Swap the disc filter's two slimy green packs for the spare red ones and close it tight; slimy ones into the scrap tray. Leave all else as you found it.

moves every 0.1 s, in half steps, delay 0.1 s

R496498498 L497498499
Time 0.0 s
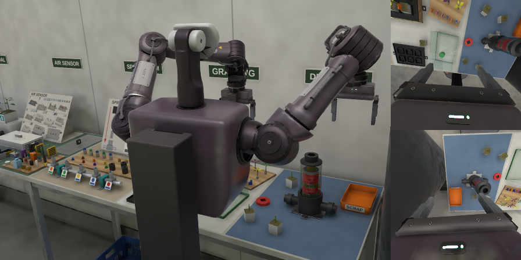C519 R620612562500600500412500548110e591540492 L530624613500600500588500452110e457545590

R484498488e495494496 L486498503
R465498474e491488473 L468500513
R440496456e495492447 L443500525
R419496438e490490430 L419498539
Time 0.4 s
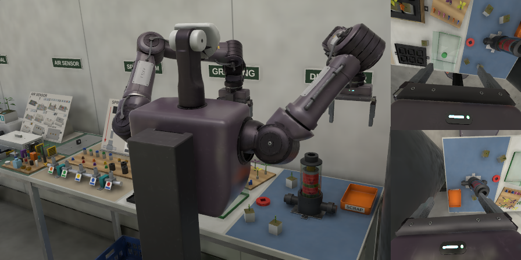C519 R616612559500600500412500548110e591539488 L526624615500600500588500452110e455545590

R407496429e488494422 L408498545
R406498427e482494423 L407498546
R421498437e483498438 L409500547
R438500452e491506457 L410500549
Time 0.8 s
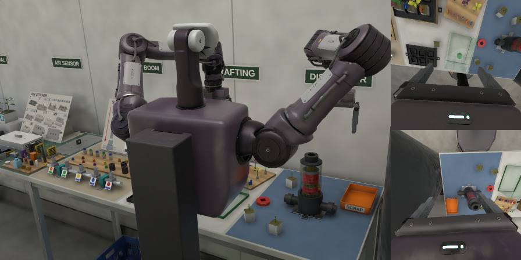C519 R597612544500600500412500548110e588538469 L506623625500600500588500452110e440545592

R464500472 L410500549
R486500487 L410500549
R496498498 L422500540
L442498528e476500495
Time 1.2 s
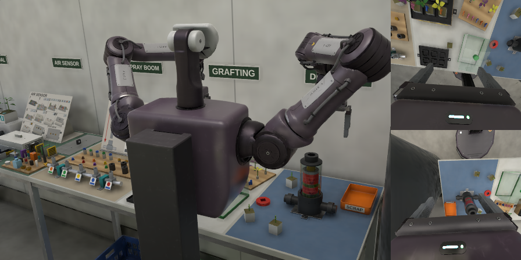C519 R590612539500600500412500548110e587539462 L487624636500600500588500452110e428547591

L467498514
hold
L498498497
hold
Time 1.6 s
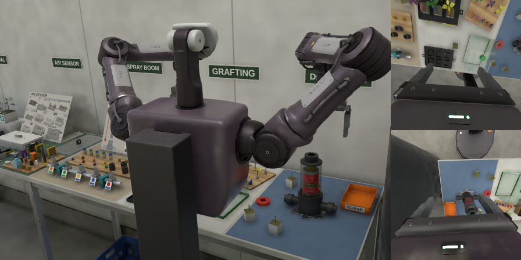C519 R590612539500600500412500548110e587539462 L481624639500600500588500452110e424547590

hold
hold
R496498498
R495498496 L496498498
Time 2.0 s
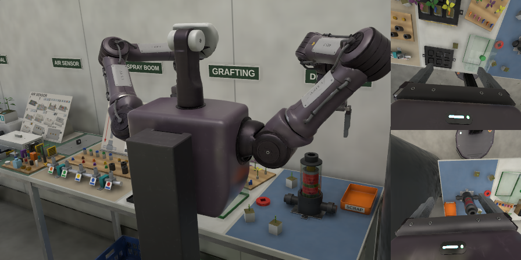C519 R590612539500600500412500548110e587539462 L481623639500600500588500452110e424547590

hold
R498498497 L498498497
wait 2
R499496498
R499486498e498486505 L498488497e505490502
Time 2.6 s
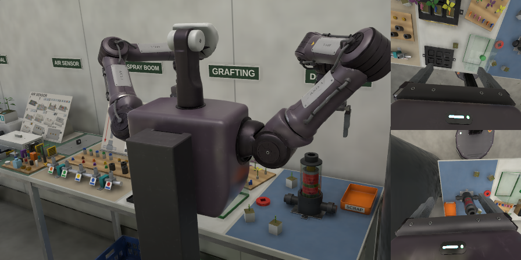C519 R590612539500600500412500548110e587539462 L481623639500600500588500452110e424547590

R499472498e501470506 L498470497e505472502
R498458497e501458506 L499456498e505460502
R498452497e498454505 L499452498e505456502
R498456497e498456505 L498456497e505458502
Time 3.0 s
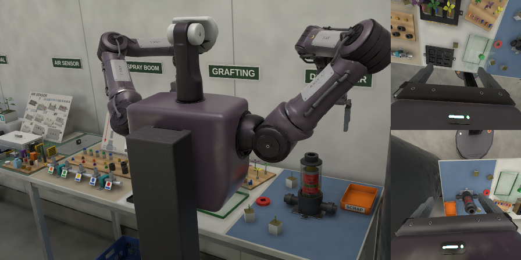C519 R590606539500600500412500548110e586533462 L481618639500600500588500452110e424541590

R499468498e504462507 L498468497e505464504
R499484498 L499484498
hold
hold
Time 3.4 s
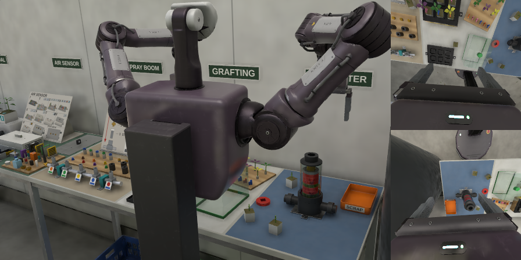C519 R590599539500600500412500548110e587526462 L481611639500600500588500452110e424534590

hold
L498498497
hold
B504505494
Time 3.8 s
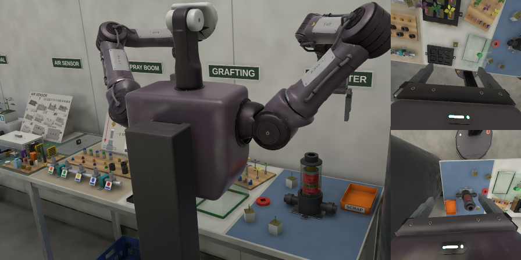C519 R590599539500600500412500548110e586526462 L481611639500600500588500452110e424534590

B511513483
B520523470
R494500510 B528532459
B534540450
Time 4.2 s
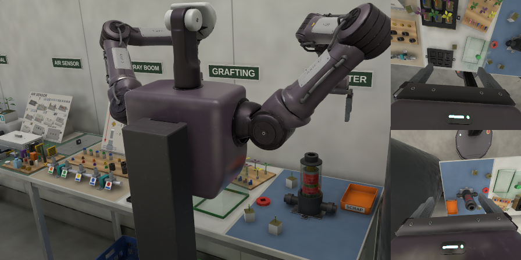C519 R590599538499600500415499552110e582526464 L486610644500600501585501448110e426534599

B538544443
B541546440
B541545440
B539543443
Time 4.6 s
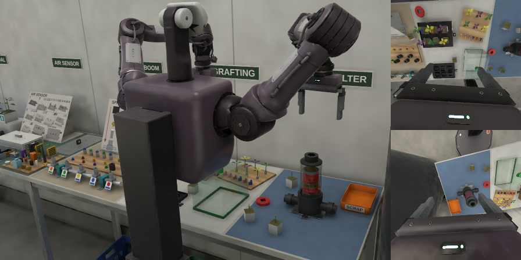C519 R588599545500600500423500564110e568526471 L500611664500600500577500436110e437534631

B535539448
B529533456
B521525467
B513516479
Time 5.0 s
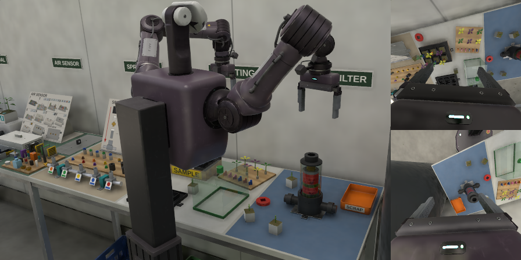C519 R588599551500600500436500577110e556526480 L523611684500600500564500423110e452534659

hold
hold
hold
hold
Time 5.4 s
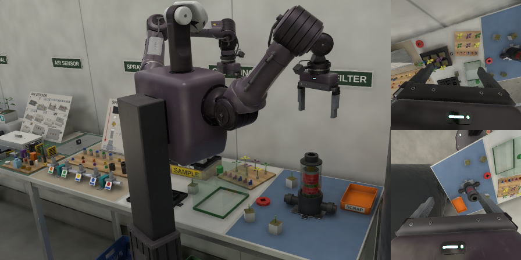C519 R587599551500600500439500579110e553527481 L528611687500600500561500421110e456534665

hold
hold
hold
hold
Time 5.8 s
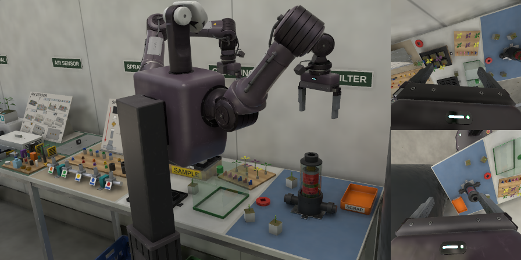C519 R588599550500600500439500579110e554526482 L528611686500600500561500421110e456534665

hold
hold
hold
R500500500
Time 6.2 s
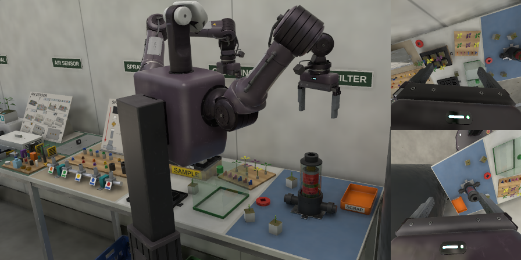C519 R587599551500600500439500579110e554526482 L528611686500600500561500421110e456534665

R502500501502500501500
R500500500504502501500
R500502500507502500500
R501502498510502500500
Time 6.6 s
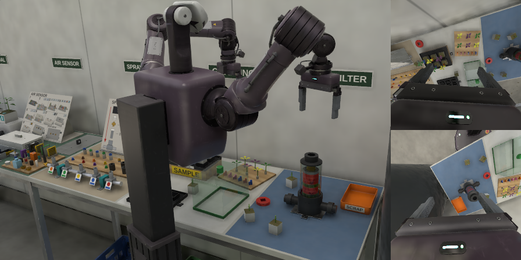C519 R588599551499600501439498579110e554527481 L528611687500600500561500421110e456534665

R501504498512504501500
R504504501513504502500
R505506504515504504500
R505506506516504502500
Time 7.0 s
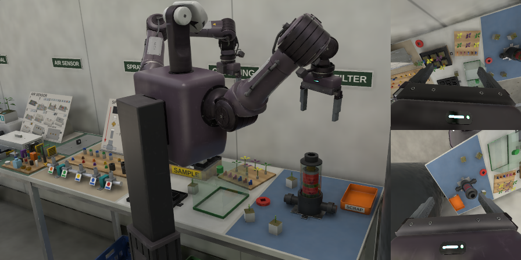C519 R589600551498600509441492580110e556532476 L528611686500600500561500421110e456534665

R503508510518504503500
R502508514522504504500e511542471
R501508516524504505500e511548468
R499508522525504506500e514552471
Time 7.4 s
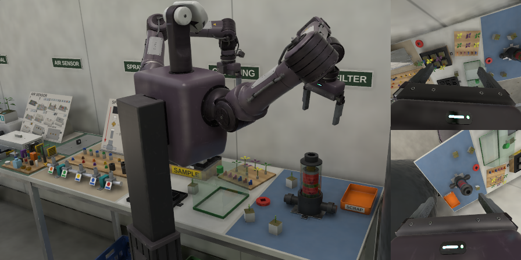C519 R590602554496597524444478580110e558541469 L528611686500600500561500421110e456534665

R497508528527504508500
R495508534530504507500
R493506540530502507500
R488502546531500508500e522574487
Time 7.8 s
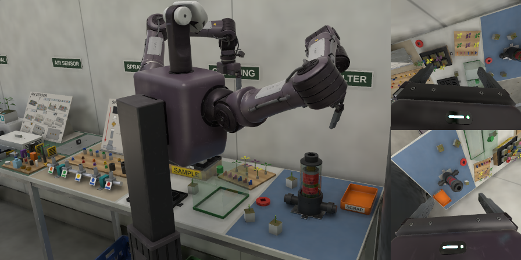C519 R590604560492590544448459575110e562555462 L528611686500600500561500421110e456534665

R482498554533500509500e524578495
R475494561534500511500e523582500
R471488566535498513500e526584509
R466480569535496513500e531586518
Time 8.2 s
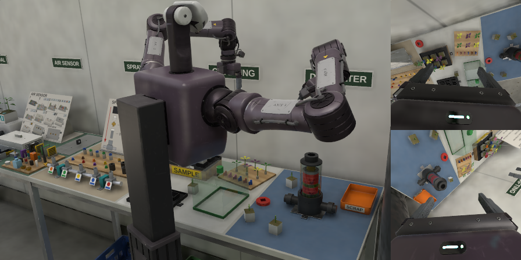C519 R587604572486575564452438562110e567574461 L528611686500600500561500421110e456534665

R465484561529496514500e531578525
R469498545516496515500e522556527
R473514530505494516500e524534528
R470520527499492514500e528524533
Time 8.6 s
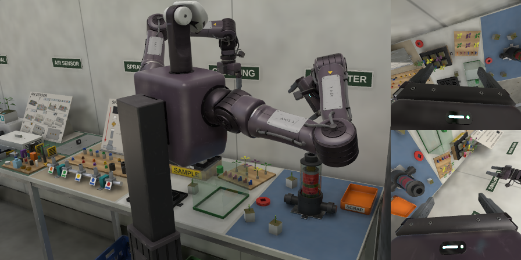C519 R581602585476559577459422547110e573590466 L528611686500600500561500421110e456534665

R466520529496492512500e532524541
R463520533494490511500e532518544
R461522533493488510500e534510548
R457524531490488507500e535504551
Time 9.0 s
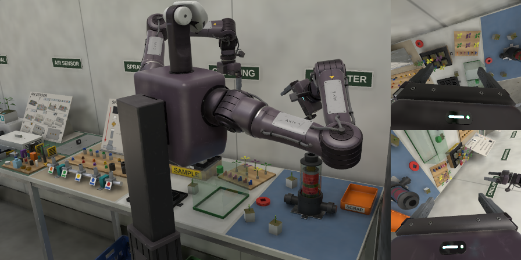C519 R574607592465558574464419546110e579594473 L528611686500600500561500421110e456534665

R457528528486486505500e535494553
R456528525486486502500e533486552
R459530522484488498500e531482553
R464532515481488496500e528474553
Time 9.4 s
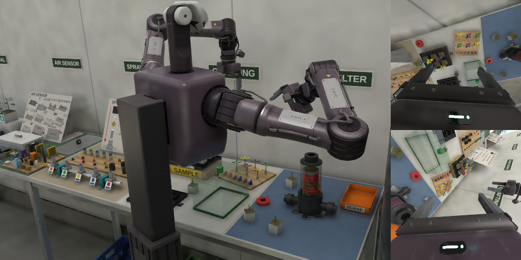C519 R566613599455562564462422550110e586593483 L528611686500600500561500421110e456534665

R467534511479488494500e523468552
R474536505479490492500e521460548
R483538500478492489500e518454543
R492538494478494486500e512458544
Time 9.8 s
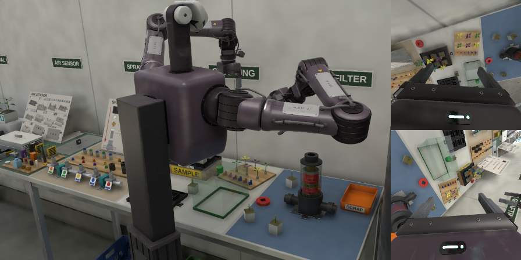C519 R559621602453573550454432557110e591586494 L528611686500600500561500421110e456534665

R498536489478496483500e510452540
R508536483478496483500e505448536
R517532480478498483500e502450534
R522528477479500482500e497448530
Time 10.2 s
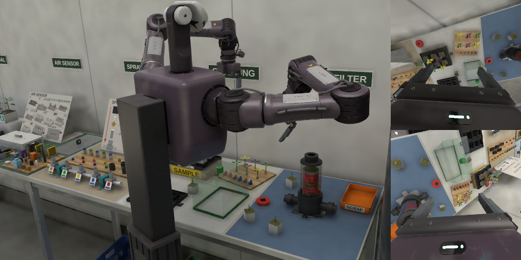C519 R559629600461585534445448566110e593575502 L528611686500600500561500421110e456534665

R528524476479502482500e495446526
R535520473482504481500e491448526
R537518470482506481500e490452520
R538512469483506482500e488456519
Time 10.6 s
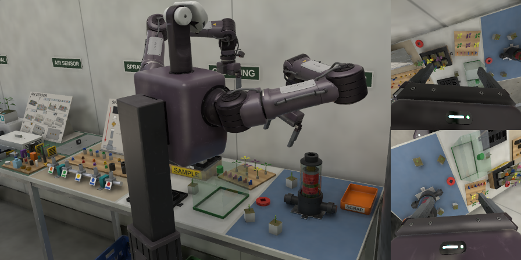C519 R566635595473594520440467573110e592564507 L528611686500600500561500421110e456534665

R540508470483506482500e490460517
R540504473486506482500e488460516
R538502473488508483500e487464510
R535498473490506487500e487468510
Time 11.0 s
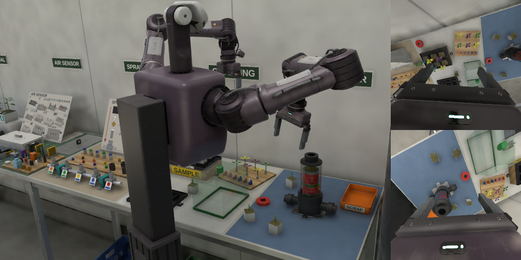C519 R575637589487599509441485579110e589554509 L528611686500600500561500421110e456534665

R531498475491506488500e488474509
R527496478493506490500e490478510
R522496481494504491500e491482508
R515496486495504494500e493486510
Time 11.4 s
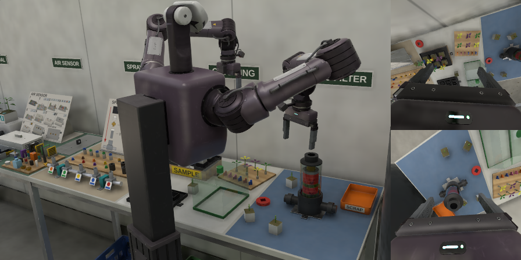C519 R582637584496600503444496583110e586548510 L528611686500600500561500421110e456534665

R510498490496502495500e496492509
R505498494e498496506
hold
hold
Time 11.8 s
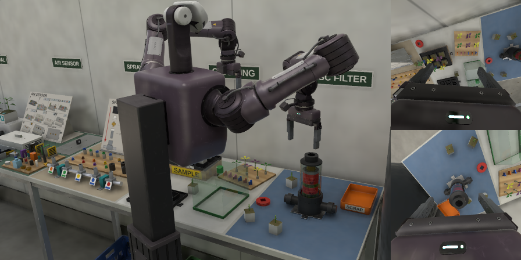C519 R585637582500600500445500584110e585546510 L528611686500600500561500421110e456534665

R498500499
R506508505500502500500
R516520512
R527534520500504500500
R535546526500506500500
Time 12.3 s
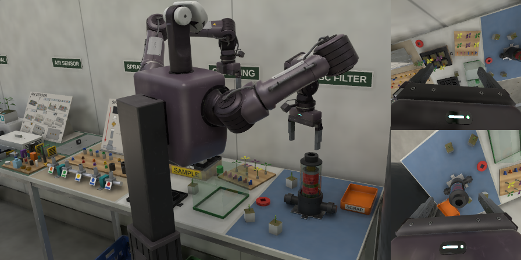C519 R587639584500600500446500584110e586547512 L528611686500600500561500421110e456534665

R536548529
R531546525501504498500e517536538
R519542514e515538526
R508536503500502500460
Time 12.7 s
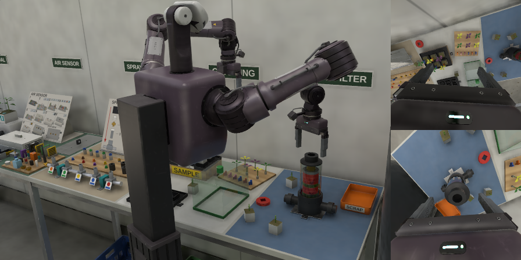C519 R594648589500600500448500586110e589553520 L528611687500600500561500421110e456534665

R501524498500500500460
R497512498501500498460
R497506498
R498500499500500500500
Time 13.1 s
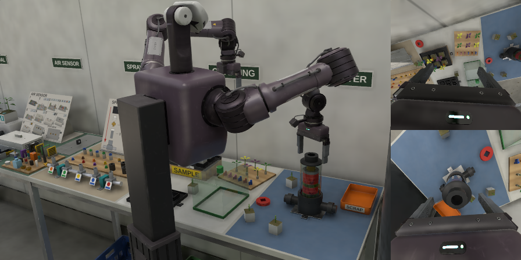C519 R596655591500600500449500586110e590557522 L528611686500600500561500421110e456534665

R500498497500500500460
R500498497500500500460
R498498499500500500460
R497498498500500500460
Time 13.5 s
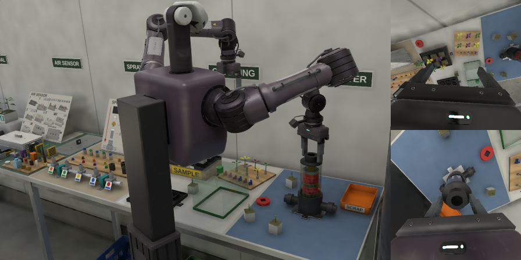C519 R596655591500600500450500586057e590557522 L528611686500600500561500421110e456534665

R500498493500500500460
R499498494500500500490
R499498494500500500490
R499498494500492500490
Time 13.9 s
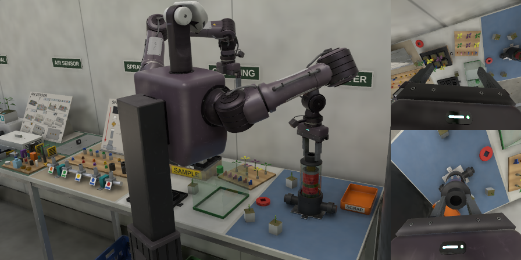C519 R596655591500600500449500586047e590557522 L528611687500600500561500421110e456534665

R499498494500452500500e502508507
R498498496498406499500
R498498496500384500490
R498498496500378500490
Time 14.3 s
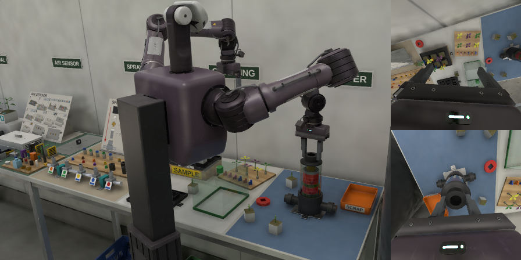C519 R596655591500600500416500555046e591557522 L528611687500600500561500421110e456534665

R499498494498380499490e498496509
R499498494498380499500
R499498494498382499500e500500507
R501498496498382499500
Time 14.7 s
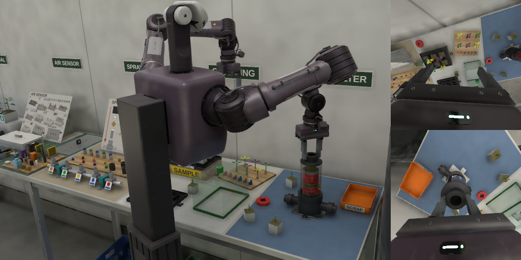C519 R595655591500600500405500467046e590555523 L528611687500600500561500421110e456534665

R502498494498382499500e501504506
R502498494498382499500
R504498495500384500500e499498504
R502498497500382500500
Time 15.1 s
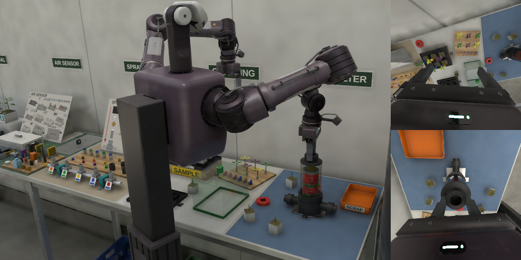C519 R595655591500600500466500406046e590555523 L528611687500600500561500421110e456534665

R502498497500382500500e502506504
R502498497500382500500
R502498497500382500500e500500507
R501498498500382500500e501502506
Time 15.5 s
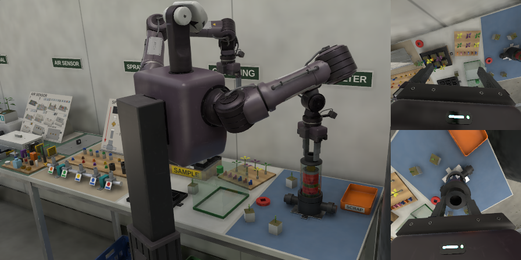C519 R595655591500600500552500415046e590555523 L528611686500600500561500421110e456534665

R501498498500382500500e501504506
R501498498500382500500e501504506
R501498498500382500500
R500498500500382500500e501502506
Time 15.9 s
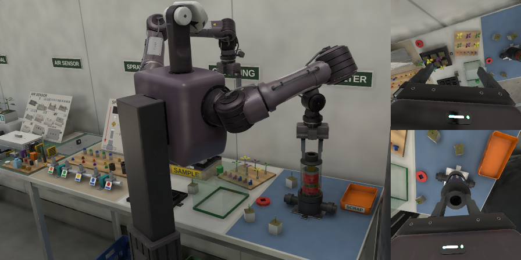C519 R595655591500600500599500487046e590555522 L528611686500600500561500421110e456534665

R500498500500382500500
R500498500500382500500e500502507
R498498499500382500500
R498498499500386500500
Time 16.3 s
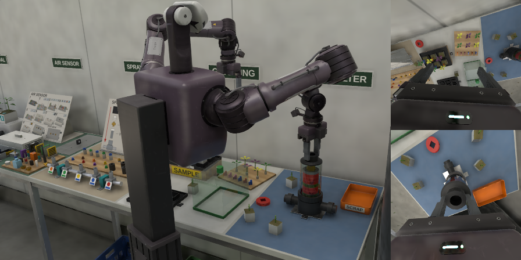C519 R596655591500600500572500569046e590555523 L528611686500600500561500421110e456534665

R498498499500406500500
R498498499500434500516
R497498498500464500500
hold
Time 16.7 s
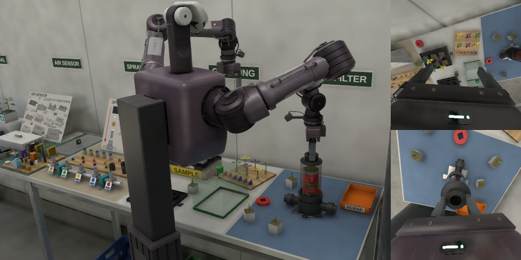C519 R596655591500600500519500598046e588552523 L528611686500600500561500421110e456534665

hold
hold
hold
R498500499500508500500
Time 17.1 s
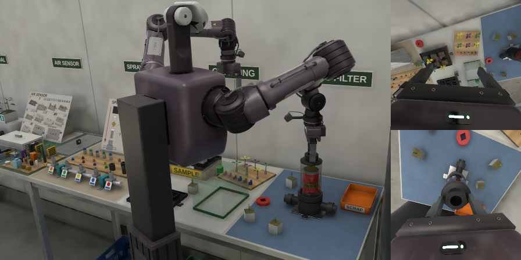C519 R595655591500600500517500599062e588552524 L528611686500600500561500421110e456534665

R501500498500550500500
R500500497500594500500
R500500497500614500500
R498498499500618500500
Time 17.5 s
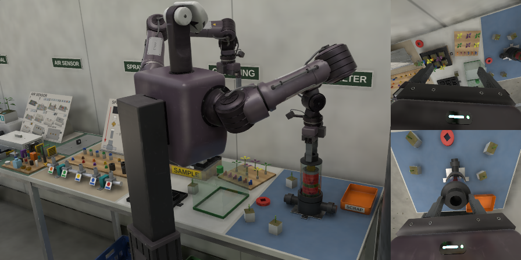C519 R596655591500600500560500580062e589554523 L528611686500600500561500421110e456534665

R497498498500618500500e508520499
R498498496501616498500
R498500499501618498500
R498500499500618500500
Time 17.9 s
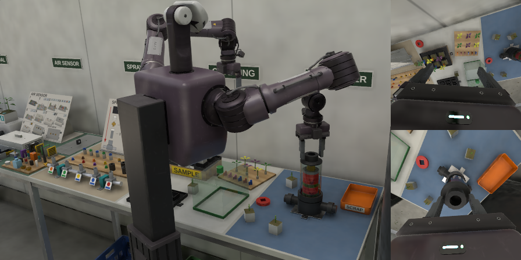C519 R596655591500600500600500503062e591559521 L528611686500600500561500421110e456534665

R500498497500618500500e504514505
R498498499500618500500e498496509
R498498499500618500500
R497498498500618500500e500500507
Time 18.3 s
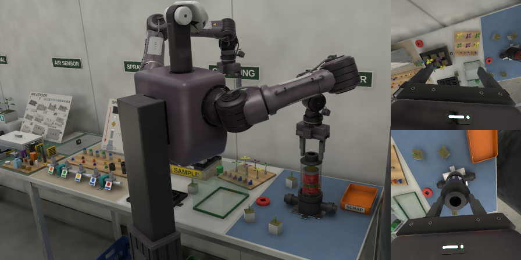C519 R596655591500600500565500424062e592562521 L528611686500600500561500421110e456534665

R498500496500618500500e498496506
R498498499501616498500e500500507
R498500499500618500500e500498507
R498500499500618500500
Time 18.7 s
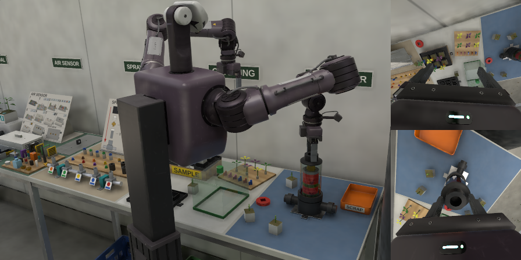C519 R595655591500600500482500402062e592562521 L528611686500600500561500421110e456534665

R498498499500618500500e500500507
R498498496500618500500e499498504
R498498496500618500500e501504506
R497500498500618500500e500500507
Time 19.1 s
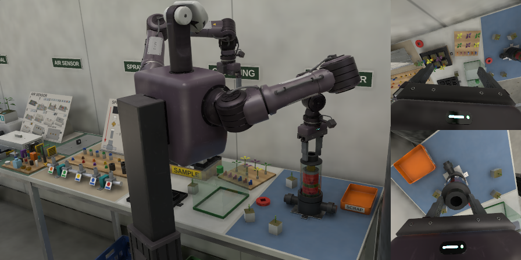C519 R596655591500600500412500453062e592561521 L528611686500600500561500421110e456534665

R498498499500618500500
R498498499500616500500e500502507
R500500497500618500500e498496506
R498498499501614498460
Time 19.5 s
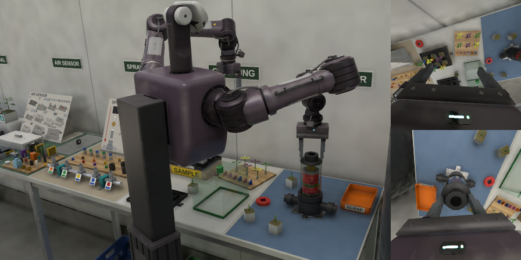C519 R596655591500600500408500539062e592562521 L528611686500600500561500421110e456534665

R497498498500592500460
R498500496500566500460
R500498497500536500500
R498498499500512500500
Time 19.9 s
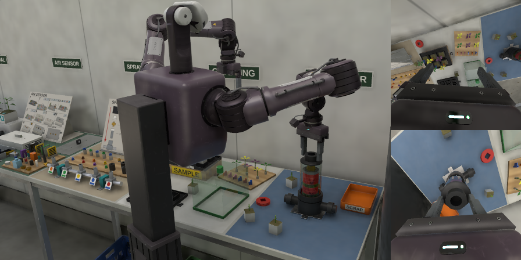C519 R595655591500600500445500583062e593564520 L528611686500600500561500421110e456534665

R498498499500502500460
R500498497500500500490
R500498497500500500490e498494509
R500498497500500500490
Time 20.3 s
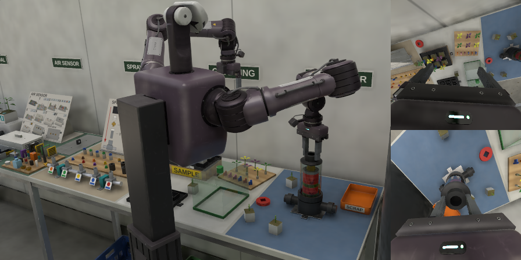C519 R595655591500600500449500586047e593564520 L528611686500600500561500421110e456534665

hold
hold
R500498497500450500500
R500498497500400500500e496484509
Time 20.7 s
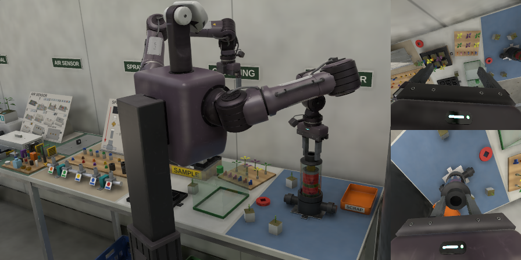C519 R595655591500600500445500584047e593564520 L528611686500600500561500421110e456534665

R500498497500384500500
R500498497500382500500
R500498497500382500500e492478511
R500498497500382500500
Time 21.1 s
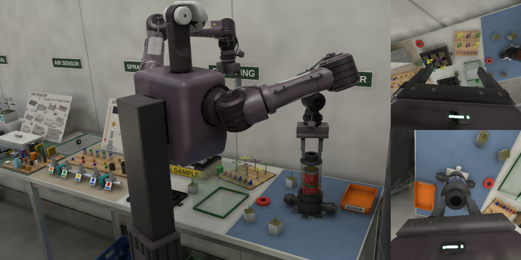C519 R595655591500600500403500523047e592560521 L528611686500600500561500421110e456534665

R500498497500382500500
R500498497500382500500e492478511
R500498497500382500500e496490509
R500498497500384500500
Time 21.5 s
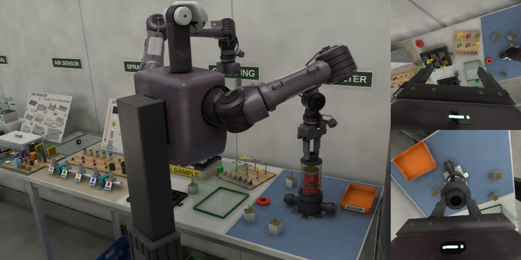C519 R595654591500600500429500430047e590555523 L528611686500600500561500421110e456534665

R500498497500384500500e501502506
R500498497500382500500
R500498497500382500500e502504504
R500498497500382500500
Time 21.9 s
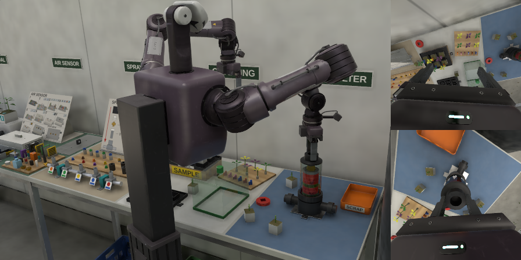C519 R595654591500600500510500400047e589554523 L528611686500600500561500421110e456534665

R500498497500382500500e500502507
R500498497500382500500e501504506
R500498497500382500500
R500498497500382500500e500502507
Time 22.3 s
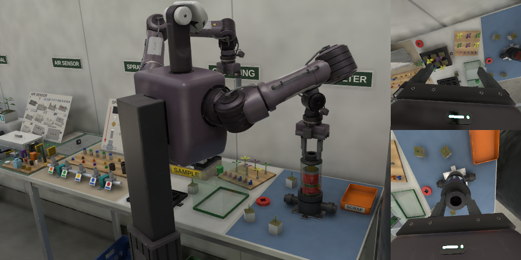C519 R595654591500600500577500436046e590555522 L528611686500600500561500421110e456534665

R500498497500382500500
R500498497500382500500e502504504
R500498497500382500500
R500498497500382500500e501504506
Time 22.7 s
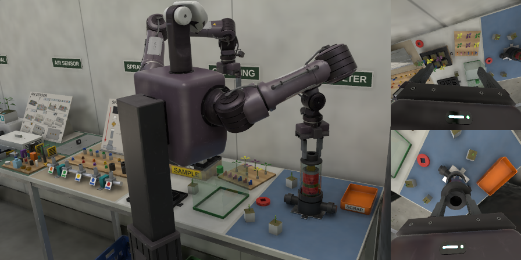C519 R595654591500600500595500531046e589554523 L528611686500600500561500421110e456534665

R500498497500382500500
R500498497500386500500
R500498497500406500500
R500498497500432500516
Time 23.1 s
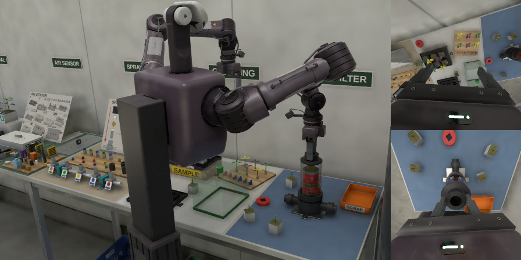C519 R595654591500600500539500592046e589553523 L528611686500600500561500421110e456534665

R500498497500464500500
hold
hold
hold
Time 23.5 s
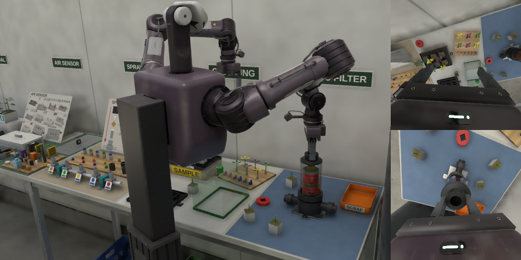C519 R595654591500600500517500599053e588551523 L528611686500600500561500421110e456534665

hold
R498500499500508500500
R498500499500548500500
R500498497500594500500
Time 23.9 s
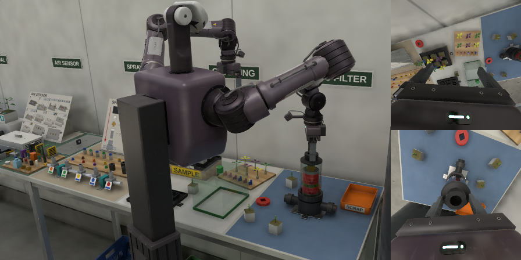C519 R596654591500600500524500597062e588551524 L528611686500600500561500421110e456534665

R498500496500614500500
R497500498500616500500
R497500498500618500500e507520500
R500498497501618498500
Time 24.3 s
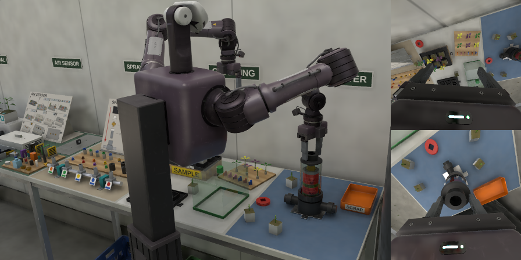C519 R595654591499600500589501546062e590557522 L528611686500600500561500421110e456534665

R498498499501618498500
R497500498500618500500
R500498497500618500500e504514508
R498498499500618500500e498496509
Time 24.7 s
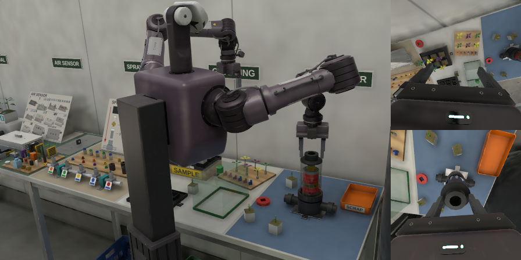C519 R596654591500600500592500460062e592561520 L528611686500600500561500421110e456534665

R498500499500618500500
R497498498500618500500e500498507
R498498496500618500500e498496509
R498498499500618500500e501502506
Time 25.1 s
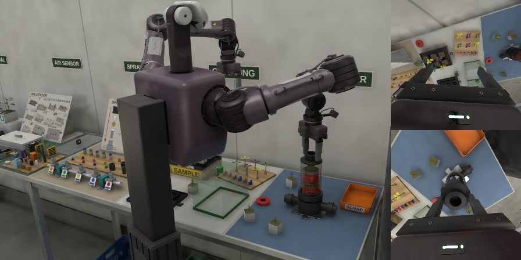C519 R596654591500600500536500407062e592561521 L528611686500600500561500421110e456534665

R498500499501618498500e500500507
R500498497501616498500
R498498499500618500500e500500507
R498500499500618500500e498498509
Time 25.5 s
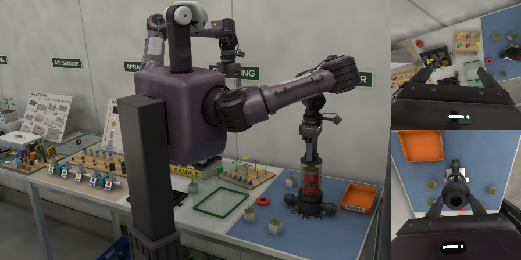C519 R596654591500600500451500413062e592561520 L528611686500600500561500421110e456534665

R498498499500618500500e501504506
R497498498500618500500e500500503
R498498496500618500500
R498500496500618500500e500500507
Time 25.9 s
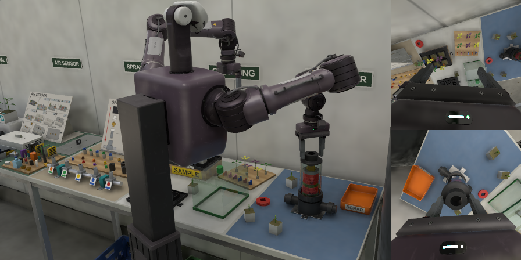C519 R596654591500600500400500495062e592561521 L528611686500600500561500421110e456534665

R500500497500618500500e499496504
R498498499501612498460
R498498499500592500460e503512502
R498500499500568500460
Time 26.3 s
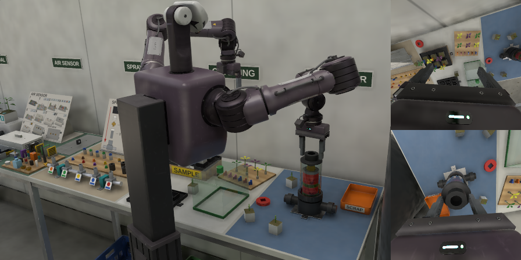C519 R595654591500600500431501572062e592562521 L528611686500600500561500421110e456534665

R498498499500536500500
R498498496500512500460
R498498496500502500490
R498498496500500500490
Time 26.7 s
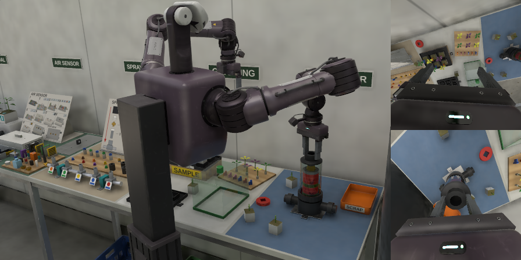C519 R596654591500600499450500586047e592563521 L528611687500600500561500421110e456534665

R500498497500500500490
hold
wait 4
R498498496500450500500
R498496496500400500500e495482506
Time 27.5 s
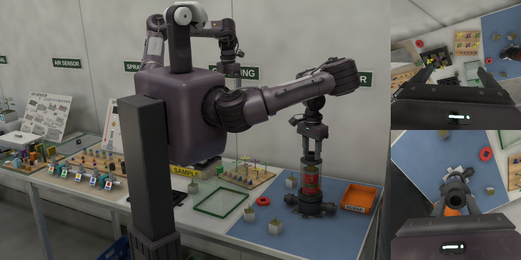C519 R596654591500600499446500584047e592563521 L528611686500600500561500421110e456534665

R498496496500382500500
R498496496500382500500e493478510
R500496497500382500500
R500496497500382500500
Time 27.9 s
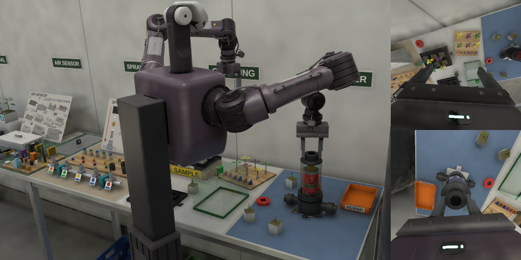C519 R595654591500600500401500512047e591559521 L528611687500600500561500421110e456534665

R501496496500382500500e490476513
R501496496500382500500
R501496496500382500500e496490509
R501496496500384500500
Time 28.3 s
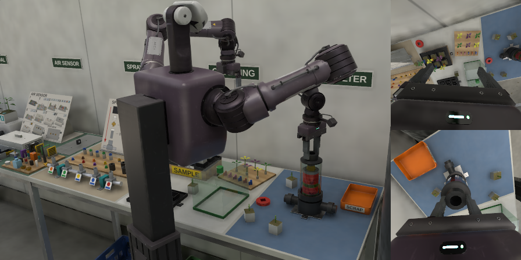C519 R595654591500600500429500430047e590555522 L528611687500600500561500421110e456534665

R501496496498382499500e500502507
R501496496498382499500
R502496497500382500500e498500509
R502496497498382499500e501502508
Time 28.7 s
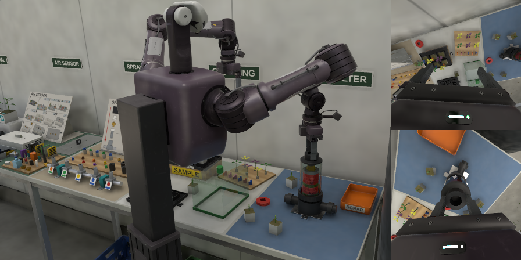C519 R595654591500600500510500401047e589554522 L528611686500600500561500421110e456534665

R501496498498384499500e501504508
R501496498498382499500e501502508
R501496498498382499500
R501496498498382499500e500500507
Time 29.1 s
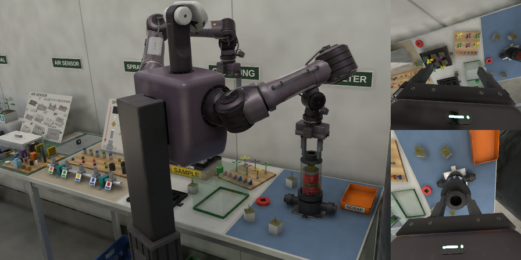C519 R595654591500600500584500446047e589554522 L528611686500600500561500421110e456534665

R501496498498382499500
R501496498498382499500e500502507
R500496497498382499500
R500494497500382500500e501500506
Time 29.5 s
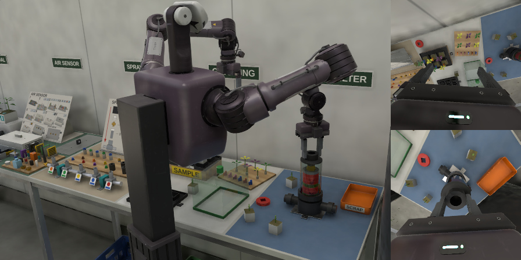C519 R595654591500600500595500531047e589554522 L528611686500600500561500421110e456534665

R500494497500382500500
R498494499500386500500
R498496499501408498500
R497496498501434498500
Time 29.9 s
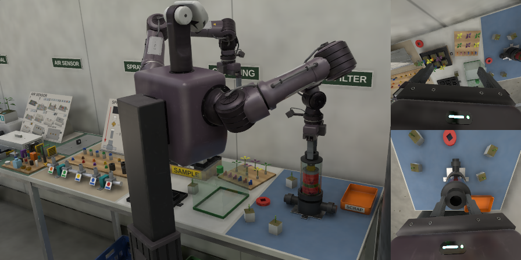C519 R596653591500600500538500592047e589552523 L528611686500600500561500421110e456534665

R497496498500464500500
hold
hold
hold
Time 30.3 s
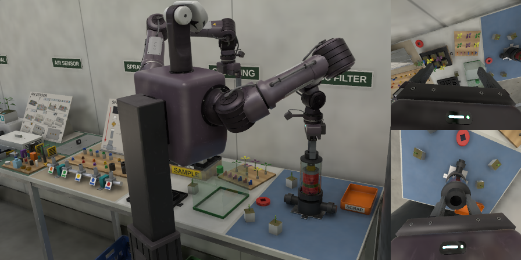C519 R596653591500600500517500599047e588550523 L528611686500600500561500421110e456534665

R500490497
R498480499500502500500
R497464498500508500500
R497448498500520500500
R498432499500540500500
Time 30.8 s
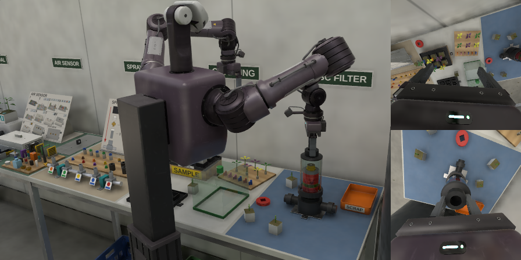C519 R596649591500600500519500598047e587549522 L528611686500600500561500421110e456534665

R498424499500556500500
R500418497500568500500
R498416499501574498500e480468497
R494418501501576498500e468452503
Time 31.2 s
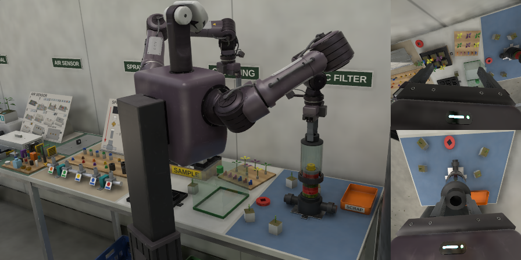C519 R596633591500600500556500583047e585545519 L528611686500600500561500421110e456534665

R490422507500576500500e465452514
R480436523500576500500e467458531
R469456542500576500500e475472544
R455478561500576500500e477482560
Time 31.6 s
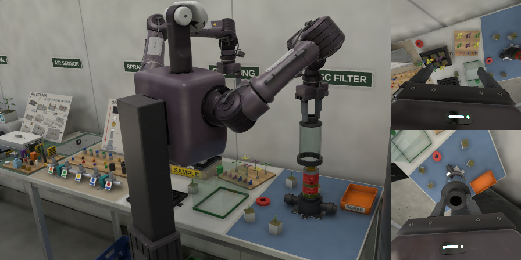C519 R594617594500600500592500539047e578535520 L528611686500600500561500421110e456534665

R446500572500576500500e483494572
R447524571501576498500
R452544561501576498500
R461566549500576500500
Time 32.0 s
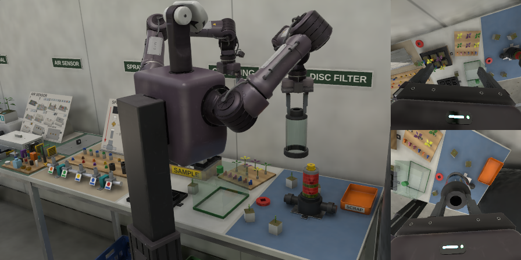C519 R583617609500600500598500482047e575533534 L528611687500600500561500421110e456534665

R467584541502576501500
R471594536502576501500
R472594534500576500500
R471594533501576498500
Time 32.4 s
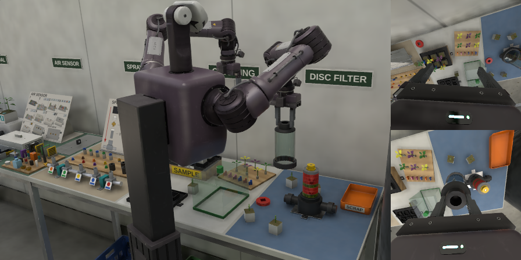C519 R576634619500600500573500431047e579546546 L528611687500600500561500421110e456534665

R469594535501576498500e501568556
R472594534500576500500e494570555
R475592531500574500500e492576551
R483576520501560498500e494562535
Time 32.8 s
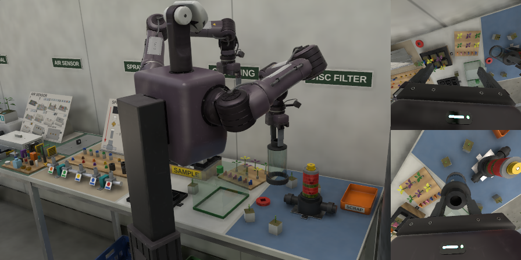C519 R570656628500600499523499403047e580561558 L528611687500600500561500421110e456534665

R494554505503542500500
R498530496502522501500
R499514494500506500519
hold
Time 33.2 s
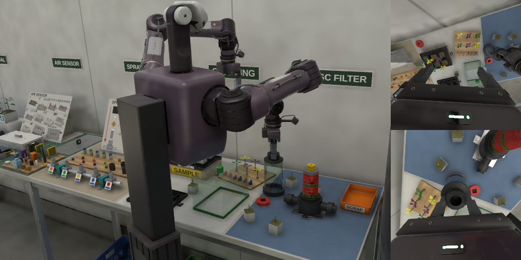C519 R567669631500600500490500400047e580571563 L528611687500600500561500421110e456534665

R500502497
hold
hold
hold
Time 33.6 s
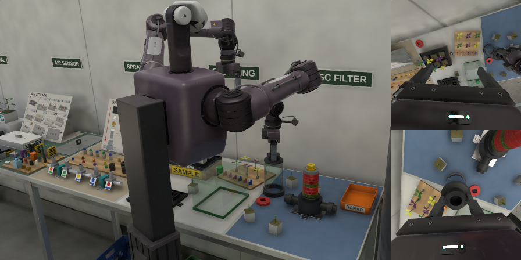C519 R567670631500600500490500401061e579572563 L528611687500600500561500421110e456534665

hold
hold
hold
hold
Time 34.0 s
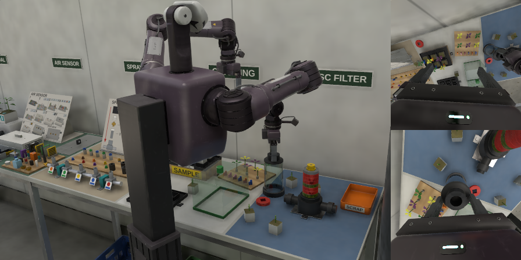C519 R567670631500600500490500401066e579571563 L528611687500600500561500421110e456534665

R501498496
R502498494
hold
hold
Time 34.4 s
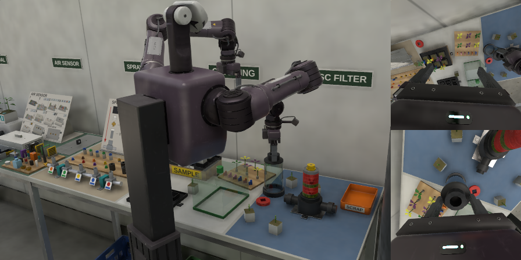C519 R568670630500600500490500401066e580571563 L528611687500600500561500421110e456534665

hold
R500476497500522500500
R501452496500548500478e503480490
R512434481500574500500e506460479
R523426462500592500500e509446464
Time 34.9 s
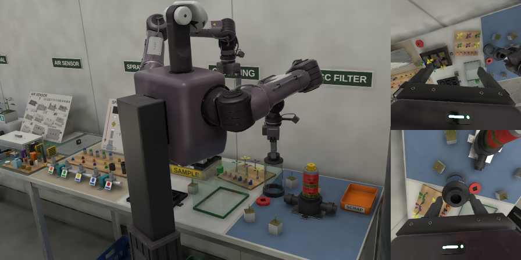C519 R568665630500600500473500404066e580569562 L528611687500600500561500421110e456534665

R541434438500602500500e519444442
R551452421500604500500e525458426
R556470415502604501500e527476420
R559488414500604500500e527494420
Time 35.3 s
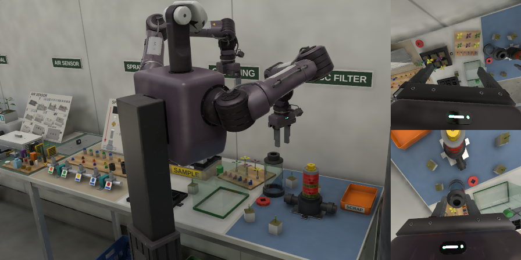C519 R574652621501600500421500439044e584558548 L528611687500600500561500421110e456534665

R559506414499604502500e522502427
R558522416499604502500e521514431
R554534421500604500500e522532434
R547544430500600500500e519540444
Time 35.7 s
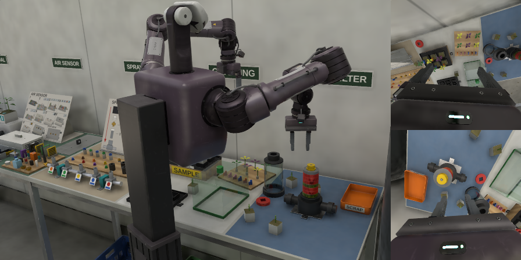C519 R589652600500600500403500524044e590558530 L528611686500600500561500421110e456534665

R528548456500582500500
R509546482500558500460
R500530497498530499460
R497512500498508499460
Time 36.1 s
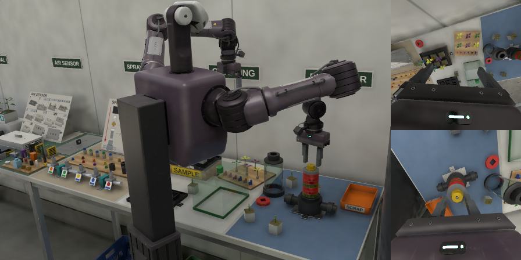C519 R596662590500600500435500576044e593566521 L528611686500600500561500421110e456534665

R497502500501500498460
hold
hold
hold
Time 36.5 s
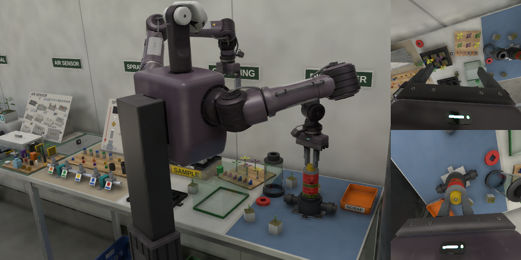C519 R596664591500600500438500579025e593567522 L528611687500600500561500421110e456534665

hold
hold
R502500494500452500500
R502500494500404500500e495482514
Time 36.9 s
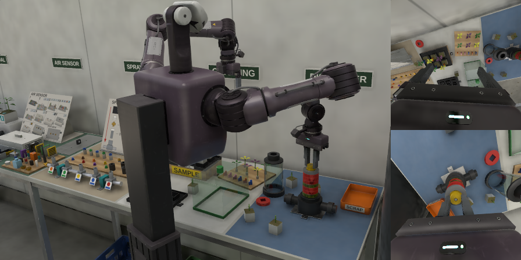C519 R596664591500600500435500576025e593567522 L528611687500600500561500421110e456534665

R502500494498386499500
R502500494498386499500
R502500494498386499500
R503500492498384499500
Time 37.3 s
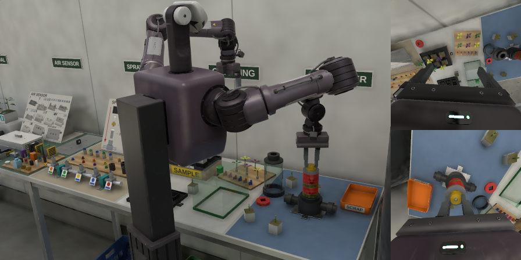C519 R595664591500600501401500514025e592563523 L528611687500600500561500421110e456534665

R503500492498386499500
R503500492498386499500e501504506
R503500492498386499500
R505500494498386499500e502506504
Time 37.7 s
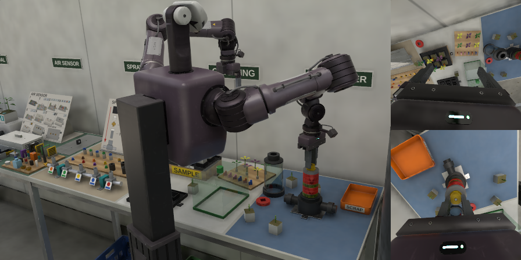C519 R595664591499600500432500427025e592562524 L528611687500600500561500421110e456534665

R505500494500386497500
R505500494500386497500e499500504
R505500494500384500500e499500504
R504500495500386500500e498498509
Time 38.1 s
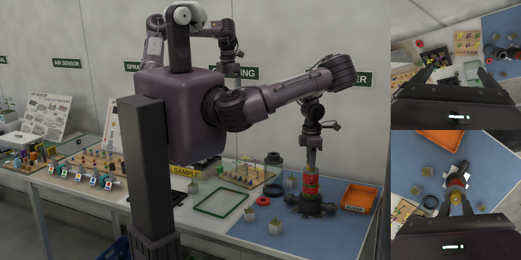C519 R595664591500600500500500400025e592562524 L528611687500600500561500421110e456534665

R505500496501386498500e500502507
R505500496501386498500
R505500496501386498500e500504503
R505500496501386498500
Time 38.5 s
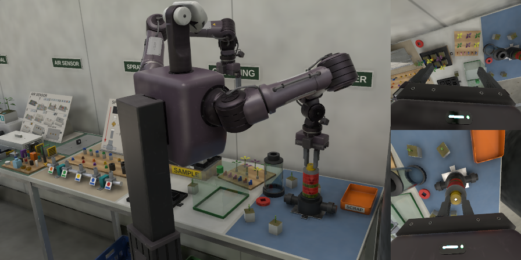C519 R595664591500600500582500442025e592561524 L528611686500600500561500421110e456534665

R504500495500386500500e502506504
R502500497500384500500
R502500497500384500500e500502507
R502500497500386500500
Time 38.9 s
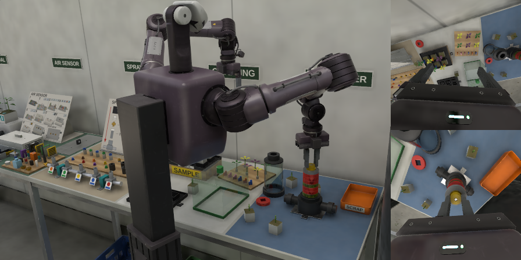C519 R595664591500600500597500524025e592561524 L528611686500600500561500421110e456534665

R502500497500386500500e502506501
R502500497500390500500
R502500497500410500500
R501500496500434500515
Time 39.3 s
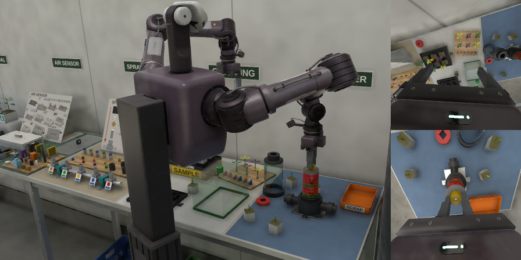C519 R596664591500600500557500582025e592561524 L528611687500600500561500421110e456534665

R501500496501464498500
R501500496501486498500
hold
hold
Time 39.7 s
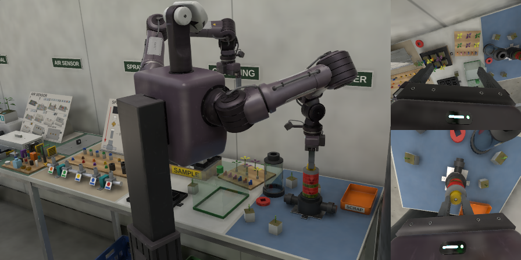C519 R596664591500600500529500596032e591559524 L528611687500600500561500421110e456534665

hold
R498498499500508500500
R498498499500546500500
R498500499500588500500
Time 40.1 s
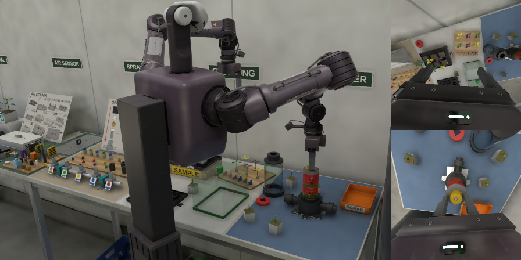C519 R596664591500600500536500593040e591559524 L528611686500600500561500421110e456534665

R498500499500608500500
R500498497500612500500
R497498498500612500500
R497498498501612498500
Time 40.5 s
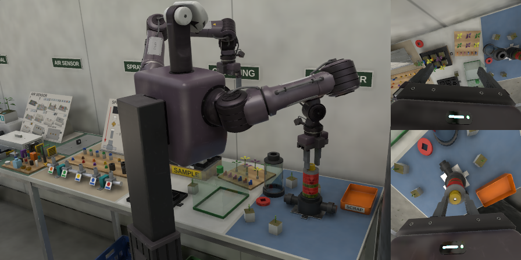C519 R596664591500600500592500539040e593564523 L528611686500600500561500421110e456534665

R498500499501612498500
R498500499500612500500e503516502
R498498499500612500500e500500507
R498498499500612500500e500498507
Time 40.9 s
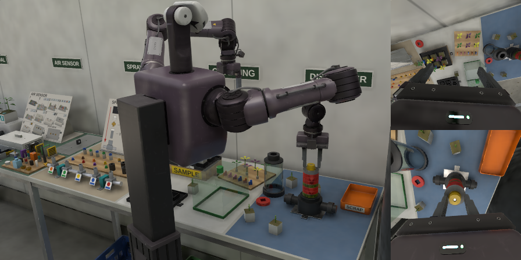C519 R596664591500600500590500457040e594569521 L528611686500600500561500421110e456534665

R498498499500612500500
R500498497500614500500e500502503
R498500496501612498500e499498504
R498498499501612498500e498496509
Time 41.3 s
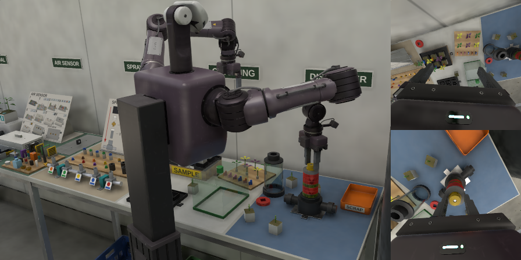C519 R596664591500600500526500404040e594569521 L528611686500600500561500421110e456534665

R497500498500612500500e500498507
R498498499500612500500
R498498499500612500500e500500507
R500500497500612500500
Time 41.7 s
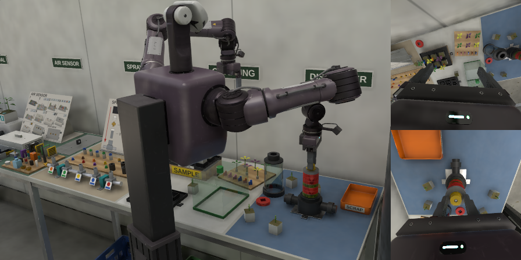C519 R596664591500600500445500417040e594569521 L528611686500600500561500421110e456534665

R498498499500612500500e500502503
R498500496500612500500e499496504
R498498499501612498500
R498498499500612500500e500498507
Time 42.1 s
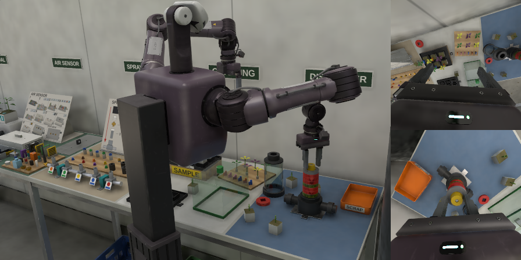C519 R596664591500600500401500486040e594569521 L528611686500600500561500421110e456534665

R500500497500612500500e498494509
R498498499500608500460
R497500498500590500500
R500498497500564500500
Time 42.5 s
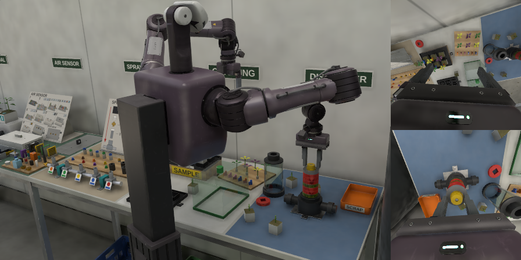C519 R596664591500600500422500563040e594569521 L528611686500600500561500421110e456534665

R500498497500534500500
R502498494501512498500
hold
hold
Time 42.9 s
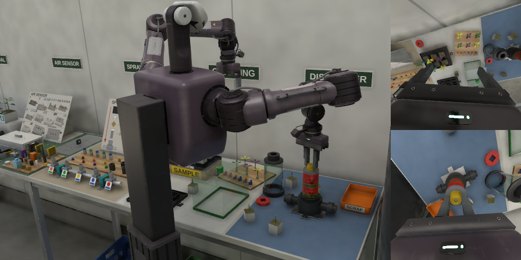C519 R595664591500600500438500579027e594572521 L528611687500600500561500421110e456534665

hold
hold
R502498494500452500500e497486510
R502498494500404500500
R502498494498388499500
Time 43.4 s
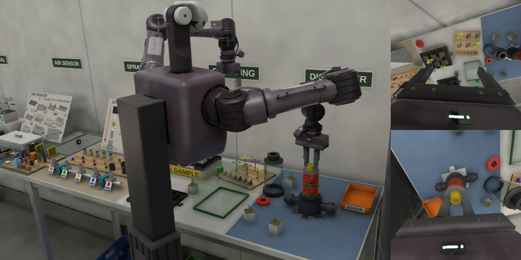C519 R595664591500600500428500569027e594570521 L528611687500600500561500421110e456534665

R502498494498386499500e495480514
R502498494498384499500
R502498494498386499500
R504498495498386499500e494476515
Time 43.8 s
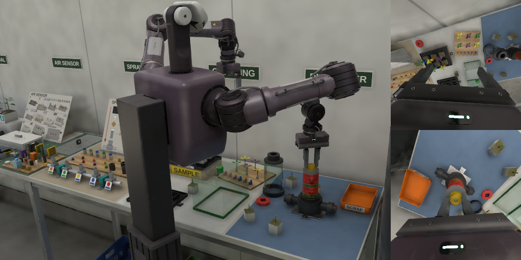C519 R595664591500600500402500482027e593566522 L528611687500600500561500421110e456534665

R504498495498384499500
R504498495498384499500
R504498495498386499500
R504498495500386500500e497492508
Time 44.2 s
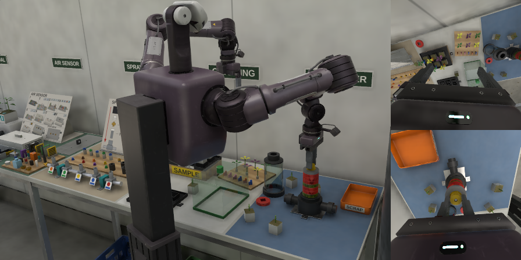C519 R595664591500600500449500414027e592562524 L528611686500600500561500421110e456534665

R504498495500384500500e502506501
R504498495500384497500
R504498495500386497500e499498504
R504498495500386500500e500502503
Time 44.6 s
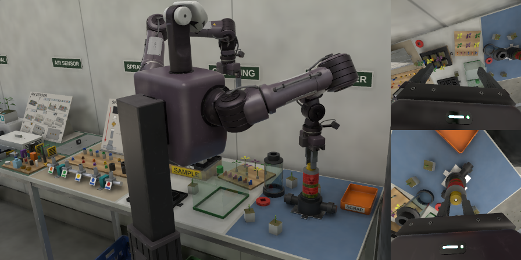C519 R595664591500600500521500402027e592561524 L528611687500600500561500421110e456534665

R504498495500386500500
R504498495500384500500e500500503
R504498495501384498500
R504498495501386498500e502506501
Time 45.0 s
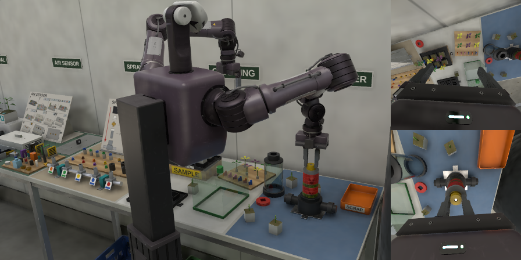C519 R595664591500600500592500461027e592561524 L528611687500600500561500421110e456534665

R504498495500386500500
R504498495500386500500e500504503
R504498495500386500500
R504498495500386500500e501504506
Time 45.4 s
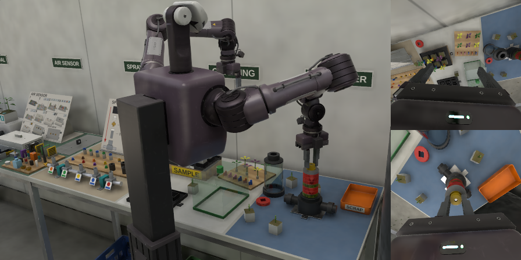C519 R595664591500600500594500533027e592561524 L528611687500600500561500421110e456534665

R504498495500388500500
R504498495500408500500
R504498495498434499513
R504498495500464497500
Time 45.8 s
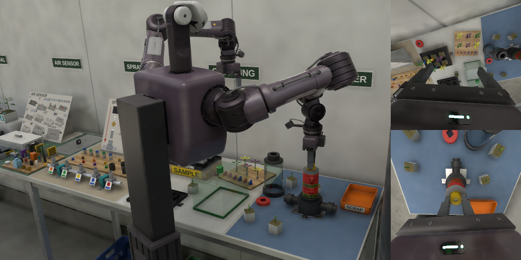C519 R595664591499600500544500590027e591560524 L528611687500600500561500421110e456534665

R504498495500486500500
R504498495500496500500
R501498496
hold
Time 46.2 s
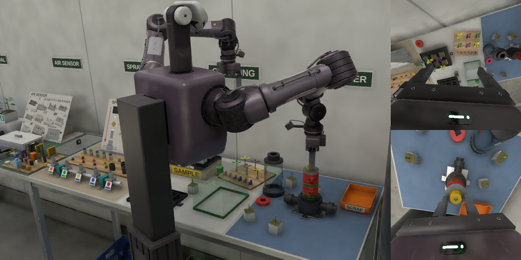C519 R596664591500600500529500596040e591559525 L528611687500600500561500421110e456534665

R497498498500506500500
R497498498500546500500
R498498499500590500500
R498500499500608500500
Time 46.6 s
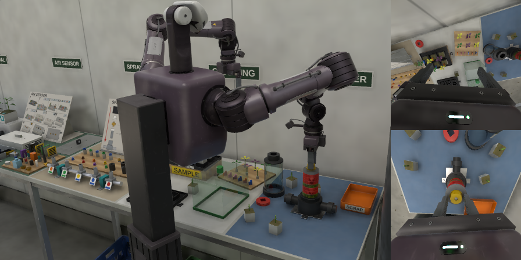C519 R596663591500600500551500586040e591560524 L528611686500600500561500421110e456534665

R500500497501612498500
R500500497500612500500
R497498498500612500500
R497498498500612500500e503518502
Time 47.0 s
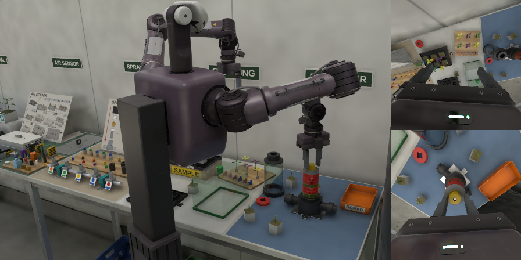C519 R596664591500600500596500529040e593566522 L528611686500600500561500421110e456534665

R498498499500612500500
R498498499500614500500e501504506
R498498499501612498500e500498507
R498500499501612498500
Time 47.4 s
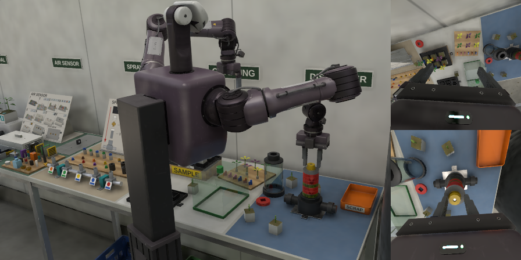C519 R596663591500600500579500438040e594568521 L528611686500600500561500421110e456534665

R498500499500612500500e500500507
R500500497500612500500
R498496499500612500500e498496509
R497498498500612500500e498496509
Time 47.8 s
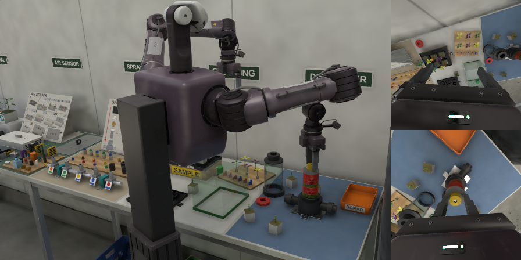C519 R596664591500600500517500401040e594569521 L528611686500600500561500421110e456534665

R498498499500612500500
R498500499500612500500e500500507
R500500497500612500500
R497498498500614500500e500500503
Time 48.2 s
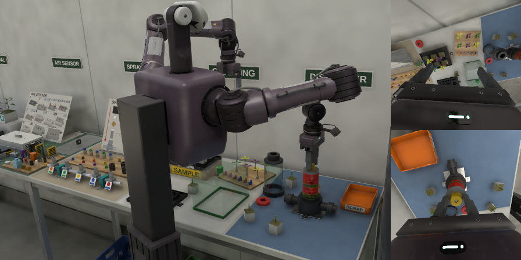C519 R596664591500600500437500423040e594568521 L528611686500600500561500421110e456534665

R498498496500614500500e499496504
R498498499500612500500
R498498499500612500500e500500507
R500500497500612500500e498494509
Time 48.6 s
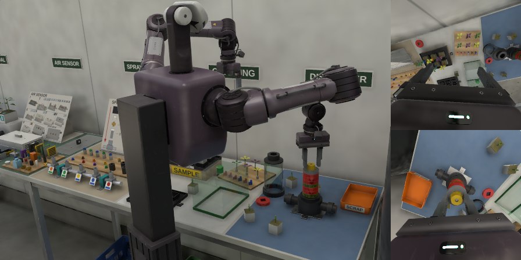C519 R596663591500600500400500497040e594569521 L528611686500600500561500421110e456534665

R498498499501608498460
R497498498501588498500
R498500496500564500500
R500500497500534500500
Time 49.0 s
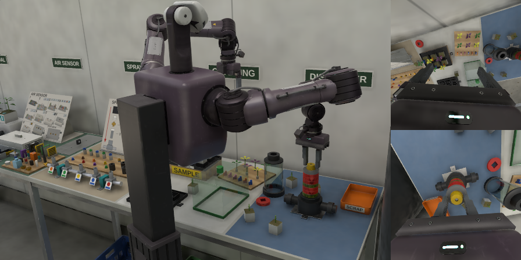C519 R596663591500600500430500572031e594570521 L528611686500600500561500421110e456534665

R504500495500512500500
hold
hold
hold
hold
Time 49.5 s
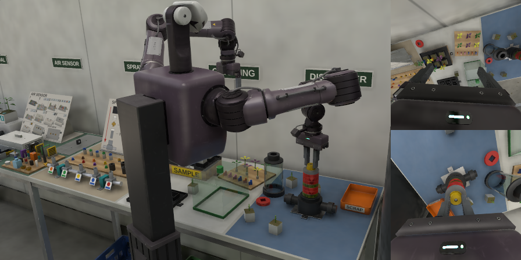C519 R595664591500600500438500579026e594571521 L528611687500600500561500421110e456534665

R504500495498452499500e498490509
R504500495498404499500
R504498495500388500500e496478509
R504498495500386500500
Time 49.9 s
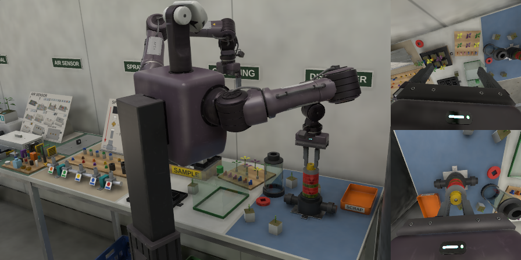C519 R595663591500600500415500553026e594569521 L528611687500600500561500421110e456534665

R504498495500386497500
R504498495501386498500e493478512
R504498495500384500500
R504498495498384499500
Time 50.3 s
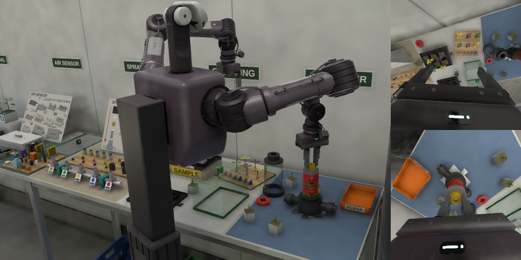C519 R595663591499600500408500462026e593565522 L528611686500600500561500421110e456534665

R504498495500386497500
R504498495501386498500
R504498495501384498500
R504498495500384497500e502504504
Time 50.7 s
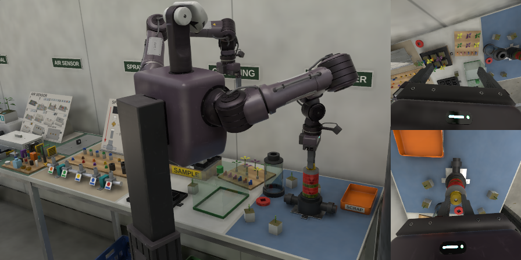C519 R595663591499600500468500405026e592561524 L528611687500600500561500421110e456534665

R504498495500386497500
R502498494500386500500e502506501
R501498496500386500500
R499498494500386500500e500502503
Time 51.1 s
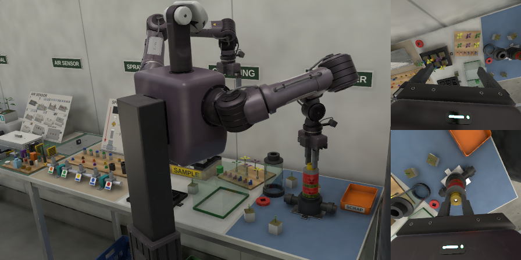C519 R596663591500600500550500414025e592561524 L528611687500600500561500421110e456534665

R500498493500386500500
R500498493500386500500e498498509
R500498493500386500500e500504503
R503498492500386500500e500504503
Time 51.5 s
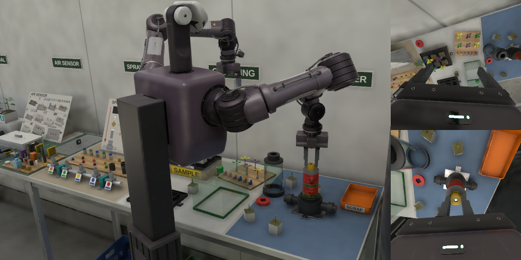C519 R595663592500600500598500481025e592560524 L528611687500600500561500421110e456534665

R503498492500386500500e501504506
R503498492500386500500e500498507
R503498492500386500500e500502503
R505498494498390499500e499500504
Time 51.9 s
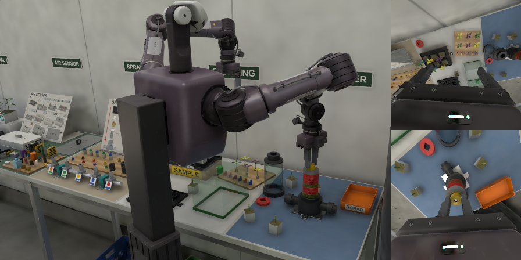C519 R595663591500600500585500553025e592561524 L528611687500600500561500421110e456534665

R505498494498410499500e497492508
R505498494498434499515
R505498494498464499500
hold
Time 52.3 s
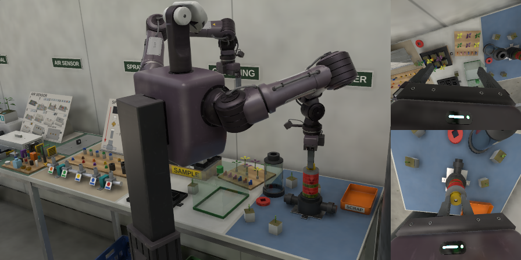C519 R595663591500600500534500594025e591560524 L528611687500600500561500421110e456534665

hold
R504500495500498500500
R500500497
R497498498500506500500
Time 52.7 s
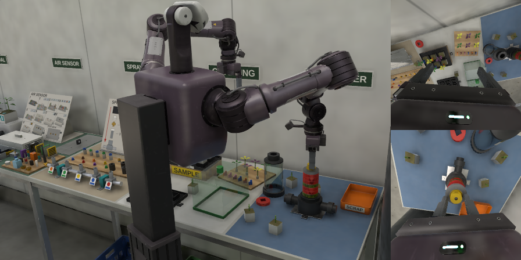C519 R596663591500600500529500596040e591559524 L529611686500600500561500421110e456534665

R496498499500546500500
R498498499501590498500
R500498497500608500500
R500500497500612500500
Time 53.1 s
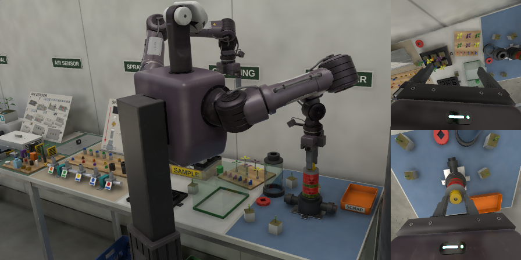C519 R596663591500600500560500580040e592562523 L528611686500600500561500421110e456534665

R498500499500612500500e506520499
R497498498501612498500
R497498498501612498500
R497500498500612500500
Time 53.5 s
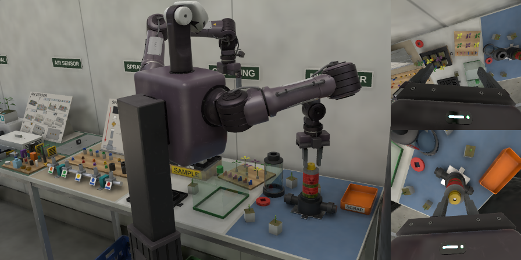C519 R596663591500600500600500498040e593566522 L528611686500600500561500421110e456534665

R498500499500612500500e501504506
R500498497500612500500e498494509
R498498499500612500500
R498498499500612500500e500498507
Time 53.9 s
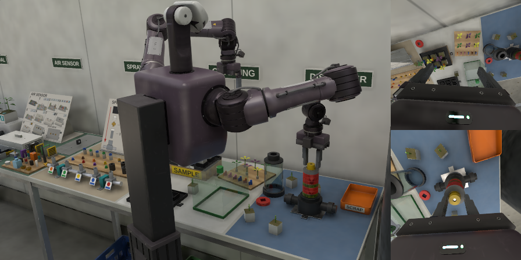C519 R596663591500600500564500423040e594568521 L528611686500600500561500421110e456534665

R500500497500614500500
R498498499501612498500e499498504
R497500498500612500500e499496504
R498498499500612500500
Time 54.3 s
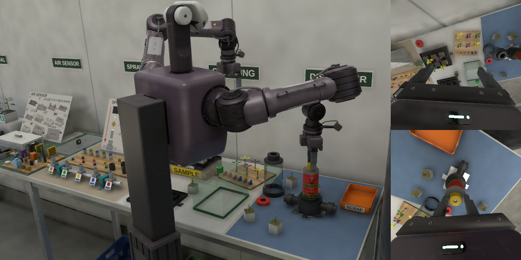C519 R596663591500600500495500400040e594568521 L528611686500600500561500421110e456534665

R498498499500612500500e500498507
R500498497500612500500
R498498499500612500500e500500507
R497500498500612500500e498496509
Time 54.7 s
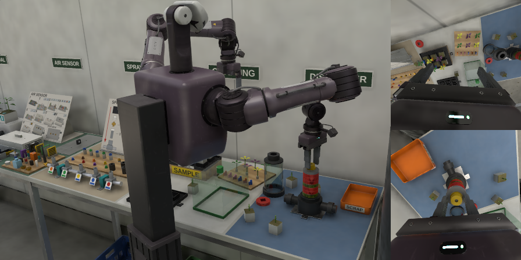C519 R596663591500600500415500447040e594568521 L528611686500600500561500421110e456534665

R498498499500612500500
R498498499500612500500e500502503
R500500497500612500500e499496504
R500498497500608500460
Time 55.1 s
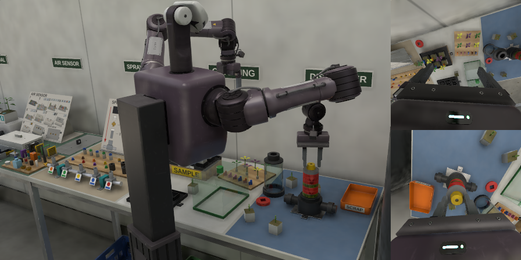C519 R596663591500600500404500528040e594568521 L528611686500600500561500421110e456534665

R498498499500590500500
R497500498500564500500
R498500496501534498500
R500498497501512498500
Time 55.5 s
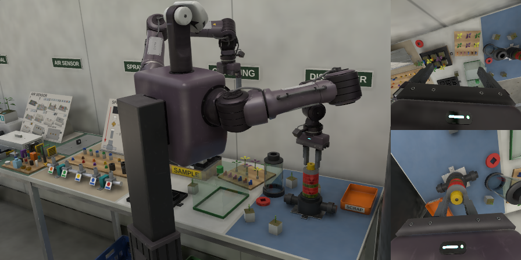C519 R596663591500600500436500577030e594571521 L528611686500600500561500421110e456534665

hold
hold
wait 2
R502498494498452499500e497486510
R502498494498404499500
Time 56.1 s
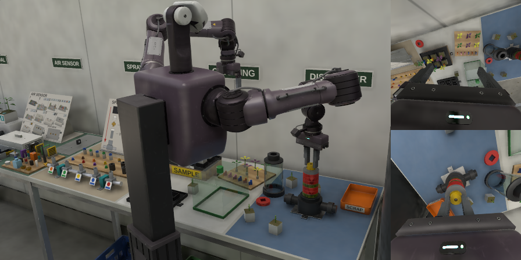C519 R596663591500600500438500579026e594571520 L528611687500600500561500421110e456534665

R502498494498386499500
R502498494498386499500e495478514
R502498494498386499500
R502498494498386499500
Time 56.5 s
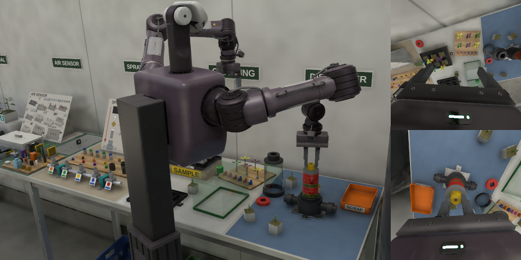C519 R595663591500600500401500514026e593567522 L528611687500600500561500421110e456534665

R502498494498384499500e493474512
R503498492500384497500
R505498494500386497500
R505498494498386499500e497494510
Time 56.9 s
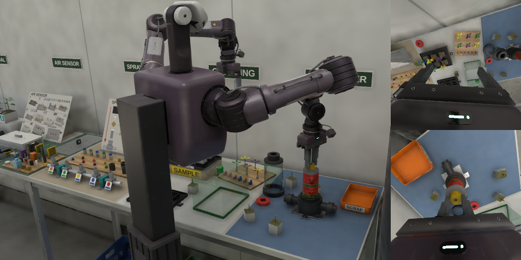C519 R595663591500600500425500434026e592562523 L528611687500600500561500421110e456534665

R505498494498386499500e498496509
R504498495501386498500e500502503
R504498495501384498500
R504498495500384497500e500502503
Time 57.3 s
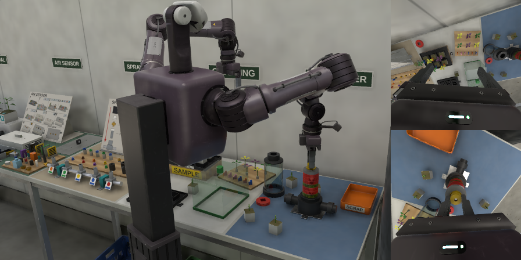C519 R595663591499600500499500400026e592561524 L528611687500600500561500421110e456534665

R504498495501386498500
R504498495500386500500e499500504
R504498495498384499500e500500507
R504498495500386500500
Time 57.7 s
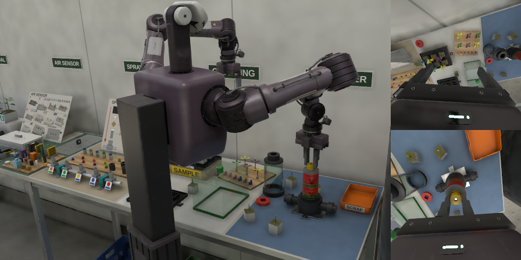C519 R595663591500600500575500434026e592561524 L528611687500600500561500421110e456534665

R504498495500386500500e500500503
R502498497501384498500
R502498497500384500500e502508504
R502498497500386500500
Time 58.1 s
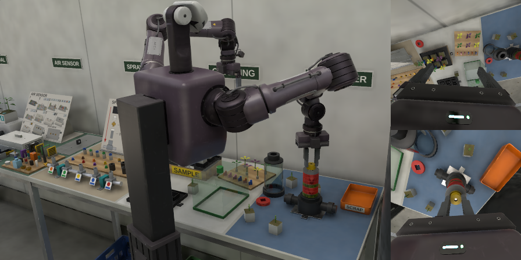C519 R595663591500600500599500513026e591560524 L528611687500600500561500421110e456534665

R502498497501386498500e500502503
R502498497500388500500
R502498497500408500500
R501498496501436498514
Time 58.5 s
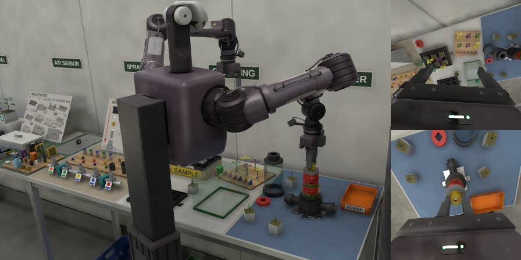C519 R596663591499600500556500583026e591560524 L528611686500600500561500421110e456534665

R501498496500464497500
hold
R501498496500498500500
hold
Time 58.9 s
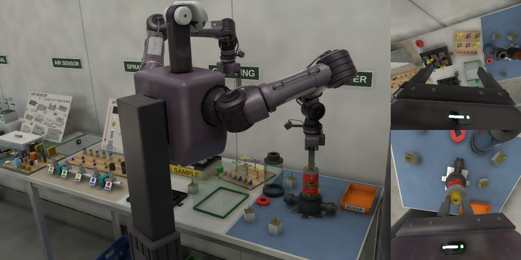C519 R596663591500600500529500596026e591559525 L528611687500600500561500421110e456534665

R500498497
R498498499500508500500
R498498499500546500500
R498498499500588500500
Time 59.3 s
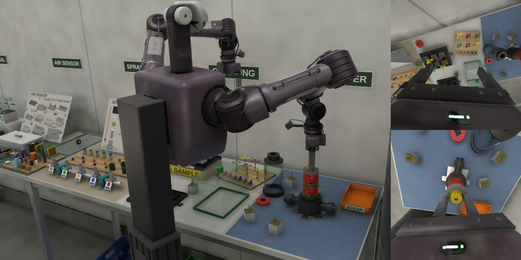C519 R596663591500600500531500595040e591559524 L528611686500600500561500421110e456534665

R498500499501608498500
R500500497501612498500
R498500496500612500500
R498498496500614500500
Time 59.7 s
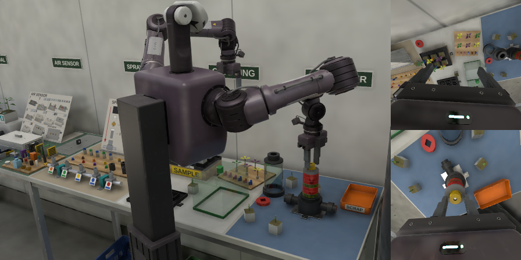C519 R596663591500600500587500549040e593564522 L528611686500600500561500421110e456534665

R497498498500612500500e503516502
R498500499500612500500
R498500499500612500500e502510504
R498498499501612498500e500502503
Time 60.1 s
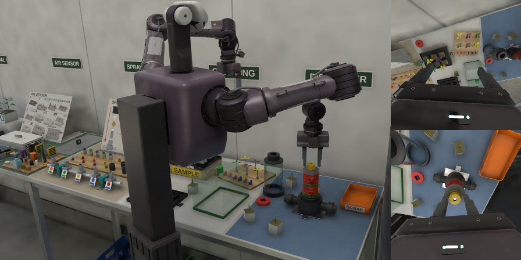C519 R596663591500600500594500466040e594568521 L528611686500600500561500421110e456534665

R498498499501612498500
R498498499500612500500e500498507
R498500496500612500500e498494509
R498498499500612500500e500500507
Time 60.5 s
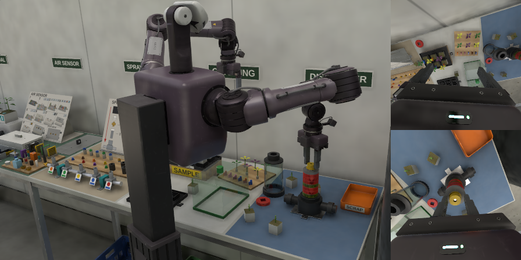C519 R596663591500600500537500407040e594568521 L528611686500600500561500421110e456534665

R498498499500614500500e500500507
R498498499500614500500
R497500498501612498500e500502503
R498500496500612500500e499496504
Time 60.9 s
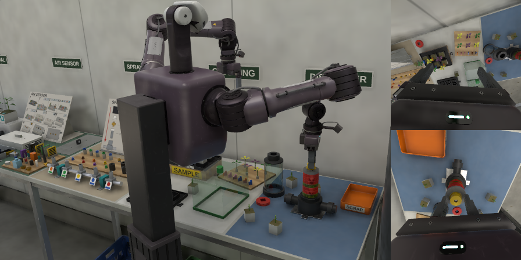C519 R596663591500600500463500407040e594569521 L528611686500600500561500421110e456534665

R500498497500612500500
R498498499500612500500e500498507
R498498499500612500500
R498498499500612500500e499496504
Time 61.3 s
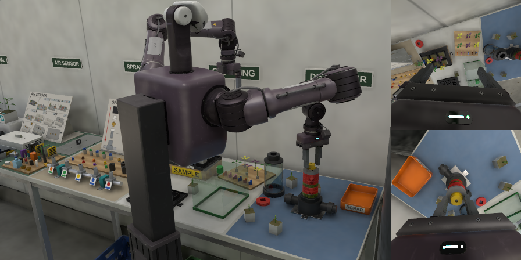C519 R596663591500600500403500476040e594568521 L528611686500600500561500421110e456534665

R498500496500612500500e499498504
R498498499501608498460
R498498499500588500500e502512504
R500500497500564500500
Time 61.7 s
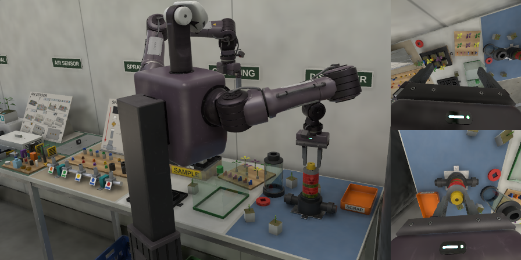C519 R596663591500600500417500556040e594569521 L528611686500600500561500421110e456534665

R500500497500534500500
R497500498500512500500
hold
hold
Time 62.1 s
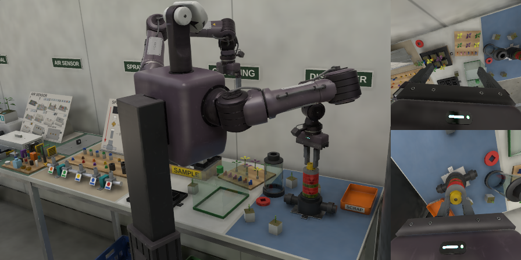C519 R596663591500600500438500579027e594570521 L528611687500600500561500421110e456534665

hold
hold
R502498494500452500500
R502498494500404500500e497482508
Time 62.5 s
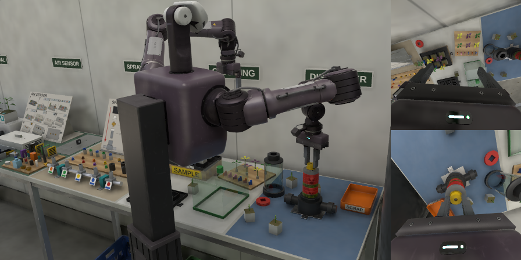C519 R596663591500600500435500576027e594570521 L528611687500600500561500421110e456534665

R502496494498388499500
R502496494500386500500
R502496494500386500500e494478511
R502496494498386499500
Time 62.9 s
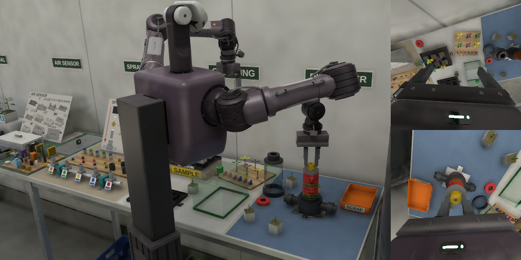C519 R595663591500600500400500503027e593567522 L528611687500600500561500421110e456534665

R502496494498386499500
R503496492500386500500e492476511
R503496492501384498500e493480510
R505496494500384497500e498494506
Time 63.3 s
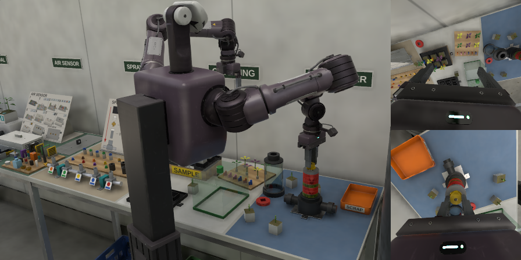C519 R595663591499600500432500427027e592562523 L528611687500600500561500421110e456534665

R505496494500386497500e498496509
R505496494500386497500e500502507
R504496495500386497500
R504496495501386498500e499500504
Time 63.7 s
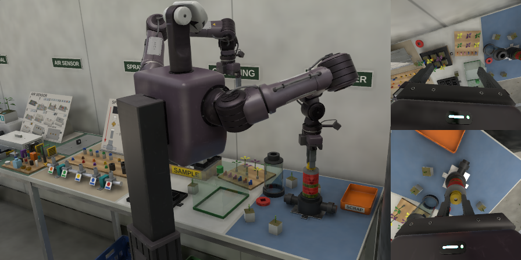C519 R595663591500600500500500400027e592561524 L528611687500600500561500421110e456534665

R504496495501386498500
R505496496501386498500e500504503
R505496496500386500500
R505496496500386500500e500502503
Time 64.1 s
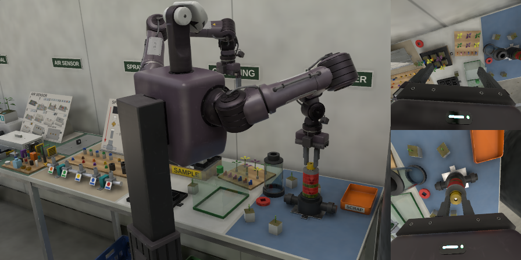C519 R595663591500600500582500442027e591560524 L528611687500600500561500421110e456534665

R504496495500386500500
R502496497500386500500e499498504
R502494497500386500500e502504501
R502494497500386500500
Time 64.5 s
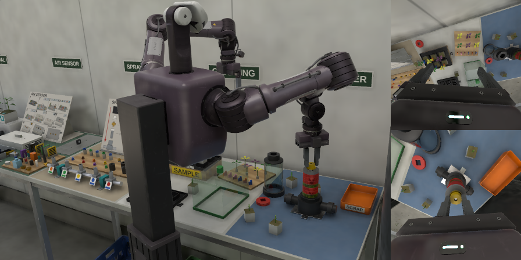C519 R595663591500600500597500523027e591560524 L528611687500600500561500421110e456534665

R502494497500386500500e500500503
R501496496500388500500
R501498496500410500500
R500498497500436500500
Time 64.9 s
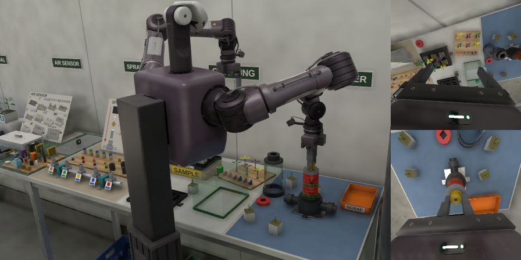C519 R596662591500600500549500587027e591560524 L528611686500600500561500421110e456534665

R500498497498464499500
hold
hold
R501490496
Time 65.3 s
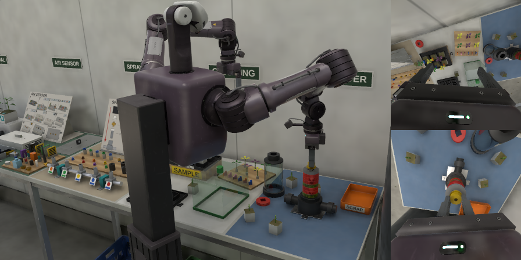C519 R596662591500600500528500596027e591558525 L528611687500600500561500421110e456534665

R498478496
R495466496500506500500
R485462496500516500500
R450480497500538500500
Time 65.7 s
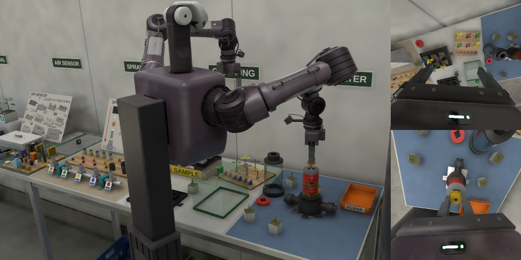C519 R595657591500600500532500595027e590556523 L528611686500600500561500421110e456534665

R411502499500560500500
R400526500500570500500
R407546501500572500500
R418566499502574501500
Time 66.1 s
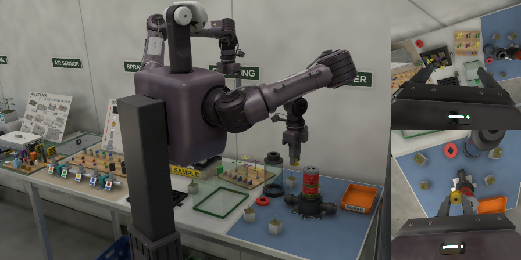C519 R580658591500600499564500576027e591558524 L528611686500600500561500421110e456534665

R431578499503574500500
R448584496500572500500e506554539
R464586498500572500500
R484586498501572498500
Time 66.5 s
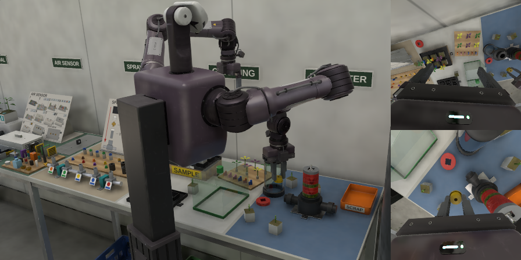C519 R564677591500600499597500525027e593570533 L528611686500600500561500421110e456534665

R494588498503574500500
R500590497503574500500
R501588496500570500500
R500574497500556500500
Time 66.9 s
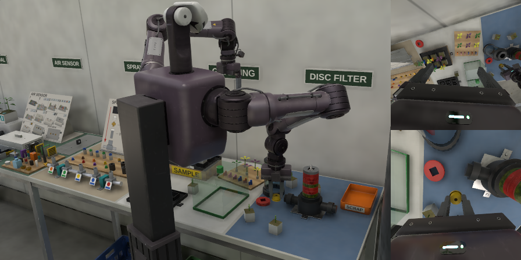C519 R563694591500600500597500476027e593585536 L528611687500600500561500421110e456534665

R498558499501540498500
R498534499501522498500
R500516497500508500517
hold
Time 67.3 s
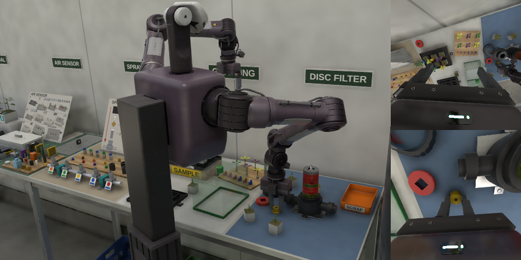C519 R563708591500600499584499446027e591596538 L528611687500600500561500421110e456534665

R500502497
hold
hold
R498500499
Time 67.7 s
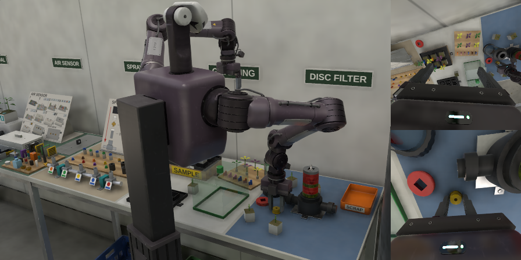C519 R563709591500600499584500446041e591596538 L528611686500600500561500421110e456534665

hold
hold
hold
R503470492503498500528
R511440486505494496500e514454471
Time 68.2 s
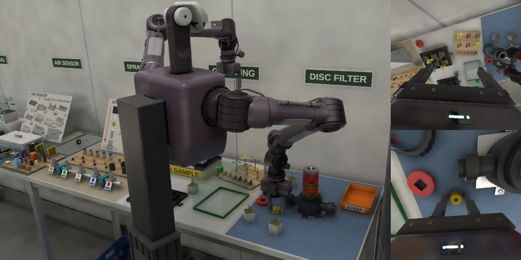C519 R563709591500600499584500446044e591596538 L528611686500600500561500421110e456534665

R529430467513486492500
R544432448519478492500
R551432438522476491500
R551432441523476490500
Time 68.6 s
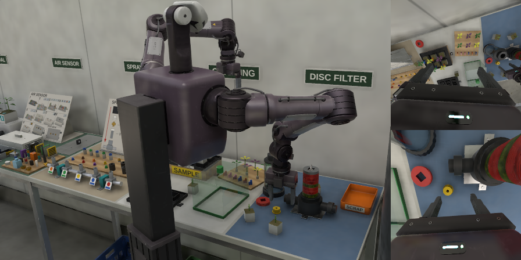C519 R569695585504600509589500455072e595585523 L528611687500600500561500421110e456534665

R550434450524474491500e473486342
R551434461523474492500e452502347
R554438485523476492500e454498388
R555444513525476494500
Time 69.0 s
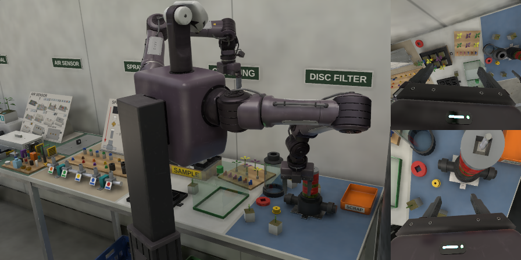C519 R580680574507596528596500473072e589581488 L528611686500600500561500421110e456534665

R557450540524474495500
R553460557522476497500
R539490559517484498500
R522520551510490500500
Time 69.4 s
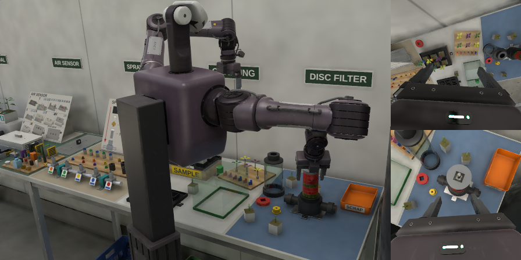C519 R593669581504589546600500491072e584580480 L528611686500600500561500421110e456534665

R508534536
R500534523503500500460
R499524512501500498460
R498510503500500500460
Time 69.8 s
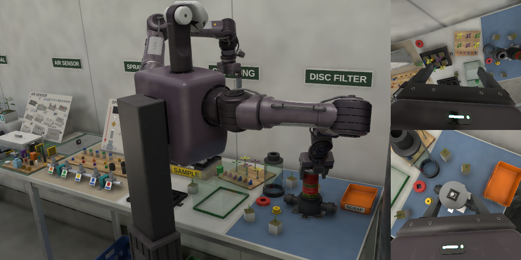C519 R596674589502587550600500496072e588582487 L528611686500600500561500421110e456534665

R497502500
hold
R497500500500500500460
R501498498498500499490
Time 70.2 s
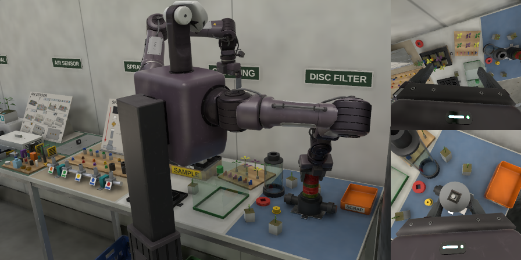C519 R596677591502587550600500496057e589582489 L528611686500600500561500421110e456534665

R501498498498500499490
R501500498501500498490
hold
hold
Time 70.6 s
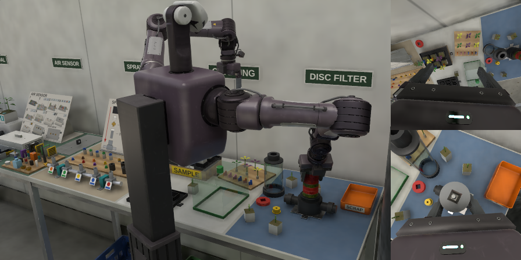C519 R596677591502587550600500496057e589583489 L528611686500600500561500421110e456534665

hold
R501480498
R501458498e497480498
R501434498
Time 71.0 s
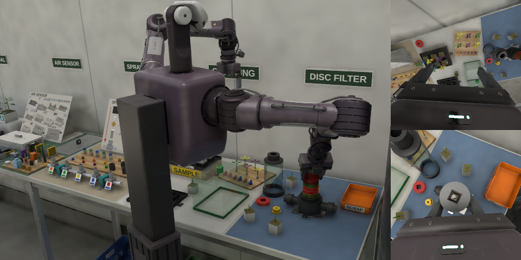C519 R596675591502587550600500496057e589582488 L528611686500600500561500421110e456534665

R501418498
R501408498
R501412496
R501430476
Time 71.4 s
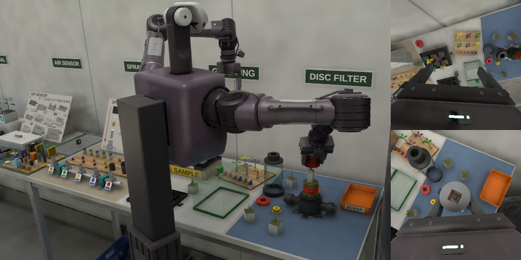C519 R596657590502586550600500496057e587577484 L528611686500600500561500421110e456534664

R504456451
R508504436
R509548434
R507580440
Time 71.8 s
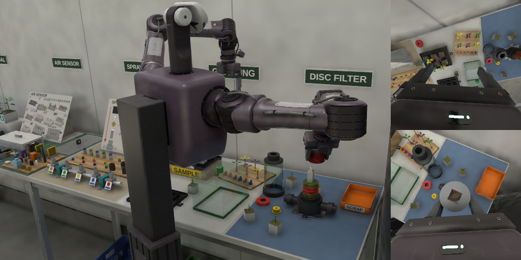C519 R598653580502587550600500496057e581578474 L528611686500600500561500421110e456534665

R505596449e486518482
R505600454e493512492
R506598455e497514498
R505598454e500518503
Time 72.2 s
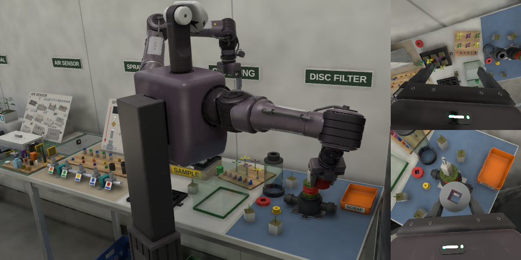C519 R599674569502587550600500496057e576582469 L528611686500600500561500421110e456534665

R503598452e504518508
R503598452e508522513
R505594456
R503578472
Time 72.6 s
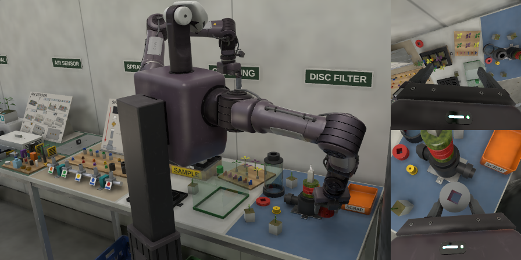C519 R601694560502587550600500496057e577587470 L528611686500600500561500421110e456534665

R501558488e516524525
R498534496e511520518
R496514499500502500515e506510509
R496502499
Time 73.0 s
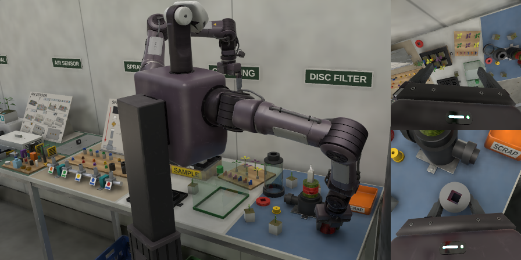C519 R602708556502587550600500496057e580591474 L529611686500600500561500421110e456534665

R496500499
R498500499
hold
hold
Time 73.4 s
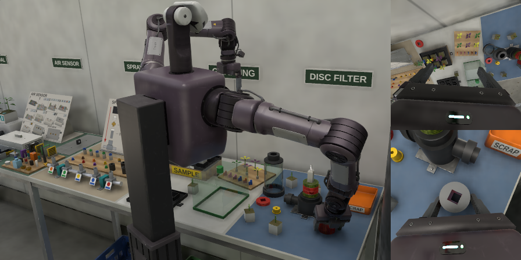C519 R601709556502586550600500495072e580592474 L528611686500600500561500421110e456534665

hold
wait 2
R497498500
R498498503
hold
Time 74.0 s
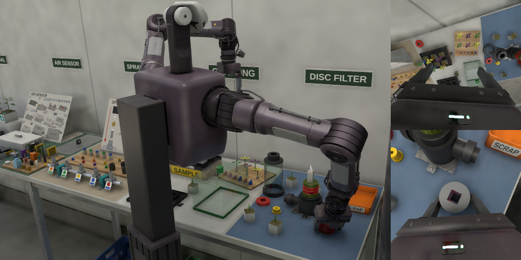C519 R601709556502587550600500495072e580592474 L528611686500600500561500421110e456534665

hold
R497498500
hold
R497494500
R497478500
R497456500
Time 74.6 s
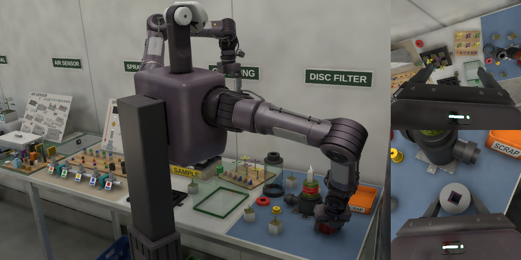C519 R601708556502587550600500495072e580592474 L528611686500600500561500421110e456534665

R496430505500502500500
R496410515500506500500
R493406530500514500500
R491410543500518500500
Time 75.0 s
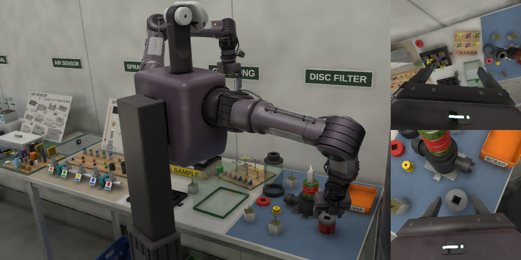C519 R601697557503586550600500494072e575588468 L528611686500600500561500421110e456534665

R489422554500520500500
R489438564500522500500
R487460578500522500500
R484478588500520500500
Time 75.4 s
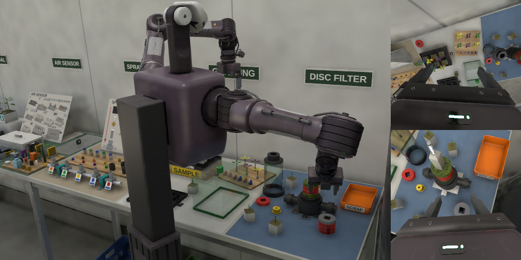C519 R599679567510586549598500480072e576586468 L528611686500600500561500421110e456534665

R482494591500520500500e561502593
R484504585500518500500
R489518554500512500500
R494528518500504500460
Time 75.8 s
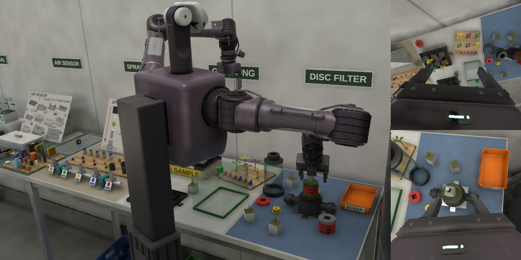C519 R596676589518587547593500464072e588587486 L528611686500600500561500421110e456534665

R497524498500500500460
R499512494500500500460
hold
R498500499500500500460
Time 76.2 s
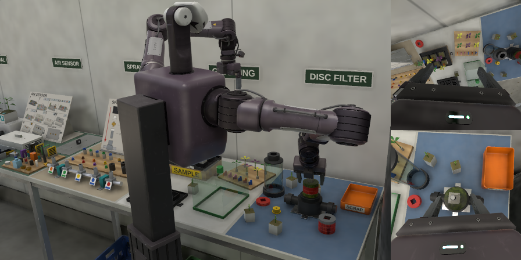C519 R596680591519587546592500462069e589589490 L528611686500600500561500421110e456534665

R500500500500500500490
R500500500501500498490
R500500500501500498490
hold
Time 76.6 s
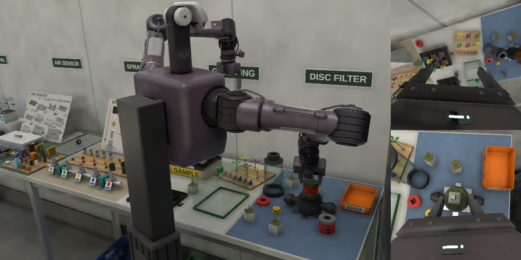C519 R596680591519587546592500462056e589589490 L528611686500600500561500421110e456534665

hold
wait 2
R500480500
R500458500
R500434500
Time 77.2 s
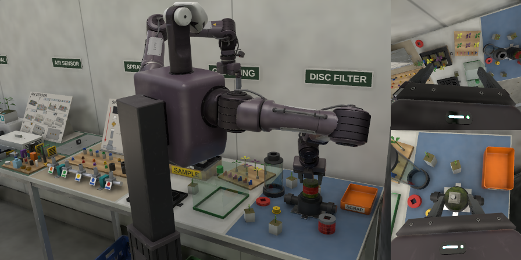C519 R596680591519587546592500462056e589588489 L528611686500600500561500421110e456534665

R500418500
R500410500
R506414502500504500500
R526432505500510500500e506470512
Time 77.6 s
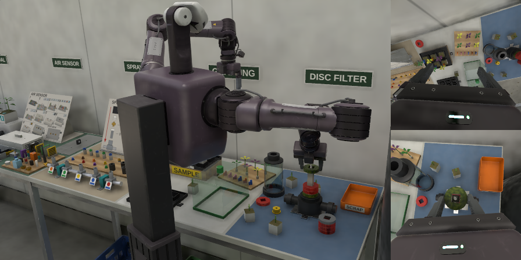C519 R596663591519586546592500462056e588584486 L528611686500600500561500421110e456534665

R552456511500520500500e509480522
R575486516500530500500e515494536
R590516517500536500500e522500551
R590544517500540500500
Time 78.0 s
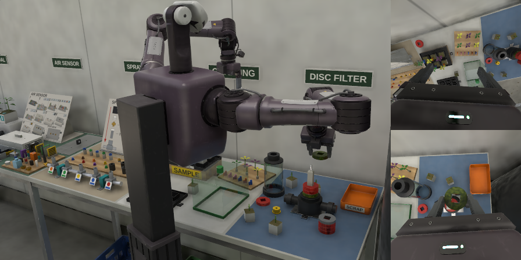C519 R607653593525587543586500449056e589580490 L528611686500600500561500421110e456534665

R581564515501542498500
R574576515500542497500
R570580513500540497500
R570582513501540498500
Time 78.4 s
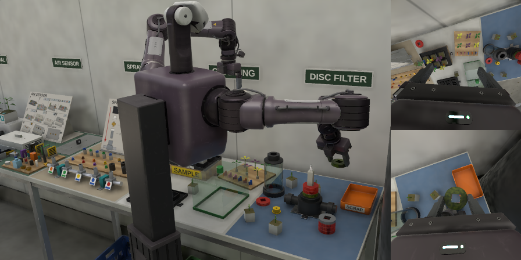C519 R626666597537587533566500425056e593583503 L528611686500600500561500421110e456534665

R572582514501540498500
R572582514500540500500
R569580511500540500500
R553562509501532498500
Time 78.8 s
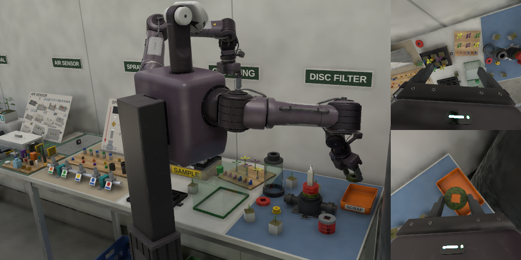C519 R642685601545587520541500409056e594593519 L528611686500600500561500421110e456534665

R537542507500522497500
R519520502500512497500
R506508499
hold
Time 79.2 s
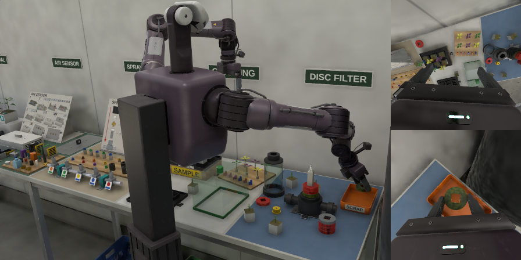C519 R651695603549587511524499403056e592600532 L528611687500600500561500421110e456534665

hold
hold
hold
R497522500
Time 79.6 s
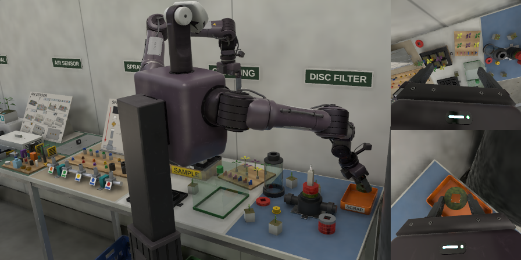C519 R652696603549586511523499403056e592600532 L528611686500600500561500421110e456534665

R494546501502502501500
R496550499
R498540499
R498526499
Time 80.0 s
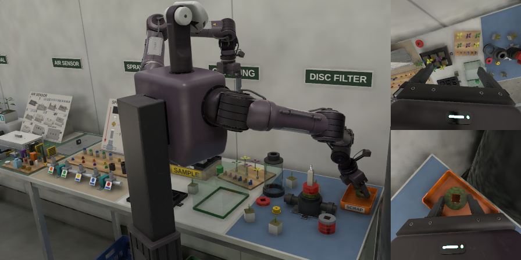C519 R651704603548587511523500403056e590605535 L528611686500600500561500421110e456534665

R497512498500498500510
R498502496500500500507
R498500496
hold
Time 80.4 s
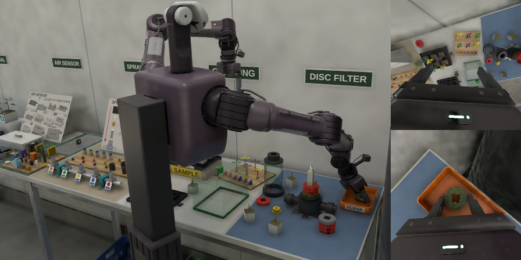C519 R651707603548587512523500403056e589607537 L528611686500600500561500421110e456534665

hold
hold
hold
R497498498
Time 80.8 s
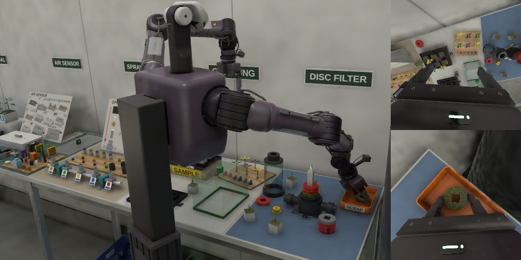C519 R651708603548587511523500403063e589607537 L528611686500600500561500421110e456534665

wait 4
R498498496
hold
hold
hold
R497474498
R495450496500496500509
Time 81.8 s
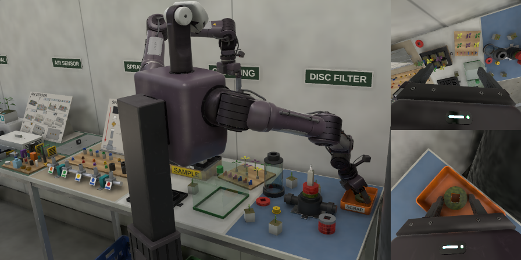C519 R651708603548587511523500403063e589607537 L528611686500600500561500421110e456534665

R485434484500486500500e522454457
R467432468500474500500
R447444448500456500500
R429460432500442500500
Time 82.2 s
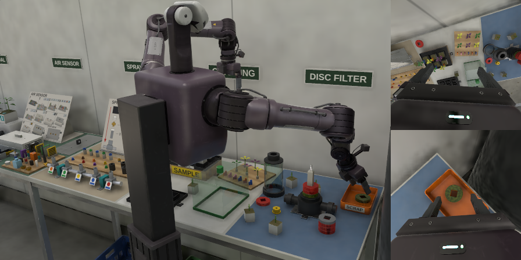C519 R646694599547587518537500407072e593598525 L528611687500600500561500421110e456534665

R419468427500436500500
R418468429500434500500
R418470436500432500500
R415470447502432501500
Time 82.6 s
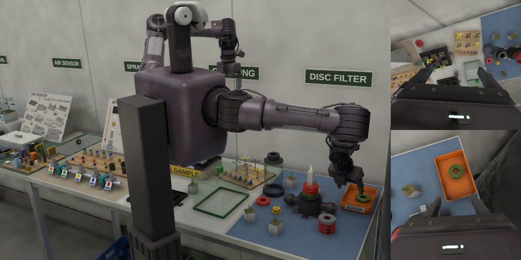C519 R629686583533587537576499435072e591589496 L528611686500600500561500421110e456534665

R411472469499432502500
R410472493500432500500
R407474518500434500500e500486497
R408480536499438502500
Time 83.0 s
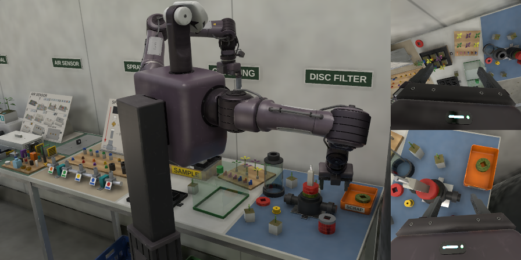C519 R610680578511586549598499479072e584586480 L528611686500600500561500421110e456534665

R425500547499450502500
R447524545500466500500
R471536536500482500500
R488538526502494501460
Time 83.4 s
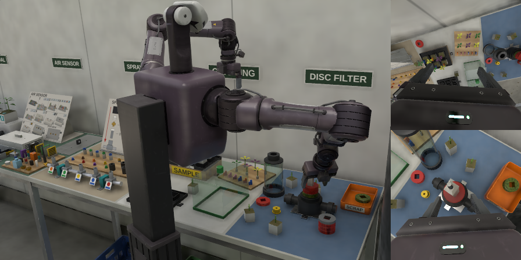C519 R596682588494587549599500513072e588585487 L528611686500600500561500421110e456534665

R496526515502500501460
R496514505500502500460
R499502502500502500460
R497500500500500500460
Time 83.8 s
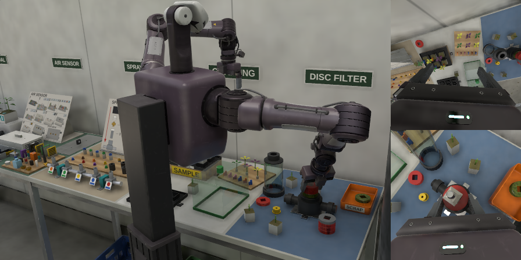C519 R596687591493587550599500513057e590587493 L528611686500600500561500421110e456534665

R498500499500500500490
R498500499500500500490
R498500499500500500490
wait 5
R498482499
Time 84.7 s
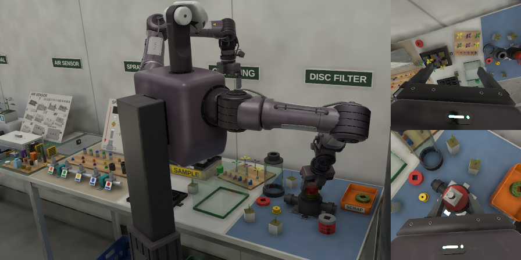C519 R596687591493587550599500513057e590587493 L528611686500600500561500421110e456534665

R498460499
R499434502
R498418499
R497410500e493468482
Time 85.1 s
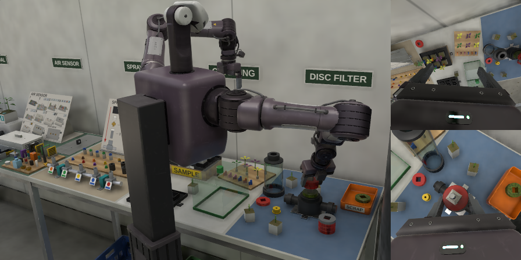C519 R596682591493587550599500513057e589585490 L528611686500600500561500421110e456534665

R498412499e494468485
R497416498
R493422490
R481444466500498500500
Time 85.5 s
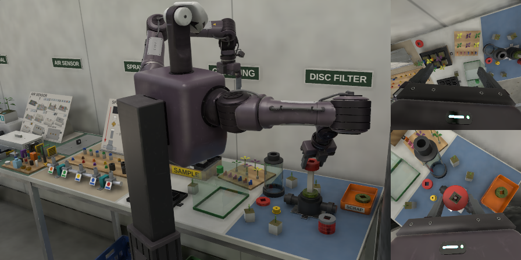C519 R596663591493586550599500513057e587579485 L528611686500600500561500421110e456534665

R470474440
R464514428500496500500
R464548428
R469576437500496500500
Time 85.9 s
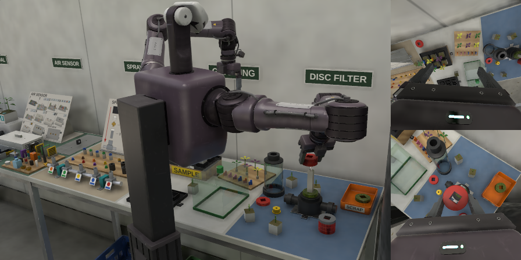C519 R590655580493587550599500515057e580580473 L528611686500600500561500421110e456534665

R473588445500496500500
R472594447500496500500
R472592447500496500500
R471592446500496500500
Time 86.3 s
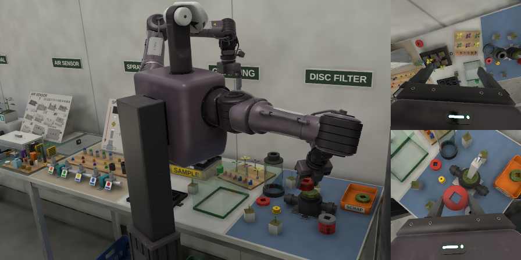C519 R584674567491586549598500518057e573585465 L528611686500600500561500421110e456534665

R471592446500496500500
R472592444
R475588449498496499500
R482576467
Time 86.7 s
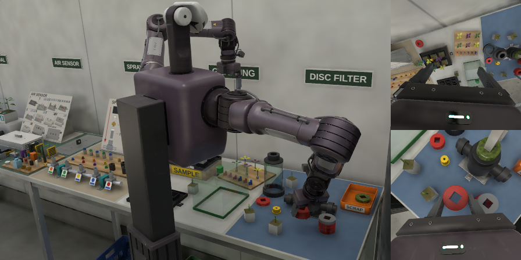C519 R578695555489586549598501520057e571587464 L528611686500600500561500421110e456534665

R491558486
R495534496
R497514500501500498515
R498504499
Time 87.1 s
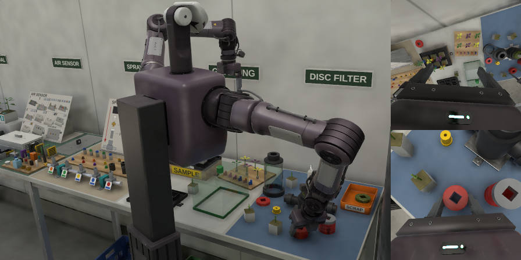C519 R576708551489587548598500522057e575590468 L529611686500600500561500421110e456534665

hold
hold
R499500502
hold
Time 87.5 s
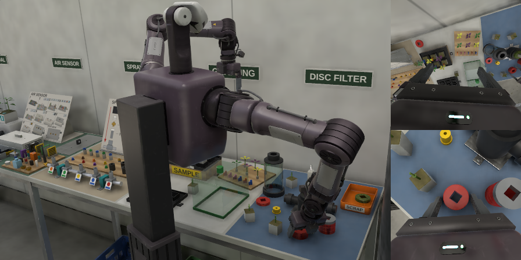C519 R576709550489587549598500522072e575590468 L528611686500600500561500421110e456534665

hold
hold
hold
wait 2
R499498502
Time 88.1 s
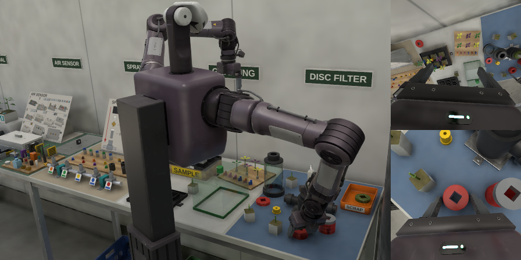C519 R576709551489587549598500522072e576590469 L528611686500600500561500421110e456534665

hold
hold
hold
R497474500
R499448504500502500500
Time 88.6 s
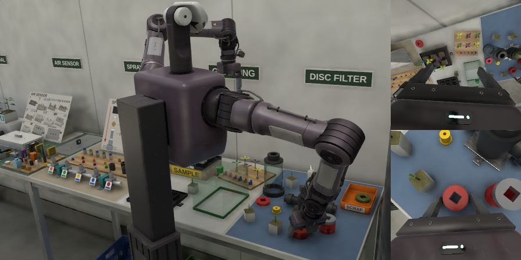C519 R576709551489587549598500522072e576590469 L528611686500600500561500421110e456534665

R509434522500510500500
R519434544500520500500
R532448571500530500500
R542464591500538500500
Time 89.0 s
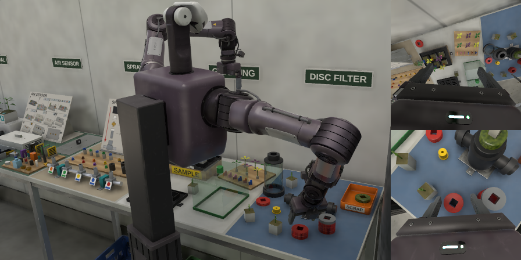C519 R578696556493587550599500514072e572587464 L528611686500600500561500421110e456534665

R548472600500544500500
R548472600500544500500
R544470598500544500500
R542474591500542500500
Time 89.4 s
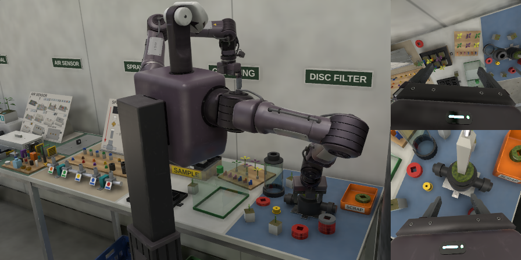C519 R589689577508587549599500483072e583590477 L529611686500600500561500421110e456534665

R528498563500528500500
R513524530500514500460
R502526507501506498460
R498514496501500498460
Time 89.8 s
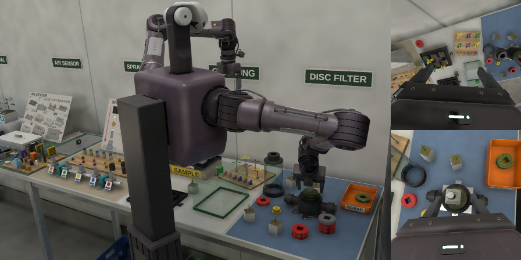C519 R595688591518587546593500463072e590593492 L528611687500600500561500421110e456534665

R498504496500500500460
R498502496500500500460
R498502499500500500490
R498502499500500500490
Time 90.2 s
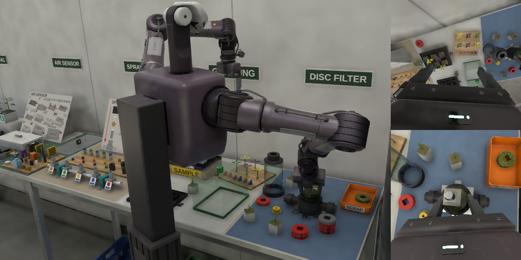C519 R596691591519587546592500462056e590593493 L528611686500600500561500421110e456534665

R498502499500500500490
hold
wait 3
R497484498
R497464498
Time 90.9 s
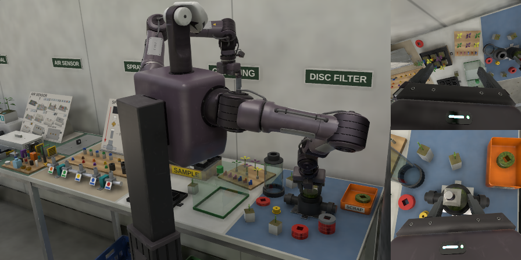C519 R596691591520586546592500462056e590593492 L528611686500600500561500421110e456534665

R498440499
R498422499
R498414499
R498414499
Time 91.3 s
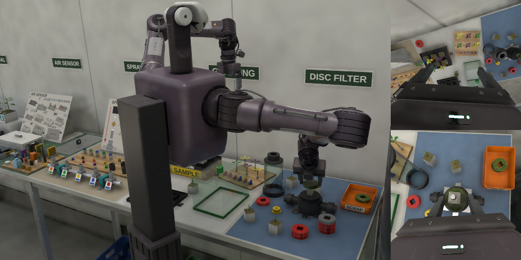C519 R596679591519586546592500462056e589589489 L528611686500600500561500421110e456534665

R498416499
R500418500
R513426500500502500500
R531442498500506500500
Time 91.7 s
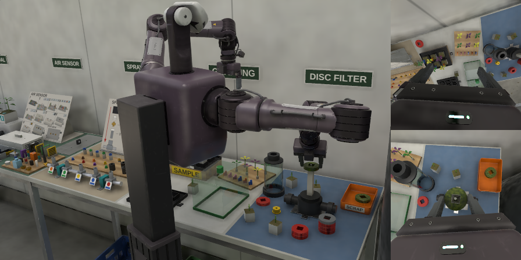C519 R596661591519586546592500462056e588584486 L528611686500600500561500421110e456534665

R559472501500512500500
R582504501500516500500
R583538499500518500500
R573564499500520500500
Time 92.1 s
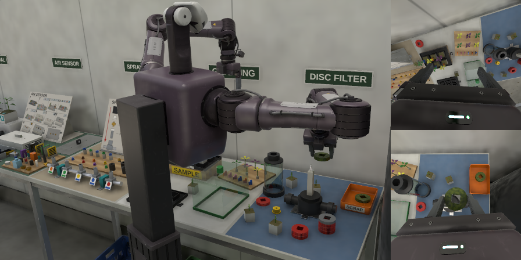C519 R605654591522587545590500456056e588582487 L528611686500600500561500421110e456534665

R566580499501520498500e512520531
R562584497501520498500
R562584497500520497500
R561586498500520497500
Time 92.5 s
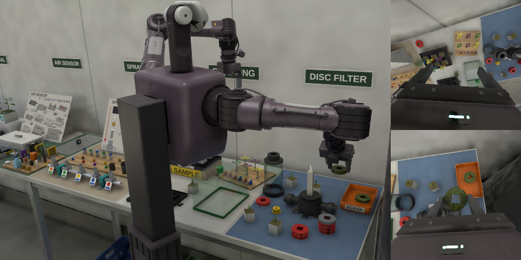C519 R624670591529587541581501442056e590586492 L528611686500600500561500421110e456534665

R563586499501520498500
R558584499500520500500
R546566499500516500500
R530542500501510498500
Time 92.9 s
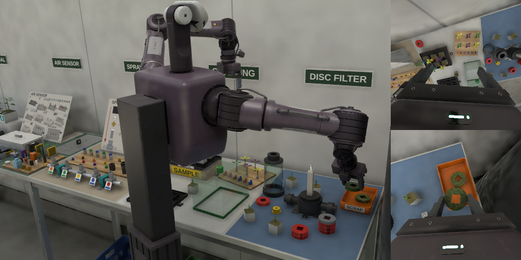C519 R638689591534587535571500430056e592594502 L528611686500600500561500421110e456534665

R514520498501506498500
R504508498
hold
hold
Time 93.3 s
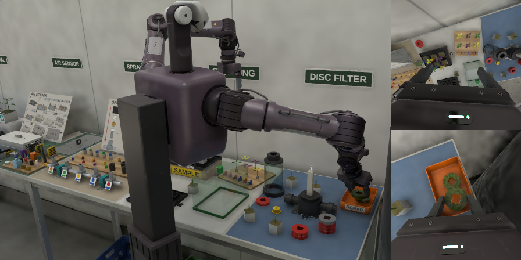C519 R643696591537587534567500426056e592598506 L528611686500600500561500421110e456534665

hold
R499524502
R499546502
R497548500
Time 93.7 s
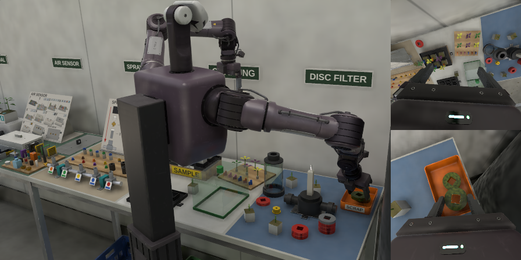C519 R643698591537587534568500426056e592599507 L528611686500600500561500421110e456534665

R498538499
R497524498
R497512498500500500510e501504516
R498502499500500500507
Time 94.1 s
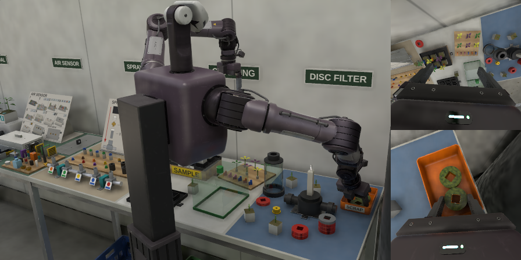C519 R643707592537587534568500426056e592603510 L528611686500600500561500421110e456534665

R498500499
hold
hold
hold
hold
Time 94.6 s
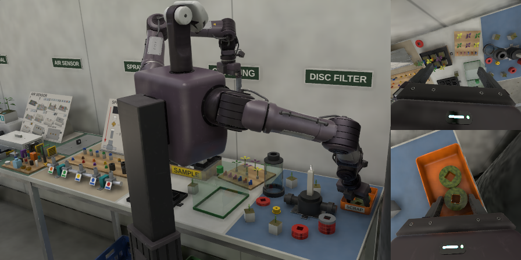C519 R643708592537587534568500426063e592603511 L528611686500600500561500421110e456534665

hold
R489478492
R479454482500500500509
R465432469500498500500
R450422463500494500500
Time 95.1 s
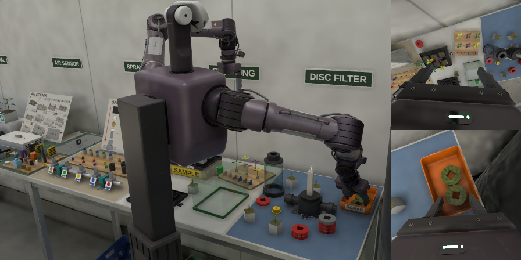C519 R640701589537587534568500426063e592600507 L528611686500600500561500421110e456534665

R431432461500486500500
R416450462500478500500
R404468461500470500500
R399476462500466500500
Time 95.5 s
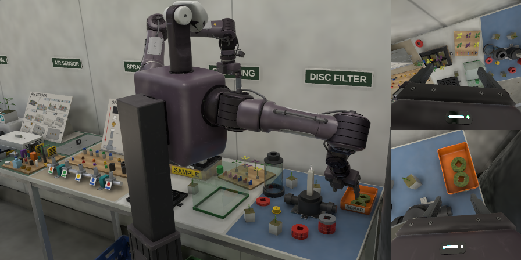C519 R624688581532587538577500436072e589593490 L528611686500600500561500421110e456534665

R396480462500464500500
R393480463500464500500
R397482468500464500500
R400486478500464500500
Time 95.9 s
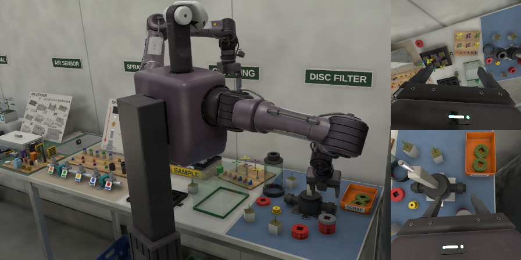C519 R604684573523587545589500455072e581589475 L528611686500600500561500421110e456534665

R405494497499464502500
R411502519499464502500
R421512543500466500500e532510541
R427520561500466500500e547516565
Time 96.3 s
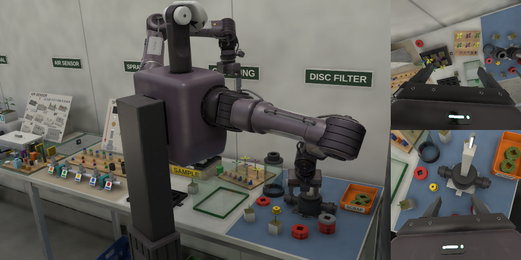C519 R581683574508587549599500485072e577589471 L528611686500600500561500421110e456534665

R434524575500464500500e553522587
R433528583499464502500
R433528587502466501500
R433528587502466501500
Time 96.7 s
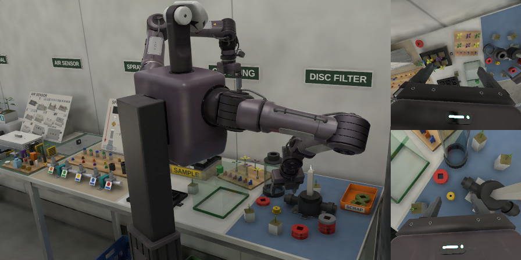C519 R567689591494587549599500512072e588593488 L528611686500600500561500421110e456534665

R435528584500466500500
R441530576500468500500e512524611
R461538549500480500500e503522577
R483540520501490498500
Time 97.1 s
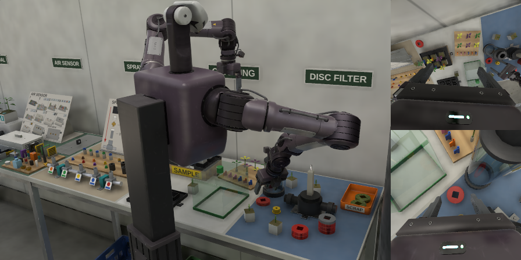C519 R555695607483587547594500533072e593600512 L528611686500600500561500421110e456534665

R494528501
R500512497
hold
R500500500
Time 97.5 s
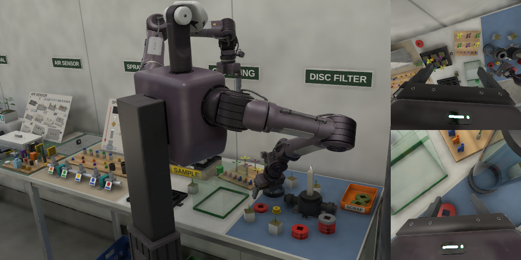C519 R553702610482587546593500537072e592604517 L528611686500600500561500421110e456534665

hold
hold
R495498486500478500500
R491498471500450500500
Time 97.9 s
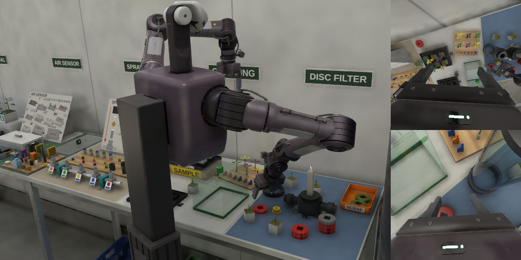C519 R553702610482587546593500537072e592604518 L528611687500600500561500421110e456534665

R487498458500424500500
R481498448499406502500
R484498451499412502500
R487498463500430500500
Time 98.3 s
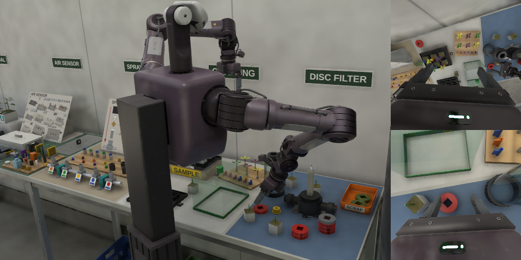C519 R550702602460587530561500579072e593598521 L528611686500600500561500421110e456534665

R491498476500458500500
R494498488500482500500
R498500493500494500500
hold
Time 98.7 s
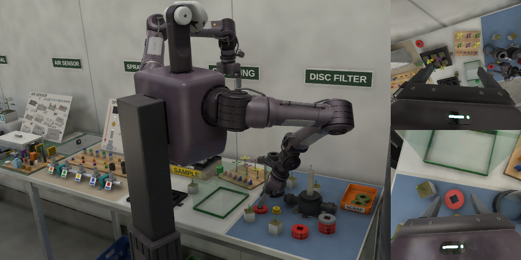C519 R548701597452586515529500596072e594595527 L528611687500600500561500421110e456534665

hold
hold
R498498496500520500500
R498498493500540500500
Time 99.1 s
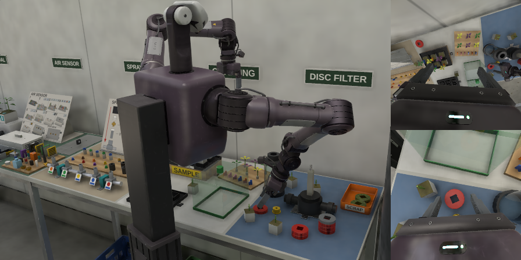C519 R548701597452587516531500595072e594595527 L528611686500600500561500421110e456534665

R497498490500546500500
R499498492500542500500
R499500494500526500500
R500500497500512500500
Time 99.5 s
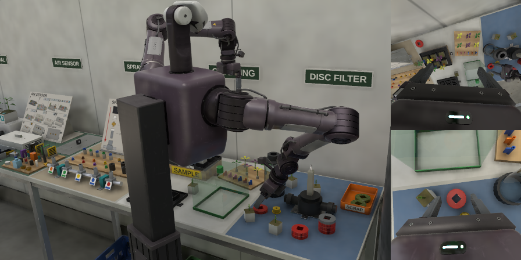C519 R548701595459587528557500582072e594597516 L528611686500600500561500421110e456534665

hold
hold
hold
hold
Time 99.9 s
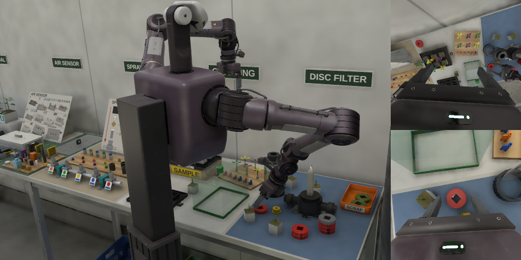C519 R548701595460587530561500579072e593598515 L528611687500600500561500421110e456534665

hold
hold
hold
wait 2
R498524499e499508514
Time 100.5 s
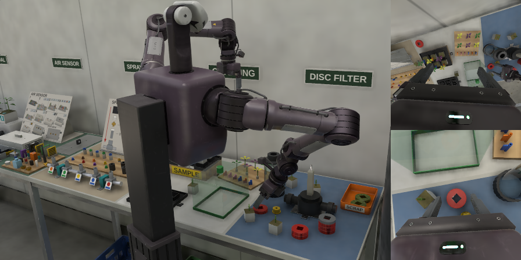C519 R548701595460587530561500579072e593598515 L528611686500600500561500421110e456534665

R498544499501500498460
R498536499501500498460
R498516499500500500460
hold
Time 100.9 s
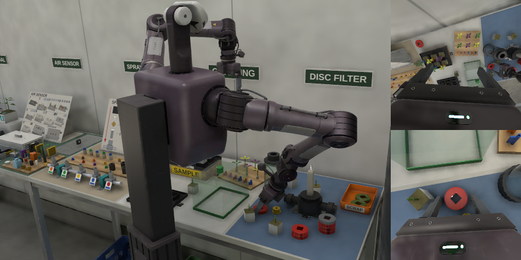C519 R548708595461587531561500579072e593601517 L528611686500600500561500421110e456534665

R500500497500500500460
R498500499500500500460
R498500499500500500490
R498500499500500500490
R500500497500500500490
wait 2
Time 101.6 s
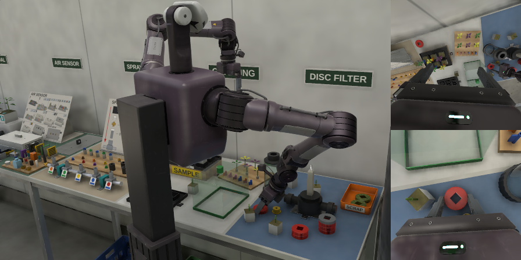C519 R548709595460587530561500579056e593601518 L528611686500600500561500421110e456534665

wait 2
R500476497
R504450498500504500500
R518426499501510498500
R534412495500518500500
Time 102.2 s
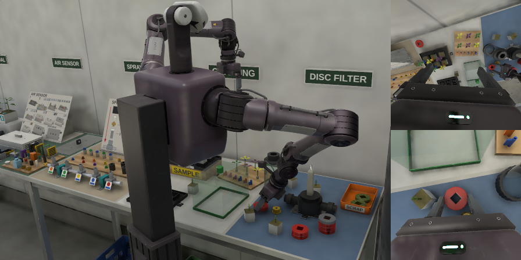C519 R548705595460587530561500579056e593598515 L528611686500600500561500421110e456534665

R542404494500522500500
R545402496500522500500
R545404496500522500500
R546406495500524500500e492456454
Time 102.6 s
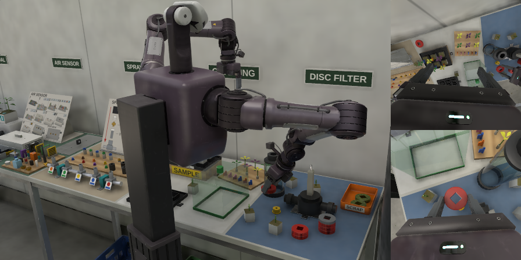C519 R557683594466587537573500568056e593588503 L528611686500600500561500421110e456534665

R546408495500524500500
R549412494500524500500
R558426493500524500500
R570444493500522500500
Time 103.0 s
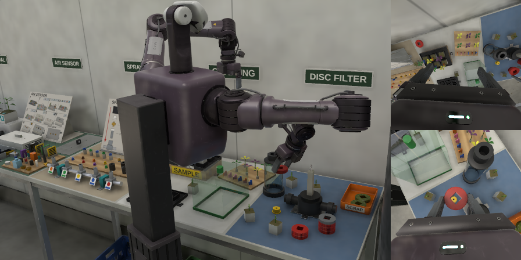C519 R568663593474587542585500553056e590580492 L528611686500600500561500421110e456534665

R585466493500522500500
R592486491500522500500
R580504493500520500500
R560514493500514500500
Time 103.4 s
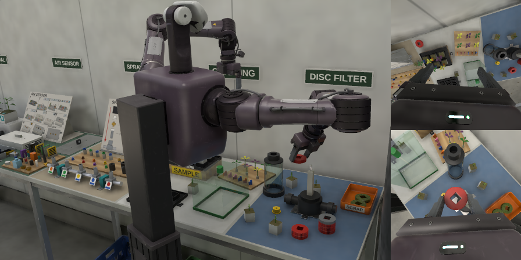C519 R586655592481587546592500538056e588578487 L528611686500600500561500421110e456534665

R534512495500508500500
R514504498
hold
hold
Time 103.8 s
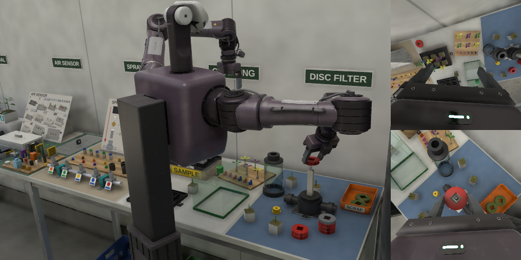C519 R596657591484587547595500531056e588579487 L528611686500600500561500421110e456534665

hold
hold
hold
hold
R497508500
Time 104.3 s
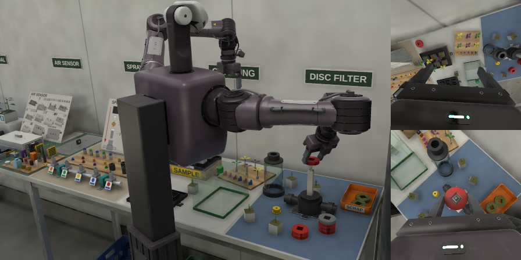C519 R596657591484587547595500532056e588579487 L528611686500600500561500421110e456534665

R497518500
R497528500
R498534499501502498500
R498538499e504504511
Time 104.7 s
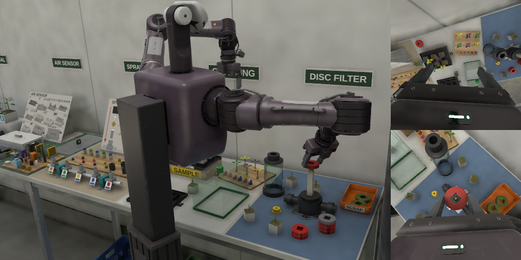C519 R596662591484587547595500531056e588580488 L528611686500600500561500421110e456534665

R497542498
R498550499
R498562499
R498568499
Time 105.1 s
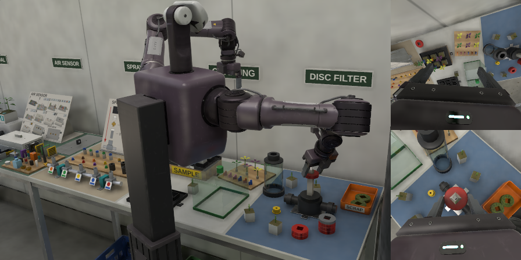C519 R595673591485587548595500531056e589583490 L528611686500600500561500421110e456534665

R498568499
R498562499
R498550499
R498532499
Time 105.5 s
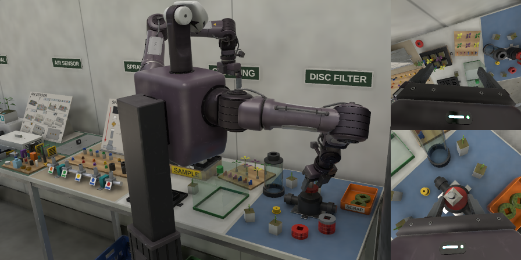C519 R596686591485587548595500531056e591588494 L528611686500600500561500421110e456534665

R498516499500500500515
hold
R498500499
hold
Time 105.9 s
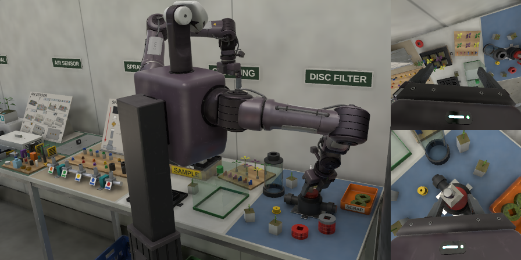C519 R596691591484586548595500531056e591590495 L528611686500600500561500421110e456534665

hold
hold
hold
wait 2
R501480488
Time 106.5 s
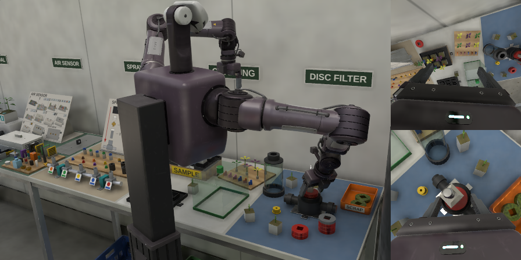C519 R596691591485587548595500531071e591590496 L528611686500600500561500421110e456534665

R504460475
R493452455
R479458437
R465484424
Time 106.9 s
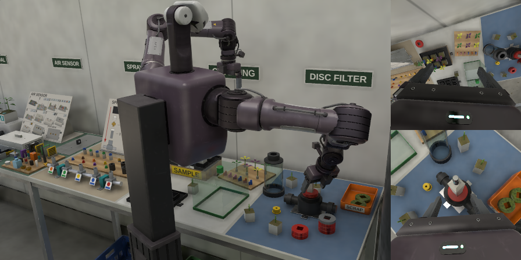C519 R595684584485587548595500531071e589587488 L528611686500600500561500421110e456534665

R454512418
R450534420
R452546424
R452552424
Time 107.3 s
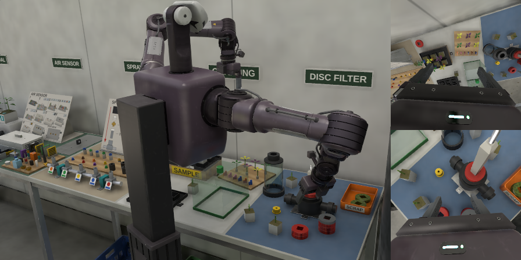C519 R586687567485586548595500531071e580587473 L528611686500600500561500421110e456534665

R454548428
R462536444
R474524461
R486512479 L497500500
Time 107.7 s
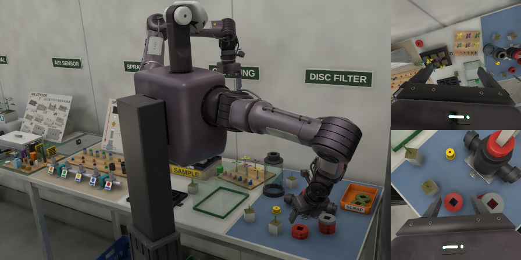C519 R577697553485586548595500531071e572587465 L528611686500600500561500421110e456534665

R493506492
hold
hold
hold
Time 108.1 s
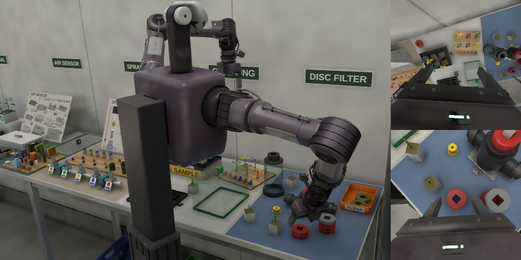C519 R576698551484586548595500531071e571587464 L528611686500600500561500421110e456534665

hold
hold
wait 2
R497498500
hold
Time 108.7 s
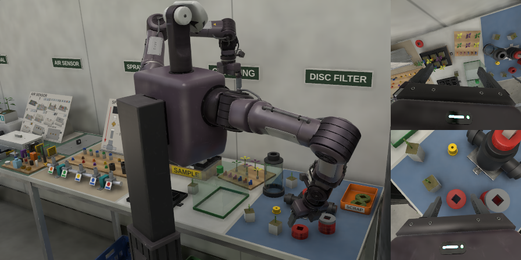C519 R576698551485586548595500531071e571587464 L528611686500600500561500421110e456534665

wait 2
R498520499
R498540499
R497544500
R497538500500500500460
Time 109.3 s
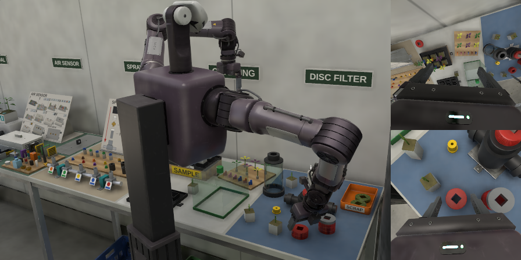C519 R576702551484586548595500531071e573588466 L528611686500600500561500421110e456534665

R498526499498500499460
R498510499498500499460
R496502499500500500460
R497500500500502500460
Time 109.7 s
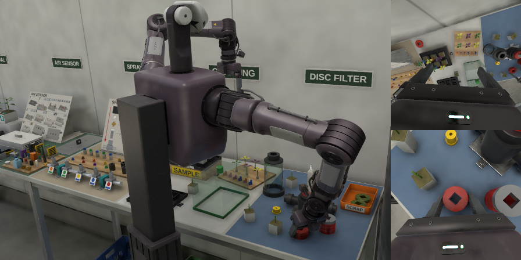C519 R576708551484587547595500531057e576591469 L528611686500600500561500421110e456534665

R498500499500502500490
R498500499501500498490
R498500499501500498490
R498500499500500500500
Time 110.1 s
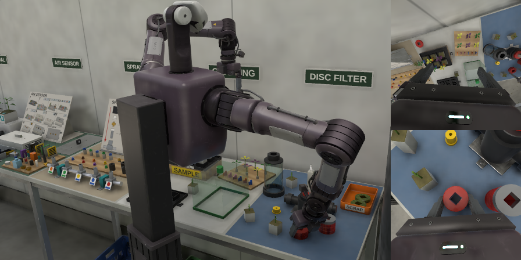C519 R576708551485587548595500530057e576591469 L528611686500600500561500421110e456534665

hold
hold
hold
hold
R499474502
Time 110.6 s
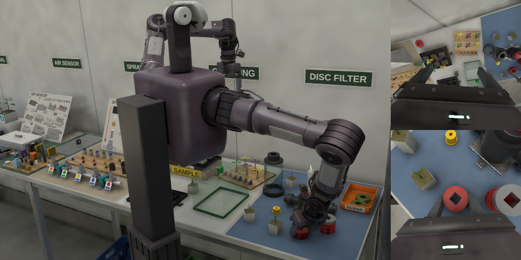C519 R576708551485587548595500530057e576591469 L528611686500600500561500421110e456534665

R501446506
R509422522
R516408539500502500500
R520402550500504500500
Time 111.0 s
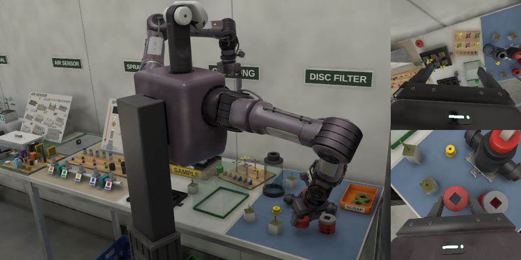C519 R577698553485587548595500530057e573588465 L528611686500600500561500421110e456534665

R522402551500504500500
R523402550
R521402548500502500500
R520402550500504500500
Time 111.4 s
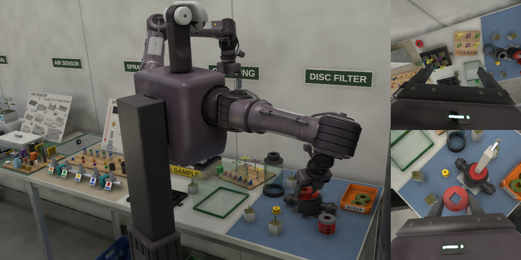C519 R583674565486587548596500528057e573585465 L528611686500600500561500421110e456534665

R520404550500504500500
R523412552e533480537
R524428555500502500500
R529466561500504500500
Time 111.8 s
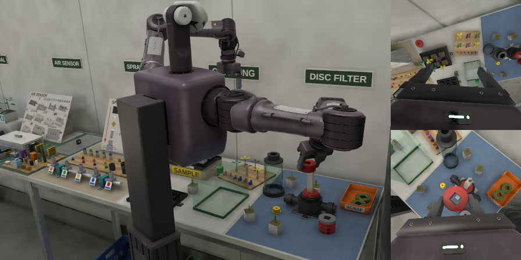C519 R588655577488587548597500525057e578583470 L528611686500600500561500421110e456534665

R529502564500504500500
R524522555
R517524540501502498500
R509516522
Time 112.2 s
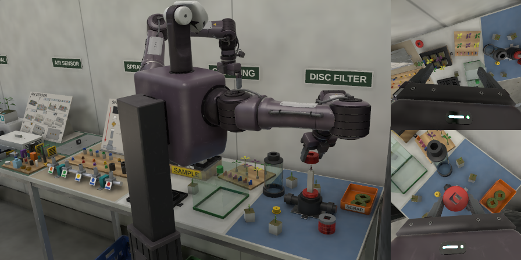C519 R594655590488587548597500523057e586581483 L529611687500600500561500421110e456534665

R502506507
hold
hold
hold
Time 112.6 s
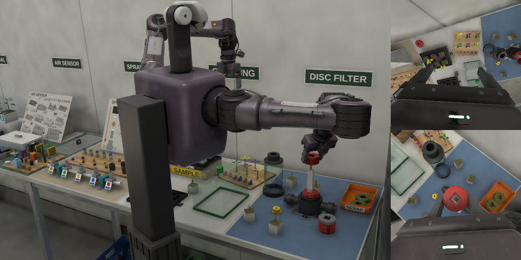C519 R595657591489587549597500523057e588582486 L528611686500600500561500421110e456534665

hold
R498508499
R498516499
R498524499
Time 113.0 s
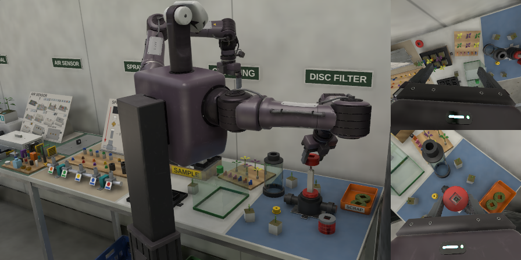C519 R596659591489587548597500523057e588582486 L528611686500600500561500421110e456534665

R498530499
R498536499
R497538500
R497546498e508508516
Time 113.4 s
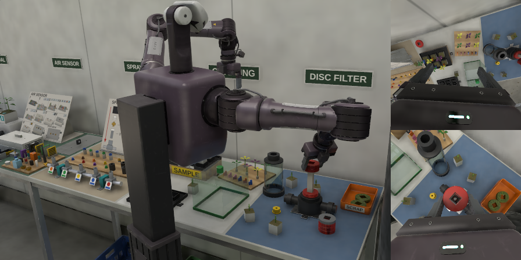C519 R596666592489587548597500523057e588584487 L528611686500600500561500421110e456534665

R500554500
R500560500
R498564499
R498556499
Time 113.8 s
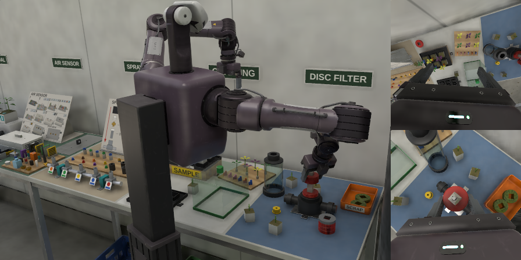C519 R596678591489587548597500523057e589587490 L528611686500600500561500421110e456534665

R498544499
R498528499
R497512500500500500515
R497504500
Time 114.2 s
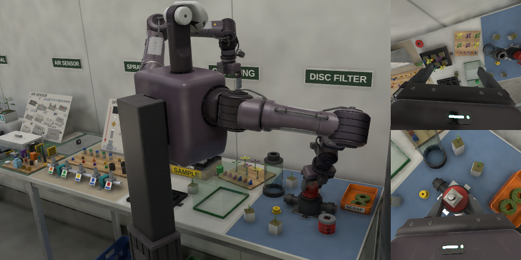C519 R596687591489587548597500523057e590591492 L528611686500600500561500421110e456534665

hold
hold
hold
R498498499
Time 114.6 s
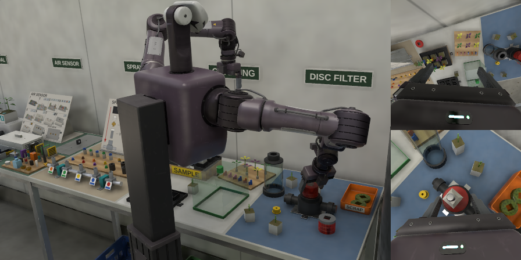C519 R596688592489587548597500523072e590591493 L528611686500600500561500421110e456534665

hold
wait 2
R501480488
R504464475500502500500
R507462453500508500500
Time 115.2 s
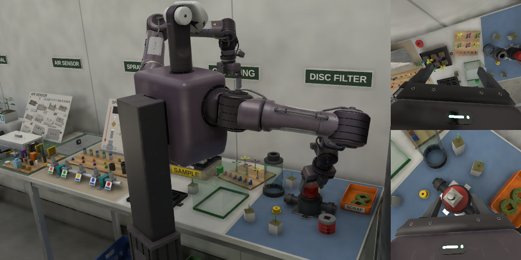C519 R596687591489587548597500523072e590590491 L528611686500600500561500421110e456534665

R507476433500514500500
R510504420500522500500
R511532411500528500500
R511542408500530500500
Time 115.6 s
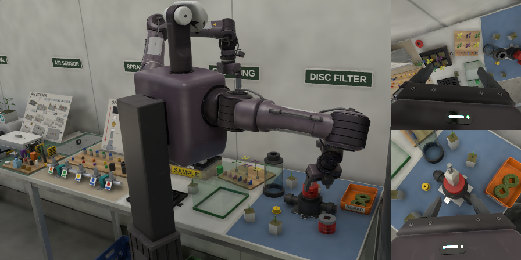C519 R598682578494587549599500512072e583588478 L528611686500600500561500421110e456534665

R512540414500530500500
R509532432500524500500
R503520455500516500500
R502510477
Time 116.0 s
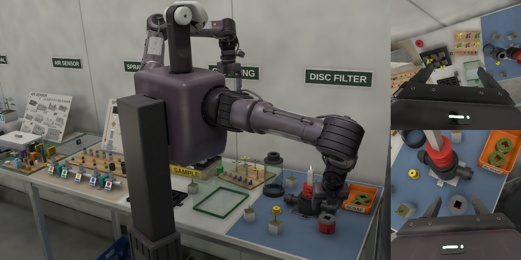C519 R601691559504587550600500491072e574587467 L528611686500600500561500421110e456534665

R500504490500502500500
hold
hold
hold
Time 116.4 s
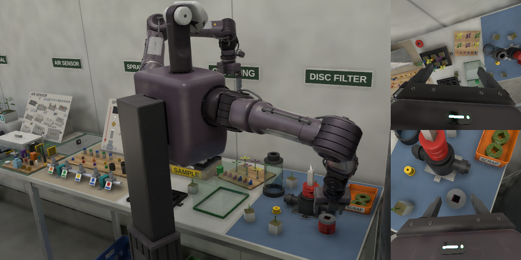C519 R601692556506587549599500487072e573587465 L528611686500600500561500421110e456534665

R496526499
R496556499
R496568499
R500562500501502498460e528520536
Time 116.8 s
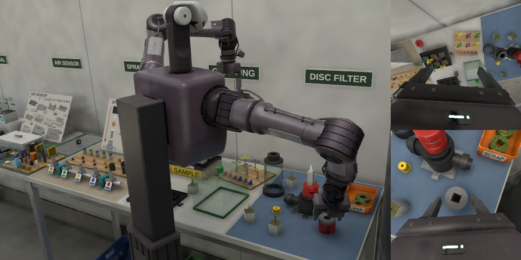C519 R601698556506587549599500488072e575589468 L528611686500600500561500421110e456534665

R498542499501500498460
R497518500501500498460
hold
R496500499500500500460
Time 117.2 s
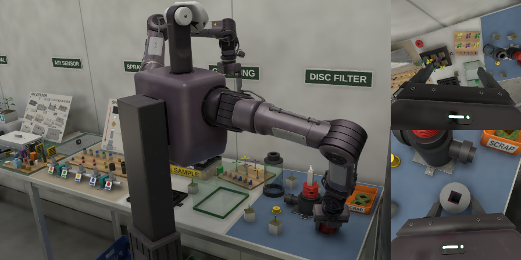C519 R601708556507586550599500487057e579592473 L529611686500600500561500421110e456534665

R498498499500500500490
R500498500500500500490
R500498500500500500490
hold
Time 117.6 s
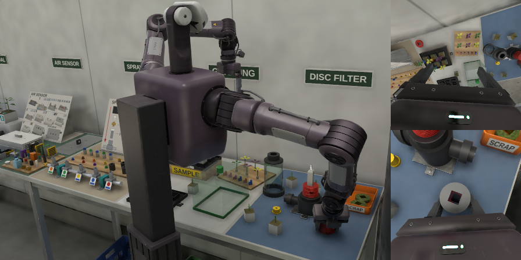C519 R601708556507586550599500487057e579592473 L528611686500600500561500421110e456534665

R497498500
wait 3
L487510510500522500460
L474522521499548502500
L462536534498574503500
L454546545498596506500
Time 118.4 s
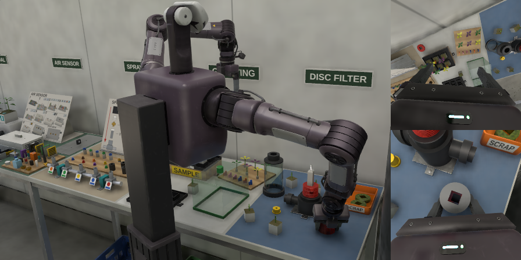C519 R601708556506586550599500487057e579592473 L526613688499600500546500411110e455535665

L450550550500604507500
L449550549501606506500
L449550549504608505500
L449550549505608506500
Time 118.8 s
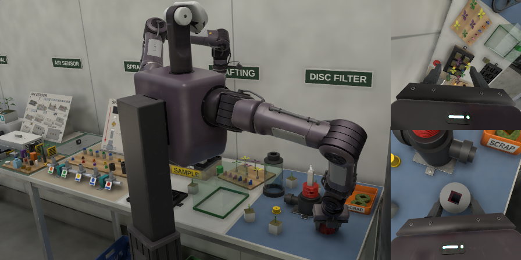C519 R601708556506586550599500487057e579592473 L516624699495600501473500404070e452539668

L450550547505606506500
L450548547505606504500
L450548547506606502500
L450550547509606502500
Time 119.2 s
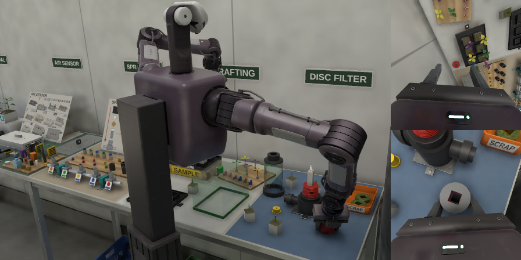C519 R601708556506586550599500487057e579592473 L506635710495599509411500454070e443548674

L451548546508606499500
L452546544508604499500
L454546545507600498500
L458546543507596498500
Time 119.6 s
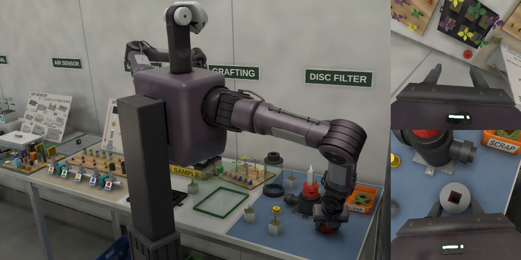C519 R601708556506586550599500487057e579592473 L495646720505599515405500531070e428562676

L462550541505590496500e468556499
L463558540505584496500e483552502
L467566538504570495500e501536506
L474570535504558495500e513526510
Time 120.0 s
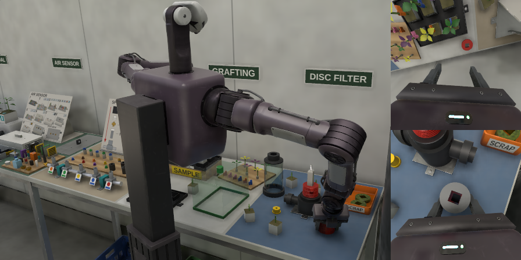C519 R601708556507586550599500487057e579592473 L487658730517598510446500584070e420574675

L482574531504546495500e529526514
L487578528502538497500e538526519
R500500497 L489566522502530497500e536524515
L490548513501520498500e529522511
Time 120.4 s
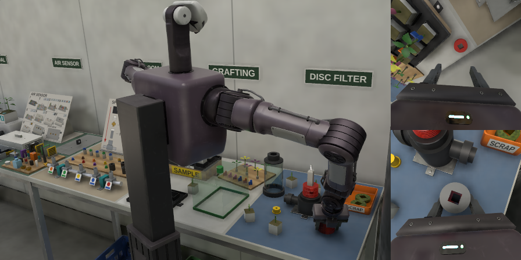C519 R601708556507586550599500487057e579592473 L482675738523597505480500598070e425580678

L495526506501510498500e520514507
L497510500501504498500e510506503
Le505504504
L497498498500500500500
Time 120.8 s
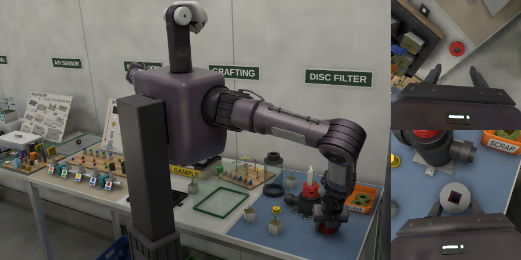C519 R601708556507586550599500487057e579592473 L481682740524597503490500599070e428583679

hold
hold
hold
hold
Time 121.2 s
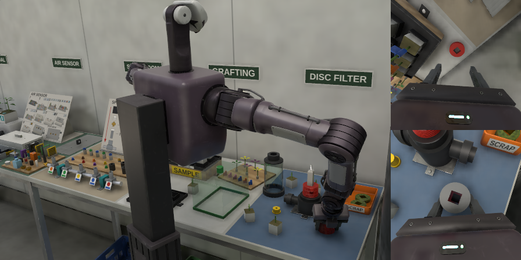C519 R601708556507586550599500487057e579592473 L481682740524597502490500599070e428583679

hold
L501496496
hold
hold
L500512500500502500500
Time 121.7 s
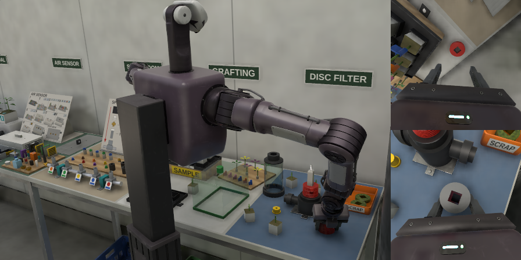C519 R601708556507586550599500487057e579592473 L481682740524597503490500599070e428583679

L502530501500502497500
L503544500500502497500
L502552501501502498500
L500554500
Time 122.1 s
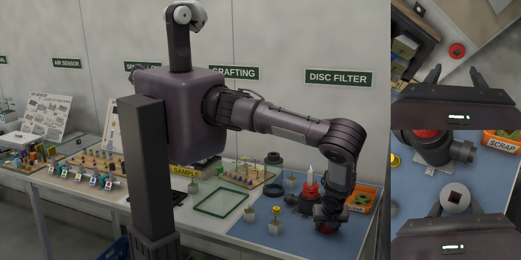C519 R601708556507586550599500487057e579592473 L482690741525597502491500600070e431585680

L500554497
L498554496
L500552497
L500542497
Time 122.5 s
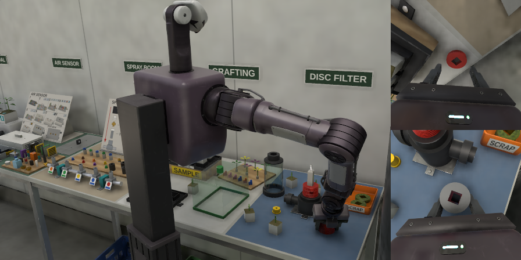C519 R601708556507586550599500487057e579592473 L482702741526597502492500600070e436591681

L500528497500500500460
L498516499500500500460
L498508499501500498460
L498500499501500498460
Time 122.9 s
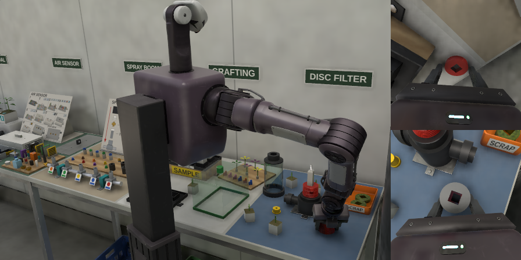C519 R601708556507586550599500487057e579592473 L482708741526597502492500600066e440595681

L497498498500500500490
L498498499500500500490
L500498497502500501490
hold
L498498496500500500500
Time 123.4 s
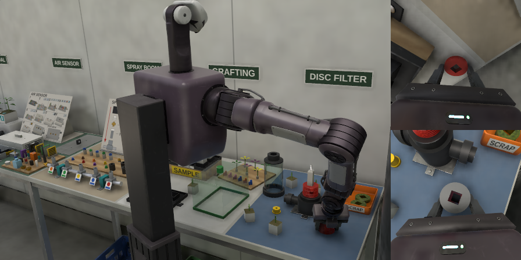C519 R601708556507586550599500487057e579592473 L482709741526597502492500600057e440596681

hold
L498498499
hold
hold
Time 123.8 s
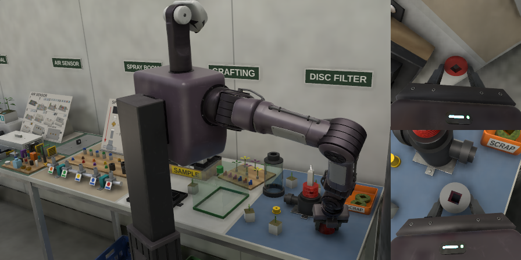C519 R601708556507586550599500487057e579592473 L482709741526597502492500600057e440596681

L500488497
L500472497
L498448499
L498428499
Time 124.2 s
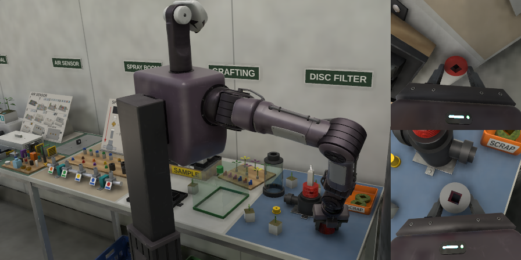C519 R601708556507586550599500487057e579592473 L482705741526597502492500600057e439594681

L500412497
L500406497
L500404497
L500404497
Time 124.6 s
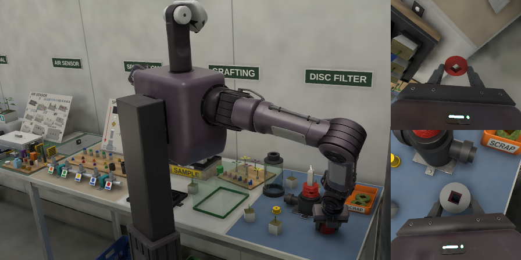C519 R601708556507586550599500487057e579592473 L482688741526597503492500600057e431586680

L502406494
L507412490
L520424477
L532438464
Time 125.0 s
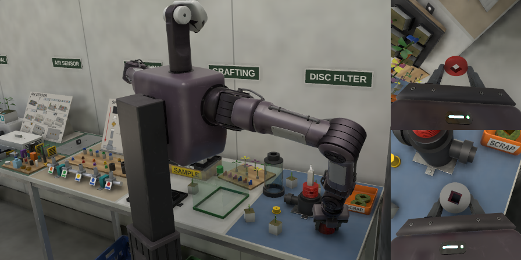C519 R601708556507586550599500487057e579592473 L483666740526597502492500600057e425580678

L547454447500498500500
L562468434e500488497
L571476425500498500500
L574480421500496500500
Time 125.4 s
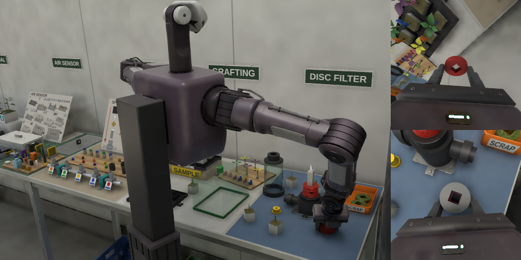C519 R601708556507586550599500487057e579592473 L495657728526597503491500600057e422578677

L574484418
L572486417
L570488415498498499500
L567492413e542484511
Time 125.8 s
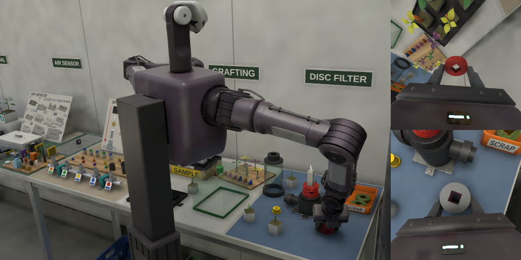C519 R601708556507586550599500487057e579592473 L511654710525597503489500599057e425577678

L566494412500498500500
L564494411
L561498408498498499500
L560500410498498499500
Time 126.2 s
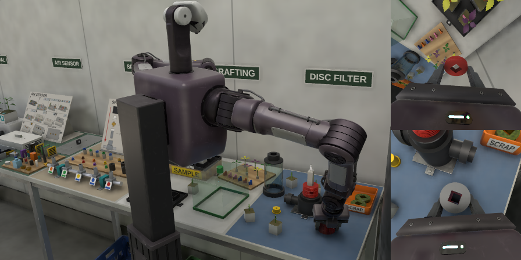C519 R601708556507586550599500487057e579592473 L526653690525597504487500599057e434574680

L562500409
L562498409500498500500e582482504
L562498409e584484500
L560498410e589488494
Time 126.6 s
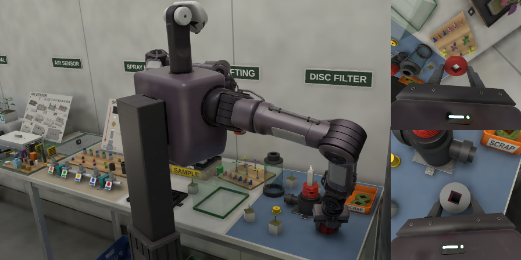C519 R601708556507586550599500487057e579592473 L540653671525597504485500599057e449571682

L560500410500498500500e590490490
L561498411e596494482
L561498411498498499500e598494473
L561498408498498499500
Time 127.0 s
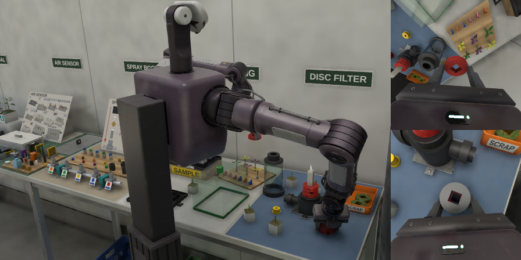C519 R601708556507586550599500487057e579592473 L554654651525597504484500599057e469569679

L560498410
L560498410501498498500
L561498411
L560498413
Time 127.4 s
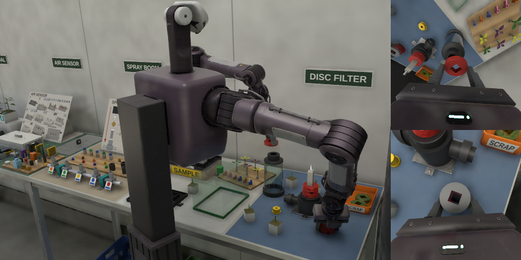C519 R601708556507586550599500487057e579592473 L568653631525597505483500598057e490568671

L561498411498498499500
L558498411
L558498411500498500500e570500415
L561498411
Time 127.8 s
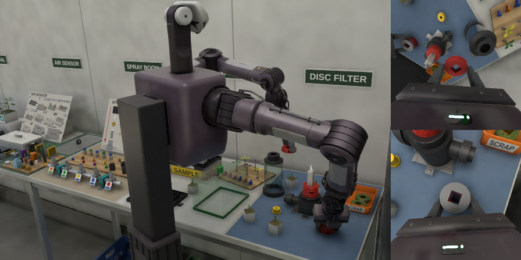C519 R601708556507586550599500487057e579592473 L582654611525597505481500598057e507570656

L561498411
L554502418500498497500
L535510446
L514518478
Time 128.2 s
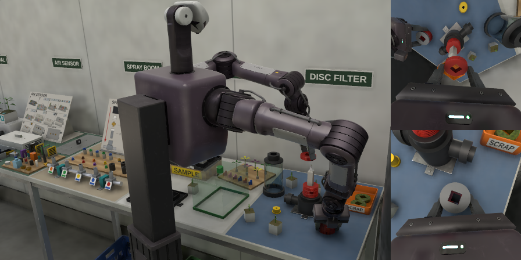C519 R601708556506586550599500487057e579592473 L594654594525597505480500598057e520571635

L502514497
L496506502
L496500502500500500500
hold
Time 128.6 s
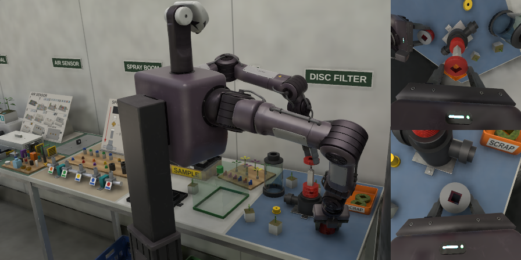C519 R601708556507586550599500487057e579592473 L596657591526597505480500598057e522573632

hold
L496498499
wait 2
L496500502
L495500504
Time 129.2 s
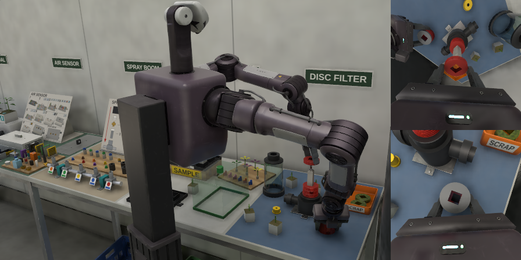C519 R601708556507586550599500487057e579592473 L596657591525597505480500598057e522573631

hold
hold
hold
L496506502
L496516502
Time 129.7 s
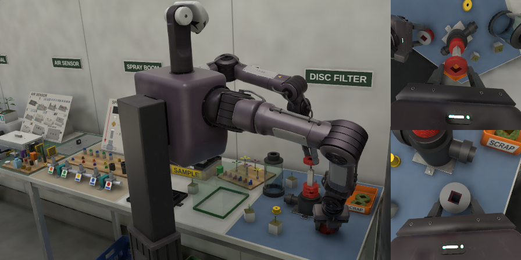C519 R601708556507586550599500487057e579592473 L596657591525597505480500598057e522573632

L498524503
L498530503
L496534502
L497536500
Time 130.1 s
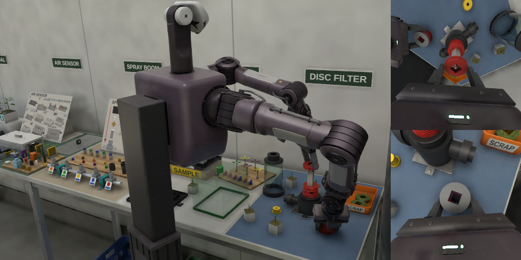C519 R601708556507586550599500487057e579592473 L596664592525597505480500598057e522576632

L497544500
L496552502
L496552502
L496546502
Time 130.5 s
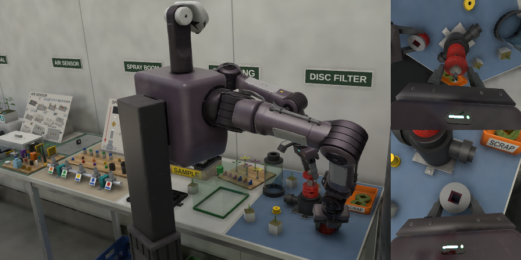C519 R601708556507586550599500487057e579592473 L596674592525597505480500598057e523581631

L497532500
L497516500500500500515
L496504502
L496502502
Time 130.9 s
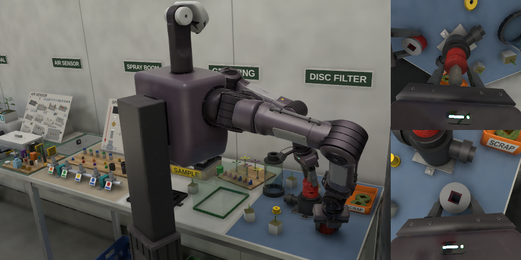C519 R601708556507586550599500487057e579592473 L596680592525597505480500598057e523586630

hold
hold
hold
L497474500
L497446500
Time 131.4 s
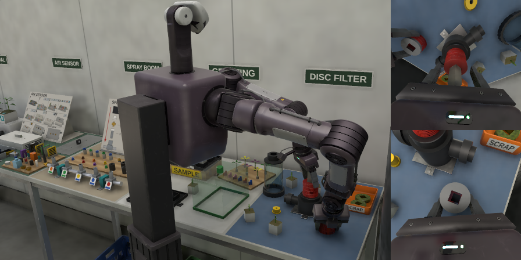C519 R601708556507586550599500487057e579592473 L596681592525597505480500598072e523586630

L493420502
L487408508500502500500
L472418521500504500500
L453440537500506500500e472458554
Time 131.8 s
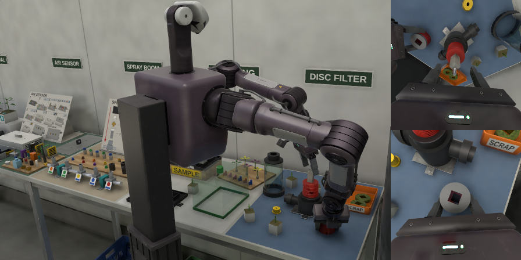C519 R601708556507586550599500487057e579592473 L595665592526597505481500598072e522577633

L432464554500510500500
L418480566500512500500
L412488572499512502500
L412488572499512502500
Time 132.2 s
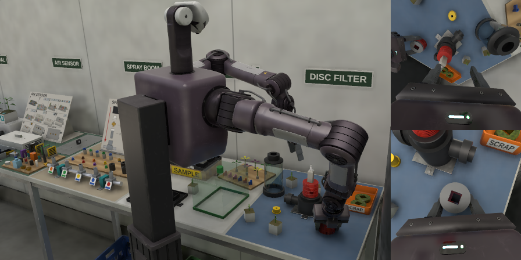C519 R601708556507586550599500487057e579592473 L582656603526596503487500599072e512570650

L411488569502514501500
L411488569502514501500
L411490569500512500500e406490562
L412490572499512502500
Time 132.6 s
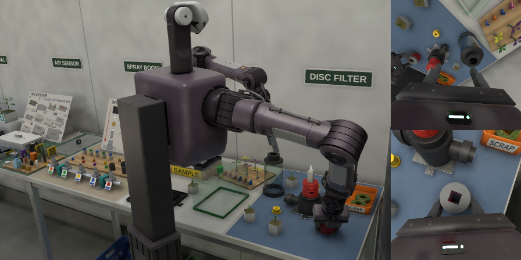C519 R601708556507586550599500487057e579592473 L566654617526596501496500600072e494568668

L412488572499514502500
L413488570500514500500
L413488570502512501500
L413488570502512501500
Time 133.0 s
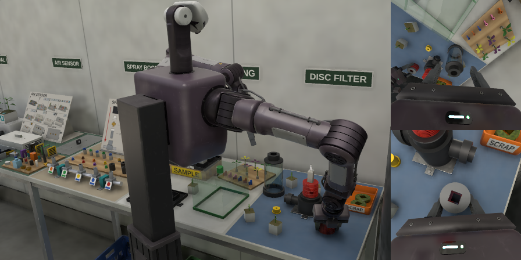C519 R601708556507586550599500487057e579592473 L545651634526596498507500600072e469568679

L411488569500512500500e375510507
L410488570500512500500
L413488570499512502500
L415490567499512502500
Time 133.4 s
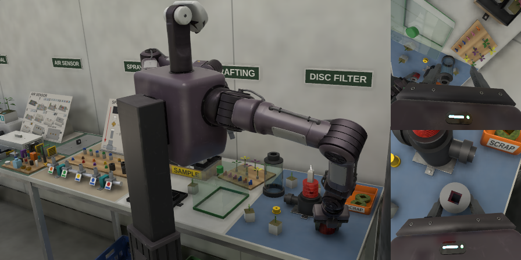C519 R601708556507586550599500487057e579592473 L526648650526596496517500599072e440571681

L432492554502510501500
L455494537502506501500
L476496519
L490498507500502500500
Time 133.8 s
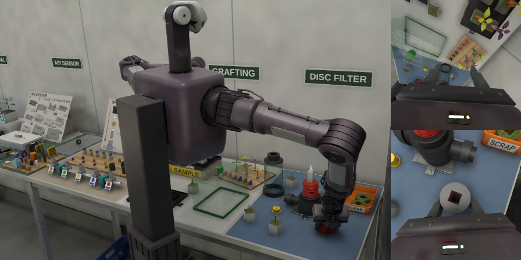C519 R601708556506586550599500487057e579592473 L512647661526596494524500597072e421576676

hold
hold
hold
hold
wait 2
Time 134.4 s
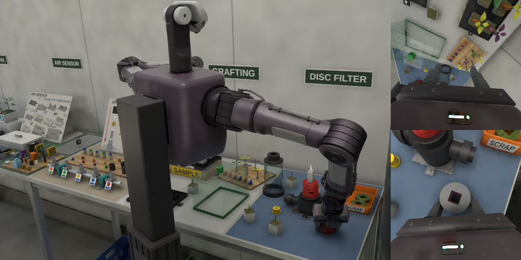C519 R601708556507586550599500487057e579592473 L510647663525597493525500597072e420577676

L500500497
hold
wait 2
R497476500
R496450505
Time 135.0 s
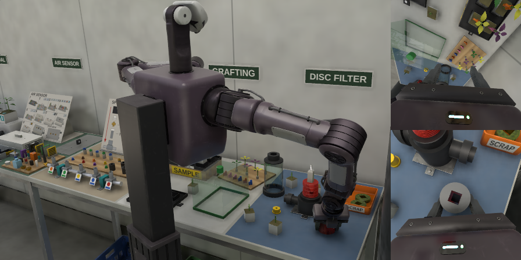C519 R601708556507586550599500487057e579592473 L510647662525597493525500597072e420577676

R496424519
R492408531
R493402540 L497498500
R492402544
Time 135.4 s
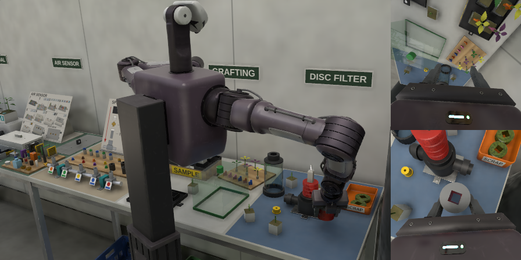C519 R600696559507586550599500487057e575588468 L510647662525597493525500597072e420577676

R492402544
R491402543
R491404543500498500500
R491404543
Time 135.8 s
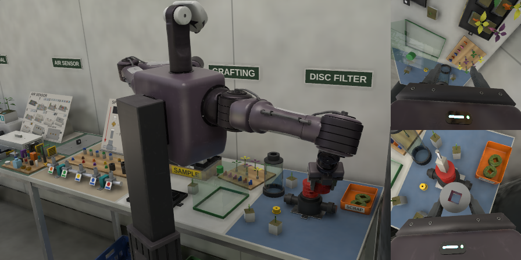C519 R599672569507586550599500487057e575585467 L510647662525597493525500597072e420577676

R491408543
R491422546
R489462554
R490500560e540492560 Le502498501
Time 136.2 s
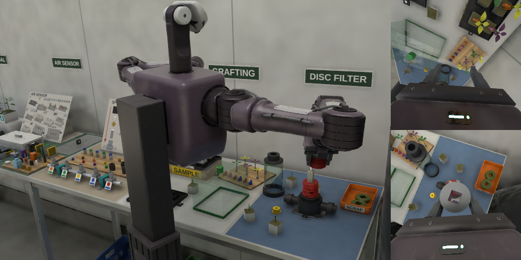C519 R597653579506587550599500488057e579583472 L510647662525597493525500597072e420577676

R492522551
R494526535
R494518518
R496506505
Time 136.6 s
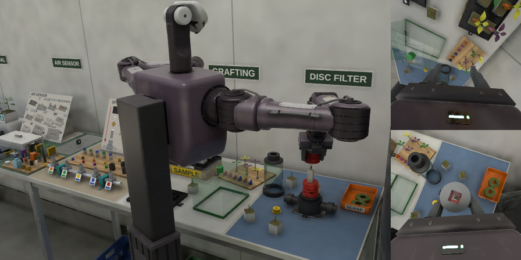C519 R596655590506587549599500488057e586582482 L510647663525597493525500597072e420577676

hold
hold
R498498499
hold
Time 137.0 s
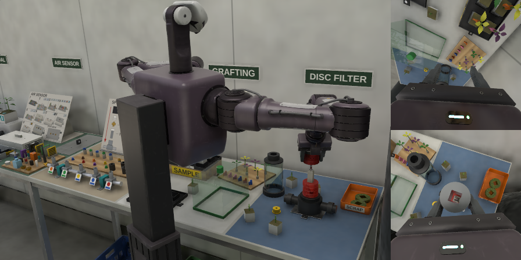C519 R595657591506586550599500488057e586582483 L510647662525597493525500597072e420577676

hold
hold
R498508496
R498520496
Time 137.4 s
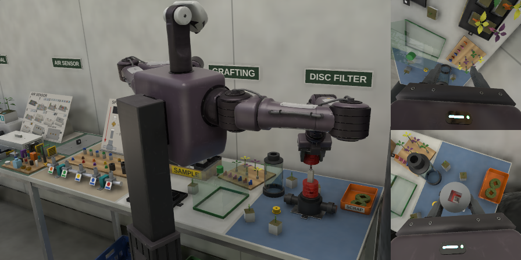C519 R595657591506587550599500488057e586582484 L510647663525597493525500597072e420577676

R500530497
R500536500500498500500
R498542499
R498544499
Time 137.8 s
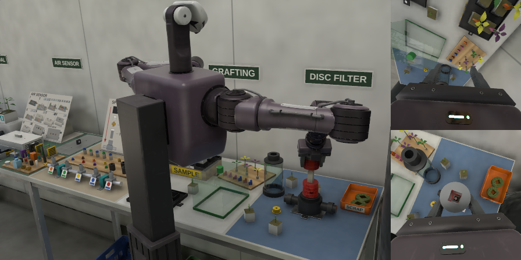C519 R595662591506587550599500488057e587584484 L510647662525597493525500597072e420577676

R498548499
R498550499
R500536500
R500518500500500500515
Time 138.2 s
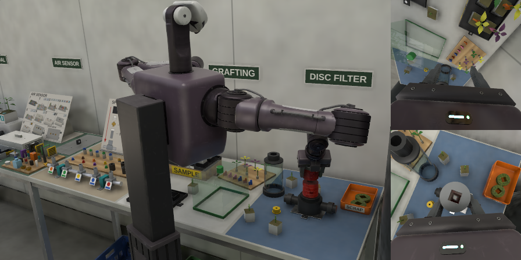C519 R595674591506587550599500489057e588588486 L510647662525597493525500597072e420577676

R500504500
R500502500
hold
hold
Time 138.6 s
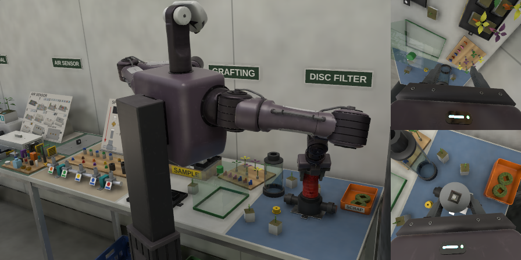C519 R596677591506587550599500489066e588589487 L510647662525597493525500597072e420577676

hold
hold
hold
hold
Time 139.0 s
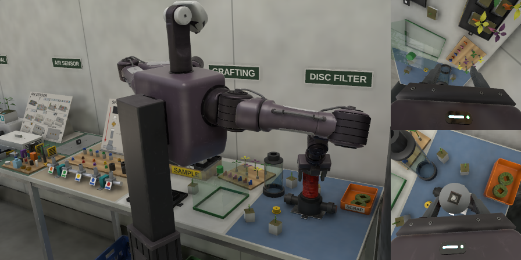C519 R596677591506587549599500489072e588589487 L510647662525597493525500597072e420577676

R498498499
hold
R498496496
R497480488
R495460476
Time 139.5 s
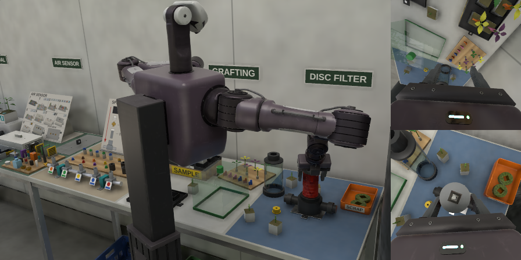C519 R595677591506587549599500489072e588589487 L510647663525597493525500597072e420577676

R490440460
R484436451497498500472
R469464452490494500500
R453504455484492501500
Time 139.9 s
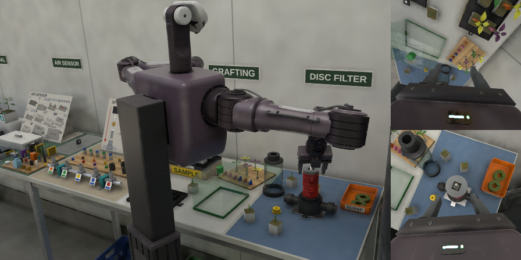C519 R593665582505587548599500490072e583585477 L510647662525597493525500597072e420577676

R441540461479490502500e511498516
R433562470473486502500
R435568484473486500500
R438568499474486501500
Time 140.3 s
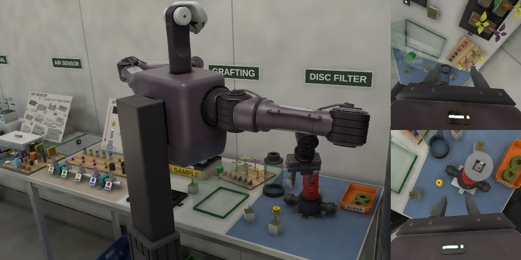C519 R580674575501594533600500499044e584585480 L510647662525597493525500597072e420577676

R446568519476486499500
R451568536474486498500
R457568555474486498500
R464564565475486496500
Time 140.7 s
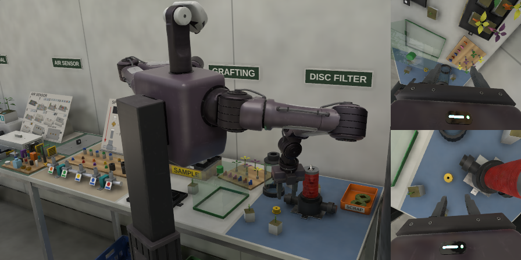C519 R569690581499599514600500509044e593591503 L510647662525597493525500597072e420577676

R469550555480490497500
R478532536487494498500
R488516516494496498500
R496506505
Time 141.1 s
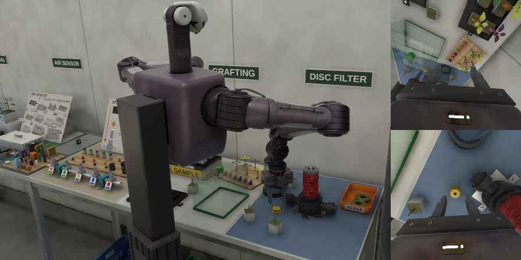C519 R563700592500600500599500516044e593598530 L510647663525597493525500597072e420577676

hold
hold
hold
hold
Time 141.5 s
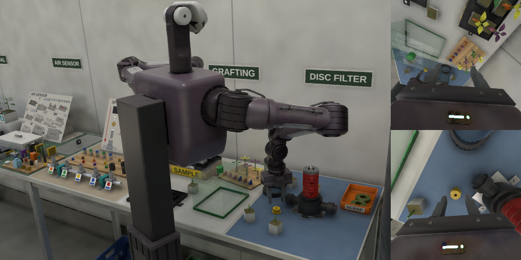C519 R563700592500600500599500517044e592598532 L510647662525597493525500597072e420577676

hold
hold
hold
R499500494
hold
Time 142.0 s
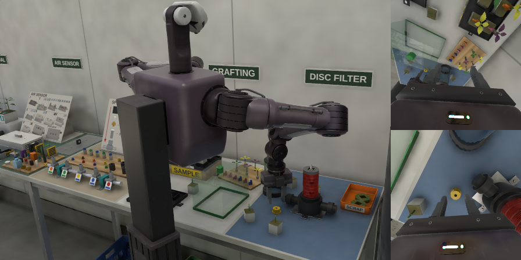C519 R563700592500600500599500517044e592598532 L510647663525597493525500597072e420577676

hold
hold
R499516494e498502506
R499532494
R499534494
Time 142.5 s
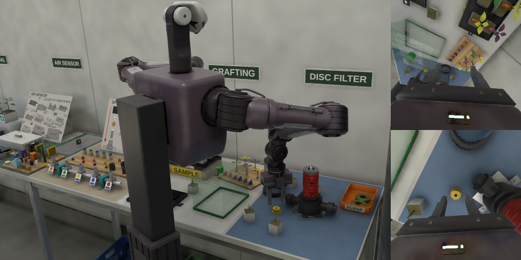C519 R563701592500600500599500516044e592599533 L510647663525597493525500597072e420577676

R499528494500498500460
R500516497500498500460
R498506499500500500460
R498502499500500500460
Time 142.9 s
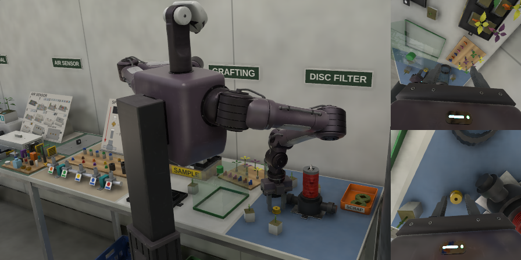C519 R563708591500600500599500517040e591601534 L510647663525597493525500597072e420577676

hold
hold
hold
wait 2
R500482497500492500500
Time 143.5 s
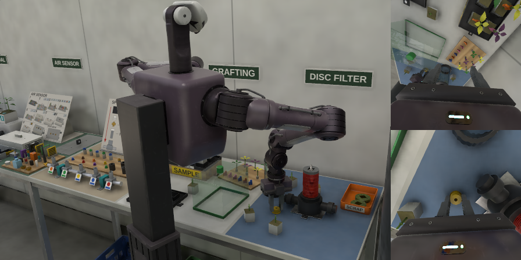C519 R563708591500600499598500517027e591602534 L510647663525597493525500597072e420577676

R500460497500482500500
R501438498502472501500
R500422497502464501500
R500414497500460500500
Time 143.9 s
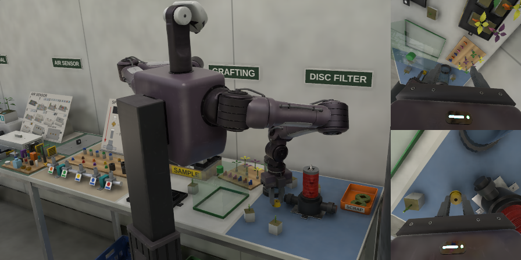C519 R563698591500600500594500533027e592597532 L510647663525597493525500597072e420577676

R500414497498460499500
R502414497498460499500
R507416498500460500500e502432494 Le506500502
R521420498499460502500e500418490
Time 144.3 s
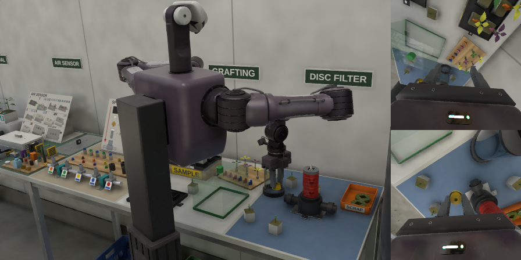C519 R563680591501600500580499560027e594586530 L510647663525597493525500597072e420577676

R540424497499460502500e495414484
R561428498500460500500e494430475
R577434497500460500500e493450472
R587442497500460500500
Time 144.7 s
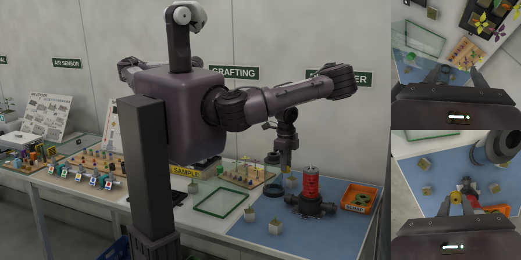C519 R574663591500600500558500582027e593568526 L510647663525596493525500597072e420577676

R590452497500460500500e490462483
R578478499500464500500e490466500
R561502498500470500500e494484511
R537510497500480497500
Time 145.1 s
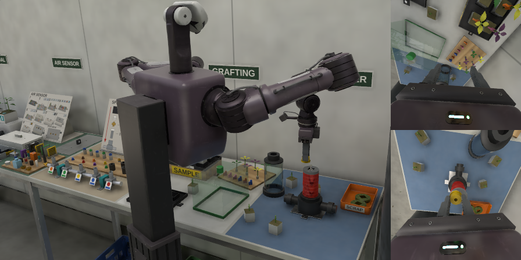C519 R592656591499600500533500595027e591560522 L510647663525597493525500597072e420577676

R517506498500490497500
hold
hold
hold
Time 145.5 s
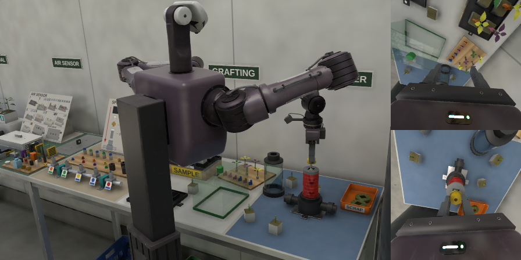C519 R596657591500600500526500597027e591559522 L510647663525597493525500597072e420577676

R500500497
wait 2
R500506497502494501500
R500512497
R501514496500524500500
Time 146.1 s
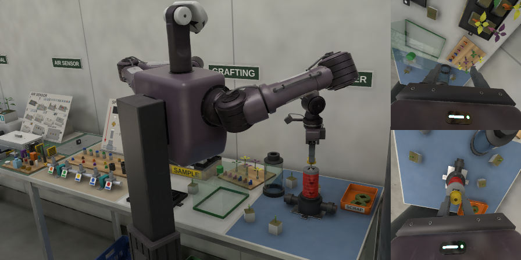C519 R596657591500600500525500597027e591560522 L510647663525597493525500597072e420577676

R501514496500558500500
R500514497500576500500
R500516497501578498500
R501516496501564498500
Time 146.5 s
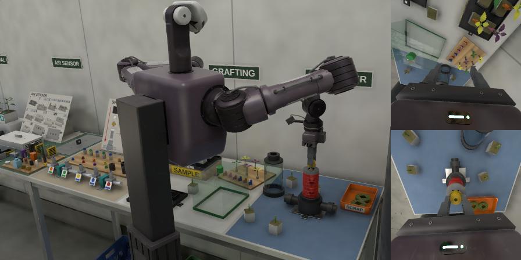C519 R596660591500600500556500583027e592563522 L510647662525596493525500597072e420577676

R500506497500546500500
R500502497500526500500
hold
hold
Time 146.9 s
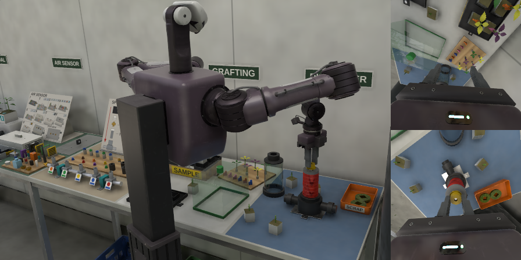C519 R595663591500600500582500557026e593567522 L510647663525597493525500597072e420577676

hold
R501500496500546500500
R501500496500592500500
R501500496500608500500e500502503
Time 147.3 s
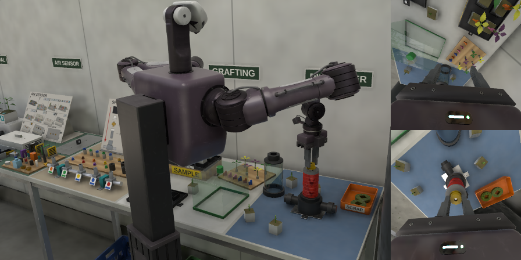C519 R595663591500600500585500553026e593567522 L510647663525596493525500597072e420577676

R500500497500610500500e499496504
R500500497500610500500
R500500497500612500500e499498504
R500500497500612500500
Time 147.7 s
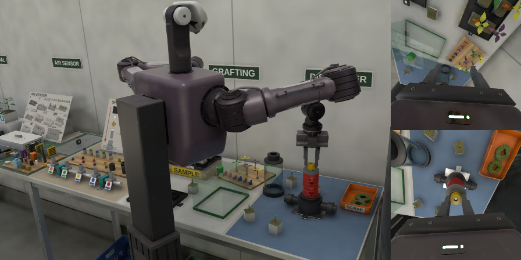C519 R595663591500600500594500465026e594569521 L510647663525597493525500597072e420577676

R500500497500610500500e500500507
R500500497500610500500e498494509
R498500499500610500500
R498500499500610500500e500500507
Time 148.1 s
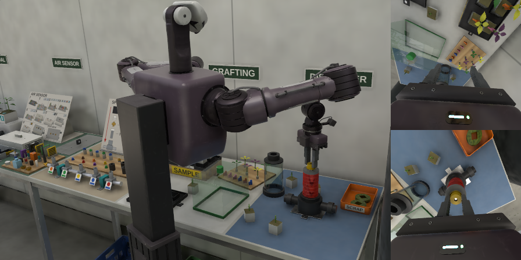C519 R595663591500600500546500411026e593568522 L510647663525597493525500597072e420577676

R498500499500610500500e498494509
R500500500500610500500
R500500500500610500500e500502507
R500500500500610500500
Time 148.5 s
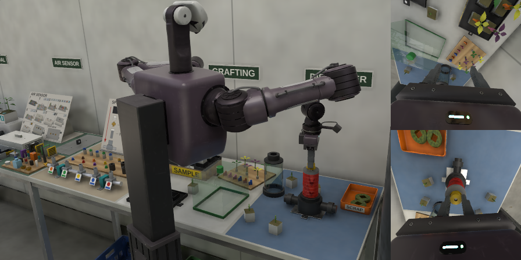C519 R595663591500600500455500411026e594568522 L510647663525597493525500597072e420577676

R500500500500610500500e501506506
R500500500500610500500e498494509
R501500498500612500500
R501500498500612500500e500502503
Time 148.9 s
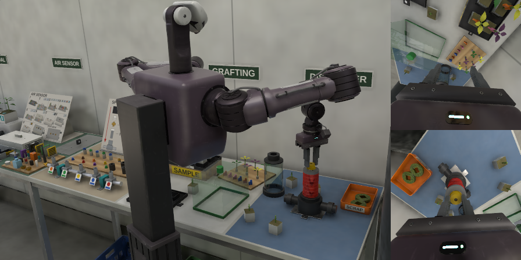C519 R595663591500600500404500473026e594568522 L510647662525597493525500597072e420577676

R503500500500610500500e500500503
R503500500500610500500e502506501
R503500500501606498500
R503500500501588498500
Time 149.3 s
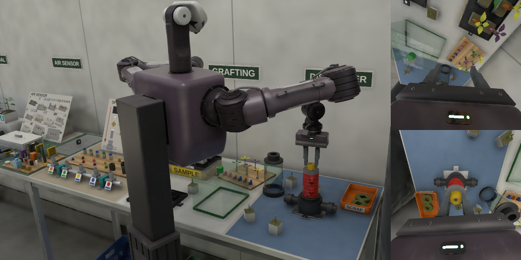C519 R595663591500600500416500554026e594569522 L510647662525597493525500597072e420577676

R503500500500564500513
R503500500501534498500e500502503
hold
hold
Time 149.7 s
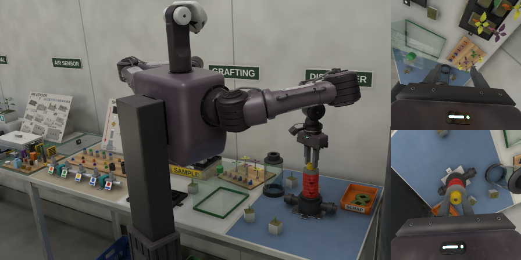C519 R595663591499600499450500587026e594571521 L510647662525597493525500597072e420577676

R501500498
hold
R498498496500492500500
R498498496500450500500
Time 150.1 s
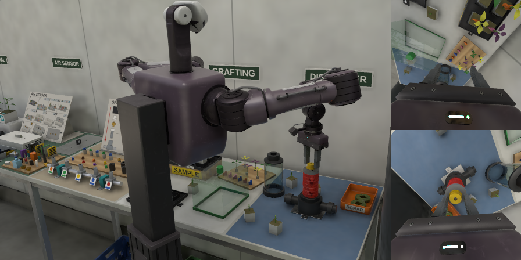C519 R596663592500600500452500587039e594571521 L510647663525597493525500597072e420577676

R498498496500406500500e497484508
R498500496500388500500
R498498499500384500500
R498498499500382500500e494478511
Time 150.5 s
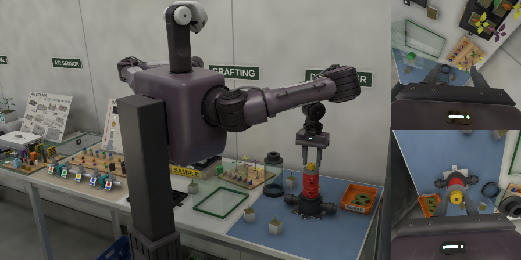C519 R596663591500600500411500546039e594568522 L510647663525597493525500597072e420577676

R498498499500382500500
R500498497500384500500
R500500497500384500500e493478512
R500500497500382500500
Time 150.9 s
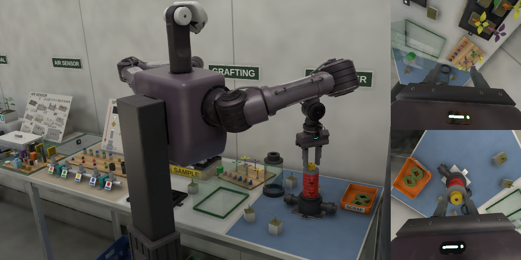C519 R596663591500600500408500460039e593564523 L510647663525597493525500597072e420577676

R497498498500382500500e498492506
R498498496500384500500
R500500497500384500500e499498504
R500500497500384500500
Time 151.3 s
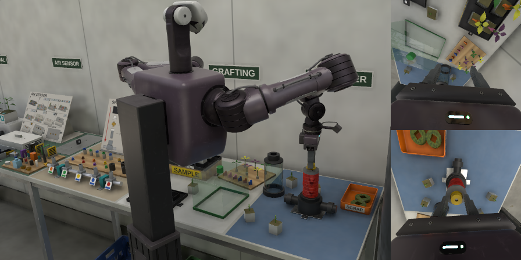C519 R596663591500600500473500404039e592561524 L510647663525597493525500597072e420577676

R498498496500382500500e502504501
R497498498500382500500
R498500496502384501500e502506501
R500498497502384501500
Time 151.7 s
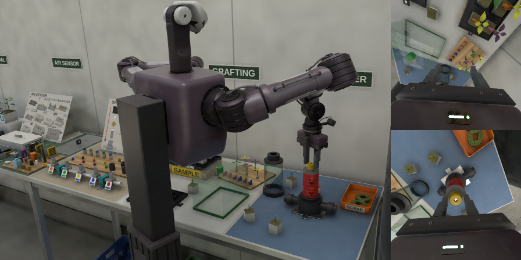C519 R595663591500600499558500418039e591560525 L510647663525597493525500597072e420577676

R500500497500382500500e499500504
R498498499501382498500e501506506
R500498497500384500500
R500498497500384500500e500502503
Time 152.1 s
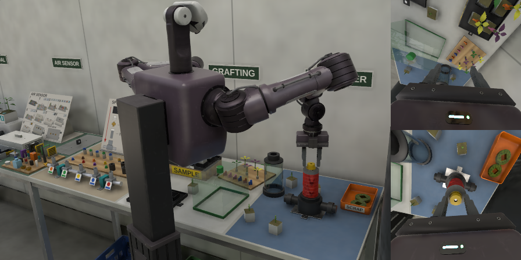C519 R595663591500600500600500493039e592561524 L510647663525597493525500597072e420577676

R500500497500382500500
R498500496500382500500e502508504
R497498498500388500460
R498500496500408500500
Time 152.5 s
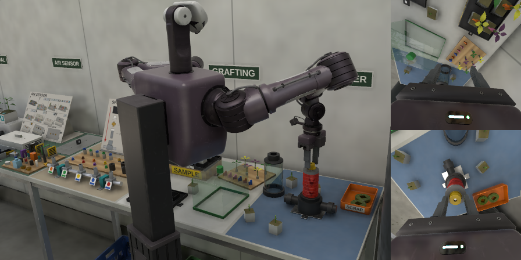C519 R595663591500600500568500573039e592561524 L510647663525597493525500597072e420577676

R500498497500432500500
R500498497500464500500
hold
hold
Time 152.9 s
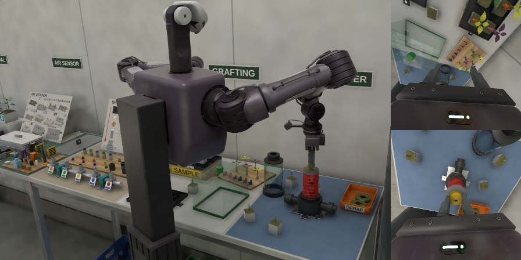C519 R595663591500600500524500597027e591559525 L510647663525597493525500597072e420577676

hold
hold
R498498499500548500500
R498498499500598500500
R498498499502614501500
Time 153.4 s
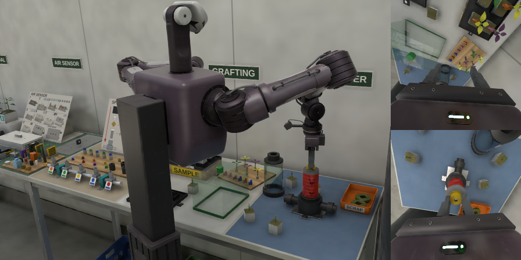C519 R595663591500600500536500593026e591560525 L510647663525597493525500597072e420577676

R498498499502616501500e505520496
R498498499500616500500
R498498499500616500500
R498498499500616500500
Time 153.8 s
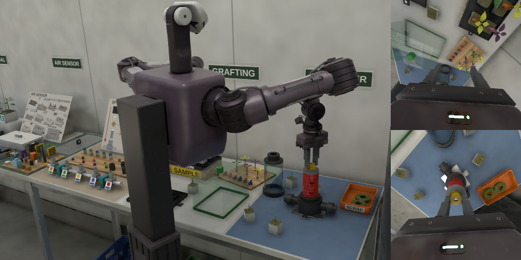C519 R595663591500600500595500532026e593564523 L510647662525597493525500597072e420577676

R498498499500616500500
R498498499500616500500e503510500
R498498499500616500500e499494504
R498498499500614500500
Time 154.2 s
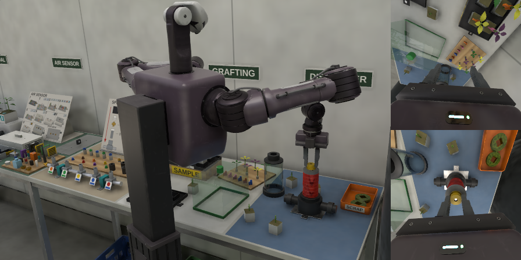C519 R595663591500600500585500447026e594569522 L510647662525597493525500597072e420577676

R498498499500616500500e499498504
R498498499500616500500
R498500499501616498500e500502503
R498500499501616498500e499496504
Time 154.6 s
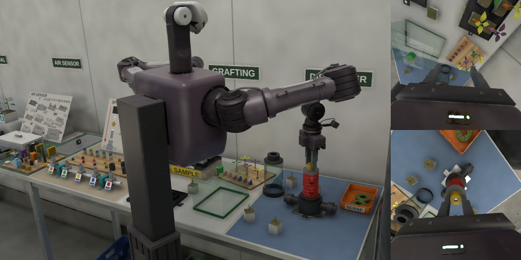C519 R595663591500600500514500401026e594569522 L510647663525597493525500597072e420577676

R498500499500616500500
R498500499500616500500e500500503
R498500499500616500500e499494504
R498500499500616500500e500500503
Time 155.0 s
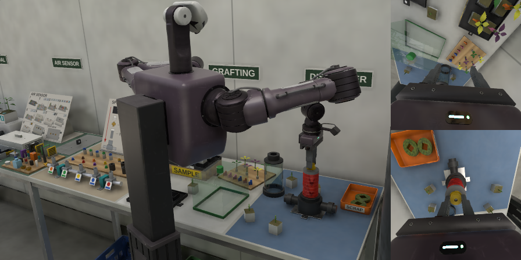C519 R595663591500600500441500419026e594569522 L510647663525597493525500597072e420577676

R500500497500616500500e500500503
R500500497502616501500
R498500499500616500500e500500503
R498500499500616500500e499496504
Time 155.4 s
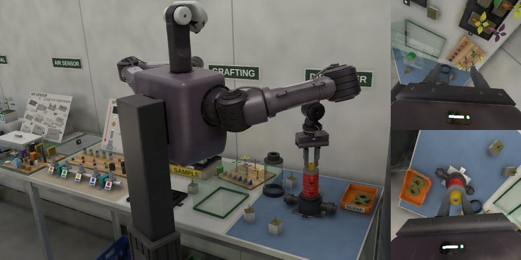C519 R595663591500600500400500504026e594569522 L510647663525597493525500597072e420577676

R498500499500612500500
R498500499500592500500
R498498499500566500514
R498498499501534498500
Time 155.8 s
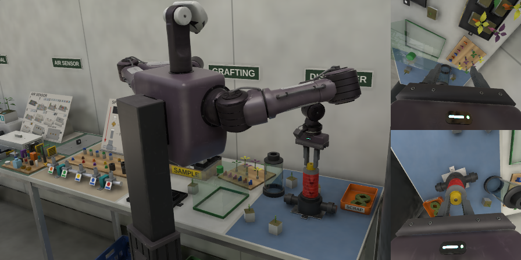C519 R595663591500600500433500575026e594570522 L510647662525597493525500597072e420577676

R498498499501510498500
hold
R498498499500500500500
hold
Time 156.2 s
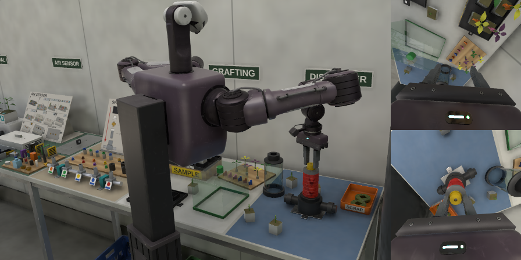C519 R595663591500600500446500584040e594571521 L510647662525597493525500597072e420577676

R500500497500492500500
R499500494500450500500e497484508
R498500496500406500500
R498498499500388500500
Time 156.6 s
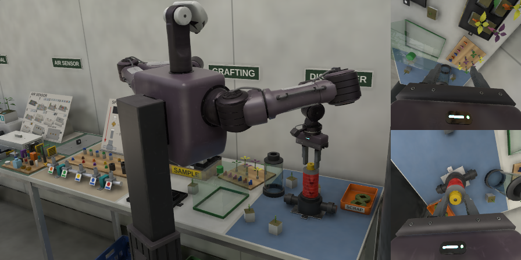C519 R595664591500600500433500574040e594570521 L510647663525597493525500597072e420577676

R500498497500384500500
R500498497500382500500e494478511
R500500497500382500500
R500498497500384500500e493476512
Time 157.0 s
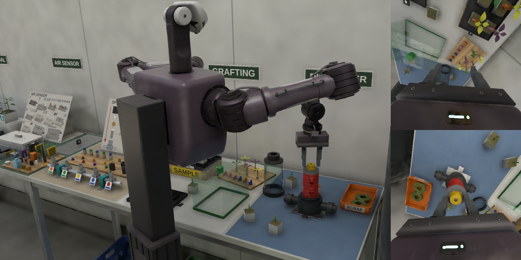C519 R595663591500600500400500497040e593566523 L510647663525597493525500597072e420577676

R500498497500384500500
R498498499500382500500
R500500497500382500500e498494506
R500500497500384500500
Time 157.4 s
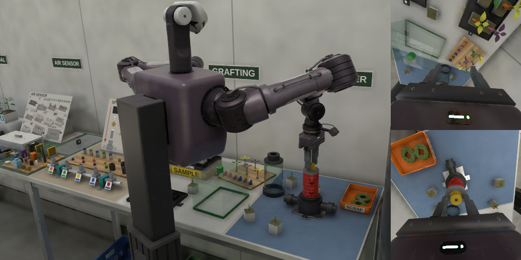C519 R595663591500600500440500420040e592561524 L510647663525597493525500597072e420577676

R500498497500384500500e502504501
R497498498500382500500
R498500496502382501500e502506501
R500498497502382501500
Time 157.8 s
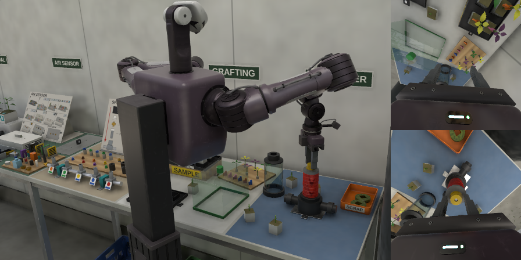C519 R595663591500600499524499403040e592561525 L510647663525597493525500597072e420577676

R500498497500382500500e502504501
R500498497501382498500
R500500497500384500500e500502503
R500498497500384500500
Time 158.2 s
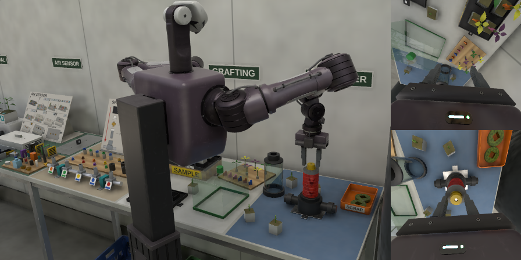C519 R595663591500600500590500457040e592561524 L510647663525597493525500597072e420577676

R500500497500384500500e500504503
R498498499500382500500
R500500497500382500500e502506504
R500498497500382500500
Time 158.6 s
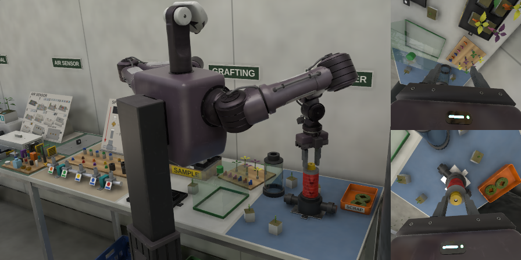C519 R595663591500600500590500543040e591560525 L510647663525597493525500597072e420577676

R498500496500386500460
R500498497500408500500
R498498499500434500500
R500498497500464500500
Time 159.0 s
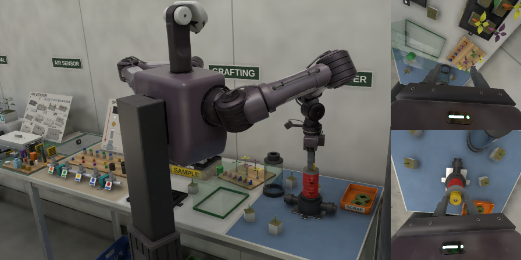C519 R595663591500600500531500595040e591558525 L510647663525597493525500597072e420577676

hold
hold
hold
hold
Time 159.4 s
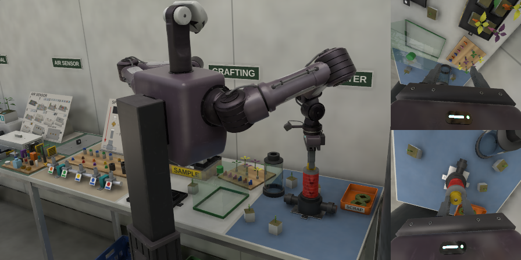C519 R595663591500600500515500599026e590557526 L510647663525597493525500597072e420577676

hold
R498500499502550501500
R498500499502598501500
R498500499500616500500
R498500499501616498500
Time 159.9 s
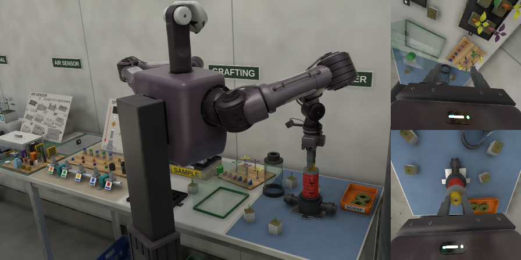C519 R595663591500600500549500587026e591560525 L510647663525597493525500597072e420577676

R498500499501616498500
R498500499501618498500e505522496
R498500499501616498500
R498500499501616498500
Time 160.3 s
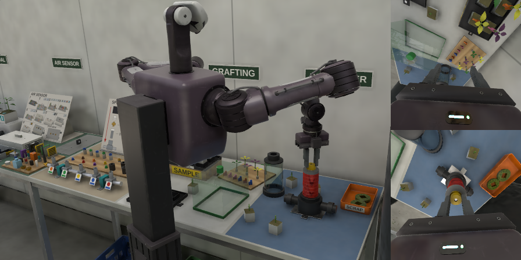C519 R595663591500600499600500506026e593565523 L510647663525597493525500597072e420577676

R498500499501616498500
R498500499501616498500e500502503
R498500499501618498500e499494504
R498500499500618500500e500500503
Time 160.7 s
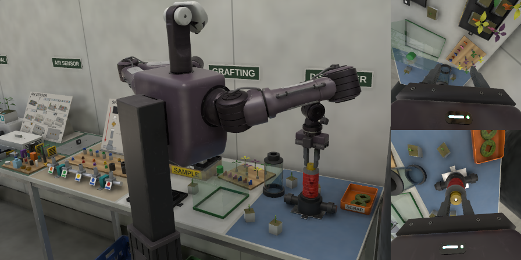C519 R595663591500600500568500427026e594569522 L510647662525597493525500597072e420577676

R498500499500616500500e500500503
R498500499500616500500
R498500499500618500500e500500507
R498500499500618500500e499496504
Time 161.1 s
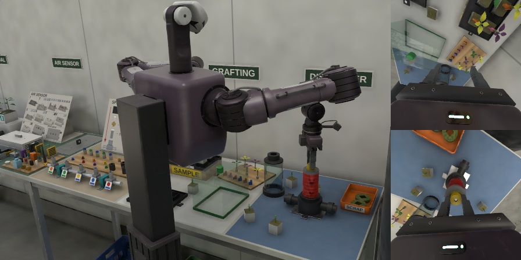C519 R595663591500600500486500401026e594569522 L510647662525597493525500597072e420577676

R498500499500616500500e500502503
R498500499500616500500e500500503
R498500499500616500500
R498500499500618500500e499496504
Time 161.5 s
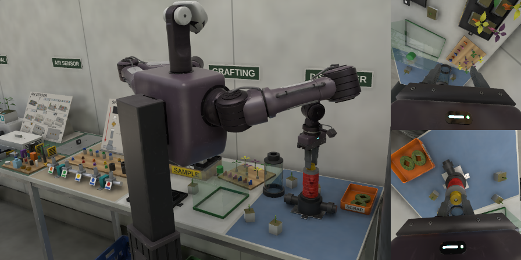C519 R595663591500600500415500448026e594568522 L510647662525597493525500597072e420577676

R498500499500618500500
R498500499500616500500e502508501
R498500499500616500500e500500503
R498500499500614500500e500500503
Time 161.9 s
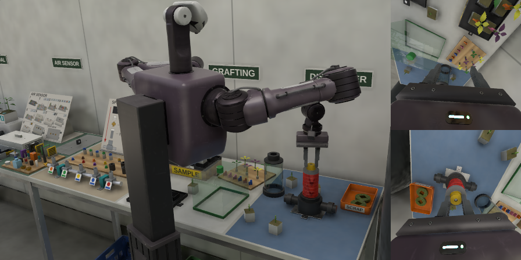C519 R595664591500600500405500533026e594569522 L510647662525597493525500597072e420577676

R498500499501592498500
R498500499501566498513
R498500499500536500500
R498500499500512500500
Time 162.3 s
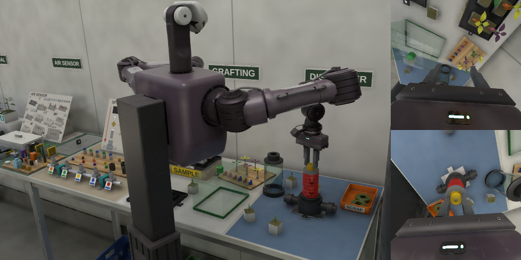C519 R595664591500600500442500581026e594570521 L510647662525597493525500597072e420577676

hold
hold
hold
R500498497500492500500
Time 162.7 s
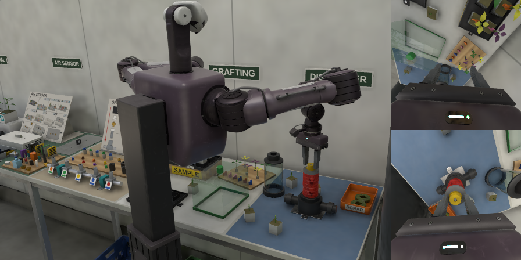C519 R595664591500600500444500583039e594571521 L510647663525597493525500597072e420577676

R500498497500450500500e498488506
R500498497500406500500
R500498497500388500500
R500500497500384500500e496480509
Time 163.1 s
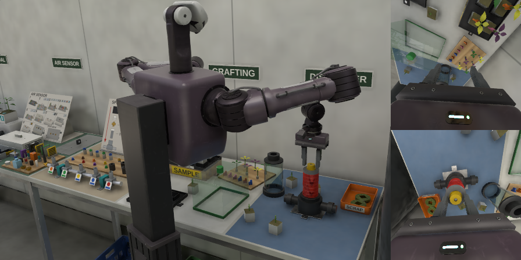C519 R595664591500600500412500547039e594569522 L510647663525597493525500597072e420577676

R500500497500384500500
R500498497500382500500e493476512
R498498496500384500500
R500498497501384498500
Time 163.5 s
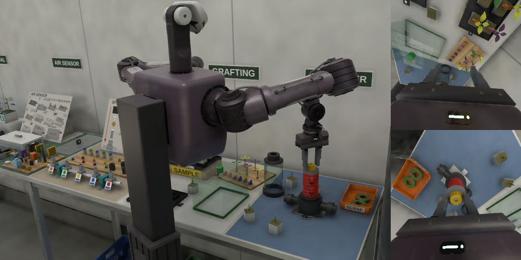C519 R595664591500600500408500462039e593564523 L510647663525597493525500597072e420577676

R498500496500384500500
R500498497500382500500e497492508
R498498499500382500500e502504501
R500500497500384500500
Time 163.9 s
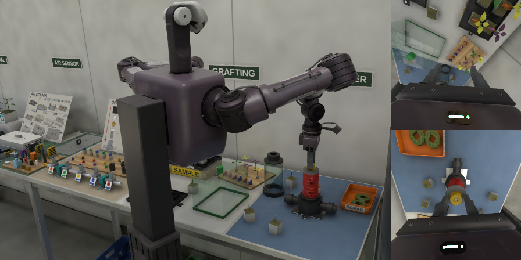C519 R595664591500600500471500404039e592561524 L510647663525597493525500597072e420577676

R500500497500384500500e500500503
R500498497500384500500
R500498497500384500500e500502503
R498498499500382500500e502506501
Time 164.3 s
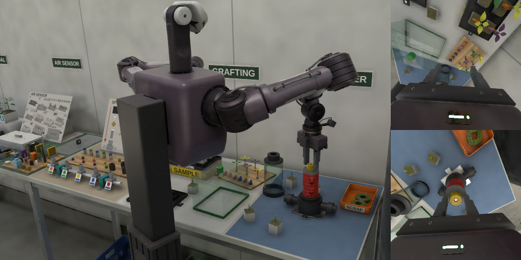C519 R595664591500600500555500417039e591561525 L510647663525597493525500597072e420577676

R500500497500382500500e502506501
R500500497500384500500
R500498497500384500500e499496504
R498498496500384500500e502506501
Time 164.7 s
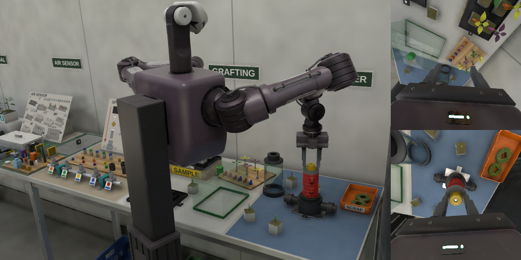C519 R595664591500600500600500490039e591561525 L510647663525597493525500597072e420577676

R498500496500384500500
R500500497500382500500e502504501
R500498500500382500500
R500500497500388500460
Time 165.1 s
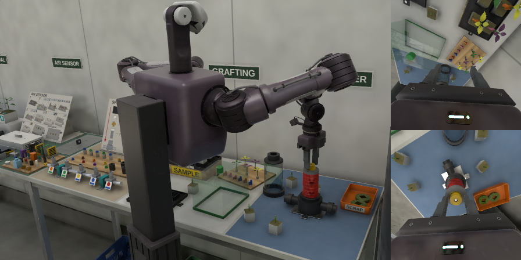C519 R595664591500600500570500571039e592561524 L510647663525597493525500597072e420577676

R500498497500408500500
R497498498500434500500
R498498496500464500500
R500498497
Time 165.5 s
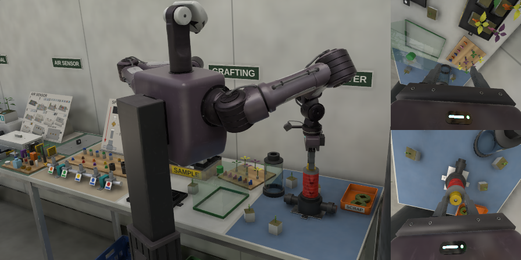C519 R595664591500600500520500598039e591558525 L510647663525597493525500597072e420577676

hold
hold
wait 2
R501500498500550500500
R501500498500598500500
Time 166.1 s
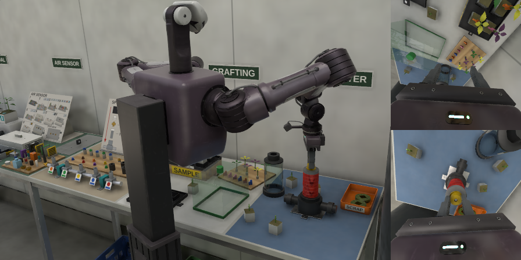C519 R595664591500600500514500599027e590558526 L510647663525597493525500597072e420577676

R500500497500616500500
R500500497500618500500e507522498
R500500497502616501500
R500500497502616501500
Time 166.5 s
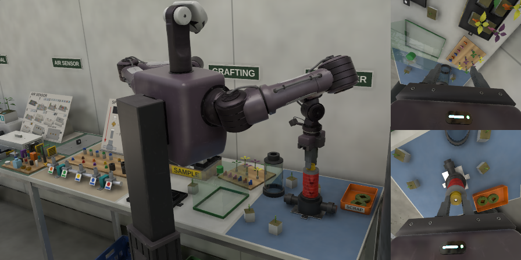C519 R595664591500600500581500558027e592563524 L510647663525597493525500597072e420577676

R500500497500618500500
R500500497500616500500e503518502
R500500497500616500500
R500500497500618500500e502508501
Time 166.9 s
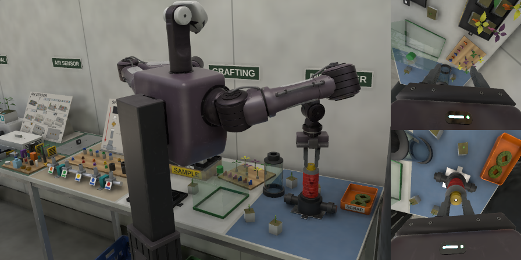C519 R595664591500600500599500485027e593567522 L510647663525597493525500597072e420577676

R500500497500616500500e500500507
R498500499500616500500
R498500499500618500500e500500507
R498500499500618500500
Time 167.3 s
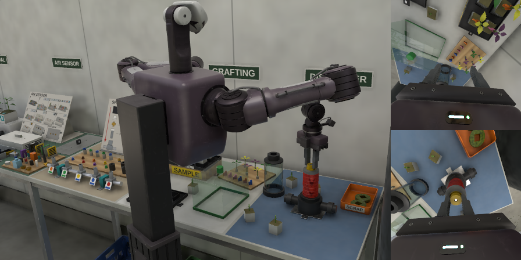C519 R595664591500600500541500409027e594569522 L510647663525597493525500597072e420577676

R498500499500616500500e500502503
R498500499500616500500e499498504
R498500499500616500500
R498500499500618500500e500500507
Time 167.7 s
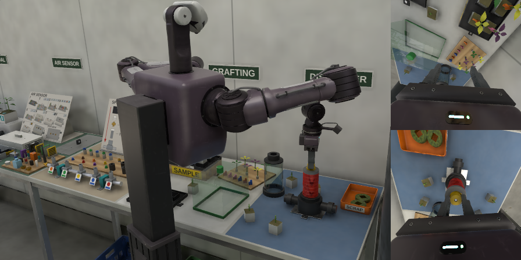C519 R595664591500600500456500410027e594569522 L510647662525597493525500597072e420577676

R498500499500618500500
R498500499500616500500e500498507
R498500499500616500500e499494504
R498500499500618500500
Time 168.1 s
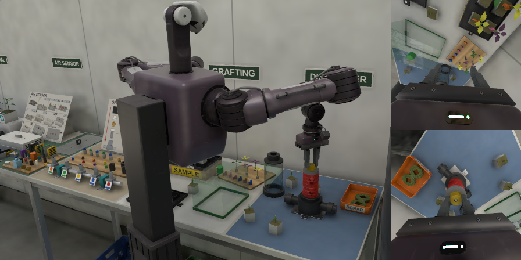C519 R595664591500600500403500477027e594569522 L510647662525597493525500597072e420577676

R498500499500618500500e499498504
R500500500500612500500
R500500500500592500500
R500500500501566498513e502510501
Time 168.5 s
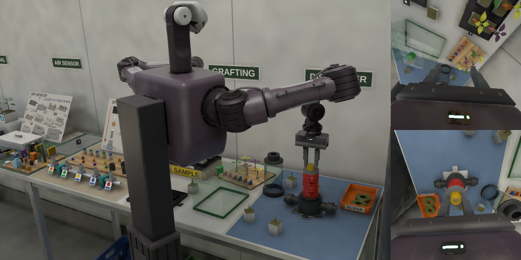C519 R595664591500600500420500560027e594569522 L510647662525597493525500597072e420577676

R500500500501536498500
hold
hold
R498498496500492500500
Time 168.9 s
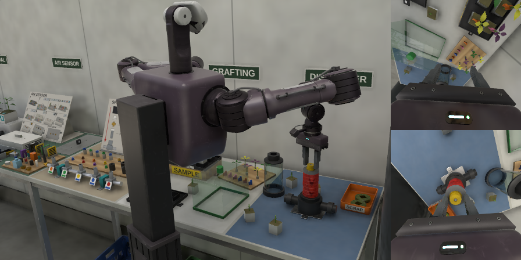C519 R595664591500600500443500582039e594570522 L510647662525597493525500597072e420577676

R498498496500450500500
R499498494500406500500e497484508
R500498497500388500500
R498500499500384500500
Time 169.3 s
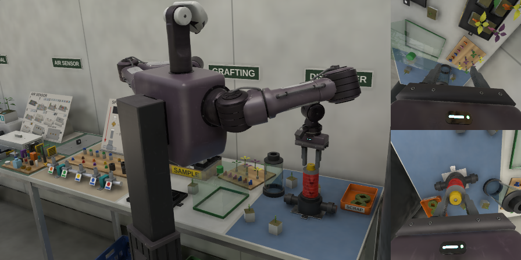C519 R595664591500600500417500556040e594569522 L510647663525597493525500597072e420577676

R500500497500384500500e494478511
R500498497500384500500
R498498499500384500500
R498498499500384500500e493478512
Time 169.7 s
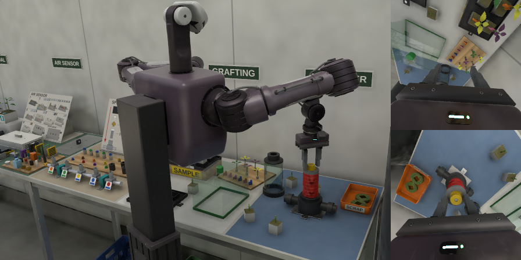C519 R595664591500600500404500472040e593564523 L510647663525597493525500597072e420577676

R498498496500382500500e497490508
R500498497500382500500
R500500497500384500500e502504501
R500500497502384501500
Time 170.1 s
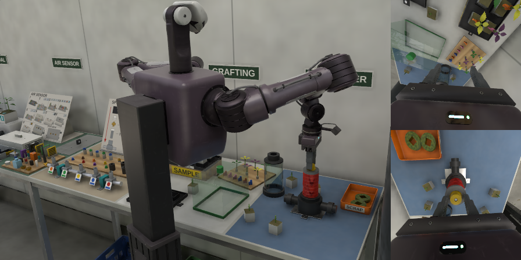C519 R595664591500600499461499408040e592561525 L510647663525597493525500597072e420577676

R500500497500384500500e500502503
R500498497501384498500
R498498496500384500500e500504503
R500498497500382500500
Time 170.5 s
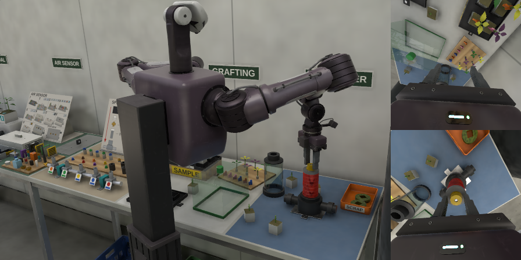C519 R595664591500600500536500407040e592561524 L510647663525597493525500597072e420577676

R500500497500382500500e502506504
R500498497500384500500
R500500497500384500500e499500504
R498500499500384500500e500502503
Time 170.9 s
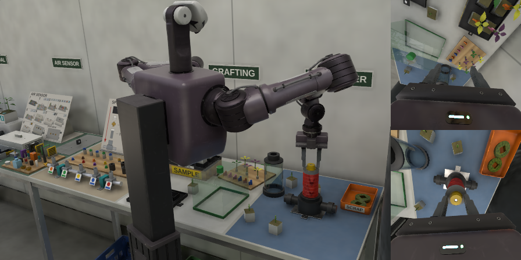C519 R595664591500600500598500480040e592561524 L510647663525597493525500597072e420577676

R498498496500384500500e500504503
R500498497500384500500e500502503
R500500497500384500500
R500498497500388500460
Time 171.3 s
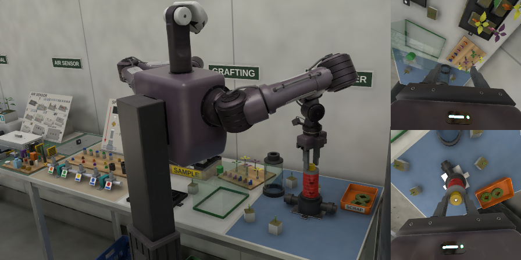C519 R595664591500600500578500563040e592561524 L510647663525597493525500597072e420577676

R500498497500408500500
R498500499500432500500
R498498499500464500500
hold
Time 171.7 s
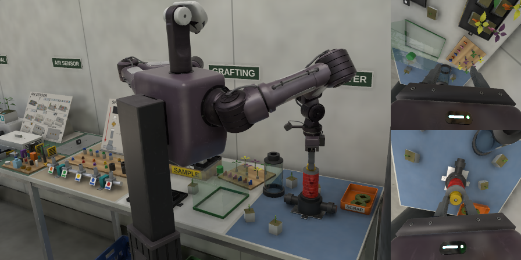C519 R595664591500600500519500598029e590558526 L510647663525597493525500597072e420577676

hold
hold
hold
R500498497500548500500
R500498497500598500500
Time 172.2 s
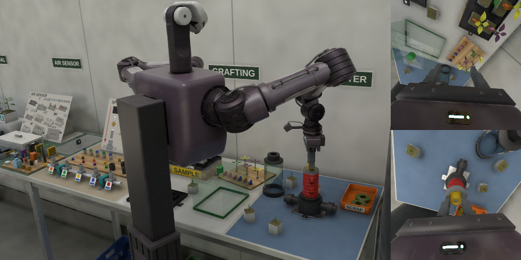C519 R595664591500600500519500598026e590558526 L510647663525597493525500597072e420577676

R500498497502616501500
R500498497500616500500e506518495
R500498497500616500500
R500498497500618500500
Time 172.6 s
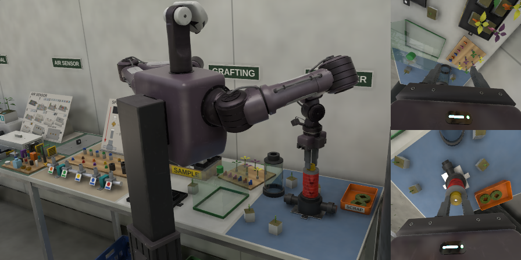C519 R595664591500600500587500549026e592562524 L510647663525597493525500597072e420577676

R500498497500618500500
R500498497500616500500
R498498499500616500500e503516502
R498498499500616500500
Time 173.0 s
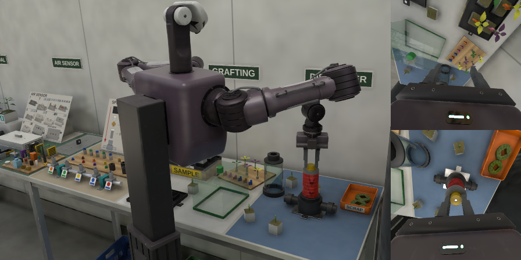C519 R595664591500600500593500464026e593568522 L510647663525597493525500597072e420577676

R498498499500618500500e500502507
R498498499500618500500
R498498499500616500500e498496509
R498498499500616500500
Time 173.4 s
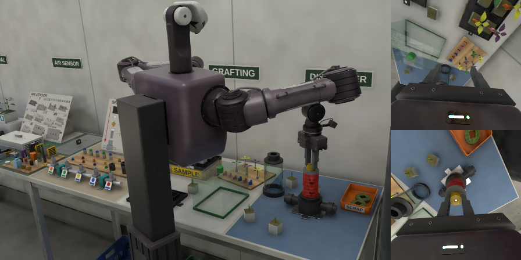C519 R595664591500600500541500409026e594570521 L510647662525597493525500597072e420577676

R498498499500616500500e501506506
R498498499500616500500e498494509
R498498499500618500500
R498498499500618500500e500502507
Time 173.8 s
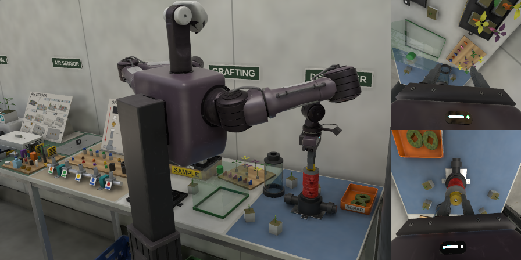C519 R595664591500600500446500416026e594569522 L510647662525597493525500597072e420577676

R498498499500618500500e498496509
R498498499500616500500e500500507
R498498499500616500500e500500507
R498498499500618500500
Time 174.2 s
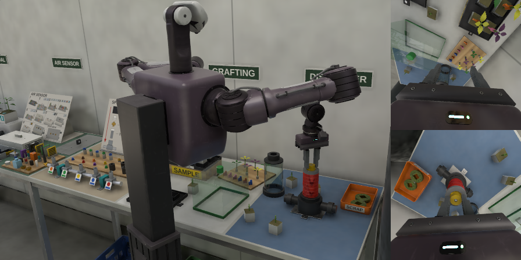C519 R595664591500600500401500488026e594569522 L510647662525597493525500597072e420577676

R498498499500618500500e500502503
R500500497500612500500e499496504
R498500496500594500500
R496500495500568500500
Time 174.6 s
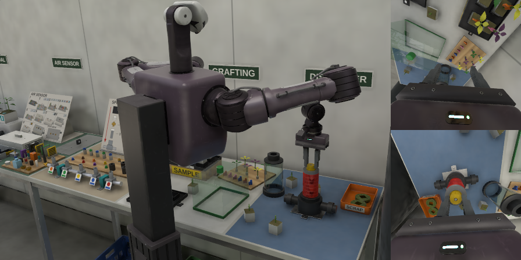C519 R596664592500600500419500559028e594569522 L510647663525597493525500597072e420577676

R497500498500538500500
hold
hold
R498500499502500501515
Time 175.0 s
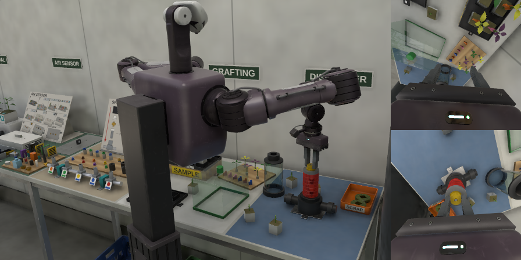C519 R595664591500600500443500582025e594571522 L510647662525597493525500597072e420577676

hold
hold
hold
hold
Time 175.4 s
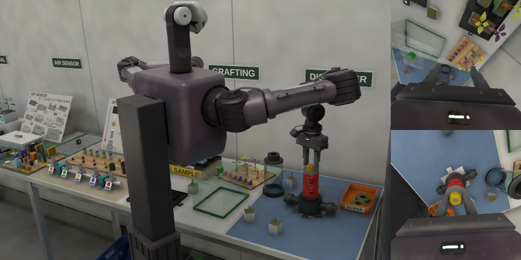C519 R595664591500600500443500582036e594571521 L510647663525597493525500597072e420577676

hold
R498498496500492500500
R498498496501454498500e497486508
R500498497501414498500
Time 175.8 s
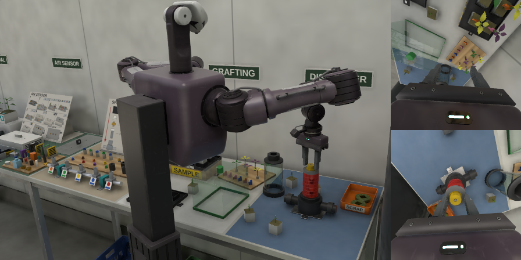C519 R595664591499600500437500578040e594571521 L510647663525597493525500597072e420577676

R501498498500396500500
R500498497500390500500e495482514
R500498497500390500500
R500498497500392500500
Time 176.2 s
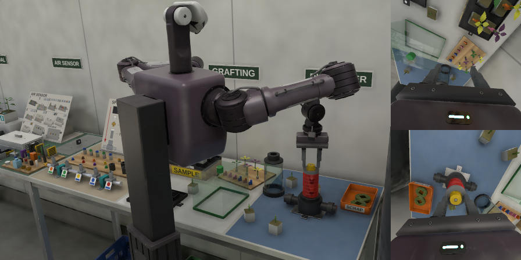C519 R595664591500600500401500510040e593567522 L510647663525597493525500597072e420577676

R498500499500392500500e494478515
R500500497501392498500
R498498496501392498500
R498498496500394500460e499498504
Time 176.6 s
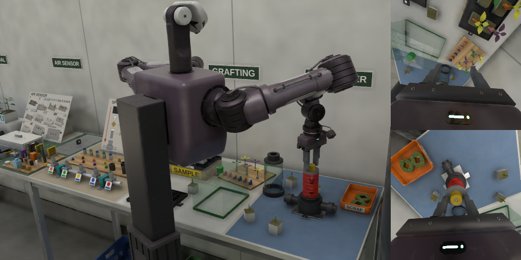C519 R595664591500600500425500434040e592562524 L510647663525597493525500597072e420577676

R500498497500414500500
R500500497500440500500e501504506
R500500497500468500500
R500500497500488500500
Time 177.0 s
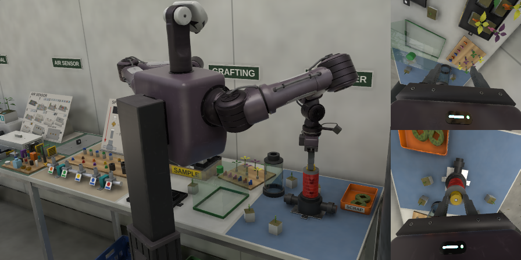C519 R595664591500600500469500405036e592561524 L510647663525597493525500597072e420577676

hold
hold
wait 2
R500498497500538500500
R500498497500570500500
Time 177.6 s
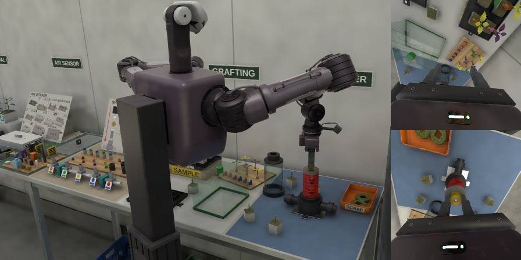C519 R595664591500600500472500404025e592561524 L510647663525597493525500597072e420577676

R500498497501570498500
R498498499501552498500
R498498499500530500500
hold
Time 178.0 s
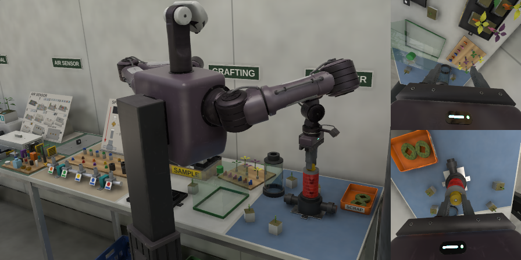C519 R595664591500600500436500423027e593564523 L510647663525597493525500597072e420577676

hold
R498500499500538500500
R498500499500570500500
R500500497502568501500e502510501
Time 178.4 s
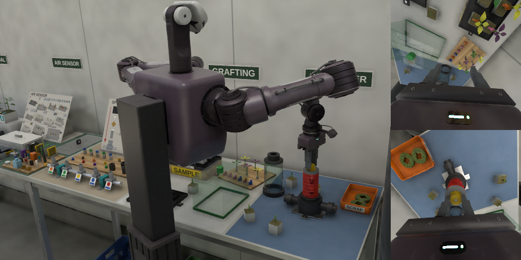C519 R595664591500600500424500435026e593566523 L510647663525597493525500597072e420577676

R501500496500550500500
R501500496500528500500
hold
hold
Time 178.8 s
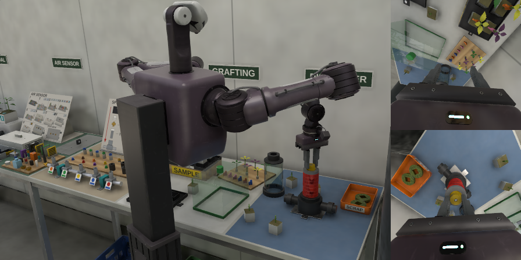C519 R595664591500600500406500466026e593567523 L510647663525597493525500597072e420577676

R500498497500502500514
hold
hold
hold
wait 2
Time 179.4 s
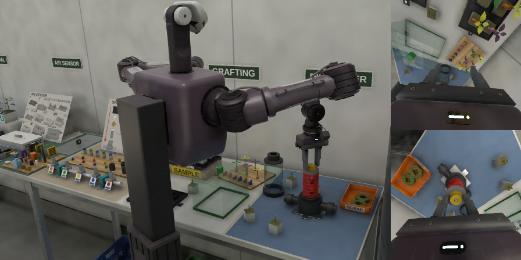C519 R595664591500600500406500467040e593567522 L510647663525597493525500597072e420577676

R497496500500496500526
R491476508500466500500
R480458523500432500500
R461468553500408500500
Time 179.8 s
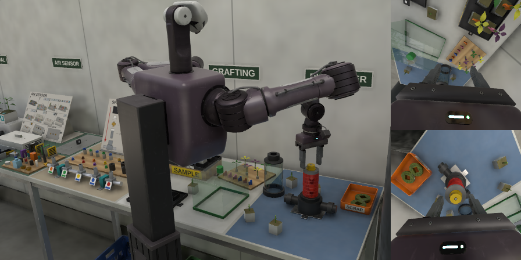C519 R595663592500600500407500463061e593566523 L510647663525597493525500597072e420577676

R441492579500394500500e479476589
R435504591500390500500e471480603
R434504593501390498500e462484601
R432504591500388500500e453486600
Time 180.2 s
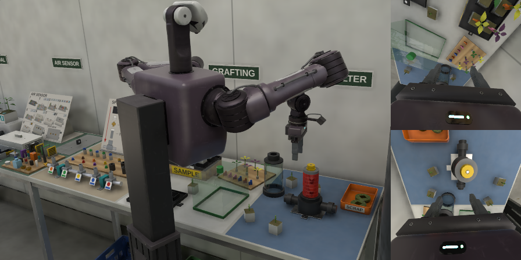C519 R586659605500600500455499411066e589560539 L510647662525597493525500597072e420577676

R437502585500392500500e447490595
R450500567502416501500e453494573
R464502545502442501500e466498549
R480500523503466500500e479500529
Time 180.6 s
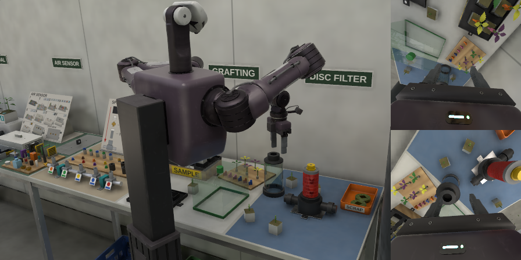C519 R571660627500600499539499408066e578558559 L510647663525596493525500597072e420577676

R492500507503486500500
R498500499500496500500
R500498497
hold
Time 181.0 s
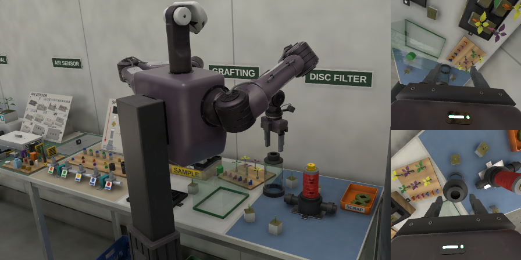C519 R568660630500600500554500416066e575557562 L510647663525597493525500597072e420577676

hold
R498518499
R498538499
R498540499
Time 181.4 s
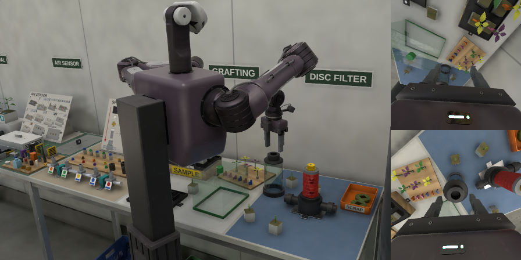C519 R568661631500600500554500416066e575558563 L510647663525596493525500597072e420577676

R498532499502500501460
R500520497503500500460
R501508496501500498460
R499502494
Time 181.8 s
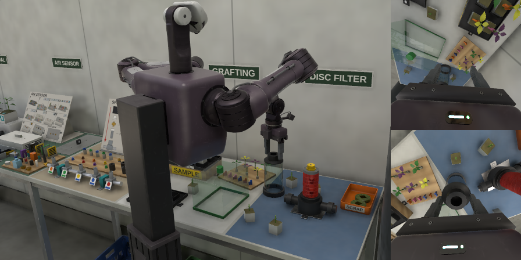C519 R568669631500600500554500416066e576563565 L510647663525597493525500597072e420577676

R498500496500500500460
R498500496500500500490
R500500497500500500490
R500500497500500500490
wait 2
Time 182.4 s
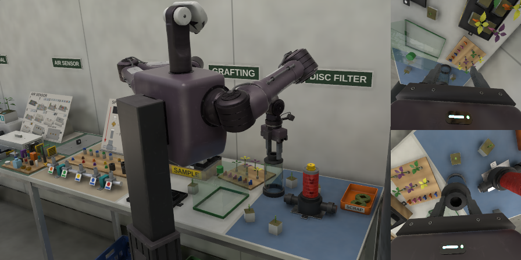C519 R568669631500600500554500416048e576563565 L510647663525597493525500597072e420577676

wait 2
R499474494500480500500
R498444489500456500500
R499416474500442500500
R496402455500432500500e492418454
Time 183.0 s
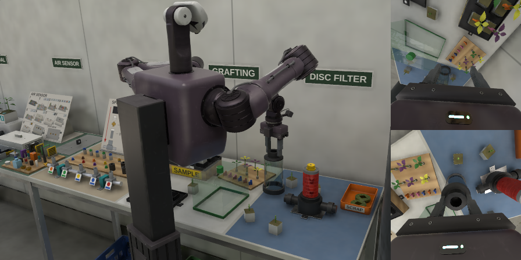C519 R568666630500600500562500422048e575558563 L510647663525597493525500597072e420577676

R498396446500428500500e487414443
R500396443500428500500e484420438
R499396444499428502500e479426434
R498396446499428502500e472430434
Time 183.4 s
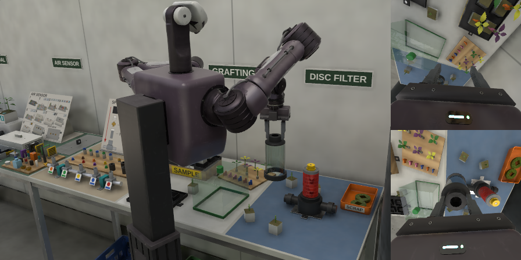C519 R567642620500600500595500469048e573540550 L510647662525597493525500597072e420577676

R498398446500428500500e466436432
R501400446500428500500e461442431
R511410446500428500500e472460437
R524428448500428500500e495484444
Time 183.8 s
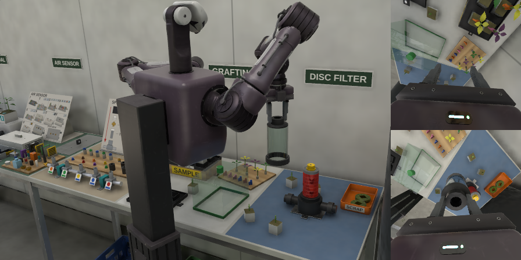C519 R567620609500600500597500524048e566525534 L510647663525597493525501597072e420577676

R541454451500428500500e515506456
R562478457500426500500e528520466
R583506459500428500500e530522477
R591524461500428500500e528524486
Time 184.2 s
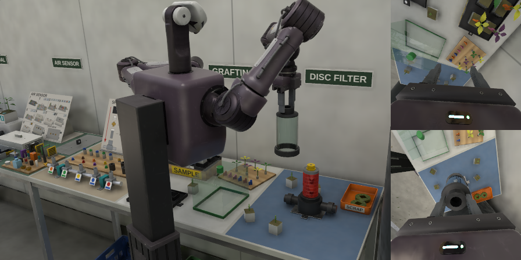C519 R576610598500600501570500572048e568525522 L510647663525596493525500597072e420577676

R579532467498434499500e528524493
R559534474498444499500
R535524483500464500500
R513510492501482498500
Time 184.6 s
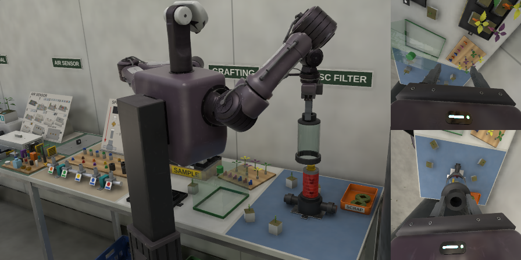C519 R593617592500600500528500596048e573529519 L511647663525597493525500597072e420577676

R502500497
hold
hold
hold
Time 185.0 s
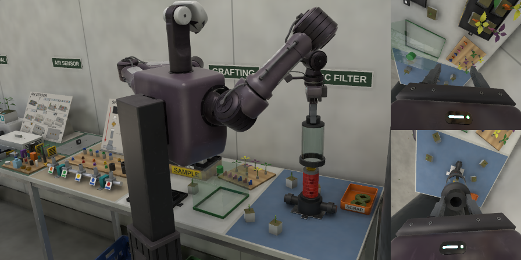C519 R595618591500600500520500598048e574530519 L510647663525597493525500597072e420577676

R497510498500494500500
R495524496500488500500
R497544498
R498562499500496500500
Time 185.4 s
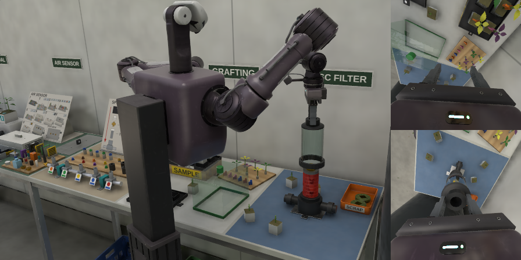C519 R595620591500600500517500599048e574531519 L510647663525597493525500597072e420577676

R500574497e535544513
R500576497e538550513
R498576496e531544515
R498570496e521534518
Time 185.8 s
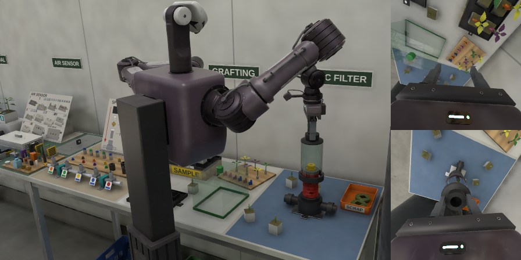C519 R595637591500600500514500599048e581539522 L510647663525597493525500597072e420577676

R498554496e520536513
R497536498e520536507
R498526499
R500520497
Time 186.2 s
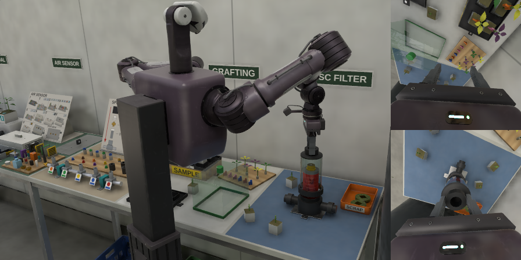C519 R595649591500600500514500599048e586547524 L510647663525597493525500597072e420577676

R500514497
R498508496
R498504496
hold
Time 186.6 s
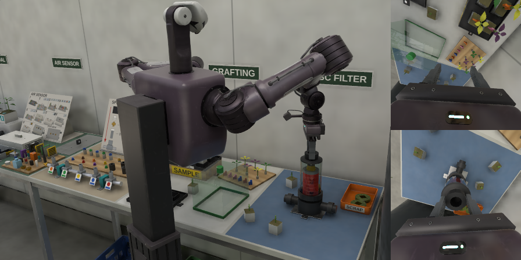C519 R595653591500600500514500599049e587549524 L510647663525597493525500597072e420577676

hold
R498500499502548501500e511520496
R500500500502598501500e520540490
R500500500502614501500
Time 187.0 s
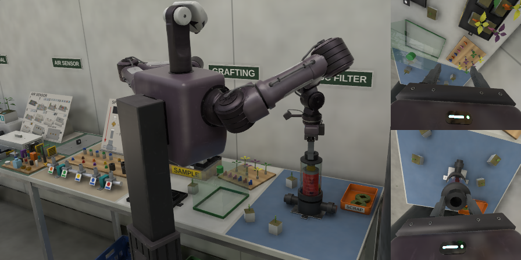C519 R595653591500600500528500596048e588550524 L510647663525597493525500597072e420577676

R501500498502616501500
R501500498500616500500
R500500497500616500500e506516499
R500500497500618500500
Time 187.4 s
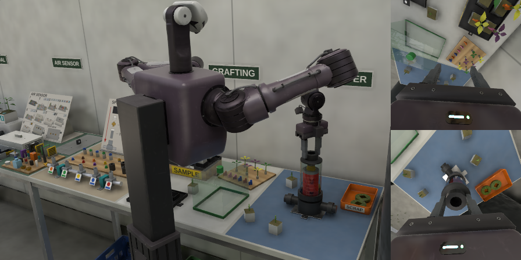C519 R595653592500600500595500530048e591558522 L510647663525597493525500597072e420577676

R500500497501618498500
R500500497501616498500e506516499
R498500496500616500500e503508502
R498500496500616500500e502506501
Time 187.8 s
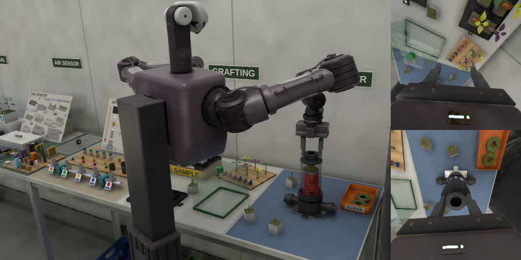C519 R596654592500600500584500445048e592561521 L510647663525597493525500597072e420577676

R498500496500616500500e499498504
R496500495500616500500
R496500495500616500500e499500504
R496500495500616500500e498496506
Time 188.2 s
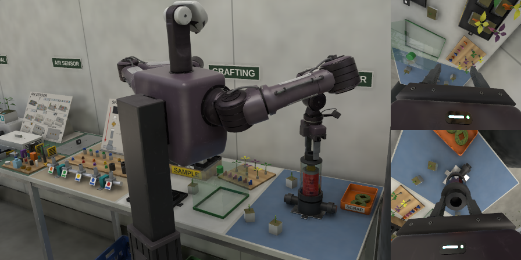C519 R596654591500600500511500401048e592562521 L510647663525597493525500597072e420577676

R495500496500616500500
R495500496500618500500e501502506
R495500496500616500500e500498507
R494500498500616500500e500500507
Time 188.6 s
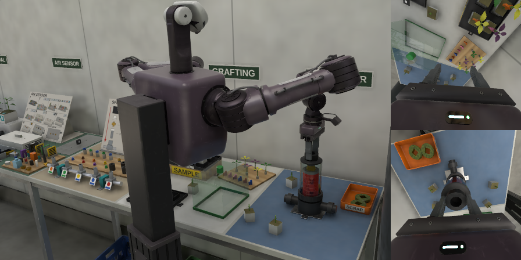C519 R596654591500600500430500429048e592561520 L510647662525597493525500597072e420577676

R496500499500616500500e499498504
R496500499500616500500
R496500499500616500500e500500507
R496500499500616500500e498496509
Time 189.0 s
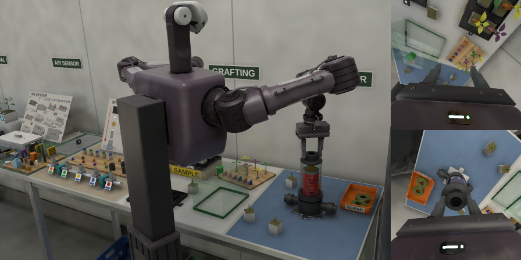C519 R595654591500600500400500509048e592562520 L510647662525597493525500597072e420577676

R497500500500612500500
R497500500500592500500
R497500500500568500513
R498500499500536500500e501502506
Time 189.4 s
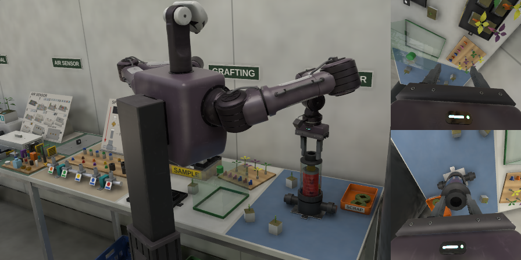C519 R595654591500600500433500574048e592563520 L510647662525597493525500597072e420577676

R498500499500512500500
hold
hold
hold
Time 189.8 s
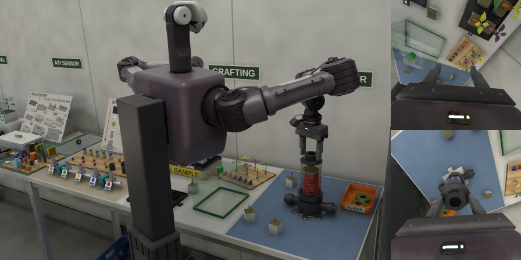C519 R595654591500600500442500581061e593563520 L510647663525597493525500597072e420577676

R500498497500492500500
R500498497500450500500
R500500497500406500500
R500500497500386500500e494480508
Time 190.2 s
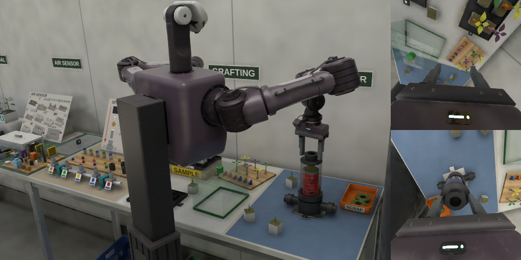C519 R595654591500600500429500571061e592563520 L510647663525597493525500597072e420577676

R498498499501382498500
R498498496500382500500
R498498496500382500500e493480510
R501498498500382500500
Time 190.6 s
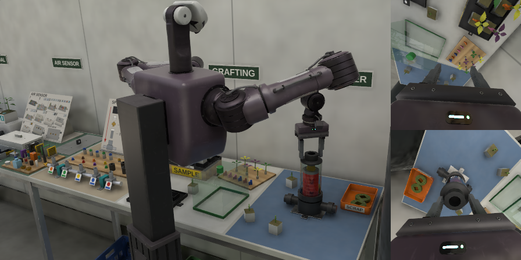C519 R595654591500600500402500480061e591559521 L510647663525597493525500597072e420577676

R500500497500382500500e490476513
R500500497500382500500e495490506
R498498499500384500500
R500498497500384500500e499500504
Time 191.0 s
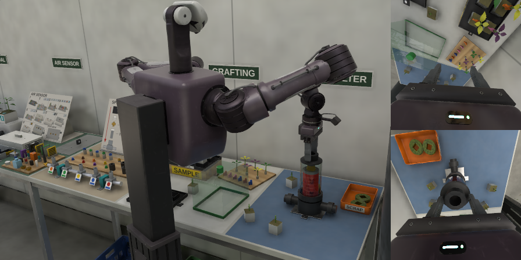C519 R595654591500600500445500416061e590555523 L510647663525597493525500597072e420577676

R500498497500382500500e502502501
R500500497500382500500e502504501
R500500497500382500500e502502501
R500498497500382500500
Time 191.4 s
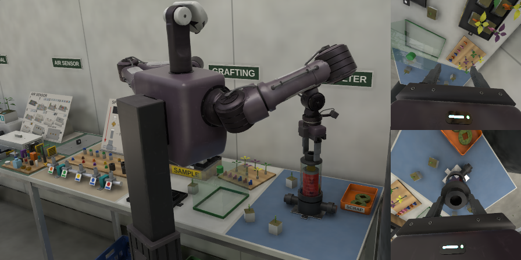C519 R595654591500600500530500405061e589555523 L510647663525597493525500597072e420577676

R500498497500382500500e500502503
R498500499500382500500
R500500497500384500500e503506502
R500498497502382501500
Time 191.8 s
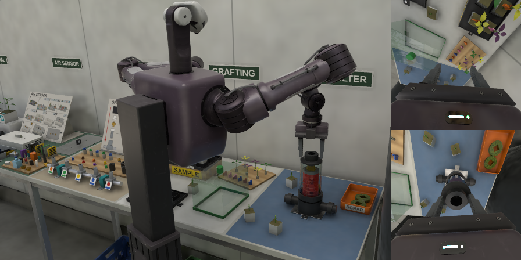C519 R595654591500600500597500475061e589554523 L510647663525597493525500597072e420577676

R498500496502382501500e502504501
R500498497500382500500
R500498497500382500500e501506506
R498498499500382500500
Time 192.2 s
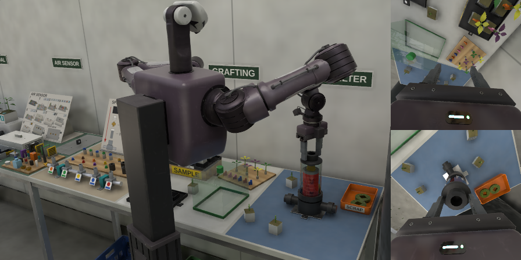C519 R595654591500600500587500550061e589554523 L510647662525597493525500597072e420577676

R500500497500386500460
R500498497500406500460
R500498497500434500460
R500498497500466500500
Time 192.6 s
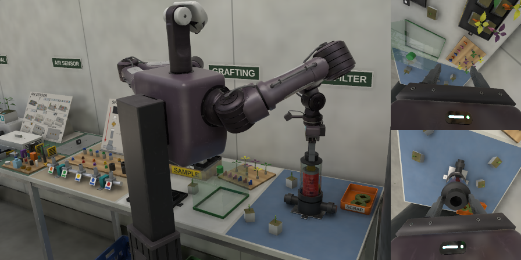C519 R595654591500600500517500599061e588552523 L510647663525597493525500597072e420577676

R500500497500488500500
R500500497501498498460
R500500497501500498490
R500500497500500500490
R500500497500500500490
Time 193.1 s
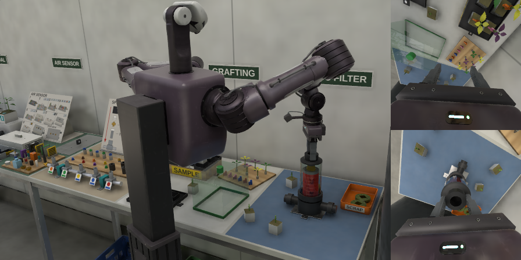C519 R595654591500600500507500600047e588551524 L510647663525597493525500597072e420577676

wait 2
R500500497500550500500
R500500497500600500500
R500500497500618500500
R500500497500618500500
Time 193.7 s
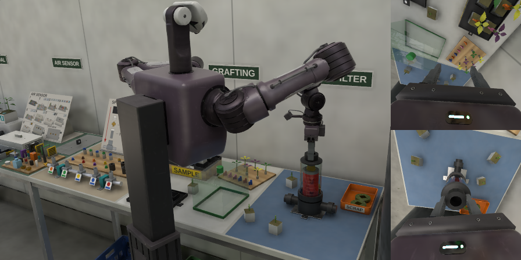C519 R595654591500600500532500595047e589554523 L510647663525597493525500597072e420577676

R498500496501618498500
R498500496501618498500e507518498
R498500496501618498500
R498500496501618498500
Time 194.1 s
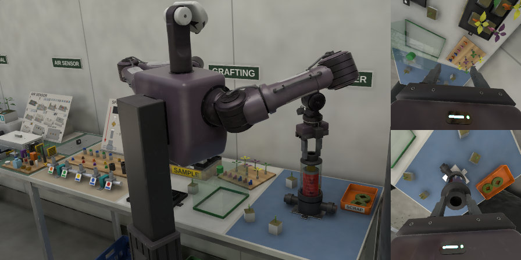C519 R595654591500600499597501524047e591559522 L510647663525597493525500597072e420577676

R498500496501618498500e503512502
R498500496500616500500e499498504
R498500496500618500500
R497500498500618500500e500500507
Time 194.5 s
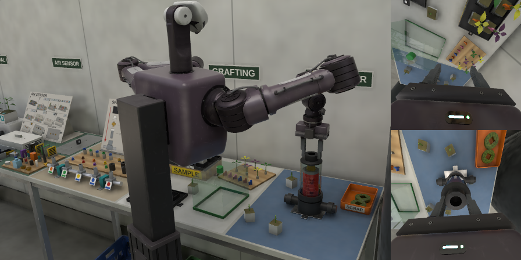C519 R595654591500600500580500439047e592561521 L510647663525597493525500597072e420577676

R497500498500618500500
R495500496500618500500e501502506
R497500498500618500500e498494506
R497500498500618500500
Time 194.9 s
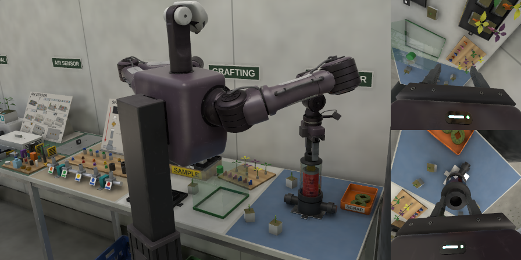C519 R596654591500600500502500400047e592562520 L510647662525597493525500597072e420577676

R497500498500618500500e501502506
R497500498500616500500e500498507
R497500498500618500500e501504506
R497500498500618500500e499500504
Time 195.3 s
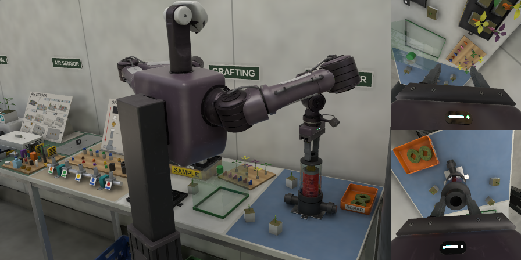C519 R595655591500600500424500435047e592561521 L510647662525597493525500597072e420577676

R497500498500618500500
R497500498500618500500e501502506
R498500499500618500500e499494504
R498500499500614500500
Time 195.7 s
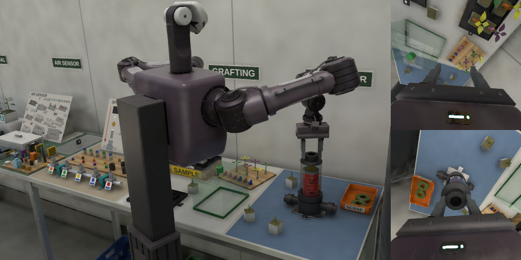C519 R595655591500600500402500519047e592562521 L510647663525597493525500597072e420577676

R498500499500594500500
R498500499500568500514
R498500499500536500500e500502503
hold
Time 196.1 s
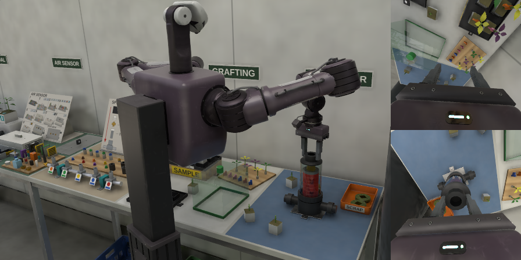C519 R595655591500600500437500578047e593564520 L510647662525597493525500597072e420577676

hold
hold
hold
R500498497500492500500
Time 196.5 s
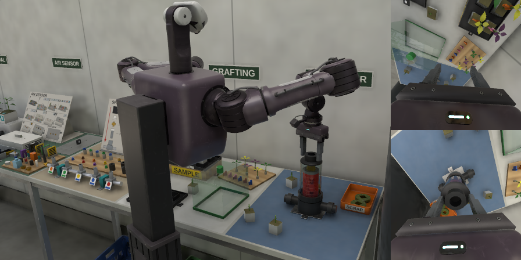C519 R595655591500600500441500581061e593564521 L510647663525597493525500597072e420577676

R498498496500452500500
R498498496501408498500
R500498497501386498500e494480508
R501498498500382500500
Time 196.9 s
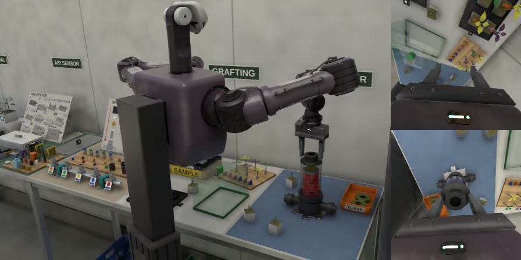C519 R595655591500600500416500555061e592563521 L510647663525597493525500597072e420577676

R498498499500382500500e493478512
R500500497500384500500
R500500497500384500500
R498500496500384500500e490478513
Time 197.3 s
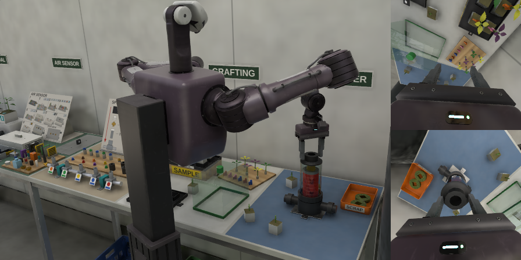C519 R595655591500600500405500470061e591558522 L510647663525597493525500597072e420577676

R498498496500382500500e495490506
R500498497500382500500
R500498497500384500500e501504506
R500498497500384500500
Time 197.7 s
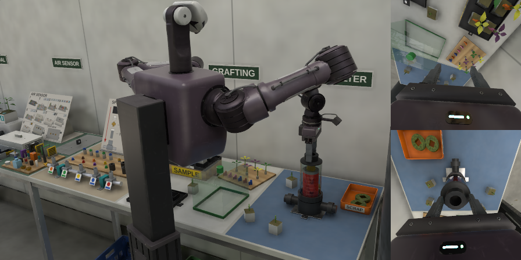C519 R595655591500600500454500411061e590555523 L510647663525597493525500597072e420577676

R500500497500384500500e502504501
R498498499500382500500
R497498498500382500500e500502503
R500498497500384500500
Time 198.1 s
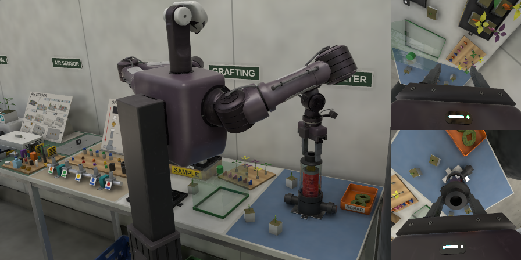C519 R595655591500600500539500408061e590555523 L510647663525597493525500597072e420577676

R500500497500384500500e500498503
R500498497502382501500e503506500
R498500496502382501500
R500500497500384500500e502504504
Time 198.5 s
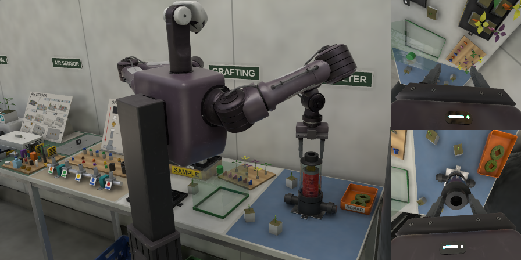C519 R595655591500600500599500483061e590555523 L510647663525597493525500597072e420577676

R498498499500384500500
R500500497500384500500e502504504
R500498497500382500500
R500498497500386500460
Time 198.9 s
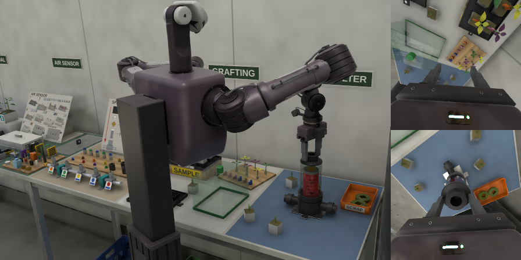C519 R595655591500600500582500557061e590555523 L510647663525597493525500597072e420577676

R500498497500408500460
R498500496500434500460
R500498497500464500500
R500500497500488500460
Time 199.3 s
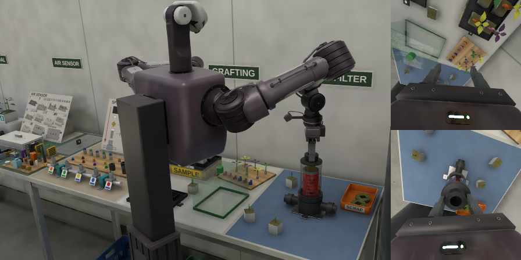C519 R595655591500600500516500599048e588552524 L510647663525597493525500597072e420577676

R500500497500500500490
R500500497500500500490
R500500497500500500490
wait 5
R500500497500548500500
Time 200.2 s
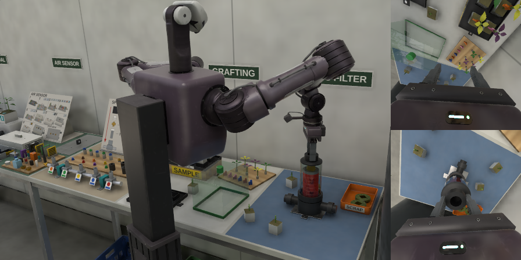C519 R595655591500600500510500599047e588552524 L510647663525597493525500597072e420577676

R500500497500594500500
R500500497500610500500
R500500497500610500500
R498500496500610500500
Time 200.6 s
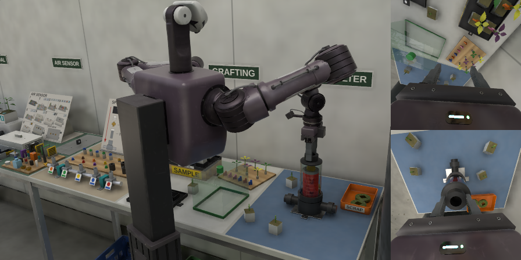C519 R595655591500600500561500579047e590556523 L510647663525597493525500597072e420577676

R498500496501610498500e505518496
R498500496501610498500
R498500496501610498500
R498500496501612498500
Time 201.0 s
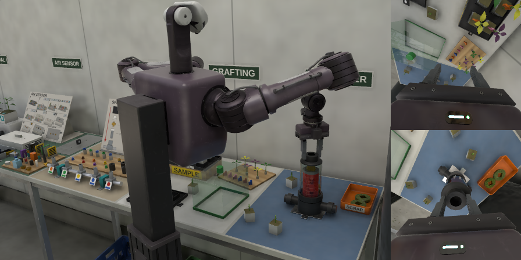C519 R595655591500600500598500518047e591560521 L510647663525597493525500597072e420577676

R498500496500612500500e502504504
R498500496500610500500e498494509
R497500498500610500500
R497500498500610500500e499498504
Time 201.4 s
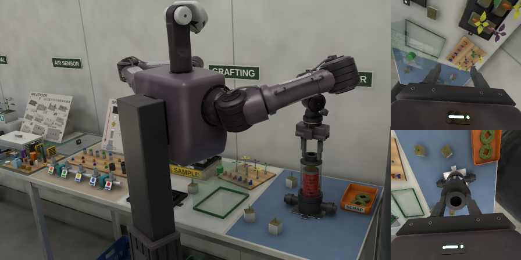C519 R595655591500600500572500431047e592562521 L510647663525597493525500597072e420577676

R495500496500610500500
R495500496500612500500e501504506
R497500498500612500500e499496504
R497500498500610500500
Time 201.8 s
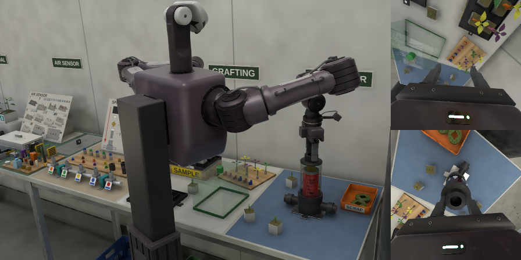C519 R596655591500600500507500400047e592562520 L510647663525597493525500597072e420577676

R497500498500610500500e502508504
R497500498500610500500e499496504
R497500498500610500500
R497500498500612500500e500500507
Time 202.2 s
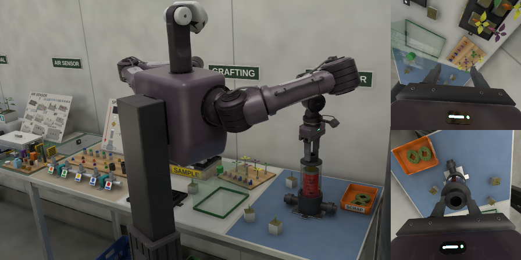C519 R595655591500600500430500428047e592562521 L510647662525597493525500597072e420577676

R497500498500608500500e498494506
R497500498500592500500
R498500499500576500500
R498500499500560500500e502506504
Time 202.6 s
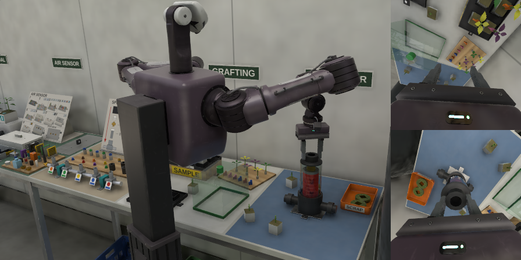C519 R595655591500600500400500507047e592562521 L510647663525597493525500597072e420577676

R497500498500550500490e496486505
R498500496500542500490
R496498495500534500490
R496498495500522500500
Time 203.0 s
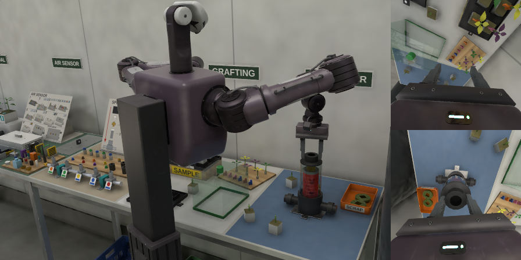C519 R595655591500600500407500538050e592561521 L510647663525597493525500597072e420577676

hold
hold
hold
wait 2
R497500498500524500500
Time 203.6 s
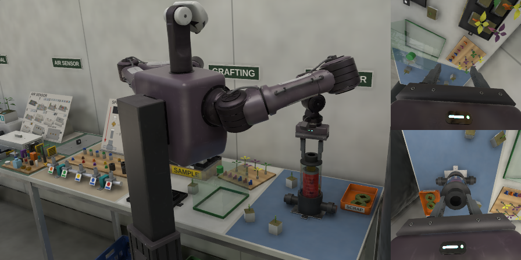C519 R595655591500600500412500548049e592562521 L510647663525597493525500597072e420577676

R497500498500542500500
R498500496500542500500
R497498498500530500490
R497498498500516500490
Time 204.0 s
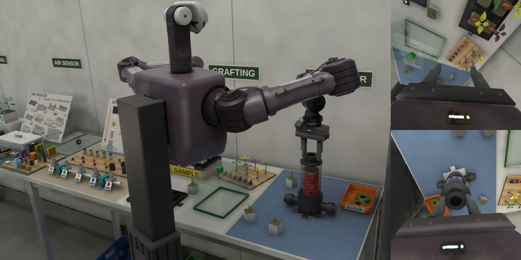C519 R595655591500600500425500566047e593563521 L510647663525597493525500597072e420577676

R497498498500506500490e499496504
R497498498500504500490e499494504
hold
hold
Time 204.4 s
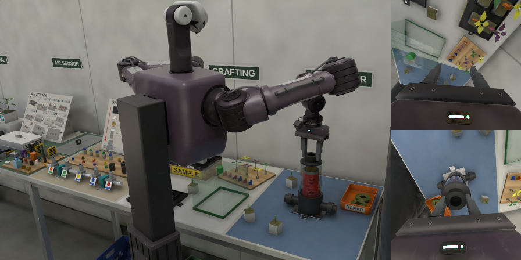C519 R595655591500600500429500570046e592563521 L510647663525597493525500597072e420577676

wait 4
R497498498500524500500
R497500498500544500500
R498500499501546498490
R498500499500536500490
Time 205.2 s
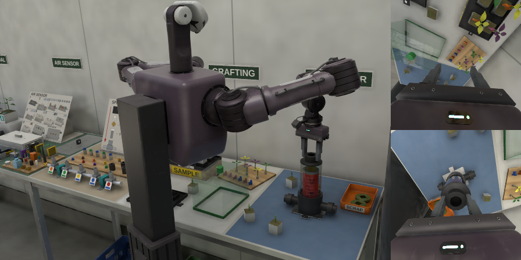C519 R595655591500600500438500579048e593564521 L510647662525597493525500597072e420577676

R498498499500524500490
R498498499500514500490
hold
hold
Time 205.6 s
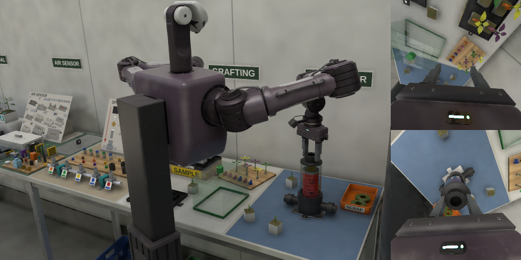C519 R595655591500600500450500587049e593565520 L510647663525597493525500597072e420577676

hold
hold
R497498498500506500513
hold
R500500497
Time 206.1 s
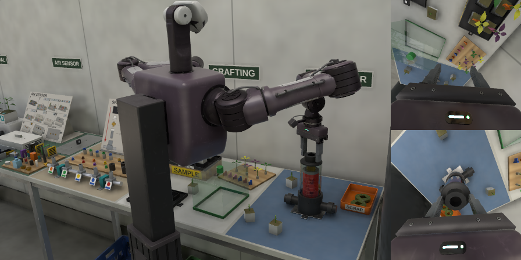C519 R595655591500600500452500588062e593565520 L510647663525597493525500597072e420577676

hold
R500488497500500500533
R500470497e494478501
R498450493501492498500e487456498
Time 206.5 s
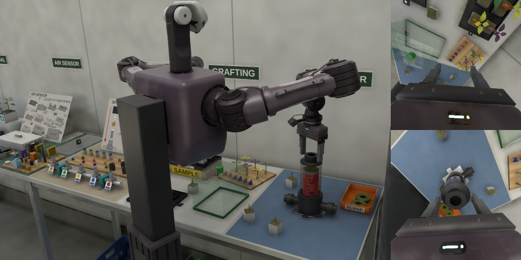C519 R595655591500600500453500588076e593565520 L510647663525597493525500597072e420577676

R495438486501478498500e483448490
R489444474500452500500e480446480
R485462459500422500500e481458468
R484478448500402500500e485474459
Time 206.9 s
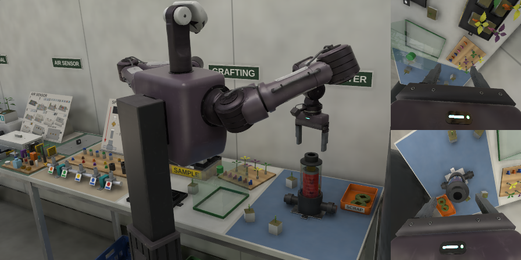C519 R594643589500600500437500577095e589554517 L510647663525597493525500597072e420577676

R483484445499394502500e489484454
R482484444499392502500e488488456
R481484446500390500500e486490452
R481486451500402500500e485492459
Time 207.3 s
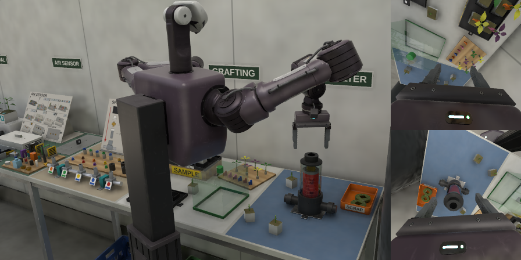C519 R590639576500600500400500500095e586549506 L510647662525597493525500597072e420577676

R486490462500424500500
R491494476500452500500
R496496489498480499500
hold
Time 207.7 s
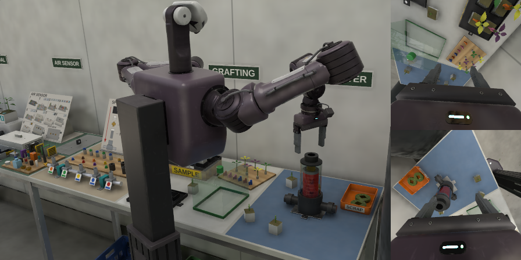C519 R587637569500600501411500454095e584549497 L510647662525597493525500597072e420577676

hold
hold
hold
hold
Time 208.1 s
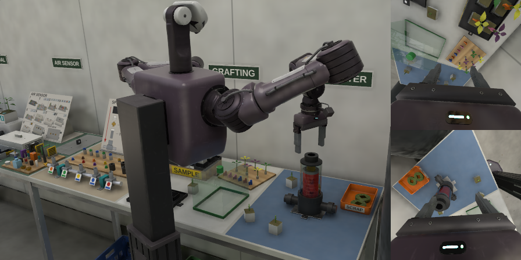C519 R587637569500600500412500452095e584548497 L510647663525597493525500597072e420577676

hold
hold
hold
hold
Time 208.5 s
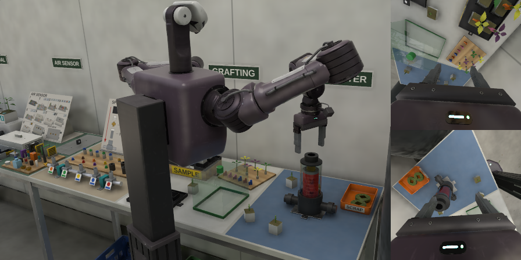C519 R587637569500600500412500453095e584548498 L510647662525597493525500597072e420577676

hold
hold
hold
hold
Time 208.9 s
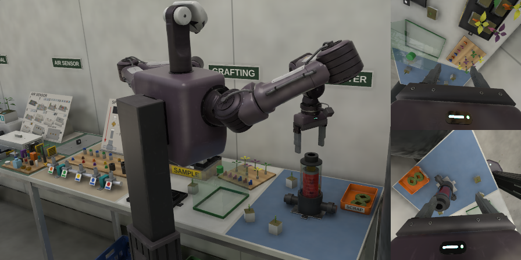C519 R587637569500600500412500453095e584548498 L510647663525597493525500597072e420577676

done
